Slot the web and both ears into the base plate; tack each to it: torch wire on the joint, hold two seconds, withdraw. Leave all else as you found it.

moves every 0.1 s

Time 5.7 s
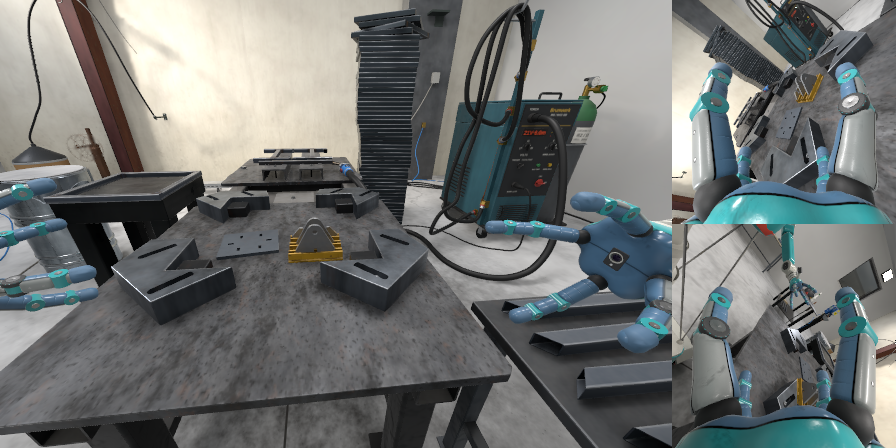C525 R554533298401507485484487598126t500427623i572500623m500572623r428500623e612533234 L422537310560508580579509440126t500573623i573500623m500427623r427500623e359498212 E514525

R500499500 L500499500t500499500i499500500m500501500r501500500
L507499498t500491500i491500500m500509500r509500500
L518498495t500488500i488500500m500512500r512500500
R500498499 L526498493t500489500i489500500m500511500r511500500
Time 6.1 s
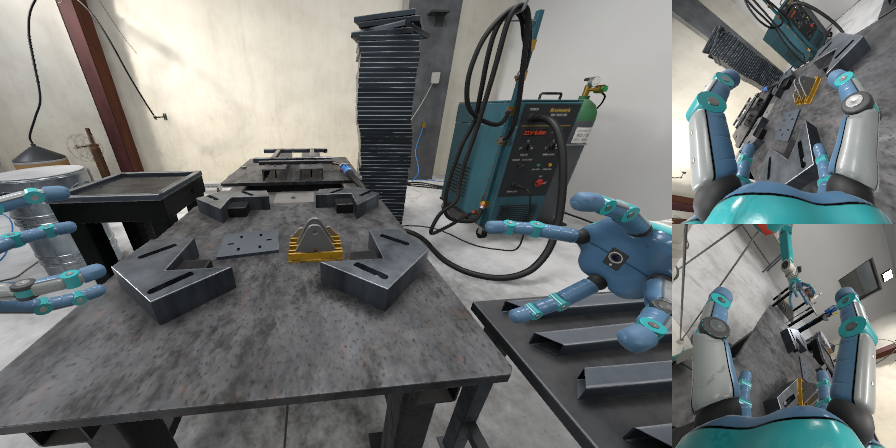C525 R554533298401507485484487598126t500427623i572500623m500572623r428500623e612533234 L427537308560508580579509440112t500563623i563500624m500437624r437500624e360501210 E514525

L528498492t500492500i489500500m500511500r511500500
L521498494t500494500i489500500m500511500r511500500
L510498497t500495500i489500500m500511500r511500500
Lt500495500i489500500m500511500r511500500
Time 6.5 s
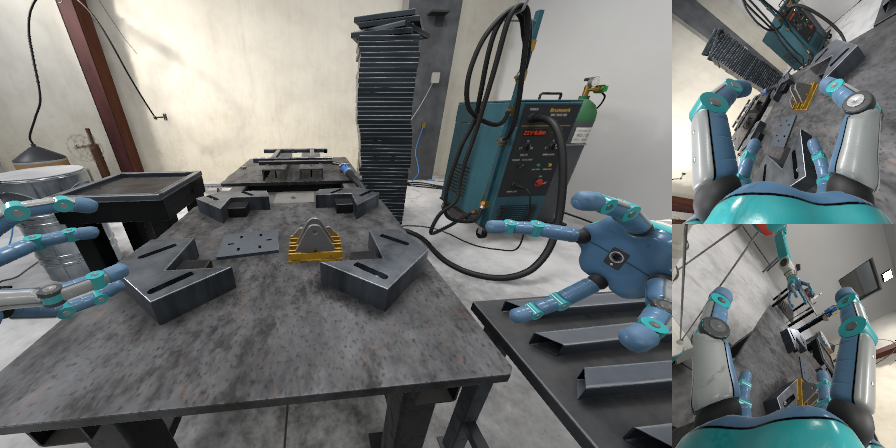C525 R554533298401507485484487598126t500427623i572500623m500572623r428500623e612533234 L434536307560508580579509440094t500556624i552500623m500448623r448500623e365509207 E514525

Lt500494500i489500500m500511500r511500500
Lt500492500i489500500m500511500r511500500
Lt500491500i488500500m500512500r512500500
Lt500491500i488500500m500512500r512500500
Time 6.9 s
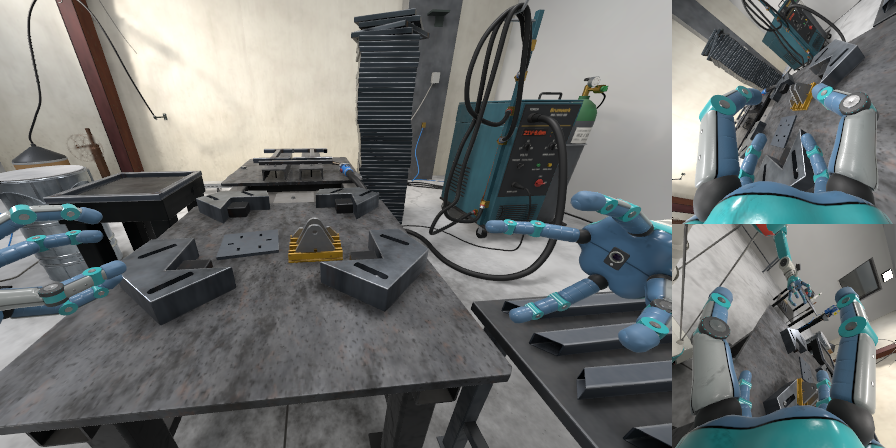C525 R554533298401507485484487598126t500427623i572500623m500572623r428500623e612533234 L434537307560508580579509440070t500546624i538500624m500462624r462500624e365509207 E514525

R500497499 L499498499t500492500i488500500m500512500r512500500
Lt500489500i487500500m500513500r513500500
Lt500488500i492500500m500508500r508500500
Lt500487499i494500499m500506499r506500499
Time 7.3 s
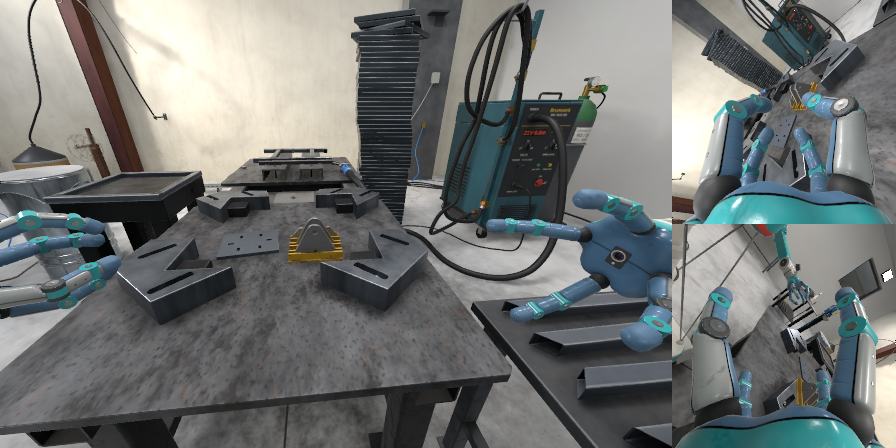C525 R554533298401507485484487598126t500427623i572500623m500572623r428500623e612533234 L434536307560508580579509440045t500533624i525500624m500474624r474500624e365508207 E514525

Lt500487499i496500499m500504499r504500499
Lt500496498i491500497m500509497r509500497
Lt500499500i499500500m500501500r501500500
R499503500e494508500 L500503500t500498499i497500499m500503499r503500499e499503502
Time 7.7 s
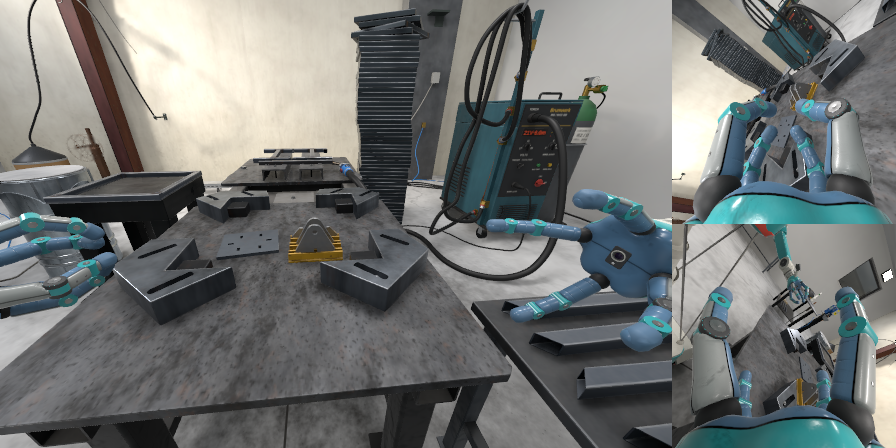C525 R554533298401507485484487598126t500427623i572500623m500572623r428500623e612533234 L434536307560508580579509440033t500526622i520500622m500480622r480500622e365508207 E514525

R499510500e489519500 L500510500t500489497i489500495m500511495r511500495e498507504
R500515500e488525500 L500514500t500497501i501500501m500499501r499500501e497510504
R500511500e490522501 L500511500t500498500i496500499m500504499r504500499e497508504
Re492513501 Lt500503502i507500503m500493503r493500503e497503503
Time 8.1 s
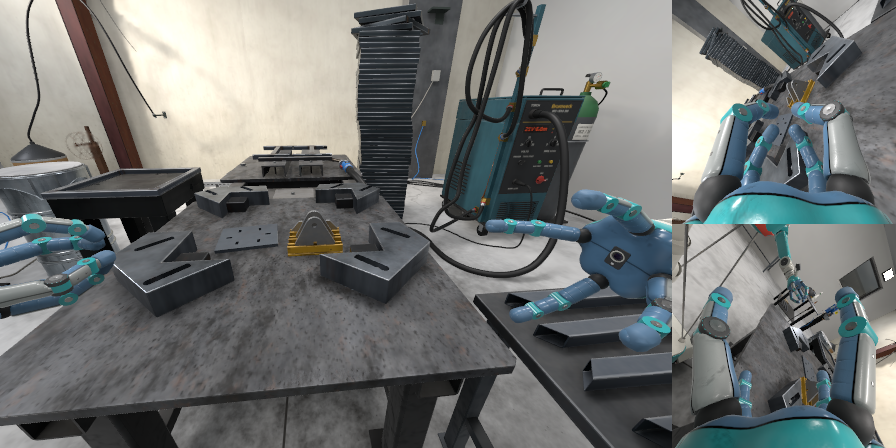C525 R554533298401507485485487598126t500427623i572500623m500572623r428500623e608536234 L434536307560508580579509440024t500520622i517500621m500483621r483500621e364506208 E514525

hold
hold
hold
hold
E502501
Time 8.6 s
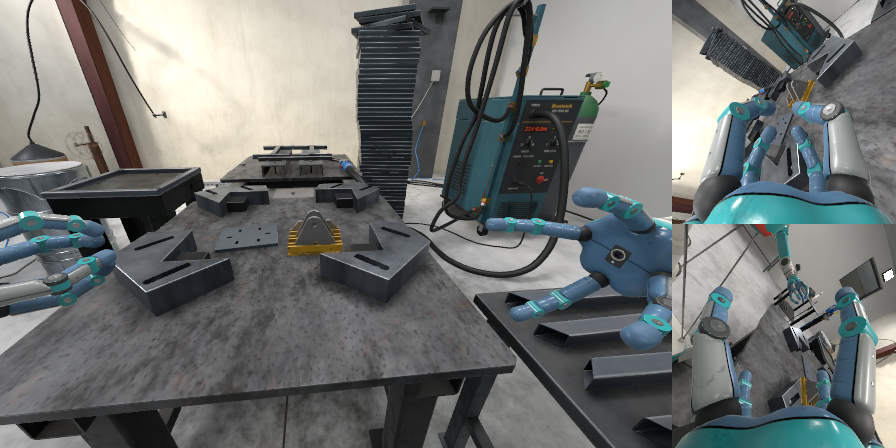C525 R554532298401507485484487598126t500427623i572500623m500572623r428500623e607537234 L434536307560508580579509440030t500522623i522500623m500478623r478500623e363506209 E514525

E519507
E549519
E581532
E601540
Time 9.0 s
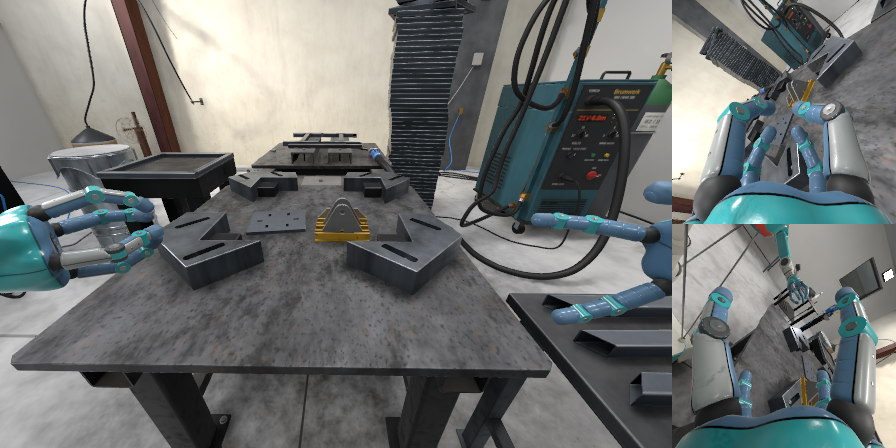C528 R561531292400507496495487599126t500427623i572500623m500572623r428500623e607536222 L443535314568508573572509431030t500522623i522500623m500478623r478500623e362505224 E520528

E602540
E581532
hold
hold
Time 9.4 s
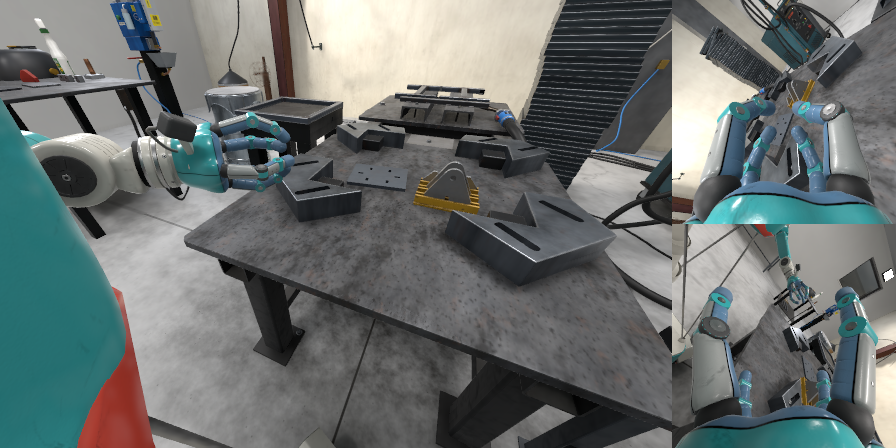C537 R583528264408507537536487592126t500427623i572500623m500572623r428500623e596532181 L484531332592508538538509408030t500522623i522500623m500478623r478500623e374501283 E544537

hold
hold
hold
hold
hold
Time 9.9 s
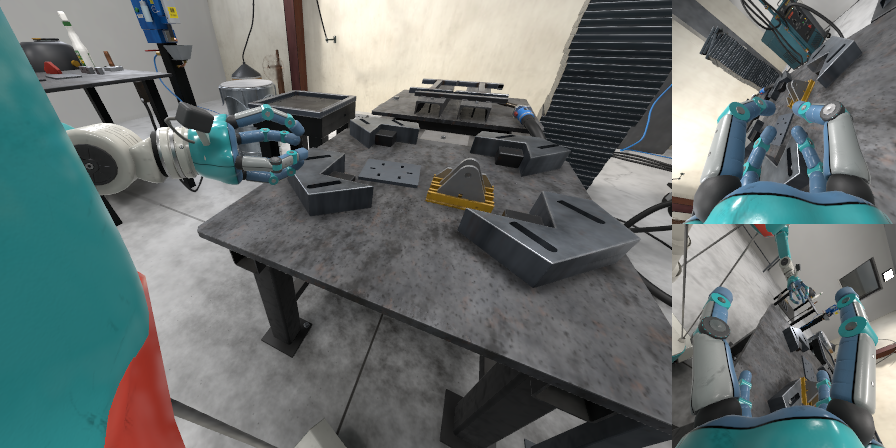C538 R584527262409507540539487591126t500427623i572500623m500572623r428500623e595532179 L487531332593508536535509407030t500522623i522500623m500478623r478500623e375501287 E546538

B499500499
B496500495
B490500487
B484500477
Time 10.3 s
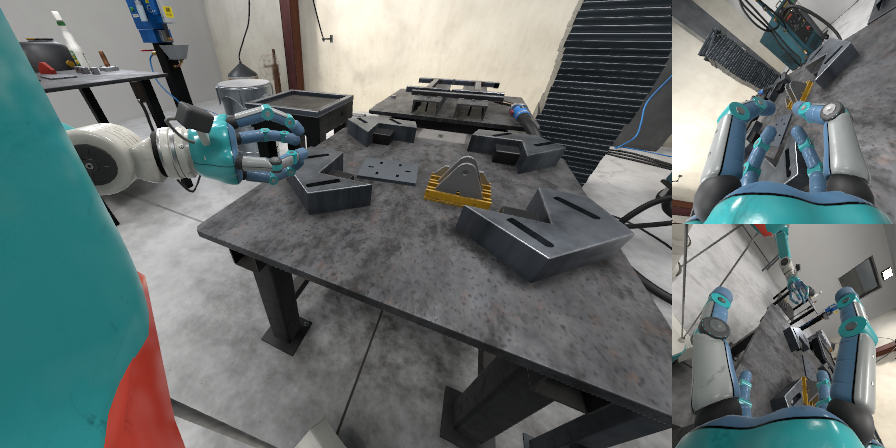C538 R584527262409507540539487591126t500427623i572500623m500572623r428500623e595532180 L487531332593508536535509407030t500522623i522500623m500478623r478500623e375501286 E546538

R499498498 L499498498 B478500469
B472500461
R500499499 B466499453
L500499500 B461499445
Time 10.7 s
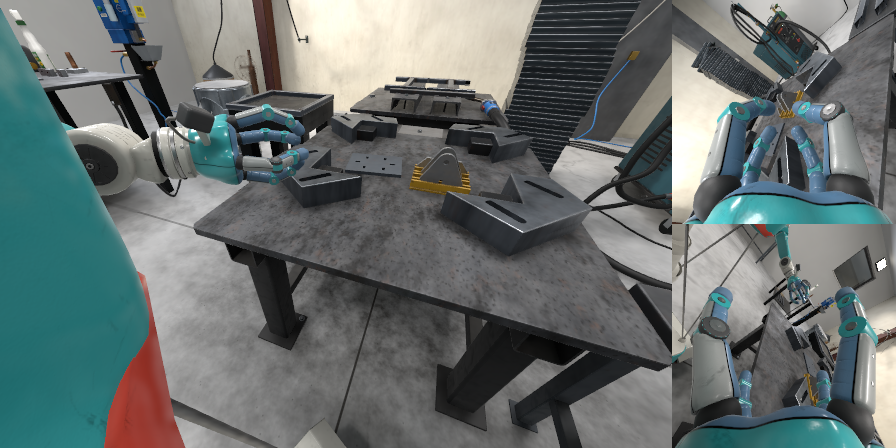C538 R584528261409507540539487591126t500427623i572500623m500572623r428500623e595532179 L487531332593508536535509407030t500522623i522500623m500478623r478500623e375501286 E546538

R499498499 B457499434
R500499499 B452499423
L500499499 B448499415
R500499499 B443500405
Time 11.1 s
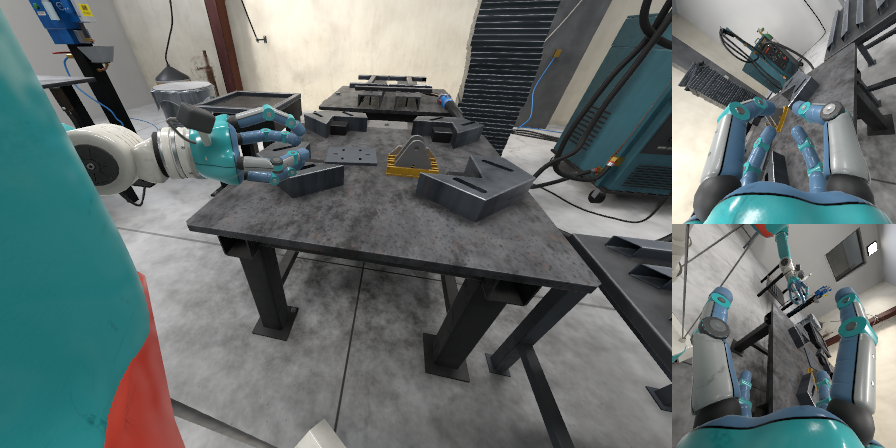C538 R584527261409507540539487591126t500427623i572500623m500572623r428500623e598532183 L487531332593508536535509407030t500522623i522500623m500478623r478500623e376501286 E546538

L501499500 B441500398
R500499499 B439500392
L500499500 B437500388
L500499500500501500500 B435501384
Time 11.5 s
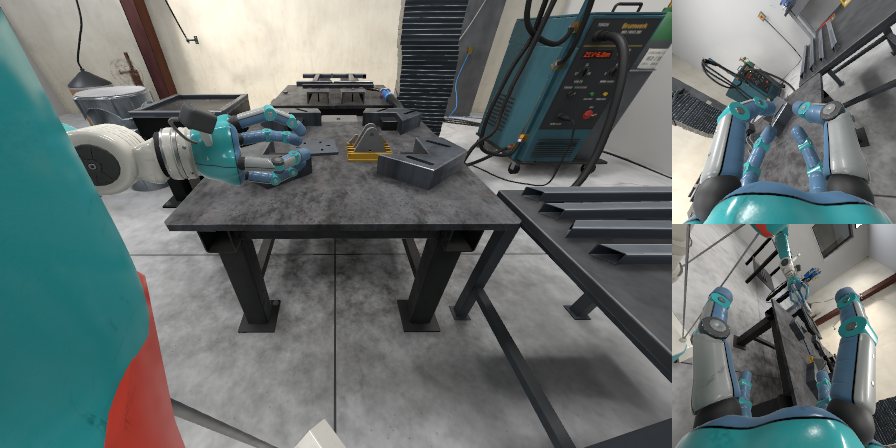C538 R584528261409507540539487591126t500427623i572500623m500572623r428500623e598532184 L488531332593508536535509407030t500522623i522500623m500478623r478500623e376502285 E546538

B434500384
B433500384
R500499500500501500500 B432500383
B432500385
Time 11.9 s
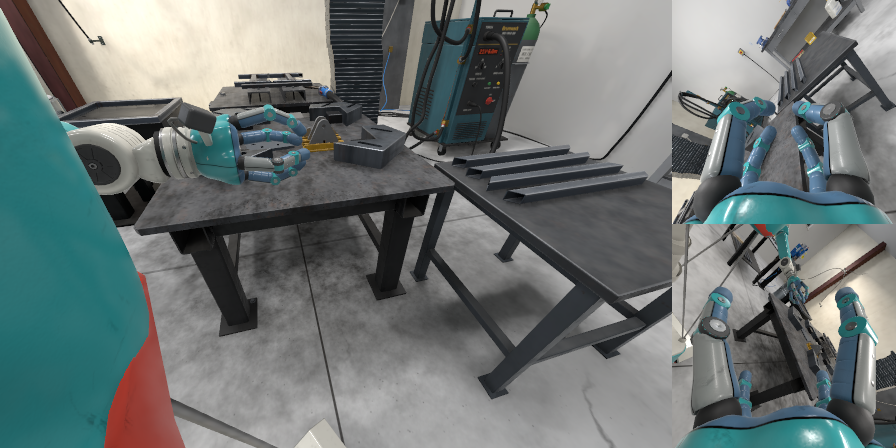C538 R584527261409507541539487591126t500427623i572500623m500572623r428500623e598532184 L488531332593508535534509406030t500522623i522500623m500478623r478500623e376501287 E546538

B434498388
R500499500 B436498389
L500499500 B437499390
B440498396
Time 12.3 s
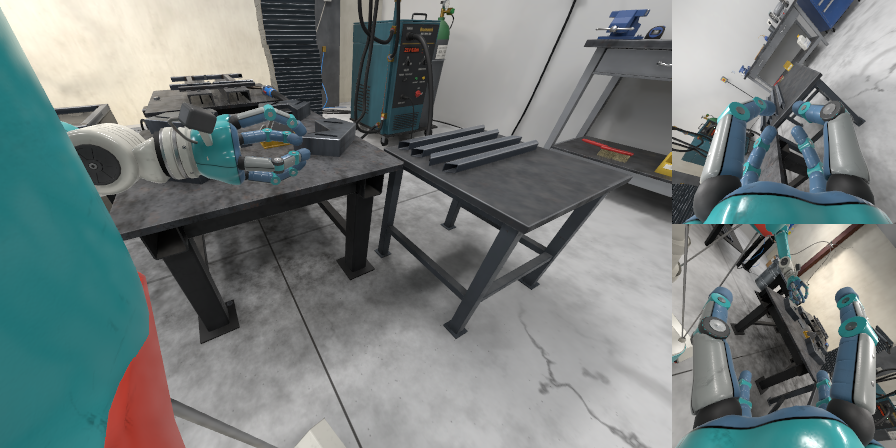C538 R584527261409507541540487591126t500427623i572500623m500572623r428500623e598532183 L488531332593507535534509407030t500522623i522500623m500478623r478500623e376501287 E546538

B444497402
B448497405
B452496412
L499499500 B457495419
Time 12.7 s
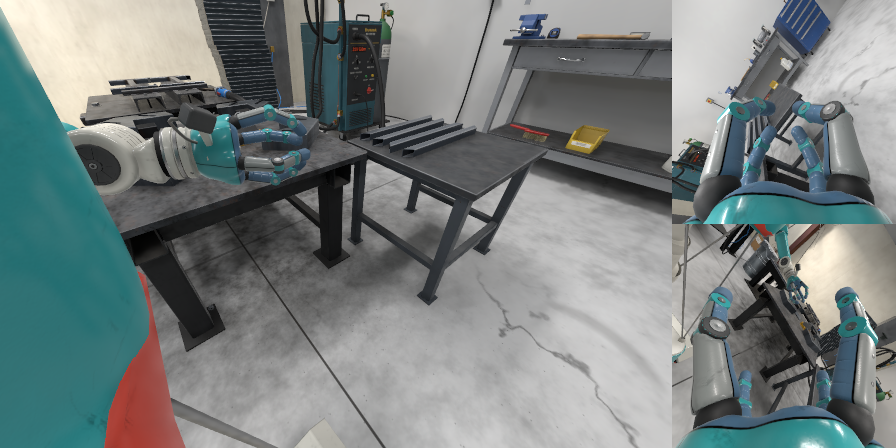C538 R584527261409507541540487591126t500427623i572500623m500572623r428500623e597532182 L488531332593508535534509406030t500522623i522500623m500478623r478500623e376501287 E546538

B463495425
R499499501500499500500 B469494432
B475494440
L500499500500499500500 B481494447
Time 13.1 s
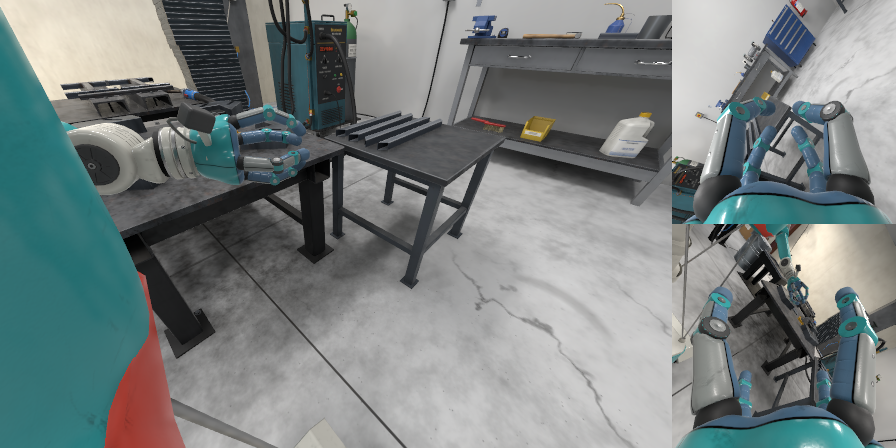C538 R584527261409507540539487591126t500427623i572500623m500572623r428500623e596532181 L488531332593508535534509407030t500522623i522500623m500478623r478500623e375501287 E546538

L499499500 B488493459
R500499501
B502492486
R500499502 L499499501 B508492494
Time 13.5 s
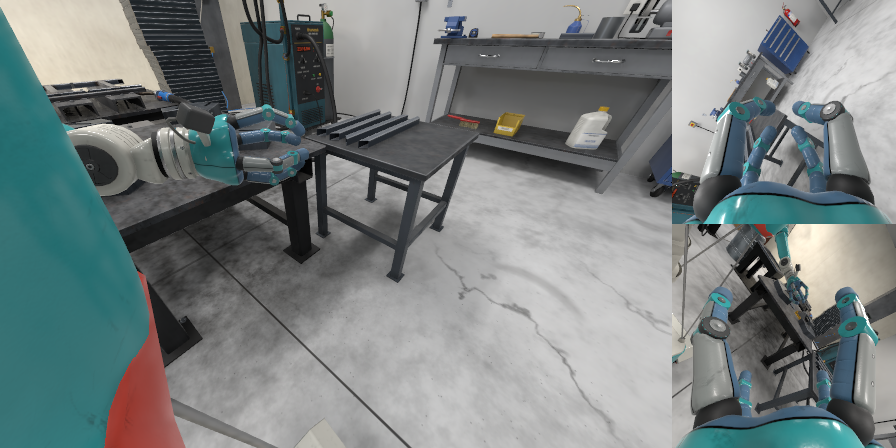C538 R584527261409507540539487591126t500427623i572500623m500572623r428500623e595532179 L487531332593508536535509407030t500522623i522500623m500478623r478500623e375501286 E546538

B514492502
B520491508
B526492514
B532492519
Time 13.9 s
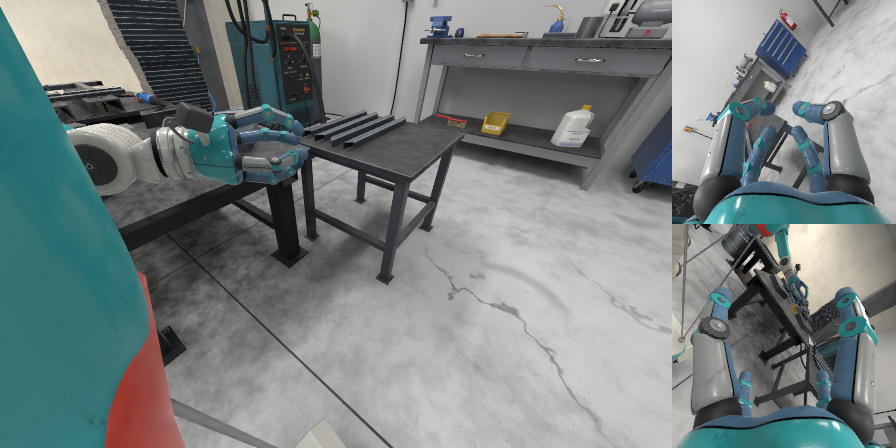C538 R584527261409507540539487591126t500427623i572500623m500572623r428500623e593532178 L487531332593508536535509407030t500522623i522500623m500478623r478500623e374501285 E546538

B537493521
B542493521
B547494521
L500500500 B552495521
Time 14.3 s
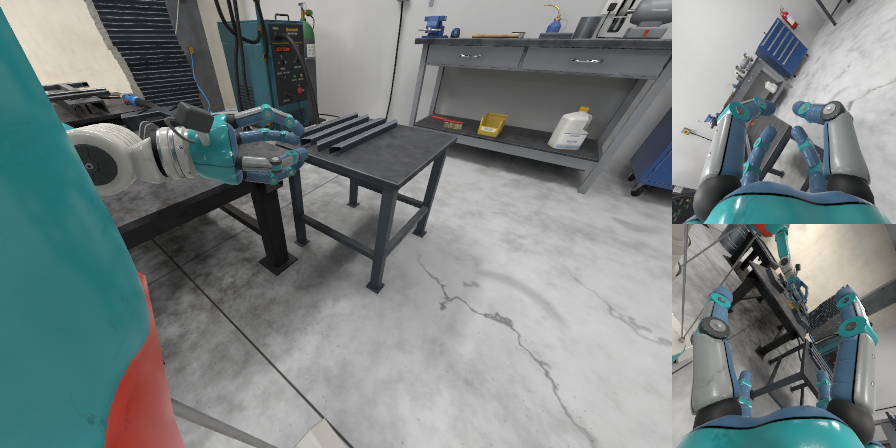C538 R584527261409507540539487591126t500427623i572500623m500572623r428500623e593532177 L487531332593508536535509407030t500522623i522500623m500478623r478500623e373501285 E546538

B557496522
B560497521
B563498521
B567499520
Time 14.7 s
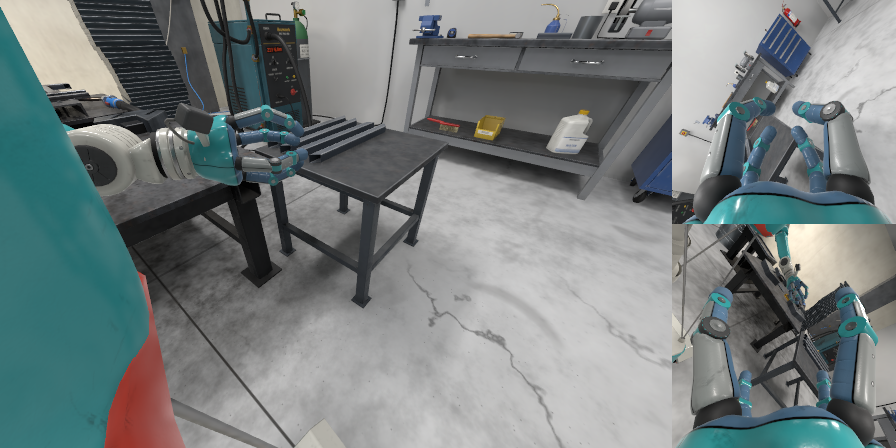C538 R584527261409507540539487591126t500427623i572500623m500572623r428500623e592532176 L487531332593508536535509407030t500522623i522500623m500478623r478500623e373501284 E546538

B570500519
B572501516
B573502513
B575502511
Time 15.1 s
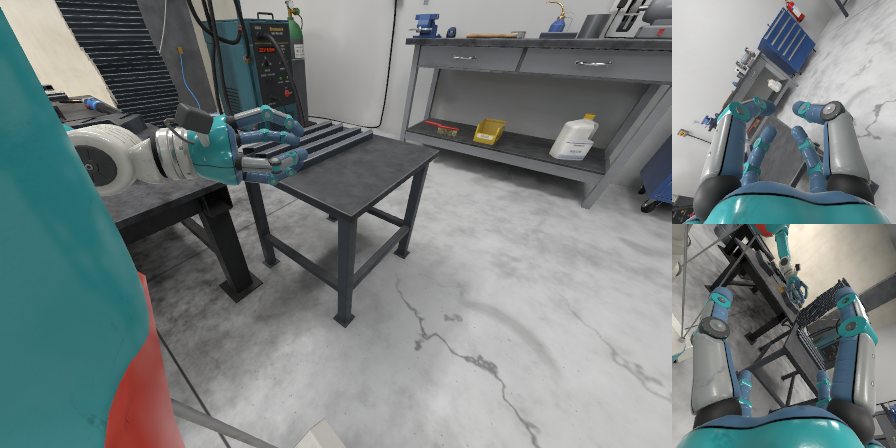C538 R584527261409507540539487591126t500427623i572500623m500572623r428500623e592532176 L487531332593508536535509407030t500522623i522500623m500478623r478500623e372501284 E546538

L500498500 B575503509
B575503507
B575503503
B574503501
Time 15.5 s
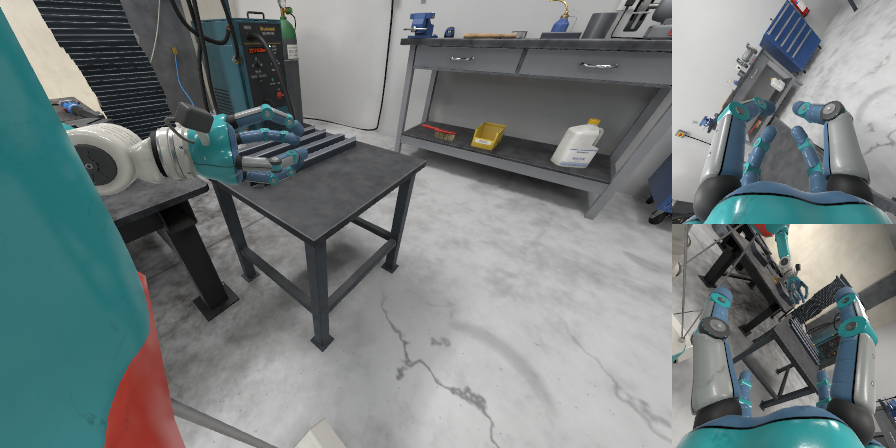C538 R584527261409507540539487591126t500427623i572500623m500572623r428500623e595532179 L487531332593508536535509407030t500522623i522500623m500478623r478500623e375501287 E546538

B573503500
L499499499 B572503497
B570503495
B567503494
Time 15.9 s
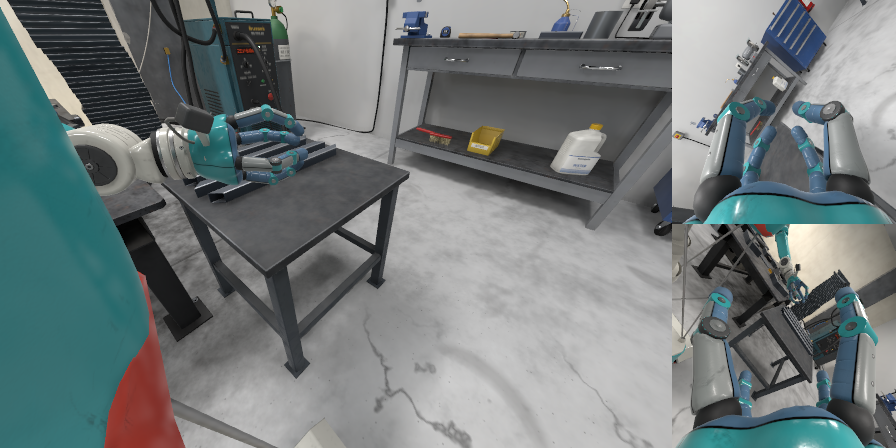C538 R584527261409507540539487591126t500427623i572500623m500572623r428500623e592532176 L487531332593508536535509407030t500522623i522500623m500478623r478500623e372501284 E546538

B564502494
B560502493
B557502493
B553501493
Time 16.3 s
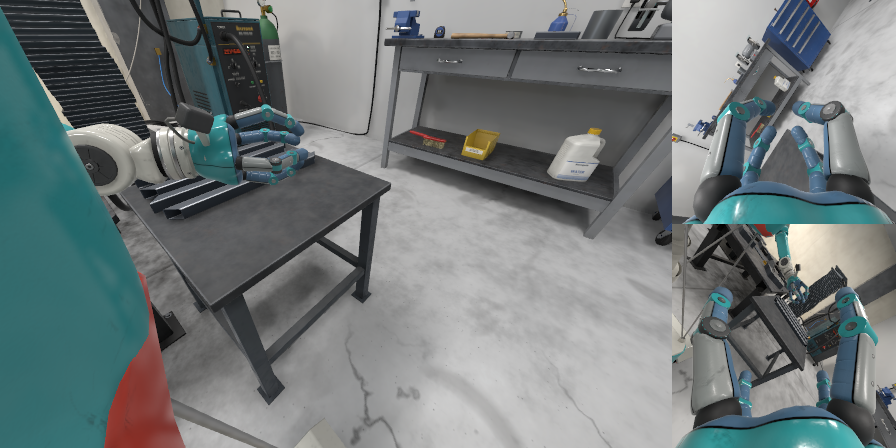C538 R584527261409507540539487591126t500427623i572500623m500572623r428500623e592532177 L487531332593508536535509407030t500522623i522500623m500478623r478500623e373501285 E546538

B548501492
B543501492
B538501491
B533501491
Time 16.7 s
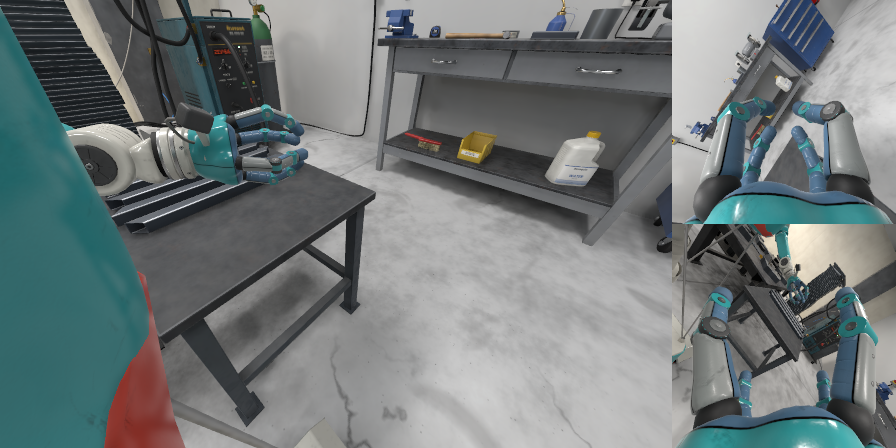C538 R584527261409507540539487591126t500427623i572500623m500572623r428500623e593532178 L487531332593508536535509407030t500522623i522500623m500478623r478500623e374501285 E546538

B528500491
B522500490
B516500490
B510500491
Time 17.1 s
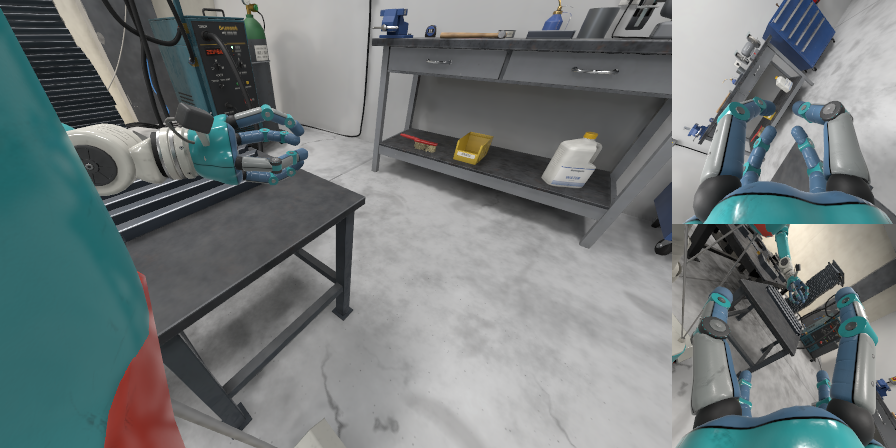C538 R584527261409507540539487591126t500427623i572500623m500572623r428500623e594532179 L487531332593508536535509407030t500522623i522500623m500478623r478500623e374501286 E546538

B505500495
B508500506
B516500522
B521500532
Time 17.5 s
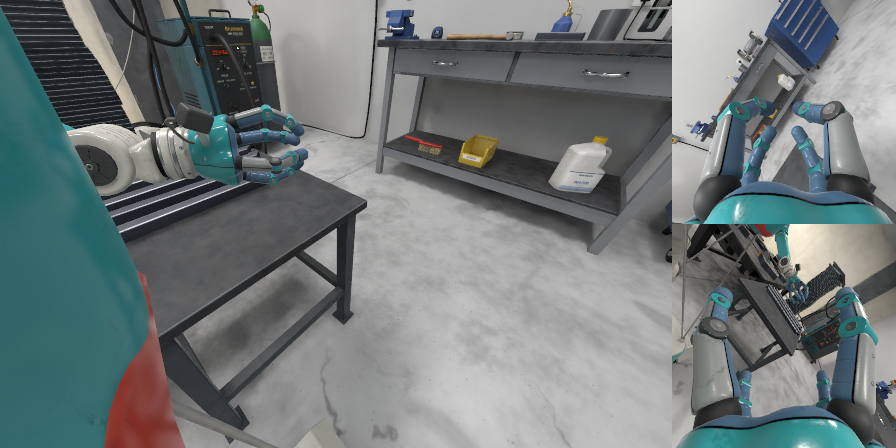C538 R584527261409507540539487591126t500427623i572500623m500572623r428500623e595532179 L487531332593508536535509407030t500522623i522500623m500478623r478500623e375501287 E546538

R500500501 B518500528
B509500513
B507501503
B512501501
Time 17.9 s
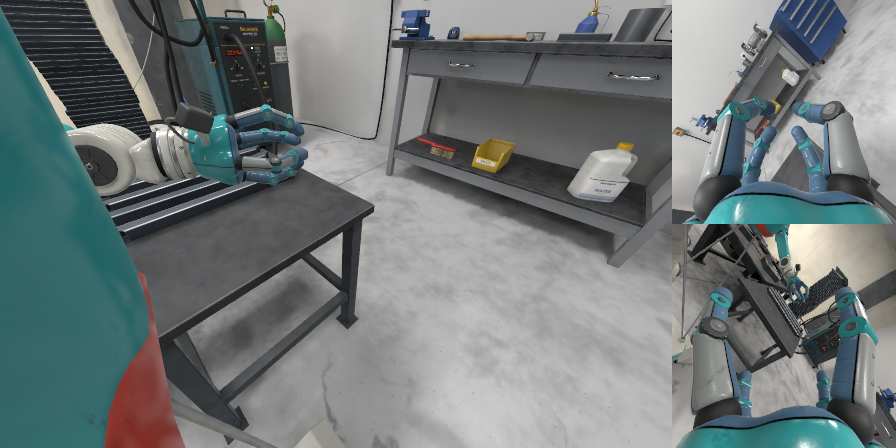C538 R584527262409507540539487591126t500427623i572500623m500572623r428500623e595532179 L487531332593507536535509407030t500522623i522500623m500478623r478500623e375501287 E546538

B519501501
B526501499
B533501496
B540501493
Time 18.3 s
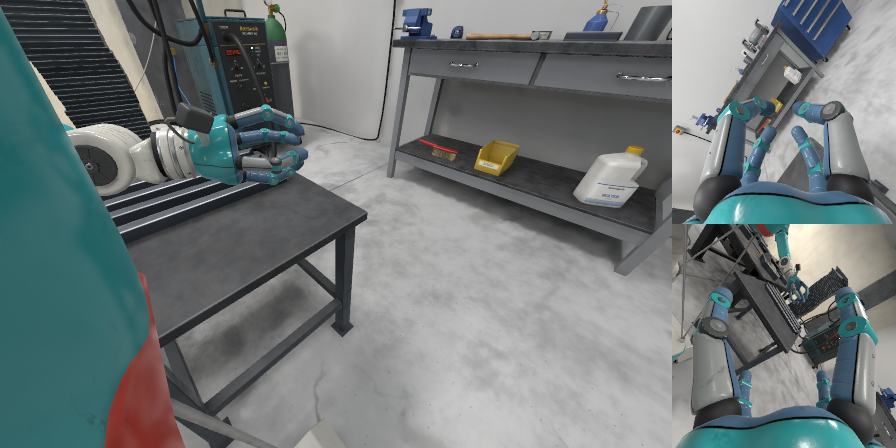C538 R584527262409507540539487591126t500427623i572500623m500572623r428500623e593532178 L487531332593507536535509407030t500522623i522500623m500478623r478500623e374501285 E546538

B547500491
R501499500 B553500491
B558500490
B563499490
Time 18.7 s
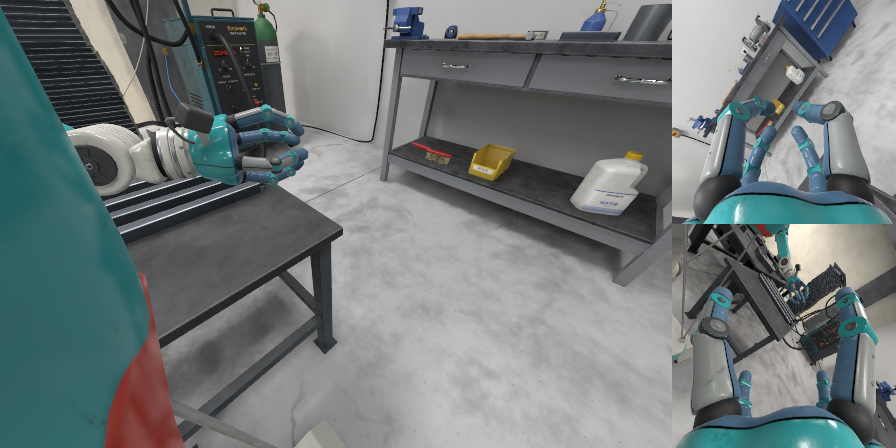C538 R584527261409507540539487591126t500427623i572500623m500572623r428500623e592532177 L487531332593508536535509407030t500522623i522500623m500478623r478500623e373501284 E546538

B566499490
B569498491
B572498491
B573497492
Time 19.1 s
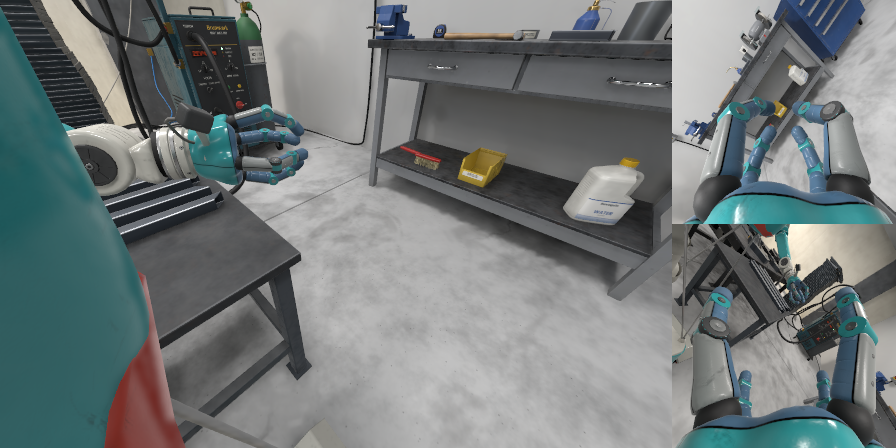C538 R584527261409507540539487591126t500427623i572500623m500572623r428500623e595532179 L487531332593508536535509407030t500522623i522500623m500478623r478500623e375501287 E546538

B572497494
B572497497
B571497500
B568497501
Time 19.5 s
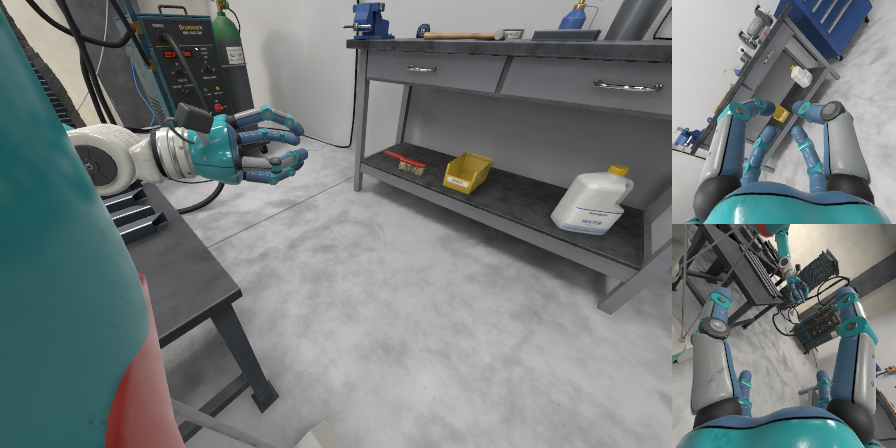C538 R584527261409507540539487591126t500427623i572500623m500572623r428500623e592532176 L487531332593508536535509407030t500522623i522500623m500478623r478500623e372501284 E546538

B565497503
B561497505
B557497506
B552498507
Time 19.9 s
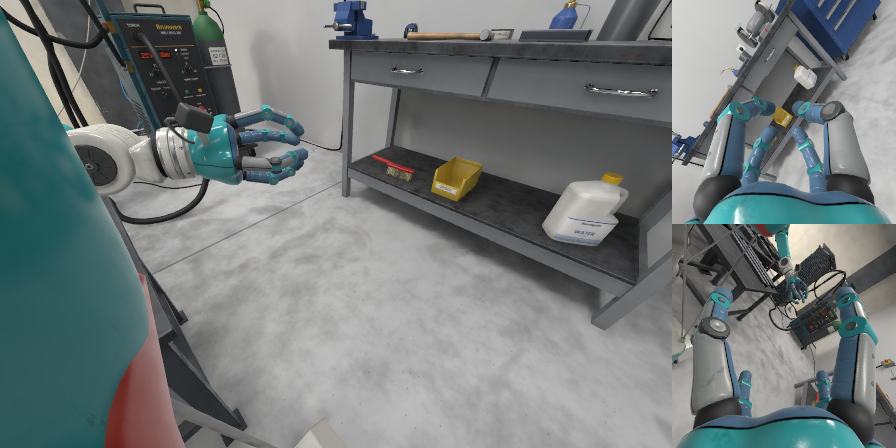C538 R584527261409507540539487591126t500427623i572500623m500572623r428500623e593532177 L487531332593508536535509407030t500522623i522500623m500478623r478500623e373501284 E546538

B545498507
B538498508
B532498508
B524498509
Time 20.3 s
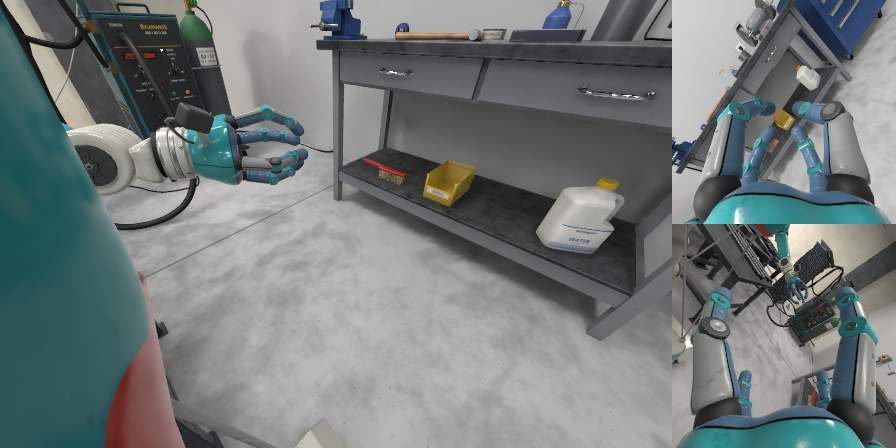C538 R584527261409507540539487591126t500427623i572500623m500572623r428500623e595532179 L487531332593508536535509407030t500522623i522500623m500478623r478500623e375501286 E546538

B516498510
B509498511
hold
hold
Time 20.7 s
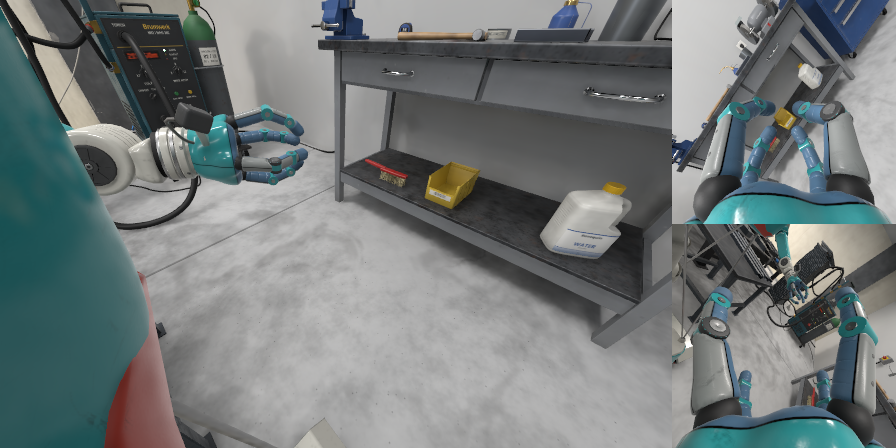C538 R584527261409507540539487591126t500427623i572500623m500572623r428500623e594532179 L487531332593508536535509407030t500522623i522500623m500478623r478500623e375501287 E546538

hold
hold
B500500500
B502500503
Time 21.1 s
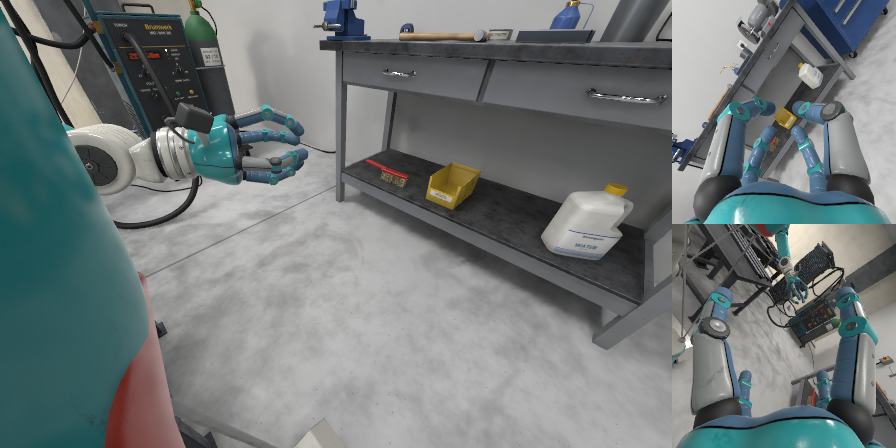C538 R584527261409507540539487591126t500427623i572500623m500572623r428500623e595532179 L487531332593508536535509407030t500522623i522500623m500478623r478500623e375501287 E546538

B506500510
B511500521
L499499499 B518501534
B524502547
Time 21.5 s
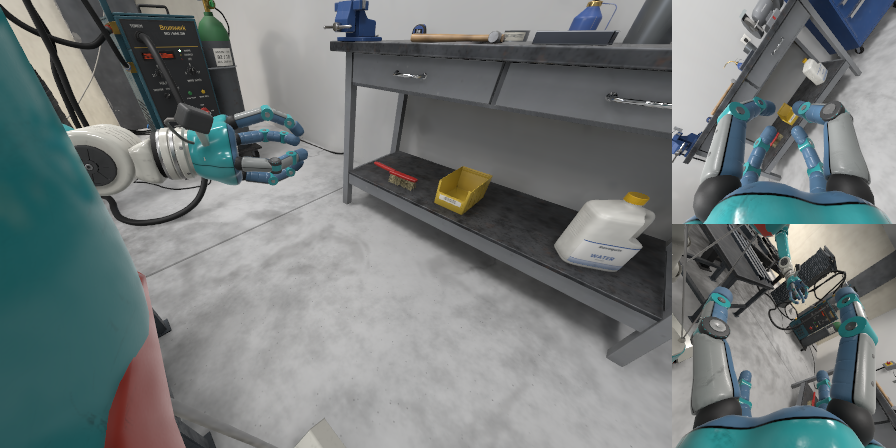C538 R584527261409507540539487591126t500427623i572500623m500572623r428500623e595532179 L487531332593507536535509407030t500522623i522500623m500478623r478500623e375501287 E546538

R500500502 L500500501 B529503558
B534504568
L499499500 B538506572
R500499501 B542507574
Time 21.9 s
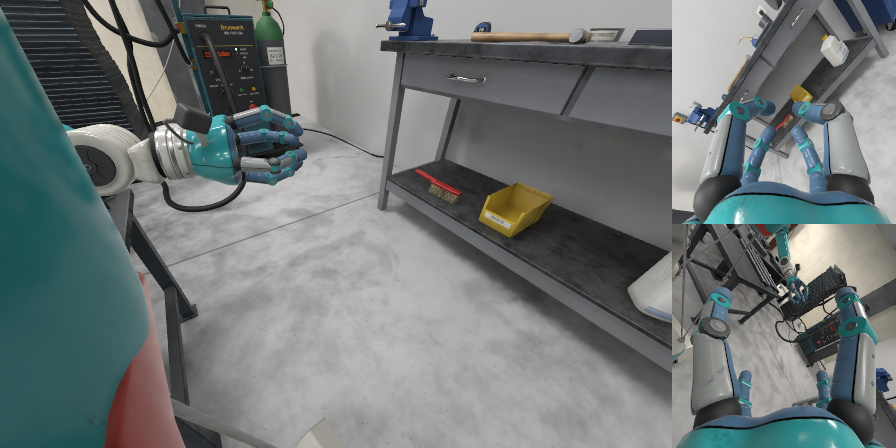C538 R584527262409507540539487591126t500427623i572500623m500572623r428500623e595532179 L487531332593508536535509407030t500522623i522500623m500478623r478500623e375500287 E546538

B545508575
B547510571
B548511568
B547512563
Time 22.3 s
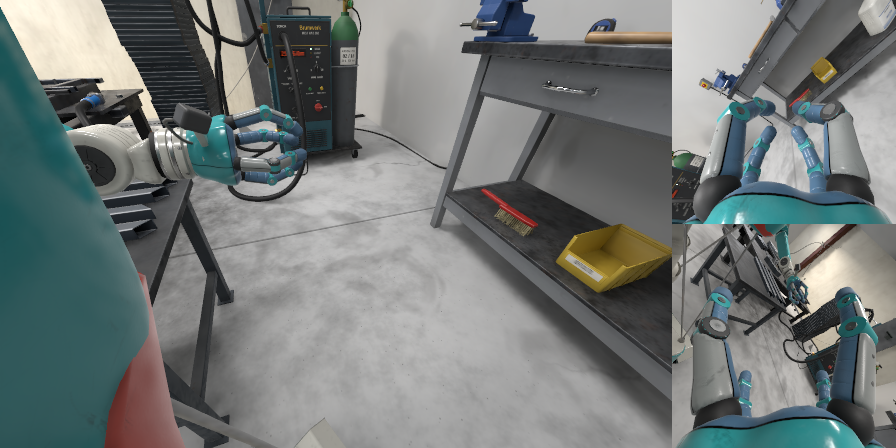C538 R584527262409507540539487591126t500427623i572500623m500572623r428500623e591532174 L487531332593508536535509407030t500522623i522500623m500478623r478500623e375500289 E546538

B546514560
B545515556
B543517552
B541518546
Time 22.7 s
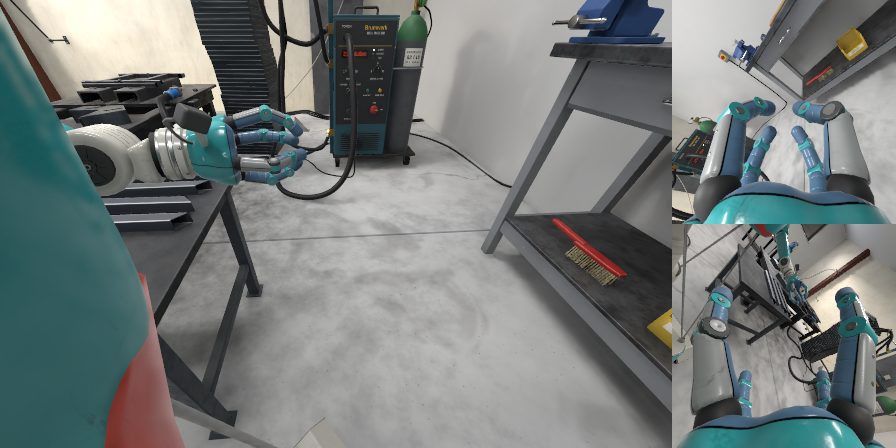C538 R584527262409507540539487591126t500427623i572500623m500572623r428500623e592532175 L487531332593508536535509407030t500522623i522500623m500478623r478500623e375500288 E546538

B537519539
L500499501 B533520532
B528521522
B521522512
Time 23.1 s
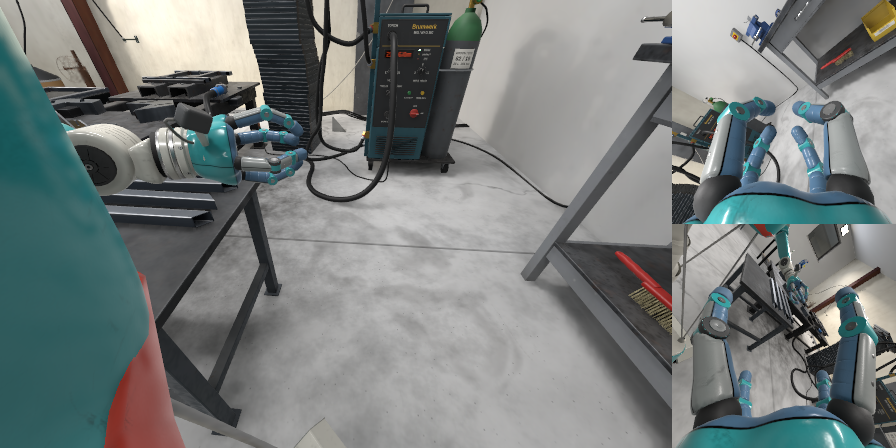C538 R584527262409507540539487591126t500427623i572500623m500572623r428500623e593532177 L487531332593508536535509407030t500522623i522500623m500478623r478500623e375500287 E546538

L500498499 B514523502
R499498498 B508524490
B506524486
B509524496
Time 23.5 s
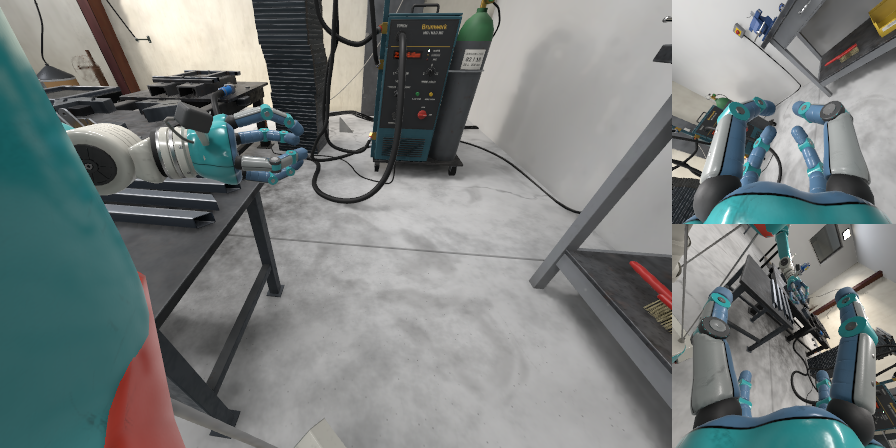C538 R584527261409507540539487591126t500427623i572500623m500572623r428500623e594532178 L487531332593507536535509407030t500522623i522500623m500478623r478500623e375501287 E546538

B515524510
B523524517
B531524526
B538525536
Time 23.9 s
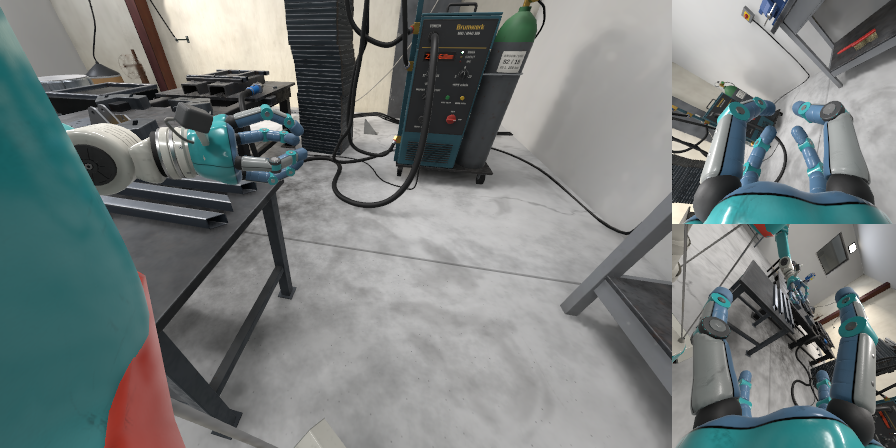C538 R584527262409507540539487591126t500427623i572500623m500572623r428500623e592532175 L487531332593508536535509407030t500522623i522500623m500478623r478500623e375501288 E546538

L500500501 B544525545
R500499501 L499499500 B548526551
B551527557
B553528560
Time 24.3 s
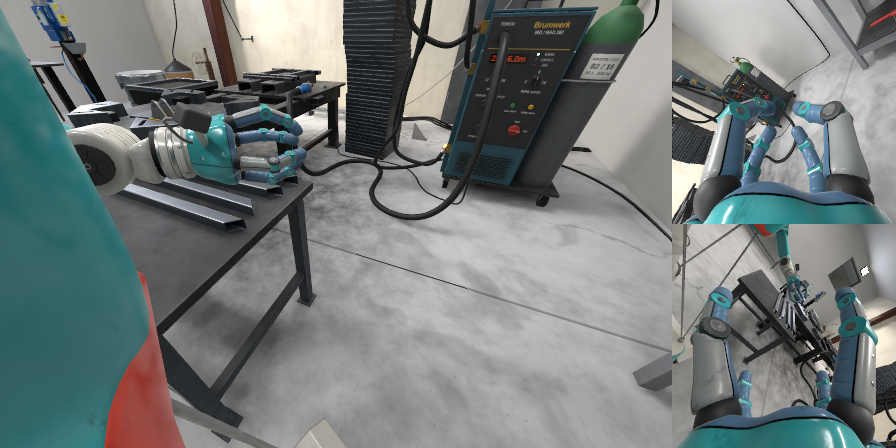C538 R584527262409507540539487591126t500427623i572500623m500572623r428500623e591532174 L486531332593508536535509407030t500522623i522500623m500478623r478500623e375500288 E546538

B555529561
B554530560
B551531558
B548532550
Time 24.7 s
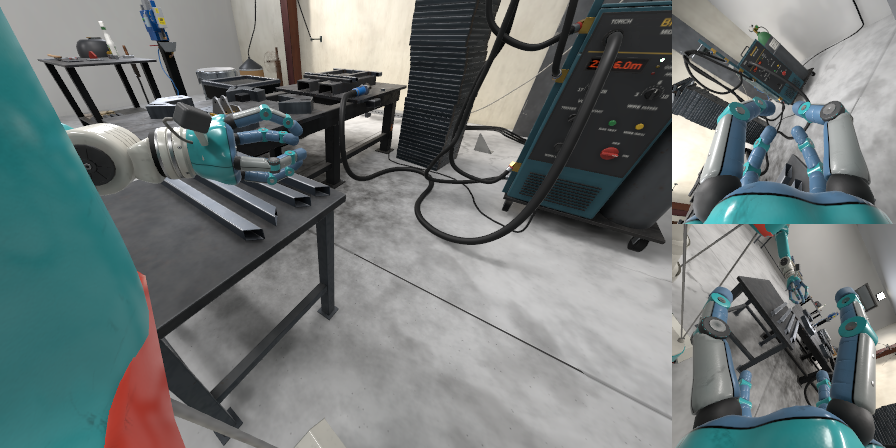C538 R584527262409507540539487591126t500427623i572500623m500572623r428500623e592532175 L486531332593508536535509407030t500522623i522500623m500478623r478500623e374500288 E546538

B543534543
B537535536
B530536525
L500499500 B522537514
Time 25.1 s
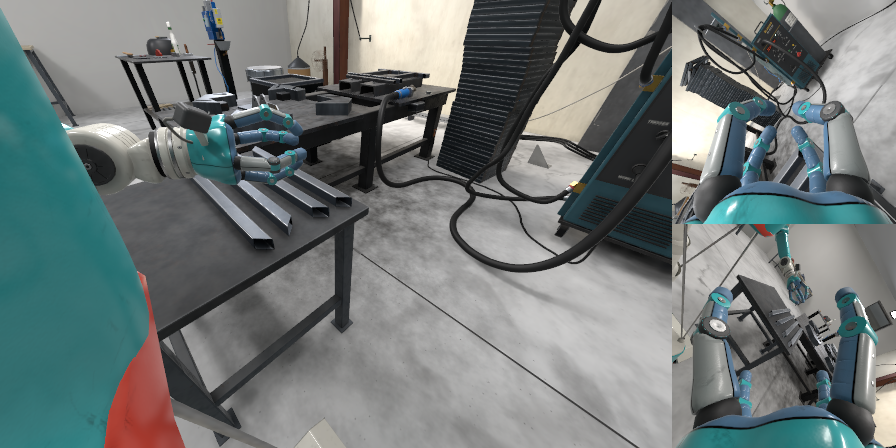C538 R584527262409507540539487591126t500427623i572500623m500572623r428500623e594532179 L486531332593508536535509407030t500522623i522500623m500478623r478500623e375500287 E546538

B514538502
R499498498 B506539490
B504540482
L500498499 B509539490
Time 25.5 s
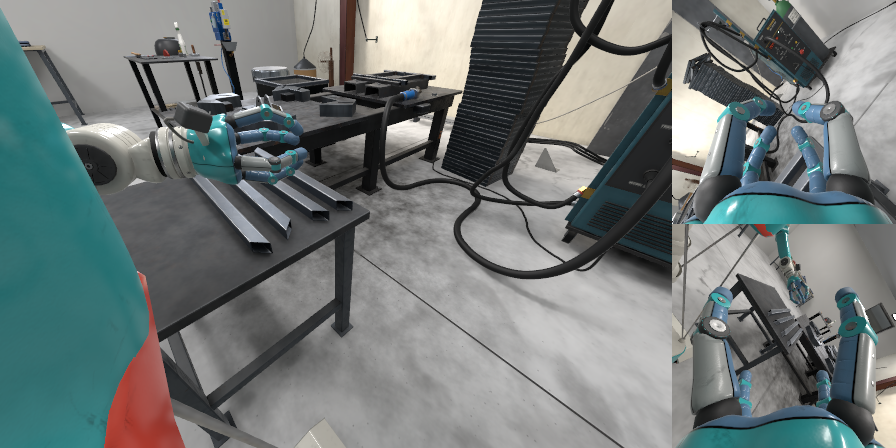C538 R584527262409507540539487591126t500427623i572500623m500572623r428500623e594532178 L487531332593507536535509407030t500522623i522500623m500478623r478500623e376500288 E546538

B520538490
B531537482
B541536480
B549535479
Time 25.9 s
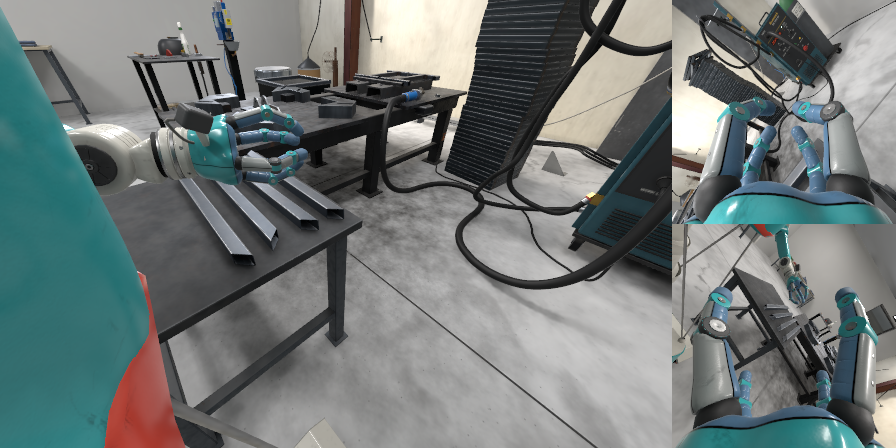C538 R584527262409507540539487591126t500427623i572500623m500572623r428500623e595532179 L487531332593508536535509407030t500522623i522500623m500478623r478500623e375501287 E546538

B556534478
B563533478
B568532478
B570531478
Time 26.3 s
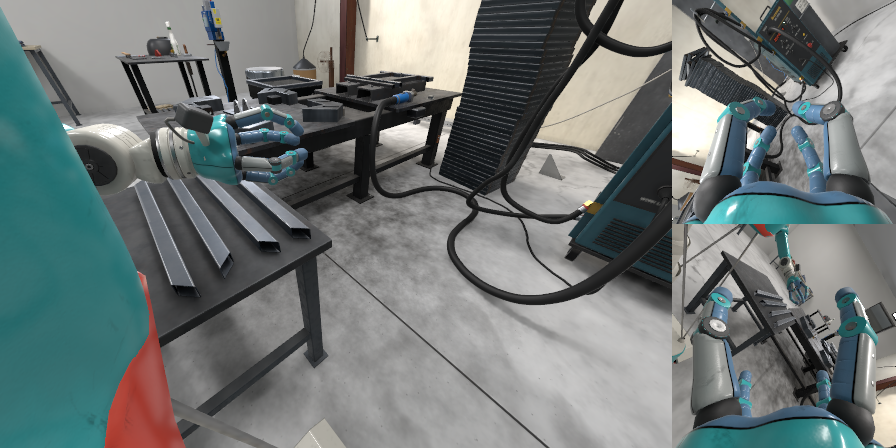C538 R584527262409507540539487591126t500427623i572500623m500572623r428500623e592532176 L487531332593508536535509407030t500522623i522500623m500478623r478500623e372500284 E546538

B570530478
B570529477
B568528477
R500499499 B564527477
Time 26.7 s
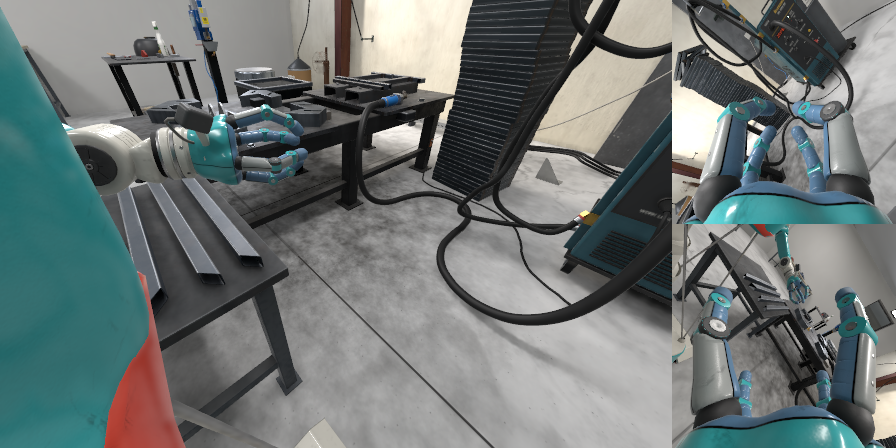C538 R584527262409507540539487591126t500427623i572500623m500572623r428500623e592532176 L487531332593508536535509407030t500522623i522500623m500478623r478500623e372500284 E546538

B557526477
L499498499 B551525477
B542524477
B532524476
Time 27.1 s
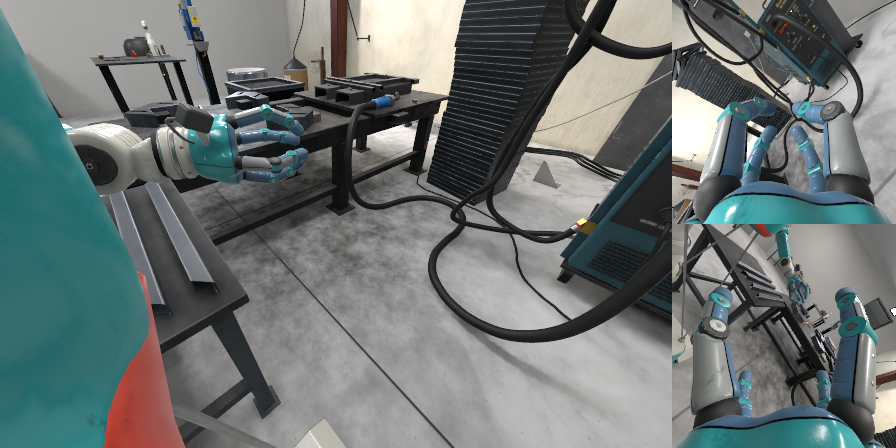C538 R584527261409507540539487591126t500427623i572500623m500572623r428500623e594532179 L487531332593508536535509407030t500522623i522500623m500478623r478500623e375501286 E546538

B523524476
B513524476
B509524481
B515523499
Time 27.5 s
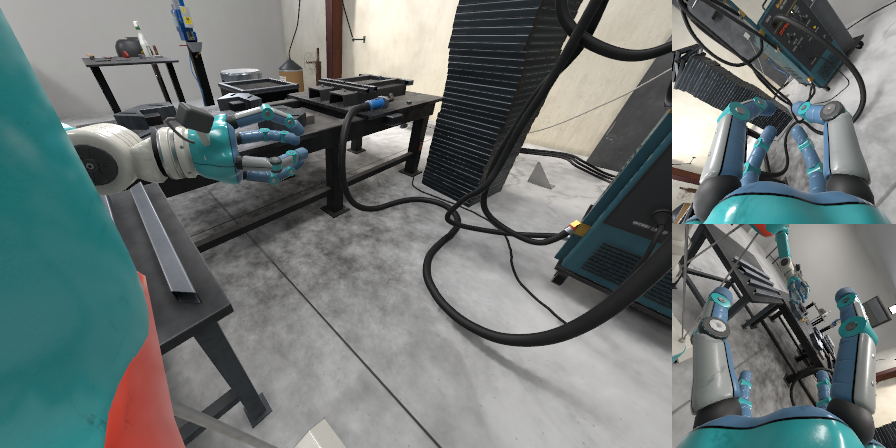C538 R584527261409507540539487591126t500427623i572500623m500572623r428500623e594532178 L487531332593507536535509407030t500522623i522500623m500478623r478500623e376501288 E546538

B528523514
L501500502 B540522522
R501500501 B550521532
B558522540
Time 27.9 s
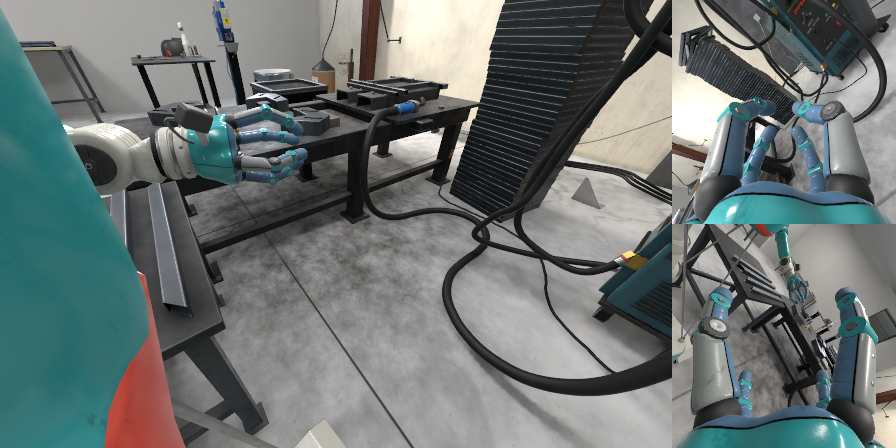C538 R584527262409507540539487591126t500427623i572500623m500572623r428500623e595532179 L487531332593508536535509407030t500522623i522500623m500478623r478500623e375501287 E546538

L500500501 B564522546
R500499501 B565521548
B565522546
B561522541
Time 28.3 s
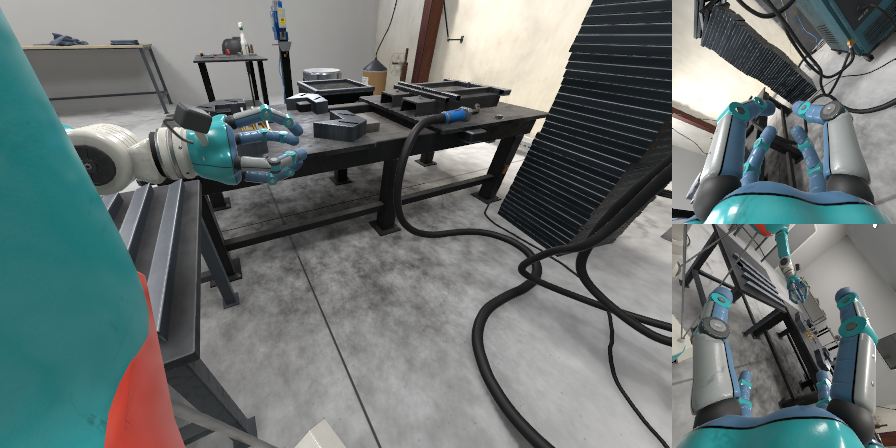C538 R584527262409507540539487591126t500427623i572500623m500572623r428500623e591532175 L487531332593508536535509407030t500522623i522500623m500478623r478500623e374500287 E546538

B554523533
B543523520
R499498498 B532524506
B519525493
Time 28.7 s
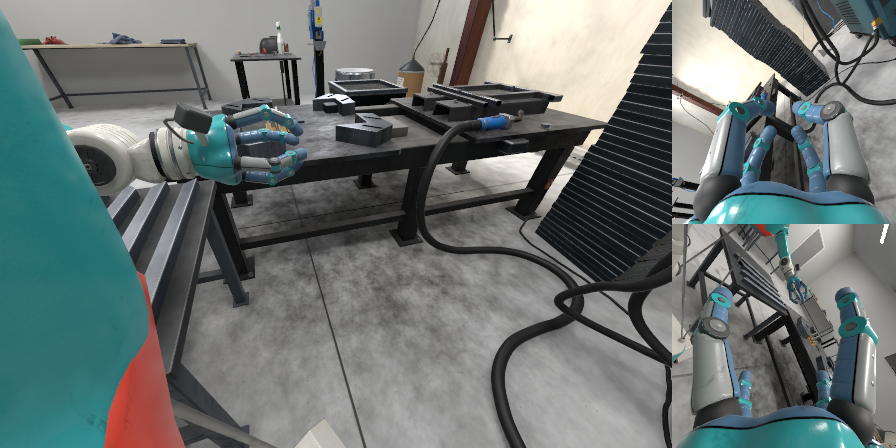C538 R584527262409507540539487591126t500427623i572500623m500572623r428500623e593532178 L487531332593508536535509407030t500522623i522500623m500478623r478500623e374500286 E546538

L499498499 B512525487
B515525497
B523525512
B532525520
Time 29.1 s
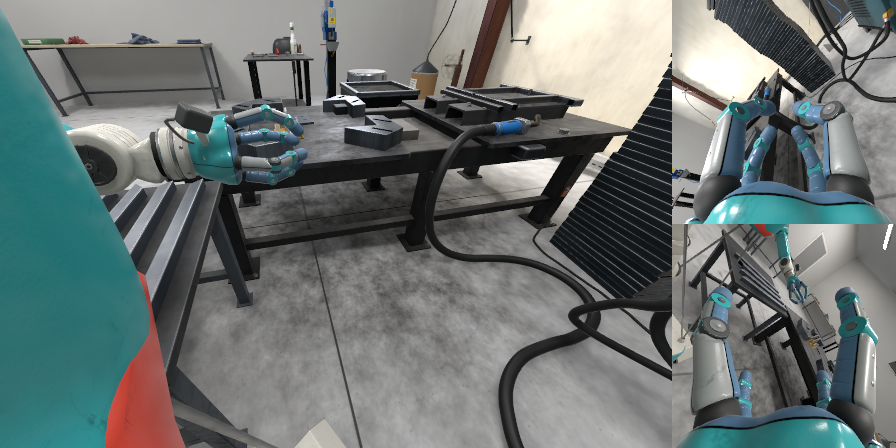C538 R584527262409507540539487591126t500427623i572500623m500572623r428500623e593532176 L487531332593508536535509407030t500522623i522500623m500478623r478500623e375500287 E546538

B539525531
B546525541
R499499501 B551525549
B555525555
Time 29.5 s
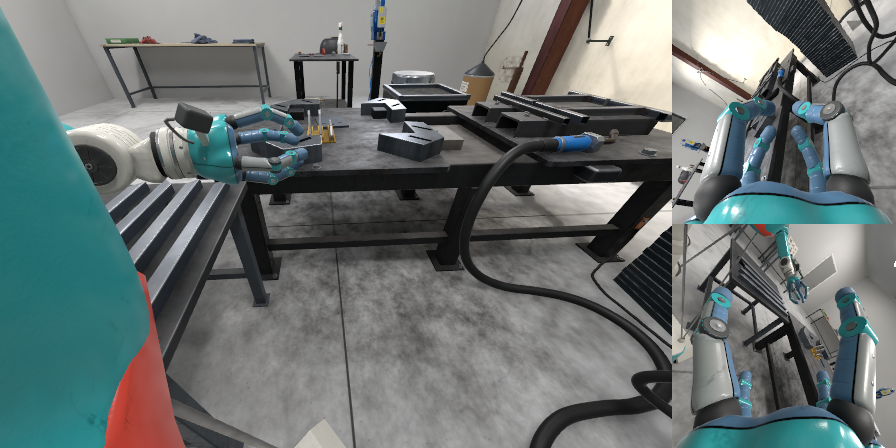C538 R584527262409507540539487591126t500427623i572500623m500572623r428500623e591532174 L487531332593508536535509407030t500522623i522500623m500478623r478500623e375500288 E546538

L499499499 B557526558
R500499501 L499499500 B557527556
B554527555
B551528548
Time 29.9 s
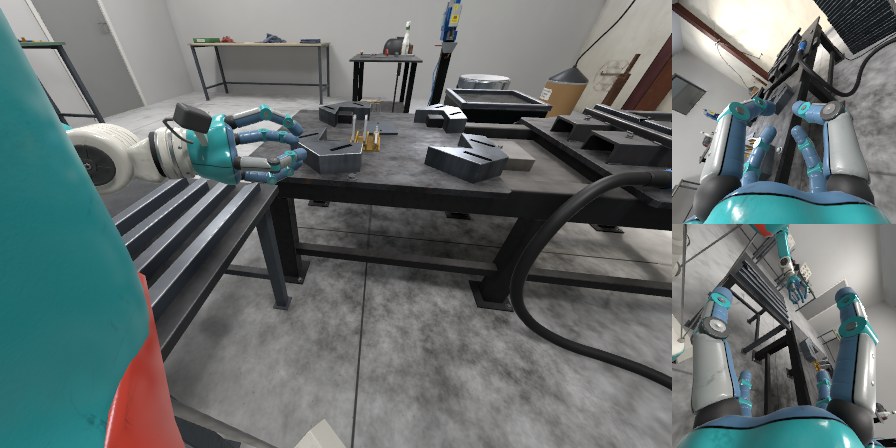C538 R584527262409507540539487591126t500427623i572500623m500572623r428500623e591532175 L486531332593508536535509407030t500522623i522500623m500478623r478500623e374500288 E546538

B546530540
R500499500 B538530531
B530531519
R499498498 B520532504
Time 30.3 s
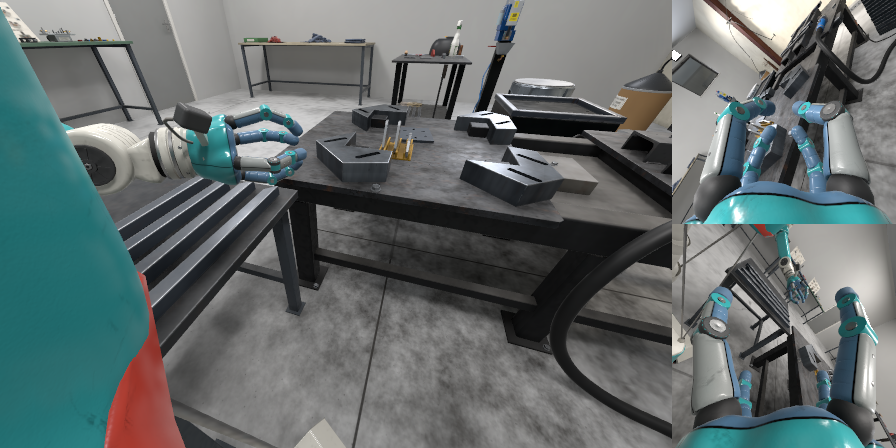C538 R584527262409507540539487591126t500427623i572500623m500572623r428500623e593532177 L487531332593508536535509407030t500522623i522500623m500478623r478500623e374500287 E546538

L500499500 B510533492
hold
R499498498
hold
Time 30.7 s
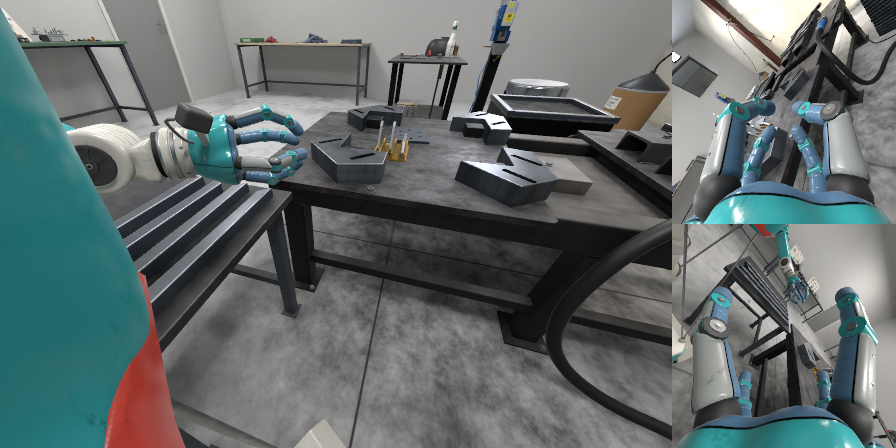C538 R584527262409507540539487591126t500427623i572500623m500572623r428500623e595532179 L487531332593508536535509407030t500522623i522500623m500478623r478500623e375500287 E546538

L500499500
hold
hold
hold
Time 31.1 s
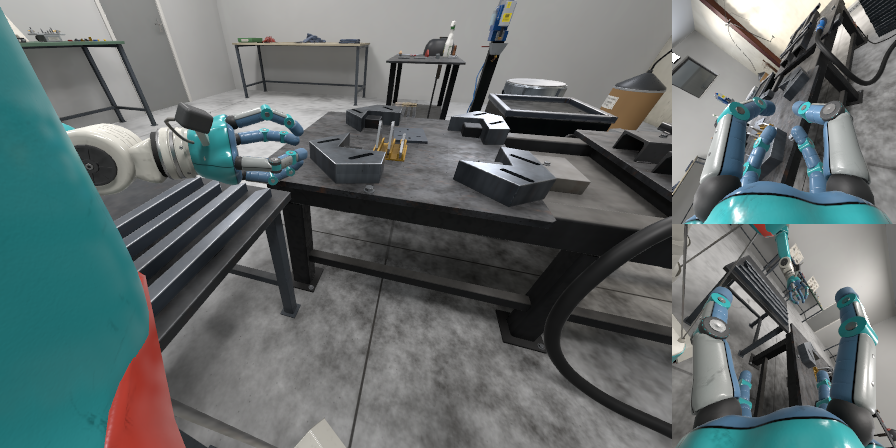C538 R584527262409507540539487591126t500427623i572500623m500572623r428500623e595532179 L487531332593508536535509407030t500522623i522500623m500478623r478500623e375500287 E546538

B501500501
B509500503
B519500511
B530501513
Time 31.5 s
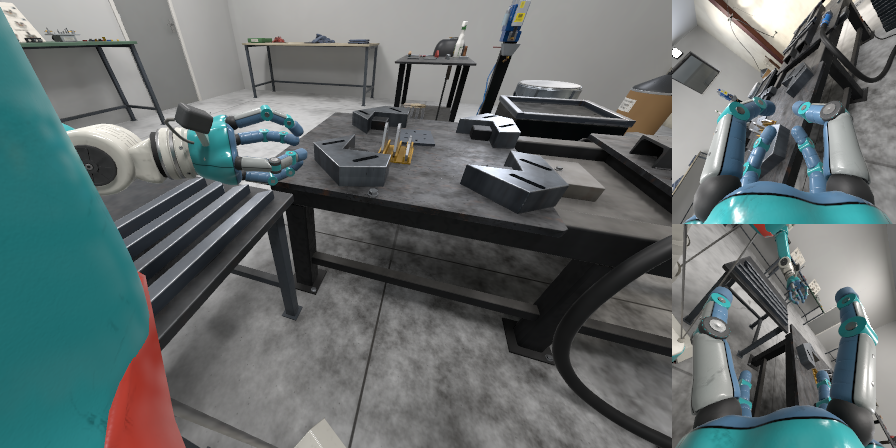C538 R584527262409507540539487591126t500427623i572500623m500572623r428500623e593532177 L487531332593508536535509407030t500522623i522500623m500478623r478500623e374501286 E546538

B542500503
B551500506
B558500512
B562500515
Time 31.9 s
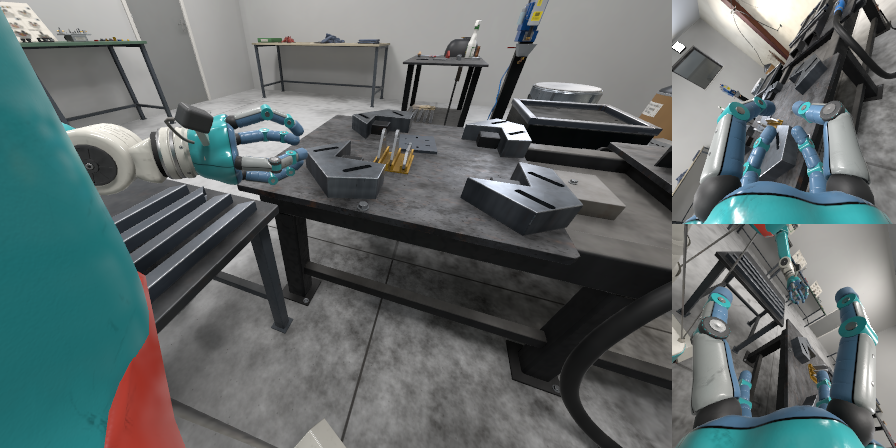C538 R584527262409507540539487591126t500427623i572500623m500572623r428500623e592532176 L487531332593508536535509407030t500522623i522500623m500478623r478500623e373500286 E546538

B563500515
B562501514
B557501513
B549501508
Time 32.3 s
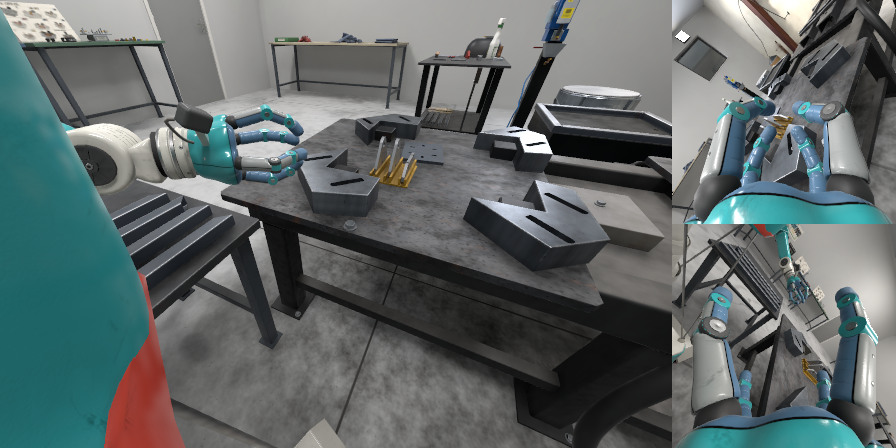C538 R584527262409507540539487591126t500427623i572500623m500572623r428500623e592532176 L487531332593508536535509407030t500522623i522500623m500478623r478500623e373500286 E546538

B539501502
B527502498
B513502493
B506502486
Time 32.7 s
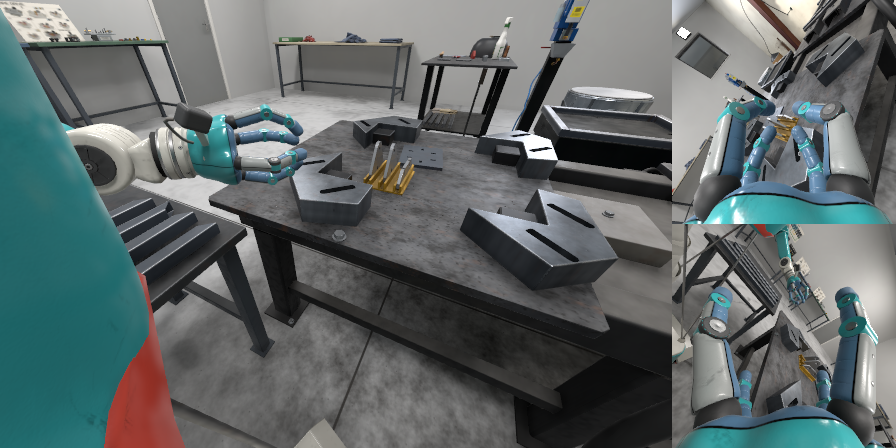C538 R584527261409507540539487591126t500427623i572500623m500572623r428500623e594532179 L487531332593508536535509407030t500522623i522500623m500478623r478500623e374500286 E546538

B509502480
B518501468
R502500501 B526500452
R502500500 L503500501 B533499435
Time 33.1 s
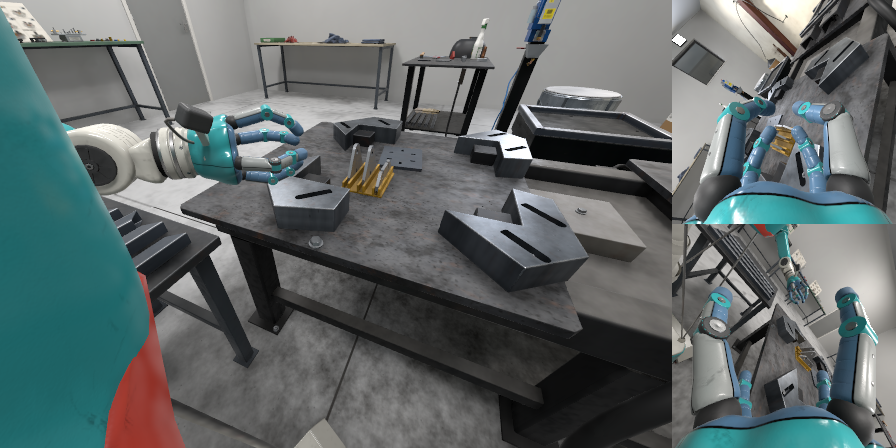C538 R584527262409507540539487591126t500427623i572500623m500572623r428500623e594532180 L487531332593508536535509407030t500522623i522500623m500478623r478500623e372500283 E546538

B539497423
B545495417
R501500499 B550493412
B553492413
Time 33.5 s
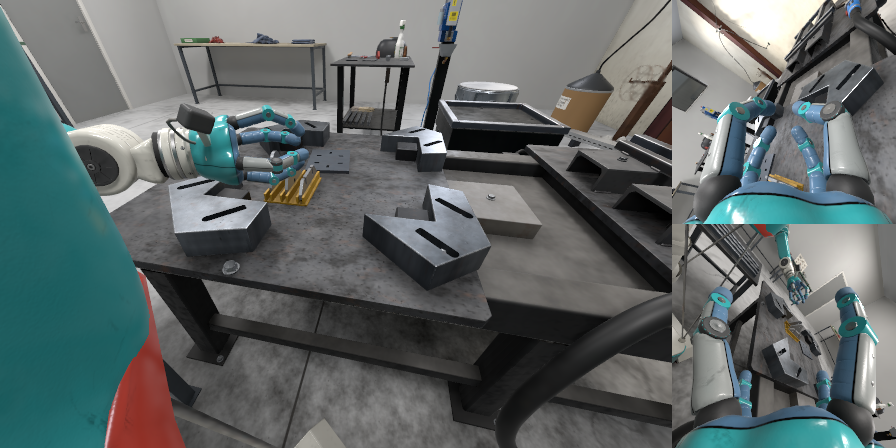C538 R584527261409507540539487591126t500427623i572500623m500572623r428500623e595532179 L487531332593507536535509407030t500522623i522500623m500478623r478500623e375501287 E546538

L501499500 B553491418
B552489428
B549488443
B543488458
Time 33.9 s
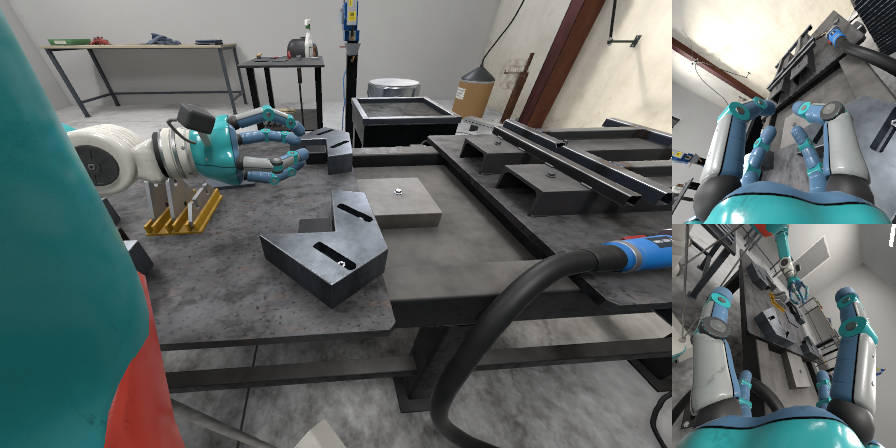C538 R584527261409507540539487591126t500427623i572500623m500572623r428500623e594532179 L487531332593508536535509407030t500522623i522500623m500478623r478500623e372501282 E546538

R498498500 L498498499 B537486469
R499498500 B530485480
B522485491
R498498500 L498498499 B513484504
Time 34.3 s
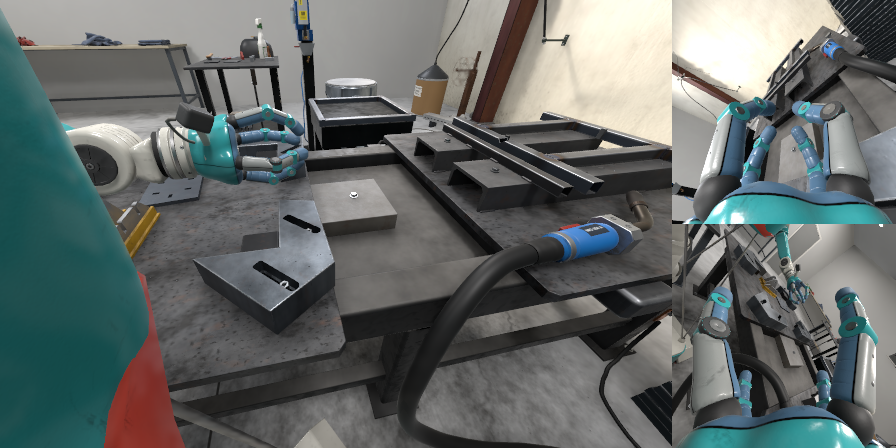C538 R584527261409507540539487591126t500427623i572500623m500572623r428500623e594532178 L487531332593508536535509407030t500522623i522500623m500478623r478500623e374501285 E546538

L497498499
hold
L499499499
hold
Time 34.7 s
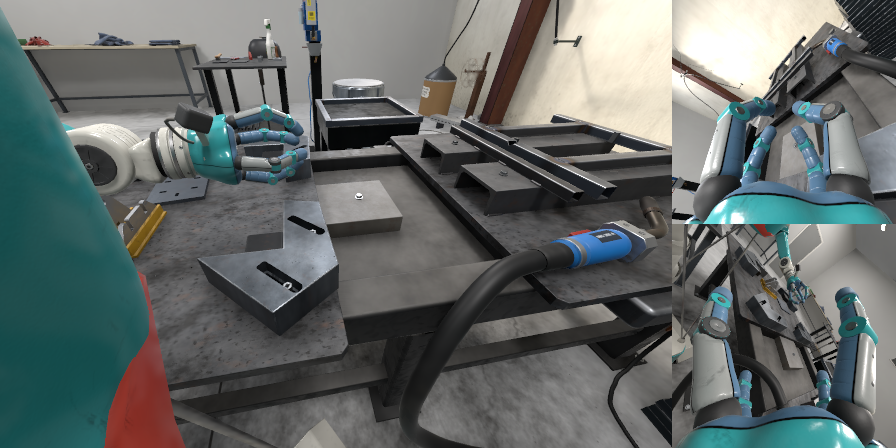C538 R584527262409507540539487591126t500427623i572500623m500572623r428500623e595532179 L487531332593508536535509407030t500522623i522500623m500478623r478500623e375500287 E546538

hold
hold
hold
B500500500
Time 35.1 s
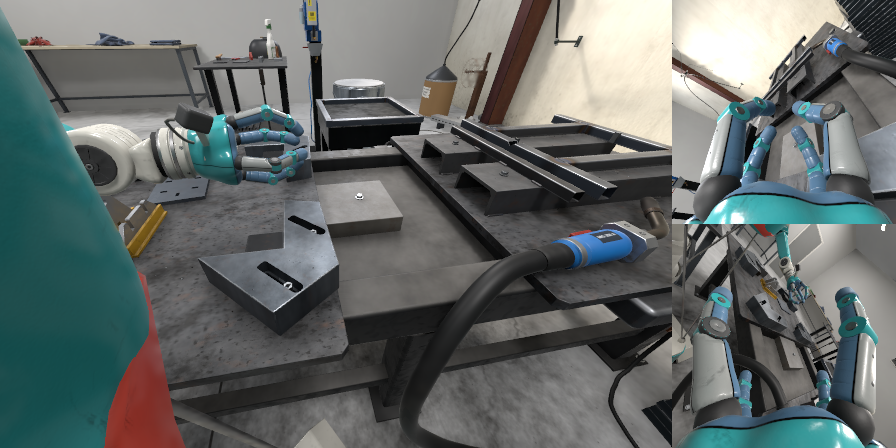C538 R584527262409507540539487591126t500427623i572500623m500572623r428500623e595532179 L487531332593508536535509407030t500522623i522500623m500478623r478500623e375501287 E546538

L499500500500500501500
L498503502499500503500
L495506504499499505500
L494510508498498508500
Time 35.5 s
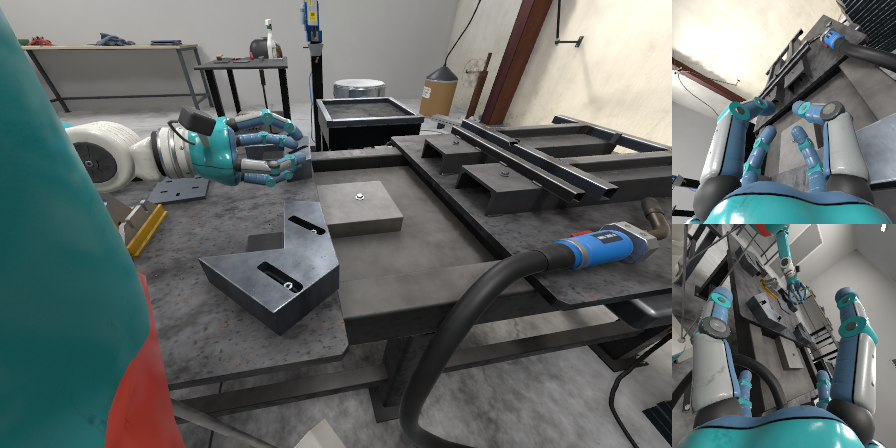C538 R584527262409507540539487591126t500427623i572500623m500572623r428500623e595532179 L486533333592512536535509407030t500522623i522500623m500478623r478500623e375500287 E546538

L491514511497497512500
R500499499 L486517514496496515500
L480520516495495517500
L473522518494493519500e498500490
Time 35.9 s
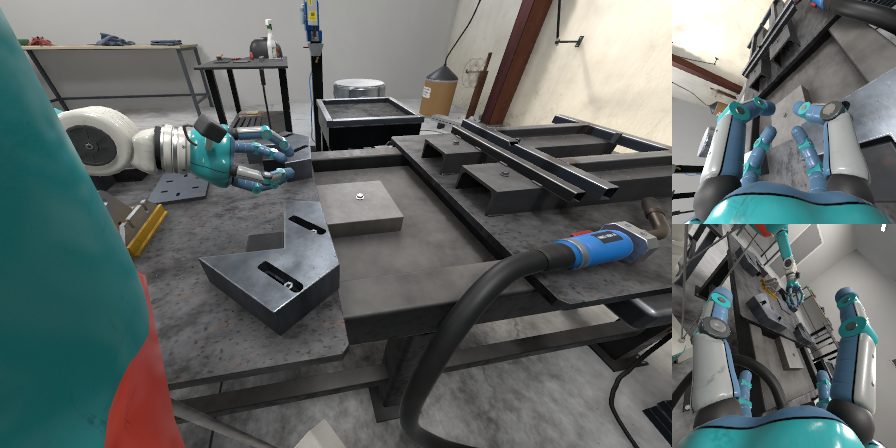C538 R584527261409507540539487591126t500427623i572500623m500572623r428500623e595532179 L480541339586532540538512408030t500522623i522500623m500478623r478500623e374501284 E546538

L466522518493491521500e498499490
L459522519492489523500e498500489
L452520518491487524500e498501487
L446517516490485523500e498500487
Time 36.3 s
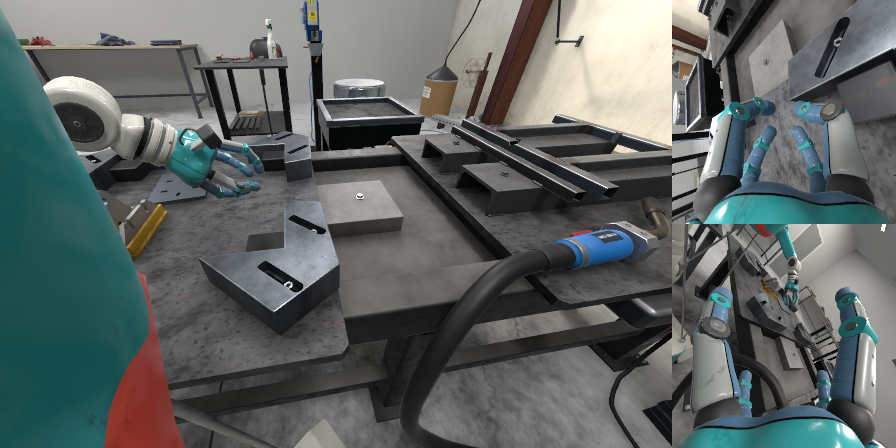C538 R584527261409507540539487591126t500427623i572500623m500572623r428500623e595532179 L459552348559566546549515414030t500522623i522500623m500478623r478500623e373500279 E546538

L440514512489484523500e498500486
L437509508489483523500e499500487
L436504503490482522500e499499487
L437500499490481521500e499500488
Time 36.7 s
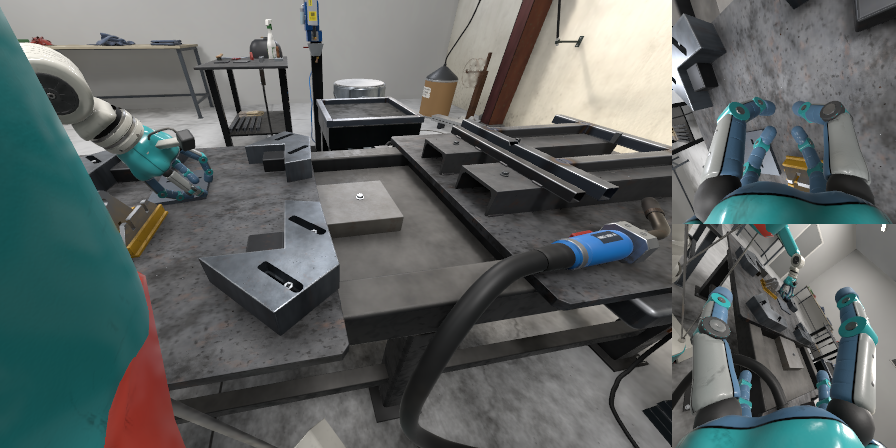C538 R584527261409507540539487591126t500427623i572500623m500572623r428500623e595532179 L431556350523587544564521426030t500522623i522500623m500478623r478500623e372499273 E546538

L441496495490482519500e499499490
L446494491491483516500e499498490
L451492489492484514500e499498491
L459491489493486513500e499499493
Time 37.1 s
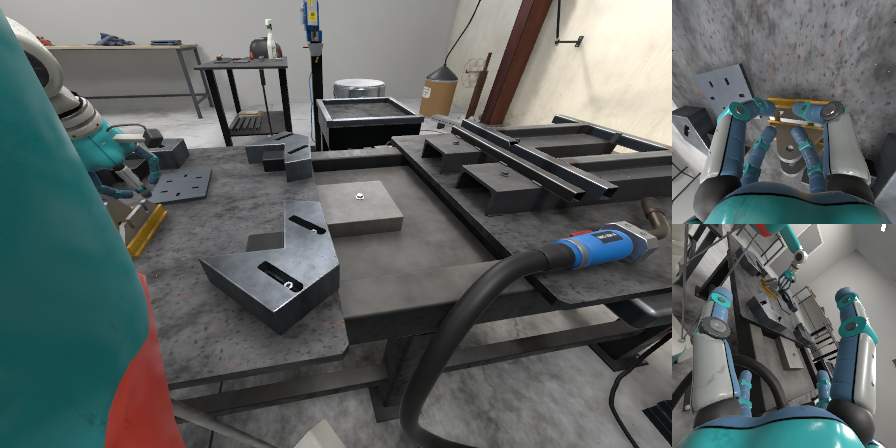C538 R584527261409507540539487591126t500427623i572500623m500572623r428500623e595532179 L408554346492594534575528440030t500522623i522500623m500478623r478500623e372498269 E546538

L468491490494488510500e499499495
L476493491496491507500e500499496
L485495494498495505500e500499498
L493497497499498502500e500500498
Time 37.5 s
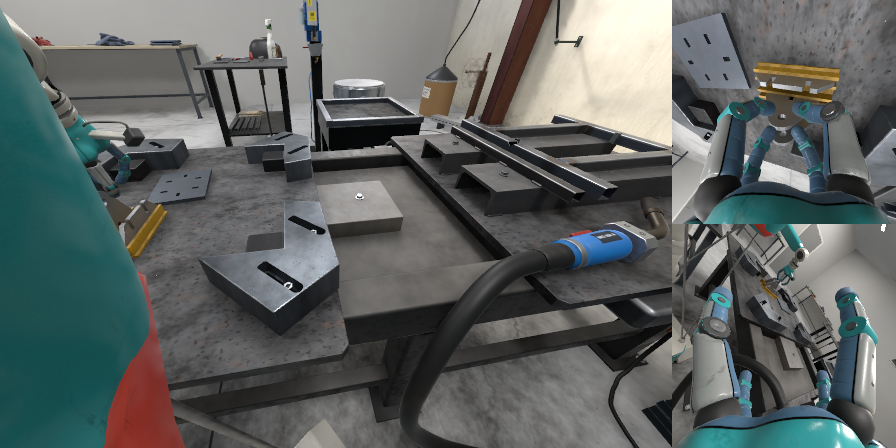C538 R584527261409507540539487591126t500427623i572500623m500572623r428500623e595532179 L399552343480594527579532447030t500522623i522500623m500478623r478500623e372498267 E546538

L498498499
hold
hold
L500499500
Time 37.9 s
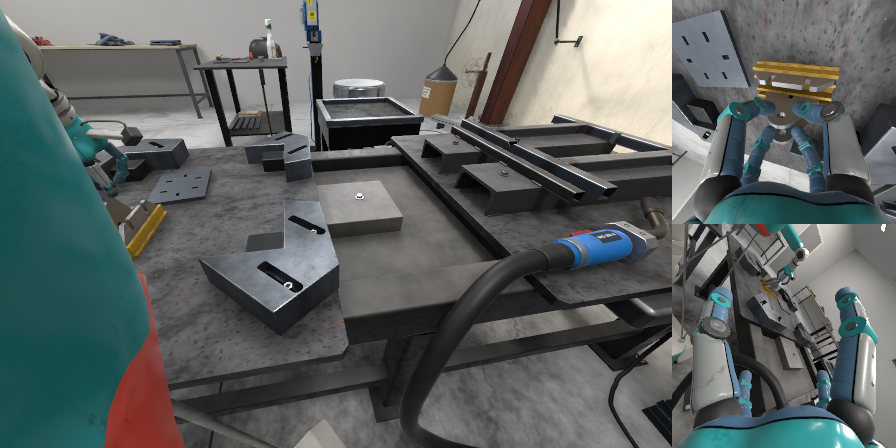C538 R584527261409507540539487591126t500427623i572500623m500572623r428500623e595532179 L399551342480594527579532447030t500522623i522500623m500478623r478500623e372498266 E546538

Lt500501500i501500500m500499500r499500500
L500502500500499500500
L502507499
L503512499499499501500
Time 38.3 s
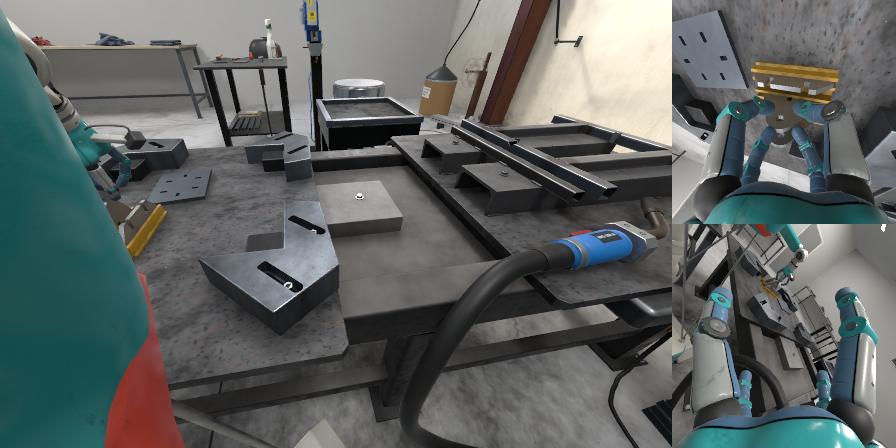C538 R584527261409507540539487591126t500427623i572500623m500572623r428500623e595532179 L399554342480594527579532448031t500523623i523500623m500478623r478500623e372499266 E546538

L504516499499499501500
L504518500
L503518501500499500500
L501517502
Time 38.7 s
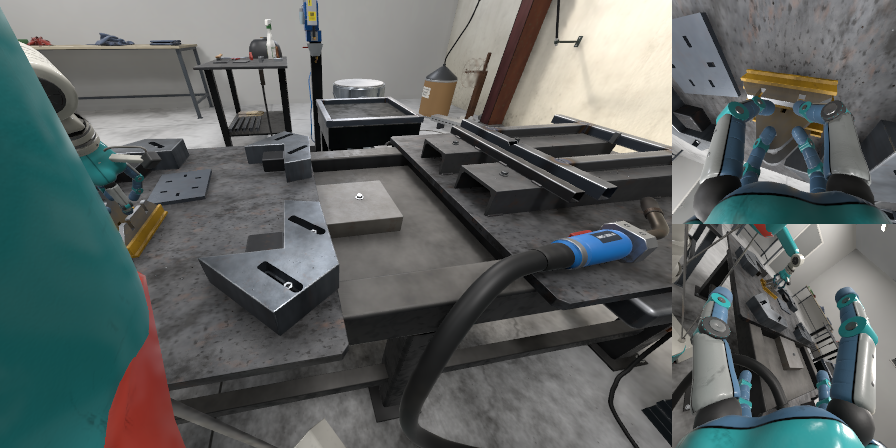C538 R584527261409507540539487591126t500427623i572500623m500572623r428500623e595532179 L401561342478594526580532449032t500523623i523500623m500477623r477500623e374503267 E546538

L500516504500499500500
L499515505
L499515505
L499514504
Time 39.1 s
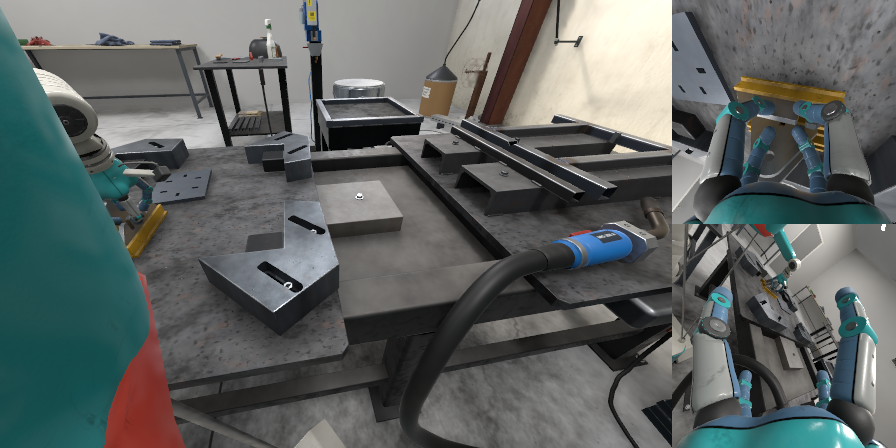C538 R584527261409507540539487591126t500427623i572500623m500572623r428500623e595532179 L400569344478594525580532449032t500523623i523500623m500477623r477500623e376507269 E546538

L500511503
L499506502
hold
hold
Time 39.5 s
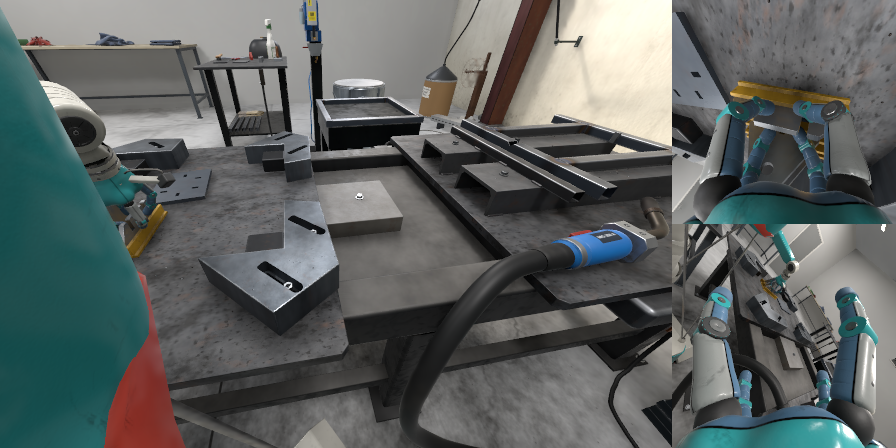C538 R584527261409507540539487591126t500427623i572500623m500572623r428500623e595532179 L400571345478594525580532449032t500523623i523500623m500477623r477500623e377509269 E546538

L500499500
hold
Lt500495500i495500500m500505500r505500500
hold
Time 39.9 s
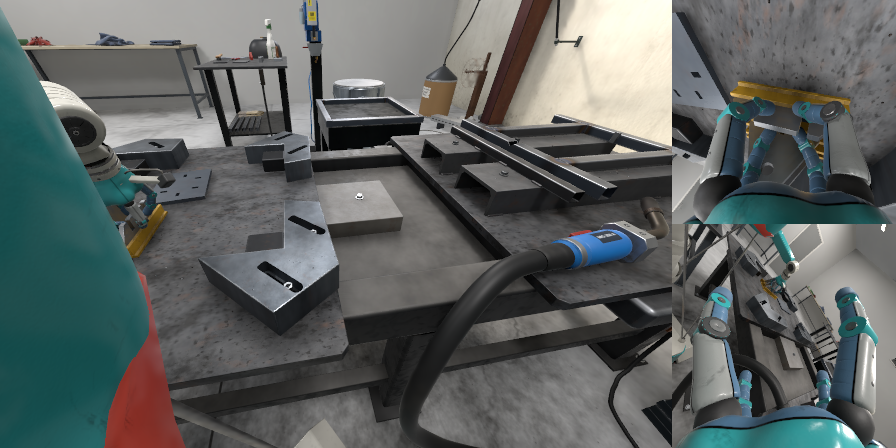C538 R584527261409507540539487591126t500427623i572500623m500572623r428500623e595532179 L400572345478594525580532449030t500522623i522500623m500478623r478500623e377509269 E546538

Lt500495500
Lt500495500i495500500m500505500r505500500
Lt500495500i495500500m500505500r505500500
Lt500495500i495500500m500505500r505500500
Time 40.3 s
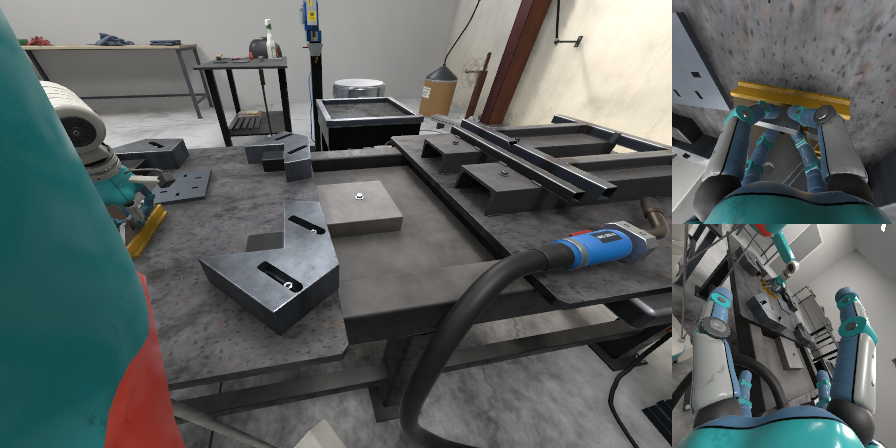C538 R584527261409507540539487591126t500427623i572500623m500572623r428500623e595532179 L400571345478594525580532449016t500514623i515500623m500484623r484500623e377509269 E546538

Lt500495500i495500500m500505500r505500500
Lt500495500i495500500m500505500r501500500
Lt500499499i498500499m500502499r502500499
Lt500491494i486500492m500515491r515500491
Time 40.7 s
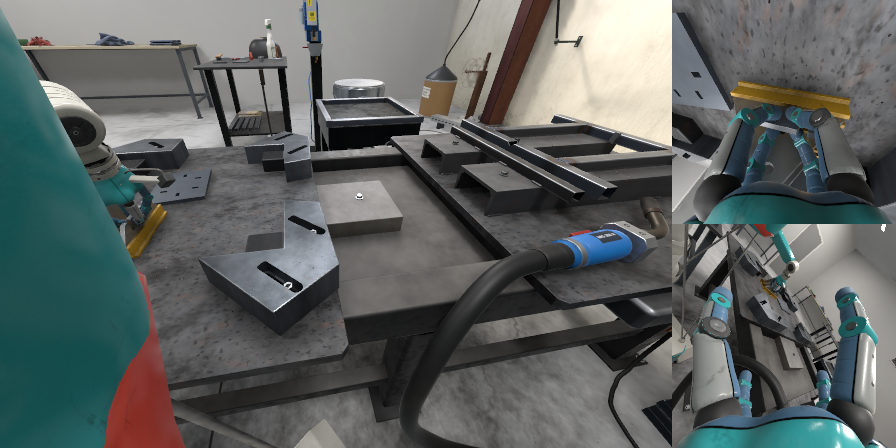C538 R584527261409507540539487591126t500427623i572500623m500572623r428500623e595532179 L400571345478594525580532449013t500512624i513500624m500486624r485500624e377509269 E546538

Lt500483488i476500483m500526482r527500482
Lt500478485i470500477m500531476r532500476
L500497499i470500477r530500478
L500494499m500529478
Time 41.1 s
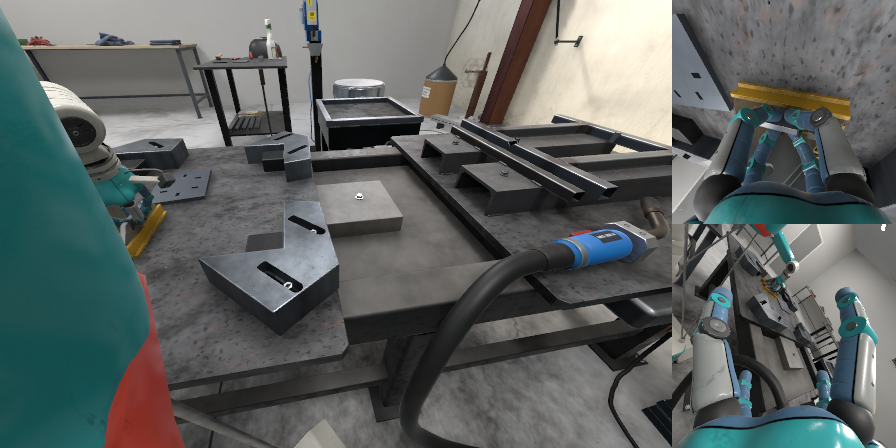C538 R584527261409507540539487591126t500427623i572500623m500572623r428500623e595532179 L400571345478594525580532449007t500510622i512500623m500489622r488500622e377509269 E546538

L500491499i470500476e496493502
R500499500 L499487500e496492503
L499485500
L500484499
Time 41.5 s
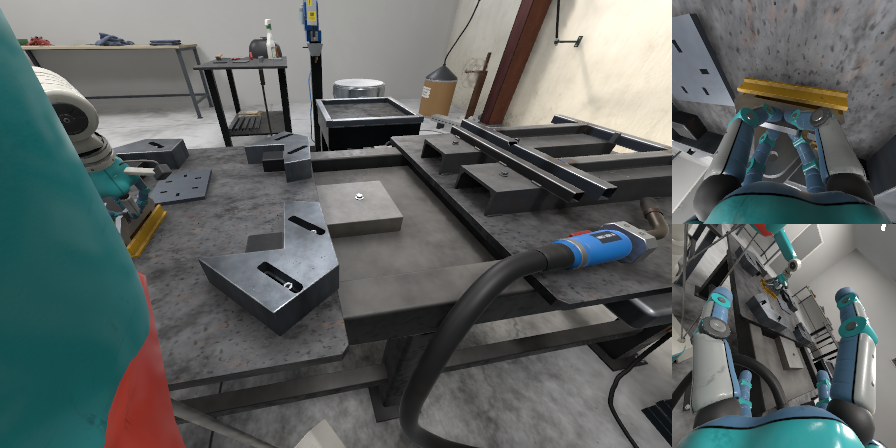C538 R584528262409507540539487591126t500427623i572500623m500572623r428500623e595532179 L400567345478594525580532449007t500510622i512500623m500489622r488500622e376507270 E546538

L500486499
L500492500
hold
hold
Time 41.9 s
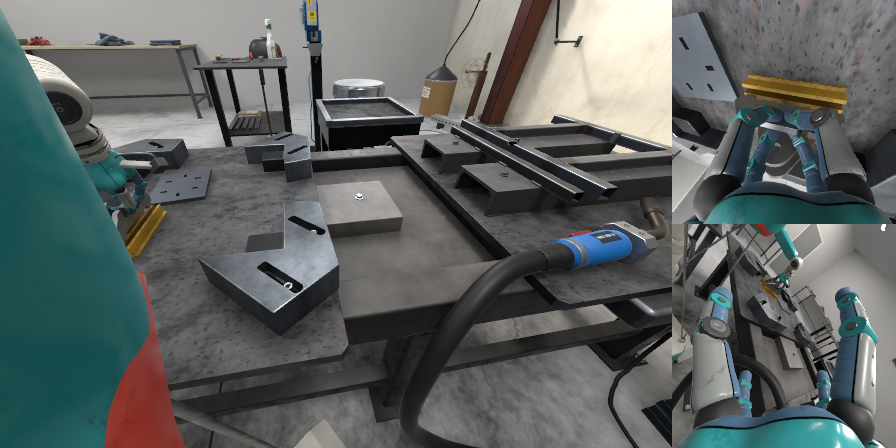C538 R584528262409507540539487591126t500427623i572500623m500572623r428500623e595532179 L400565345478594525580532449007t500510622i511500622m500489622r489500622e375505270 E546538

L500497500
L500492503
L499487508500499500500
L498489523500498500500
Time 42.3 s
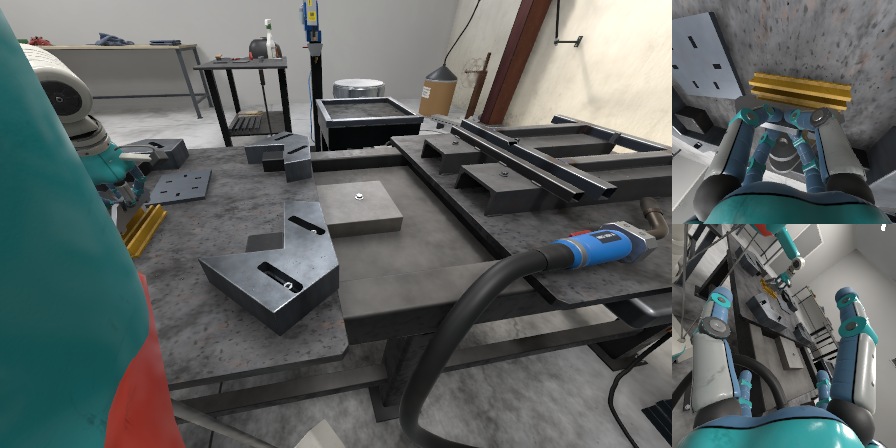C538 R584528262409507540539487591126t500427623i572500623m500572623r428500623e595532179 L400562348478594525581532450007t500510622i511500622m500489622r489500622e375505272 E546538

L496494537500497500500
L496497545500497500500
L496497546500496500500
L495497546501496500500
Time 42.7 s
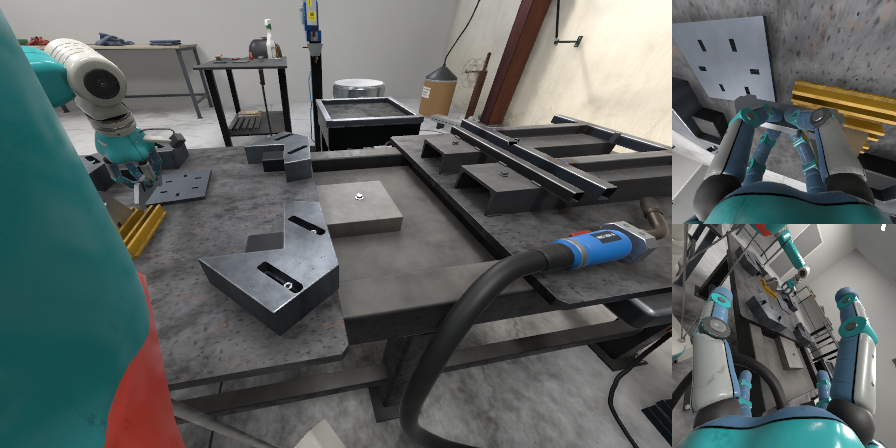C538 R584528262409507540539487591126t500427623i572500623m500572623r428500623e595532179 L398561365477594523583532454007t500510622i511500622m500489622r489500622e378507287 E546538

L495498545501497500500
L496499543500497500500
L496501541500497500500
L496504538501497500500
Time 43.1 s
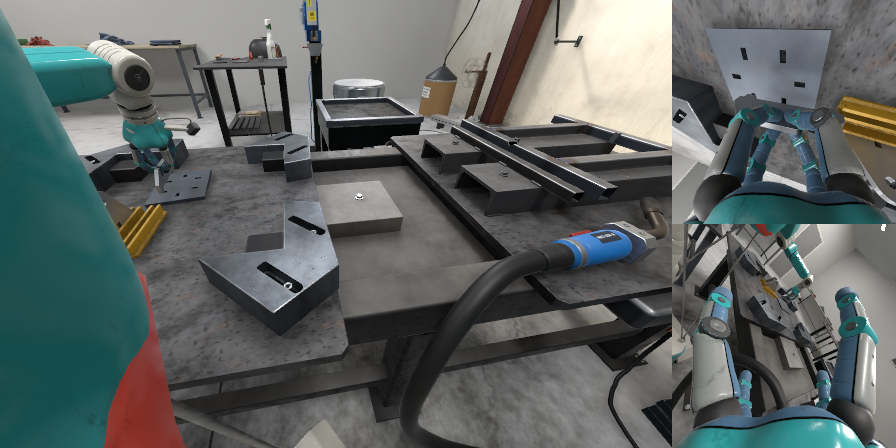C538 R584528261409507540539487591126t500427623i572500623m500572623r428500623e595532179 L396563386476594522585532458007t500510622i511500622m500489622r489500622e385508303 E546538

L497508533
L498509525
L498508518500499501500
L499504509
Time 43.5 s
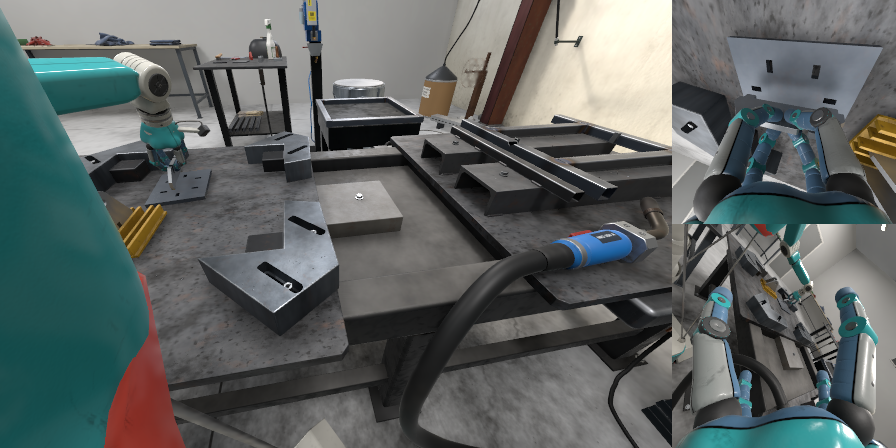C538 R584528261409507540539487591126t500427623i572500623m500572623r428500623e595532179 L394567395475594522586532460007t500510622i511500622m500489622r489500622e392509313 E546538

L500500503501500500500
Lt500481487r528500479
hold
L500498499501500499500
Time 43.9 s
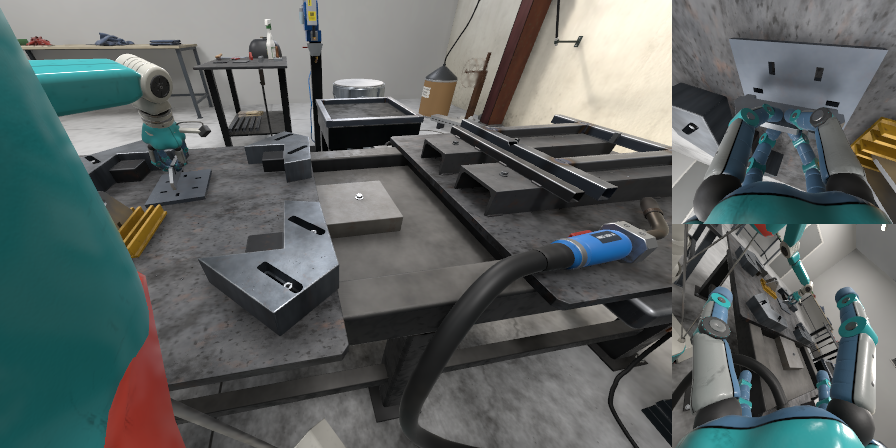C538 R584528261409507540539487591126t500427623i572500623m500572623r428500623e595532179 L394567396475594522586532460007t500510622i511500622m500489622r489500622e393509314 E546538

L499498497504502493500e491499490
L497499496506504488500
R499498499 L497500496505503491500
L499502498i470500475m501529478
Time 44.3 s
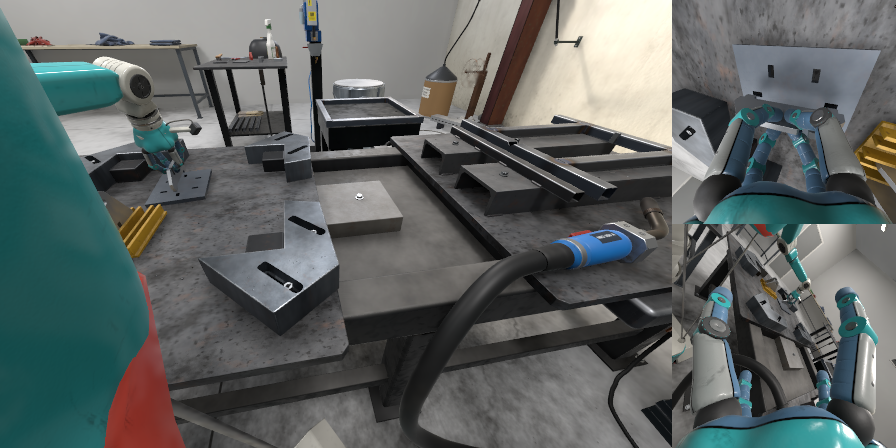C538 R584527262409507540539487591126t500427623i572500623m500572623r428500623e595532179 L394568395487595529588525459007t500510622i511500622m500489622r489500622e390510309 E546538

L501503500
L500504500
L500504500
L500503500
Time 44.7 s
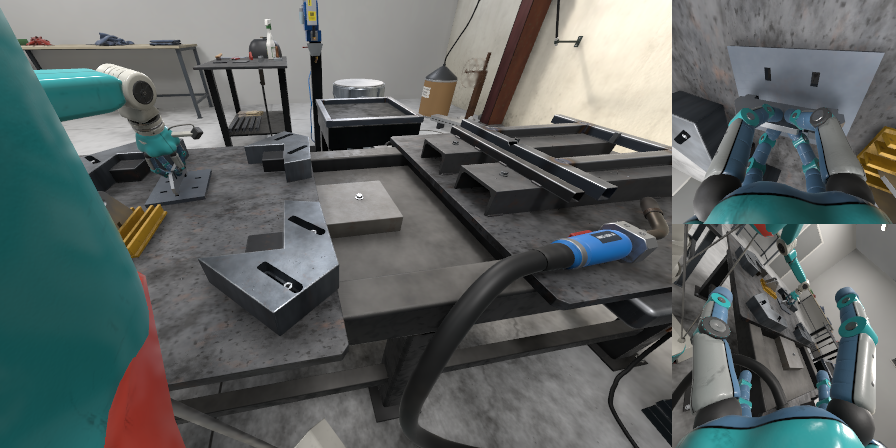C538 R584527261409507540539487591126t500427623i572500623m500572623r428500623e595532179 L394570395487595529588525459007t500510622i511500622m500489622r489500622e390511308 E546538

L500501500
L499500499
L499500498
L498500498
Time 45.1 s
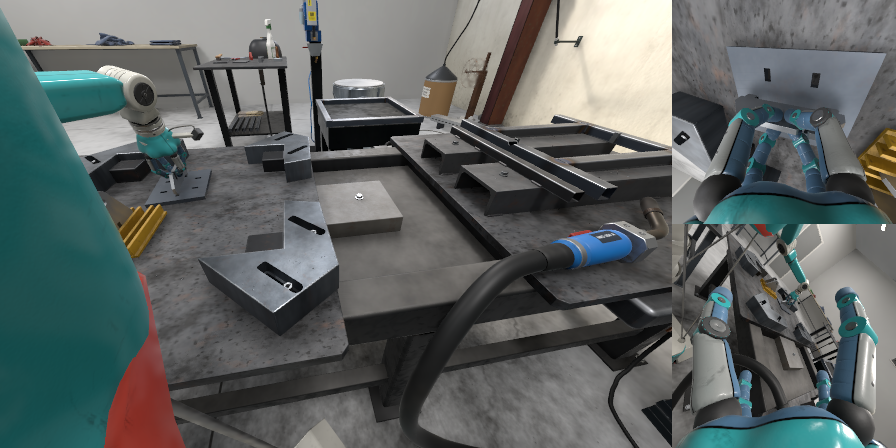C538 R584527261409507540539487591126t500427623i572500623m500572623r428500623e595532179 L394571395487595529588525459007t500510622i511500622m500489622r489500622e391511308 E546538

L497501498
Lm501529478r528501480
L497501498
hold
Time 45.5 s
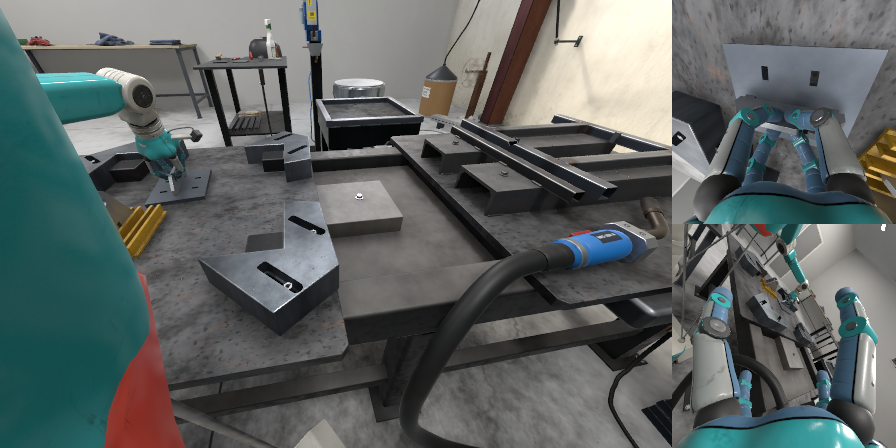C538 R584527261409507540539487591126t500427623i572500623m500572623r428500623e595532179 L393572395487595529588524459007t500510622i511500622m500489622r489500622e390511308 E546538

hold
L499498500
L500499500
L500500500
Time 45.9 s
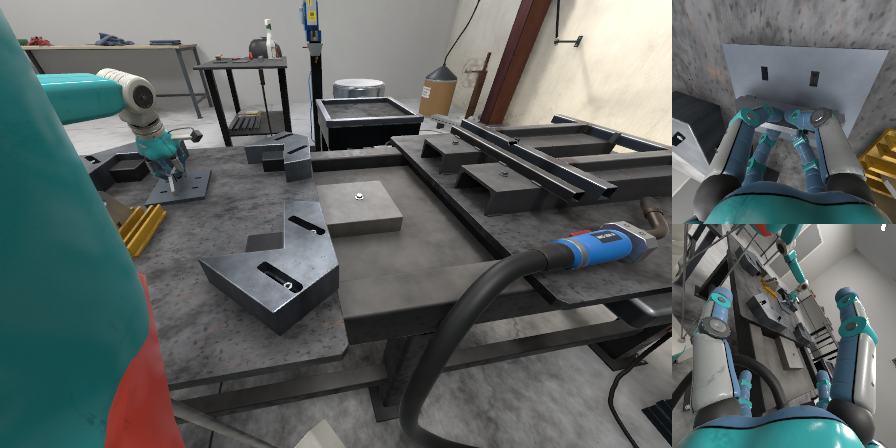C538 R584527261409507540539487591126t500427623i572500623m500572623r428500623e595532179 L393572395487595529588524459007t500510622i511500622m500489622r489500622e391511308 E546538

L500501500
L500501500
L500502500
Li469501474m501529478
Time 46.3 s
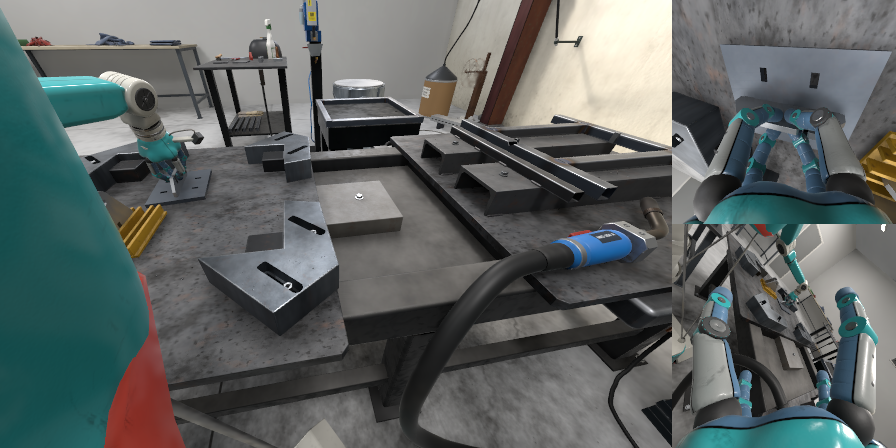C538 R584527261409507540539487591126t500427623i572500623m500572623r428500623e595532179 L393573395487595529588525459007t500510622i511500622m500489622r489500622e391512308 E546538

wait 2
L500498500
hold
Li469501474m501529478r527501481
Li469501474m501529478r527501481
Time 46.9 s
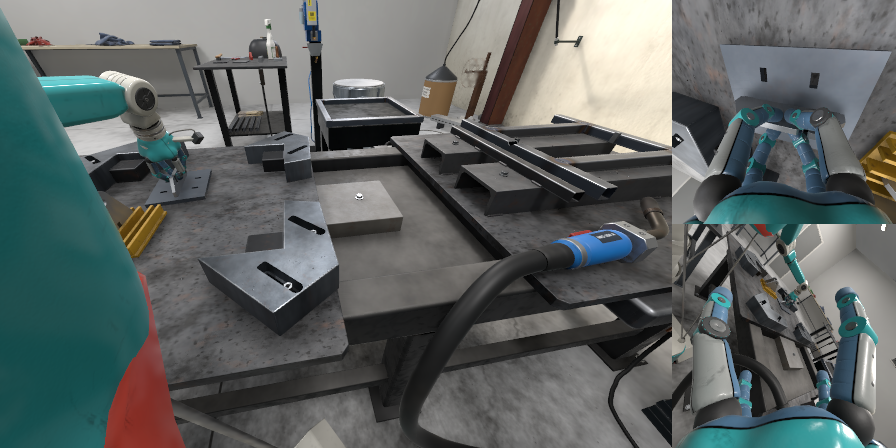C538 R584527261409507540539487591126t500427623i572500623m500572623r428500623e595532179 L394573395487595529588525459007t500510622i511500622m500489622r489500622e391512308 E546538

L500500500t500486492i477501484m501522486r520501488
Lt500496498i492500496m500507497r506500497
L500501500t500501500i501500500m500499500r499500500
Lt500502500i502500500m500498500r498500500
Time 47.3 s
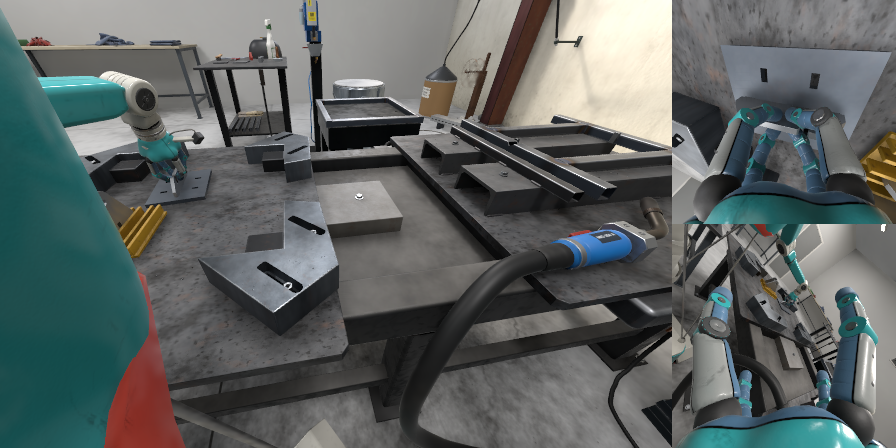C538 R584527262409507540539487591126t500427623i572500623m500572623r428500623e595532179 L394573395487595529588525459011t500512622i512500623m500487623r487500622e391512309 E546538

Lt500503500i503500500m500497500r497500500
Lt500504500i505500500m500496500r496500500
Lt500510500i510500500m500491500r491500500
Lt500510500i510500500m500491500r491500500
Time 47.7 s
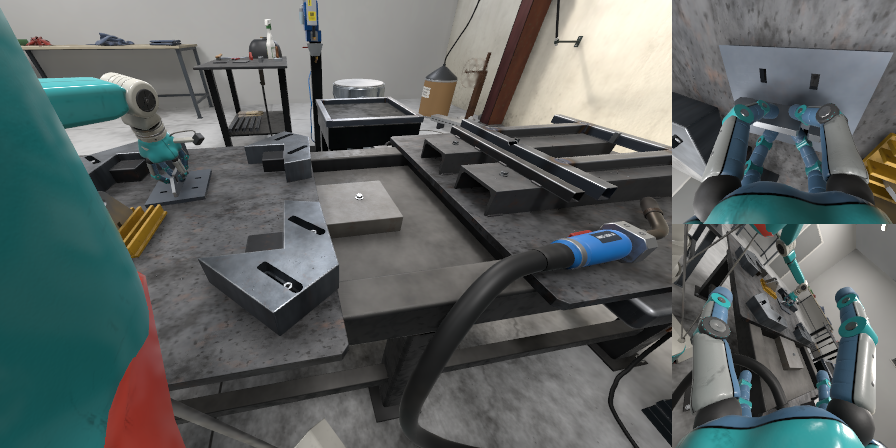C538 R584527261409507540539487591126t500427623i572500623m500572623r428500623e595532179 L394574395487595529588525459024t500519622i519500623m500482623r481500622e391512308 E546538

Lt500506501i506500501m500494501r494500501
Lr498500501
hold
L499498499
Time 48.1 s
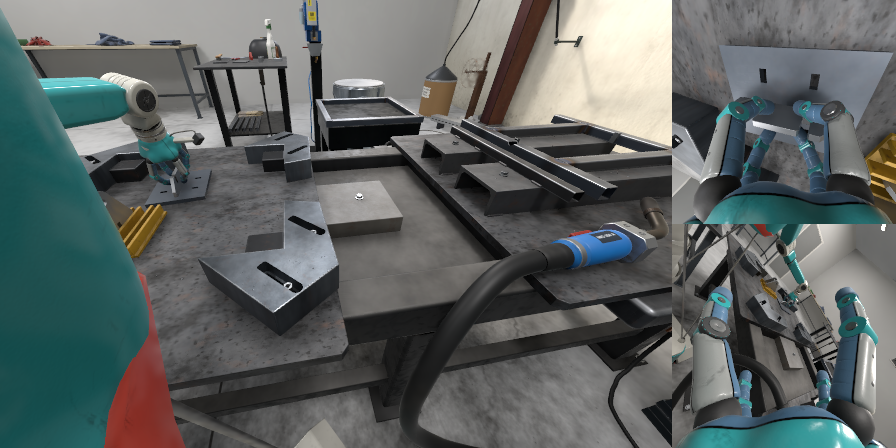C538 R584527261409507540539487591126t500427623i572500623m500572623r428500623e595532179 L394574395487595529588525459032t500523623i523500623m500477623r477500623e391512308 E546538

hold
hold
L500496499
L501489498
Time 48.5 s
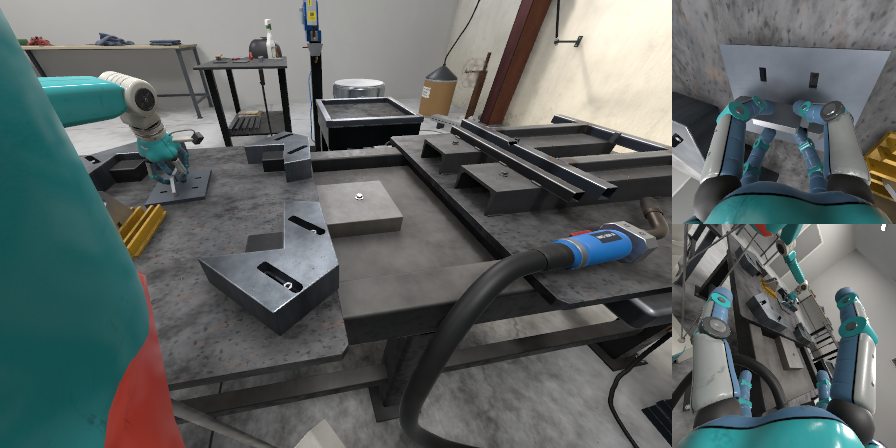C538 R584527261409507540539487591126t500427623i572500623m500572623r428500623e595532179 L393573395487595529588525459032t500523623i523500624m500477624r477500623e391512308 E546538

L501481496
L501474492
L501469488
L500467480499501499500
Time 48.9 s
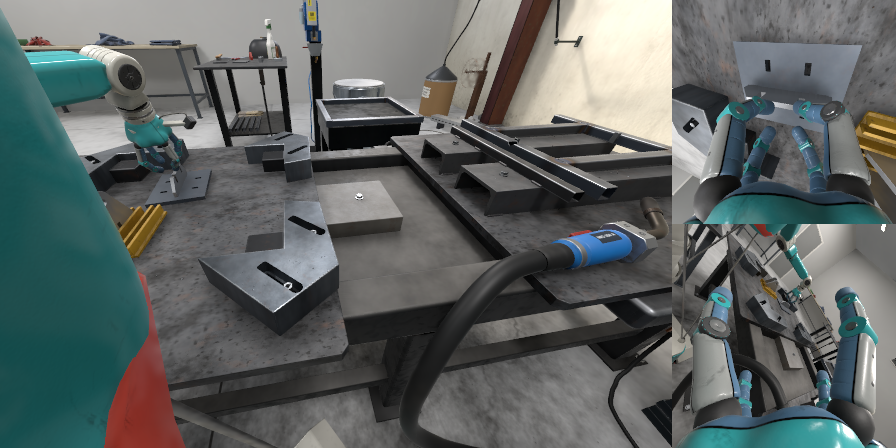C538 R584527261409507540539487591126t500427623i572500623m500572623r428500623e595532179 L394562391487595529588525459032t500523623i523500624m500477624r477500623e387508305 E546538

L498467472499503499500
L496470464499503498500
L496473460498503498500
L495477457498504498500
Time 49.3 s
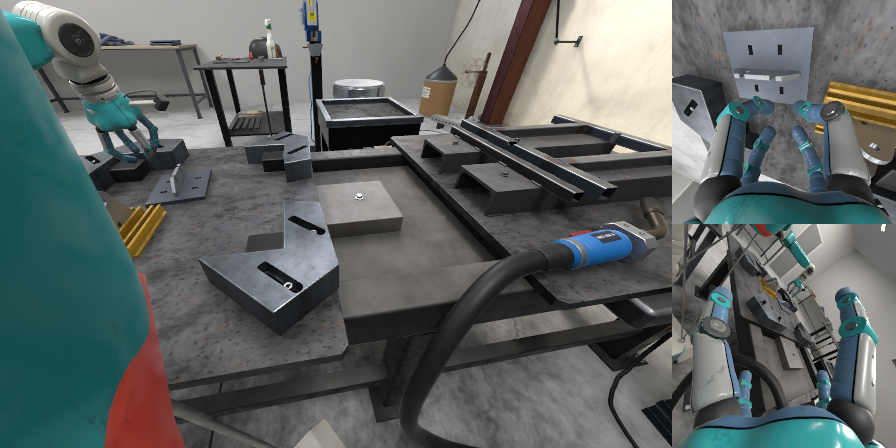C538 R584527261409507540539487591126t500427623i572500623m500572623r428500623e595532179 L393549375491596528586522454032t500523623i523500624m500477624r477500623e378504293 E546538

L495481455498504498500
L494488452498504498500
L494495452498504498500
L494503453498503499500e494494454
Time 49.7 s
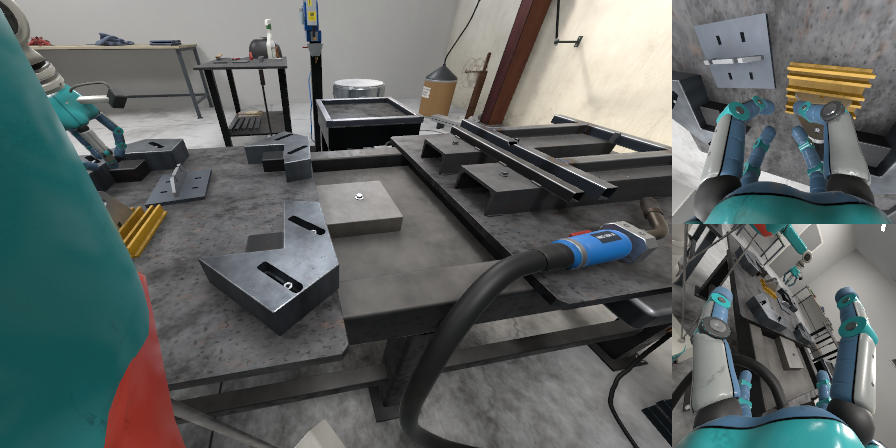C538 R584527262409507540539487591126t500427623i572500623m500572623r428500623e595532179 L391546355495596526584518449032t500523623i523500624m500477624r477500623e373501274 E546538

L495507455498503499500
L496508461499503499500
L496506471499502498500e506506470
L498503484499501499500e505507483
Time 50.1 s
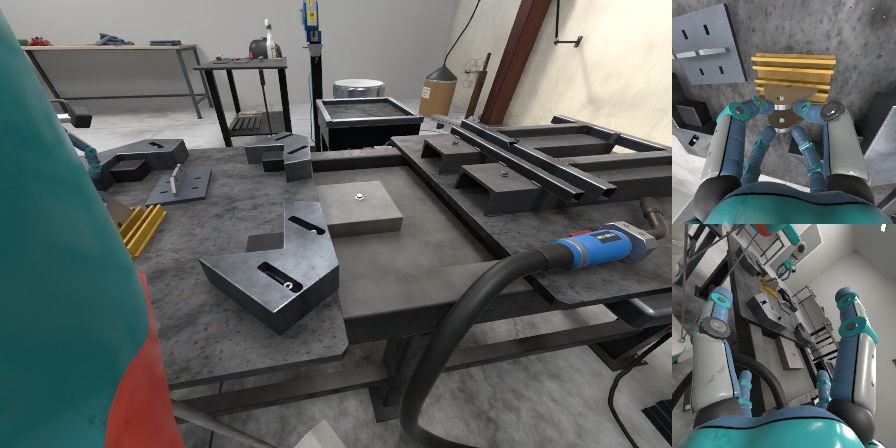C538 R584527262409507540539487591126t500427623i572500623m500572623r428500623e595532179 L390549340498597525582516446032t500523623i523500624m500477624r477500623e374500257 E546538

hold
hold
L499500500
L500505500500501501500
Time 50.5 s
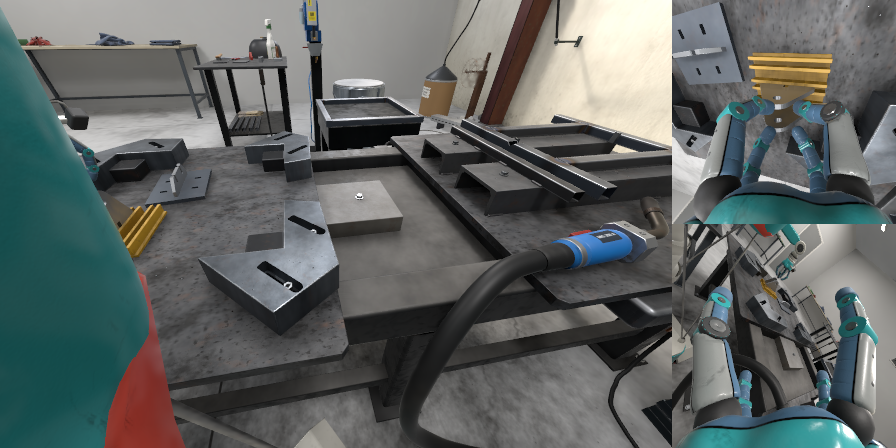C538 R584527261409507540539487591126t500427623i572500623m500572623r428500623e595532179 L390549339498597525582516445032t500523623i523500624m500477624r477500623e374501256 E546538

L500510500
L500515501500501501500
L500518501501501501500
L500517503501501501500
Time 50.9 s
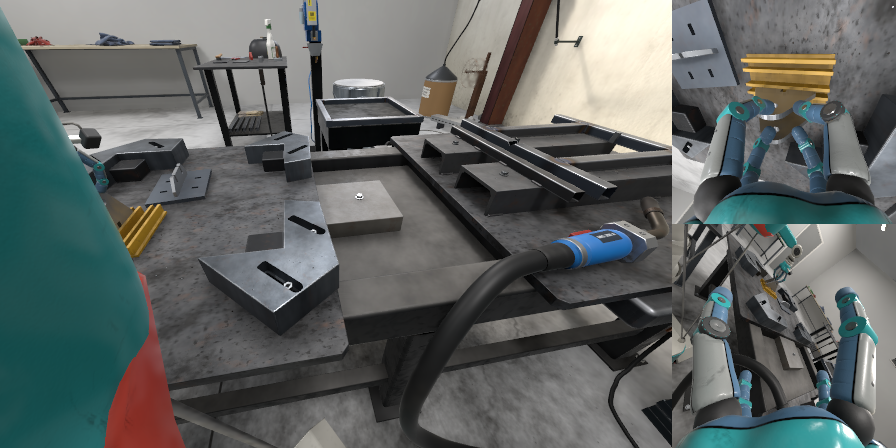C538 R584527261409507540539487591126t500427623i572500623m500572623r428500623e595532179 L390556340496597525581518444032t500523623i523500624m500477624r477500623e376504256 E546538

L499516504
L499516504
L499516504
L499513504
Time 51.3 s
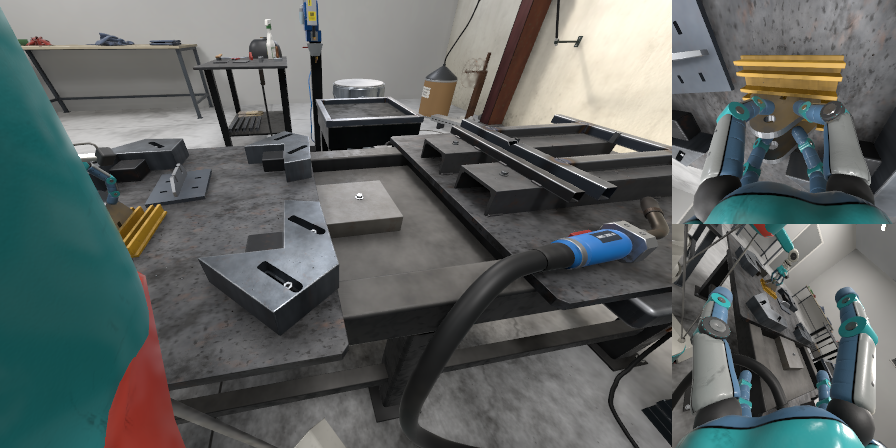C538 R584527261409507540539487591126t500427623i572500623m500572623r428500623e595532179 L389563342496597525581518444032t500523623i523500624m500477624r477500623e377507257 E546538

L499510503
L500505501
hold
hold
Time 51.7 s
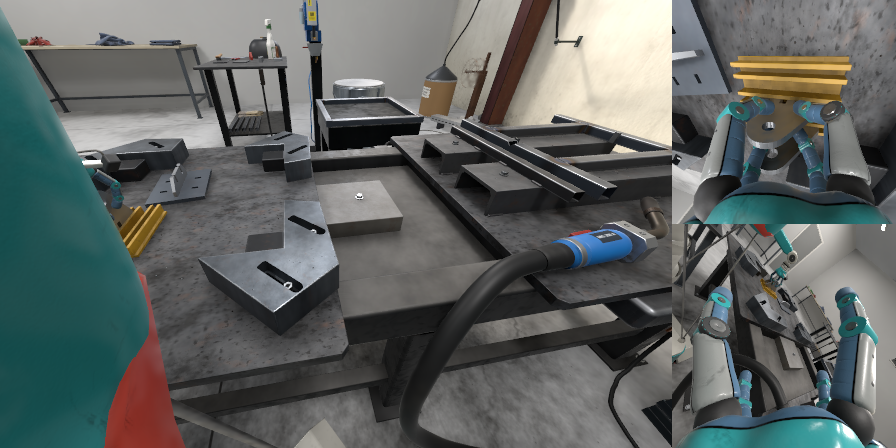C538 R584527261409507540539487591126t500427623i572500623m500572623r428500623e595532179 L389566342496597525581518444032t500523623i523500624m500477624r477500623e378509258 E546538

Lt500495500i495500500m500505500r504500500
Lt500494500i494500500m500506500r505500500
Lt500494500i494500500m500506500r505500500
Lt500494500i494500500m500506500r505500500
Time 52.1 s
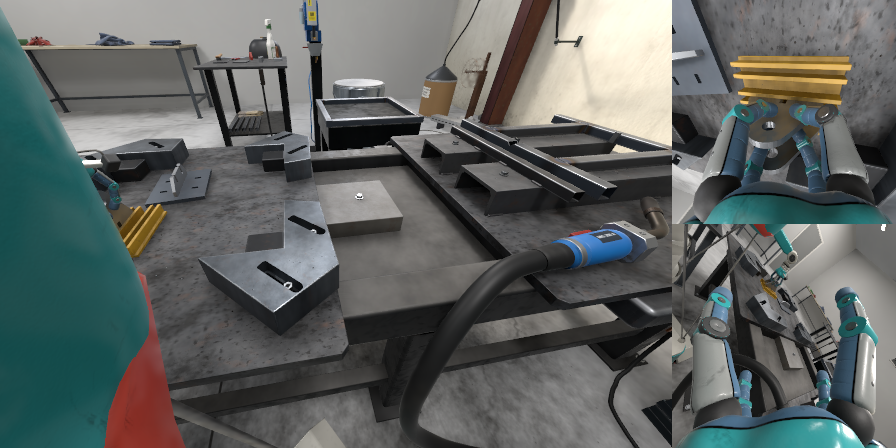C538 R584527261409507540539487591126t500427623i572500623m500572623r428500623e595532179 L389566342496597525581518444021t500517623i518500624m500482624r482500623e378509258 E546538

Lt500494500i494500500m500506500r505500500
Lt500494500i494500500m500506500r506500500
Lt500494499i493500499m500502499r506500499
Lt500500499i493500499r506500499
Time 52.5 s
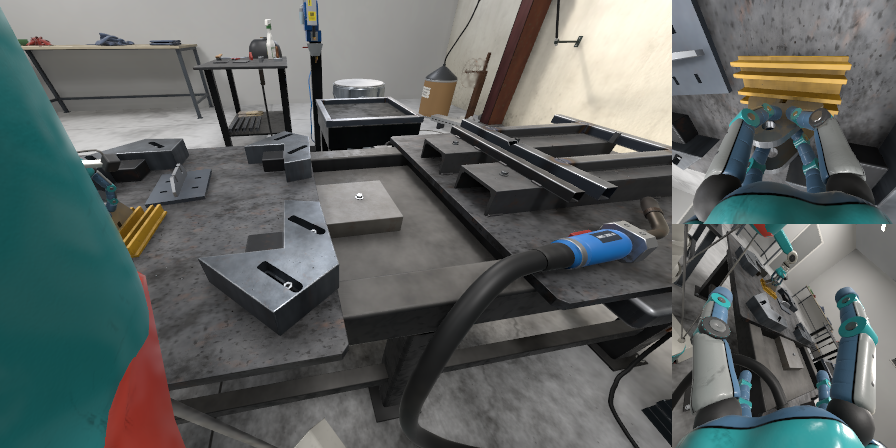C538 R584527261409507540539487591126t500427623i572500623m500572623r428500623e595532179 L389566342496597525581518444013t500512624i512500624m500485624r486500624e378509258 E546538

Lt500494497i493500496m500510495r507500496
Lt500485491i481500488m500523487r519500488
Lt500477486i472500478m500532478r529500479
Lt500477484i469500475m500533475r531500476
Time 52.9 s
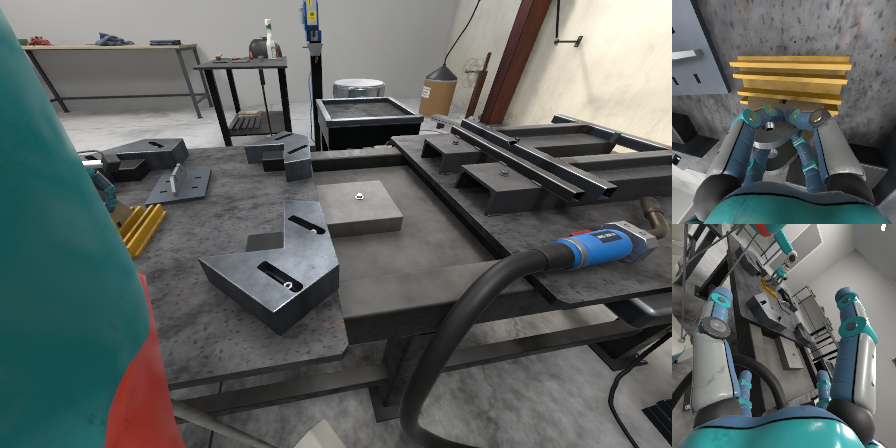C538 R584527261409507540539487591126t500427623i572500623m500572623r428500623e595532179 L389566342496597525581518444009t500510623i510500623m500488623r488500623e378509258 E546538

L500497500i470500476m500532476
L500491500
L500483500
L500475500
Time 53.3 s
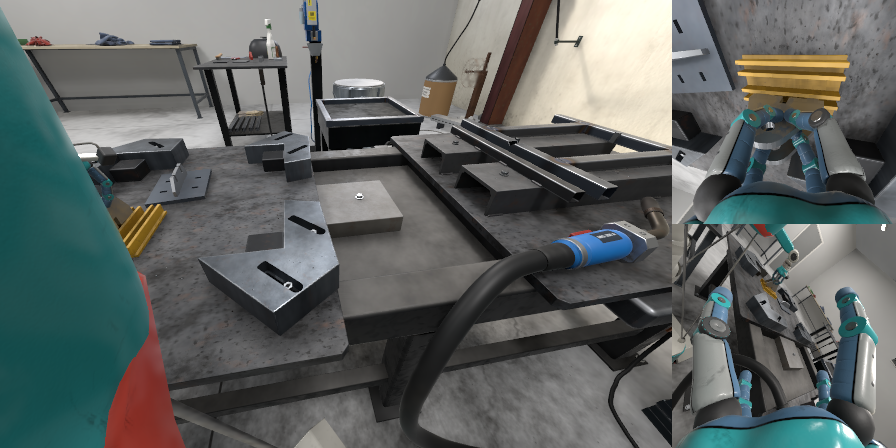C538 R584527261409507540539487591126t500427623i572500623m500572623r428500623e595532179 L389562342496597525581518444008t500510623i510500623m500488623r488500622e377508258 E546538

L501470500
L500467501500498500500
L500469504500495500500
L501478512500490500500
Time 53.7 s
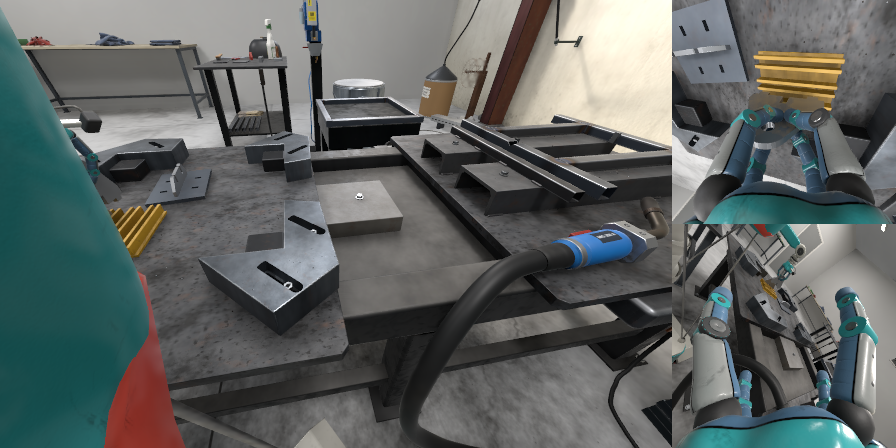C538 R584527261409507540539487591126t500427623i572500623m500572623r428500623e595532179 L389551343495597525582518446008t500510622i510500623m500488623r488500622e375503260 E546538

L502488518500485500500
L502495521500482500500
L502497520501481500500
L502498520501481500500
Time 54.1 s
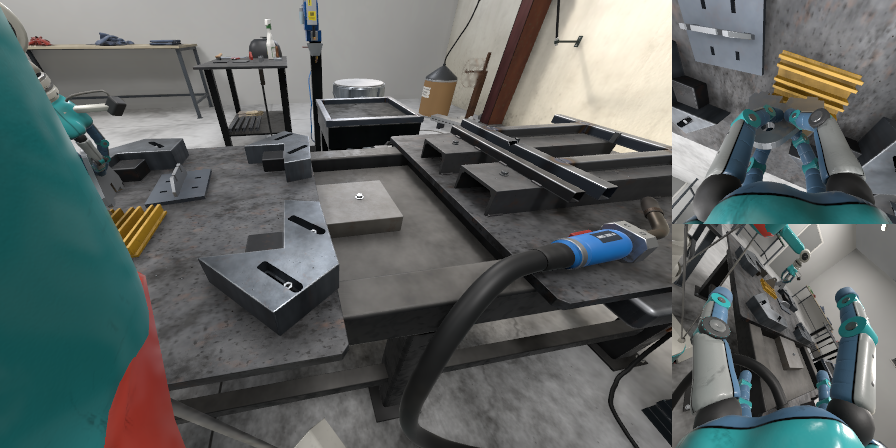C538 R584527261409507540539487591126t500427623i572500623m500572623r428500623e595532179 L390548351489597523593518468008t500510622i510500623m500488623r488500622e375506270 E546538

L502497521500481501500
L502497521500482501500
L502497520500482500500
L501498520501481500500
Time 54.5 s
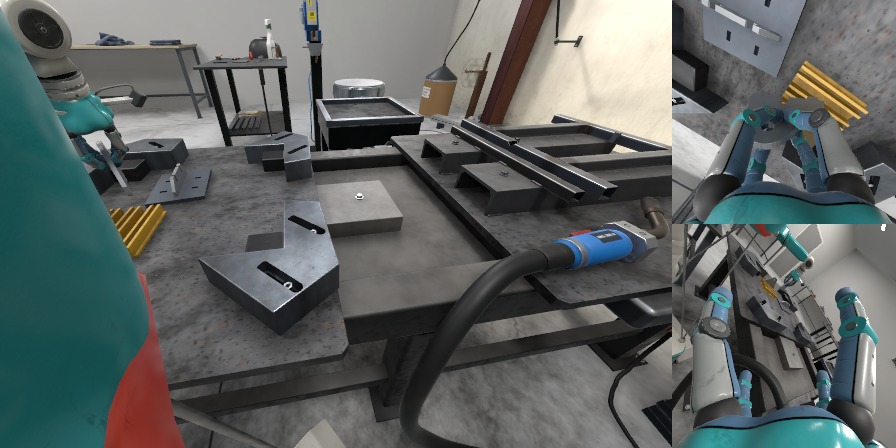C538 R584527261409507540539487591126t500427623i572500623m500572623r428500623e595532179 L391548361482597518598518499008t500510622i510500623m500488623r488500622e379509282 E546538

L501498521501481500500
L502497521500482500500
L502497520500482500500
L502497520500482500500
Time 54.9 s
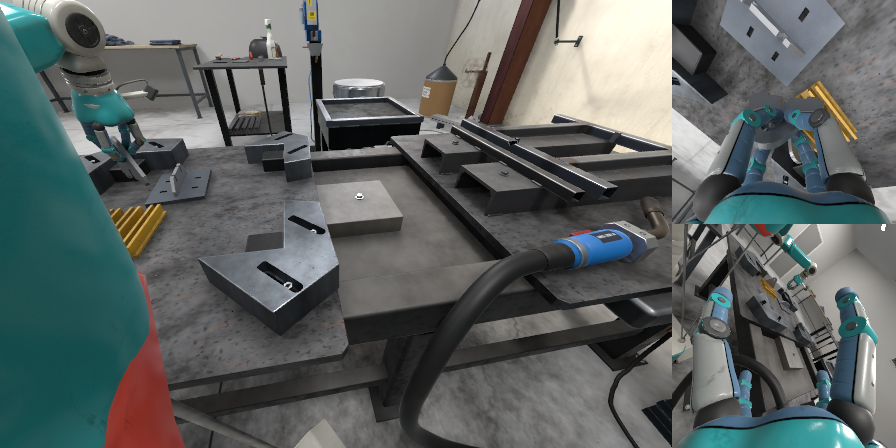C538 R584527261409507540539487591126t500427623i572500623m500572623r428500623e595532179 L391548370478597513595518526008t500510622i510500623m500488623r488500622e383512294 E546538

L502498520500482500500e512499526
L502497521501482500500e509493526
L502497521500482500500e507489526
L502497520500482500500e510492526
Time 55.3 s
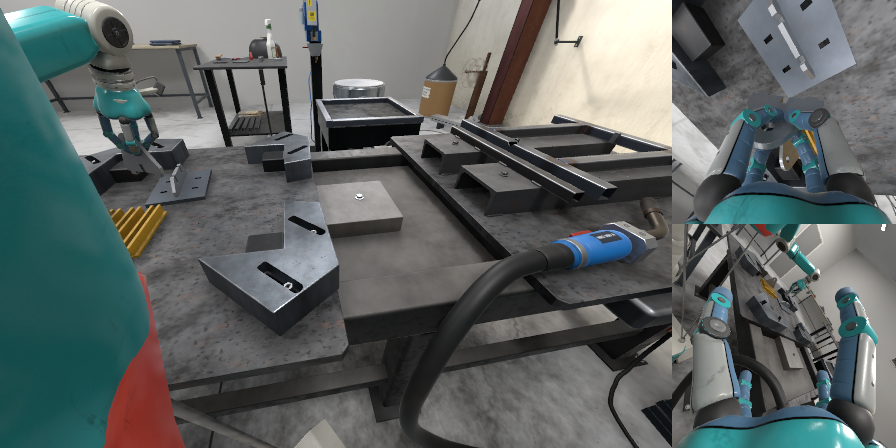C538 R584527261409507540539487591126t500427623i572500623m500572623r428500623e595532179 L392549379475597506584518550008t500510622i510500623m500488623r488500622e388510305 E546538

L501497521500481501500e515496526
L501498522501482500500e517497526
L502499523501482500500
L502500523500482500500
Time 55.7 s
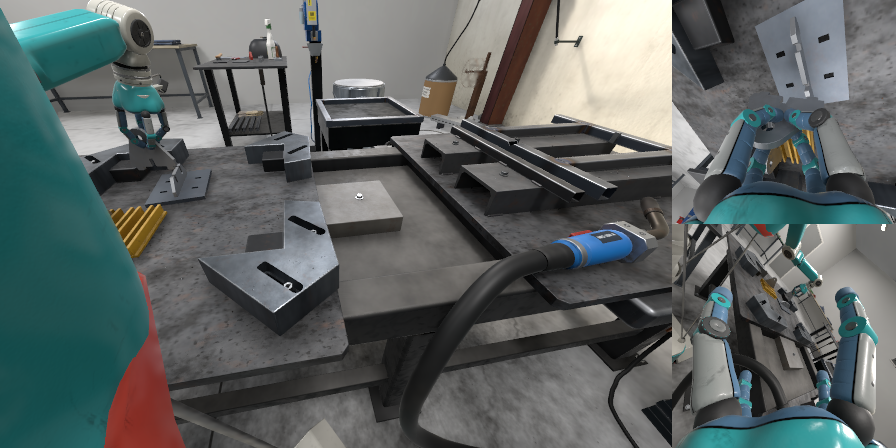C538 R584527261409507540539487591126t500427623i572500623m500572623r428500623e595532179 L392549388474597500570518569008t500510622i510500623m500488623r488500622e395508317 E546538

L503501525500482500500
L502504528500483500500
L502506529501485501500
L502507525501489501500
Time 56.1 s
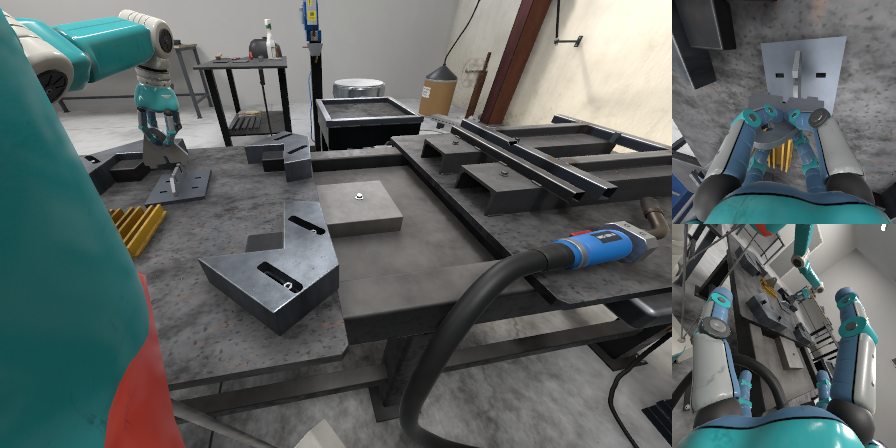C538 R584527261409507540539487591126t500427623i572500623m500572623r428500623e595532179 L393552401475597493548519586008t500510622i510500623m500488623r488500622e406504330 E546538

L502506519500493500500
L501502510500496500500
hold
hold
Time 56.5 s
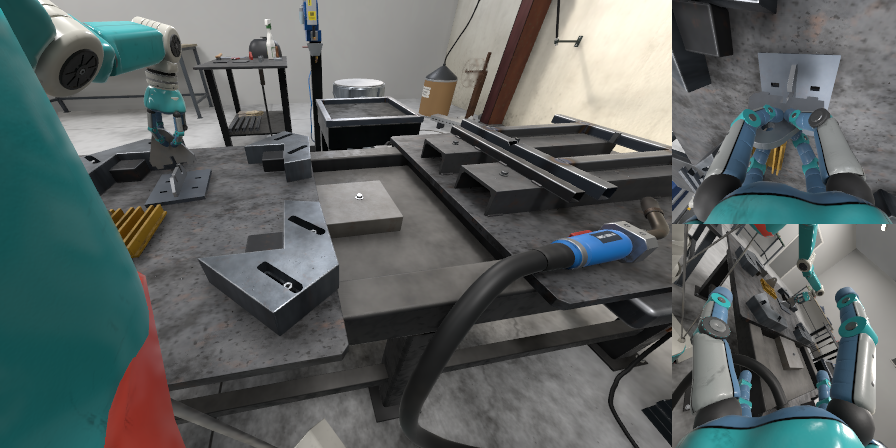C538 R584527261409507540539487591126t500427623i572500623m500572623r428500623e595532179 L393554404475597492544519588008t500510622i510500623m500488623r488500622e414500337 E546538

hold
hold
hold
hold
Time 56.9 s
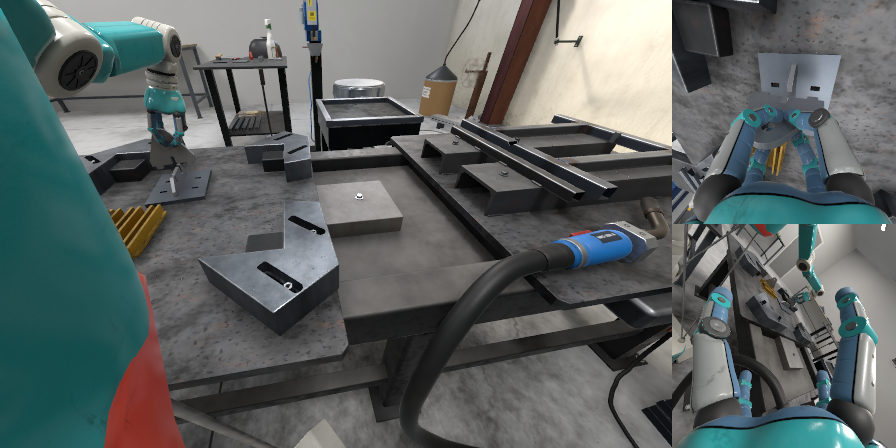C538 R584527261409507540539487591126t500427623i572500623m500572623r428500623e595532179 L393554404475597492544519588008t500510622i510500623m500488623r488500622e413500336 E546538

hold
hold
L501497500499501501500
L503498502498501502500
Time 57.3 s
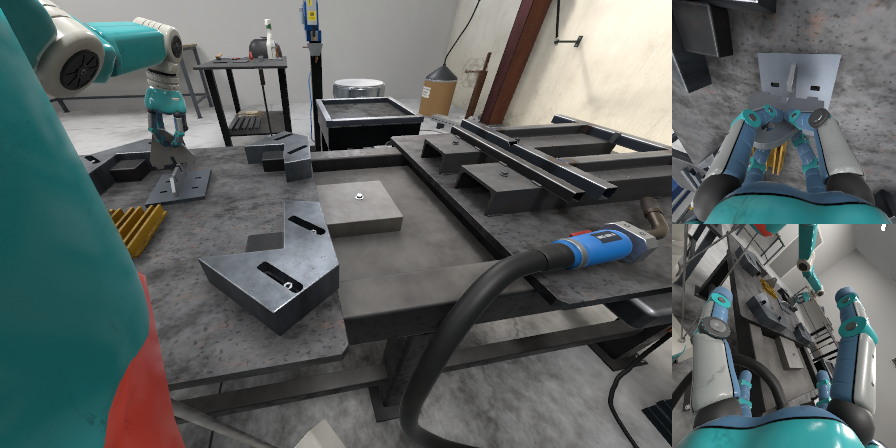C538 R584527261409507540539487591126t500427623i572500623m500572623r428500623e595532179 L393554404475596491544520587008t500510622i510500623m500488623r488500622e414500337 E546538

L503499503498501502500t500479486i470499476m499532476r530499477
L501500501
L499502499
L500503499
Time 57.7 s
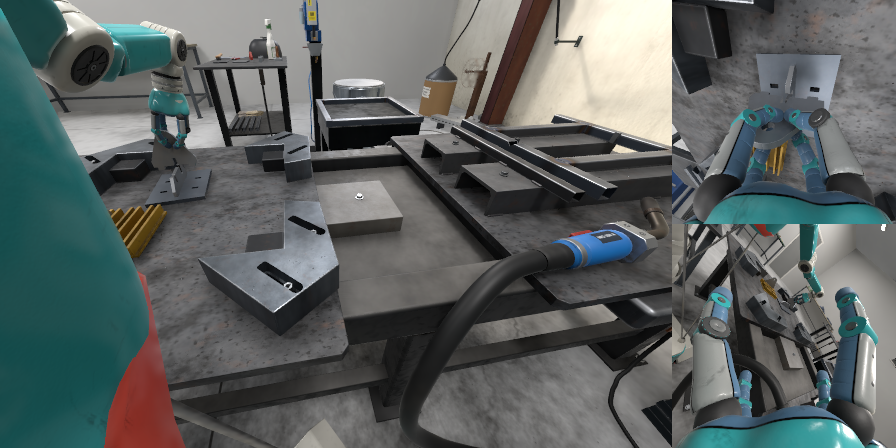C538 R584527261409507540539487591126t500427623i572500623m500572623r428500623e595532179 L394556405473596490545522587008t500510623i510500623m500488623r488500622e416499339 E546538

L500503500
L500503500
L500503499
L500503499
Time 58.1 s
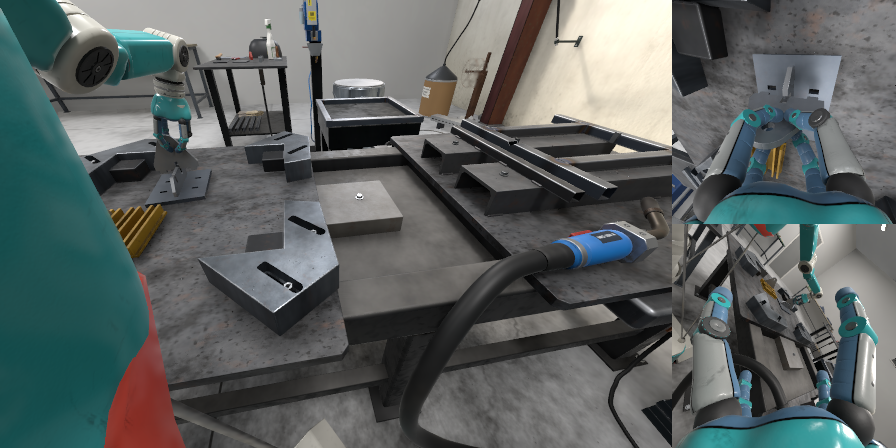C538 R584527261409507540539487591126t500427623i572500623m500572623r428500623e595532179 L394558405473596490545522587008t500510623i510500623m500488623r488500622e417499339 E546538

L500503500500500500500i470499476m499532476
L500503500i470499476m499532476
L500503499500501500500i470499476m499532476
L500502500i470499476m499532476
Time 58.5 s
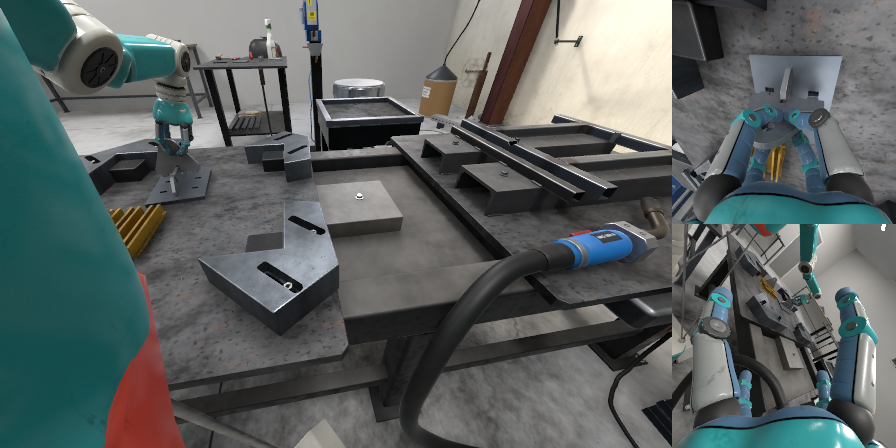C538 R584527261409507540539487591126t500427623i572500623m500572623r428500623e595532179 L394561405473596490545522586008t500510623i510500623m500488623r488500622e418500339 E546538

L500502500500501500500i470499476m499532476
L500503500500501500500i470499476m499532476
L500503499500501500500i470499475m499532476r530499476
L500503499500501500500i470499475m499532475r530499476
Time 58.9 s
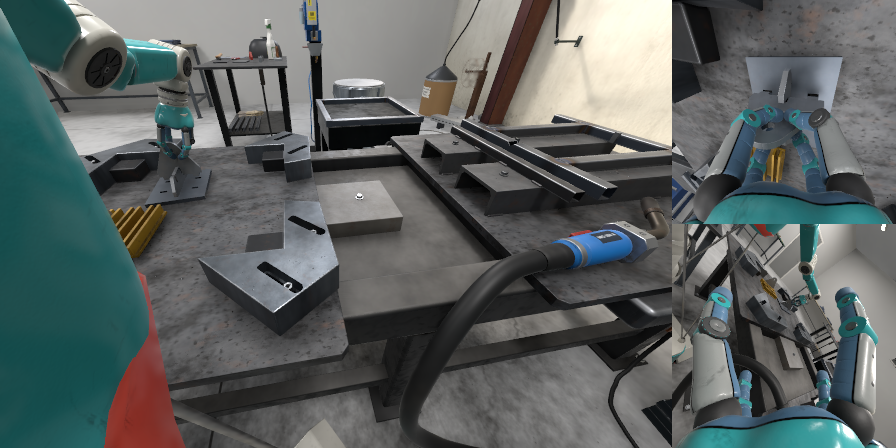C538 R584527261409507540539487591126t500427623i572500623m500572623r428500623e595532179 L394563405473596490546522586008t500510623i510500623m500488623r488500622e419500339 E546538

L500503499i470499475m499532475r530499476
L500502499i470499475m499532475r530499476
L500501499500499500500i470499475m499532475r530499476
L500499500500498500500i470499475m498532475r530499476
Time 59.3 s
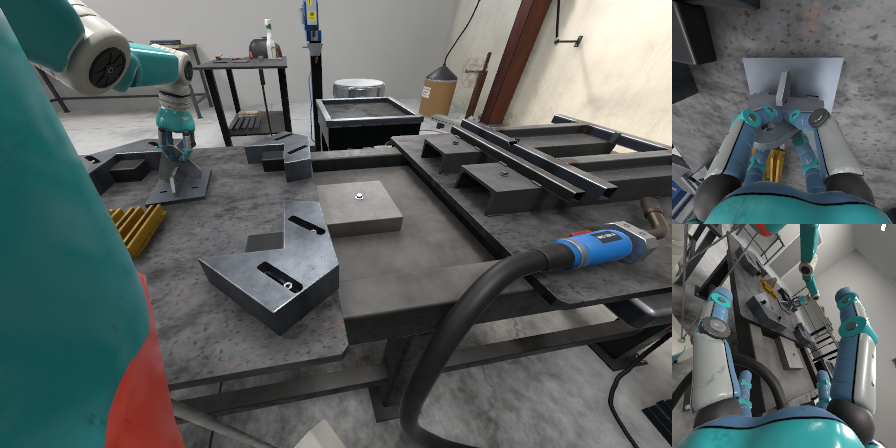C538 R584527261409507540539487591126t500427623i572500623m500572623r428500623e595532179 L394565405473596490547522586008t500510623i510500623m500488623r488500622e420500340 E546538

L500499500500496500500i470499475m498532475r530499476
L500498500500496500500i470499475m498532475r530499476
L500497500500497500500i470499475m498532475r530499476
L500497500i470499475m498532475r530499476
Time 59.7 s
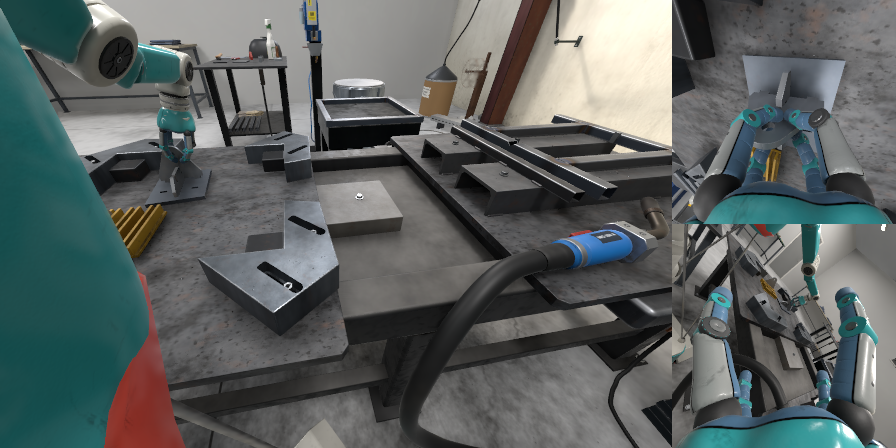C538 R584527261409507540539487591126t500427623i572500623m500572623r428500623e595532179 L394565405474596489542522588008t500509622i510500623m500488623r488500622e423498342 E546538

L500498500500500500500i470499475m498532475r531499476
L500498500500502500500i470499475m498532475r531499476
L500498499500503500500i470499475m498532475r531499476
L500498498500503500500i470499475m498532475r530499476
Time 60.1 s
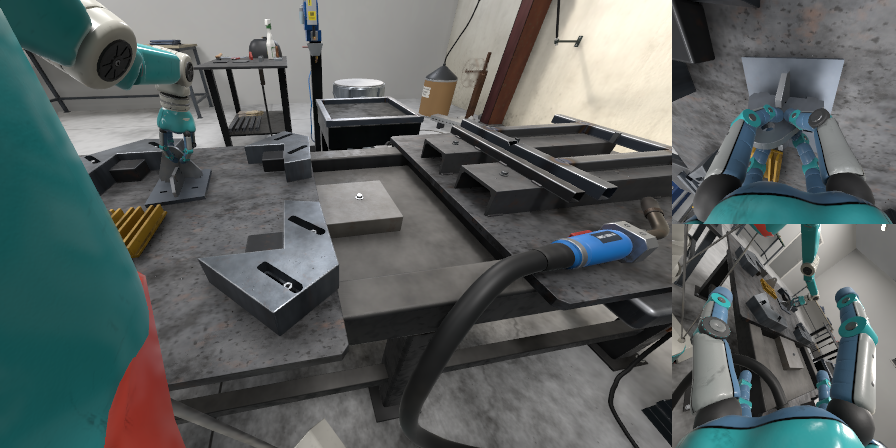C538 R584527261409507540539487591126t500427623i572500623m500572623r428500623e595532179 L394565405474596489545522586008t500510623i510500623m500488623r488500622e422498341 E546538

L500499499500502500500t499479486i470499475m498532475r530499476
L500500499t499479486i470499475m498532475r530499476
L500500500t499479486i470499475m498532475r530499476
L500502500500499500500t499479486i470499475m498532475r530499476
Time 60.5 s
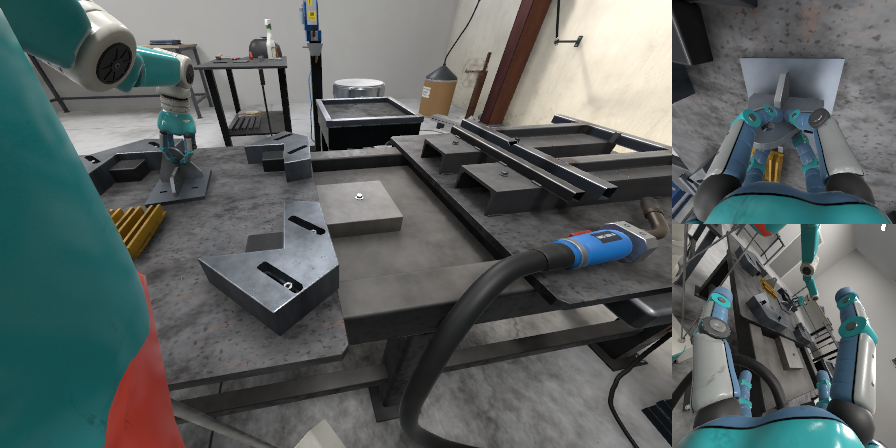C538 R584527261409507540539487591126t500427623i572500623m500572623r428500623e595532179 L394567405474596490546522586008t500510623i510500623m500488623r489500622e422499341 E546538

L500501499500498500500t499479486i470499475m498532475r530499476
L500499499t499479486i470499475m498532475r530499476
Lt499479486i470499475m498532475r530499476
Lt499479486i470499475m498532475r530499476
Lt499479486i470499475m498532475r530499476
L500497500t499479486i470499475m498532475r530499476
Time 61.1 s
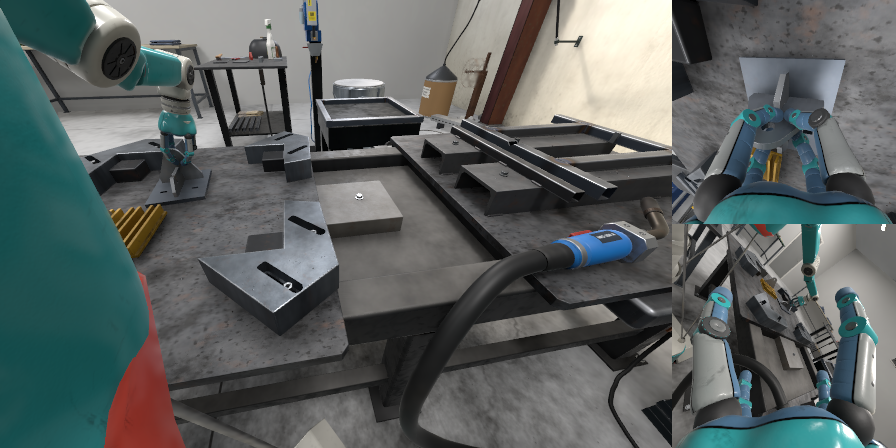C538 R584527261409507540539487591126t500427623i572500623m500572623r428500623e595532179 L394567405474596489545522587008t500510623i510500623m500488623r488500622e423498342 E546538

Lt499479486i470499475m498532475r530499476
Lt499479486i470499475m498532475r530499476
Lt499479486i470499475m498532475r530499476
L500499499t500487493i480499487m499521488r520499488
Lt500498499i496500498m500504498r504500498
L500500499t500501500i501500500m500499500r499500500
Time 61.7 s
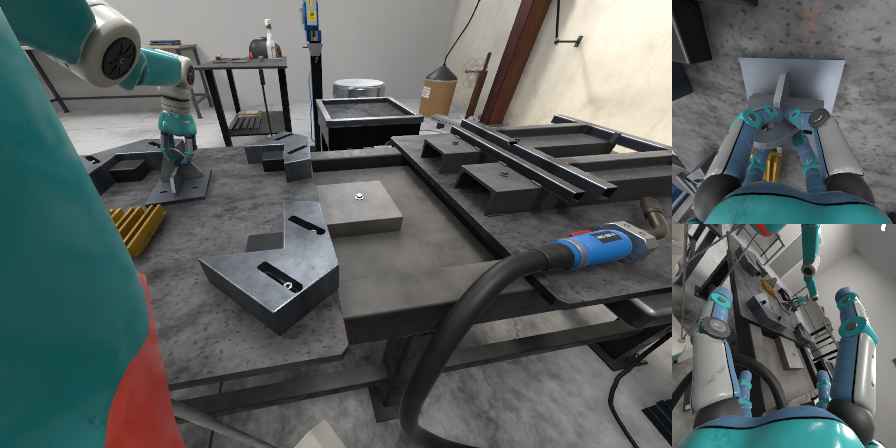C538 R584527261409507540539487591126t500427623i572500623m500572623r428500623e595532179 L394567405474596489545522587009t500510623i510500623m500488624r488500623e423498342 E546538

Lt500502500i503500500m500498500r498500500
Lt500503499i503500499m500497499r497500499
Lt500506500i506500500m500495500r494500500
Lt500514499i514500500m500487499r486500500
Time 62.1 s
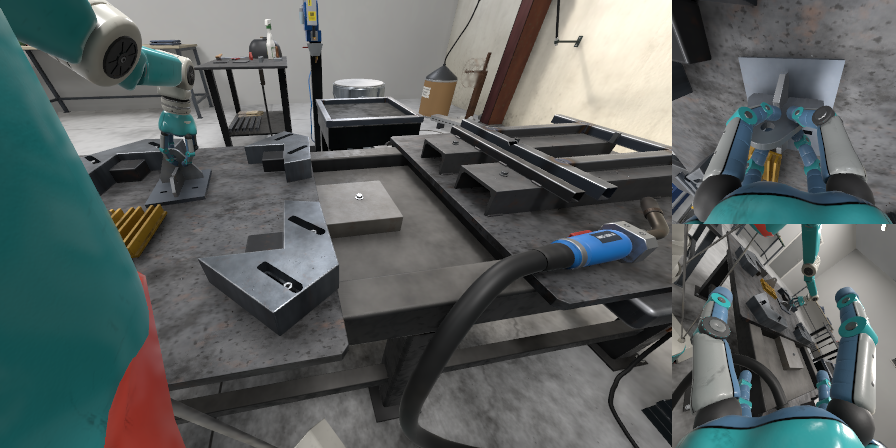C538 R584527261409507540539487591126t500427623i572500623m500572623r428500623e595532179 L394567405474596489545522587017t500514623i514500623m500484623r484500622e424498342 E546538

Lt500514500
Lt500508500i508500500m500493500r493500500
Lt500501500r499500500
L499498500
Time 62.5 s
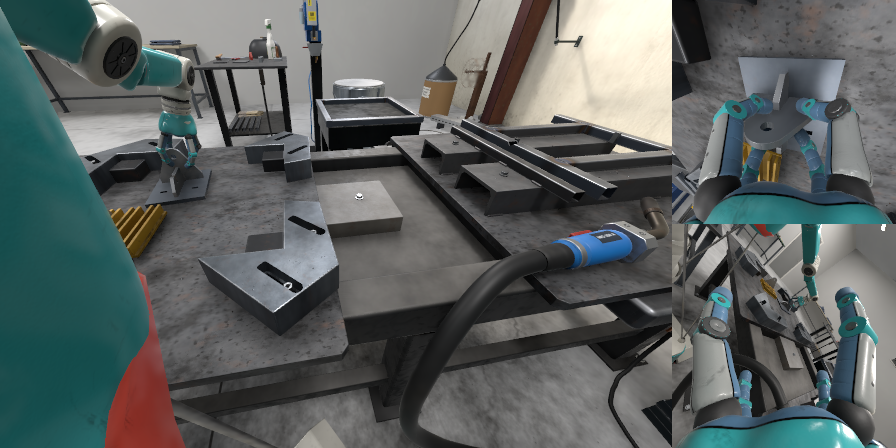C538 R584527261409507540539487591126t500427623i572500623m500572623r428500623e595532179 L394567405474596489545522587039t500526623i525500623m500474623r474500623e424498342 E546538

Lt500499500m500501500
hold
L500498499
L500494500
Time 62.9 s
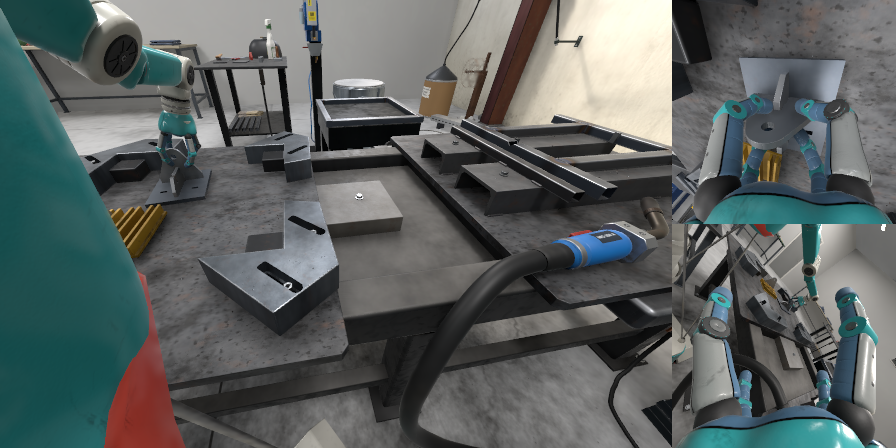C538 R584527261409507540539487591126t500427623i572500623m500572623r428500623e595532179 L394567405474596489545522587037t500525623i525500623m500475623r475500623e424497342 E546538

L502486500
L504477500501501500500
L505469498500503500500
L503467493500506500500
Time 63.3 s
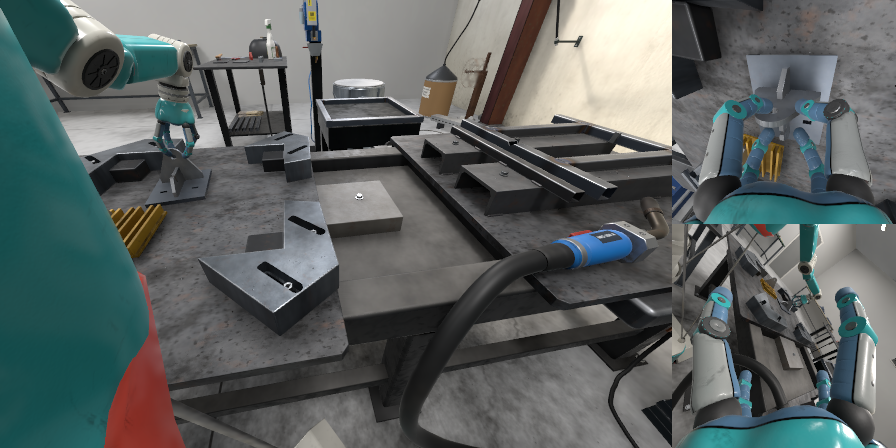C538 R584527261409507540539487591126t500427623i572500623m500572623r428500623e595532179 L396558405473596490546522586037t500525623i525500623m500475623r475500623e418500339 E546538

L499474484500512500500
L495483476500517499500
L494489474500519499500
L494491474500519499500
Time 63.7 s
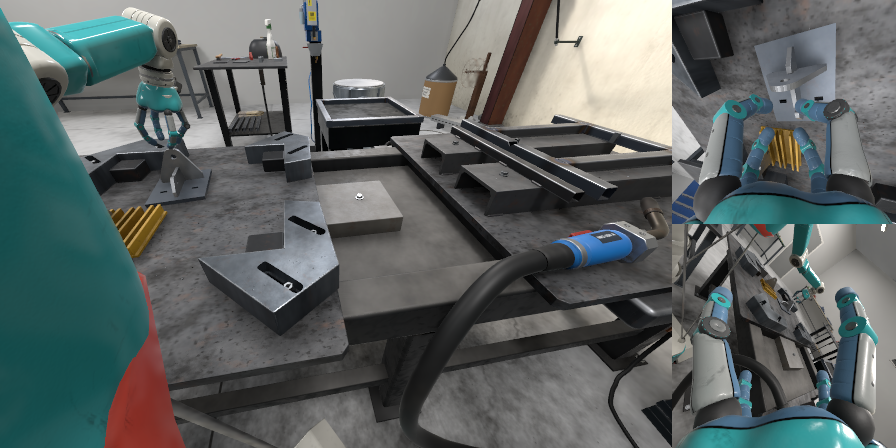C538 R584527261409507540539487591126t500427623i572500623m500572623r428500623e595532179 L394550397472596497564521574037t500525623i525500623m500475623r475500623e403506327 E546538

L493492475500519499500
L493492474500519499500
L493492475500519500500
L493493474500519500500
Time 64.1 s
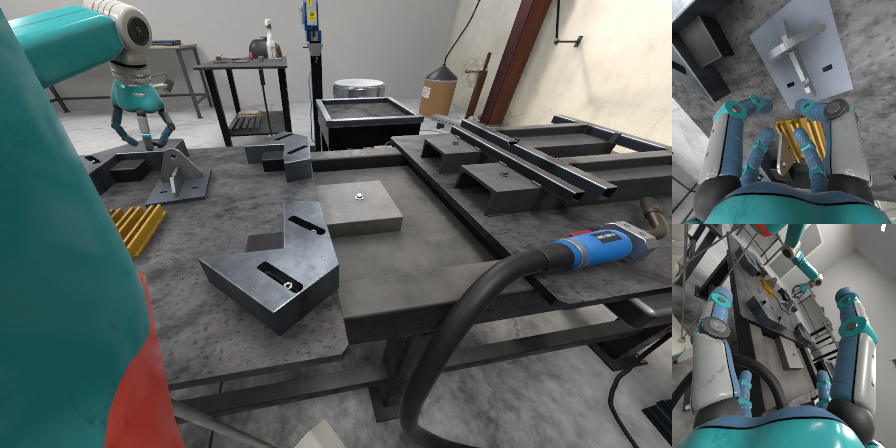C538 R584527261409507540539487591126t500427623i572500623m500572623r428500623e595532179 L392547386473596505583520552037t500525623i525500623m500475623r475500623e392508314 E546538

L493494474500519499500e477498469
L493495474500519499500e478496468
L492496473500519499500
L492497473500519499500
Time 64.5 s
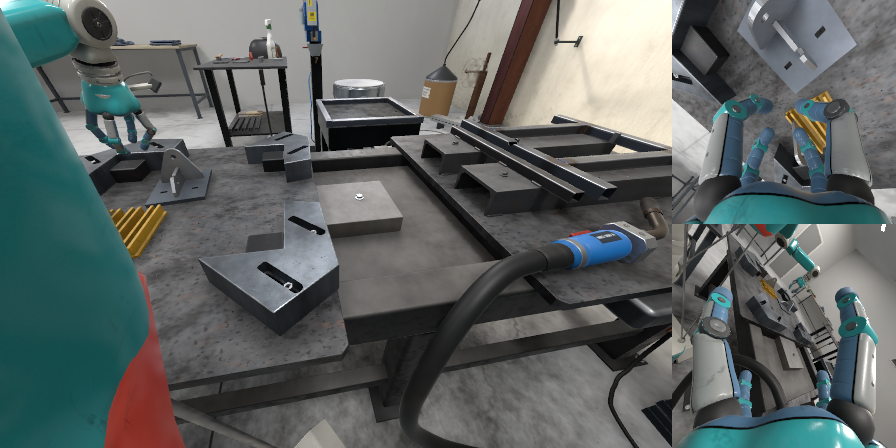C538 R584527262409507540539487591126t500427623i572500623m500572623r428500623e595532179 L390546377476596511593519530037t500525623i525500623m500475623r475500623e383507300 E546538

L492498472500519499500
L492498472501519499500
L492500472501518500500
L492501471500518500500
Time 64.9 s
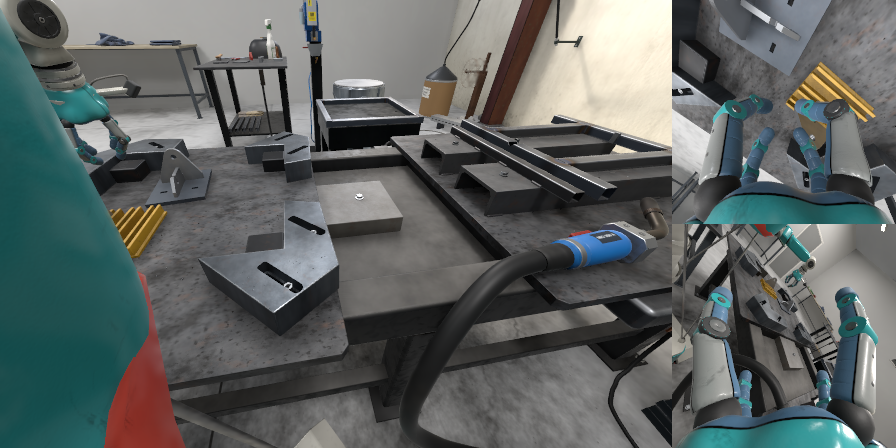C538 R584528262409507540539487591126t500427623i572500623m500572623r428500623e595532179 L386546363482597519598518500037t500525623i525500623m500475623r475500623e377506284 E546538

L492502470500519499500
L491503470500519499500
L491504470500519499500
L492505470500519500500
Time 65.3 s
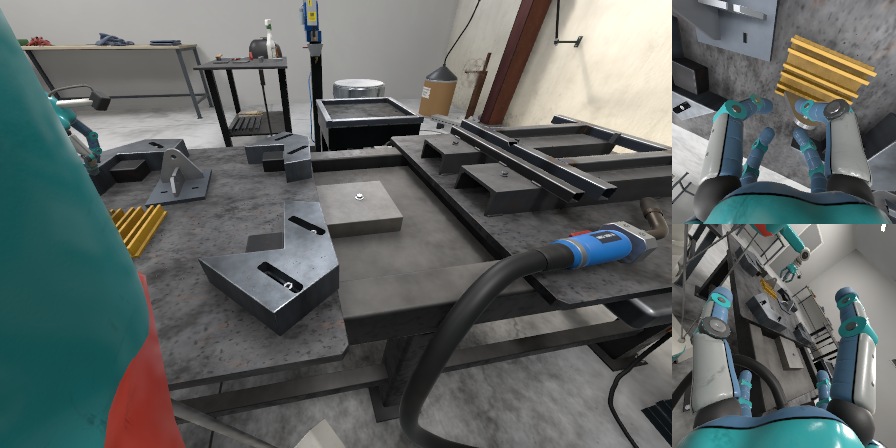C538 R584527262409507540539487591126t500427623i572500623m500572623r428500623e595532179 L383547350490597523594517472037t500525623i525500623m500475623r475500623e374504268 E546538

L492505470500519500500
L492504472500518499500e503498466
L493503476500515499500e507504471
L495502483500510500500e506504480
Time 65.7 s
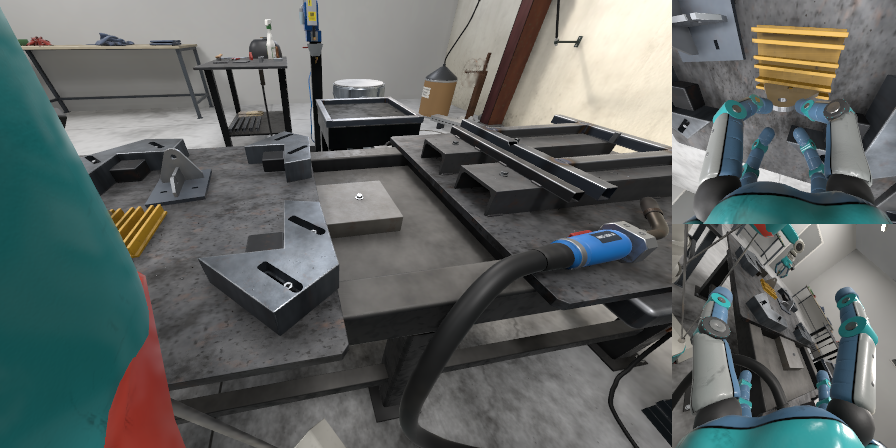C538 R584527261409507540539487591126t500427623i572500623m500572623r428500623e595532179 L380549339497597525584516449037t500525623i525500623m500475623r475500623e376503253 E546538

L497500492500505500500
L499500498
hold
hold
hold
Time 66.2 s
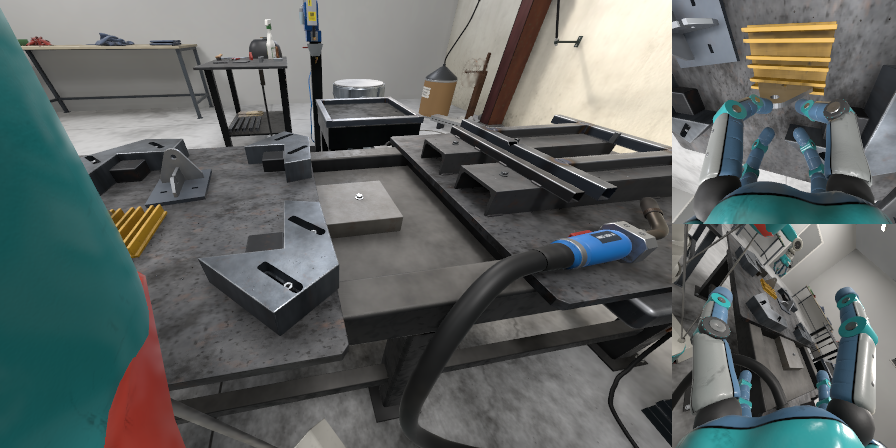C538 R584527261409507540539487591126t500427623i572500623m500572623r428500623e595532179 L379550336498597525582516445037t500525623i525500623m500475623r475500623e376503251 E546538

hold
hold
L500500500
hold
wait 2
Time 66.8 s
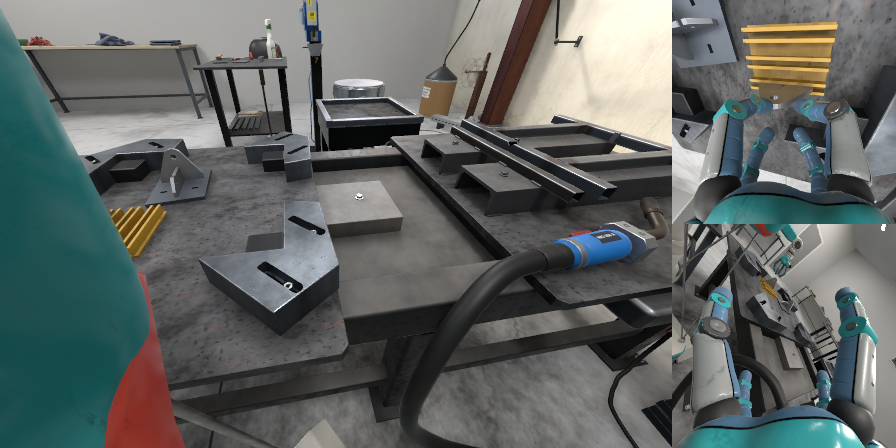C538 R584527261409507540539487591126t500427623i572500623m500572623r428500623e595532179 L379550337498597525582516445037t500525623i525500623m500475623r475500623e376503251 E546538

L500504501
L500509503500500501500
L501513505500500502500
L501516506
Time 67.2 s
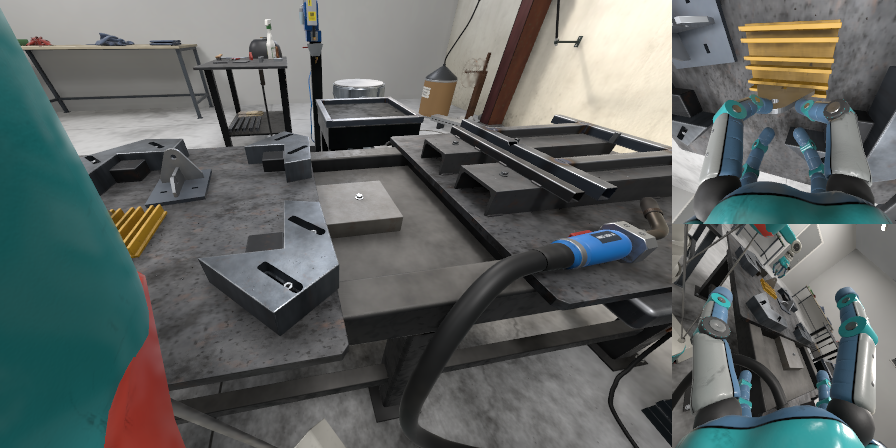C538 R584527261409507540539487591126t500427623i572500623m500572623r428500623e595532179 L379554338496597525582518445037t500525623i525500623m500475623r475500623e377505252 E546538

L501517506
L499516505
L499516504
L499516504
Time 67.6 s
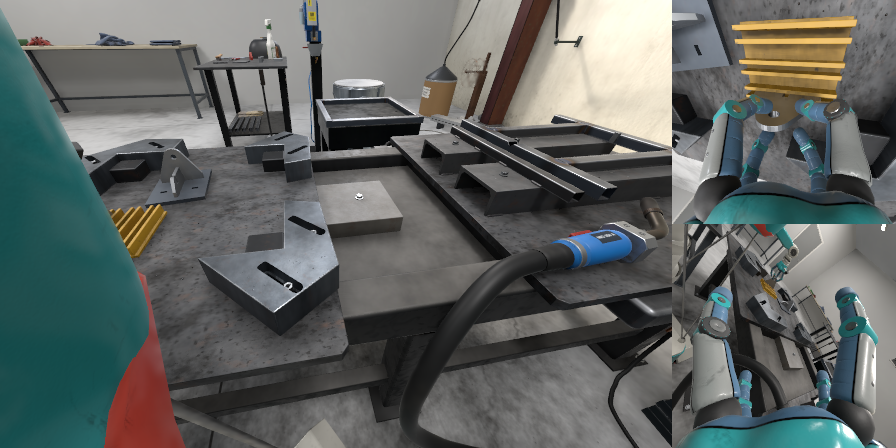C538 R584527261409507540539487591126t500427623i572500623m500572623r428500623e595532179 L379560340496597525582518445037t500525623i525500623m500475623r475500623e379508254 E546538

L499513504
L499510503
L500505501
hold
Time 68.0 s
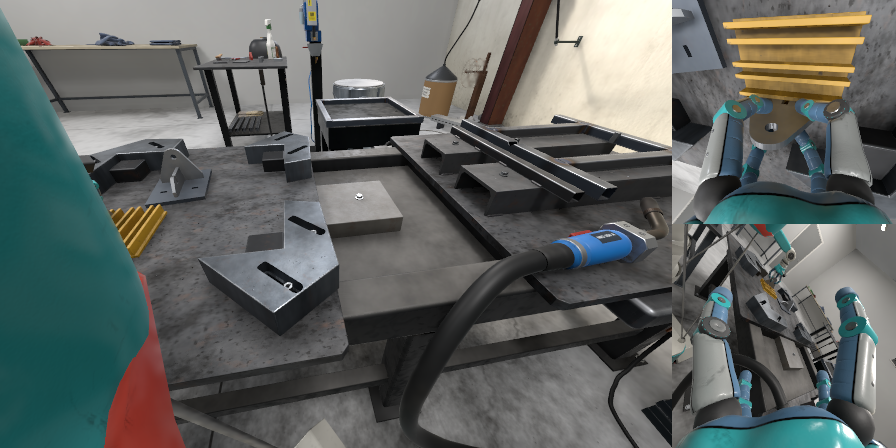C538 R584527261409507540539487591126t500427623i572500623m500572623r428500623e595532179 L379566341496597525582518445037t500525623i525500623m500475623r475500623e380511255 E546538

hold
Lt500497500i496500500m500504500r503500500
Lt500496500m500505500r504500500
Lt500496500i496500500m500505500
Lt500496500i495500500m500505500r504500500
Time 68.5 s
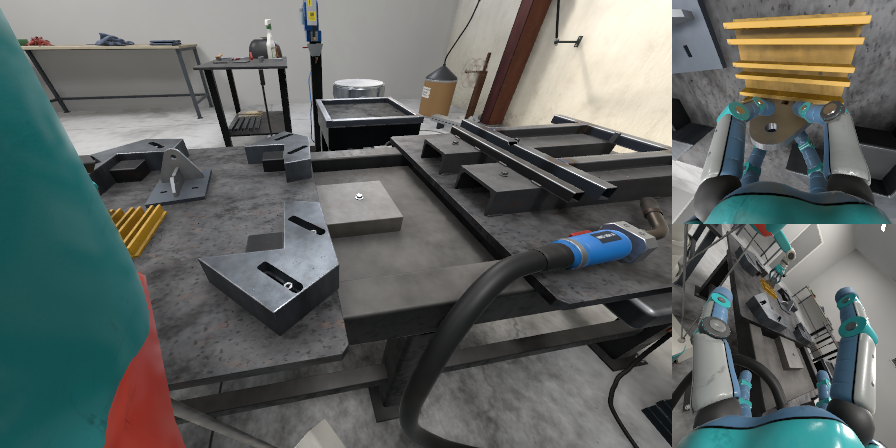C538 R584527261409507540539487591126t500427623i572500623m500572623r428500623e595532179 L379566341496597525582518445029t500521623i522500623m500479623r478500623e380511255 E546538

Lt500496500m500505500r504500500
Lt500496500i495500500m500505500r504500500
Lt500496500i495500500m500505500r504500500
Lt500496500i495500500m500506500r504500500
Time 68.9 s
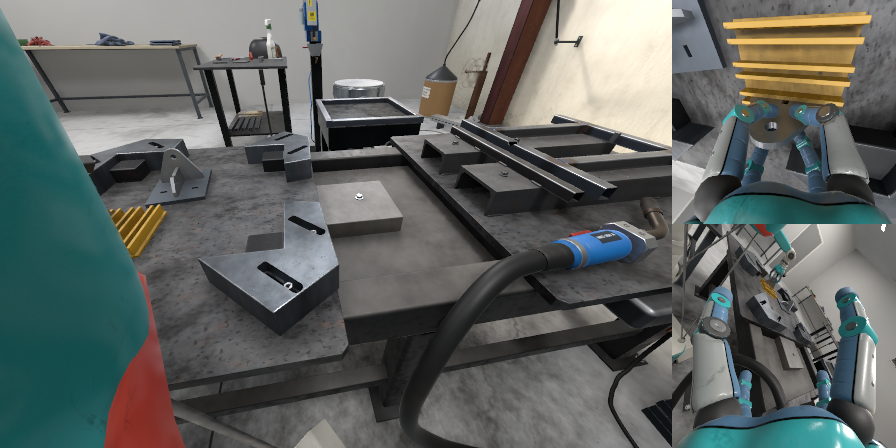C538 R584527261409507540539487591126t500427623i572500623m500572623r428500623e595532179 L379566341496597525582518445019t500517623i516500623m500484624r483500623e380511255 E546538

Lt500496500i495500500m500506499r504500500
Lt500496500i495500500m500506499r504500500
Lt500496500i495500500m500501499r504500500
Lt500501500i500500499r505500500
Lt500496498i493500497m500507497r505500498
Lt500488493i481500489m500521489r517500490
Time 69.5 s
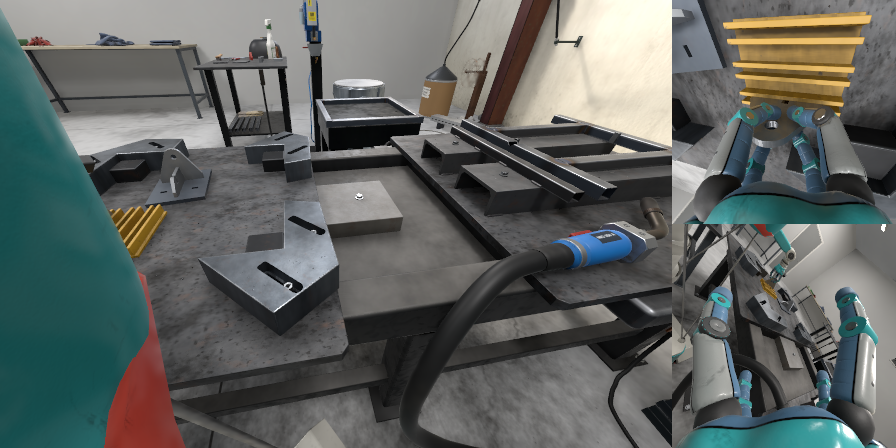C538 R584527261409507540539487591126t500427623i572500623m500572623r428500623e595532179 L379566341496597525582518445013t500514623i513500623m500487623r487500624e380511255 E546538

Lt500479487i470500479m500530479r527500480
Lt500478485i469500475m500532475r529500477
L500497500t500480486i470500476m500531476r528500478
L500491500
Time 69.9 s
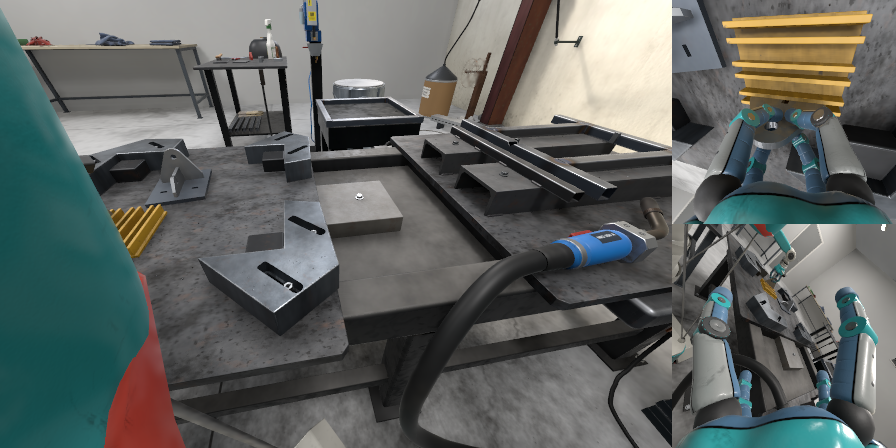C538 R584527261409507540539487591126t500427623i572500623m500572623r428500623e595532179 L379566341496597525582518445008t500511622i511500623m500489623r489500622e380511255 E546538

L500483500
L501475500t500481487
L501470500
L500468500501500500500
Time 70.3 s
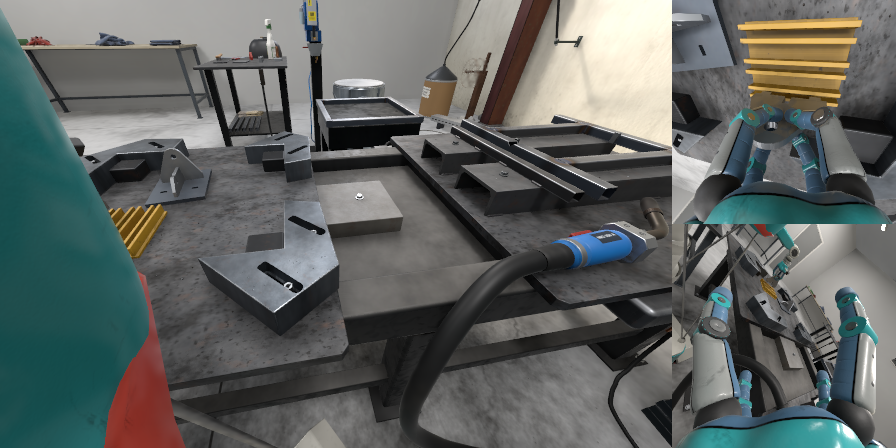C538 R584527261409507540539487591126t500427623i572500623m500572623r428500623e595532179 L379558341496597525582518445008t500510622i511500623m500489623r489500622e377507256 E546538

L500469502501498500500
L503476507500491500500
L506484513500485500500
L507492517500482500500
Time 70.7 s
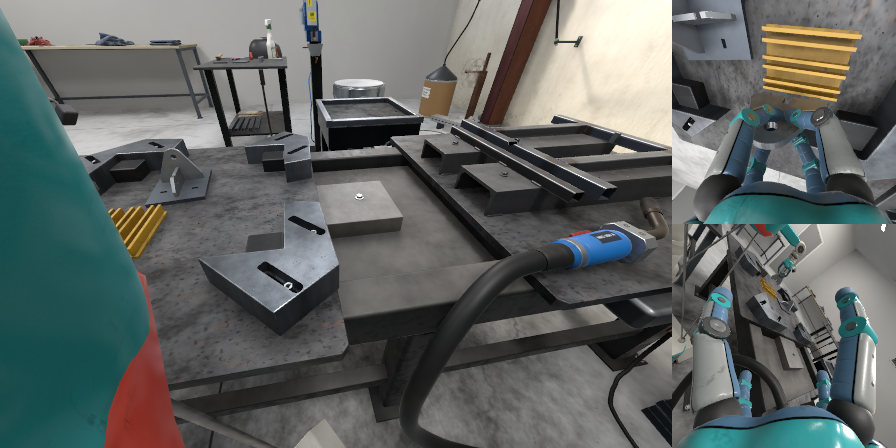C538 R584527261409507540539487591126t500427623i572500623m500572623r428500623e595532179 L381548344493597525588518455008t500510622i511500623m500489623r489500622e376505260 E546538

L506496516500481500500
L507498516500481500500
L507498516500482501500
L507498516500482501500
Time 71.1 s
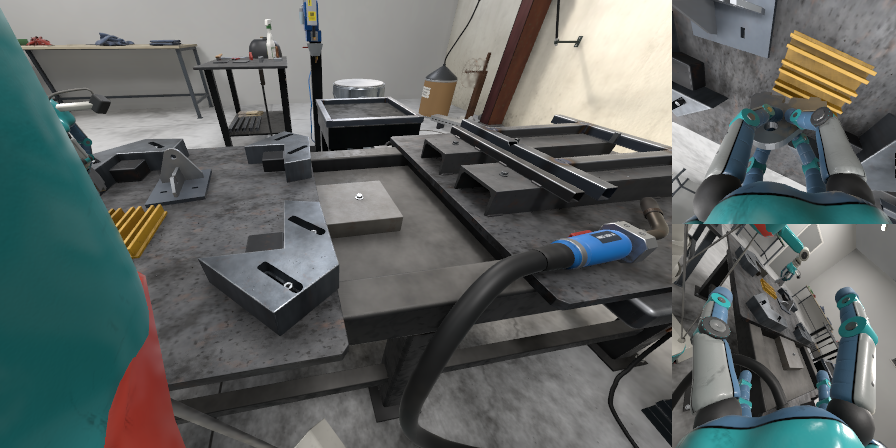C538 R584527261409507540539487591126t500427623i572500623m500572623r428500623e595532179 L383548351487597522596518478008t500510622i511500623m500489623r489500622e377509270 E546538

L507497516500482500500
L507497516500482500500
L506497516501482500500
L506498516501482500500
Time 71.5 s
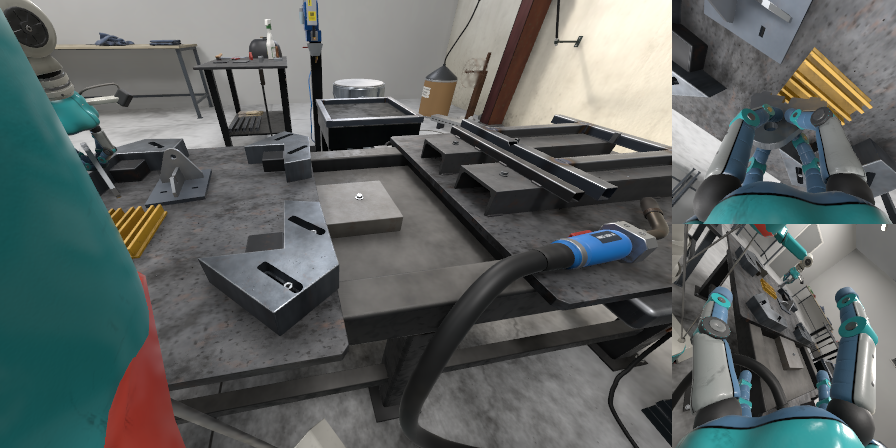C538 R584527261409507540539487591126t500427623i572500623m500572623r428500623e595532179 L386548359480597517598519508008t500510622i511500623m500489623r489500622e380512281 E546538

L507498516500482500500e505499526
L507497517500482500500e501491526
L507497517500482500500e501489525
L507497516500482500500e502489525
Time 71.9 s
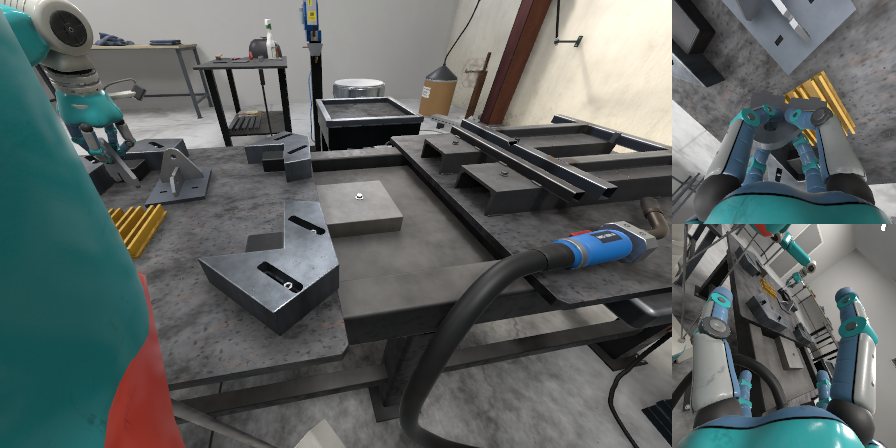C538 R584527261409507540539487591126t500427623i572500623m500572623r428500623e595532179 L388548365477597512593519530008t500510622i511500623m500489623r489500622e382510292 E546538

L507498516500481500500e503489525
L507497516500481500500e505490525
L507497516500482500500t500481488i470499477r528499478e509495524
L507498517500482500500e513500524
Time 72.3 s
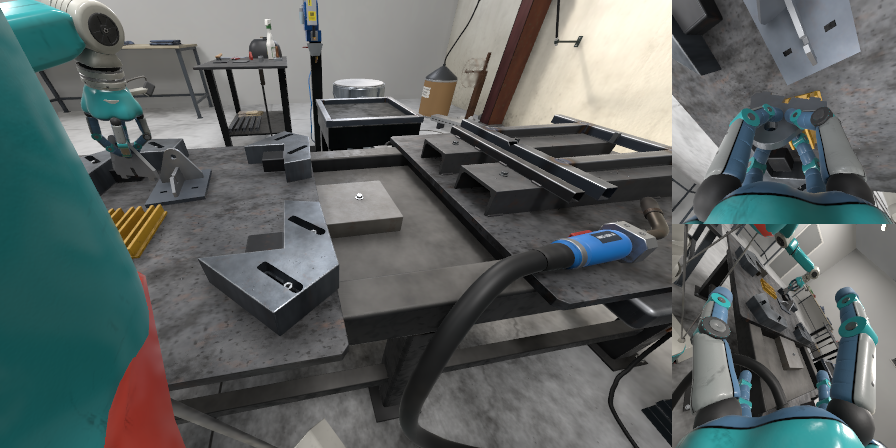C538 R584527261409507540539487591126t500427623i572500623m500572623r428500623e595532179 L391548373474597503579519558008t500510622i511500623m500489623r489500622e384507302 E546538

L507499518500482500500i470499477r528499478e516502524
L507499519501482501500i470499477r528499478e517502524
L507501519501482501500i470499477r528499478e519502525
L508504522500483500500i470499477r528499478e522501526
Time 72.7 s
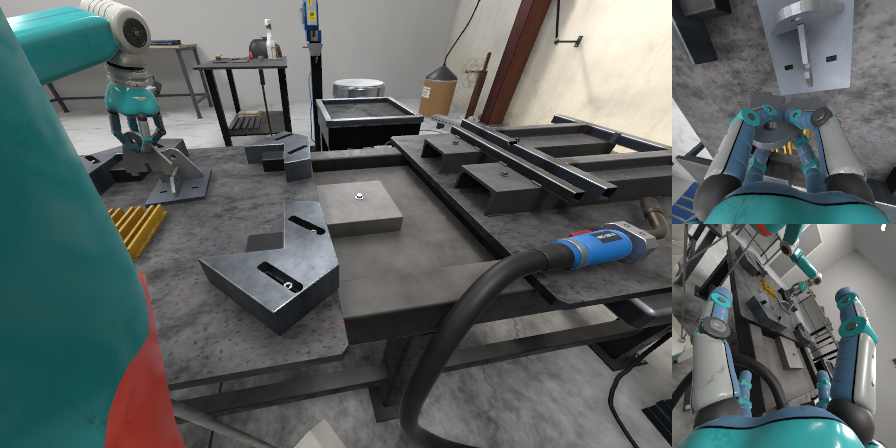C538 R584527261409507540539487591126t500427623i572500623m500572623r428500623e595532179 L394549381473596497561520577008t500510622i511500623m500489623r489500622e391508313 E546538

L510506524500484500500i470499477r528499478e524499527
L509507521500487500500i470499477r528499478
L506506516501492500500i470498477r528498478
L503503509501496500500i470498477r528498478
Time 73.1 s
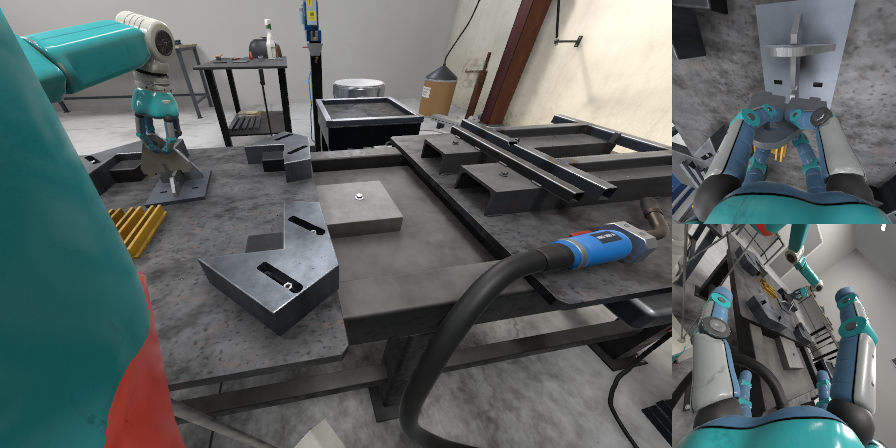C538 R584528261409507540539487591126t500427623i572500623m500572623r428500623e594532179 L397552389475596491546520587008t500510622i511500623m500489623r489500622e400508323 E546538

Li470498477r528498478
Li470498477r528498478
Li470498477r528498478
Lt500482488i470498477r528498478
Li470498477r528498478
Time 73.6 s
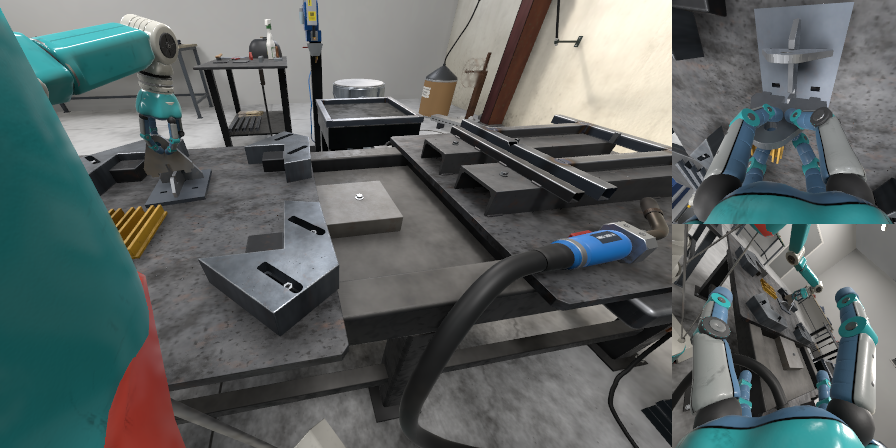C538 R584528261409507540539487591126t500427623i572500623m500572623r428500623e595532179 L398553391475596492544519588008t500510622i511500623m500489623r489500622e401508323 E546538

L500498500499500500500i470498477r528498478
L500498500498501501500i470498477r528498478
L500499500498501502500i470498477r528498478
L500501499i470498477r528498478
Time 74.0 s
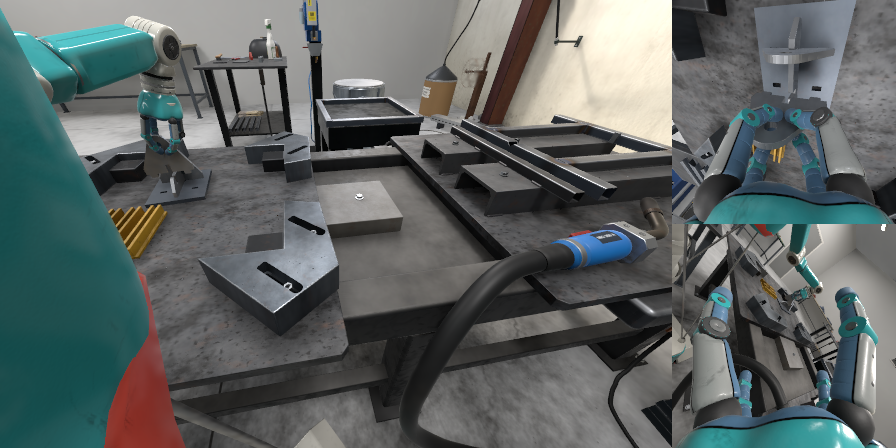C538 R584528261409507540539487591126t500427623i572500623m500572623r428500623e595532179 L398554391473596489544522587008t500510622i511500623m500489623r489500622e402507324 E546538

L500503499i470498477r528498478
L500504500i470498477r528498478
L500503500i470498477r528498478
L500503500i470498476m501531475r528498477
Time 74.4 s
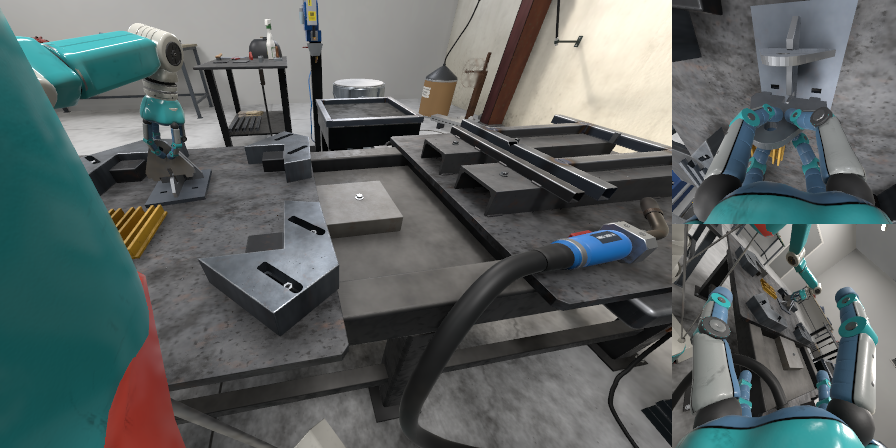C538 R584528261409507540539487591126t500427623i572500623m500572623r428500623e595532179 L398556391473596489544522587008t500510622i511500623m500489623r489500622e403508324 E546538

L500503499i470498476m501531475r528498477
L500503499i470498477m501531475r528498477
L500503499i470498477m501531475r528498478
L500503500i470498477m501531475r528498478
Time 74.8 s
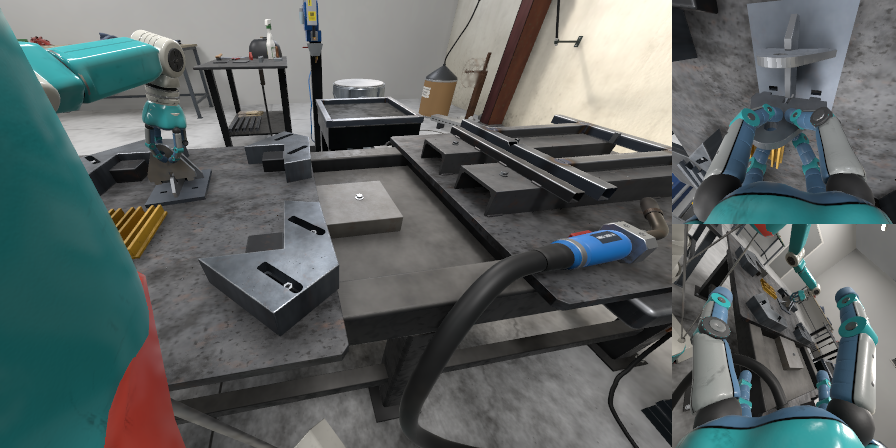C538 R584528261409507540539487591126t500427623i572500623m500572623r428500623e595532179 L398559391473596489544522587008t500510622i511500623m500489623r489500622e403509324 E546538

L500503500i470498477m501531475r528498478
L500503499500501500500i470498477m501531475r528498478
L500503499i470498477m501531475r528498478
L500503499500501500500i470497477m501531475r528497478
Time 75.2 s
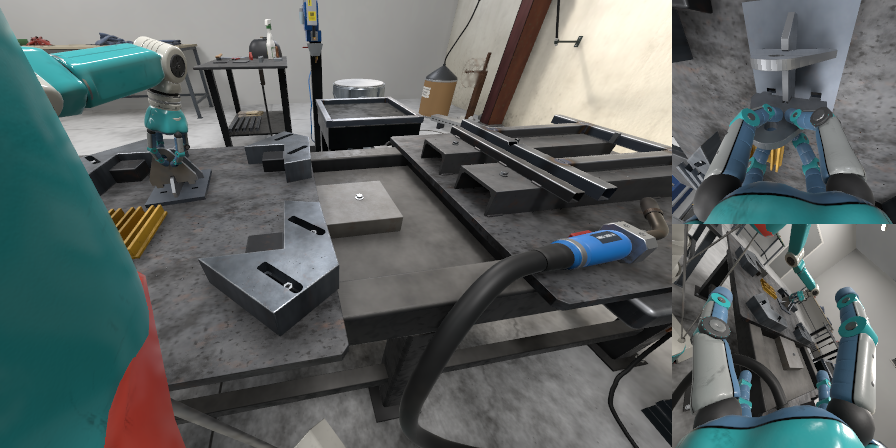C538 R584528261409507540539487591126t500427623i572500623m500572623r428500623e595532179 L398562391473596490545522586008t500510622i511500623m500489623r489500622e404510324 E546538

L500503500i470497477m501531475r528497477
L500503500500501500500i470497477m501531475r528497477
L500503500i470497477m501531475r528497478
L500502499i470497477m501531475r528497478
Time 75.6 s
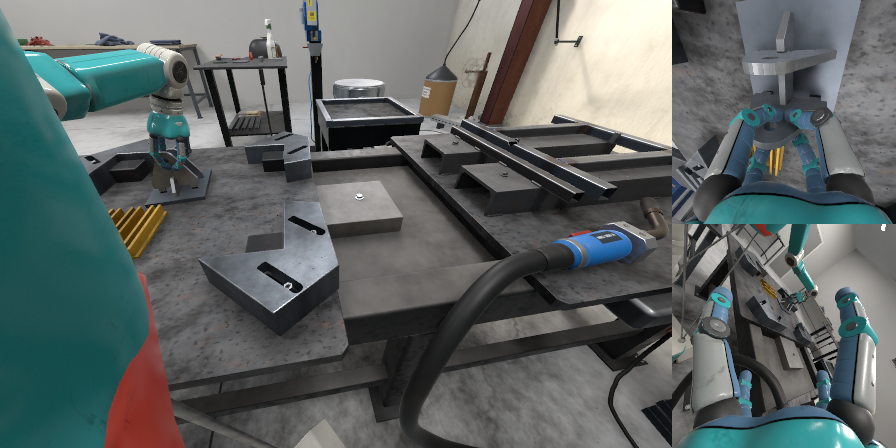C538 R584528261409507540539487591126t500427623i572500623m500572623r428500623e595532179 L398564391473596490546522586008t500510622i511500623m500489623r489500622e404511324 E546538

L500502499i470497477m501531475r528497477
Li470497477m501531475r528497477
L500499500500498500500i470497477m501531475r528497477
L500498500500496500500i470497477m501531475r528497478
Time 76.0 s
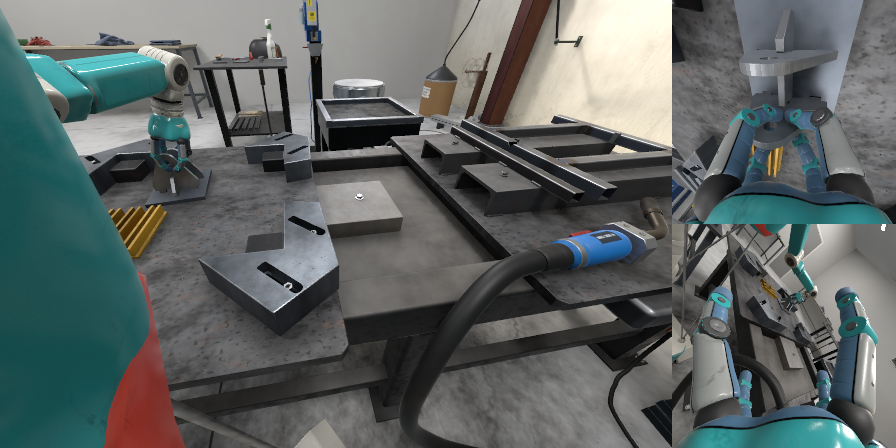C538 R584528261409507540539487591126t500427623i572500623m500572623r428500623e595532179 L398565391473596490545522586008t500510622i511500623m500489623r489500622e405511324 E546538

L500499500500495500500i470497477m501531475r528497478
Li470497477m501531475r528497478
Li470497476m501532474r528497477
L500498500i470497476m501532474r529497477
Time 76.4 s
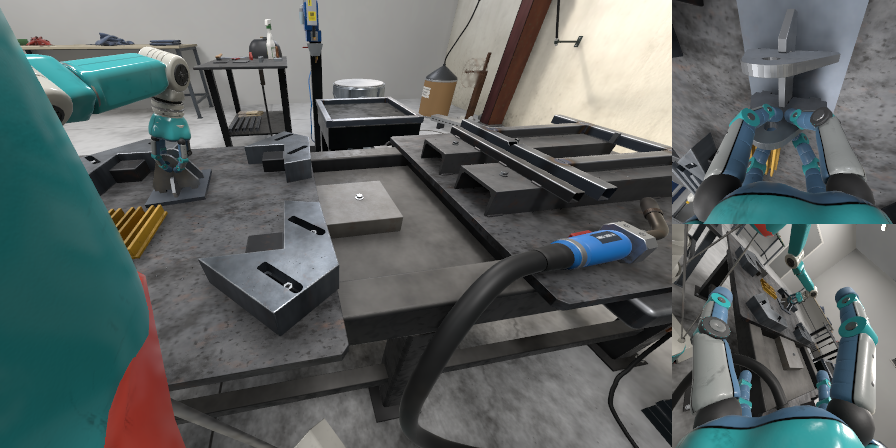C538 R584528261409507540539487591126t500427623i572500623m500572623r428500623e595532179 L398565391473596488542522588008t500510622i511500623m500489623r489500622e406511325 E546538

L500499499500502500500i470497477m501531475r529497478
L500499499500504500500i470497477m501531475r529497478
L500499499500504500500i470497477m501531475r528497478
Li470497477m501531475r528497478
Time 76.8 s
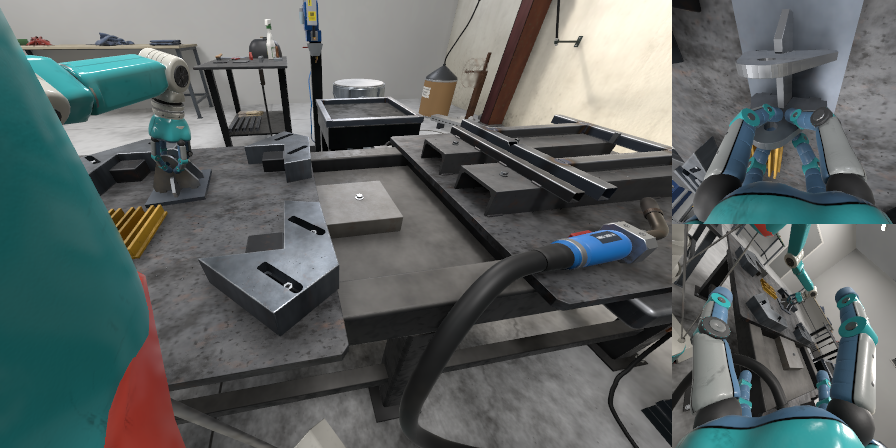C538 R584528261409507540539487591126t500427623i572500623m500572623r428500623e595532179 L398566390473596490546522586008t500511622i511500623m500489623r489500622e405511324 E546538

L500499500i470497477m501531475r528497478
L500501500500499500500i470497476m501531475r528497478
L500503500500498500500i470497477m501531475r528497478
Li470497477m501531475r528497478
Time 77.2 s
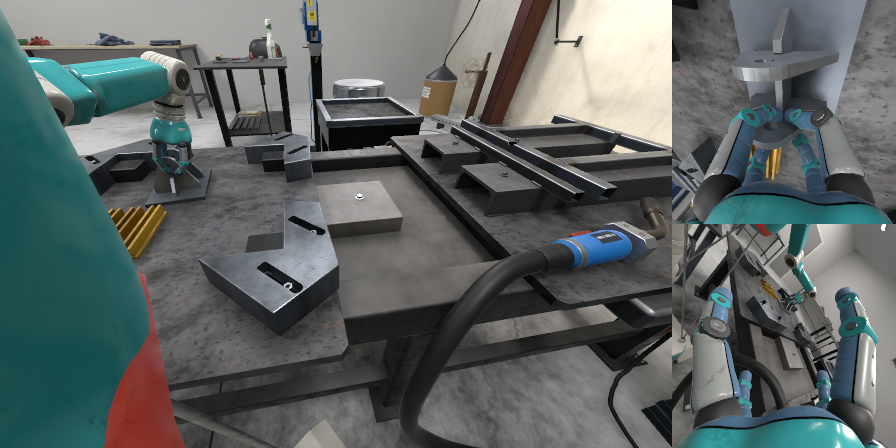C538 R584528261409507540539487591126t500427623i572500623m500572623r428500623e595532179 L398567391473596489544522587008t500511622i511500623m500489623r489500622e406512324 E546538

L500499499i470497477m501531475r528497478
Li470497477m501531475r528497478
Li470497477m501531475r528497478
Lt500483489i471498478m501530476r527498479
L500500499t500492495i485498491m501516490r514498491
Lt500501500i500500501m500500501r500500501
Lt500502500i502500500m500498500r498500500
Lt500502500i503500500m500497500r497500500
L500500500t500503500i503500499m500497499r497500499
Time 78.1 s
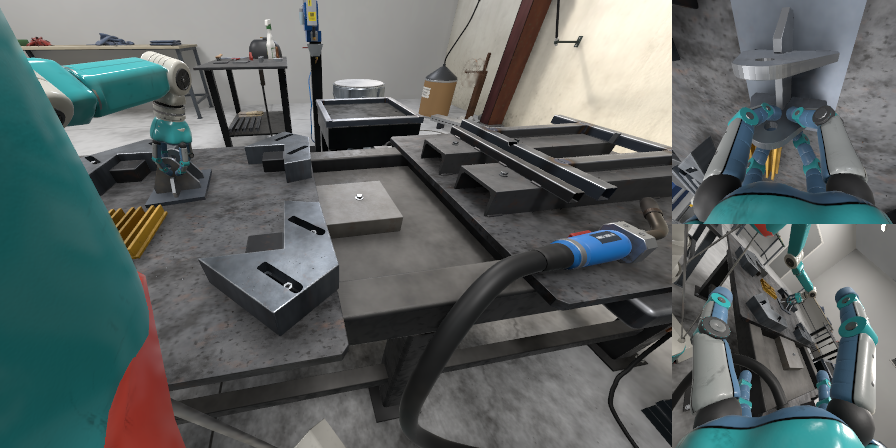C538 R584528261409507540539487591126t500427623i572500623m500572623r428500623e594532179 L398567391473596489544522587012t500513622i513500623m500487624r487500623e406512324 E546538

Lt500509500i510500499m500490499r491500500
Lt500513500i514500499m500486499r487500500
Li510500500m500490500r490500501
Lt500505501i505500501m500495501r495500501
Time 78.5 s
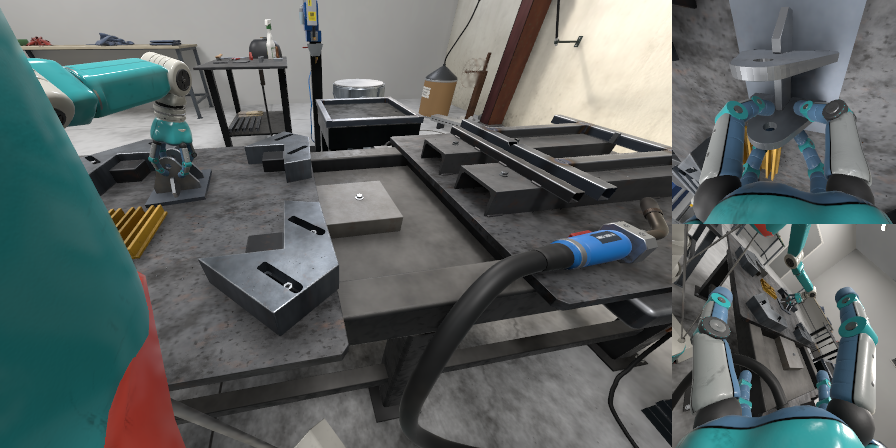C538 R584528261409507540539487591126t500427623i572500623m500572623r428500623e594532179 L398567391473596489544522587036t500525622i524500622m500476622r476500622e406512324 E546538

Lt500500501
hold
L499498500
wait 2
L501492500
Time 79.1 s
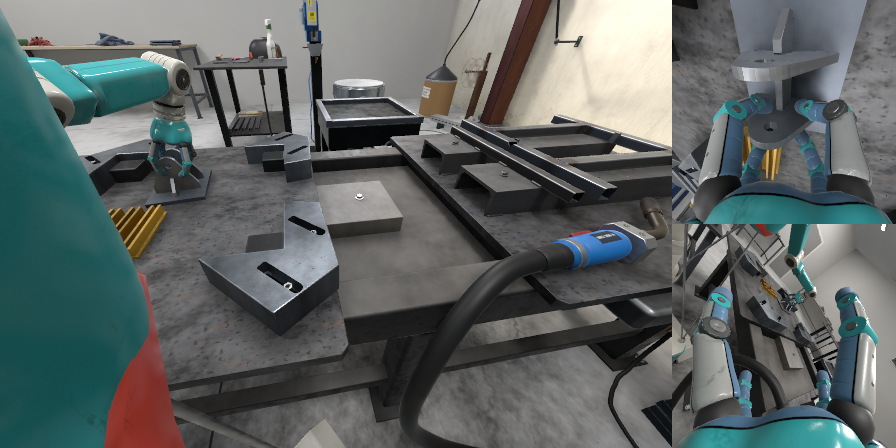C538 R584528261409507540539487591126t500427623i572500623m500572623r428500623e594532179 L398567391473596489544522587037t500525623i525500623m500475623r475500623e406512324 E546538

L503484500
L505474500
L506466499
L507461491e486490496
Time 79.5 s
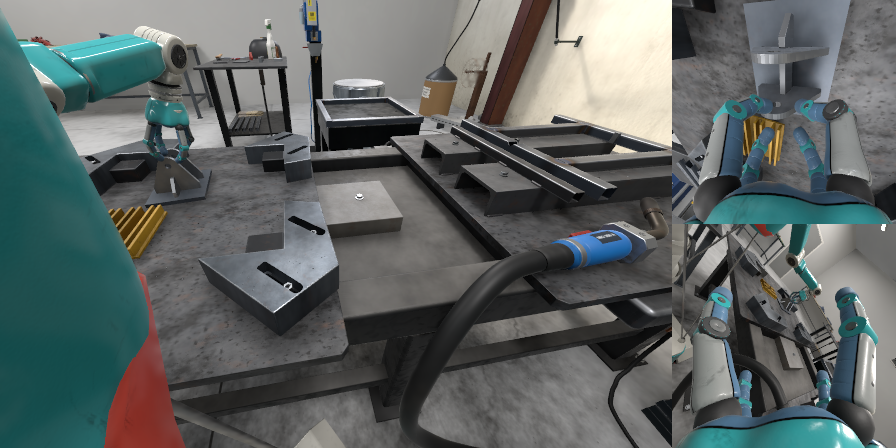C538 R584528261409507540539487591126t500427623i572500623m500572623r428500623e594532179 L400557391473596489544522587037t500525623i525500623m500475623r475500623e404509325 E546538

L507460479
L505464473500500500500e478493485
L503470475e475485486
L501482483e481485491
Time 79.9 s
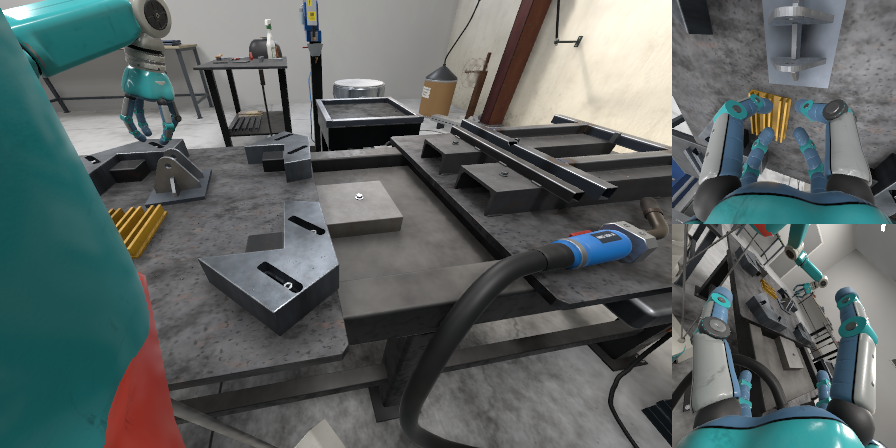C538 R584527261409507540539487591126t500427623i572500623m500572623r428500623e595532179 L402541381473596490544521587037t500525623i525500623m500475623r475500623e395505319 E546538

L500492493
L500498499
hold
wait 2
B500500499
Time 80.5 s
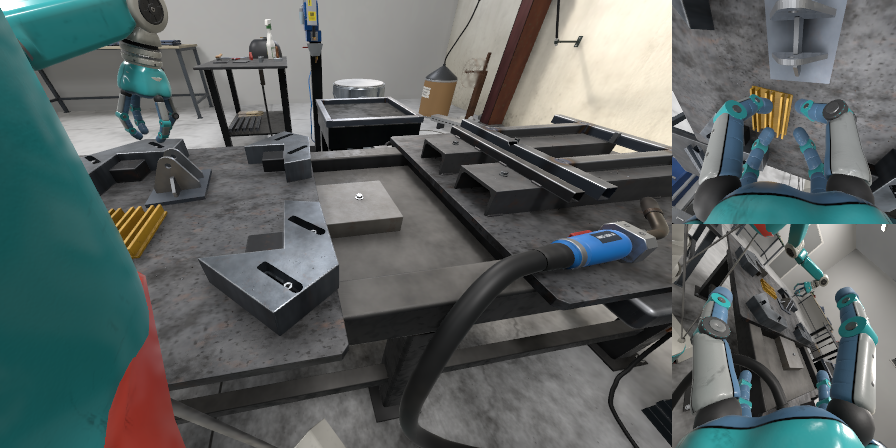C538 R584527261409507540539487591126t500427623i572500623m500572623r428500623e595532179 L403541380473596489544522587037t500525623i525500623m500475623r475500623e393503318 E546538

B500500492
B500500478
L500499500500501500500 B500500462
R500499499 L501499501 B500499449
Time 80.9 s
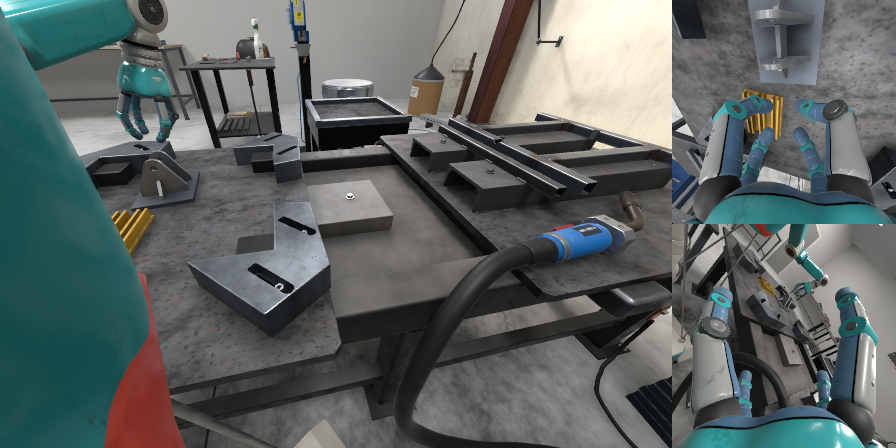C538 R584527261409507540539487591126t500427623i572500623m500572623r428500623e595532179 L403541380473596490545522587037t500525623i525500623m500475623r475500623e393503319 E546538

B500498439
R500499499 B500497431
L500499500 B500495427
L501499500 B499493424
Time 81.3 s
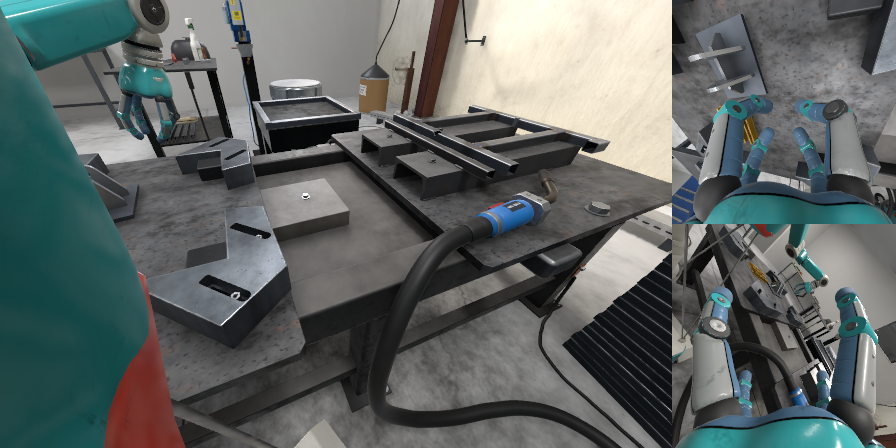C538 R584527261409507540539487591126t500427623i572500623m500572623r428500623e593532176 L403541380473596490545522587037t500525623i525500623m500475623r475500623e396503322 E546538

B500490426
B500488433
R501499500 B499486445
B498484458
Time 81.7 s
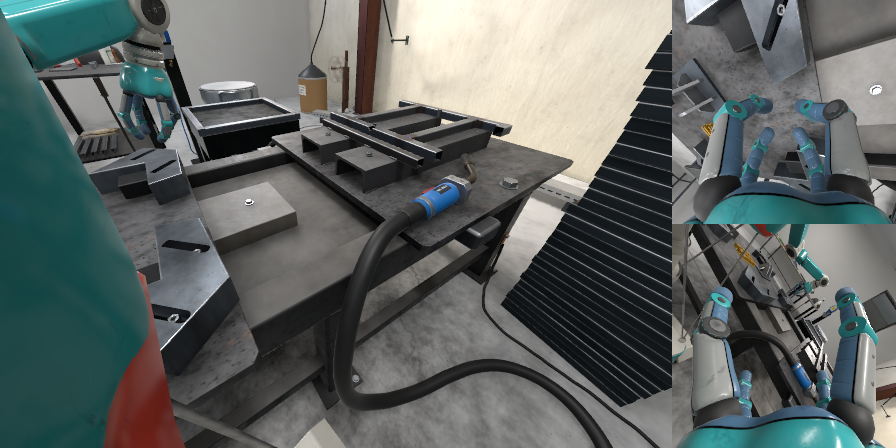C538 R584527261409507540539487591126t500427623i572500623m500572623r428500623e595532179 L403541380473596490545522587037t500525623i525500623m500475623r475500623e393503319 E546538

L499499499 B497482469
L499499499 B497481482
hold
hold
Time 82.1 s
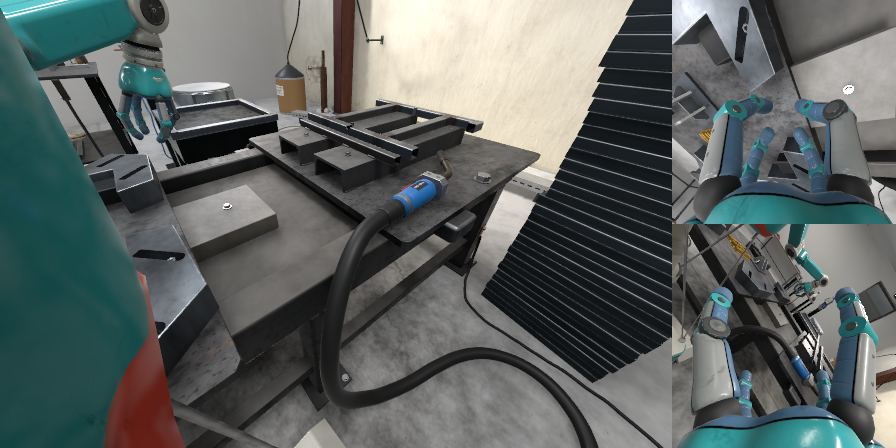C538 R584527261409507540539487591126t500427623i572500623m500572623r428500623e594532179 L403541380473596489545522587037t500525623i525500623m500475623r475500623e393503318 E546538

R499499500 L499498499
hold
hold
hold
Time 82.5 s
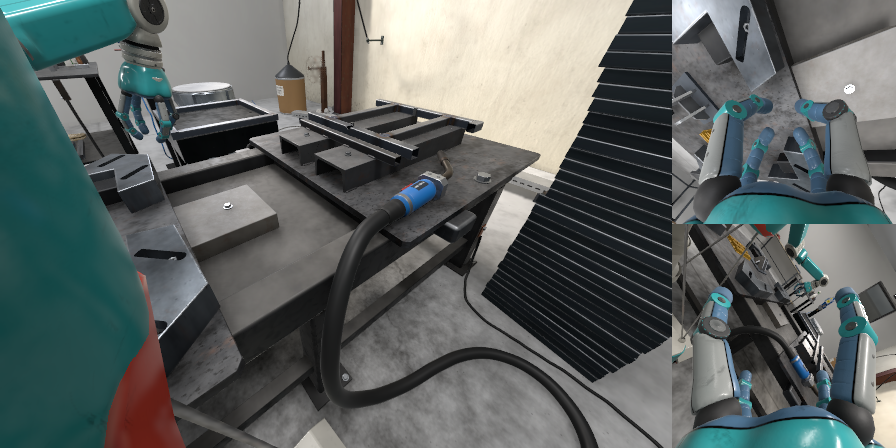C538 R584527261409507540539487591126t500427623i572500623m500572623r428500623e595532179 L403541380473596490545522587037t500525623i525500623m500475623r475500623e393503318 E546538

B500500500
L501500500500501500500
L504502501499504499500
L506504500498507498500
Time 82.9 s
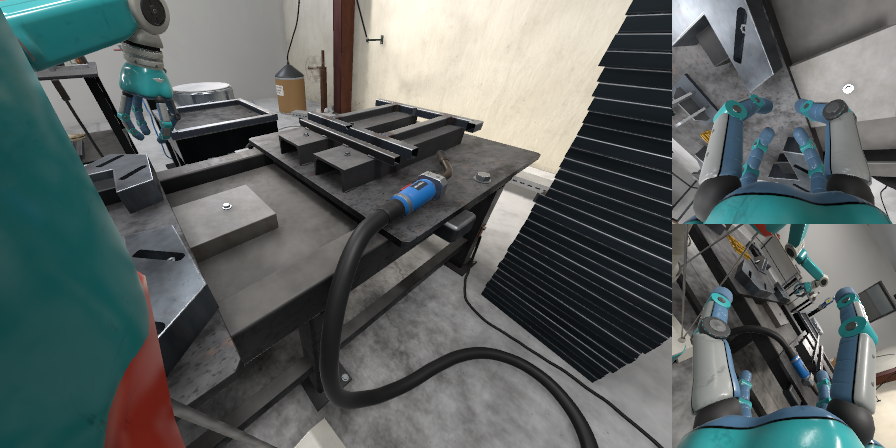C538 R584528261409507540539487591126t500427623i572500623m500572623r428500623e595532179 L403541380473596490547522585037t500525623i525500623m500475623r475500623e393503319 E546538

L510507501497510497500
L514510503496513496500e509508504
L517512503495516495500e511510505
L521513503494520494500e512509506
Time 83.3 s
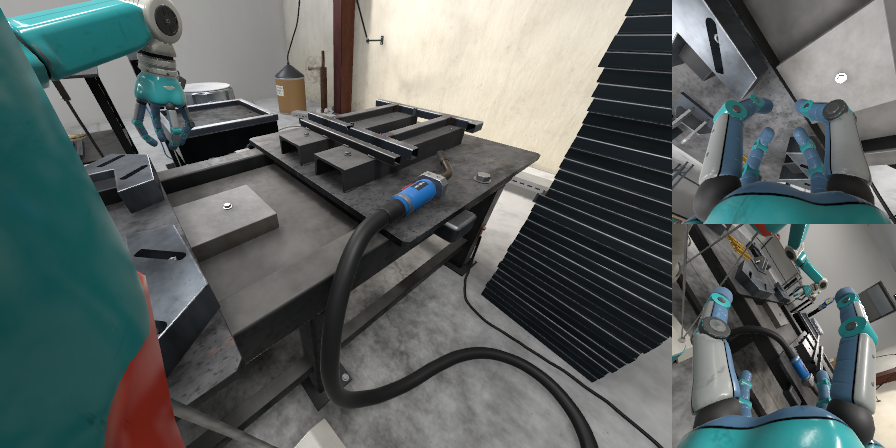C538 R584527261409507540539487591126t500427623i572500623m500572623r428500623e595532179 L408545381476597489561524576037t500525623i525500623m500475623r475500623e396506320 E546538

L525514503494523494500e513509506
L528515503494525493500e515509506
L531517503494527492500e517510507
L536517504494530491500e519510508
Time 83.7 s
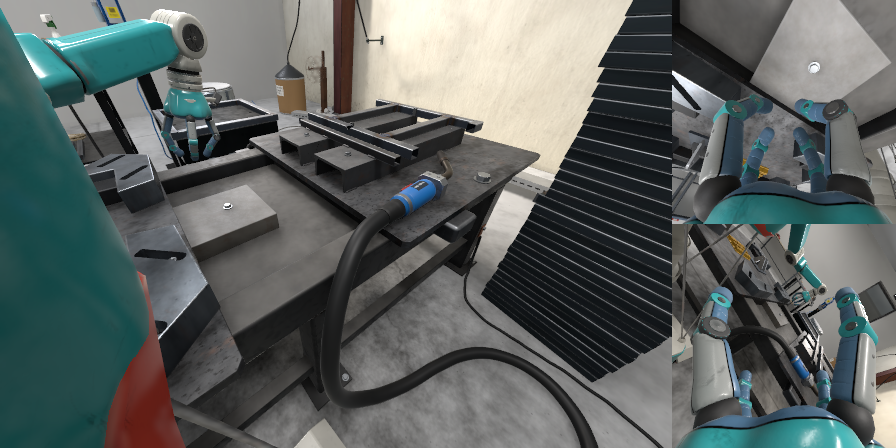C538 R584527261409507540539487591126t500427623i572500623m500572623r428500623e595532179 L421553383482598487588522543037t500525623i525500623m500475623r475500623e403510323 E546538

L540517503494533491500e521510509
L543516503494536491500e523509509
L546515502495538490500e525509510
L549514502495540490500e527508510
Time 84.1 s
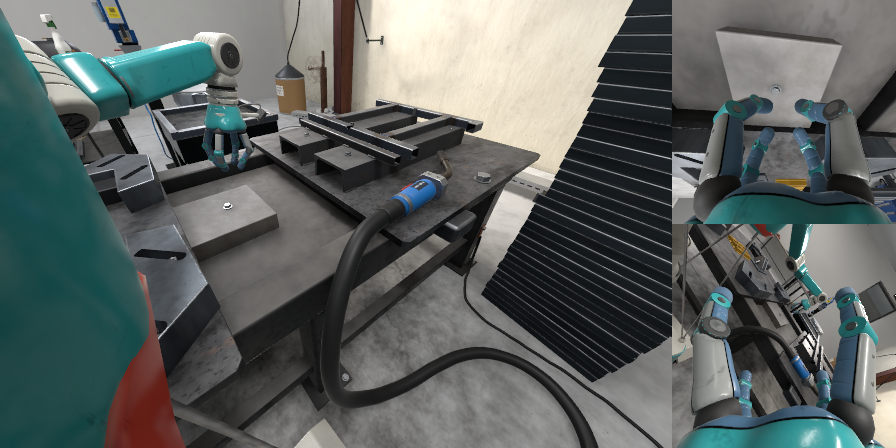C538 R584527261409507540539487591126t500427623i572500623m500572623r428500623e595532179 L440561384489598486599510491037t500525623i525500623m500475623r475500623e413513328 E546538

L551512501496541490500e528507510
L554510500497543489500e530505510
L555508498497544489500e531504510
L557506497498545490500e532502510
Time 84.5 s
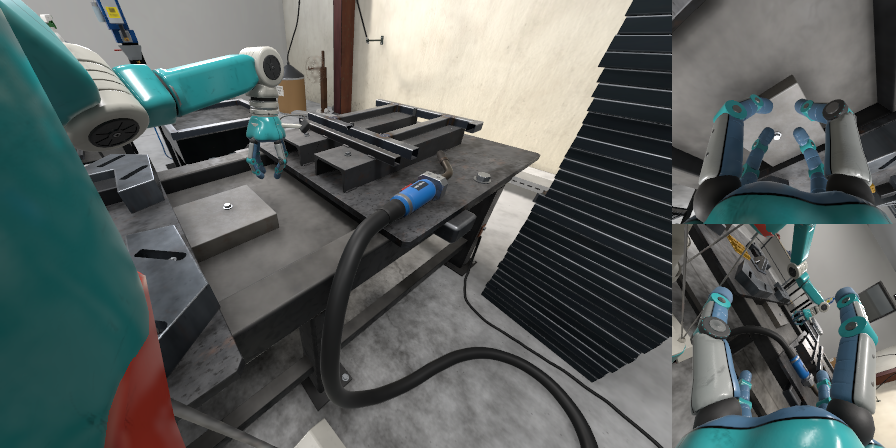C538 R584527261409507540539487591126t500427623i572500623m500572623r428500623e595532179 L460565385494599485580496440037t500525623i525500623m500475623r475500623e426516332 E546538

L556504496499545491500e532501509
L556500496500545491500
L555499494501545491500
L555497493502545491500
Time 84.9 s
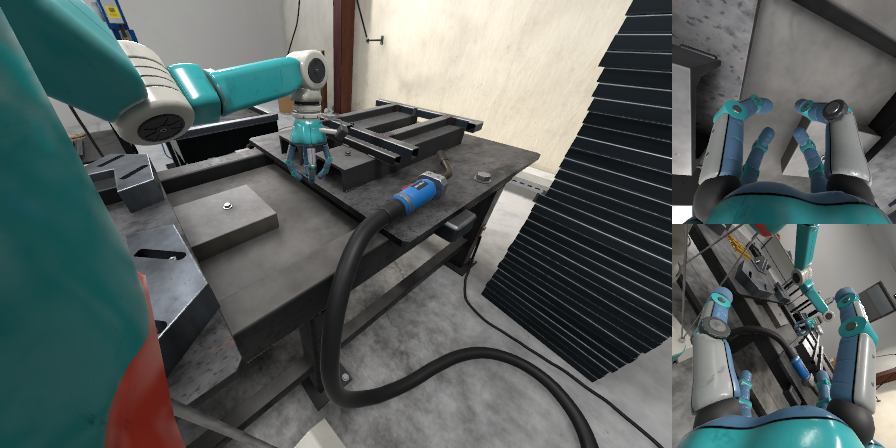C538 R584527261409507540539487591126t500427623i572500623m500572623r428500623e595532179 L484567383498599486525487404037t500525623i525500623m500475623r475500623e440515337 E546538

L553494493502544492500
L550492492503543494500
L548491492503542494500
L545491491503540495500
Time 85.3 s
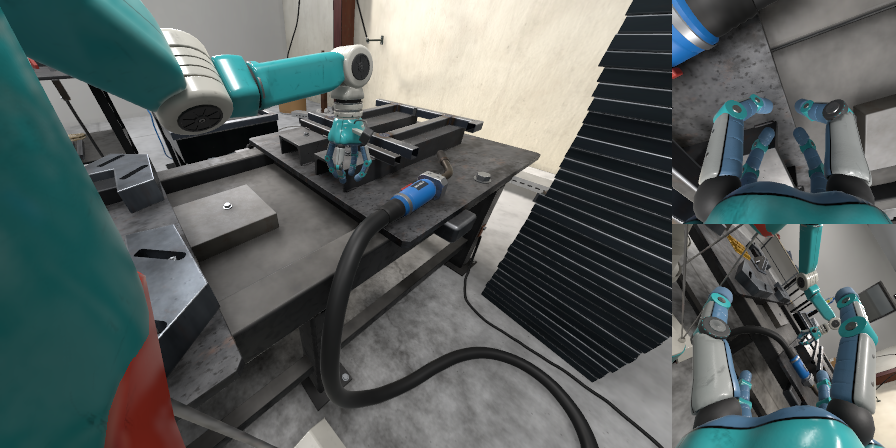C538 R584527261409507540539487591126t500427623i572500623m500572623r428500623e595532179 L510565380501600490453492412037t500525623i525500623m500475623r475500623e454512339 E546538

L542489492504538496500
L538489492505536496500
L535488492505533497500
L531489492505530498500
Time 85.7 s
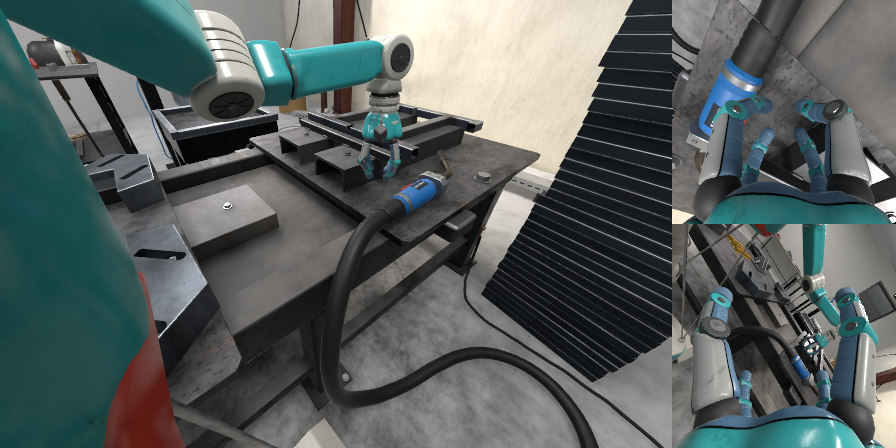C538 R584527261409507540539487591126t500427623i572500623m500572623r428500623e595532179 L527561377502600496414500448037t500525623i525500623m500475623r475500623e465508340 E546538

L528489492504528498500
L524490493504525499500
L521490495504521499500
L518491495503518499500e511490501
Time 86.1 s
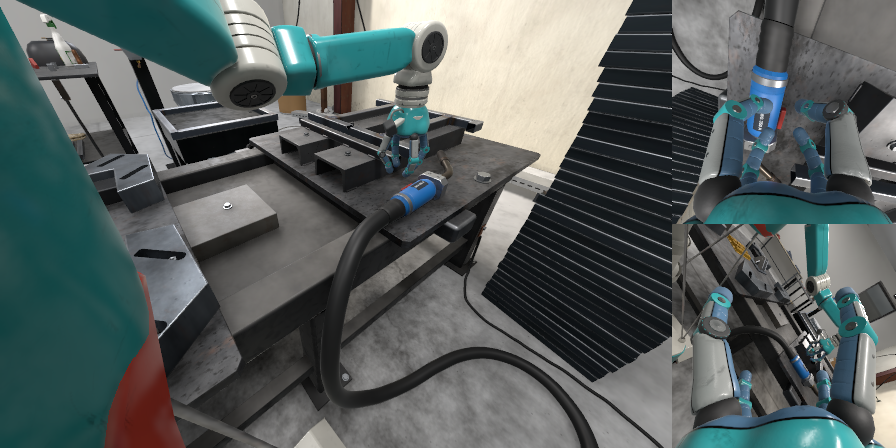C538 R584527261409507540539487591126t500427623i572500623m500572623r428500623e594532179 L538557375503600501401503484037t500525623i525500623m500475623r475500623e473505340 E546538

L513492496502515499500
L509494497502511500500
L507496498502507500500
L504497499
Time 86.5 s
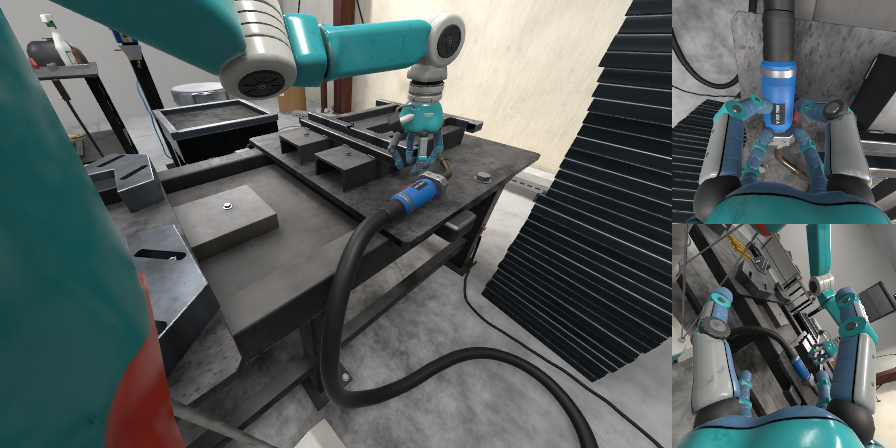C538 R584527261409507540539487591126t500427623i572500623m500572623r428500623e595532179 L542555374503600503400503500037t500525623i525500623m500475623r475500623e476502340 E546538

L501497499500501500500
L499498499
hold
hold
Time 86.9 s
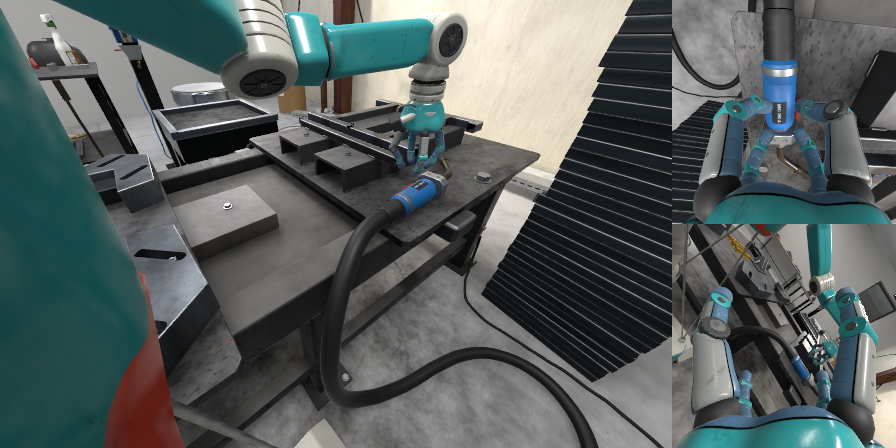C538 R584527261409507540539487591126t500427623i572500623m500572623r428500623e594532179 L543555374503600503400503502037t500525623i525500623m500475623r475500623e476502340 E546538

hold
hold
hold
L499498500
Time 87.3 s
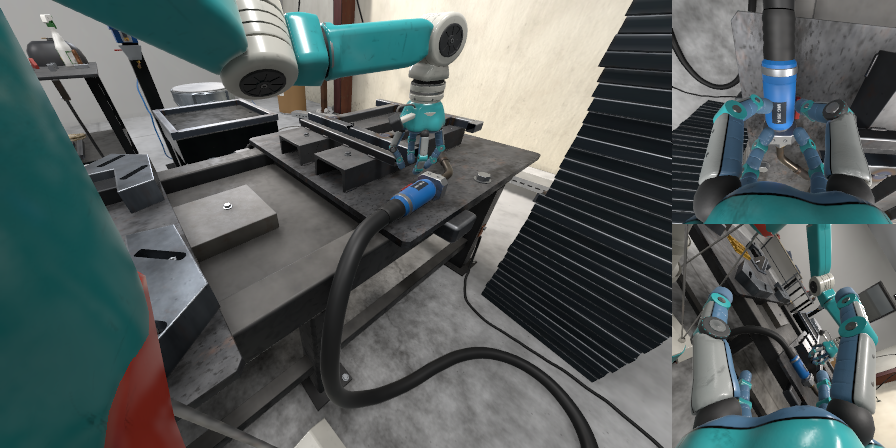C538 R584527261409507540539487591126t500427623i572500623m500572623r428500623e594532179 L543555374503600503400503502037t500525623i525500623m500475623r475500623e476502340 E546538

hold
hold
R501496507496503505500 Lt500502500i501500500m500499500r498500500
R503494515491506511500 Lt500510500i510500500m500490500r490500500
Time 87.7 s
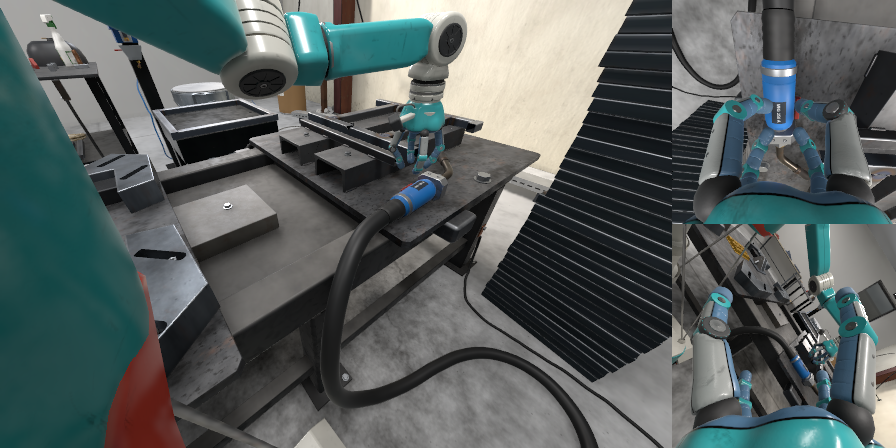C538 R584527263409505541541490591126t500427623i572500623m500572623r428500623e594532179 L543555374503600503400503502037t500525623i525500623m500475623r475500623e476502340 E546538

R504492523487509517500 Lt500518500i518500500m500482500r482500500
R505490527485511520500 L500498499t500524500i525500500m500475500r475500500
R506489529483512522500 Lt500525500i526500500m500474500r474500500
R506489529483512522500
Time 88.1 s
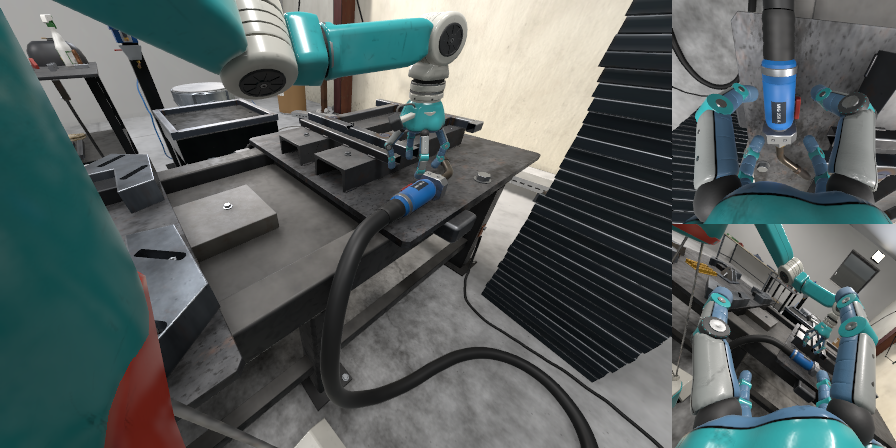C538 R586523274417491555552523582126t500427623i572500623m500572623r428500623e592533184 L543555374503600503400503502085t500550624i548500624m500452624r452500624e476502340 E546538

R506490529483513522500
R505492529483513521500 Lm500496499
R505495529483512521500
R505496529483512522500
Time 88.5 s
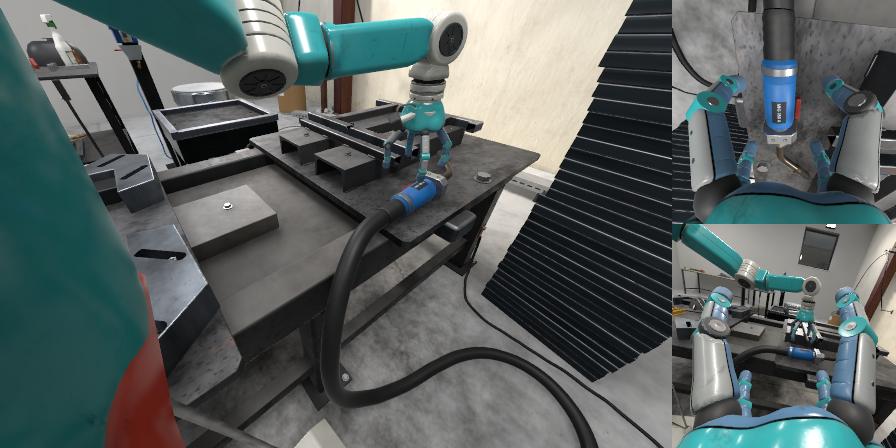C538 R589520286430484570553555565126t500427623i572500623m500572623r428500623e589535187 L543555374503600503400503502103t500559624i558500623m500442623r442500623e476502340 E546538

R505498529483512522500
R505500529483512522500
R505502529483513522500
R505504529483513521500
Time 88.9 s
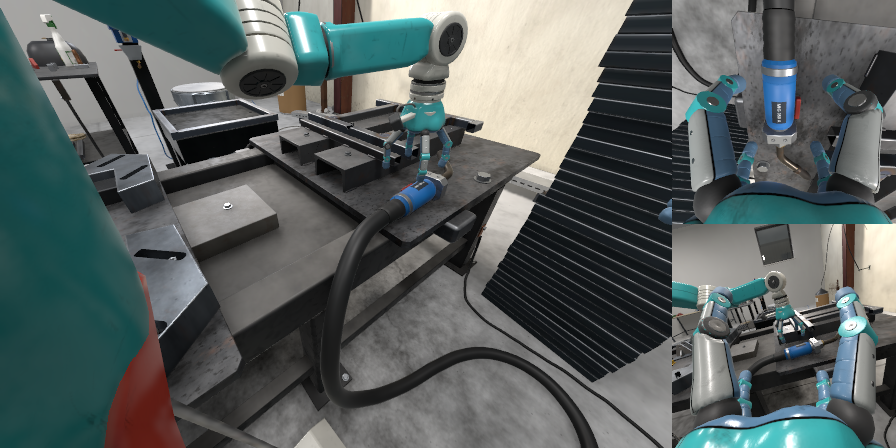C538 R592521301452485587536586535126t500427623i572500623m500572623r428500623e586535189 L543555374503600503400503502104t500559624i558500623m500441623r442500623e476502340 E546538

R505506529483512521500e506495506
R506507529483512522500
R507508529482513522500
R506508529483512521500
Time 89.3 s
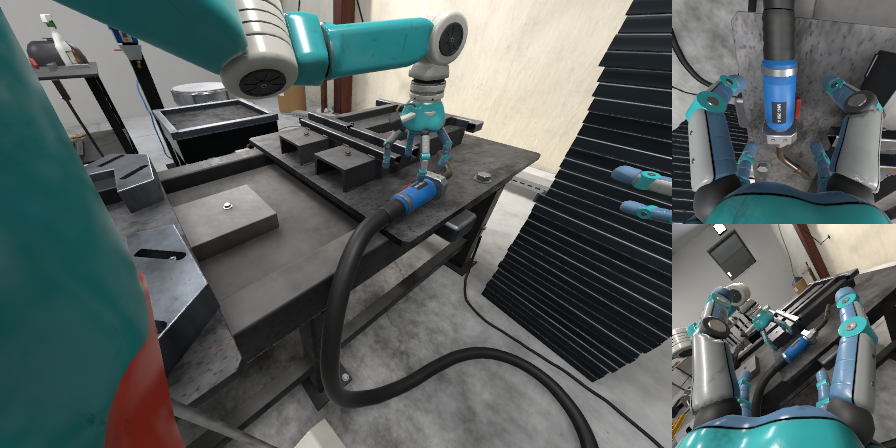C538 R595524314472496596509599507126t500427623i572500623m500572623r428500623e590532193 L543555374503600503400503502104t500559624i558500623m500441623r442500623e476502340 E546538

R505506524486510518500
R504504518489508514500
R503501509493505508500
R501499503
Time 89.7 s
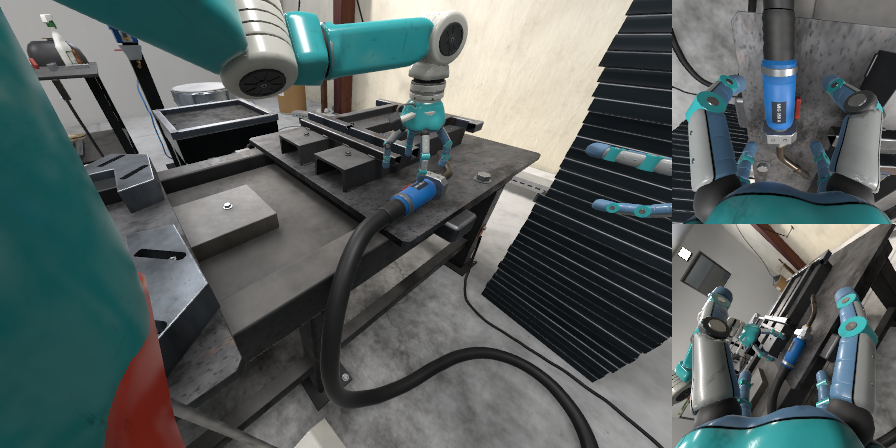C538 R597527322483507598489599490126t500427623i572500623m500572623r428500623e599523198 L543555374503600503400503502104t500559624i558500623m500441623r442500623e476502340 E546538

hold
hold
hold
hold
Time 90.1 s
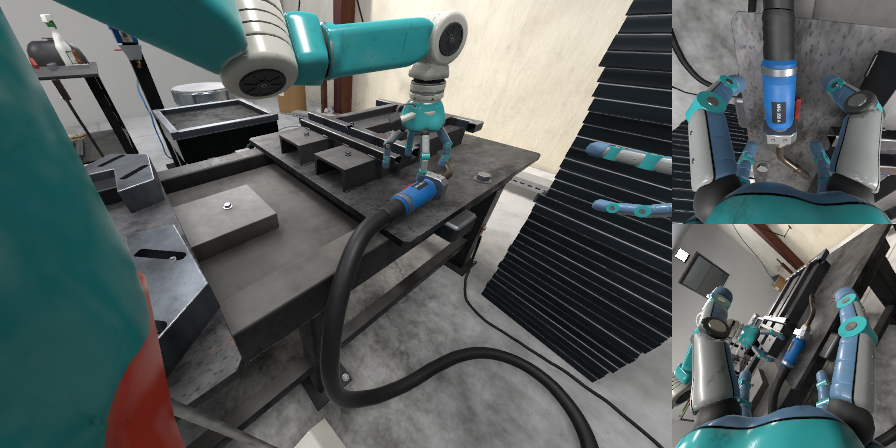C538 R597527322483508598488599490126t500427623i572500623m500572623r428500623e599523198 L543555374503600503400503502104t500559624i558500623m500441623r442500623e476502340 E546538

R498498499
hold
hold
R500498500
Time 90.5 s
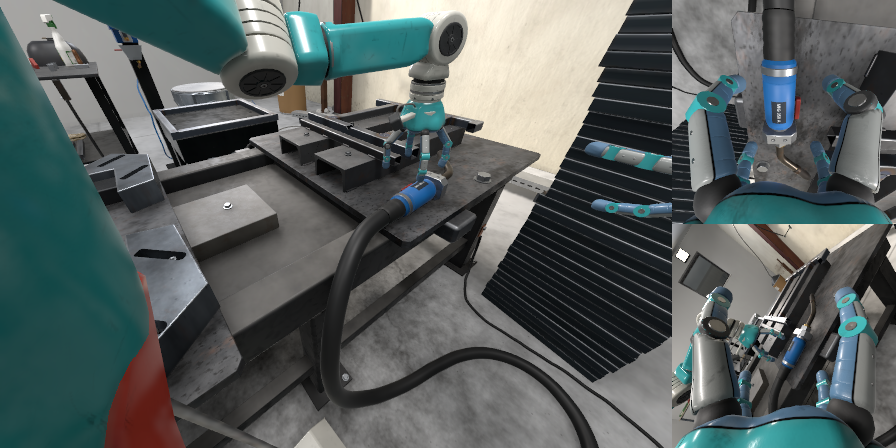C538 R597527322483508598488599490126t500427623i572500623m500572623r428500623e599523198 L543555374503600503400503502104t500559624i558500623m500441623r442500623e476502340 E546538

hold
L498499499
L495503494
L491509489501501500500
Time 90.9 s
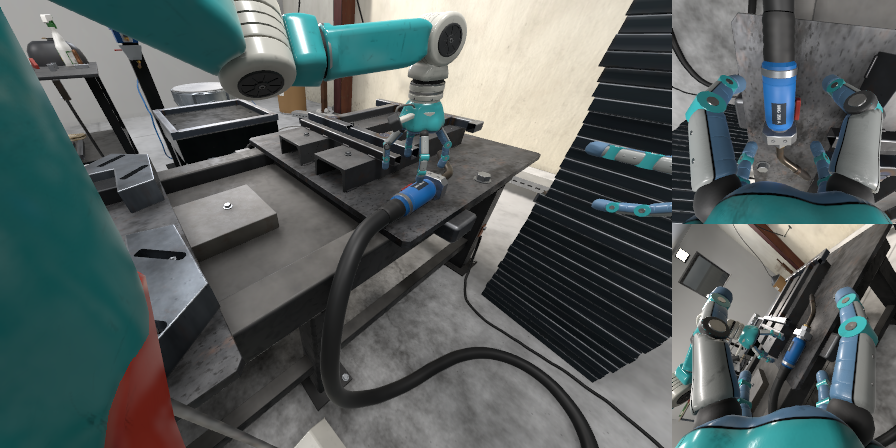C538 R597527322483508598488599490126t500427623i572500623m500572623r428500623e599523198 L542555373504600503400503502104t500559624i558500623m500441623r442500623e475503340 E546538

L487515484
L487519483500501499500
L490521487
L495522493
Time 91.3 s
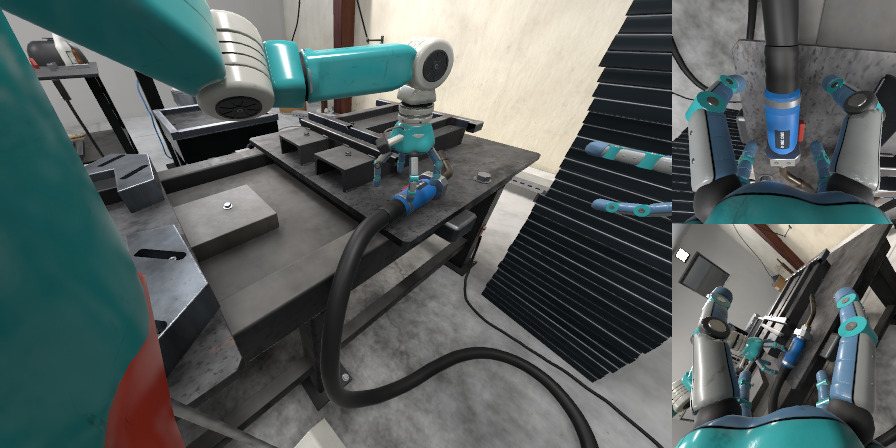C538 R597527322483508598488599490126t500427623i572500623m500572623r428500623e599523198 L538562367504600504400504504104t500559624i558500623m500441623r442500623e468509339 E546538

L499522497
L500522499
L500521500
L501521500
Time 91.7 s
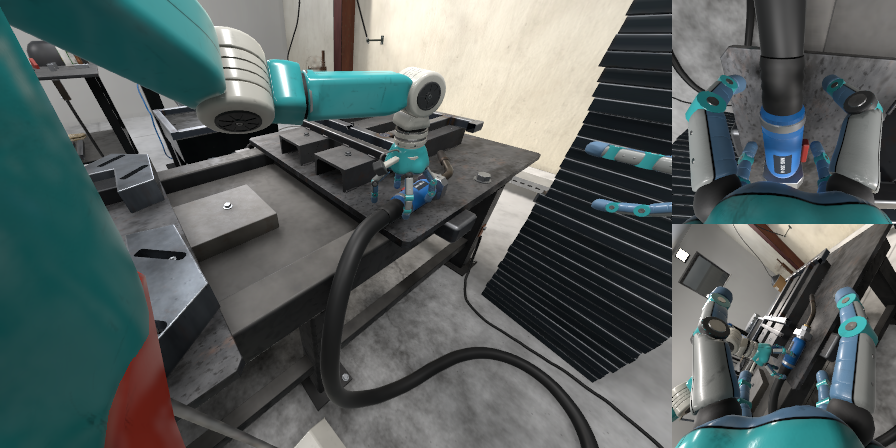C538 R597527322483508598488599490126t500427623i572500623m500572623r428500623e599523198 L537574366504600504400504504104t500559624i558500623m500441623r442500623e469512336 E546538

L501518500
L500513501
L499506500
hold
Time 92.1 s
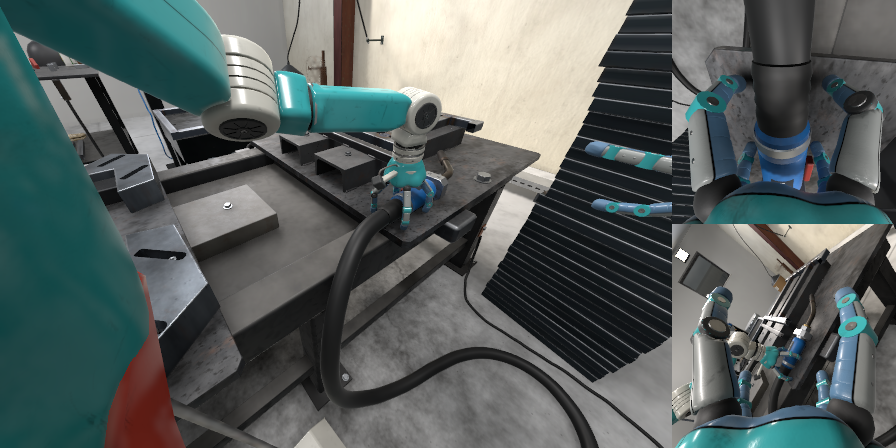C538 R597527322483508598488599490126t500427623i572500623m500572623r428500623e599523198 L538580366504600504400504504104t500559624i558500623m500441623r442500623e471514334 E546538

hold
hold
Lt500494500i496500500m500505500r504500500
hold
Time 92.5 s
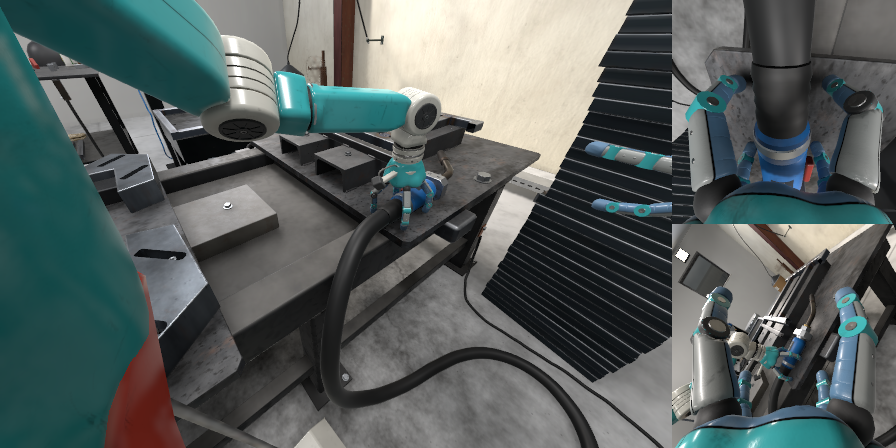C538 R597527322483508598488599490126t500427623i572500623m500572623r428500623e599523198 L538580366504600504400504504104t500559624i558500623m500441623r442500623e470514334 E546538

Li496500500m500505500r504500500
Li496500500m500505500r504500500
Li496500500m500505500r504500500
Lt500499500i496500500m500505500r505500500
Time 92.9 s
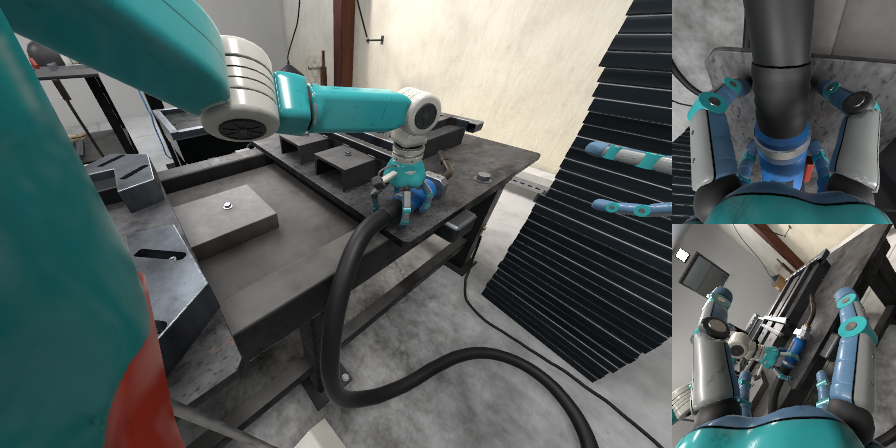C538 R597527322483508598488599490126t500427623i572500623m500572623r428500623e599523198 L538580366504600504400504504091t500553624i553500623m500448623r447500623e470514334 E546538

Lt500498500i495500500m500505500r505500500
Lt500497500i495500500m500505500r505500500
Lt500496500i495500500m500505500r505500500
Li495500500m500501500r505500500
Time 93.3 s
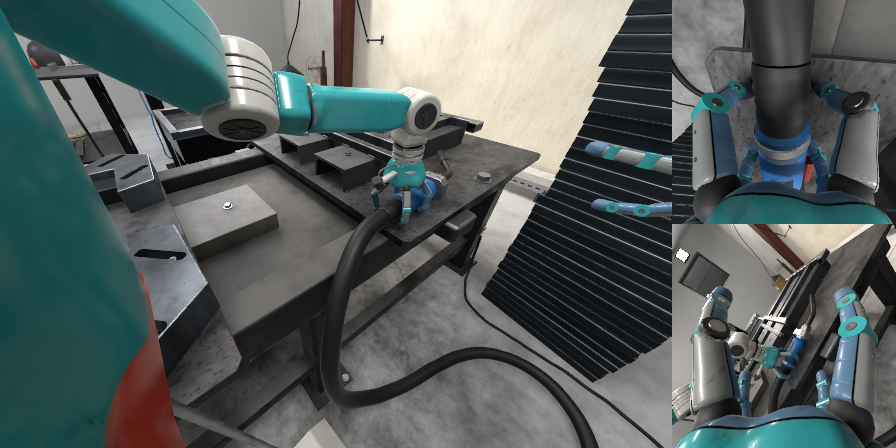C538 R597527322483508598488599490126t500427623i572500623m500572623r428500623e599523198 L538580366504600504400504504084t500550623i548500623m500453623r453500623e470514334 E546538

Lt500497500i495500500r505500500
Lt500497500i495500500r505500500
Lt500496500i495500500r505500500
Lt500496500i495500500r505500500
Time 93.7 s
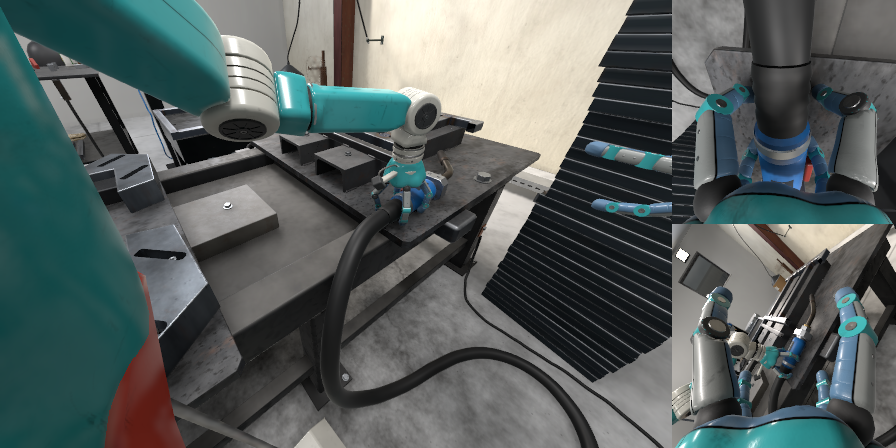C538 R597527322483508598488599490126t500427623i572500623m500572623r428500623e599523198 L538580366504600504400504504080t500546623i542500623m500452623r457500623e470514334 E546538

Lt500496500i495500500r500500499
Lt500495500i495500500r499500500
Lt500495500i495500500
Lt500495500i495500500
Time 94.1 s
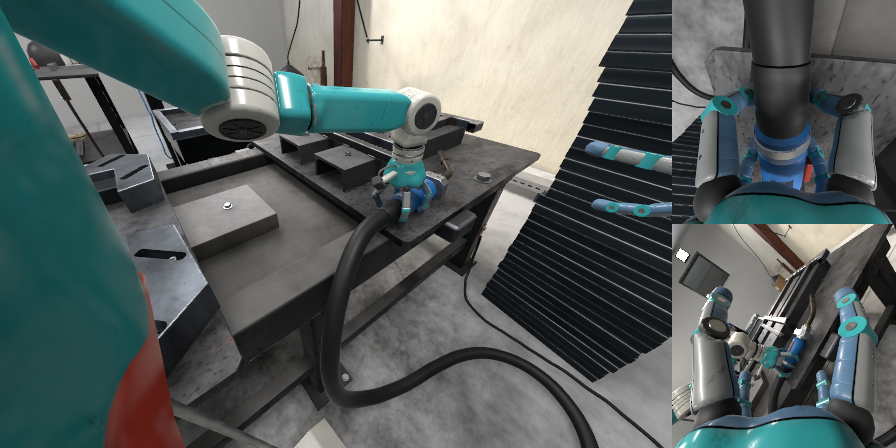C538 R597527322483508598488599490126t500427623i572500623m500572623r428500623e599523198 L538580366504600504400504504075t500541623i537500623m500452623r457500623e470514334 E546538

Lt500495500i495500500
Lt500495500i495500500
Lt500494500i500500499
Lt500494500
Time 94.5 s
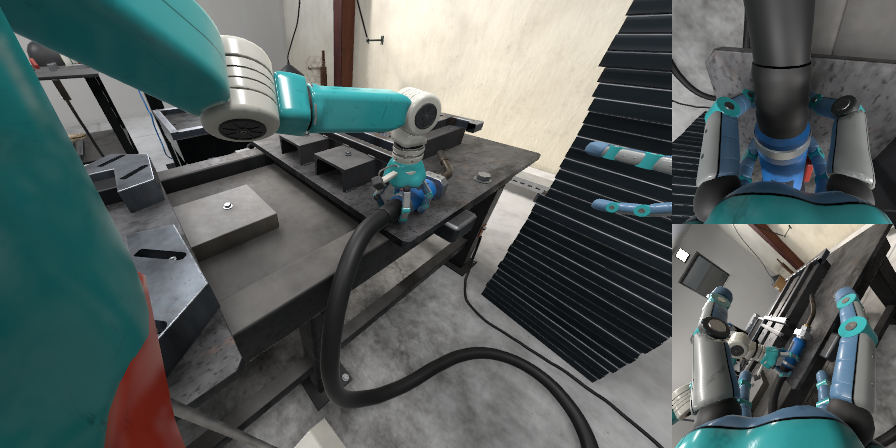C538 R597527322483508598488599490126t500427623i572500623m500572623r428500623e599523198 L538580366504600504400504504069t500535624i534500624m500452623r457500623e470514334 E546538

Lt500494500
Lt500494500
Lt500494498i492500499m500509500r508500499
Lt500486494i478500493m500524496r522500495
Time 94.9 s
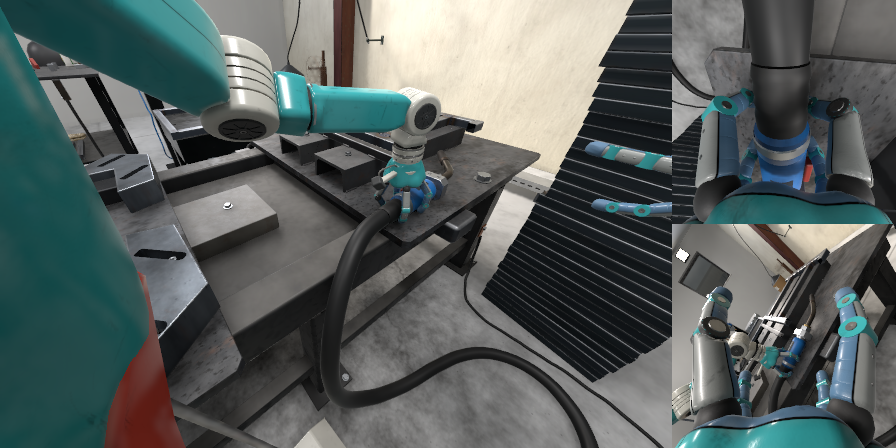C538 R597527322483508598488599490126t500427623i572500623m500572623r428500623e599523198 L537580366504600504400504504064t500530624i535500623m500453623r458500623e470514334 E546538

Lt500478490i467500486m500537490r534500489
R499498499 Lt500477489i466500484m500537489r533500488
Lt500479490i469500485
Li470500486r529500489
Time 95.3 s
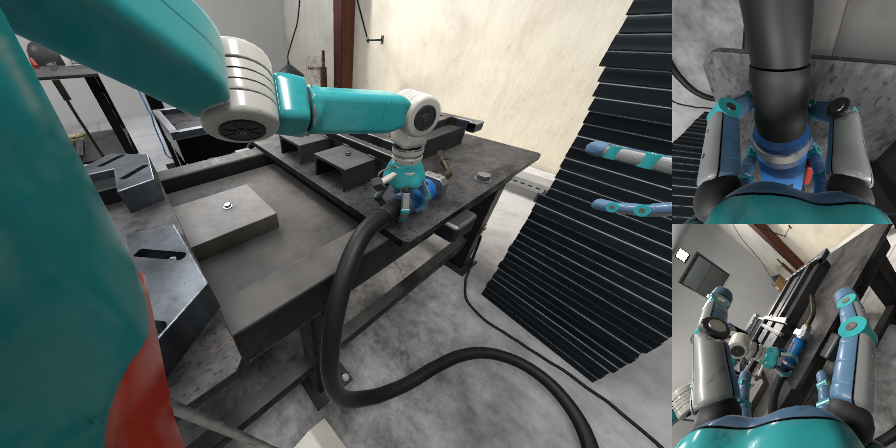C538 R597527322483508598488599490126t500427623i572500623m500572623r428500623e599523198 L537581366504600504400504504056t500527622i530500622m500458623r464500622e470514334 E546538

L501491500
L501482500m501534489
L501471500
L501461500
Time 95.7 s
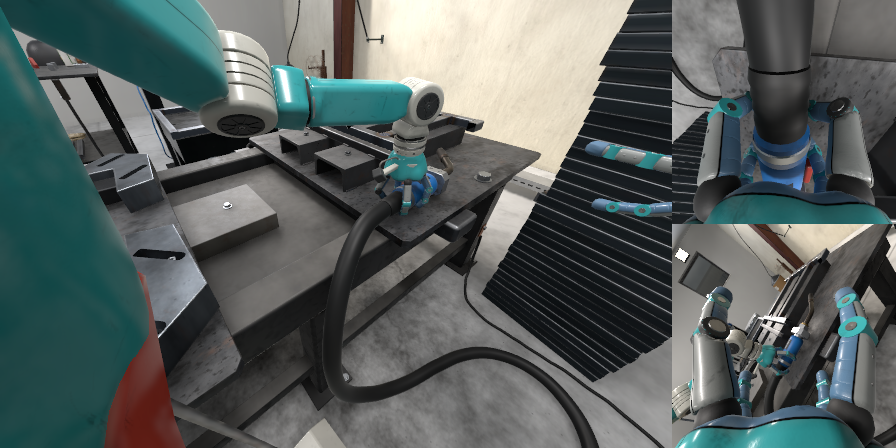C538 R597527322483508598488599490126t500427623i572500623m500572623r428500623e599523198 L537576366503600503400503504055t500526621i529500622m500457623r464500622e470513335 E546538

L501451499
L500450499
L500451496498498497500
L500454490496496496500
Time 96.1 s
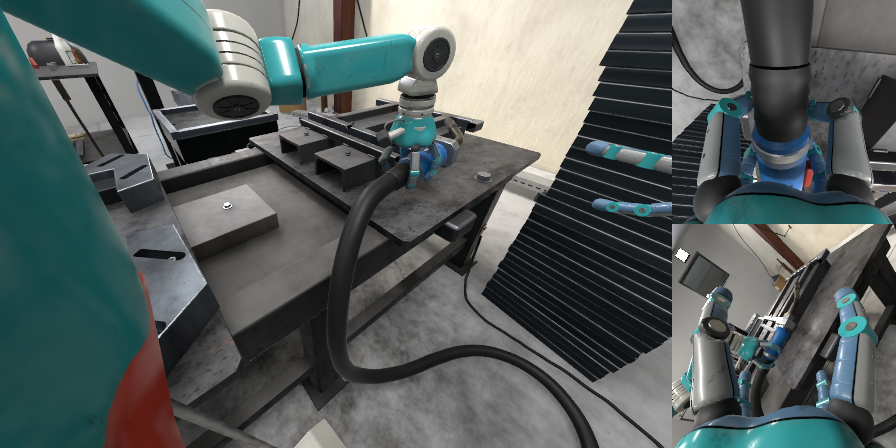C538 R597527322483508598488599490126t500427623i572500623m500572623r428500623e599523198 L538559366505600504400505503055t500527621i530500622m500458623r465500622e467508339 E546538

L500455486493494494500t500481492m501533489
L501457482491492493500m501533489
L501462481490491492500m502533489r527500490
L501467480489490492500m502533489
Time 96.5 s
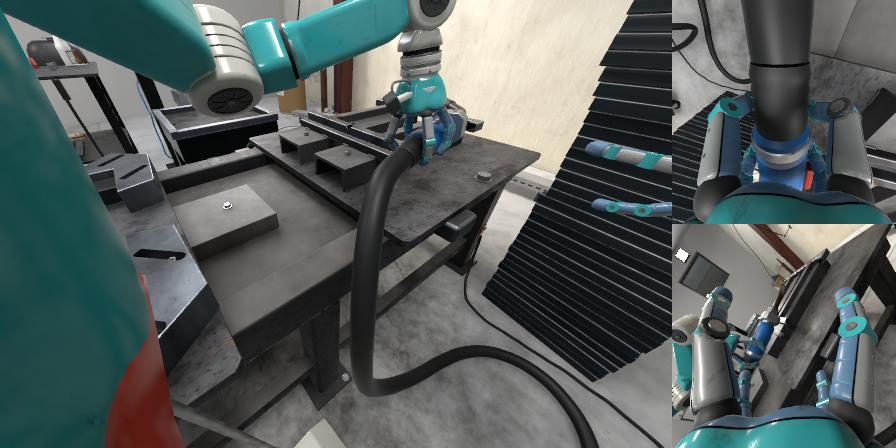C538 R597527322483508598488599490126t500427623i572500623m500572623r428500623e599523198 L539543358517598494402516488055t500527622i530500623m500458623r465500622e463507340 E546538

L501471479489490491500m502533489
L502474479489491491500i470500484m502533489
L502475479489491491500m502533489r526500491
L501475479488490491500m503533489r525500491e491508496
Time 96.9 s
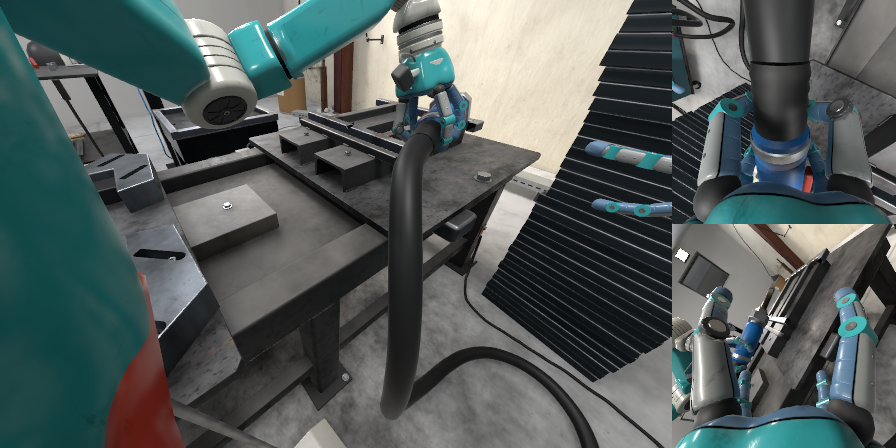C538 R597527322483508598488599490126t500427623i572500623m500572623r428500623e599523198 L541534349530594484407525472051t500525621i528500623m500460622r469500621e460510339 E546538

L501475479488490490500m503533489e491509495
L500475480489491490500t500484493i474500486m500527491r521500491e492511494
L501476479489491490500m500524493e493512492
L502476479489490491500e494512492
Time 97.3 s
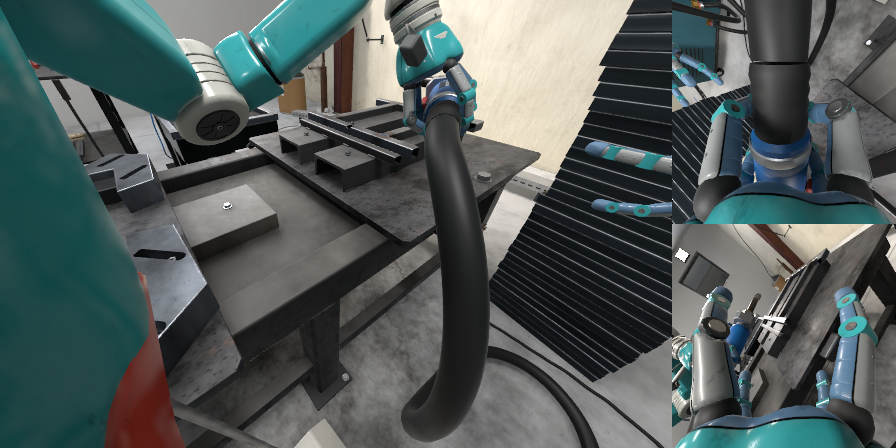C538 R597527322483508598488599490126t500427623i572500623m500572623r428500623e599523198 L542527340545586477416531456045t500523620i526500622m500464621r472500620e457515336 E546538

L501476479489490491500e495512491
L501476479489490490500e495514490
L501476479489490490500e495514489
L500476480489490490500t500485493i479501488m500517495r515501494e495514488
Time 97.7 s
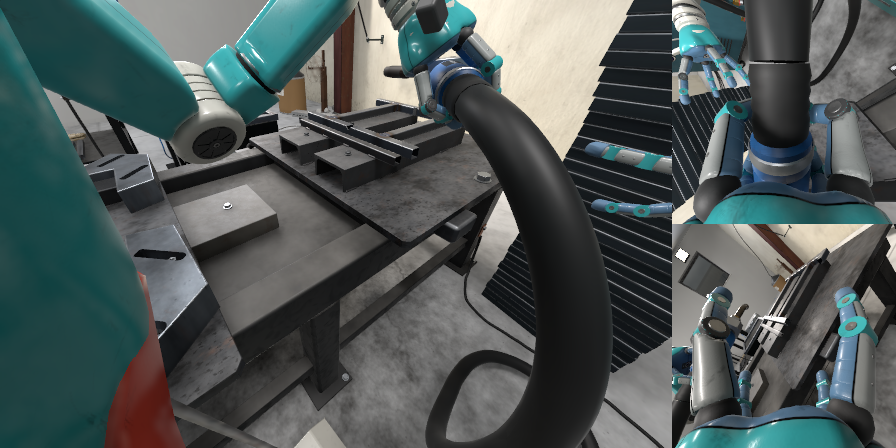C538 R597527322483508598488599490126t500427623i572500623m500572623r428500623e599523198 L543519332558577473428534440037t500522620i522500621m500471619r477500619e456520333 E546538

L501476479489490490500i480501489m500514497r513501496e497515487
L501476479488490490500i480502489r512502496e498515487
L501477478488490490500t500486494i480502489r512502495e499515486
L501477479489489490500i481502489m501515496r512502495e500515484
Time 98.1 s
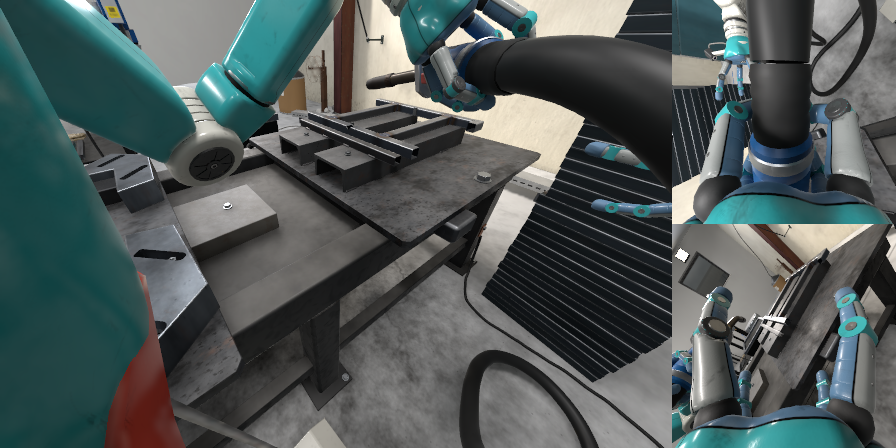C538 R597527322483508598488599490126t500427623i572500623m500572623r428500623e599523198 L545511323571565473442533426037t500522619i521500621m500471620r478500619e456526327 E546538

L501478480490490491500i481503489m501515496r512503495e502514485
L501481483491492492500i480500488m500518494r514500494e502512487
L500486489493495494500e500509490
L499490494e499506493
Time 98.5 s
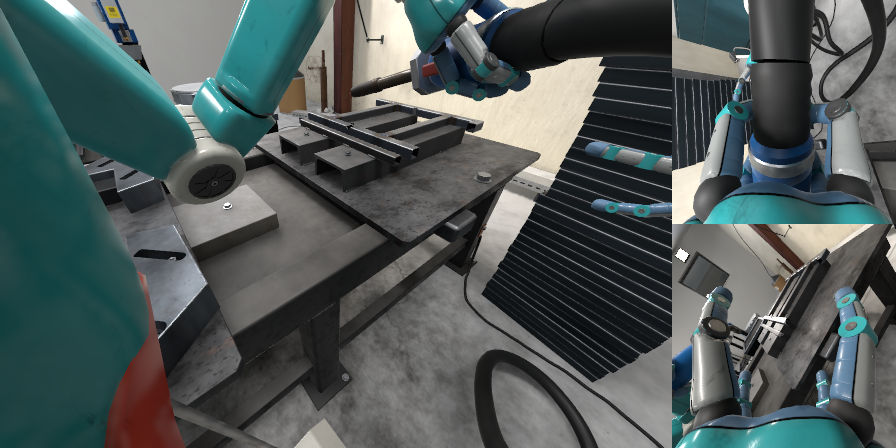C538 R597527322483508598488599490126t500427623i572500623m500572623r428500623e599523198 L546506317579557475452531418034t500522619i520500620m500473619r479500618e457530323 E546538

L499492498497499497500e498504496
Le499503498
hold
hold
hold
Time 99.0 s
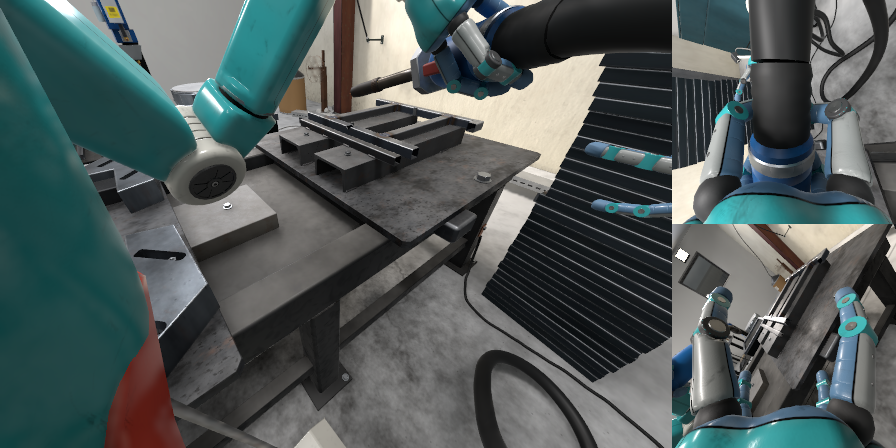C538 R597527322483508598488599490126t500427623i572500623m500572623r428500623e599523198 L546506317579556475452531418034t500522619i520500620m500474619r479500618e457530322 E546538

hold
L499493497
hold
hold
hold
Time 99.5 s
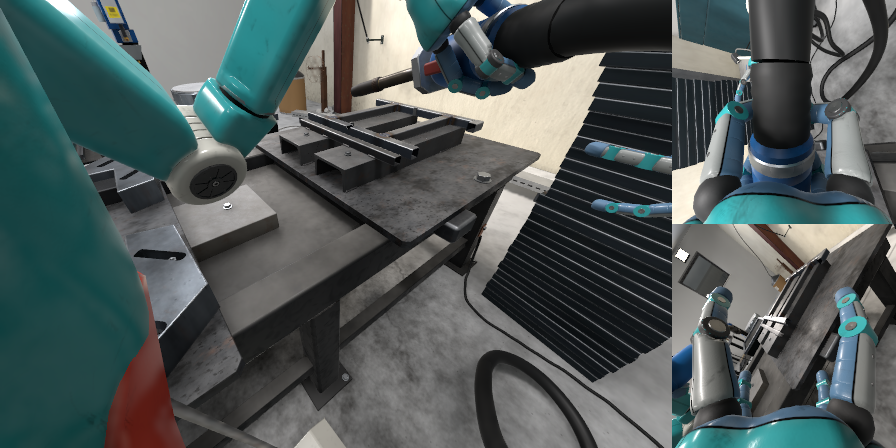C538 R597527322483508598488599490126t500427623i572500623m500572623r428500623e599523198 L546506317579557475452531418034t500522619i520500620m500474618r479500618e457530322 E546538

hold
hold
B500500504
B499500512
B498500523
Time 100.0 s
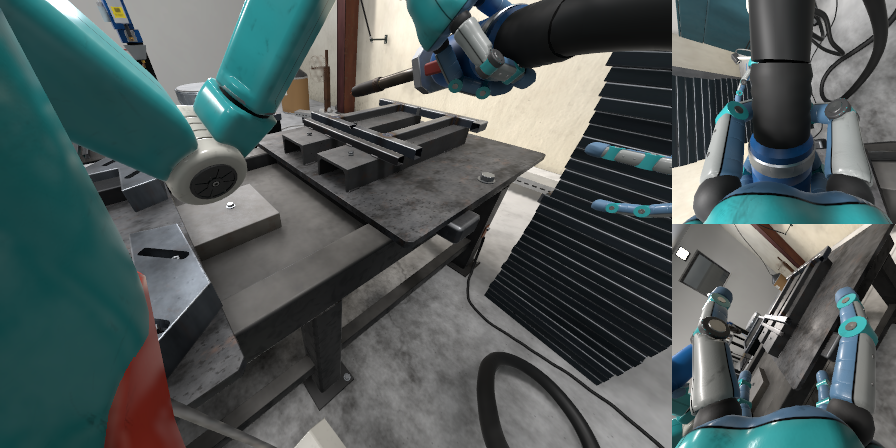C538 R597527322483508598488599490126t500427623i572500623m500572623r428500623e599523197 L546506317579557475452531418034t500522619i520500620m500474618r479500618e458530323 E546538

B497501532
R498497500 B496502540
L498494500 B496503548
L497494500496499497500 B495505555
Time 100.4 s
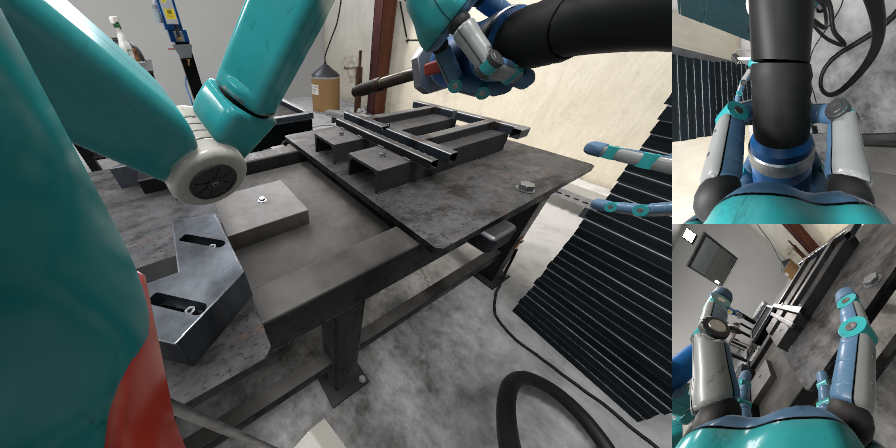C538 R597527323483508598488599490126t500427623i572500623m500572623r428500623e599523196 L546506317579556475452531418034t500522619i520500620m500474618r479500618e459530323 E546538

R499499499 B494506561
B494508569
R498497500 B494510576
L498494500 B493513581
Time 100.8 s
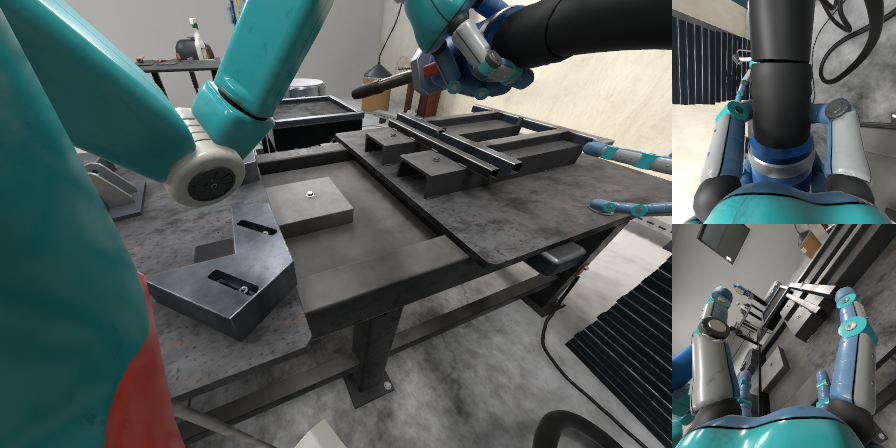C538 R597527323483508598488599490126t500427623i572500623m500572623r428500623e599523198 L546506317579555474452531418034t500522619i520500620m500474618r479500618e457530322 E546538

B494515586
L497493499496498498500 B495517594
R498498501 B495520596
B495523593
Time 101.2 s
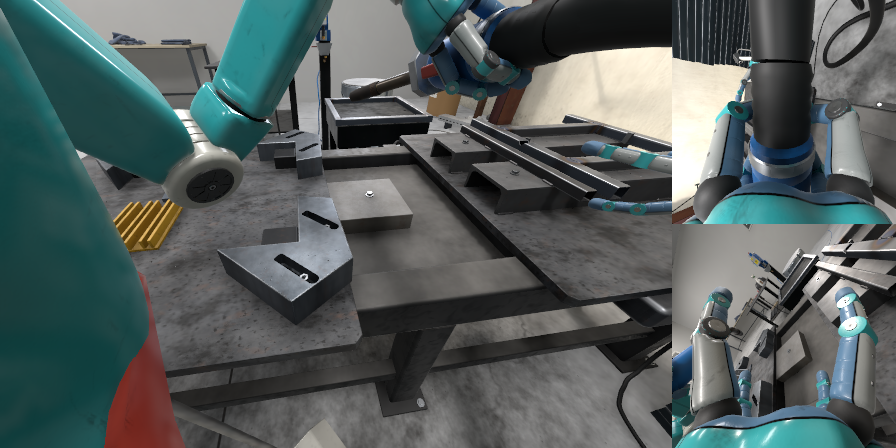C538 R597527323483508598488599490126t500427623i572500623m500572623r428500623e598523196 L546506317580555475453530417034t500522619i520500620m500474618r479500618e459531323 E546538

B496526593
L498494501497499499500 B496529590
B496532582
B496535576
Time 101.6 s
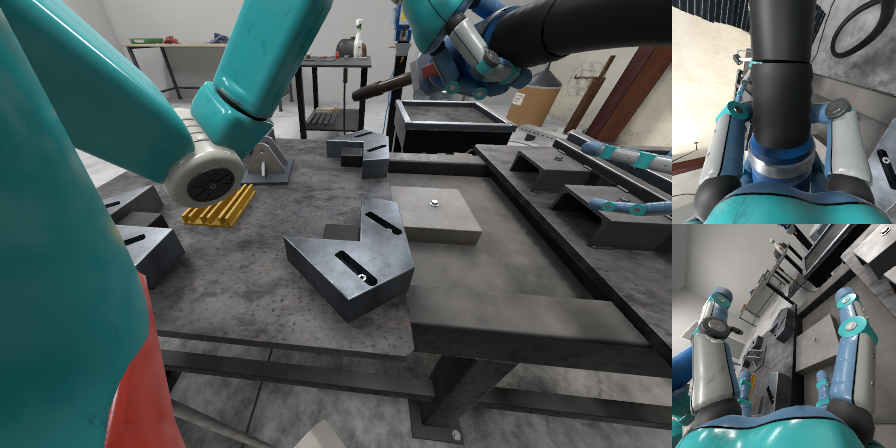C538 R597527323483508598488599490126t500427623i572500623m500572623r428500623e598523196 L546506317579555474452530418034t500522619i520500619m500474618r479500618e459530323 E546538

L499494499497498499500 B496538573
B496541564
R500498498 B496543553
B496546546
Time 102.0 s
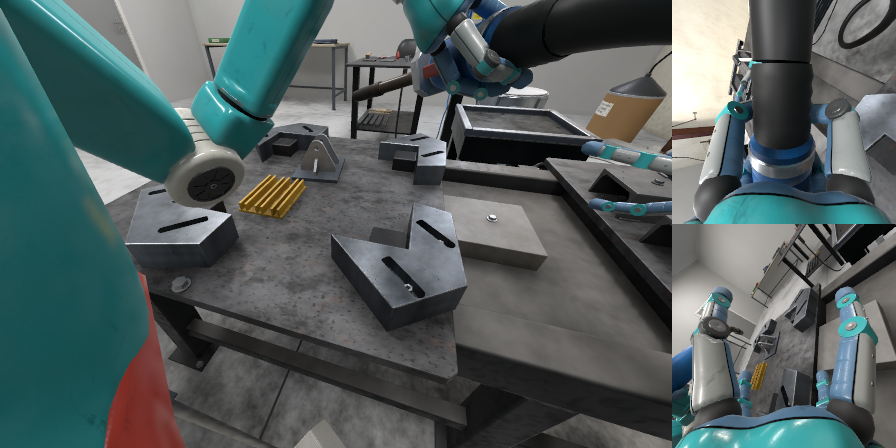C538 R597527323483508598488599490126t500427623i572500623m500572623r428500623e598523197 L546506317579555474452530417034t500522619i520500619m500474618r479500618e458530323 E546538

B496548541
B497549532
R500499498 B497551520
L499493500 B498553507
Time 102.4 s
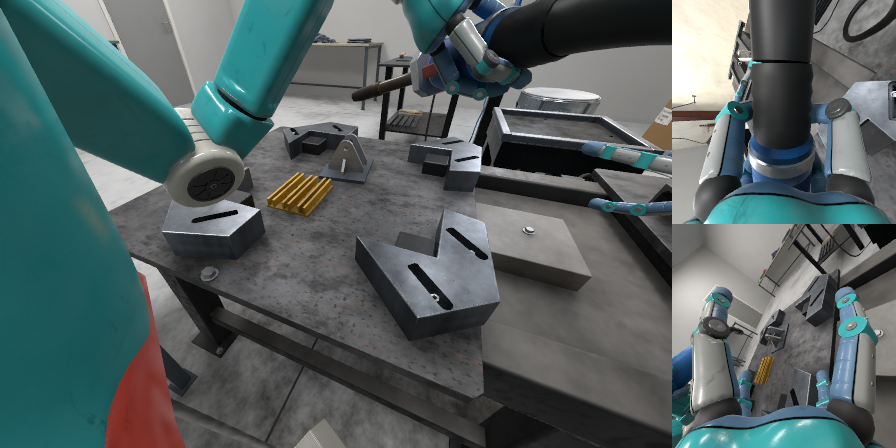C538 R597527323483508598488599490126t500427623i572500623m500572623r428500623e599523198 L546506317579555473452529417034t500522619i520500619m500474618r479500618e456530322 E546538

B497554502
R498496499 Li482500490m500515496r512500495
hold
hold
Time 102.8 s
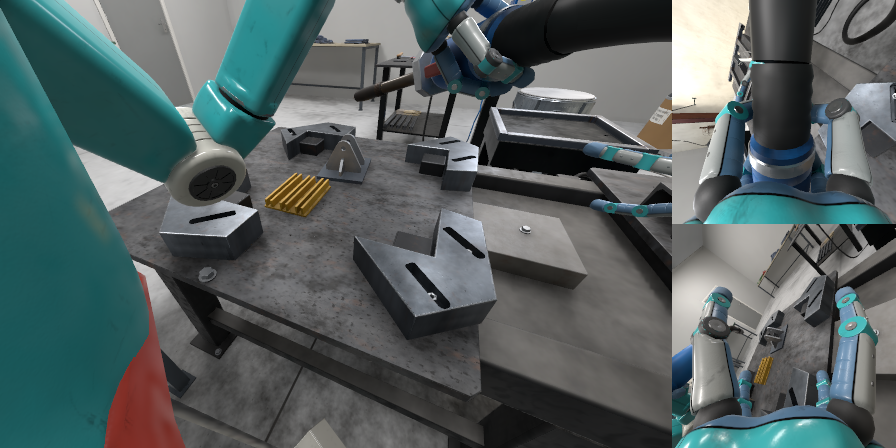C538 R597527322483508598488599490126t500427623i572500623m500572623r428500623e599523198 L546506317579555473451529418035t500522619i520500619m500473619r479500618e457530322 E546538

hold
hold
hold
hold
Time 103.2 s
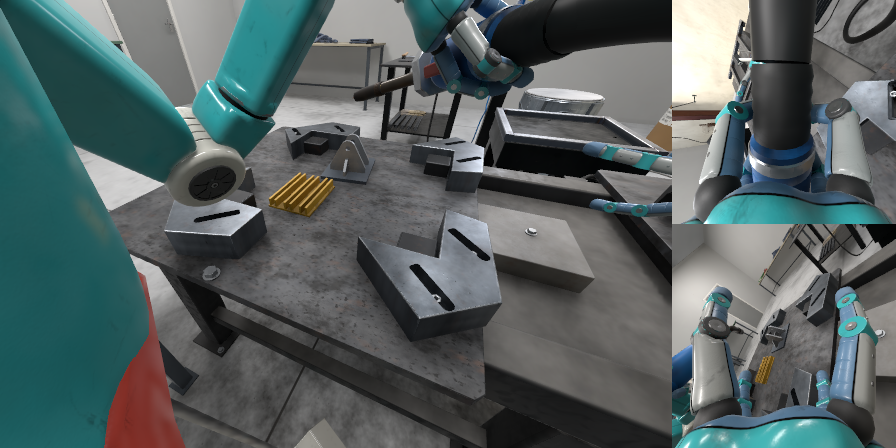C538 R597527323483508598488599490126t500427623i572500623m500572623r428500623e599523198 L546506317579555473452529418035t500522619i520500619m500473619r479500618e457530322 E546538

L498494500497499500500 B500500500
hold
L499494500
R496497502500499500500 L494495501498496499500
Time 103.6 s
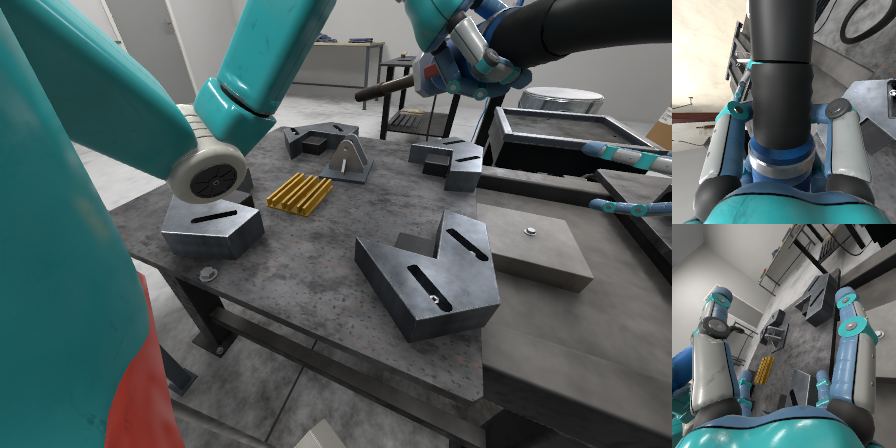C538 R597527323483508598488599490126t500427623i572500623m500572623r428500623e598523198 L546506317577557472450528418035t500522619i520500619m500473619r479500618e457529322 E546538

R496496500 L494492499498496498500
R500498498500500500500 L499493499
R501499498500501500500
R500498497 L500494499498498498500
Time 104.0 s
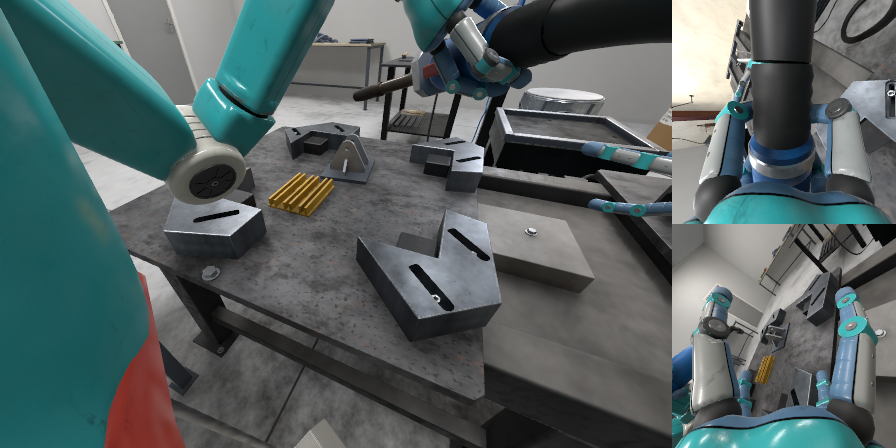C538 R597527323483508598488599489126t500427623i572500623m500572623r428500623e599523198 L546506317578556473451528418035t500522619i520500619m500473619r479500618e457530323 E546538

hold
hold
hold
hold
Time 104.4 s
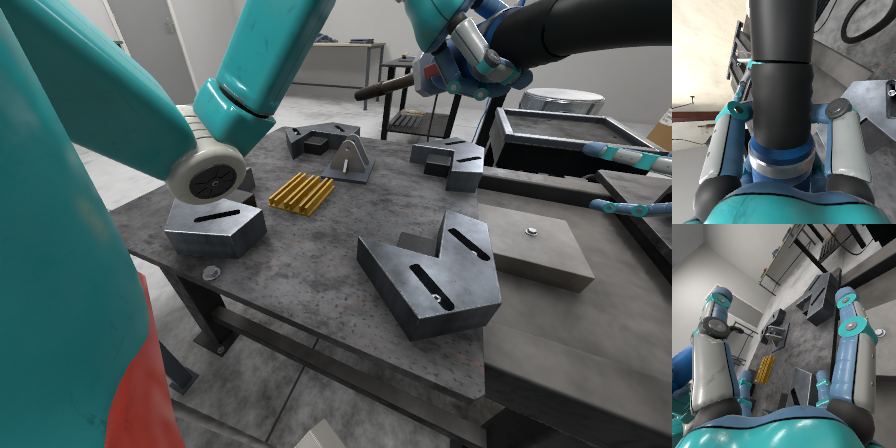C538 R597527323483508598488599490126t500427623i572500623m500572623r428500623e599523198 L546506317578556473450529418035t500522619i520500619m500473619r479500618e457530323 E546538

L496492501495498497500
L493491502492499496500
L491491504489500495500
L489491506487500494500
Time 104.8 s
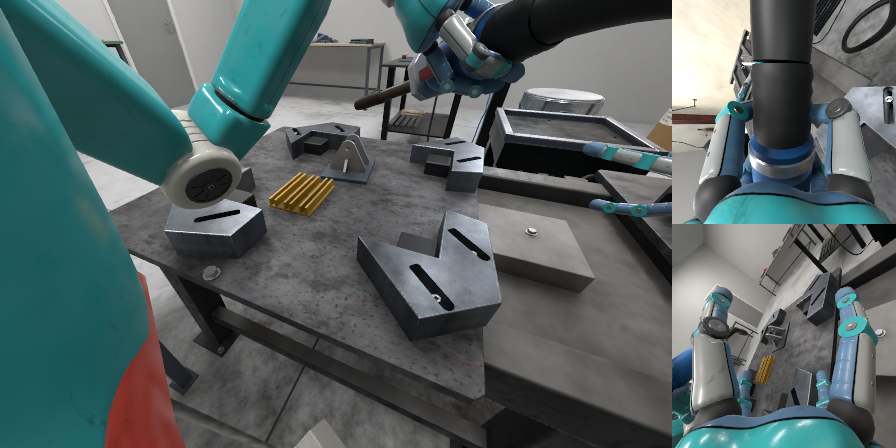C538 R597527323483508598488599490126t500427623i572500623m500572623r428500623e599523198 L544505318579551466449524417035t500522619i519500619m500473619r479500618e455531322 E546538

L488491508486501493500
L488492509486501493500
L488493511486501493500
L487493512486501493500
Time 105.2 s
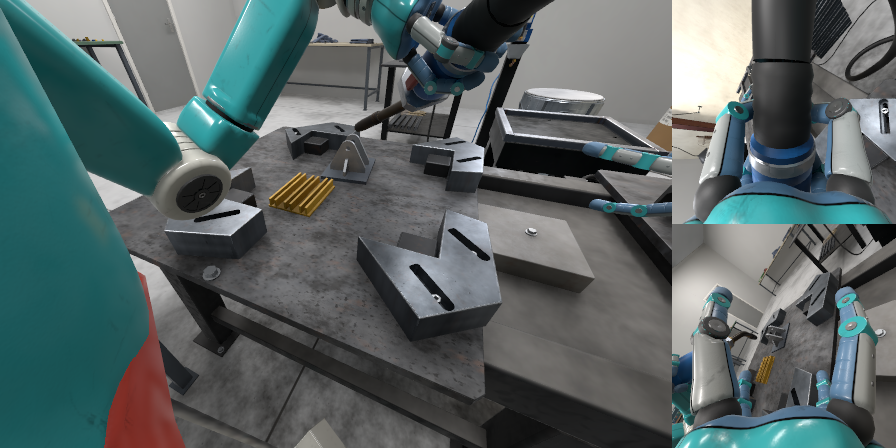C538 R597527323483508598488599490126t500427623i572500623m500572623r428500623e599523198 L539504322581538455447515417035t500522619i520500620m500474619r480500618e452533319 E546538

L486494514486501493500
L486495516486501494500
L483496519485501494500
L480496523485501493500
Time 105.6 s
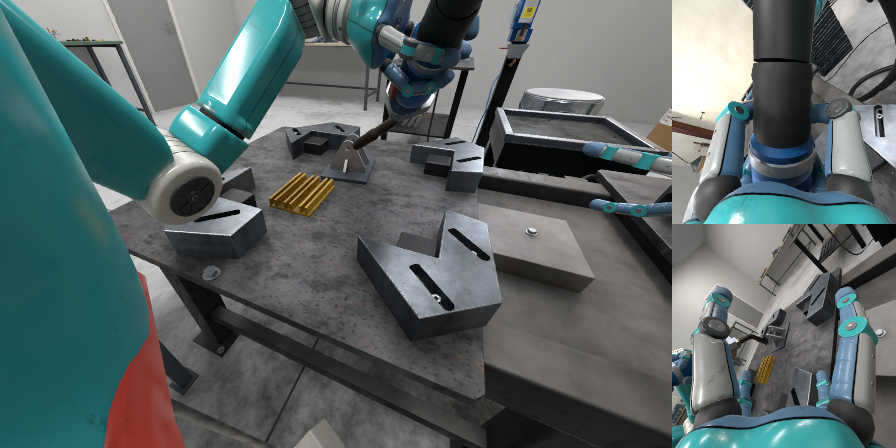C538 R597527323483508598488599490126t500427623i572500623m500572623r428500623e599523198 L534504328581527448444507417034t500522619i519500620m500474619r480500618e449534317 E546538

L477497527485501493500
L476497529485502493500
L478497526486501494500
L483497520488501495500
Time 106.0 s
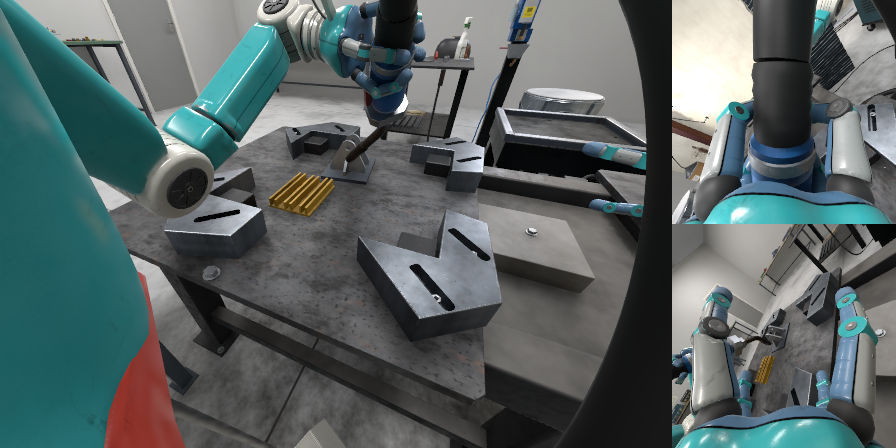C538 R597527323483508598488599490126t500427623i572500623m500572623r428500623e599523198 L524506341580512442441499419034t500522619i519500620m500475618r481500618e446533319 E546538

L490496510
L496494502493499497500
L499493498
hold
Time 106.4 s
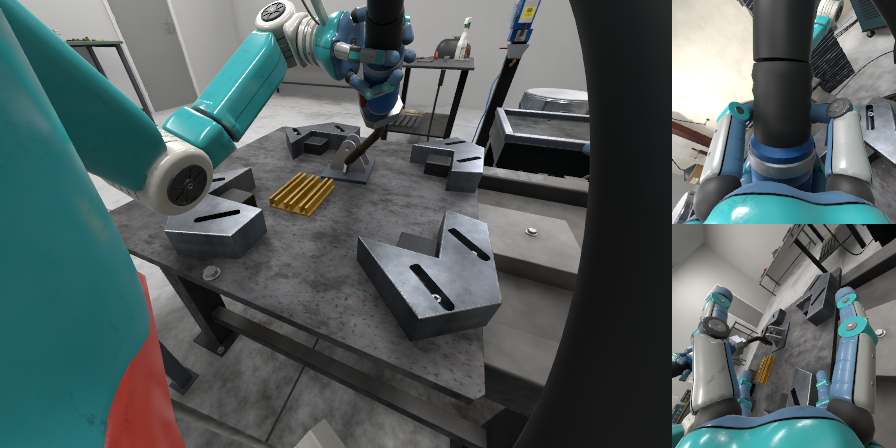C538 R597527323483508598488599490126t500427623i572500623m500572623r428500623e599523198 L523506343580510441441498420034t500522619i519500620m500475618r481500618e445533320 E546538

hold
L502502493497497496500
L504511487500496493500
L502518486500495491500e501518473
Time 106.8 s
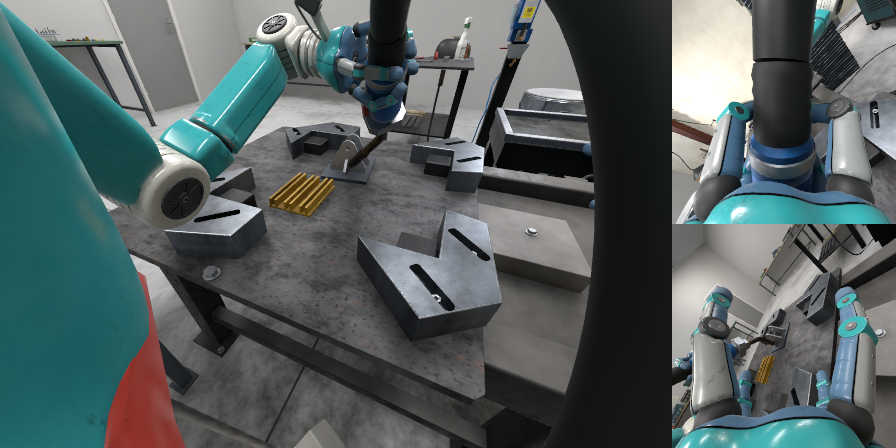C538 R597527323483508598488599490126t500427623i572500623m500572623r428500623e599523198 L524509341581509442442504419034t500522619i519500620m500475618r481500618e445535316 E546538

L499517490499495491500e501516474
L498510494498496494500e500510483
Le501504492
Li487500492m500512497
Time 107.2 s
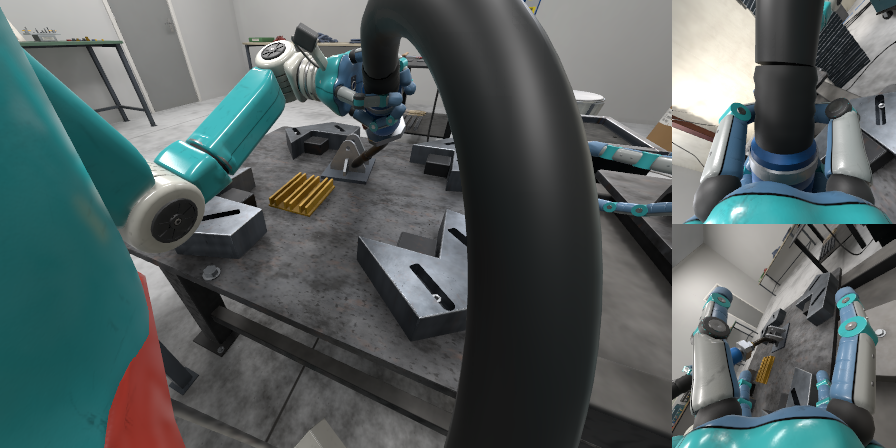C538 R597527323483508598488599490126t500427623i572500623m500572623r428500623e599523198 L524515338583505445445511417032t500522619i515500618m500476618r482500617e445539309 E546538

hold
hold
hold
hold
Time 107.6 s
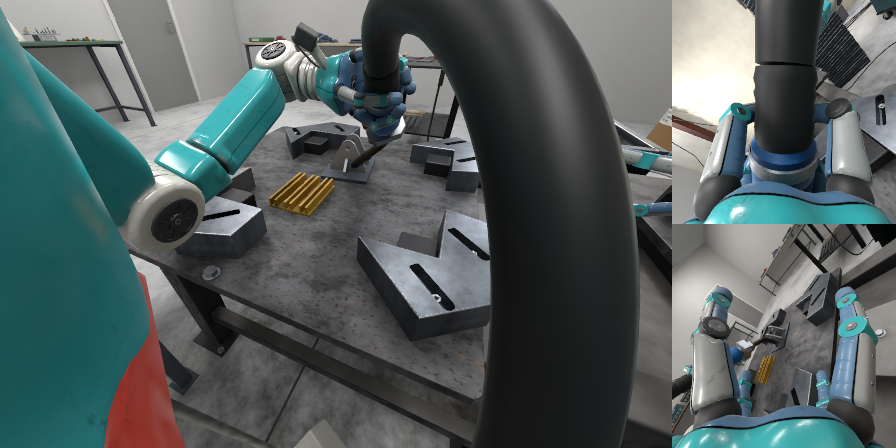C538 R597527323483508598488599490126t500427623i572500623m500572623r428500623e599523198 L524515338583505445445511417032t500522619i515500618m500476618r482500617e445539309 E546538

L498495499
hold
L499495499495498499500
hold
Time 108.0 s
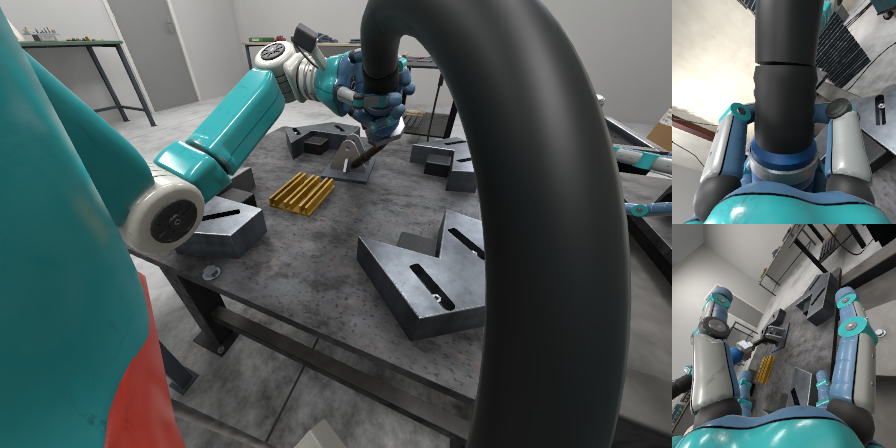C538 R597527323483508598488599490126t500427623i572500623m500572623r428500623e599523198 L524516338584505445445511417032t500522619i515500618m500476618r482500617e445539309 E546538

hold
hold
L497489503493498498500
L495484506491498497500
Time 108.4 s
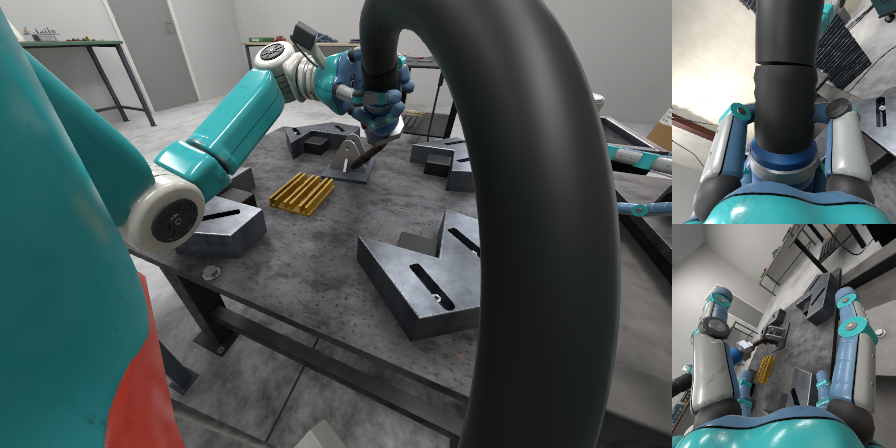C538 R597527323483508598488599490126t500427623i572500623m500572623r428500623e599523198 L523514340584503446446509417032t500522619i515500618m500476618r482500617e445539309 E546538

L494482509490499497500
L495483508489499498500
L497487505
hold
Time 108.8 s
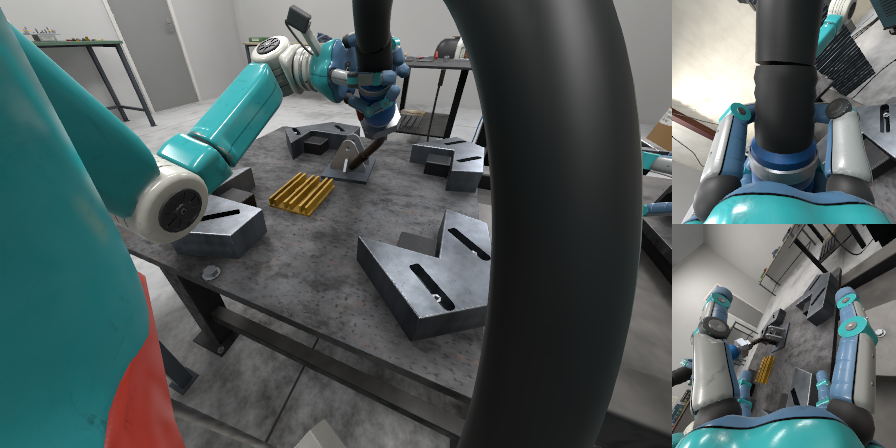C538 R597527323483508598488599490126t500427623i572500623m500572623r428500623e599523198 L522510343584499445446505416033t500522619i515500618m500476618r482500617e445538312 E546538

L499493499
L499494498494499498500
hold
L499494499494499499500
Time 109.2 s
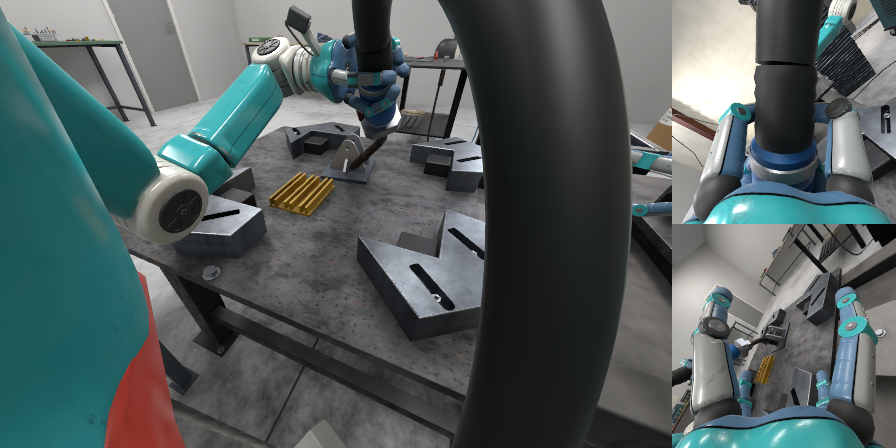C538 R597527323483508598488599490126t500427623i572500623m500572623r428500623e599523198 L522510343584498445446505416033t500522619i515500618m500476618r482500617e446538312 E546538

hold
hold
hold
L496498499
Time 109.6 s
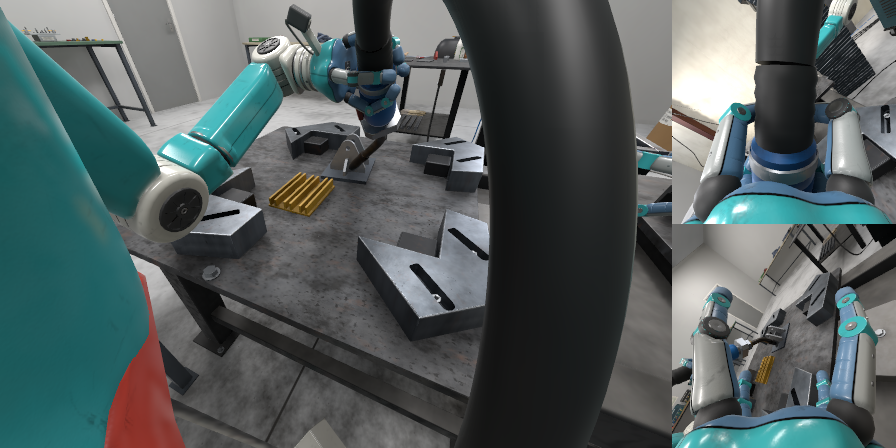C538 R597527323483508598488599490126t500427623i572500623m500572623r428500623e599523198 L522510343584498445446504416033t500522619i515500618m500476618r482500617e446537312 E546538

L494502500
L493503500
L495501500
L497500500
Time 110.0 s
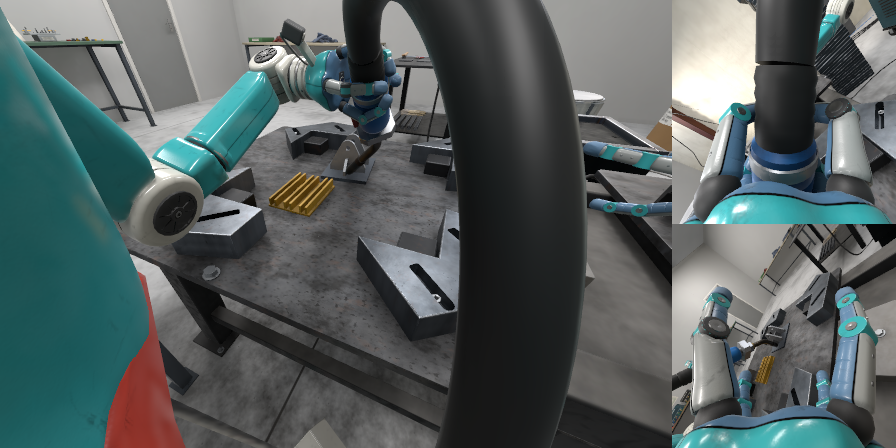C538 R597527323483508598488599490126t500427623i572500623m500572623r428500623e599523198 L520513343584498445446504416033t500522619i515500618m500476618r482500617e444538311 E546538

L499500499
L499500499
L499499498
L499498499
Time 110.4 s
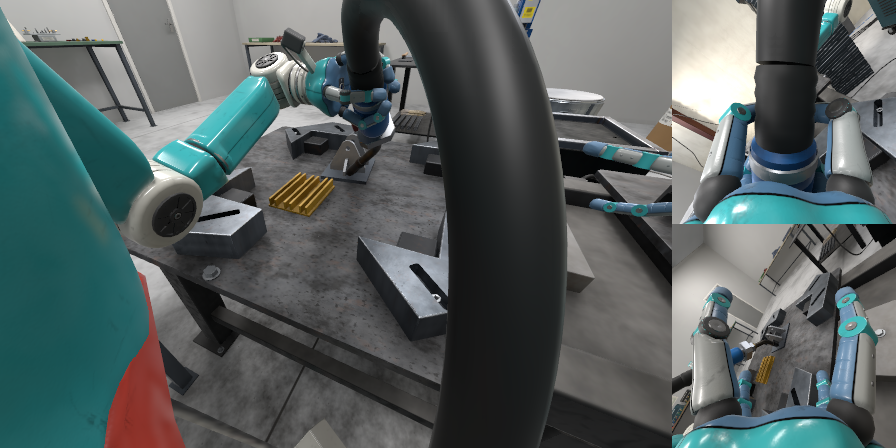C538 R597527323483508598488599490126t500427623i572500623m500572623r428500623e599523198 L519515343584498445445505416033t500522619i515500618m500476618r482500617e444538311 E546538

hold
hold
hold
hold
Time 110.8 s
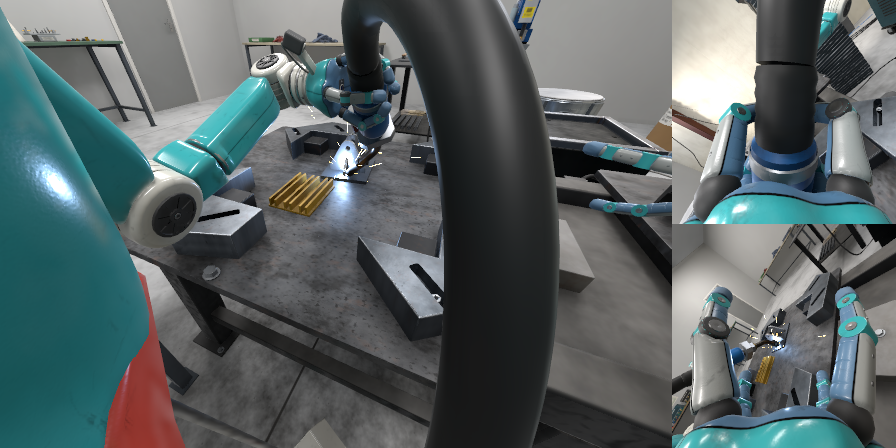C538 R597527323483508598488599490126t500427623i572500623m500572623r428500623e599523198 L519516343584498445445505417033t500522619i515500618m500476618r482500617e444538311 E546538

hold
hold
hold
hold
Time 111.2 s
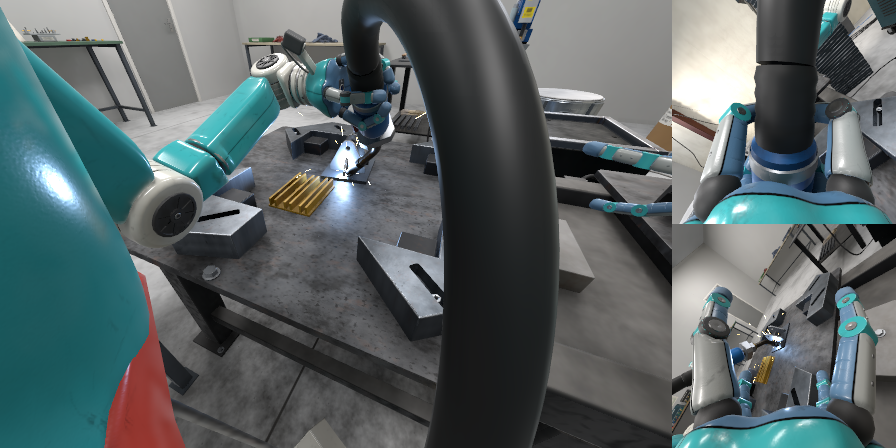C538 R597527323483508598488599490126t500427623i572500623m500572623r428500623e599523198 L519516343584498445445505417033t500522619i515500618m500476618r482500617e444538311 E546538

hold
hold
hold
hold
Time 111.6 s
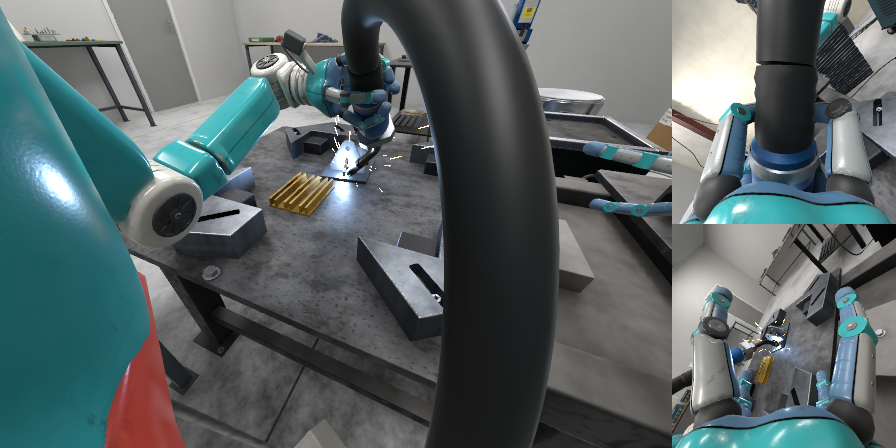C538 R597527323483508598488599490126t500427623i572500623m500572623r428500623e599523198 L519516343584498445445505417033t500522619i515500618m500476618r482500617e444538311 E546538

hold
hold
hold
hold
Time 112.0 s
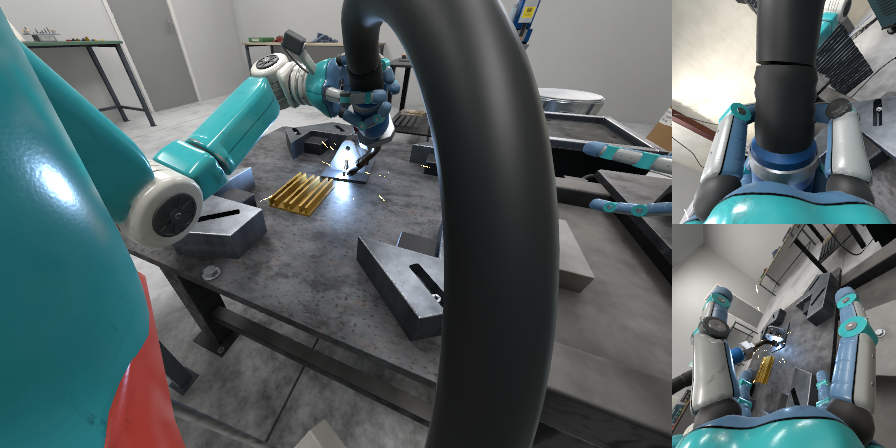C538 R597527323483508598488599490126t500427623i572500623m500572623r428500623e599523198 L519516343584498445445505417033t500522619i515500618m500476618r482500617e444538311 E546538

hold
hold
hold
hold
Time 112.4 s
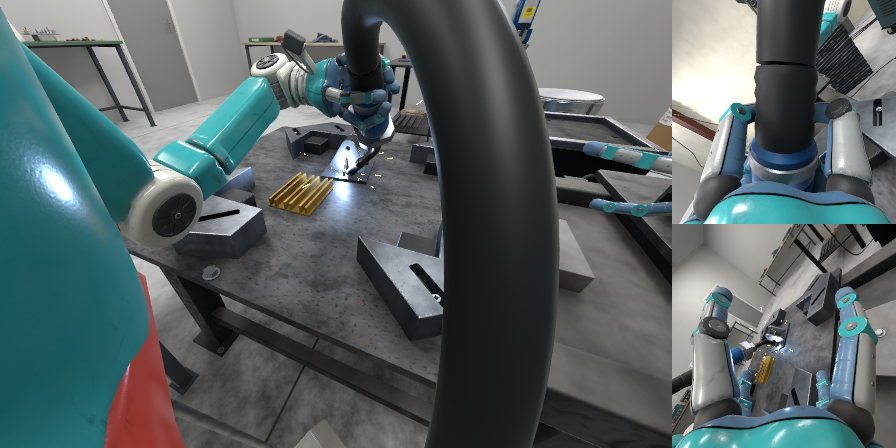C538 R597527323483508598488599490126t500427623i572500623m500572623r428500623e599523198 L519516343584498445445505417033t500522619i515500618m500476618r482500617e444538311 E546538

L499494499
L500491498494499499500
L500486497494500499500
L494484496494504499500
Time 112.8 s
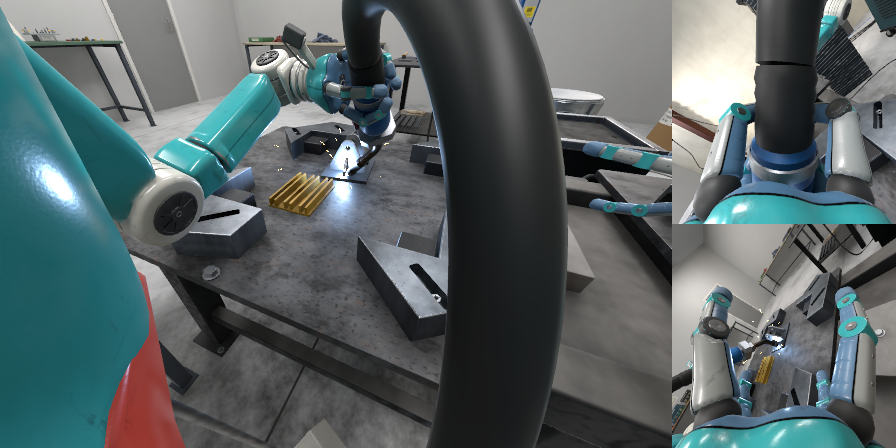C538 R597527323483508598488599490126t500427623i572500623m500572623r428500623e599523198 L520514343583498444444504417033t500522619i515500618m500476618r482500617e444538311 E546538

L487484497494509499500
L483486500494511499500
L483487501494511499500e491486520
L485489501494510499500e489486518
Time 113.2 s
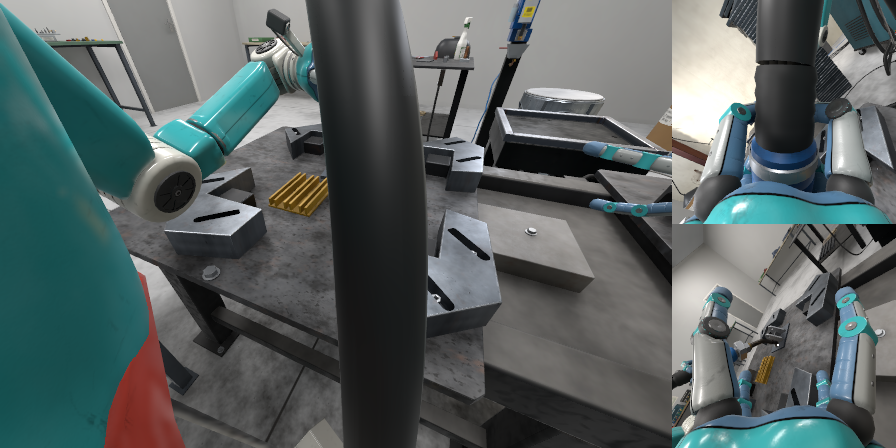C538 R597527323483508598488599490126t500427623i572500623m500572623r428500623e599523198 L514511343574498432432504426033t500523620i515500618m500476618r482500617e442534318 E546538

L488490501494508499500e493489514
L493491500e499495507
Le501499503
hold
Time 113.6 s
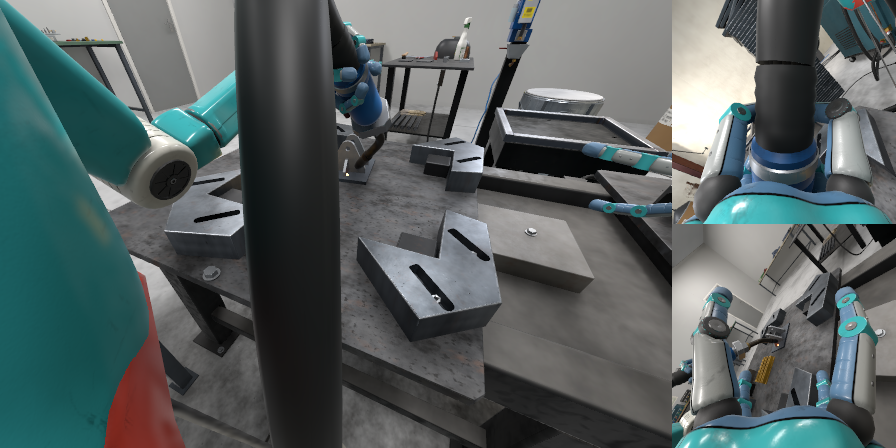C538 R597527323483508598488599490126t500427623i572500623m500572623r428500623e599523198 L511510343569498427427504431033t500523620i515500618m500476618r482500617e440531321 E546538

hold
hold
hold
hold
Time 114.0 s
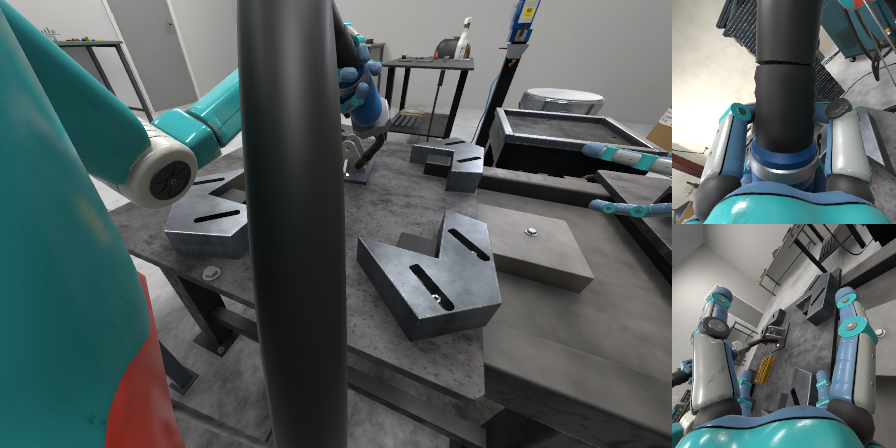C538 R597527323483508598488599490126t500427623i572500623m500572623r428500623e599523198 L511510343569497427427504431033t500523620i515500618m500476618r482500617e440531321 E546538

hold
L500497501
L502500503e500497506
L503501504e498495508
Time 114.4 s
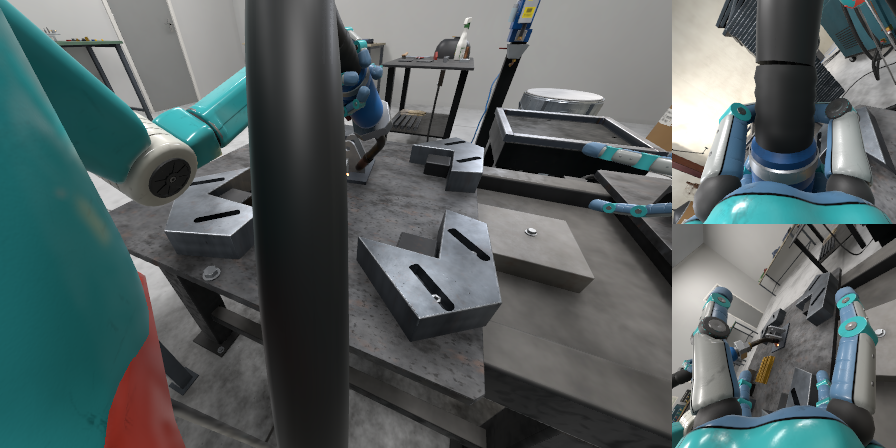C538 R597527323483508598488599490126t500427623i572500623m500572623r428500623e599523198 L511511344569497427427504431033t500522620i515500618m500476618r482500617e440530322 E546538

L502500504e499495508
L501499503494500499500e500496506
L501498503
L501499501e499497505
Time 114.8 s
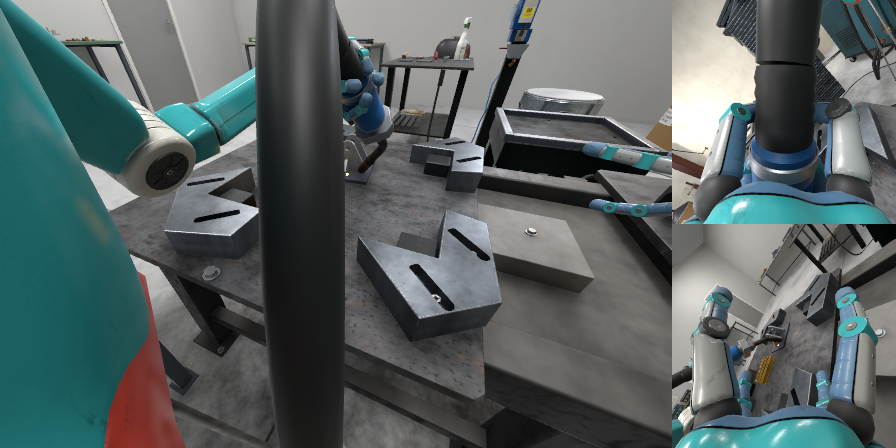C538 R597527323483508598488599490126t500427623i572500623m500572623r428500623e599523198 L513514346568497427427504432033t500522620i515500618m500476618r482500617e439528324 E546538

L500499500
L498499499
L498499499
hold
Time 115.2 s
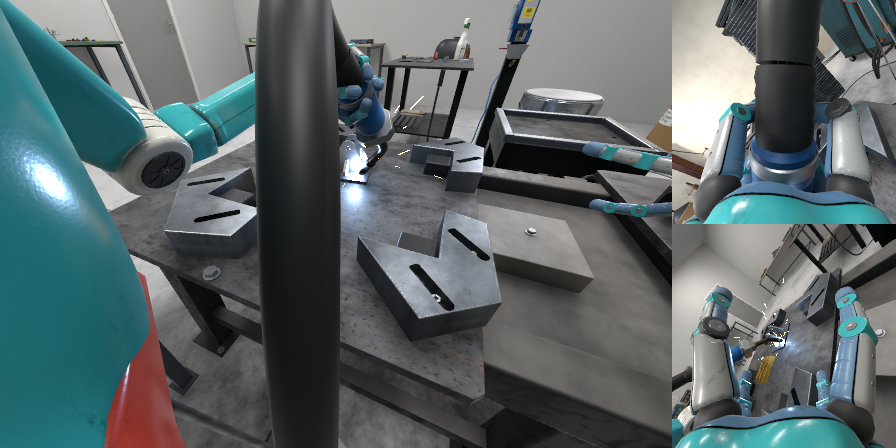C538 R597527323483508598488599490126t500427623i572500623m500572623r428500623e599523198 L512515346568497427427504432033t500522620i515500618m500476618r482500617e438528325 E546538

hold
hold
hold
hold
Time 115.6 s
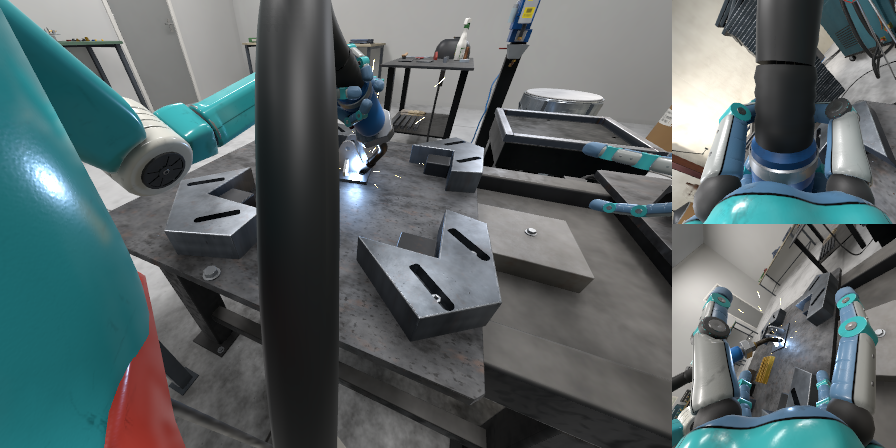C538 R597527323483508598488599490126t500427623i572500623m500572623r428500623e599523198 L513515346568497427427504432033t500522620i515500618m500476618r482500617e438528325 E546538

hold
hold
hold
hold
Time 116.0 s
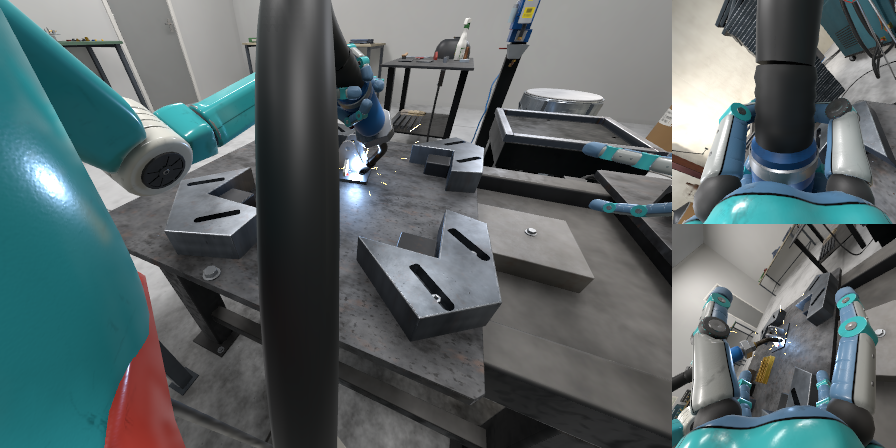C538 R597527323483508598488599490126t500427623i572500623m500572623r428500623e599523198 L513515346568497427427504432033t500522620i515500618m500476618r482500617e438528325 E546538

hold
hold
hold
hold
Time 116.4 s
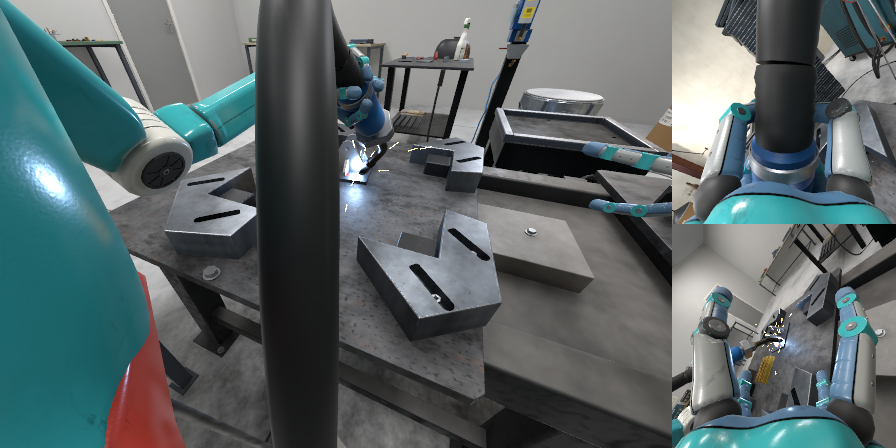C538 R597527323483508598488599490126t500427623i572500623m500572623r428500623e599523198 L513515346568497427427504432033t500522620i515500618m500476618r482500617e438528325 E546538

hold
hold
hold
hold
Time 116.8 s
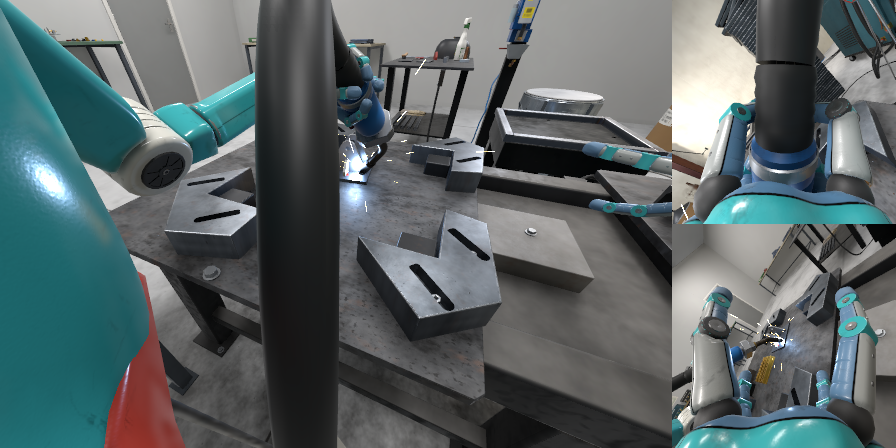C538 R597527323483508598488599490126t500427623i572500623m500572623r428500623e599523198 L513515346568497427427504432033t500522620i515500618m500476618r482500617e438528325 E546538

hold
hold
hold
hold
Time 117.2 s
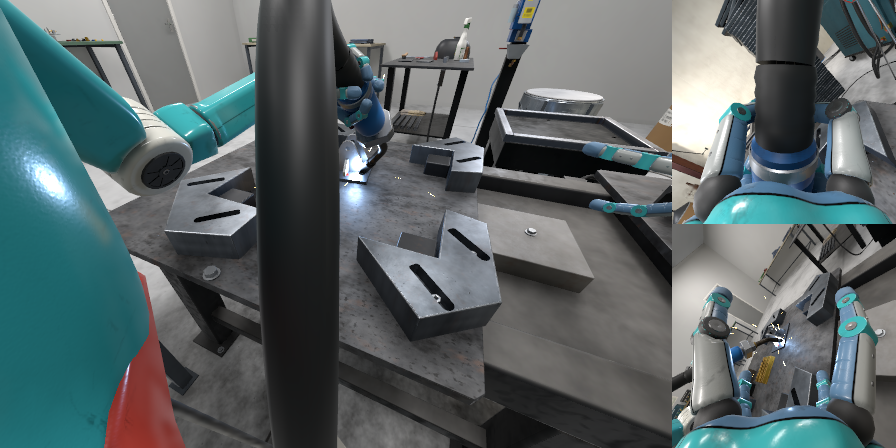C538 R597527323483508598488599490126t500427623i572500623m500572623r428500623e599523198 L513515346568497427427504432033t500522620i515500618m500476618r482500617e438528325 E546538

hold
hold
hold
L499495499
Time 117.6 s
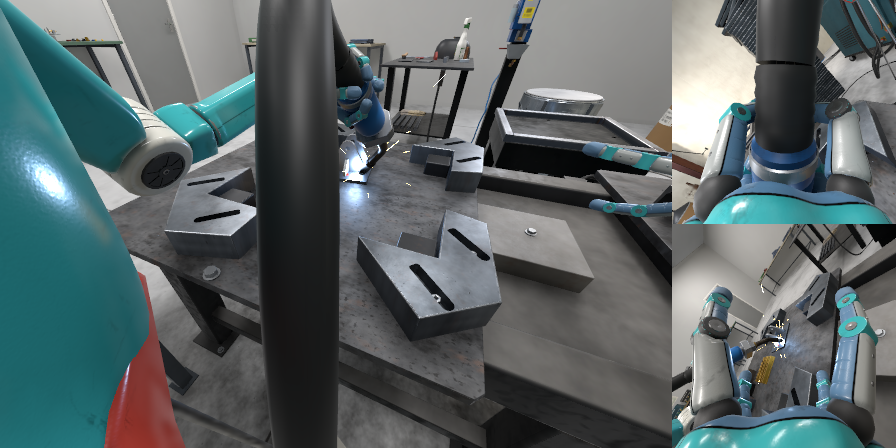C538 R597527323483508598488599490126t500427623i572500623m500572623r428500623e599523198 L513515346568497427427504432033t500522620i515500618m500476618r482500617e438528325 E546538

L500490497
L502485494
L509479489
L517477488
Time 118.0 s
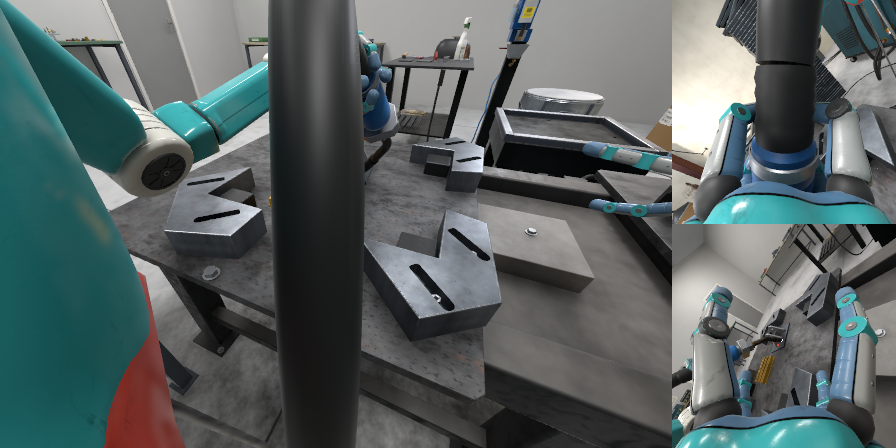C538 R597527323483508598488599490126t500427623i572500623m500572623r428500623e599523198 L514512344568497427427504432033t500522620i515500618m500476618r482500617e438528324 E546538

L521479497
L519483510
L509490522
L498497528494500499500
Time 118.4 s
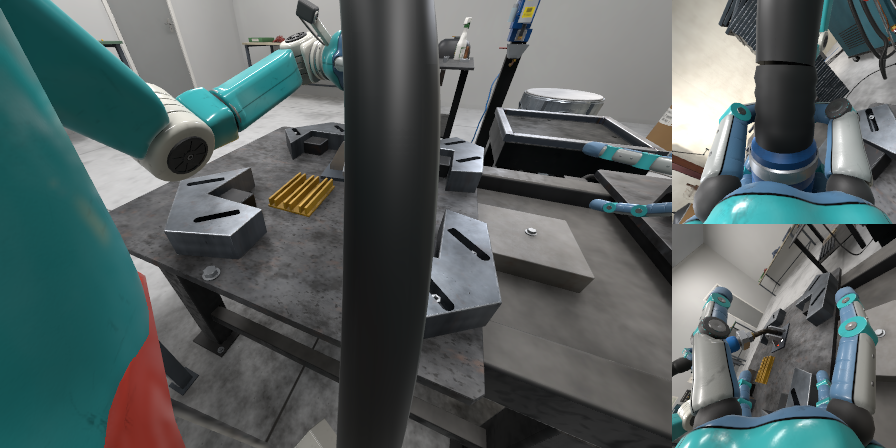C538 R597527323483508598488599490126t500427623i572500623m500572623r428500623e599523198 L522508350568497427427504432033t500522620i515500618m500476618r482500617e445525329 E546538

L491500525
L489500518
L492497509
hold
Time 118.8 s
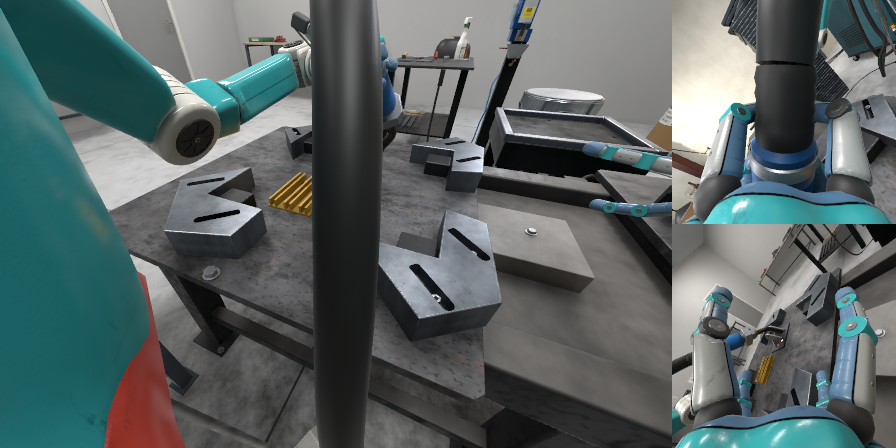C538 R597527323483508598488599490126t500427623i572500623m500572623r428500623e599523198 L518510356568496427427504432033t500522620i515500618m500476618r482500617e447520333 E546538

hold
hold
hold
hold
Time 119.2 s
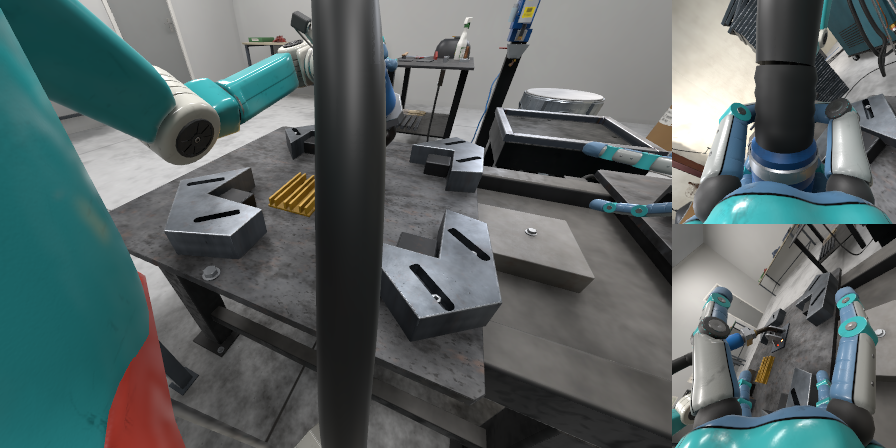C538 R597527323483508598488599490126t500427623i572500623m500572623r428500623e599523198 L518510356568496427427504432033t500522620i515500618m500476618r482500617e446520333 E546538

L499494500
L499495502
L498496503
L498496503
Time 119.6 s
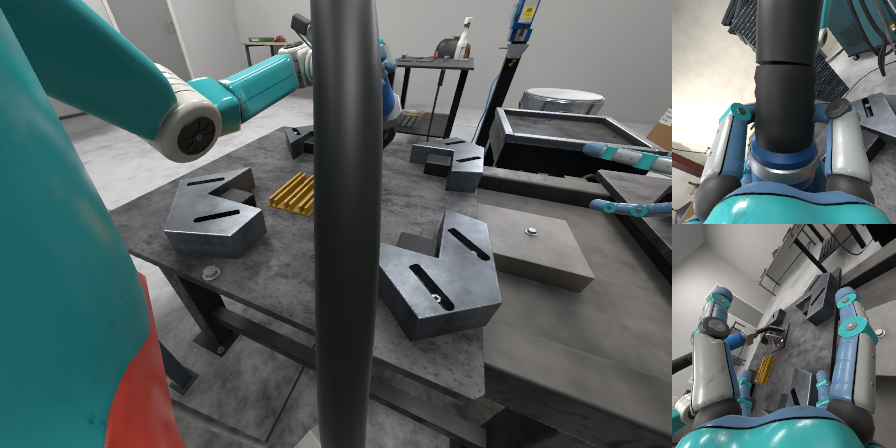C538 R597527323483508598488599490126t500427623i572500623m500572623r428500623e599523198 L518511358568496427427504432033t500522620i515500618m500476618r482500617e447520333 E546538

L498496503
L499495503
L498495502
L498495501
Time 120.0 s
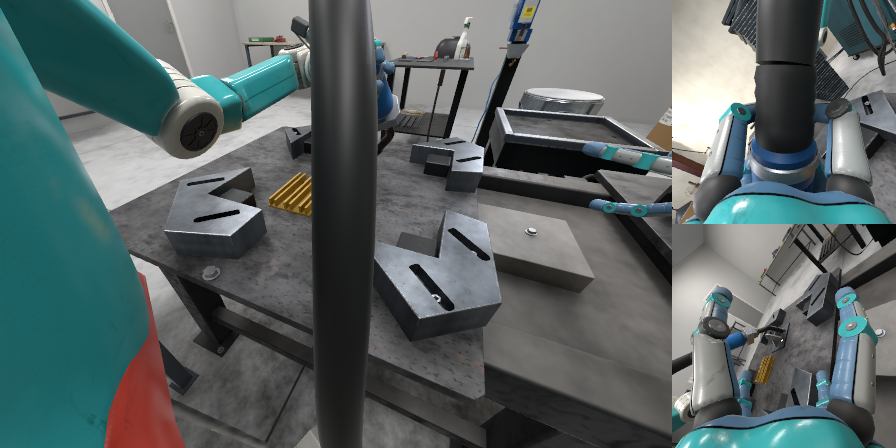C538 R597527323483508598488599490126t500427623i572500623m500572623r428500623e599523198 L518511359568496427427504432033t500522620i515500618m500476618r482500617e448519334 E546538

L497495501
L497495502
hold
L498494501
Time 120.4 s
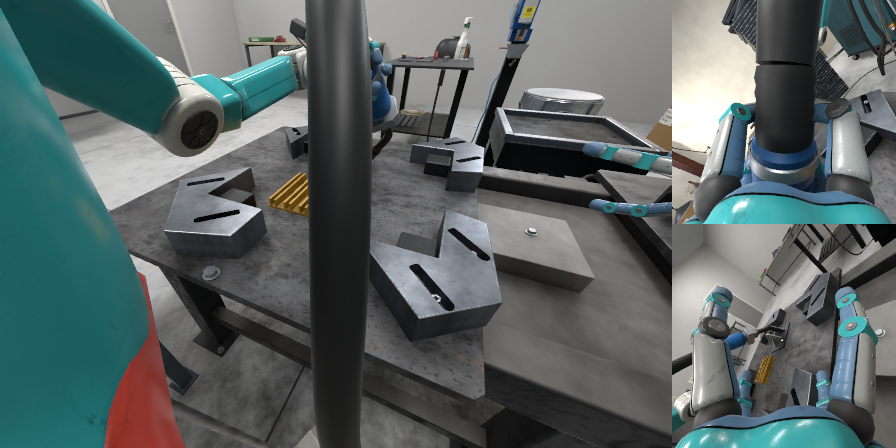C538 R597527323483508598488599490126t500427623i572500623m500572623r428500623e599523198 L517512360568496427427504432033t500522620i515500618m500476618r482500617e448518334 E546538

L498495501
L497495501
L497495501
L497494501e498495506
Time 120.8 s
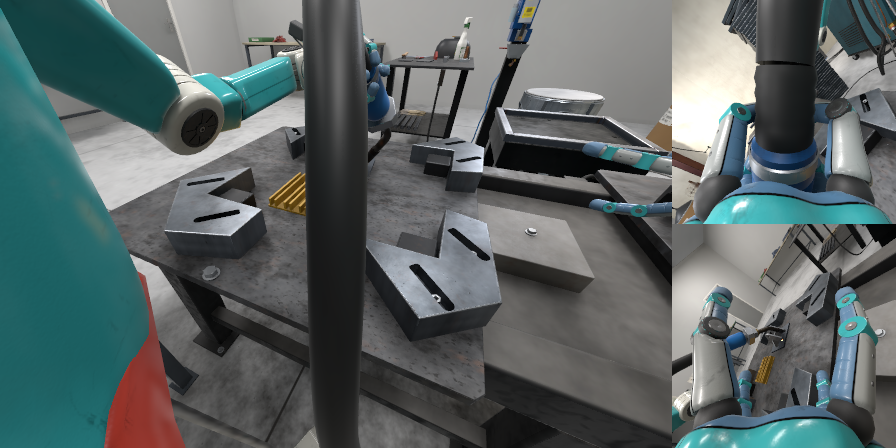C538 R597527323483508598488599490126t500427623i572500623m500572623r428500623e599523198 L516512361568496427427504432033t500522620i515500618m500476618r482500617e448518335 E546538

L498494501e496493507
L497495501e498495506
L498495501e501498504
L497495502e502499504
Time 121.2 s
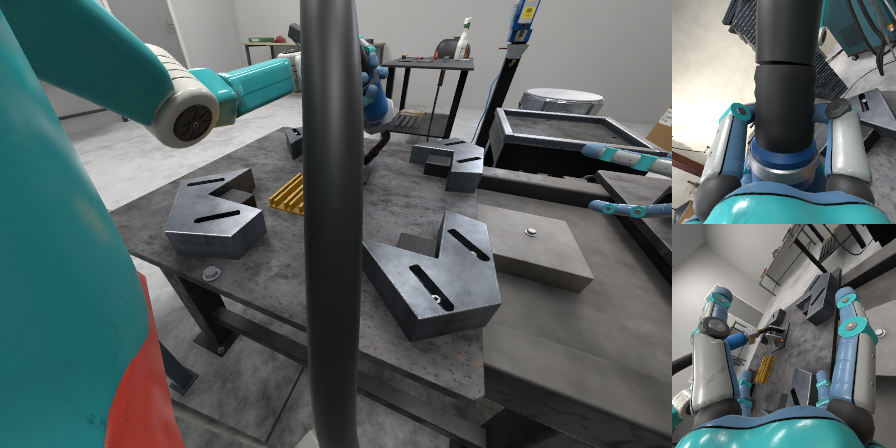C538 R597528323483508598488599490126t500427623i572500623m500572623r428500623e599523198 L516513362568496427427504432033t500522620i515500618m500476618r482500617e446516336 E546538

L497494502e503499504
L497494502e503499503
L498494502e503499503
L499494498495499499500
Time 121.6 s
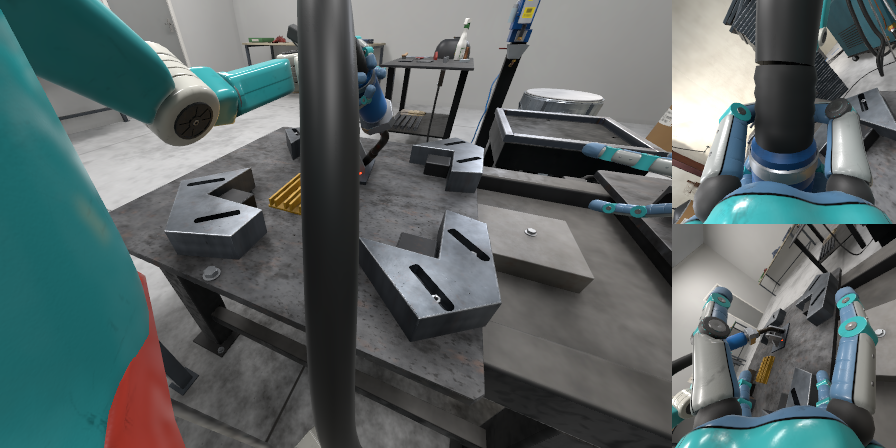C538 R597527323483508598488599490126t500427623i572500623m500572623r428500623e599523198 L515513363568495427427503432033t500522620i515500618m500476618r482500617e446515337 E546538

hold
L499493498496500500500
hold
hold
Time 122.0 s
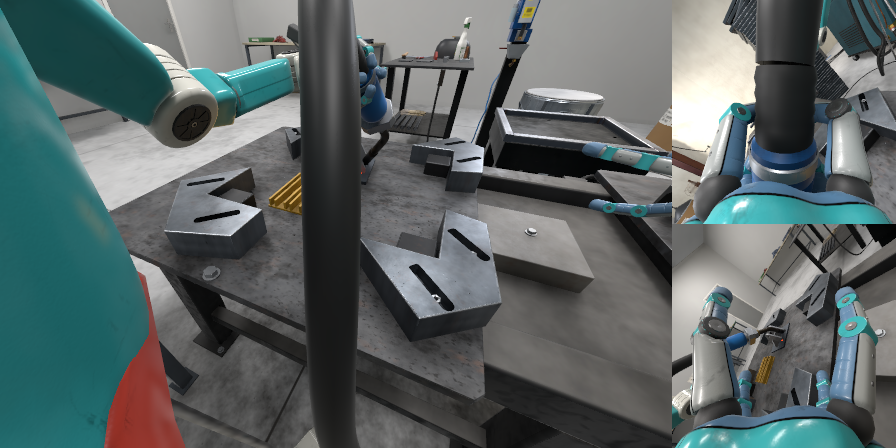C538 R597527323483508598488599490126t500427623i572500623m500572623r428500623e599523198 L515513362568495427427504432033t500522620i515500618m500476618r482500617e446516336 E546538

hold
L499495500
L499497500
L499498500
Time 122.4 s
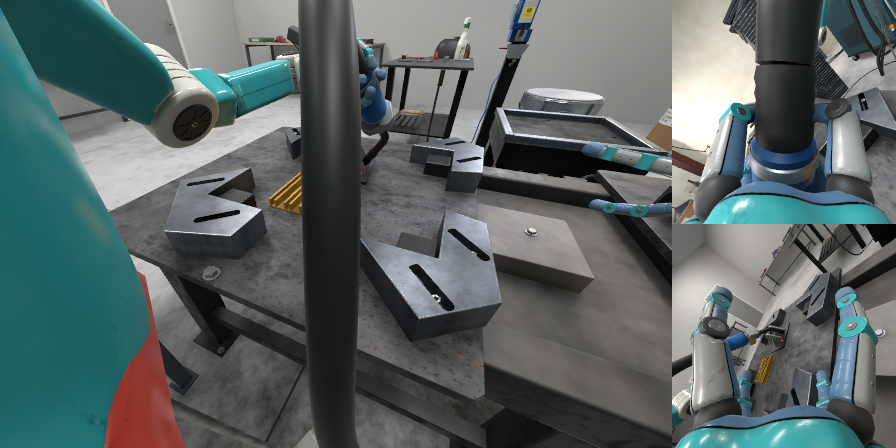C538 R597527323483508598488599490126t500427623i572500623m500572623r428500623e599523198 L515514362568495427427504432033t500522620i515500618m500476618r482500617e446516336 E546538

L499498500
L499498500
hold
hold
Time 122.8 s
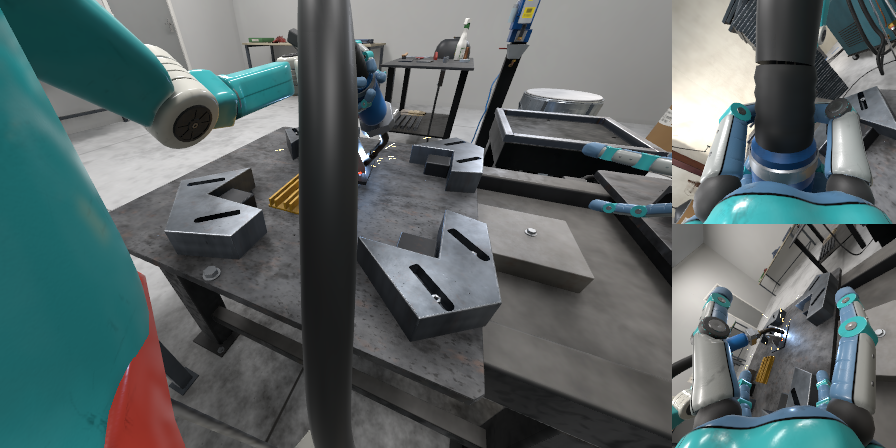C538 R597527323483508598488599490126t500427623i572500623m500572623r428500623e599523198 L516515362568496427427504431033t500522620i515500618m500476618r482500617e446516336 E546538

hold
hold
hold
hold
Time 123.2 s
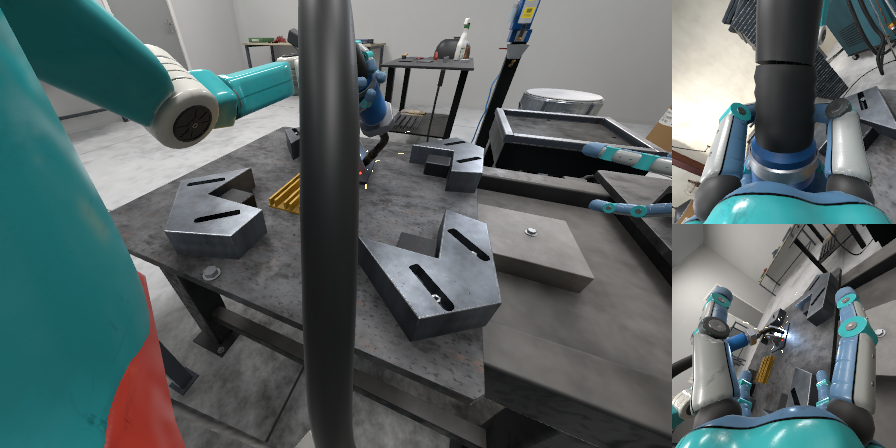C538 R597527323483508598488599490126t500427623i572500623m500572623r428500623e599523198 L516515362568496427427504431033t500522620i515500618m500476618r482500617e446516336 E546538

hold
hold
hold
hold
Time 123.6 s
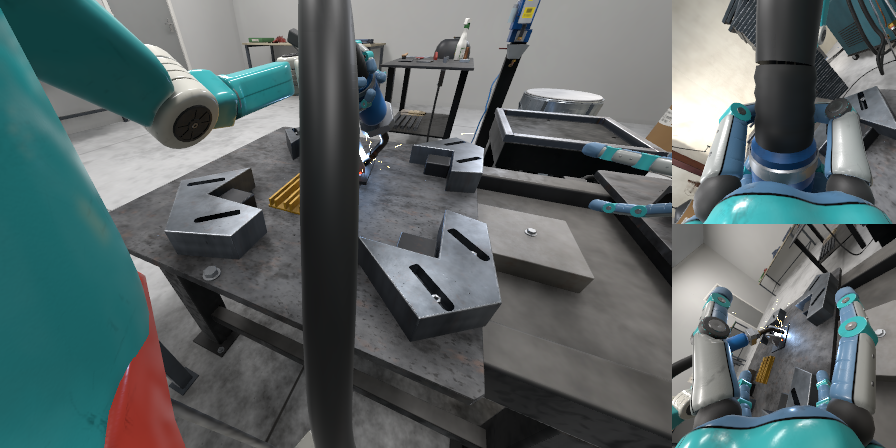C538 R597527323483508598488599490126t500427623i572500623m500572623r428500623e599523198 L516515362568496427427504431033t500522620i515500618m500476618r482500617e446516336 E546538

hold
hold
hold
hold
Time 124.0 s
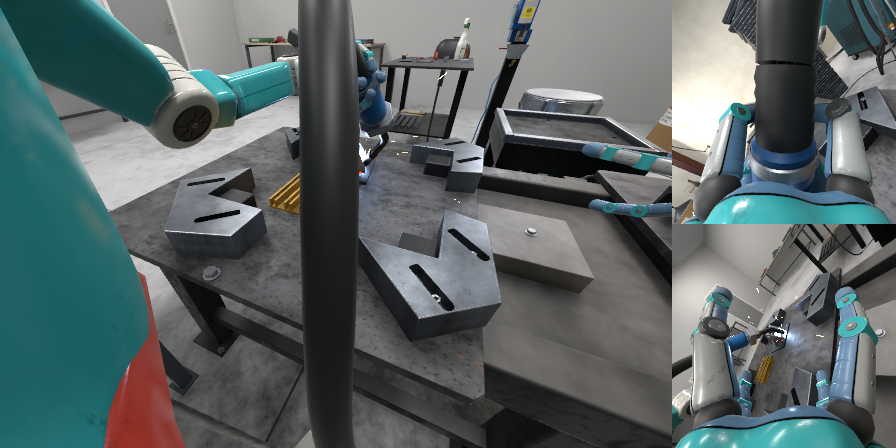C538 R597527323483508598488599490126t500427623i572500623m500572623r428500623e599523198 L516515362568496427427504431033t500522620i515500618m500476618r482500617e446516336 E546538

hold
hold
hold
hold
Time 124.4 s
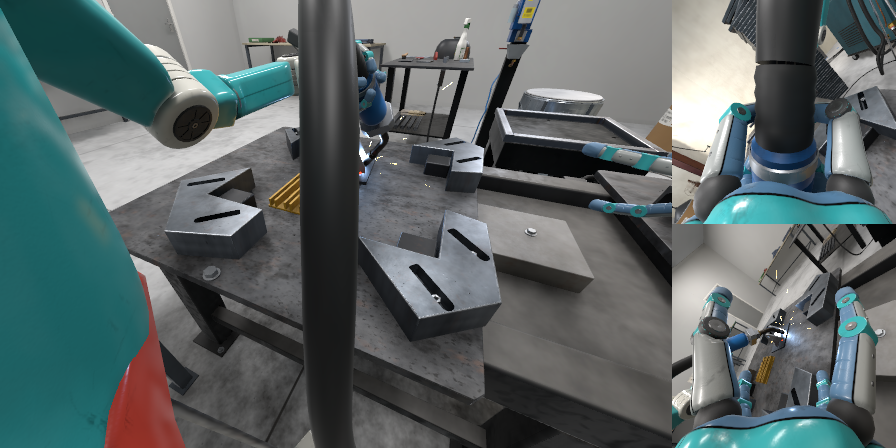C538 R597527323483508598488599490126t500427623i572500623m500572623r428500623e599523198 L516515362568496427427504431033t500522620i515500618m500476618r482500617e446516336 E546538

hold
hold
hold
hold
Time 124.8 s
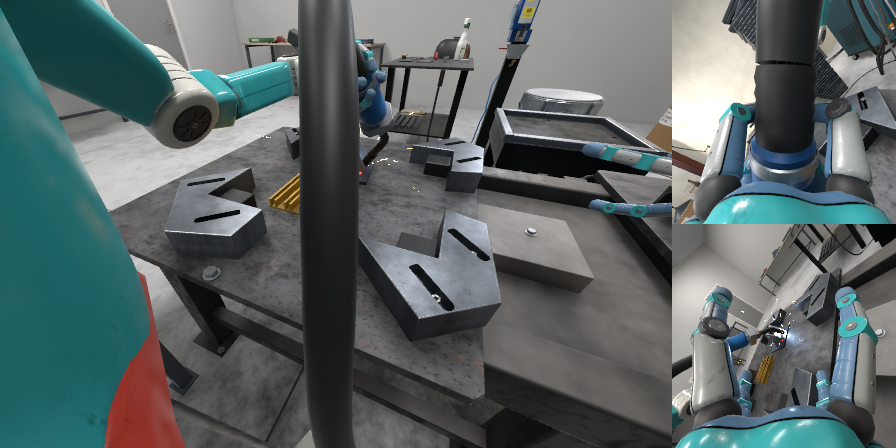C538 R597527323483508598488599490126t500427623i572500623m500572623r428500623e599523198 L516515362568496427427504431033t500522620i515500618m500476618r482500617e446516336 E546538

hold
hold
L501491497
L503487493
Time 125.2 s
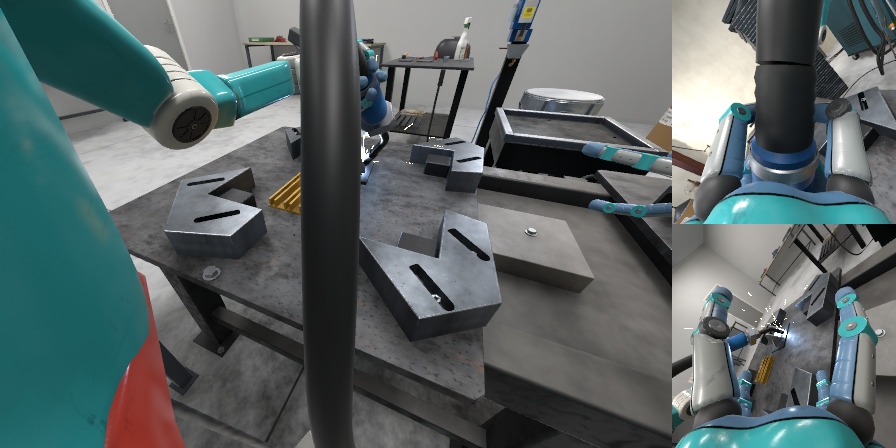C538 R597527323483508598488599490126t500427623i572500623m500572623r428500623e599523198 L516514361569496427427504431033t500522620i515500618m500476618r482500617e446516336 E546538

L509482484497498499500
L516480476499496499500
L524480471500494499500
L530481470501492499500
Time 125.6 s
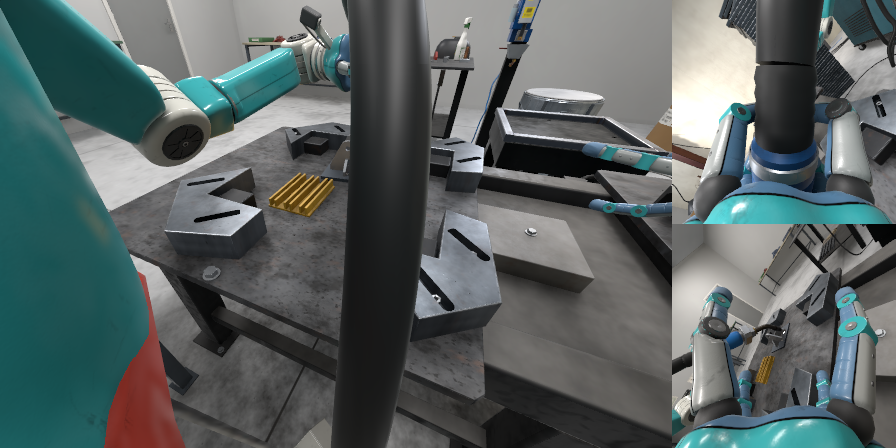C538 R597527323483508598488599490126t500427623i572500623m500572623r428500623e599523198 L525509352573500431431509428033t500522620i515500618m500476618r482500617e443521332 E546538

L533482470502491499500
L532482471502491498500
L528483470502490498500
L522484467502490498500
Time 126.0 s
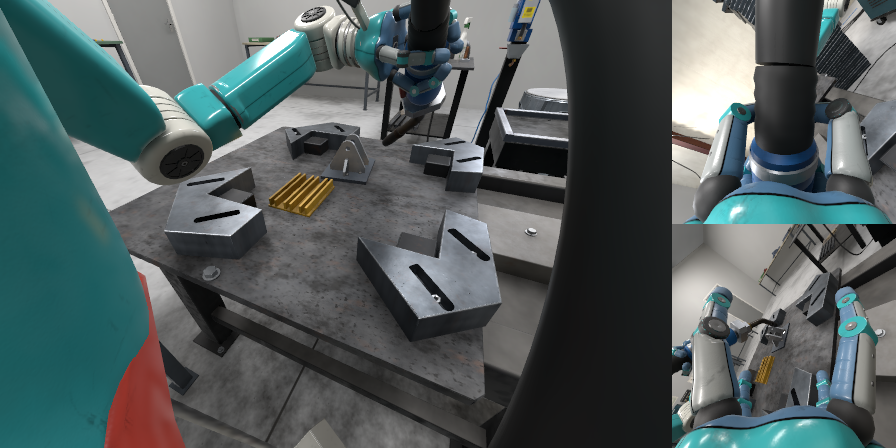C538 R597527323483508598488599490126t500427623i572500623m500572623r428500623e599523198 L538504340580505440440517422032t500522619i515500618m500476618r482500617e444525328 E546538

L517484466503490498500
L514486466504490498500
L510491467504489498500
L504497468504489498500
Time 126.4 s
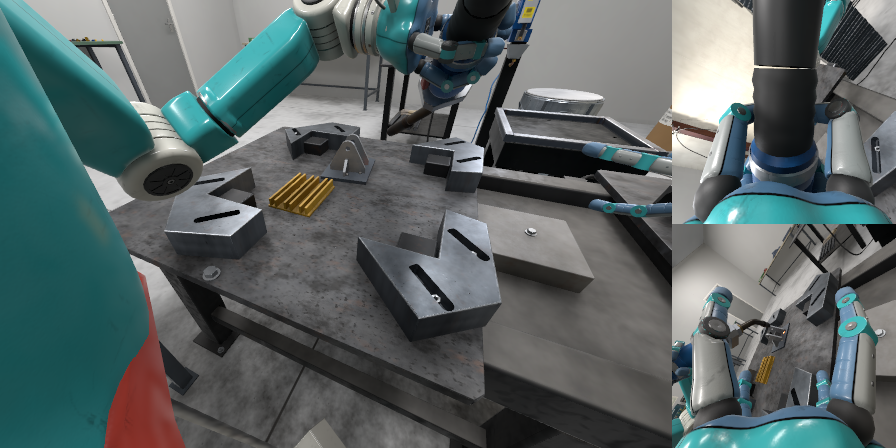C538 R597527323483508598488599490126t500427623i572500623m500572623r428500623e599523198 L544502326586510450450525417030t500521619i514500617m500477618r481500617e442529324 E546538

L498502470505489498500
L494505473505489497500t500488495i490500494
L494505477504491497500t500492497i495500497r511500496
L496502483502493498500i497500499r510500497
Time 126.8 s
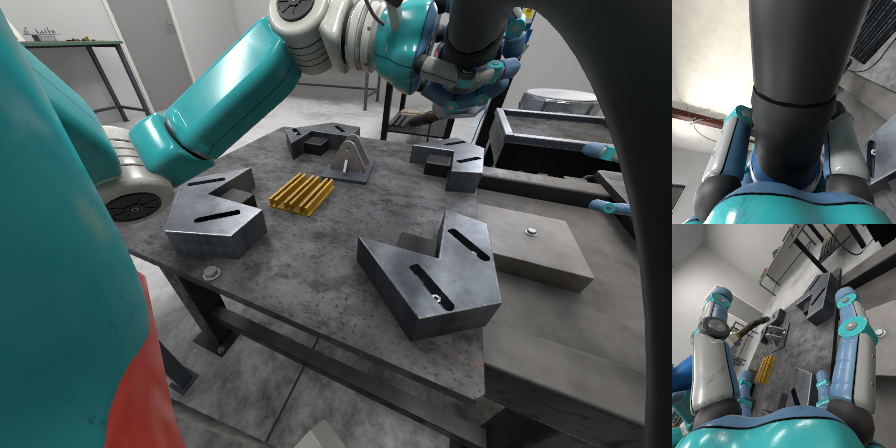C538 R597527323483508598488599490126t500427623i572500623m500572623r428500623e599523198 L542505316592511462460533415020t500513616i507500614m500480618r480500617e434534316 E546538

L498499490501495499500t500496498i500500501m499509497
L498497496t500499499i501499501m499510496r511499496
Lt500499500i501499501m498510497r512499496
L499496499501499500500i497500498m498509497r512499496
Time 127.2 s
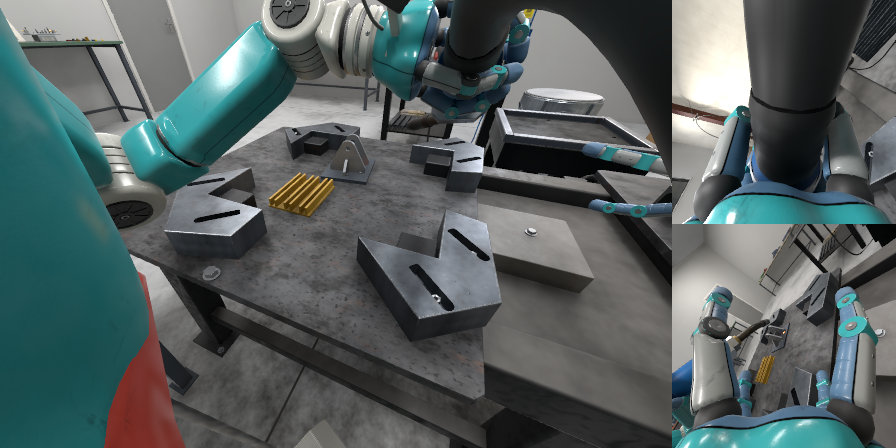C538 R597527323483508598488599490126t500427623i572500623m500572623r428500623e599523198 L542506315592511464462533414020t500513616i508500615m500480617r479500617e433535314 E546538

R499498496 L499496499m497508497r512498496
R499497484 Lm497509497r512498496
R498496469 Lm496509497r512498496
R497496455e508505455 Li499500499m496509497r512497496
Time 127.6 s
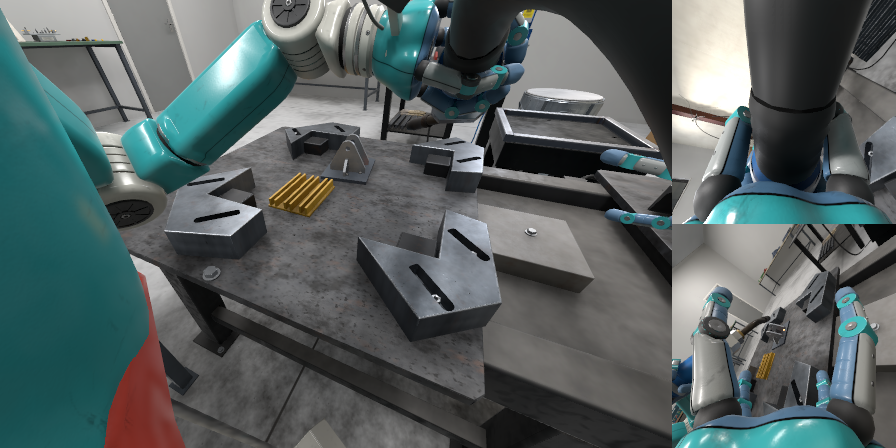C538 R597527316483508598488599490126t500427623i572500623m500572623r428500623e601523192 L542506315592512463462533414020t500513617i506500614m500480617r479500617e433535314 E546538

R496495445e497513447 Li499499499m495509497r512497496
R496494440 Lt499499500i499499499m495509497r513497496
R496494440 Lt499499500i499499499m495509497r513497496
R496494441 Lt499499500i499499499m495510496r513497495
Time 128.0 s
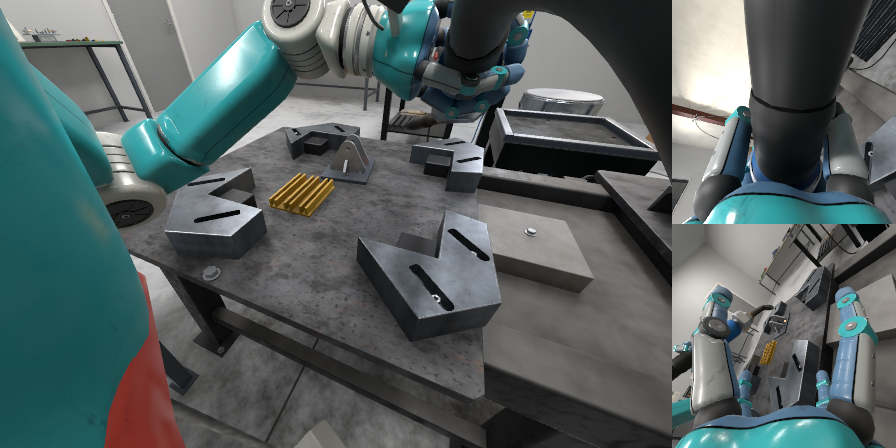C538 R595526289483509598488599489126t500427623i572500623m500572623r428500623e600527168 L542506315592511463462533414020t500514617i506500614m500480617r479500617e433535314 E546538

R496494441 Lt499498499i499499499m495510496r513497495
R496494441 Lt499498499i499499499m494510496r513496495
R496495441 Lt499499499i500498499m494509496r512496495
R496495441501500501500 Lt499499500i500498500m494509497r512496496
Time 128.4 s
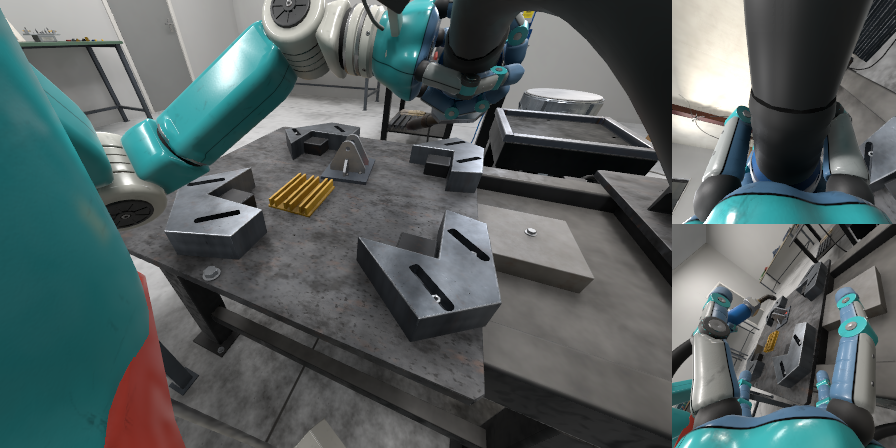C538 R594524264483509598488599489126t500427623i572500623m500572623r428500623e598520142 L542506315592511463462533414020t500514617i507500614m500481617r480500616e433535314 E546538

R495494441 Lt499500500i500498500m494509497r512496496
R496494441 Lt499500500i500498500m494509497r512496496
R496495441 Lt499499500i500498499m494509496r512496496
R497496442 Lt499499500i500498499m494510496r512496496
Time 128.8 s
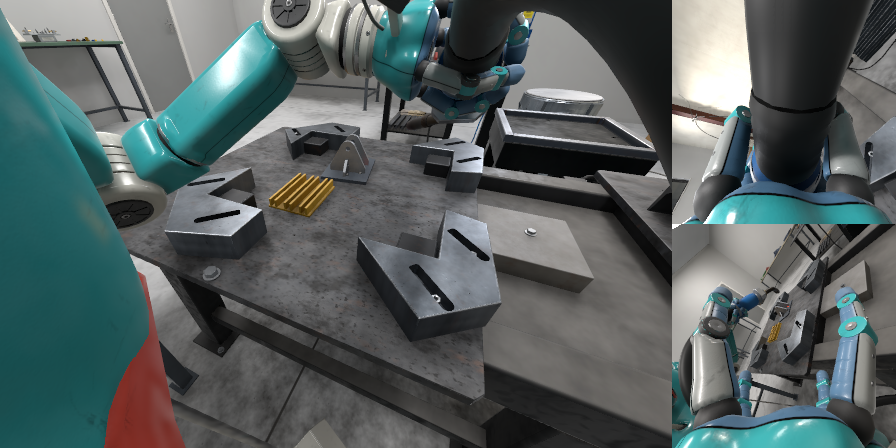C538 R593523239483508598488599489126t500427623i572500623m500572623r428500623e580519120 L542506315592511463462533414020t500514618i507500614m500481617r480500616e433535314 E546538

R497496441 Lt499499500i500498500m493510496r512496496
R497495441 Lt499499500i500498500m493509497r512496496
R497496441 Lt499499500i500498500m493509497r512496496
R497496440 Lt499499500i500498500m493509497r512496496
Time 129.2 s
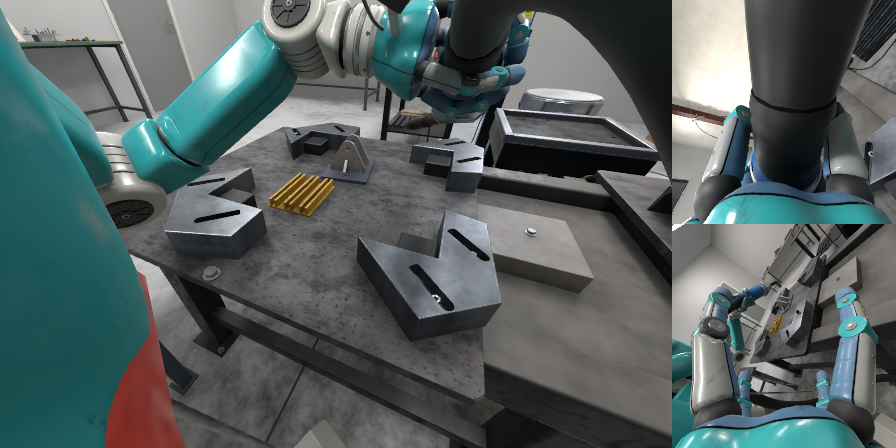C538 R592521214482509598488599489126t500427623i572500623m500572623r428500623e558513106 L542506315592511463462533414020t500515618i507500614m500481617r479500616e433535314 E546538

R497496440 Lt499499500i500498500m493510497r512496496
R497497441 Lt499499499i500498500m493510496r512495496
R497497442e461486492 Lt499499499i500497500m493510496r512495496
R497497449e465496499 Lt499499500i500497500m492510496r512495496
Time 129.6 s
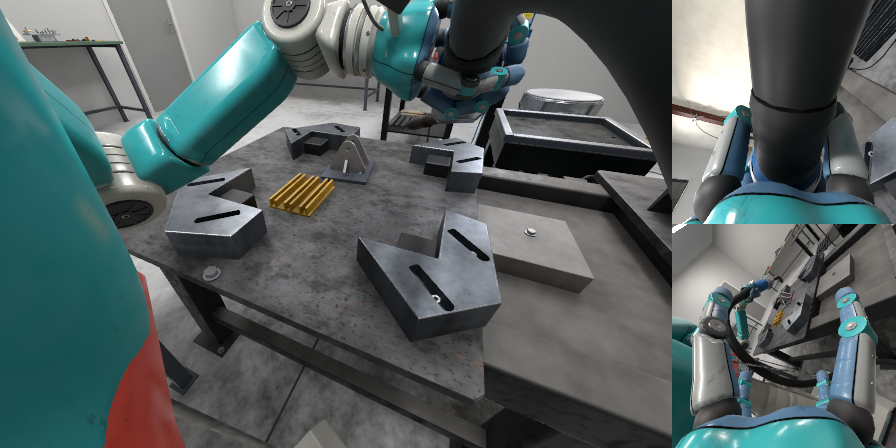C538 R591520189482509598488599489126t500427623i572500623m500572623r428500623e540505099 L542506315592511463462533414020t500514618i507500614m500481617r479500616e433535314 E546538

R497498461e475502503 Lt499500500i500497500m492510496r513495496
R499499478e487502502 Lt499499500i497500499m493509497r513495496
R500500492e496500500 Lt499498499i501501500m492509496r513494495
R500500498500501500500 Lt499498500i502501501m492509497r513494495
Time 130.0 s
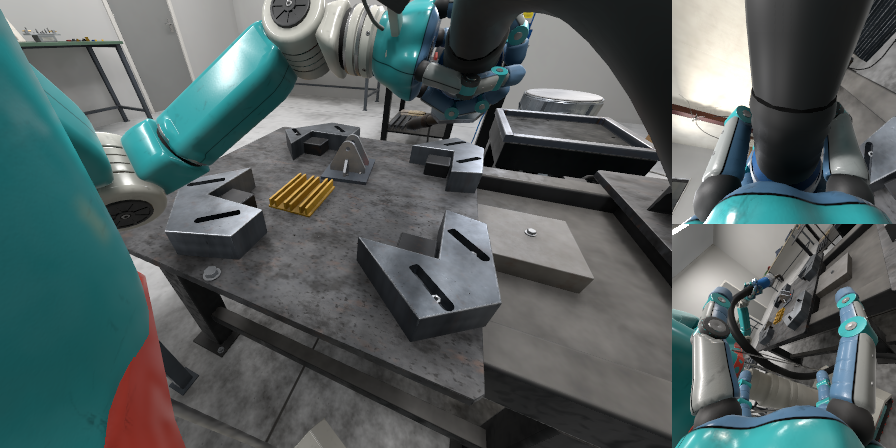C538 R590520182482508598488599489126t500427623i572500623m500572623r428500623e534505100 L542506315592511463462533414020t500515618i507500614m500481617r479500616e433535314 E546538

Lt499499499i502501501m491509496r513494495
Lt499500500i497500498m493509497r513494496
Lt499500500m492509497r513494496
Lt499500500m492509497r513494496
R500500499 Lt499499499i504501502m491509496r513494495
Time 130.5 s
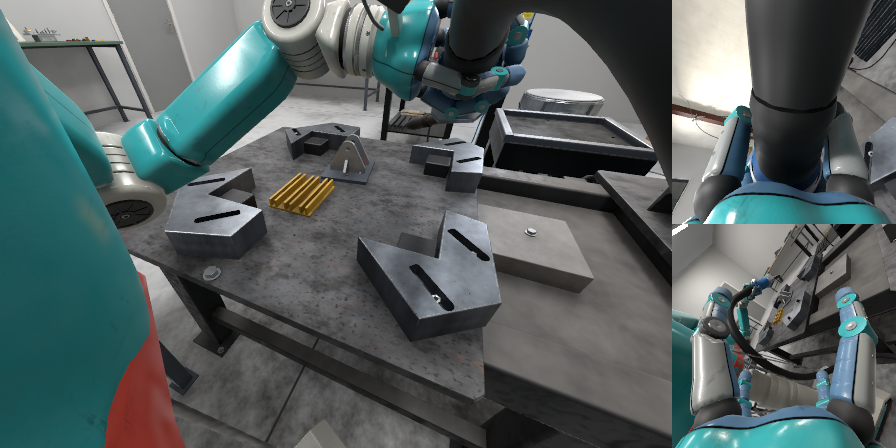C538 R590520182483509598488599489126t500427623i572500623m500572623r428500623e533505100 L542506315592512463462533414021t500515618i507500613m500481617r479500617e433535314 E546538

R500501499 Lt499499499i504501502m490509496r513494495
Lt499499500i504501502m490509496r513493495
Lt499500500i496500497m492509496r513494495
Lt499500501i494500497m492509497r513494496
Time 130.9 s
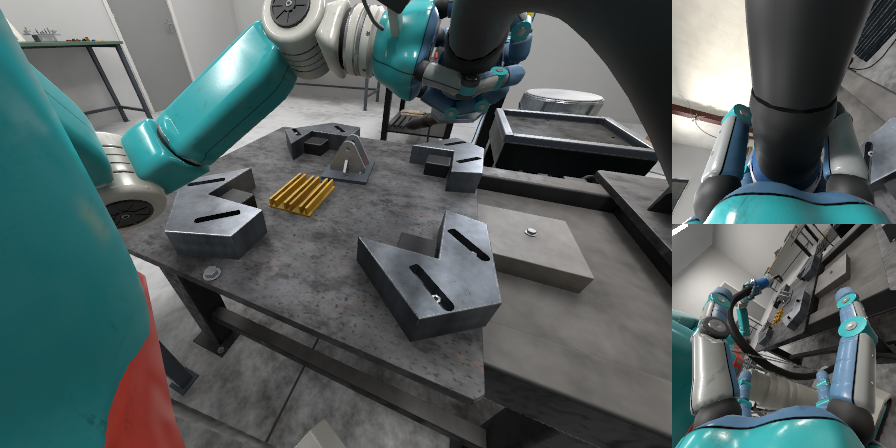C538 R591520182483509598488599489126t500427623i572500623m500572623r428500623e534505100 L542506315592512463462533414020t500515618i510500615m500481616r480500616e433535314 E546538

Lt499499500m491509497r513494495
Lt499498500i504501503m489508497r513493496 B497500496
Lt499498499i505501503m489509496r513493495 B489500484
Lt499498499i504501502m489509496r513493495 B479500468
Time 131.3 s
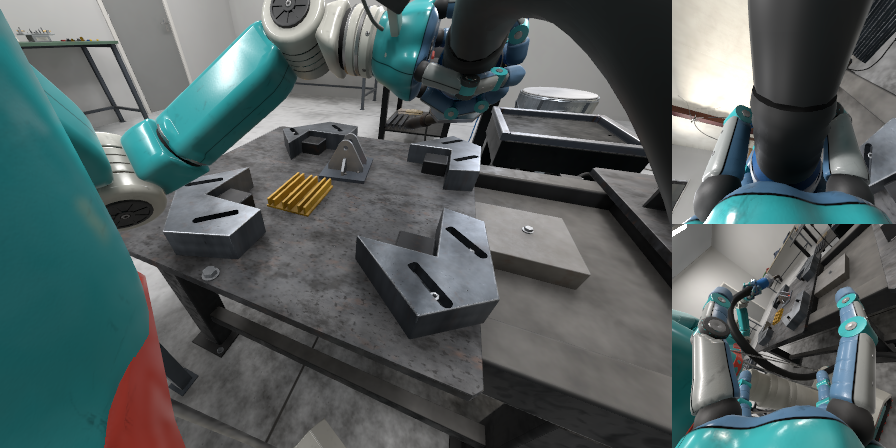C538 R591520182483509598488599489126t500427623i572500623m500572623r428500623e533505100 L542506315592512464462533414020t500515618i509500615m500481617r480500616e432535313 E546538

R497498496501500500500 L498494496t499499499i495500496m491509496r513493495 B469500456
L499496498500499499500t499499499m491509497r513493495 B461499445
L500496499t500493495m500505500r511500498 B458498436
L500495499500499501500i499500500 B457497429
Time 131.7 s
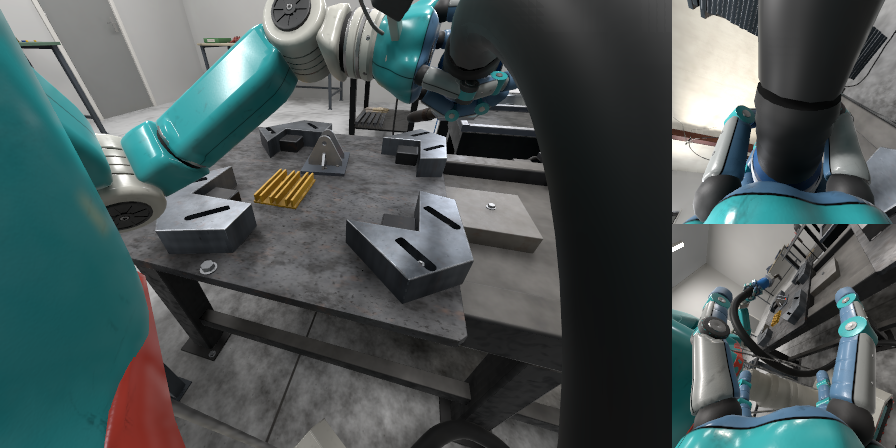C538 R591520181483508598488599490126t500427623i572500623m500572623r428500623e534505100 L542506314592511463462536415020t500516618i507500613m500481617r479500616e433535314 E546538

R500499499 Lt500493496i499500500 B460497428
B465496432
B474495440
L500496501498499501500 B485495452
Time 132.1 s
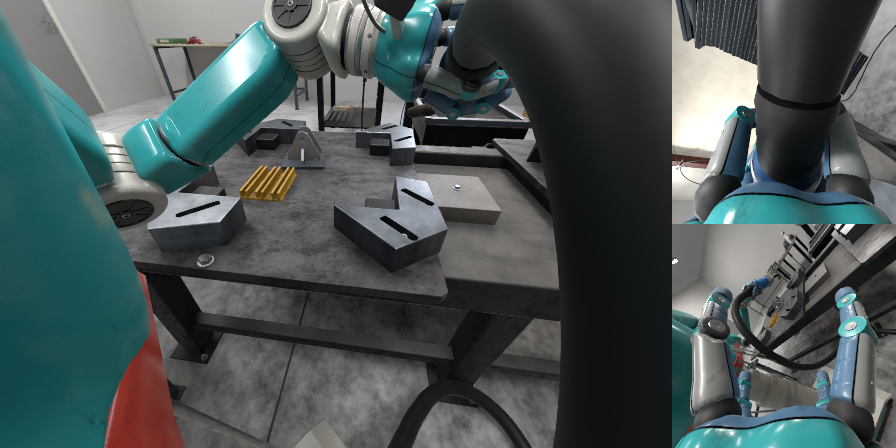C538 R591520181483508598488599490126t500427623i572500623m500572623r428500623e534505100 L542506314592512464462537415020t500514616i507500614m500480618r478500617e433535314 E546538

B495494467
R501499501 L500496501 B499495480
L498496501497499502500 B500495483
B500494479
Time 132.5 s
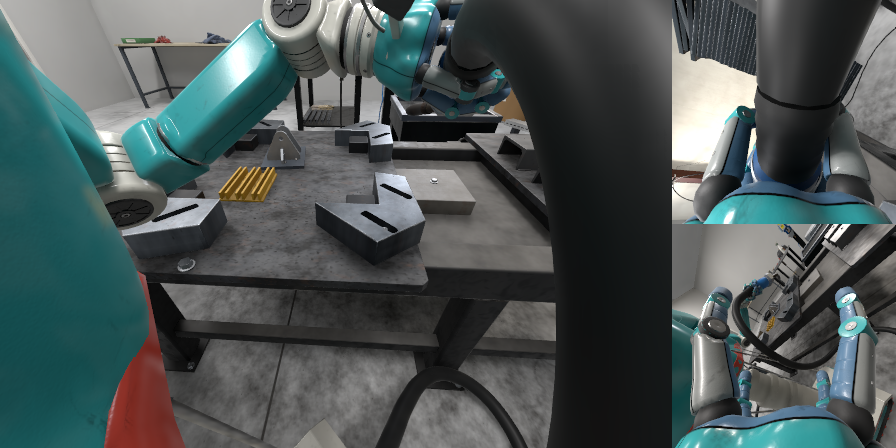C538 R591520181483508598488599490126t500427623i572500623m500572623r428500623e532505100 L542506314592513464462538416020t500514616i506500614m500480618r478500618e433534315 E546538

B500493474
B500493467
B499492461
B499491456
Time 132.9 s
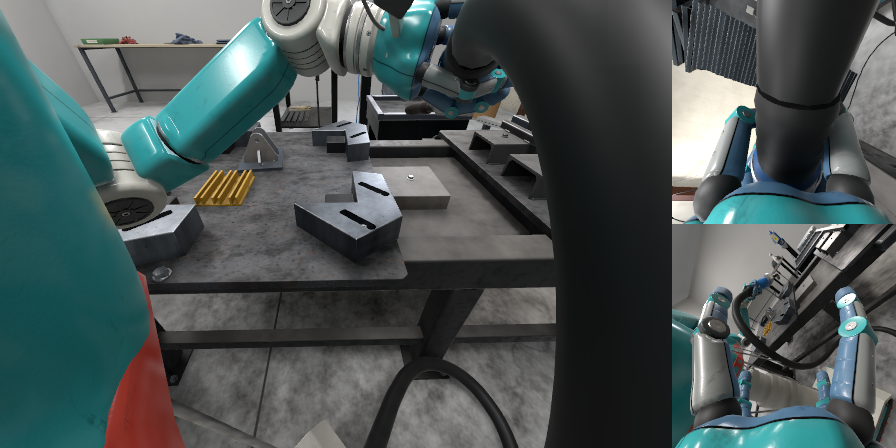C538 R591520181483508598488599490126t500427623i572500623m500572623r428500623e532505100 L542506315592513464462538416020t500514616i506500614m500480618r478500618e434534315 E546538

B499490449
B499489444
L500496499497500500500 B499488439
B499487434
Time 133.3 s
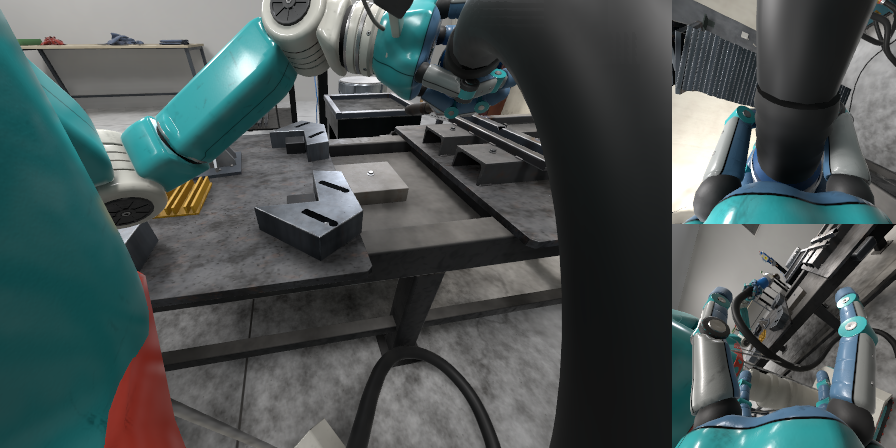C538 R591520181483508598488599490126t500427623i572500623m500572623r428500623e534505100 L542506314592513464462538416020t500514616i506500614m500480618r478500618e433534315 E546538

B499486431
L500495499 B498484427
R500499498 B498482425
B497481419
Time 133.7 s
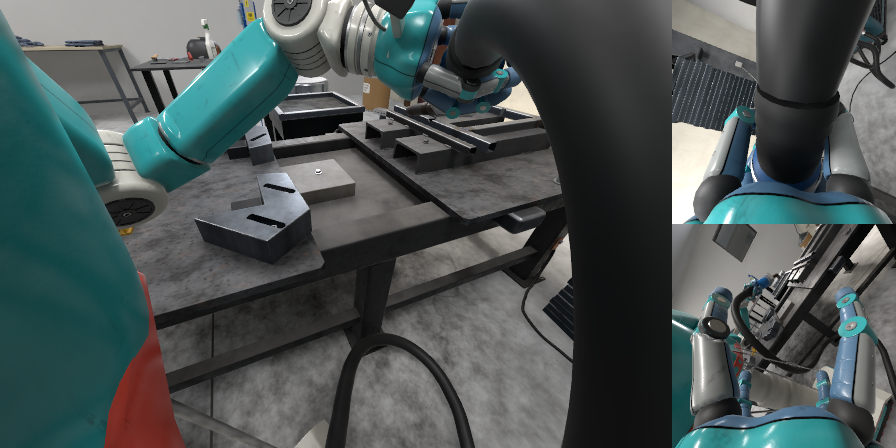C538 R591520181483508598488599490126t500427623i572500623m500572623r428500623e534505100 L542506314592513464462537416020t500514616i506500614m500480618r478500618e434535315 E546538

L501496499 B496481413
B494481404
B493481398
B492481392
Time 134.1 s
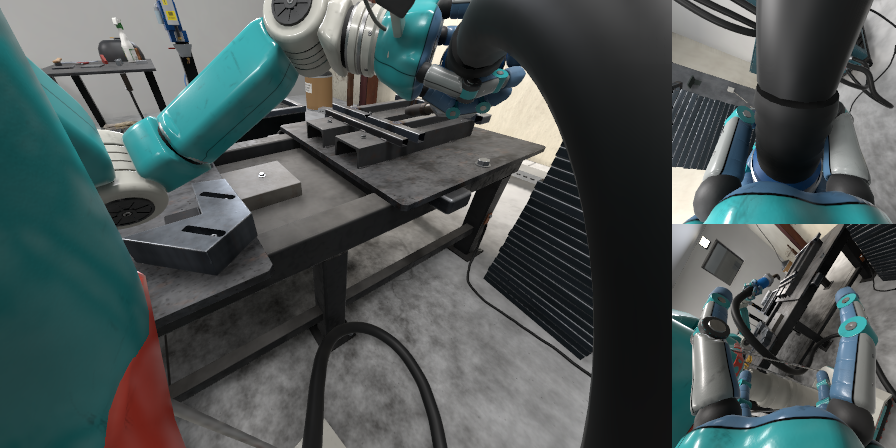C538 R591520181483508598488599490126t500427623i572500623m500572623r428500623e530505099 L542506314592513464462537415020t500514616i506500614m500480618r478500618e436534316 E546538

R498499499 L499495499498500499500 B493481387
B493480388
B493482390
L497495499498499499500 B495480393
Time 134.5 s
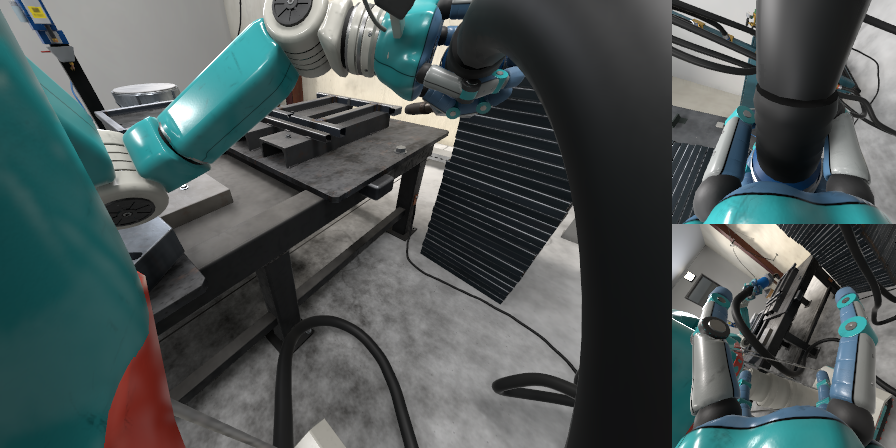C538 R591520181483508598488599490126t500427623i572500623m500572623r428500623e528505099 L543506314592513463461537416020t500514616i506500614m500480618r478500618e437534317 E546538

B499477406
B500477414
L498495501t500495498i499500499m500508497 B501475422
B501473430
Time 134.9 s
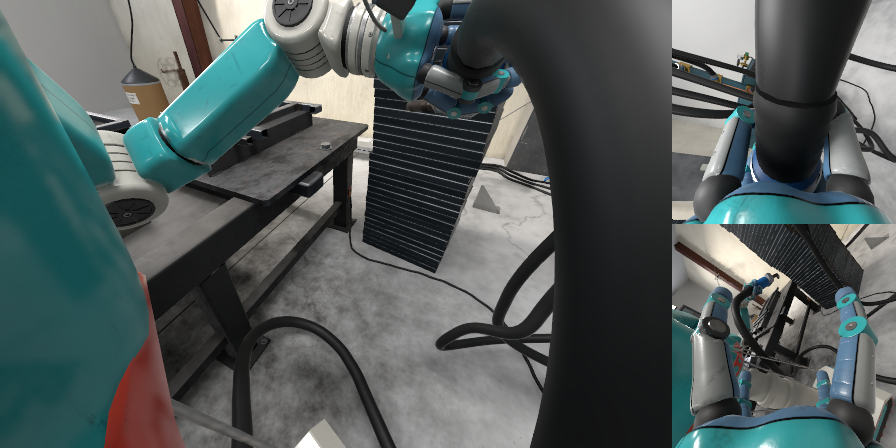C538 R591520181483508598488599490126t500427623i572500623m500572623r428500623e531505099 L543506314592512463461538416020t500514616i506500614m500480618r479500617e436535316 E546538

B502471429
L499495499 B503470431
R501499500 B504468442
L499496500498499499500 B504468451
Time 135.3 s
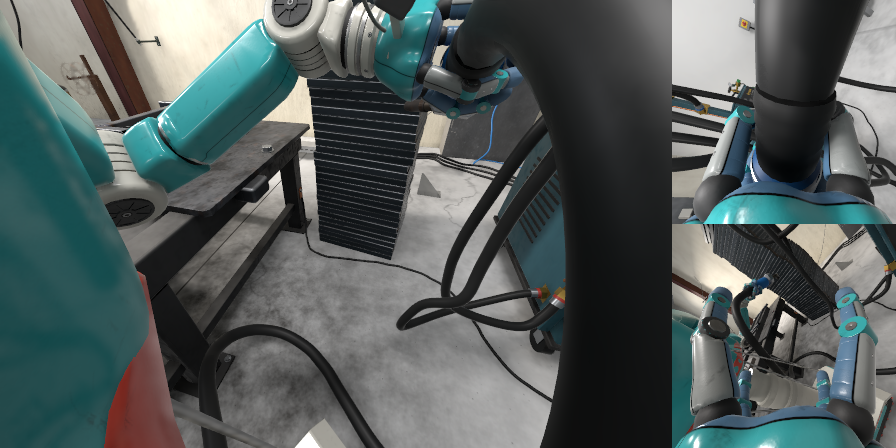C538 R591520181483508598488599490126t500427623i572500623m500572623r428500623e533505100 L542506314592513464462538416020t500514617i506500614m500480618r478500618e433535314 E546538

B504466456
B503465464
L500495499 B503464468
B502464469
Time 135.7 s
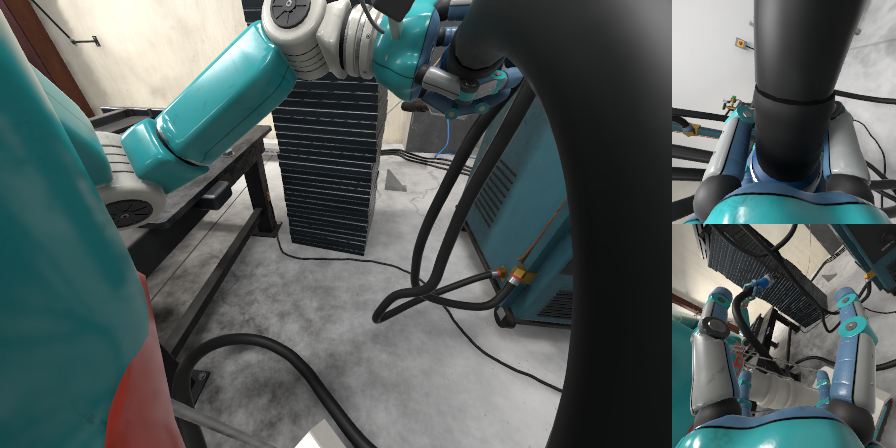C538 R591520181483508598488599490126t500427623i572500623m500572623r428500623e534505100 L542506315593512464462538415020t500514617i506500614m500480618r479500618e433535314 E546538

L501495498499500499500 B502463476
B501462478
R499499499 B501462485
L500496500 B501461491
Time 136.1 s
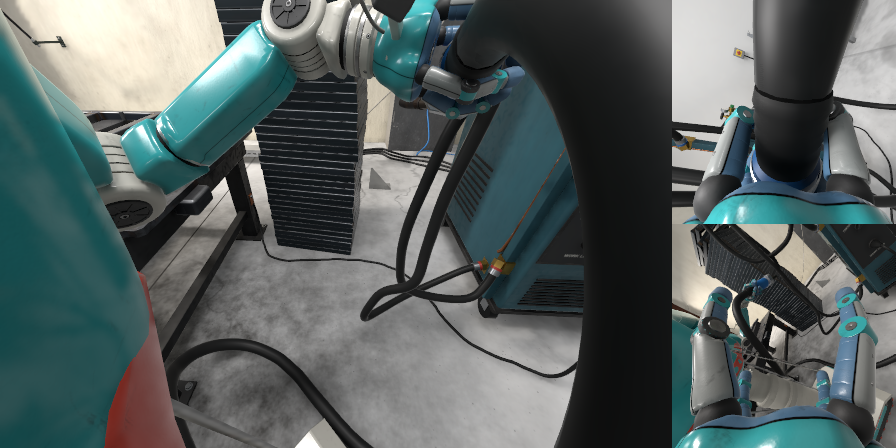C538 R591520181483508598488599490126t500427623i572500623m500572623r428500623e533505100 L542506314593512464462538416020t500514617i506500614m500480618r479500617e433535314 E546538

hold
hold
R500499499
hold
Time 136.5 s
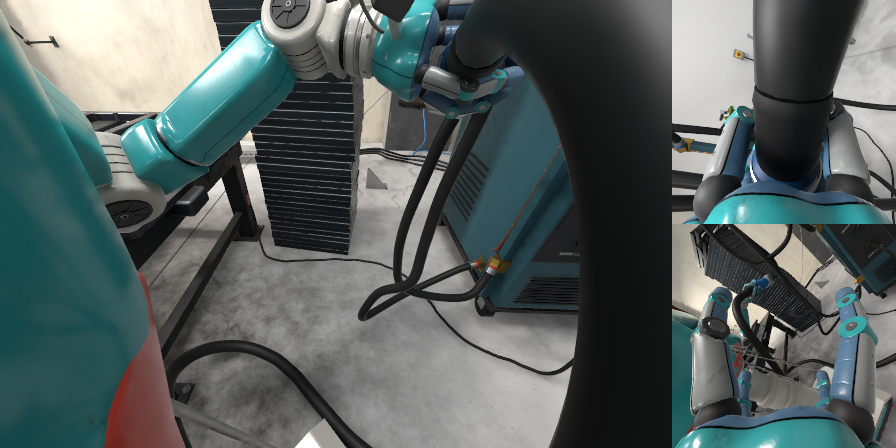C538 R591520181483508598488599490126t500427623i572500623m500572623r428500623e534505100 L542506315593512464463538416020t500514617i506500614m500480618r479500617e433535314 E546538

hold
L497496499499499498500 B500500500
L487497502500500501500
L474497505502501505500
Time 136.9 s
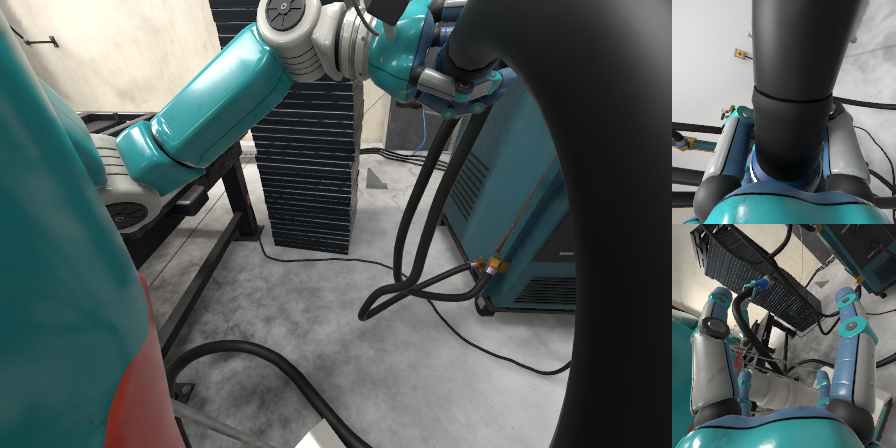C538 R591520181483508598488599490126t500427623i572500623m500572623r428500623e534505100 L540506315593512465463539416020t500514617i506500614m500480618r479500617e431535313 E546538

L460498509504501508500
L452500510505502510500
L449501511506503512500
L449501511507504512500
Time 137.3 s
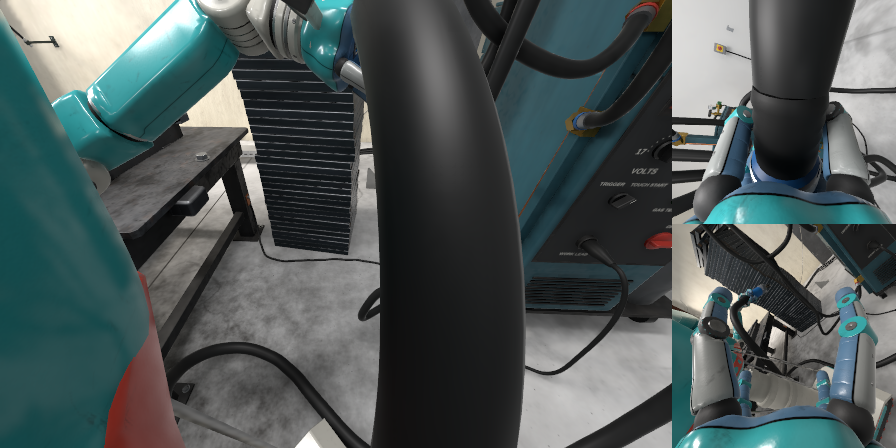C538 R591520181483508598488599490126t500427623i572500623m500572623r428500623e534505100 L524507319590525466458539418020t500513617i507500614m500480618r479500617e414527315 E546538

L448501511507504512500
L448499512506504512500e466472498
L448499514507504513500e469474496
L448500513507504513500e472474494
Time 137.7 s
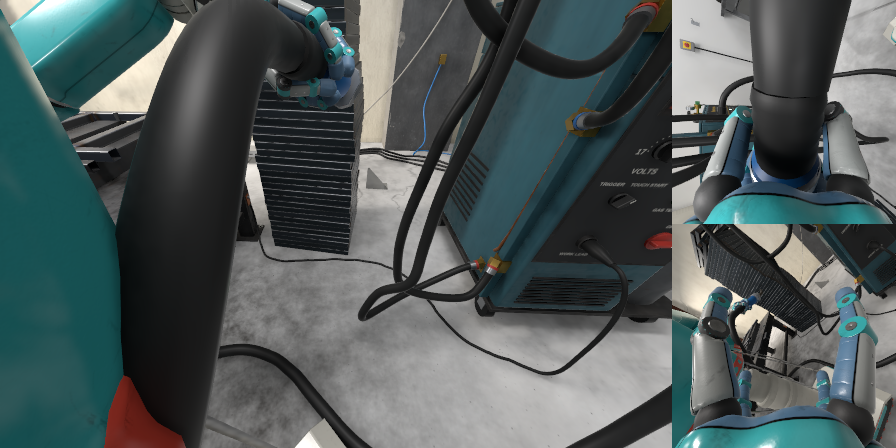C538 R591520181483508598488599490126t500427623i572500623m500572623r428500623e534505100 L499510325582546467448539424020t500514617i507500614m500480618r479500617e398516312 E546538

L447500512507504513500e474475492
L447500513507505513500i497500498m500508498e476475492
L448500513507506514500t500494496i495500496r510500497e480476494
L448500512506507514500
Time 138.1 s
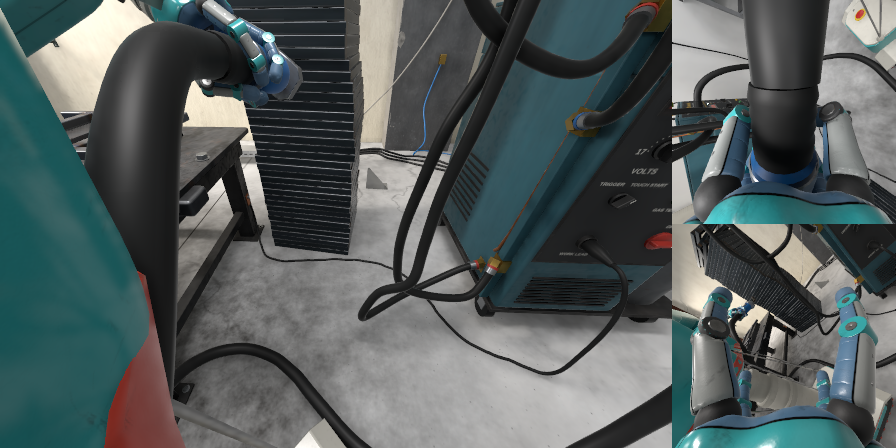C538 R591520181483508598488599490126t500427623i572500623m500572623r428500623e534505100 L478512331573562472442536428022t500514618i509500615m500479618r480500617e387509305 E546538

L447499512506508514500
L448499513507508514500
L450499515508507515500
L451500516508506516500e484469497
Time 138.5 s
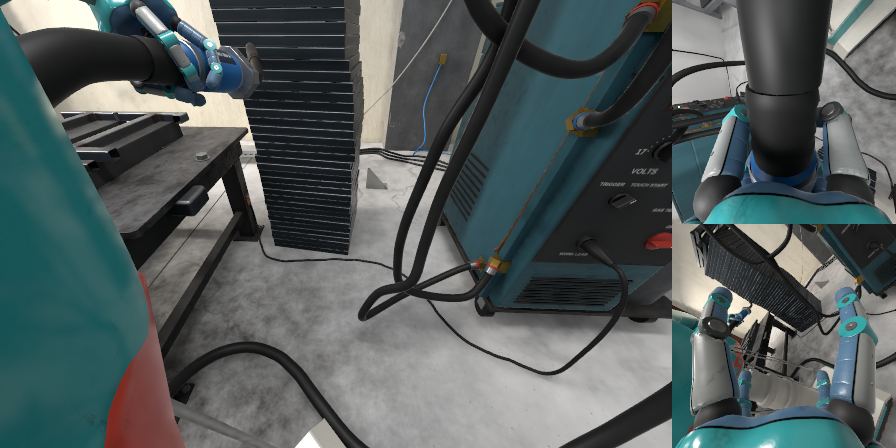C538 R591520181483508598488599490126t500427623i572500623m500572623r428500623e534505100 L455514335560575474432530433020t500513617i509500615m500479618r480500617e380502299 E546538

L451500517508505516500t500496498m501509497e483463496
L451500516508505517500i493500496m501509497e484461495
L452500517508505517500m501509497e487463496
L452501517508505518500m502509498e490470496
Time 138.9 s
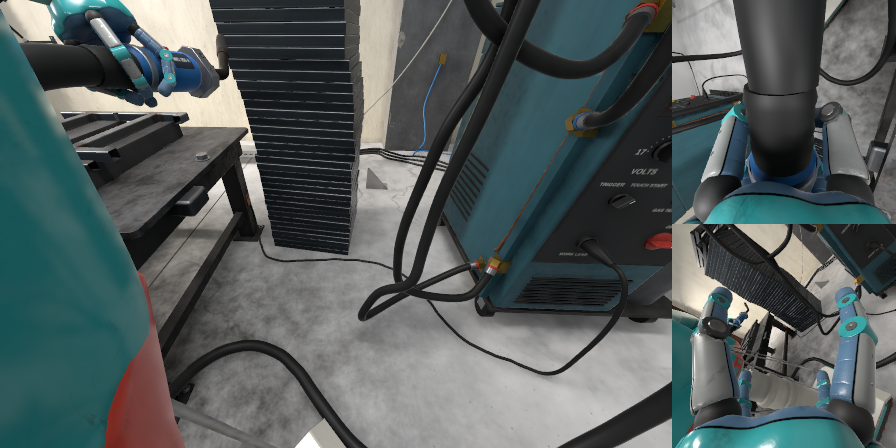C538 R591520181483508598488599490126t500427623i572500623m500572623r428500623e534505100 L434517342544587478427521435020t500513617i510500615m500479617r480500617e373489295 E546538

L453501518508505518500m502509498
L455500518508504518500t500497498i491499495m502509498r510499497
L455500519508504519500i490499494m502510497r510499497
L455500518508504519500t500499499i490499494m502509497r510499496
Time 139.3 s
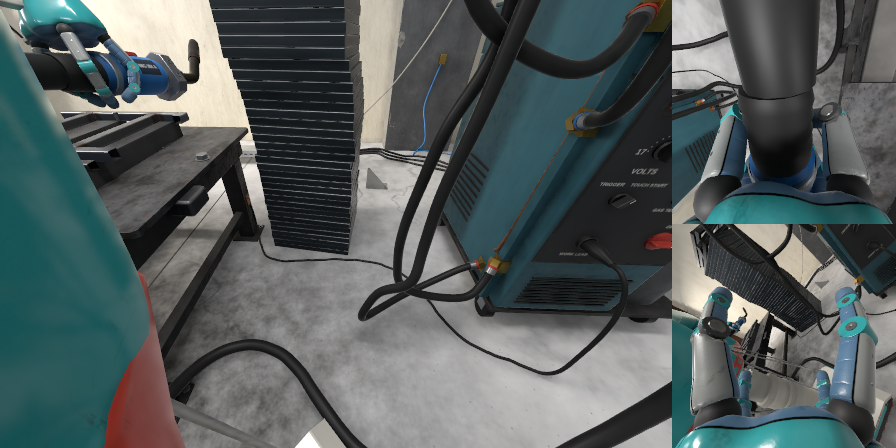C538 R591520181483508598488599490126t500427623i572500623m500572623r428500623e534505100 L414520349523596483423507436019t500511616i511500615m500479618r479500618e371482294 E546538

L456500519508504519500i490499495m503509497r511499496
L457501519508504519500i490499494m503510497r512499495
L457504518508504518500i490499494m503509497r512499495
L459509516508504515500i490499494m503509497r512498495
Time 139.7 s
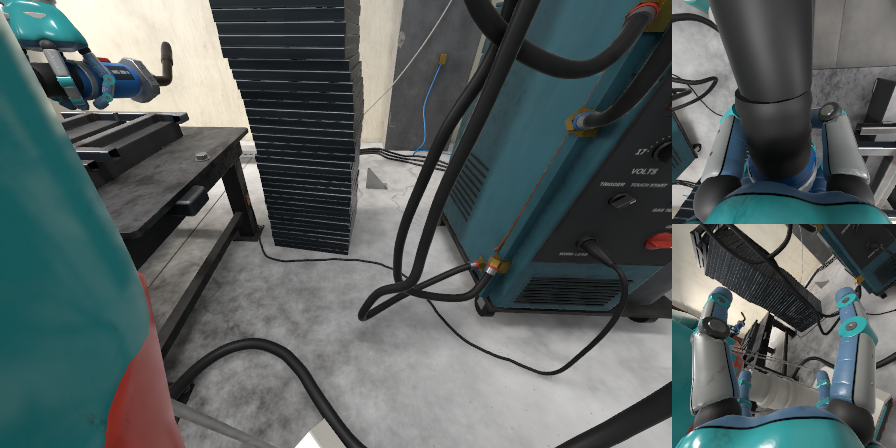C538 R591520181483508598488599490126t500427623i572500623m500572623r428500623e534505100 L395523357501599488424493435019t500511616i512500615m500479618r479500618e371478295 E546538

L465516512507503511500t501500500i491498496m504509497r512498495
L471524508506502507500i491498496m504509498r512498495
L479531504506502502500i491498496m504509498r512498495
L485534501507503499500i490498495m504509497r512498494
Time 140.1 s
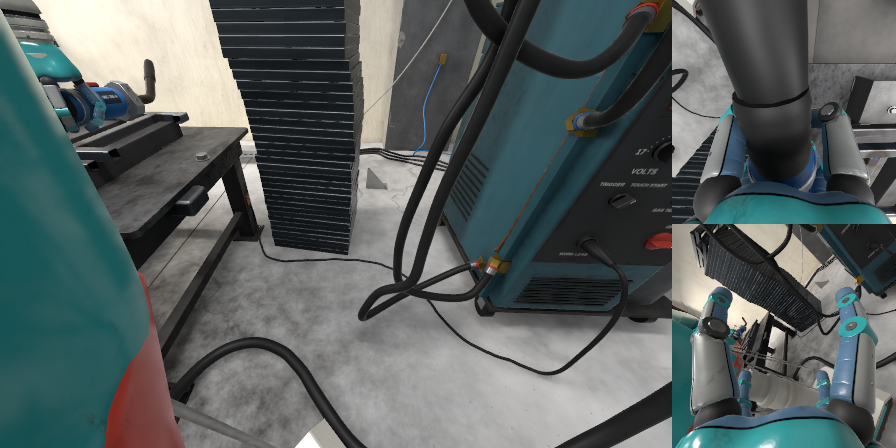C538 R591520181483508598488599490126t500427623i572500623m500572623r428500623e534505100 L382535360497599491428491431019t500511616i512500615m500478618r479500618e371481294 E546538

L489535498507503497500i490498495m504510496r512498495
L491535498506503496500t501500501i490498495m505510496r512498495
L491536498506503495500t501501501i490498495m505510497r511497496
L492534498506503495500t500498499i492500497m500508498
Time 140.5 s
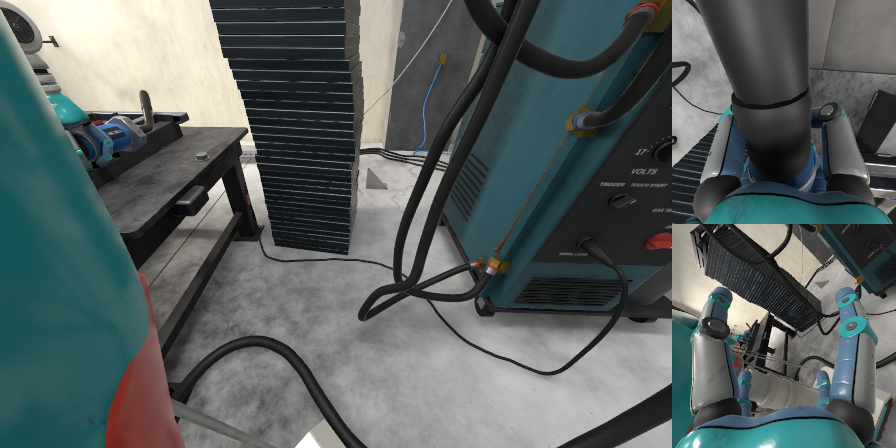C538 R591520181483508598488599490126t500427623i572500623m500572623r428500623e534505100 L378553359508599493431500427019t500512617i512500615m500479617r479500618e373491291 E546538

L493528498507503497500t500497498r512500495
L495524500508504501500
L497509501508506503500t500499499m500509497
hold
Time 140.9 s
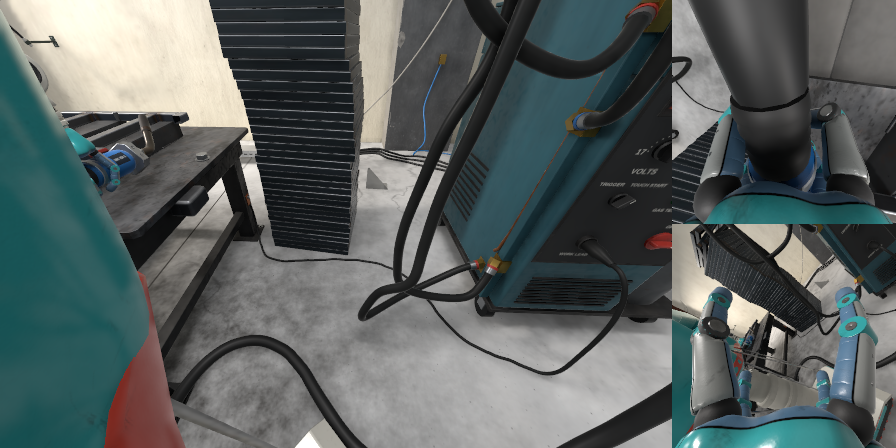C538 R591520181483508598488599490126t500427623i572500623m500572623r428500623e534505100 L376565358513599494434504425018t500510616i513500615m500478618r479500618e375498290 E546538

hold
L500493502507506503500
L500495503i491500496
L500497503507507500500
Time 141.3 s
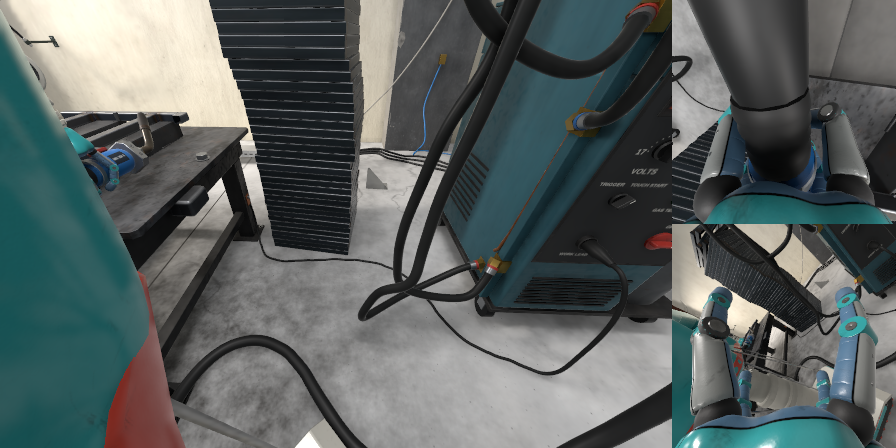C538 R591520181483508598488599490126t500427623i572500623m500572623r428500623e534505100 L375565358514599495434505425018t500511615i513500615m500479618r479500618e375498290 E546538

L501499503508507496500
L500503503509507492500
L501505503509507490500
L501506503510508489500
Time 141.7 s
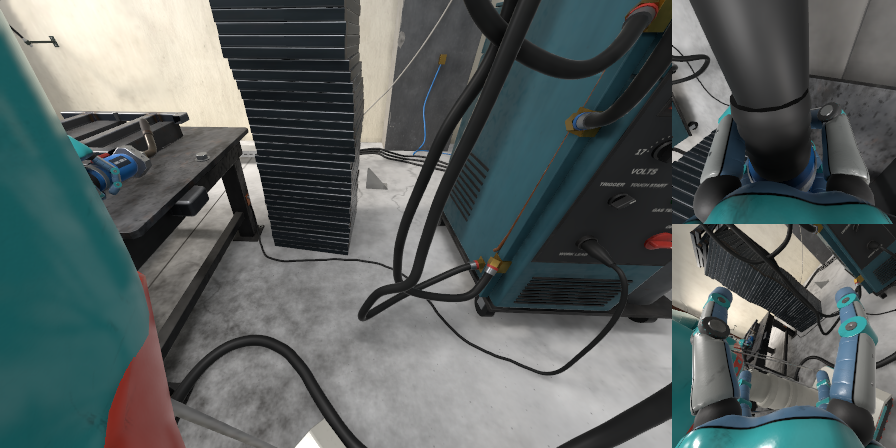C538 R591520181483508598488599490126t500427623i572500623m500572623r428500623e534505100 L376568358528596497435516426018t500511615i513500615m500479618r479500618e377502291 E546538

L501507503511508489500
L501509502510507490500
L501509502509507491500
L501508502509507494500
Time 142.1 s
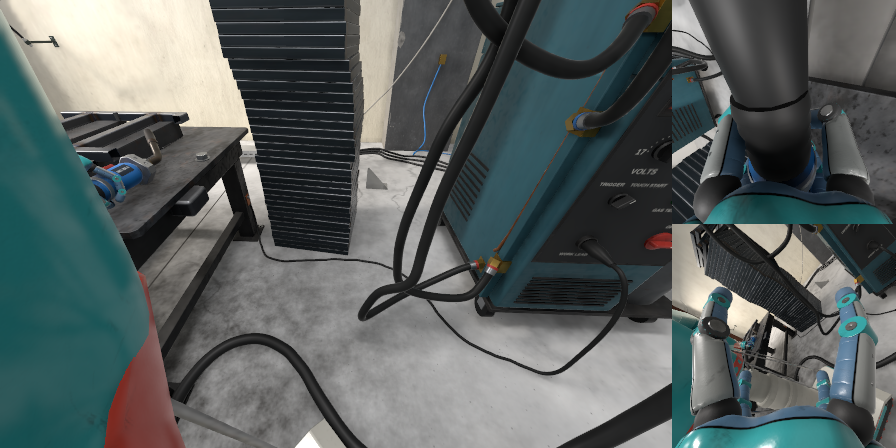C538 R591520181483508598488599490126t500427623i572500623m500572623r428500623e534505100 L377574358545589499438531428018t500511615i513500615m500479618r479500618e381507294 E546538

L501507502509506497500
L501505502509506499500
L500502502509505500500
hold
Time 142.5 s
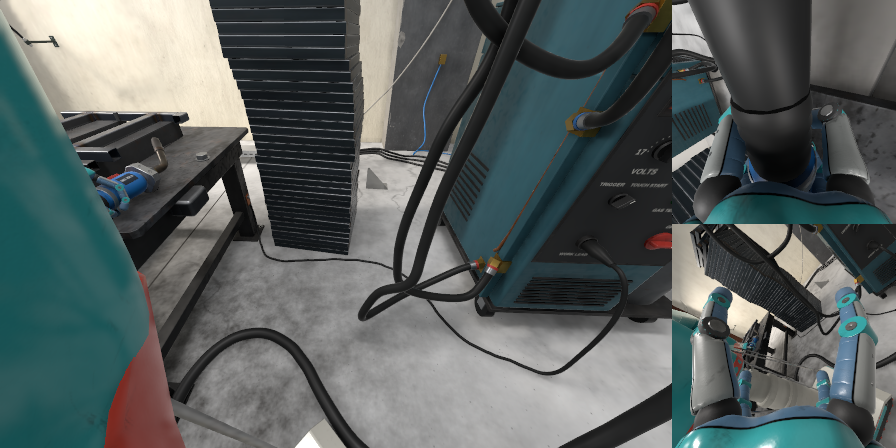C538 R591520181483508598488599490126t500427623i572500623m500572623r428500623e534505100 L377579357550586499439535429018t500511615i512500615m500479618r479500618e383509297 E546538

L501495504508504501500
L501495504
hold
hold
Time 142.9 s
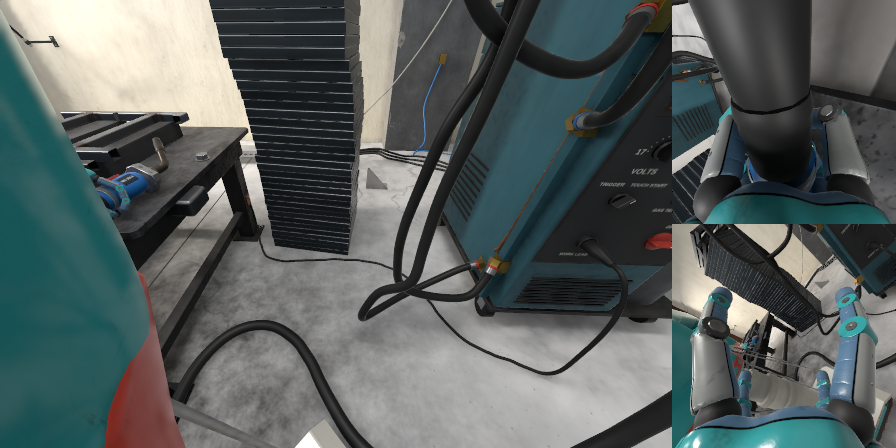C538 R591520181483508598488599490126t500427623i572500623m500572623r428500623e534505100 L377579357551586499438536430018t500511615i512500615m500479618r479500618e383509297 E546538

hold
hold
hold
hold
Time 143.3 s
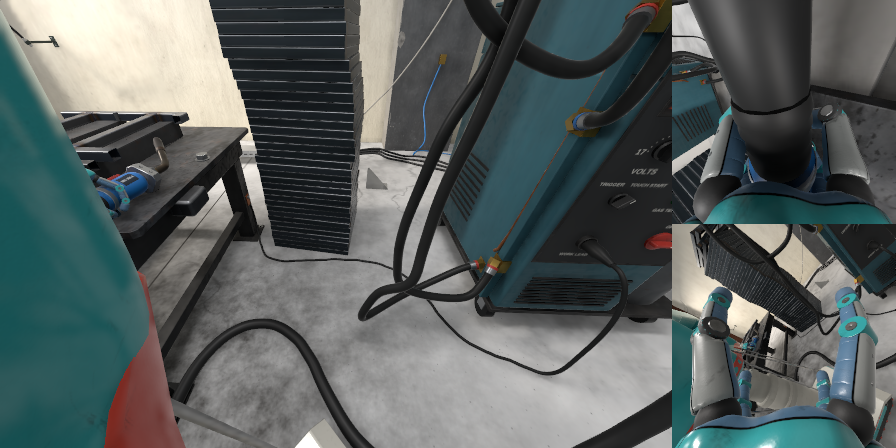C538 R591520181483508598488599490126t500427623i572500623m500572623r428500623e534505100 L377579357551586499438536430018t500511615i512500615m500479618r479500618e383509297 E546538

hold
Li494500498m500508498r511500496
L501496504t500499500i497500499m500503499r505500498
L501495504t500501500i501500500m500499500r500500501
L501494504t500502500i502500500m500498500r499500500
L500493504508502506500t500503500i502500500m500498500r498500500
L499493503508502511500t500504500i503500500m500497500r497500499
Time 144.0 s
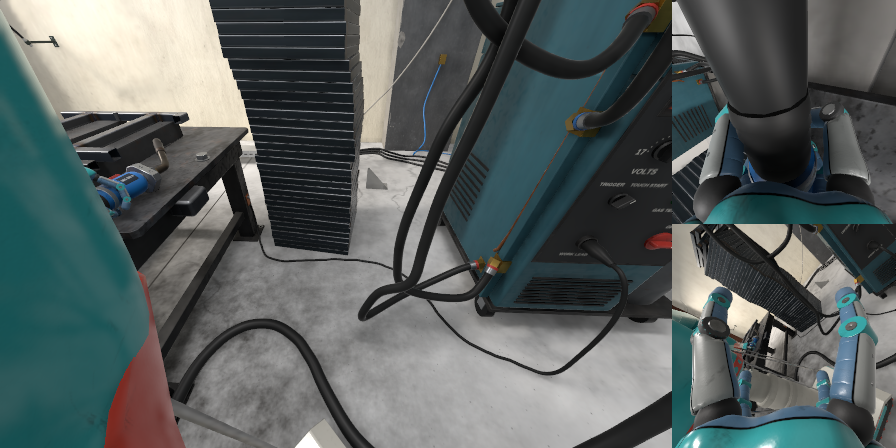C538 R591520181483508598488599490126t500427623i572500623m500572623r428500623e534505100 L377579358549587501437535431023t500513616i515500615m500476618r475500620e383509296 E546538

L498494502507501515500t500517505i515500505m500486503r488500502
L498495502507500517500t500528507i531500507m500472504r475500503
L498496501506500518500t500533506i543500504m500459502r463500501
L498499499505500518500t500533503i543500500m500468501r456500496
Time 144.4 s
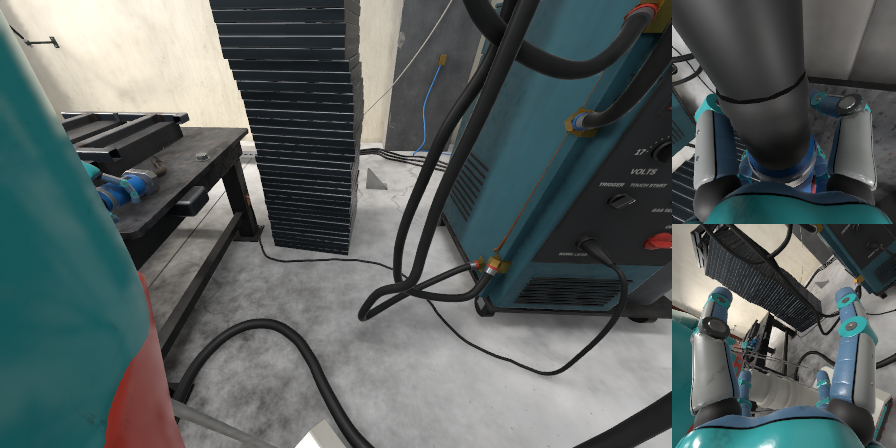C538 R591520181483508598488599490126t500427623i572500623m500572623r428500623e534505101 L375578358524597506430522432085t500544623i549500623m500445623r450500624e379507288 E546538

L498500500504499518500t500528501i526500500m500479500r456500490
L498500501503499517500t500517500i511500500m500494500r463500487
L498499500502499514500t500509499i501500501
L498500498502499511500r499500500
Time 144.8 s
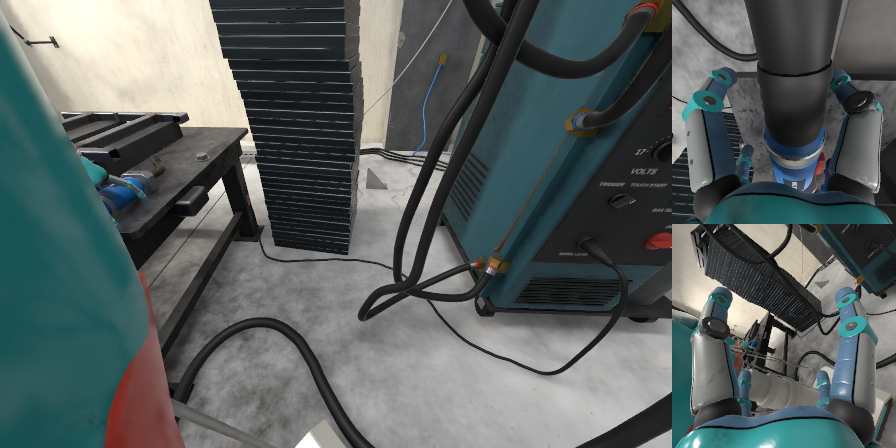C538 R591520181483508598488599490126t500427623i572500623m500572623r428500623e534505100 L374578359501599511428508432119t500566623i567500623m500433623r409500613e376505284 E546538

L498500498501499506500r518500509
L500499497r523500510
L500498497r518500507
L501498498500500500500t500499501i497500501m500502501r509500504
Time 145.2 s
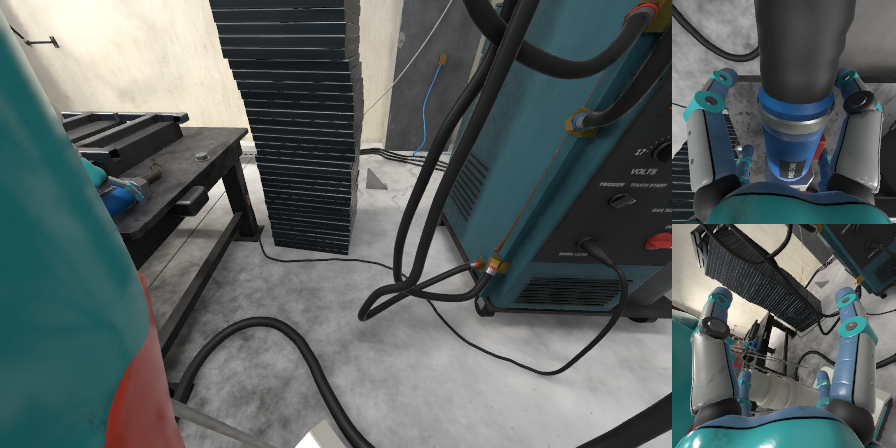C538 R591520181483508598488599490126t500427623i572500623m500572623r428500623e534505101 L373578358498599511428506431120t500567623i567500623m500433623r428500622e376504282 E546538

L501497498t500495502i491500502m500508502r509500504
L500497498t500494502i490500502m500510502r509500504
L500497498t500494501i491500501m500509501r509500503
L500497498t500504499i506500499m500494499r502500499
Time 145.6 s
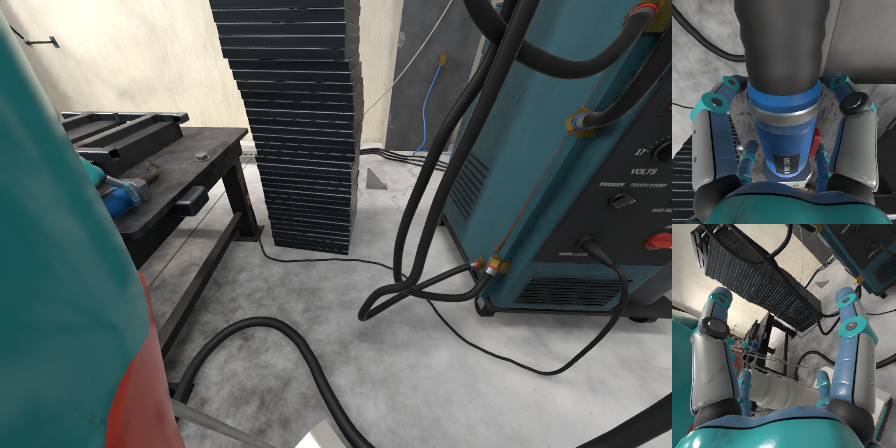C538 R591520181483508598488599490126t500427623i572500623m500572623r428500623e534505100 L373577357497599511428506431106t500561625i558500625m500442625r434500625e375504282 E546538

L500493498
L500488499r498500497
L500483499i504500499m500497499
L499479499r499500499
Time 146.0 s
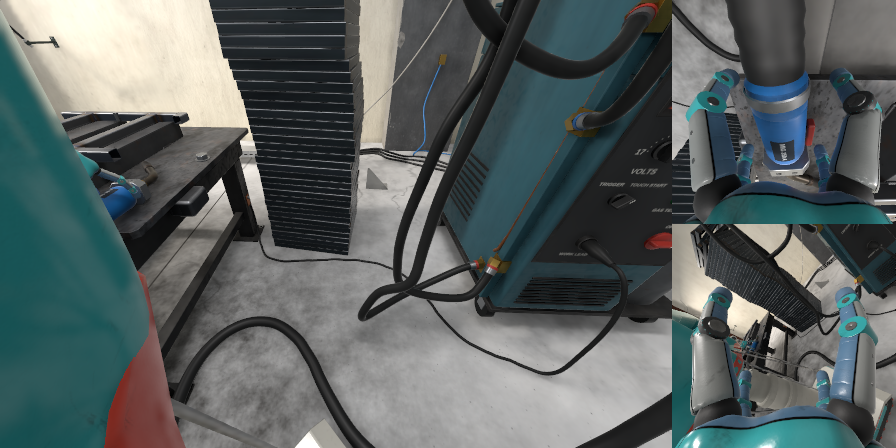C538 R591520181483508598488599490126t500427623i572500623m500572623r428500623e534505100 L373573356498599511428506431120t500567623i566500624m500434624r434500623e374501280 E546538

L499473499
L500469498r500500501
L500465498
L500463498
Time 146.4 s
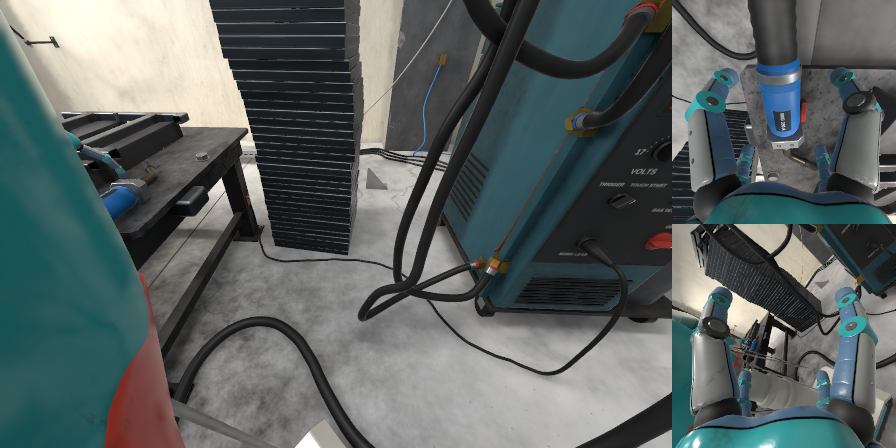C538 R591520181483508598488599490126t500427623i572500623m500572623r428500623e534505100 L373558356497599511428506431120t500567623i566500623m500434623r433500623e371495279 E546538

L500467499
L500475499
L500486499
hold
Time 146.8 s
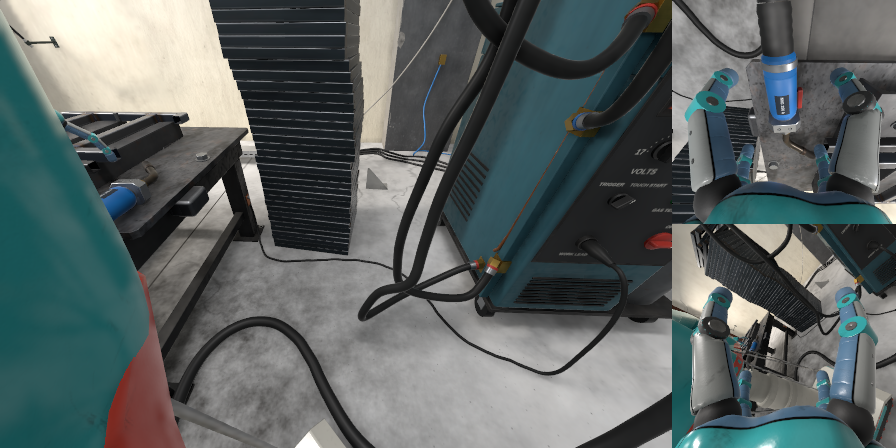C538 R591520181483508598488599490126t500427623i572500623m500572623r428500623e534505100 L373550355498599511428506431120t500567623i567500623m500434623r434500623e369490277 E546538

hold
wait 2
L500499501
L500500502
hold
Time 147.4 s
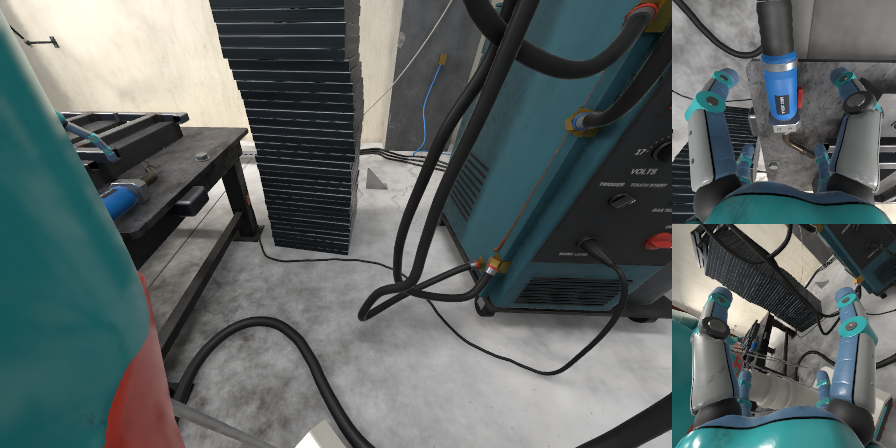C538 R591520181483508598488599490126t500427623i572500623m500572623r428500623e534505100 L373550356498599511428506431120t500567623i567500623m500434623r434500623e369490278 E546538

L500500500
L500500500
hold
L500499500t500498500i499500500m500501500r501500500
L501501490499499500500t500495500i495500500m500504500r505500500
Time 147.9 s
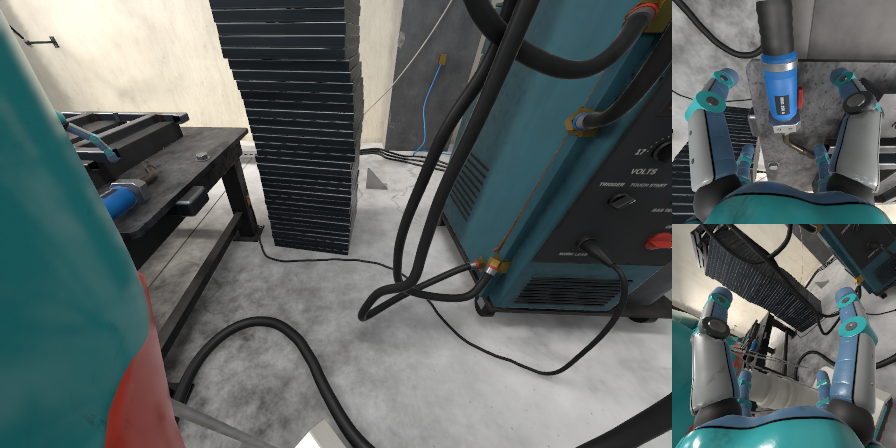C538 R591520181483508598488599490126t500427623i572500623m500572623r428500623e534505100 L373550356498599511428506431119t500567623i566500623m500434623r434500623e369490278 E546538

L502505476497497499500t500495500m500504500
L502508468496496498500t500496500i496500500m500504500r504500500e502512475
L501508467496496498500i496500500m500504500r504500500e505519473
L502506477497497499500t500498500
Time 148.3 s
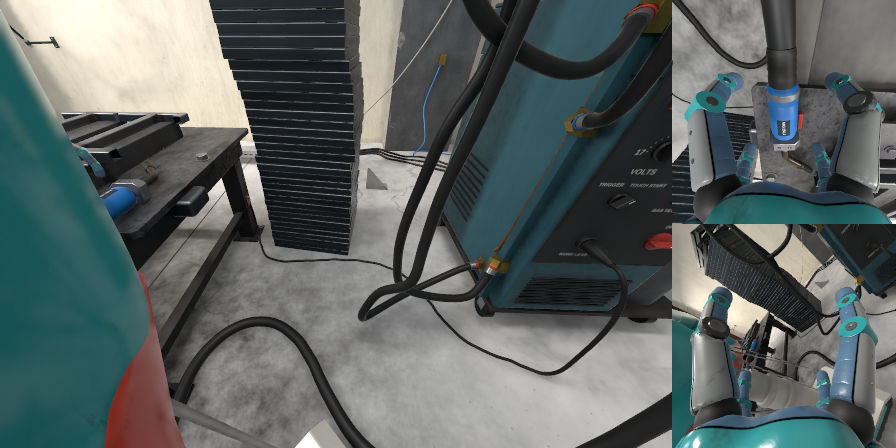C538 R591520181483508598488599490126t500427623i572500623m500572623r428500623e534505100 L374554344499600506432504427109t500561623i561500623m500439624r439500623e370494268 E546538

L501502490t500498500
Li496500500m500504500r504500500
Lt500501500i499500500m500500499r500500499
Lt500498500i496500500m500504500r504500500
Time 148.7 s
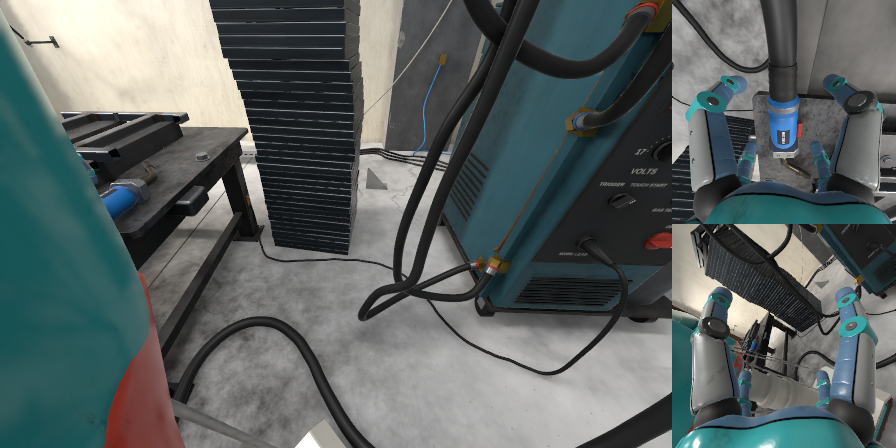C538 R591520181483508598488599490126t500427623i572500623m500572623r428500623e534505100 L374554341499600505432503426104t500560624i557500623m500442623r443500623e371495267 E546538

L500504502t500499500i501500500m500499500r498500500
L500511504
L500518506r498500500
L500523507500500499500
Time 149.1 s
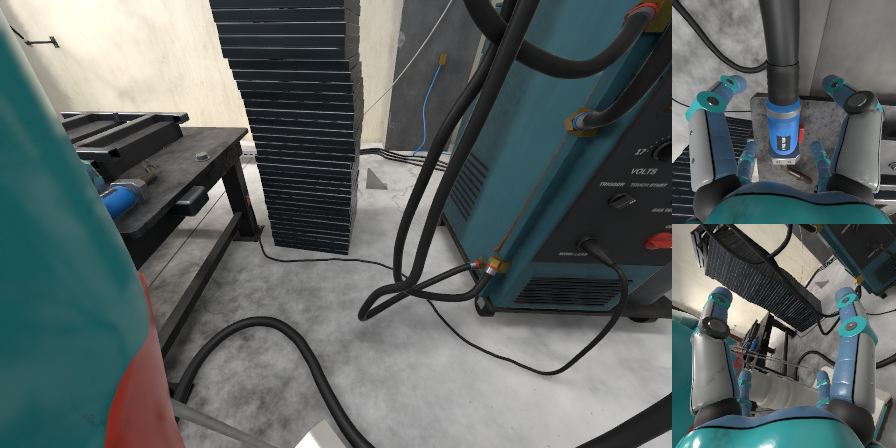C538 R591520181483508598488599490126t500427623i572500623m500572623r428500623e534505100 L374560343499600505432503426103t500559624i558500623m500442623r442500623e371497268 E546538

L500524507
L500524506
L500522504
L500520502500499500500
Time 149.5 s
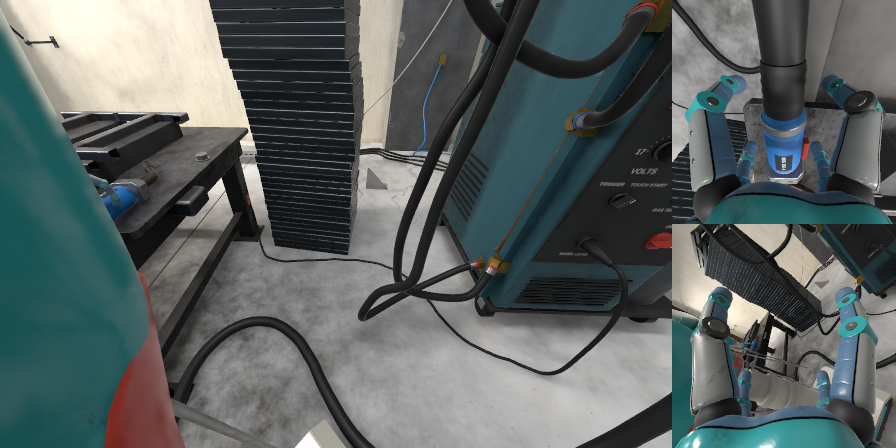C538 R591520181483508598488599490126t500427623i572500623m500572623r428500623e534505100 L374571345500600505433504426103t500559624i558500623m500442623r441500623e374502271 E546538

L500518501
L500518501
L500516501
L500512500
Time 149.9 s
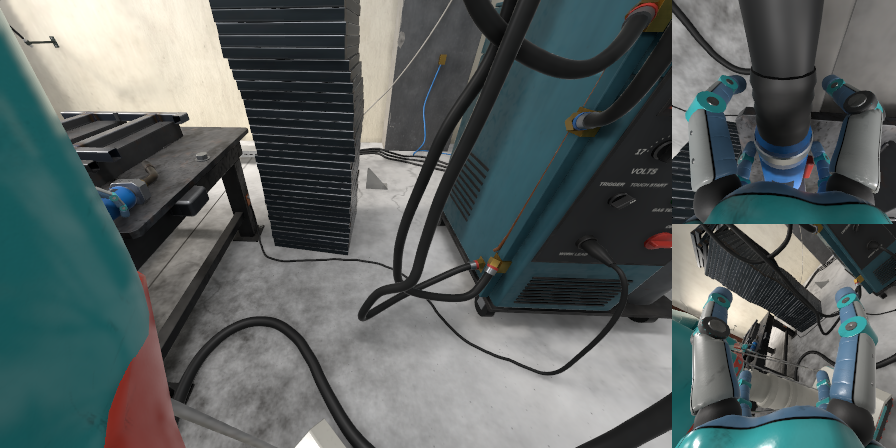C538 R591520181483508598488599490126t500427623i572500623m500572623r428500623e534505100 L374578345500600505433504426103t500559624i558500623m500442623r441500623e376506273 E546538

L500507500
hold
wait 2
Lt500494500i496500500m500504500r505500500
hold
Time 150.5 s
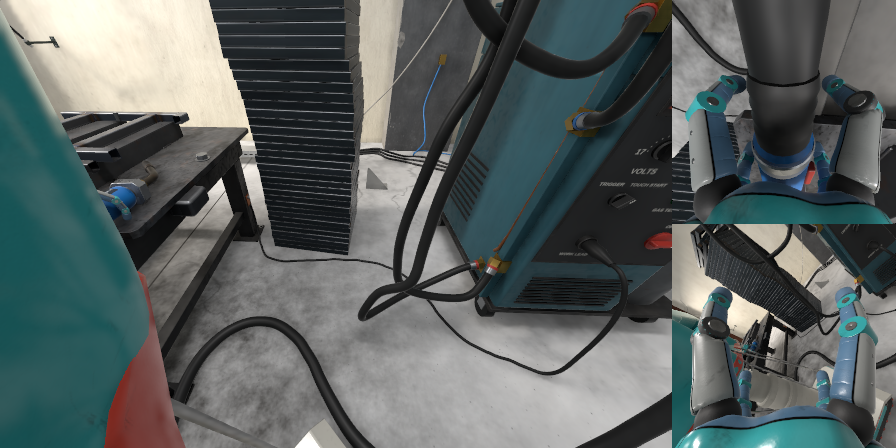C538 R591520181483508598488599490126t500427623i572500623m500572623r428500623e534505100 L374580346500600505433504426102t500557624i558500623m500442623r442500623e376507273 E546538

Li496500500m500504500r505500500
Li495500500m500505500r505500500
Lr505500500
Lt500499500i495500500m500505500r505500500
Lt500498500i495500500m500505500r505500500
Lt500497500i495500500m500505500r505500500
Lt500496500i495500500m500505500r505500500
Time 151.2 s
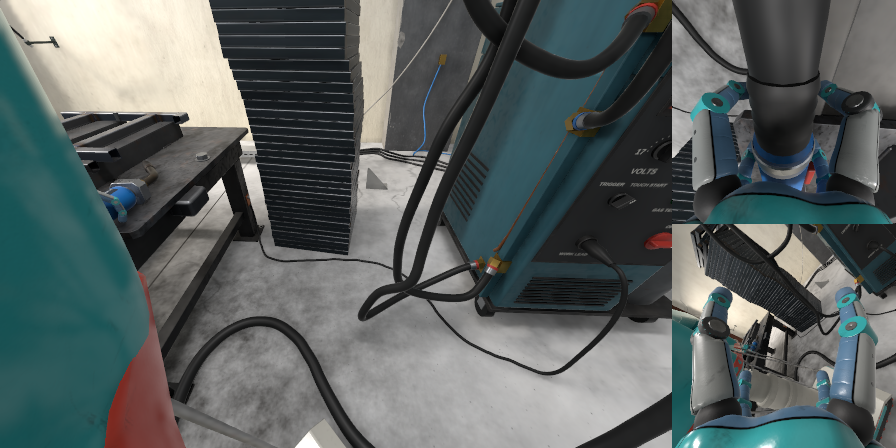C538 R591520181483508598488599490126t500427623i572500623m500572623r428500623e534505100 L374580346500600505433504426087t500552623i549500623m500451623r452500623e376507273 E546538

Li495500500m500505500r505500500
Lt500497500i495500500m500505500r505500500
Lt500497500i495500500m500505500r505500500
Lt500496500i495500500m500505500r505500500
Lt500496500i495500500m500505500r505500500
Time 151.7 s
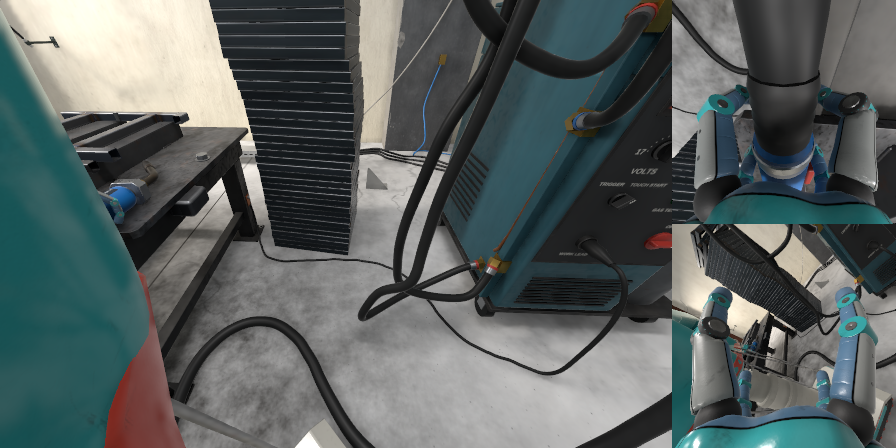C538 R591520181483508598488599490126t500427623i572500623m500572623r428500623e534505100 L374580346500600505433504426073t500545623i541500623m500459623r460500623e376507273 E546538

Lt500495500i495500500m500505500r505500500
Lt500495500i495500500m500505500r505500500
Lt500495500i495500500m500501500r505500500
Lt500495500i495500500r499500500
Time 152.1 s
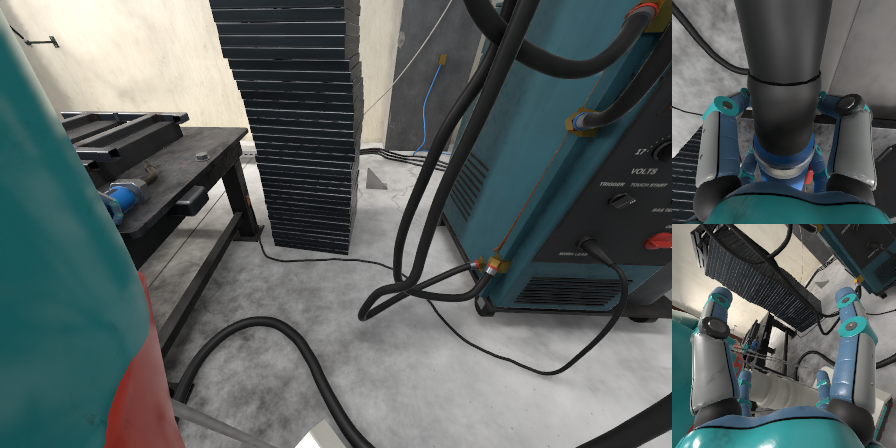C538 R591520181483508598488599490126t500427623i572500623m500572623r428500623e534505100 L374580346500600505433504426065t500540623i535500623m500461623r463500623e376507273 E546538

Lt500495500i495500500m500499500r499500500
Lt500494500i495500500
Lt500494500i495500500
Lt500494500i495500500
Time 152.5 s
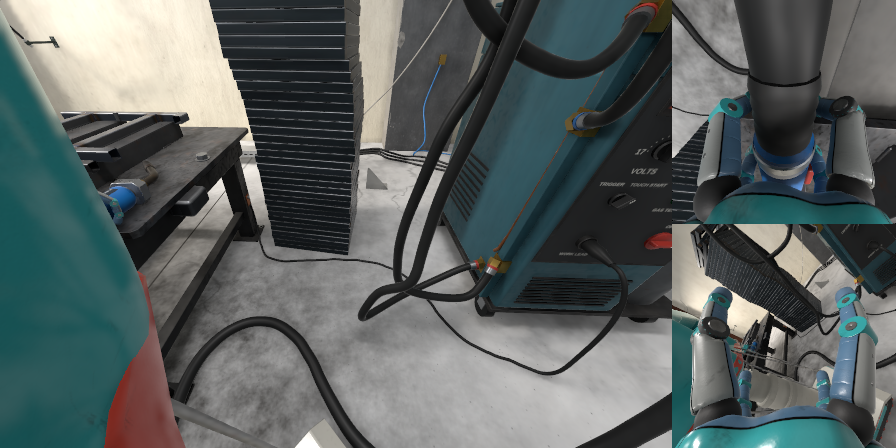C538 R591520181483508598488599490126t500427623i572500623m500572623r428500623e534505100 L374580346500600505433504426059t500533624i530500623m500460623r462500623e376507273 E546538

Lt500494500i495500500
Lt500494500i495500500
Lt500494500i495500500
Lt500499500i495500500
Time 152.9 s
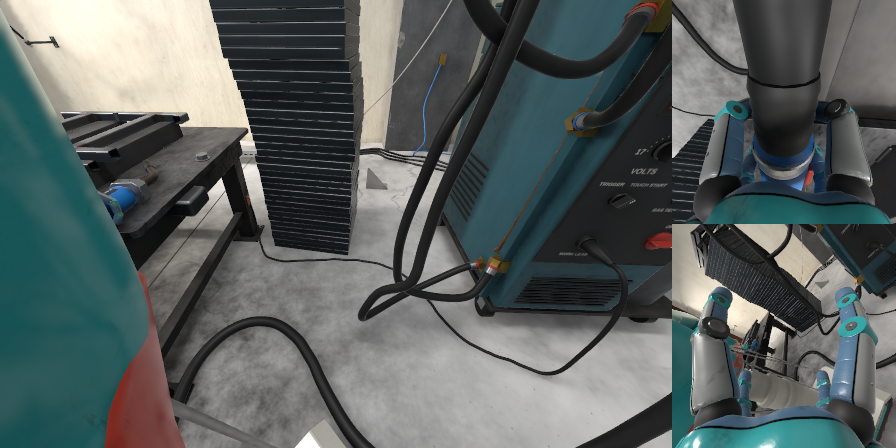C538 R591520181483508598488599490126t500427623i572500623m500572623r428500623e534505100 L374580346500600505433504426054t500527624i525500623m500460623r462500623e376507273 E546538

Li494500500
Lt500493497i491500496m500509498r509500498
Lt500482493i480500490m500523494r523500494
Lt500475488i470500481m500533487r533500486
Lt500479489i471500481m500532487r530500486
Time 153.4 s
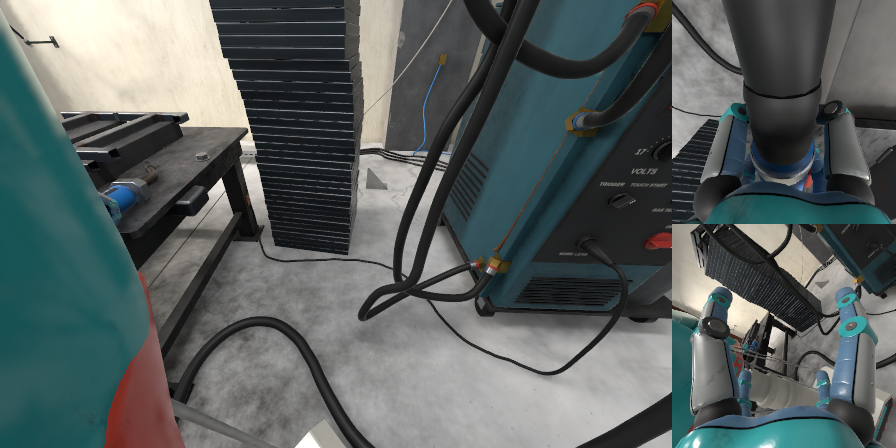C538 R591520181483508598488599490126t500427623i572500623m500572623r428500623e534505100 L374580345500600505433504426038t500519621i517500621m500468621r472500621e376507273 E546538

Lt500483491i475500484m500528489r525500489
L499494501t500487493i481500488m500525491r520500492
L499485501r520500493
L500474502i482500489
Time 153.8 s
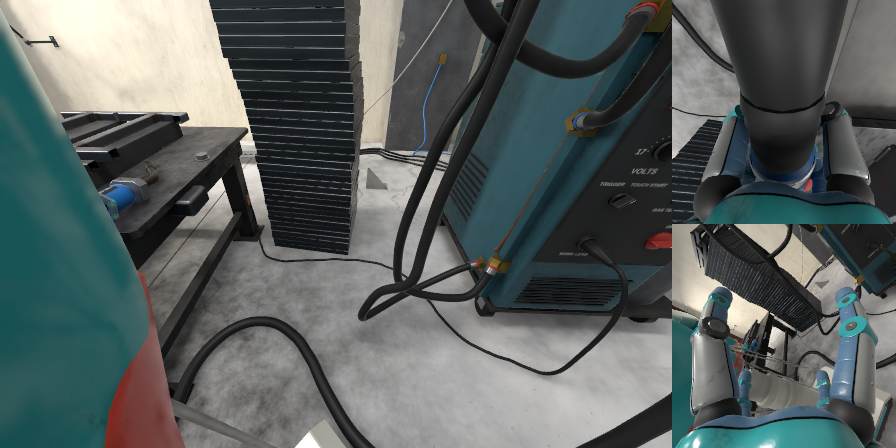C538 R591520181483508598488599490126t500427623i572500623m500572623r428500623e534505100 L374579345500600505433503426032t500516619i512500618m500471620r475500619e376506273 E546538

L501462504
L501450506502500500500
L502444512505501499500i486500492r522500491
L503442519507501499500t500490495i489500494
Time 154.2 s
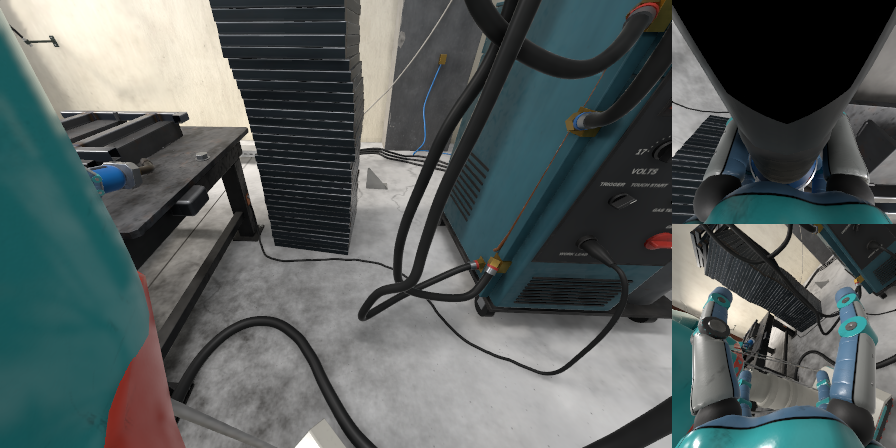C538 R591520181483508598488599490126t500427623i572500623m500572623r428500623e534505100 L374565346499600504433502425028t500513618i507500616m500471620r474500620e372499272 E546538

L505442526508501500500i491500495
L506442530509501500500i490500494
L507442532509501499500m499524490
L506443532510501499500t500491495m499524490
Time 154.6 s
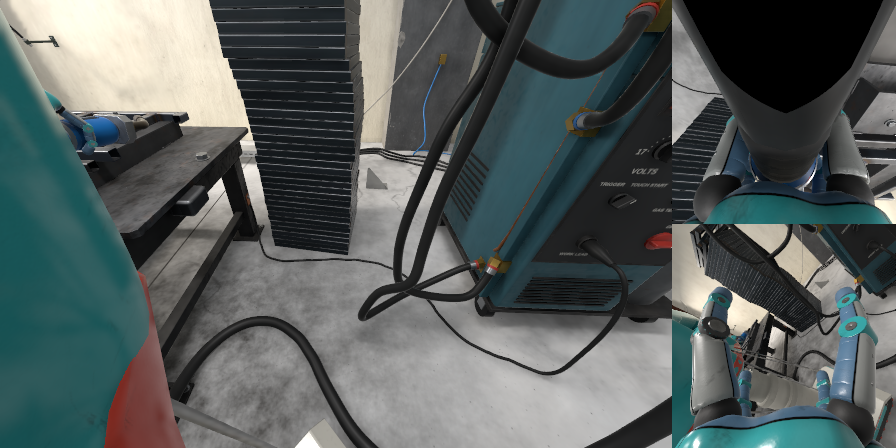C538 R591520181483508598488599490126t500427623i572500623m500572623r428500623e534505100 L376542358499599514433509426028t500513618i508500617m500471620r475500620e370491278 E546538

L506443532510501500500m499524490r522499490
L507443532510501500500i491499495m499524490r522499490
L507442532510501499500i491499495m498524490r522499490
L506443531510501499500i491499495m498524490r522499490
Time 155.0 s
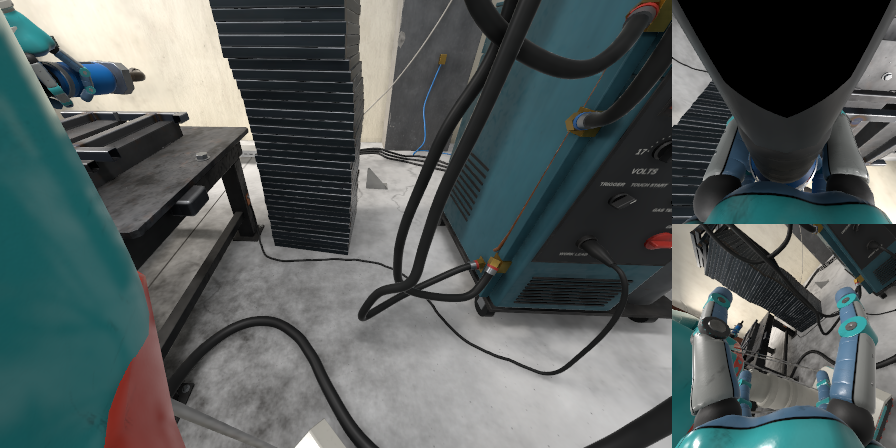C538 R591520181483508598488599490126t500427623i572500623m500572623r428500623e534505100 L378521371498597524433517428028t500513618i508500617m500471620r475500619e370484288 E546538

L506443531511501500500i491499495m498524490r522499490
L507443531511501500500i492499495m498524490r522499490
L507443531511501499500i492499496m498524490r522499490
L507443530511501499500i493499496m497524490r522499490
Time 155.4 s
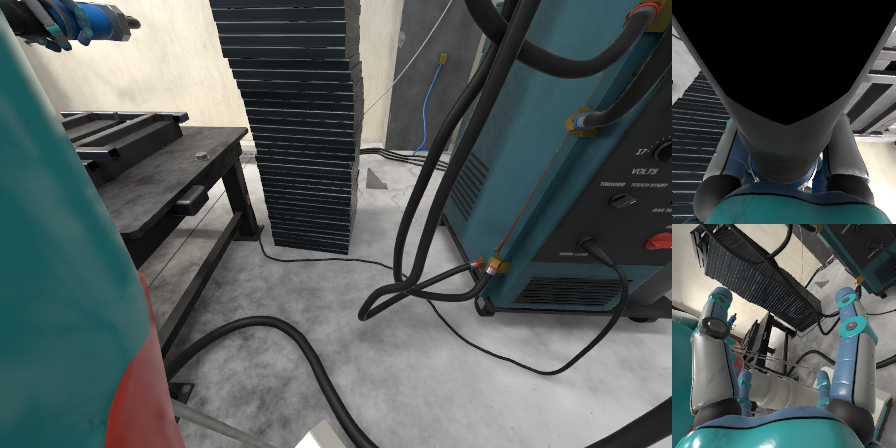C538 R591520181483508598488599490126t500427623i572500623m500572623r428500623e534505100 L380501384498594535432524431028t500513618i507500617m500471619r475500619e372476298 E546538

L507444530510500499500i493499497m497525490r522499490
L507445529510500500500t499492496i493499497m497525490r522499490
L507446529511501500500i494499497m497525490r522499490
L507445529511501500500i494499497m497524490r523498490
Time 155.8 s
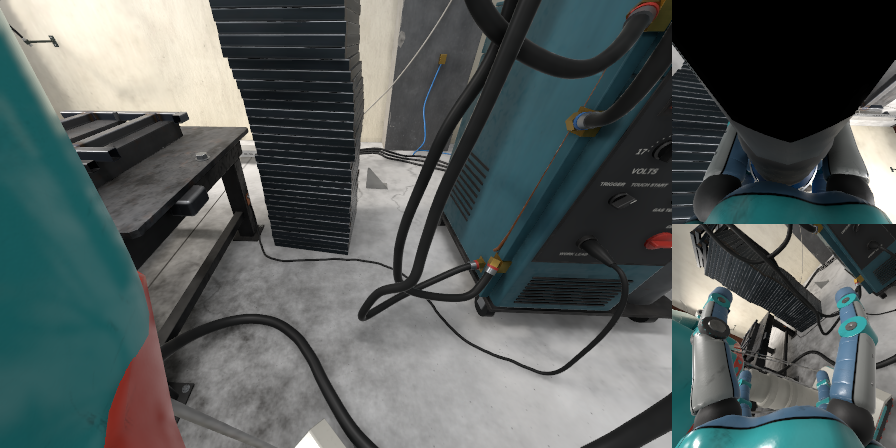C538 R591520181483508598488599490126t500427623i572500623m500572623r428500623e534505100 L382480397497589545432531434027t500512618i506500617m500472619r475500619e378466309 E546538

L506445528511501499500t499493497i495498498m497524490r523498490
L506445528511501499500t499493497i495498498m496524490r523498490
L506446528510501500500t499493497i496498498m496525489r523498489
L507448527510500500500t499493497i496498498m496525489r523498489
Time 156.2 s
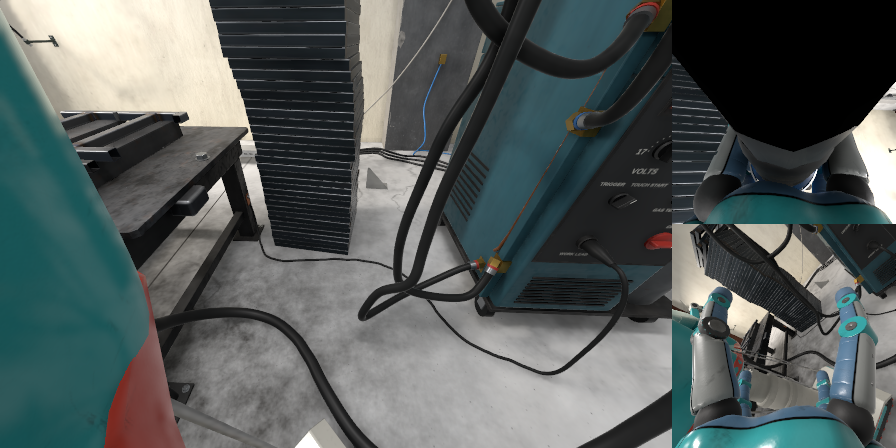C538 R591520181483508598488599490126t500427623i572500623m500572623r428500623e534505100 L383460410498584554431538438027t500512618i506500617m500472619r475500619e387453320 E546538

L507455523510500500500t499493497i496498498m496524489r523498489
L505465516508501500500t499493497i497498498m496524489r523498489
L503479508i497498498m496524489r523498489
Lt499493497i497498499m495524490r523498490
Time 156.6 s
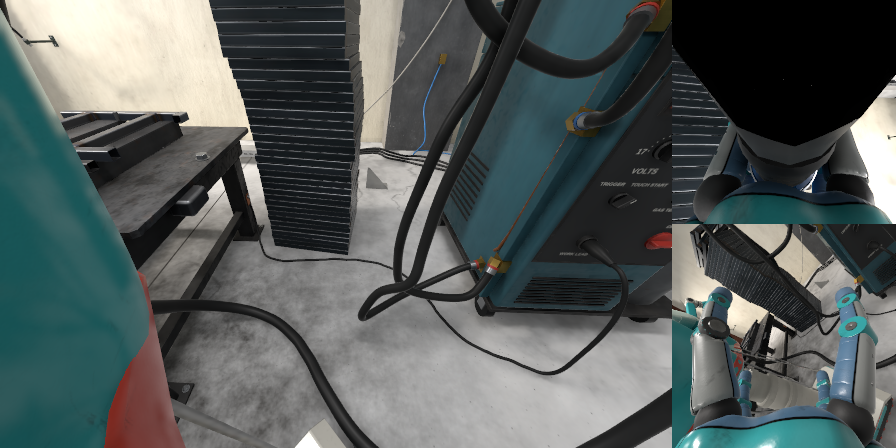C538 R591520181483508598488599490126t500427623i572500623m500572623r428500623e534505100 L385448418497580559431541441026t500512618i506500617m500472619r475500619e397444326 E546538

L501493499503500499500t499494496i497498499m495524489r523498489
Lt499494496i498498499m495524489r523498489
L501495496t499494497i497498499m495524489r523498489
L500505489501500499500t499494498i498498499m495524489r523498489
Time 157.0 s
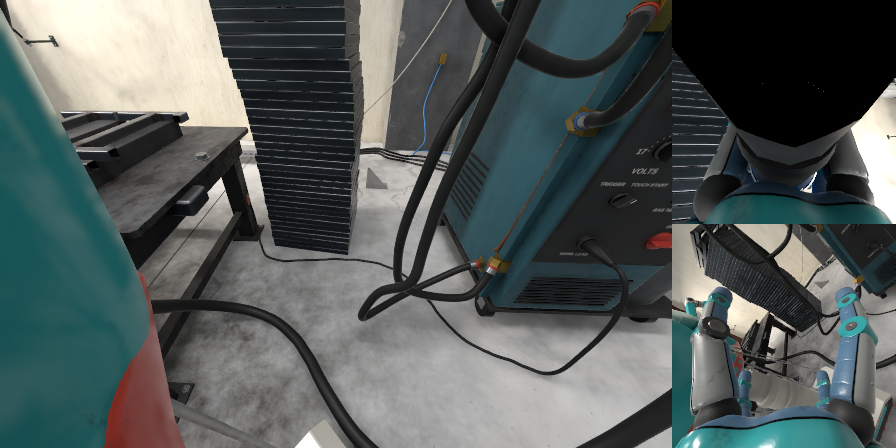C538 R591520181483508598488599490126t500427623i572500623m500572623r428500623e534505100 L385448418497580560431541441026t500512617i506500617m500472619r475500619e396444326 E546538

L496518479498500499500t499494498i498498499m495524489r523498489
L494529471496500499500t499494497i498498499m495524489r523498489e468530479
L495536466495501498500t499494497i498497499m495524489r523498489
L495538464494501498500t499494497i499497500m494524489r523498489
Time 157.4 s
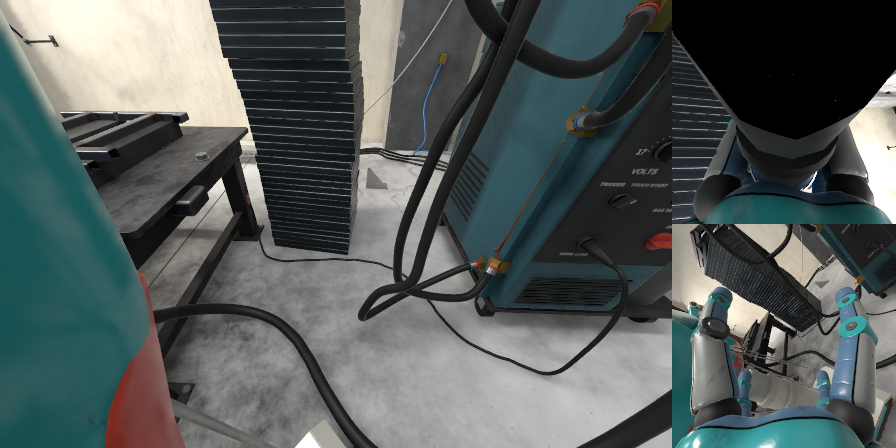C538 R591520181483508598488599490126t500427623i572500623m500572623r428500623e534505100 L383462407497585552431536437026t500512618i506500617m500472619r475500619e385455318 E546538

L495538464494500499500t499494497i499497500m494525489r523498489
L494539464494500499500t499494497i499497500m494525489r523497489
L494539464494501498500t499495498i498497500m494525489r523497489
L494539464494501498500t499495498i498497500m494525489r523497489e483528470
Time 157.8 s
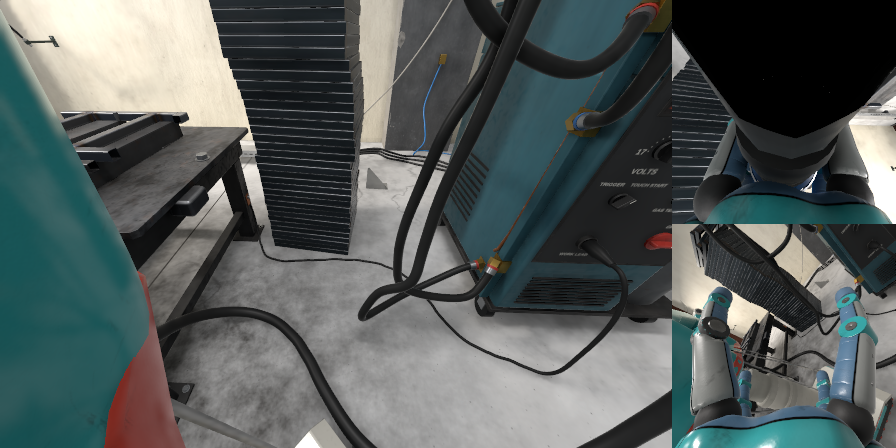C538 R591520181483508598488599490126t500427623i572500623m500572623r428500623e534505100 L381481393498591541431528433026t500512618i507500618m500472619r475500619e377468308 E546538

L495539465495500499500t499495498i498497499m494525489r523497489e485525468
L494539467495500499500t499494497i498497498m494525488r523497488
L494540470495500499500t499495497i498497498m494525488r523497488
L494541473495500499500t499495497i499497499m494525488r523497488
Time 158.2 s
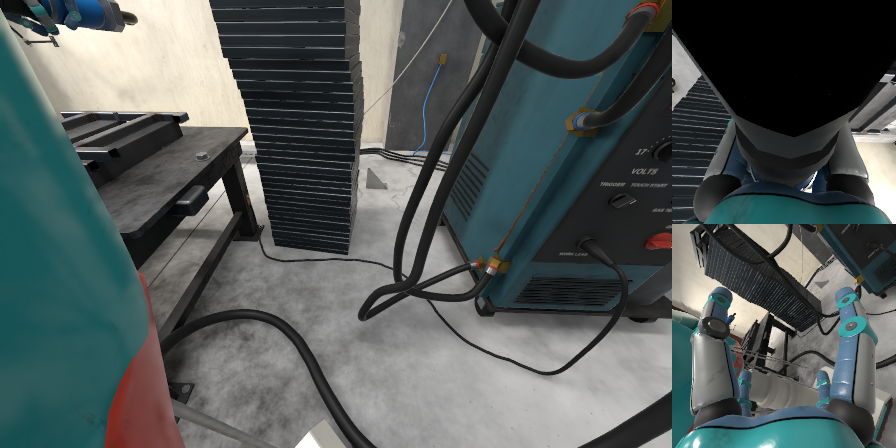C538 R591520181483508598488599490126t500427623i572500623m500572623r428500623e534505100 L379500379498595531432521430026t500512618i507500617m500472619r475500618e372478297 E546538

L495541476495501500500t499495498i500497500m493525488r523497489
L495542479496501500500t499495498i500497500m493525488r523497489
L495542482497501500500t499495498i500497500m493525488r523497489
L496542485497500500500t499495497i499497500m493525488r523497489
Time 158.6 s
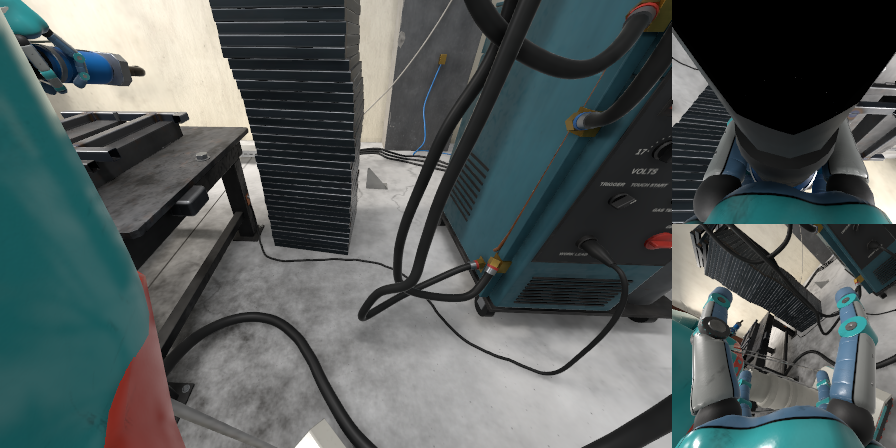C538 R591520181483508598488599490126t500427623i572500623m500572623r428500623e534505100 L377521370497598522432514428026t500512618i508500618m500473619r475500618e371486289 E546538

L496541487497500500500t499495498i499497500m493525488r523497489
L496541489498500500500t499495498i499497500m493525488r523497489
L496541491499501500500t499496498i499496500m493525488r523497489
L497541492499501501500t499495498i499496500m493525488r523497489
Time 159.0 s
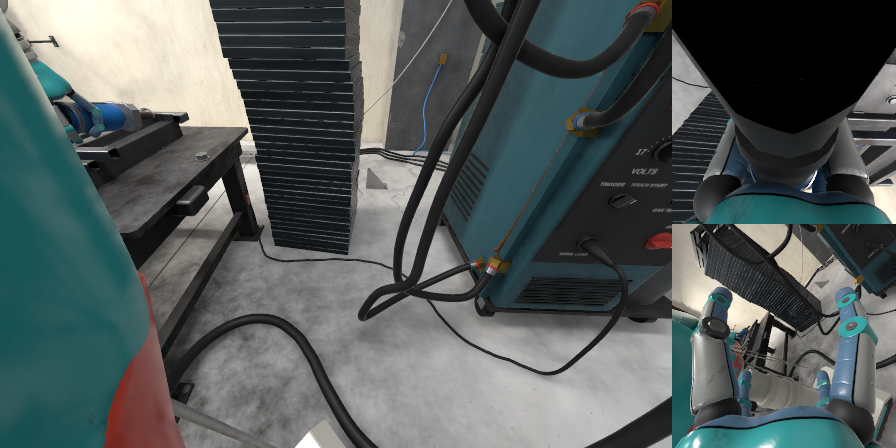C538 R591520181483508598488599490126t500427623i572500623m500572623r428500623e534505100 L375542365496599515432508427026t500512618i508500618m500472619r475500618e372494285 E546538

L496540493499500501500t499495498i499496500m493525488r523497489
L496540493499500500500t499496498i499496500m493525488r523497489
L496538493498501500500t499496498i499496500m493525488r523497489
L498531495499501501500t499496498i499496499m493525488r523497489
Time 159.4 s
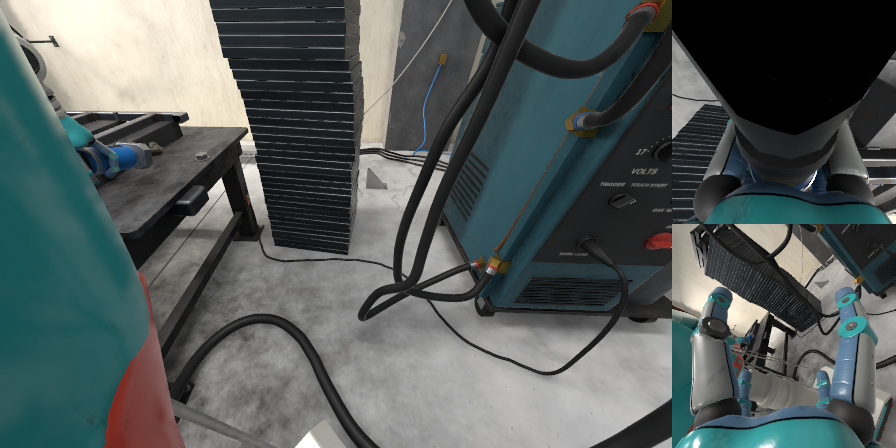C538 R591520181483508598488599490126t500427623i572500623m500572623r428500623e534505100 L373562362495600508432503427026t500512618i508500619m500472619r475500618e375501285 E546538

L499521496t499496498i499496499m493525488r523497489
L500507498502500500500t499496498i499496499m493525488r523497489
L500497499t499496498i500496500m493525488r523496489
Lt499496498i500496500m493525488r523496489
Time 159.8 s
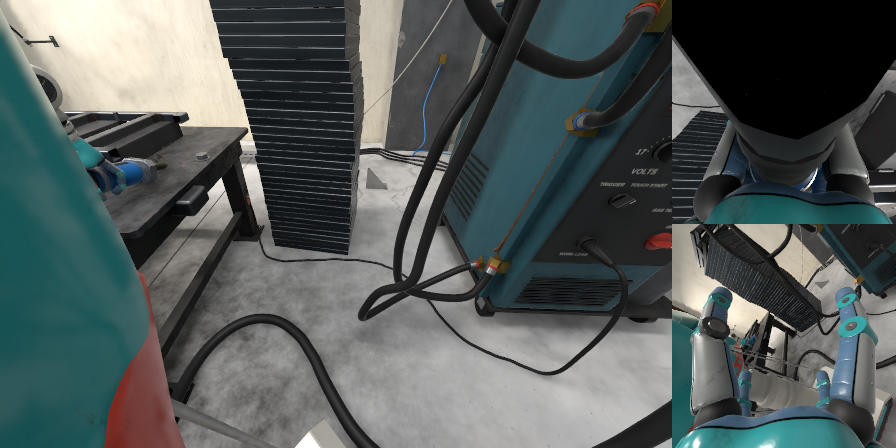C538 R591520181483508598488599490126t500427623i572500623m500572623r428500623e534505100 L372569361494600507432501427026t500512618i508500618m500473619r475500618e377504285 E546538

Lt498496498i500496500m493525488r523496489
Lt498496498i499496500m493525488r523496489
Lt498496498i499496500m493525488r523496489
Lt498496498i499496500m493525488r523496489
L500496500503501499500t498496498i499496500m493525488r523496489
L501499500506501499500t498496498i499496500m493525488r523496489
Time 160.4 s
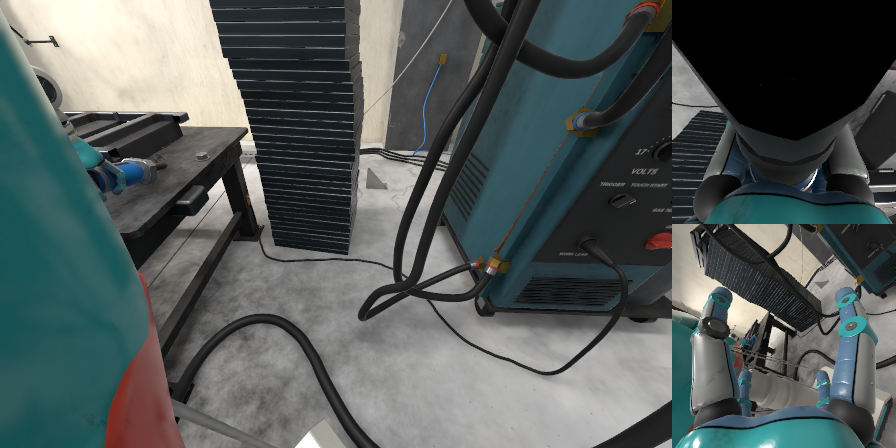C538 R591520181483508598488599490126t500427623i572500623m500572623r428500623e534505100 L372570361494599508432502427026t500512618i509500619m500473619r475500618e377504285 E546538

L501503500508501500500t498496498i499496499m493525488r523496488
L501505500509501500500t498496498i499496499m493525488r523496488
L501506500509501500500t498496499i499496500m493525488r523496489
L501506500508501500500t498497499i500495500m493525488r523496489
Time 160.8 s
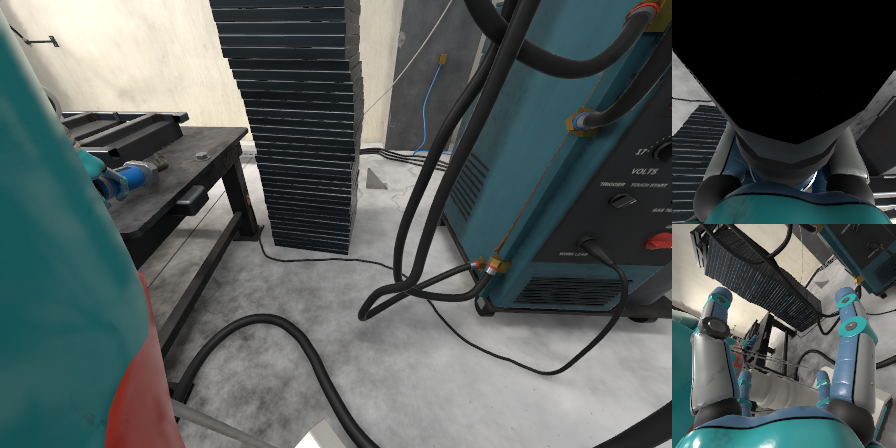C538 R591520181483508598488599490126t500427623i572500623m500572623r428500623e534505100 L373574361493598516431507428026t500512618i508500618m500473619r475500618e378508281 E546538

L501506501508501500500t498496499i500495500m493525488r523496489
L501506501t498496498i499495500m493525488r523496489
L501504501507500499500t498496498i499495500m493525488r523496489
L500503501t498496498i499495500m493525488r523496489
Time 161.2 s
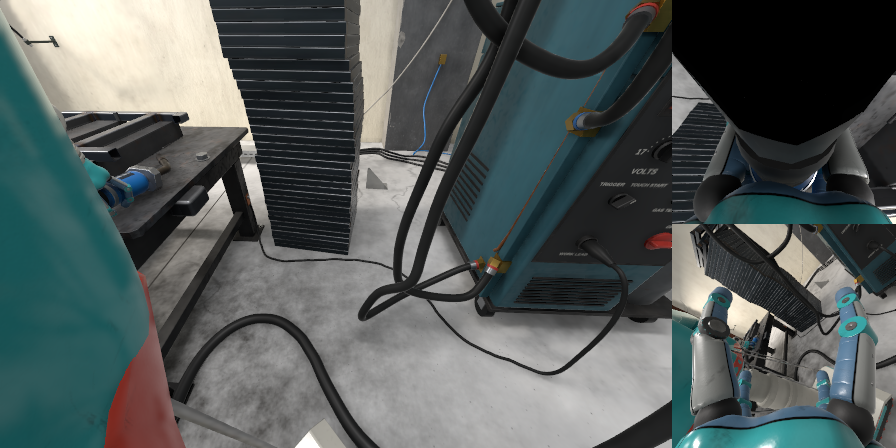C538 R591520181483508598488599490126t500427623i572500623m500572623r428500623e534505100 L373579361494598520431510429026t500512619i509500619m500473619r475500618e379510279 E546538

L500500500506500500500t498496498i499495499m493525488r523496488
Lt498496498i499495499m493525488r523496488
Lt498496498i499495499m493525488r523496488
Lt498496498i500495500m493525488r523496489
L500500500t499497498i500497500m494522490r520498491
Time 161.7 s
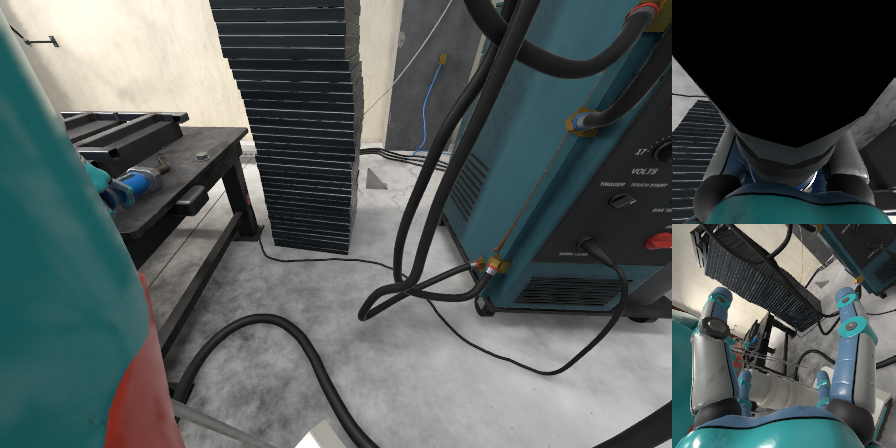C538 R591520181483508598488599490126t500427623i572500623m500572623r428500623e534505100 L373580361494597522431511429026t500512618i508500618m500473618r476500618e379511279 E546538

L500499500t499499499i500498500m497510497r509498497
L500496500t500501500m500500501r500500501
L500495500502501500500t500502500i502500500m500499500r499500500
L501495500501500499500t500503500i503500500m500499500r499500500
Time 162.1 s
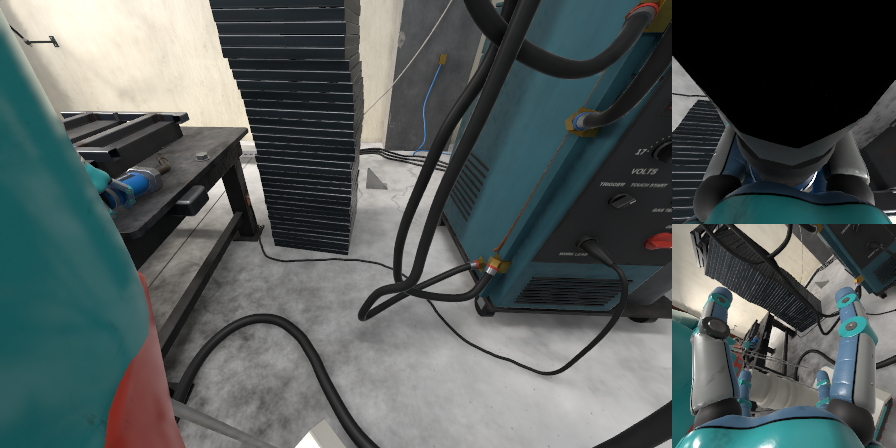C538 R591520181483508598488599490126t500427623i572500623m500572623r428500623e534505100 L372580361494597522430512429030t500513619i509500618m500470620r473500619e379511279 E546538

L501495499499500499500t500504501i505500501m500498500r498500500
L501495499498500498500t500518503i522500503m500489502r488500502
L500496499496500497500t500528504i538500504m500475503r474500503
L499497499494500497500t500532503i543500502m500464501r462500501
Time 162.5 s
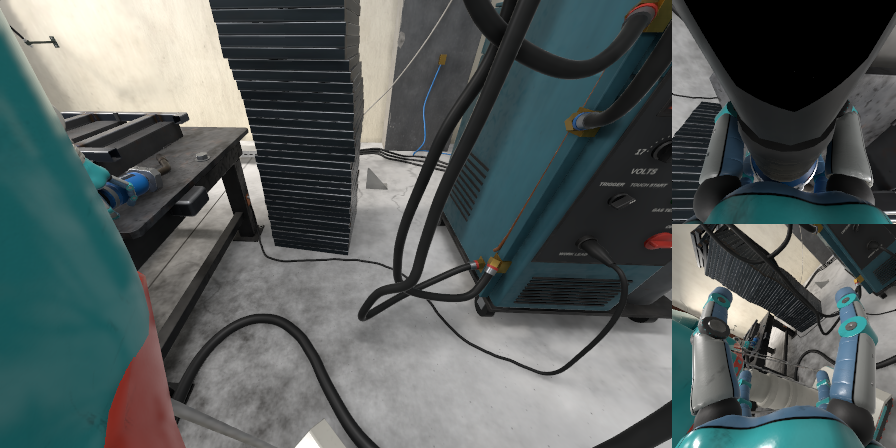C538 R591520181483508598488599490126t500427623i572500623m500572623r428500623e534505100 L373579361497598518431511429057t500530622i527500621m500460622r462500622e379510281 E546538

L500499498493500497500t500530502i536500501m500461498r454500495
L500500498493500498500t500524500i525500500m500478499r461500491
L500500500495500498500t500515500m500492500r475500493
L501500501496500499500t500511499m500503501r488500495
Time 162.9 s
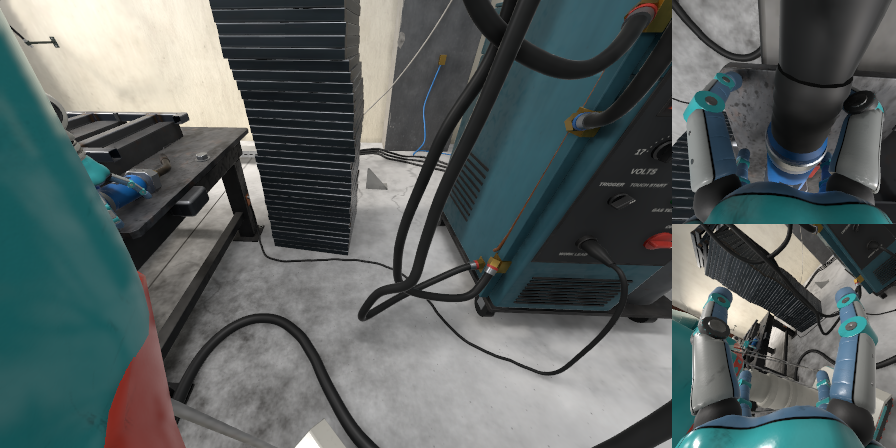C538 R591520181483508598488599490126t500427623i572500623m500572623r428500623e534505100 L373578361500600509431507428124t500563623i564500623m500425622r416500617e379509286 E546538

L500499498m500506501r507500504
L500498497i501500500m500507501r514500506
Lt500499500r514500506
L500498498r512500504
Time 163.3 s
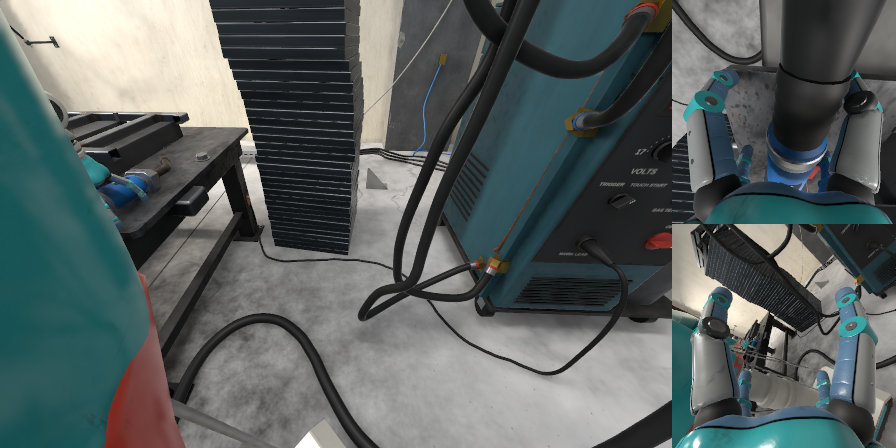C538 R591520181483508598488599490126t500427623i572500623m500572623r428500623e534505100 L372578360500600507432505427122t500568623i566500623m500432623r424500621e379508286 E546538

L500498498r509500503
L500498498r507500502
L500498498r505500501
L499497498r501500500
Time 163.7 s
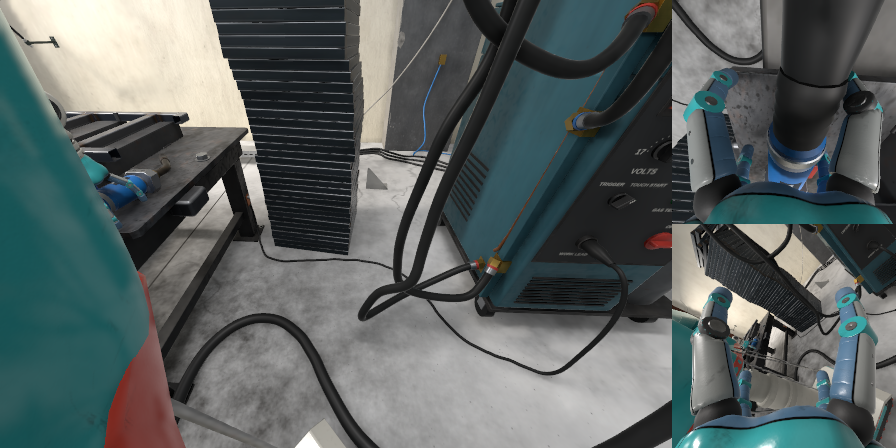C538 R591520181483508598488599490126t500427623i572500623m500572623r428500623e534505100 L373578360500600507431505427120t500567623i567500623m500433623r433500624e379508286 E546538

hold
L500497499r500500499
L500494499
L500490499
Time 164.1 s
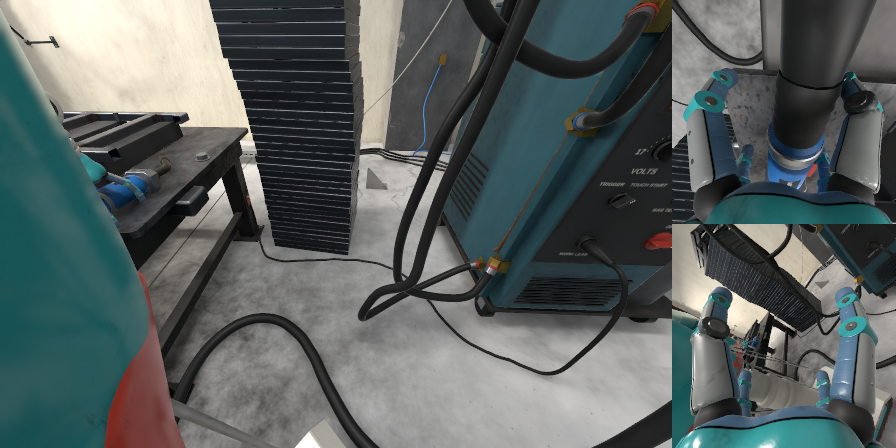C538 R591520181483508598488599490126t500427623i572500623m500572623r428500623e534505100 L372576359500600507431505427120t500567623i567500623m500433623r434500623e378507285 E546538

L500484499
L499479499
L499474499
L500470499
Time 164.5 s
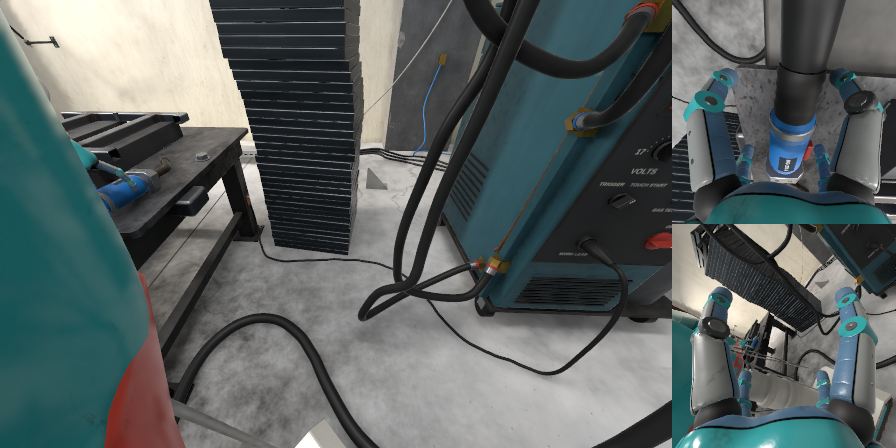C538 R591520181483508598488599490126t500427623i572500623m500572623r428500623e534505100 L372568359500600507432505427120t500567623i567500623m500433623r434500623e376503283 E546538

L500466499
L500463498
L500466499
L500472499
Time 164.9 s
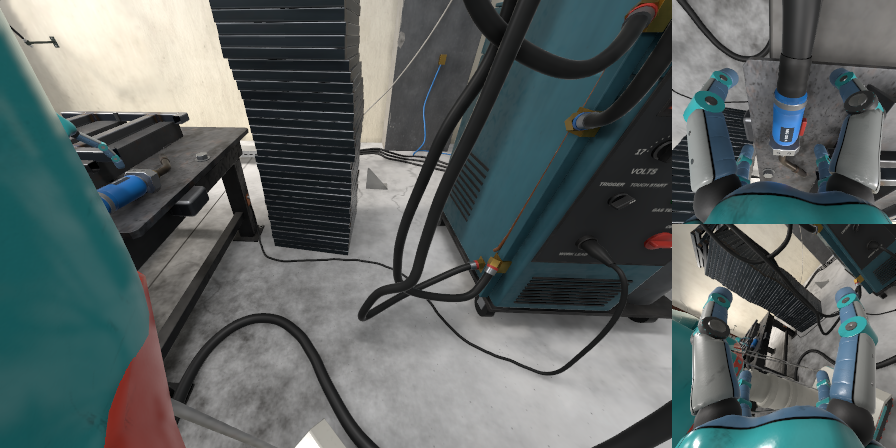C538 R591520181483508598488599490126t500427623i572500623m500572623r428500623e534505100 L372554358500600507432505427120t500567623i567500623m500433623r434500623e372497282 E546538

L500483500
hold
hold
hold
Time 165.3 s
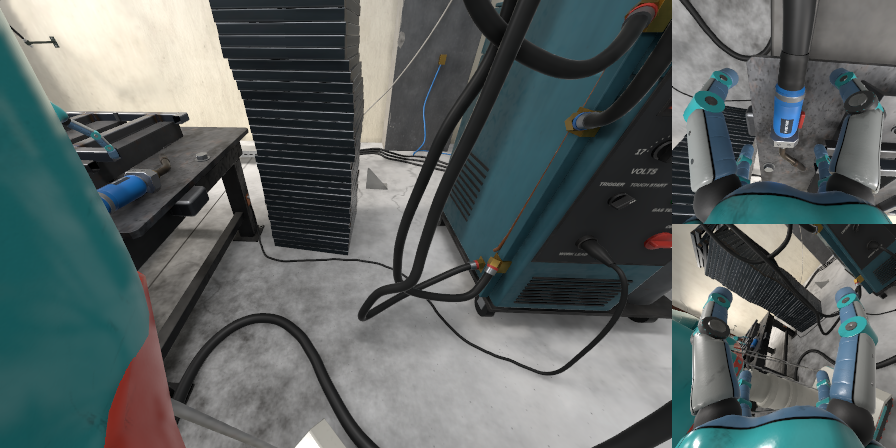C538 R591520181483508598488599490126t500427623i572500623m500572623r428500623e534505100 L372550358500600507432505427120t500567623i567500623m500433623r434500623e372495282 E546538

hold
hold
hold
hold
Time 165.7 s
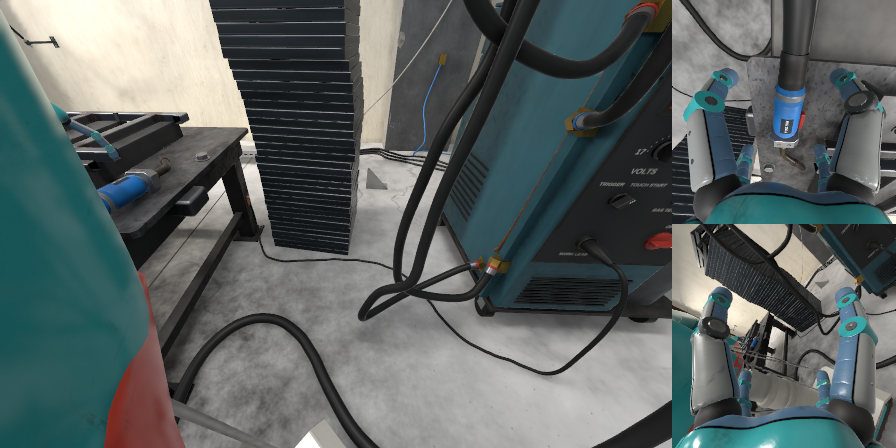C538 R591520181483508598488599490126t500427623i572500623m500572623r428500623e534505100 L372550358500600507432505427120t500567623i567500623m500433623r434500623e372495282 E546538

hold
hold
hold
hold
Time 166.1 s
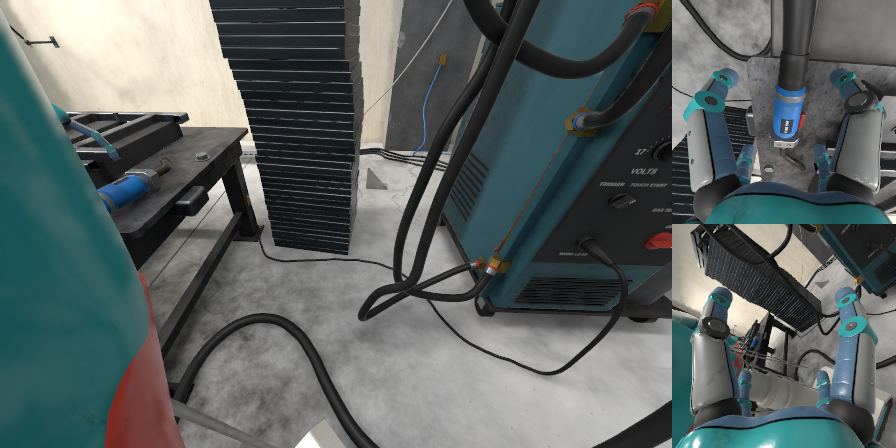C538 R591520181483508598488599490126t500427623i572500623m500572623r428500623e534505100 L372550358500600507432505427120t500567623i567500623m500433623r434500623e372495282 E546538

hold
hold
hold
hold
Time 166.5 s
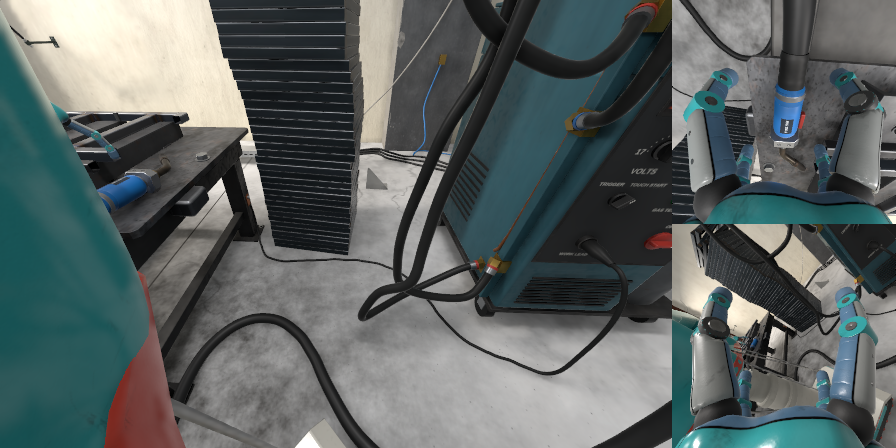C538 R591520181483508598488599490126t500427623i572500623m500572623r428500623e534505100 L372550358500600507432505427120t500567623i567500623m500433623r434500623e372495282 E546538

done
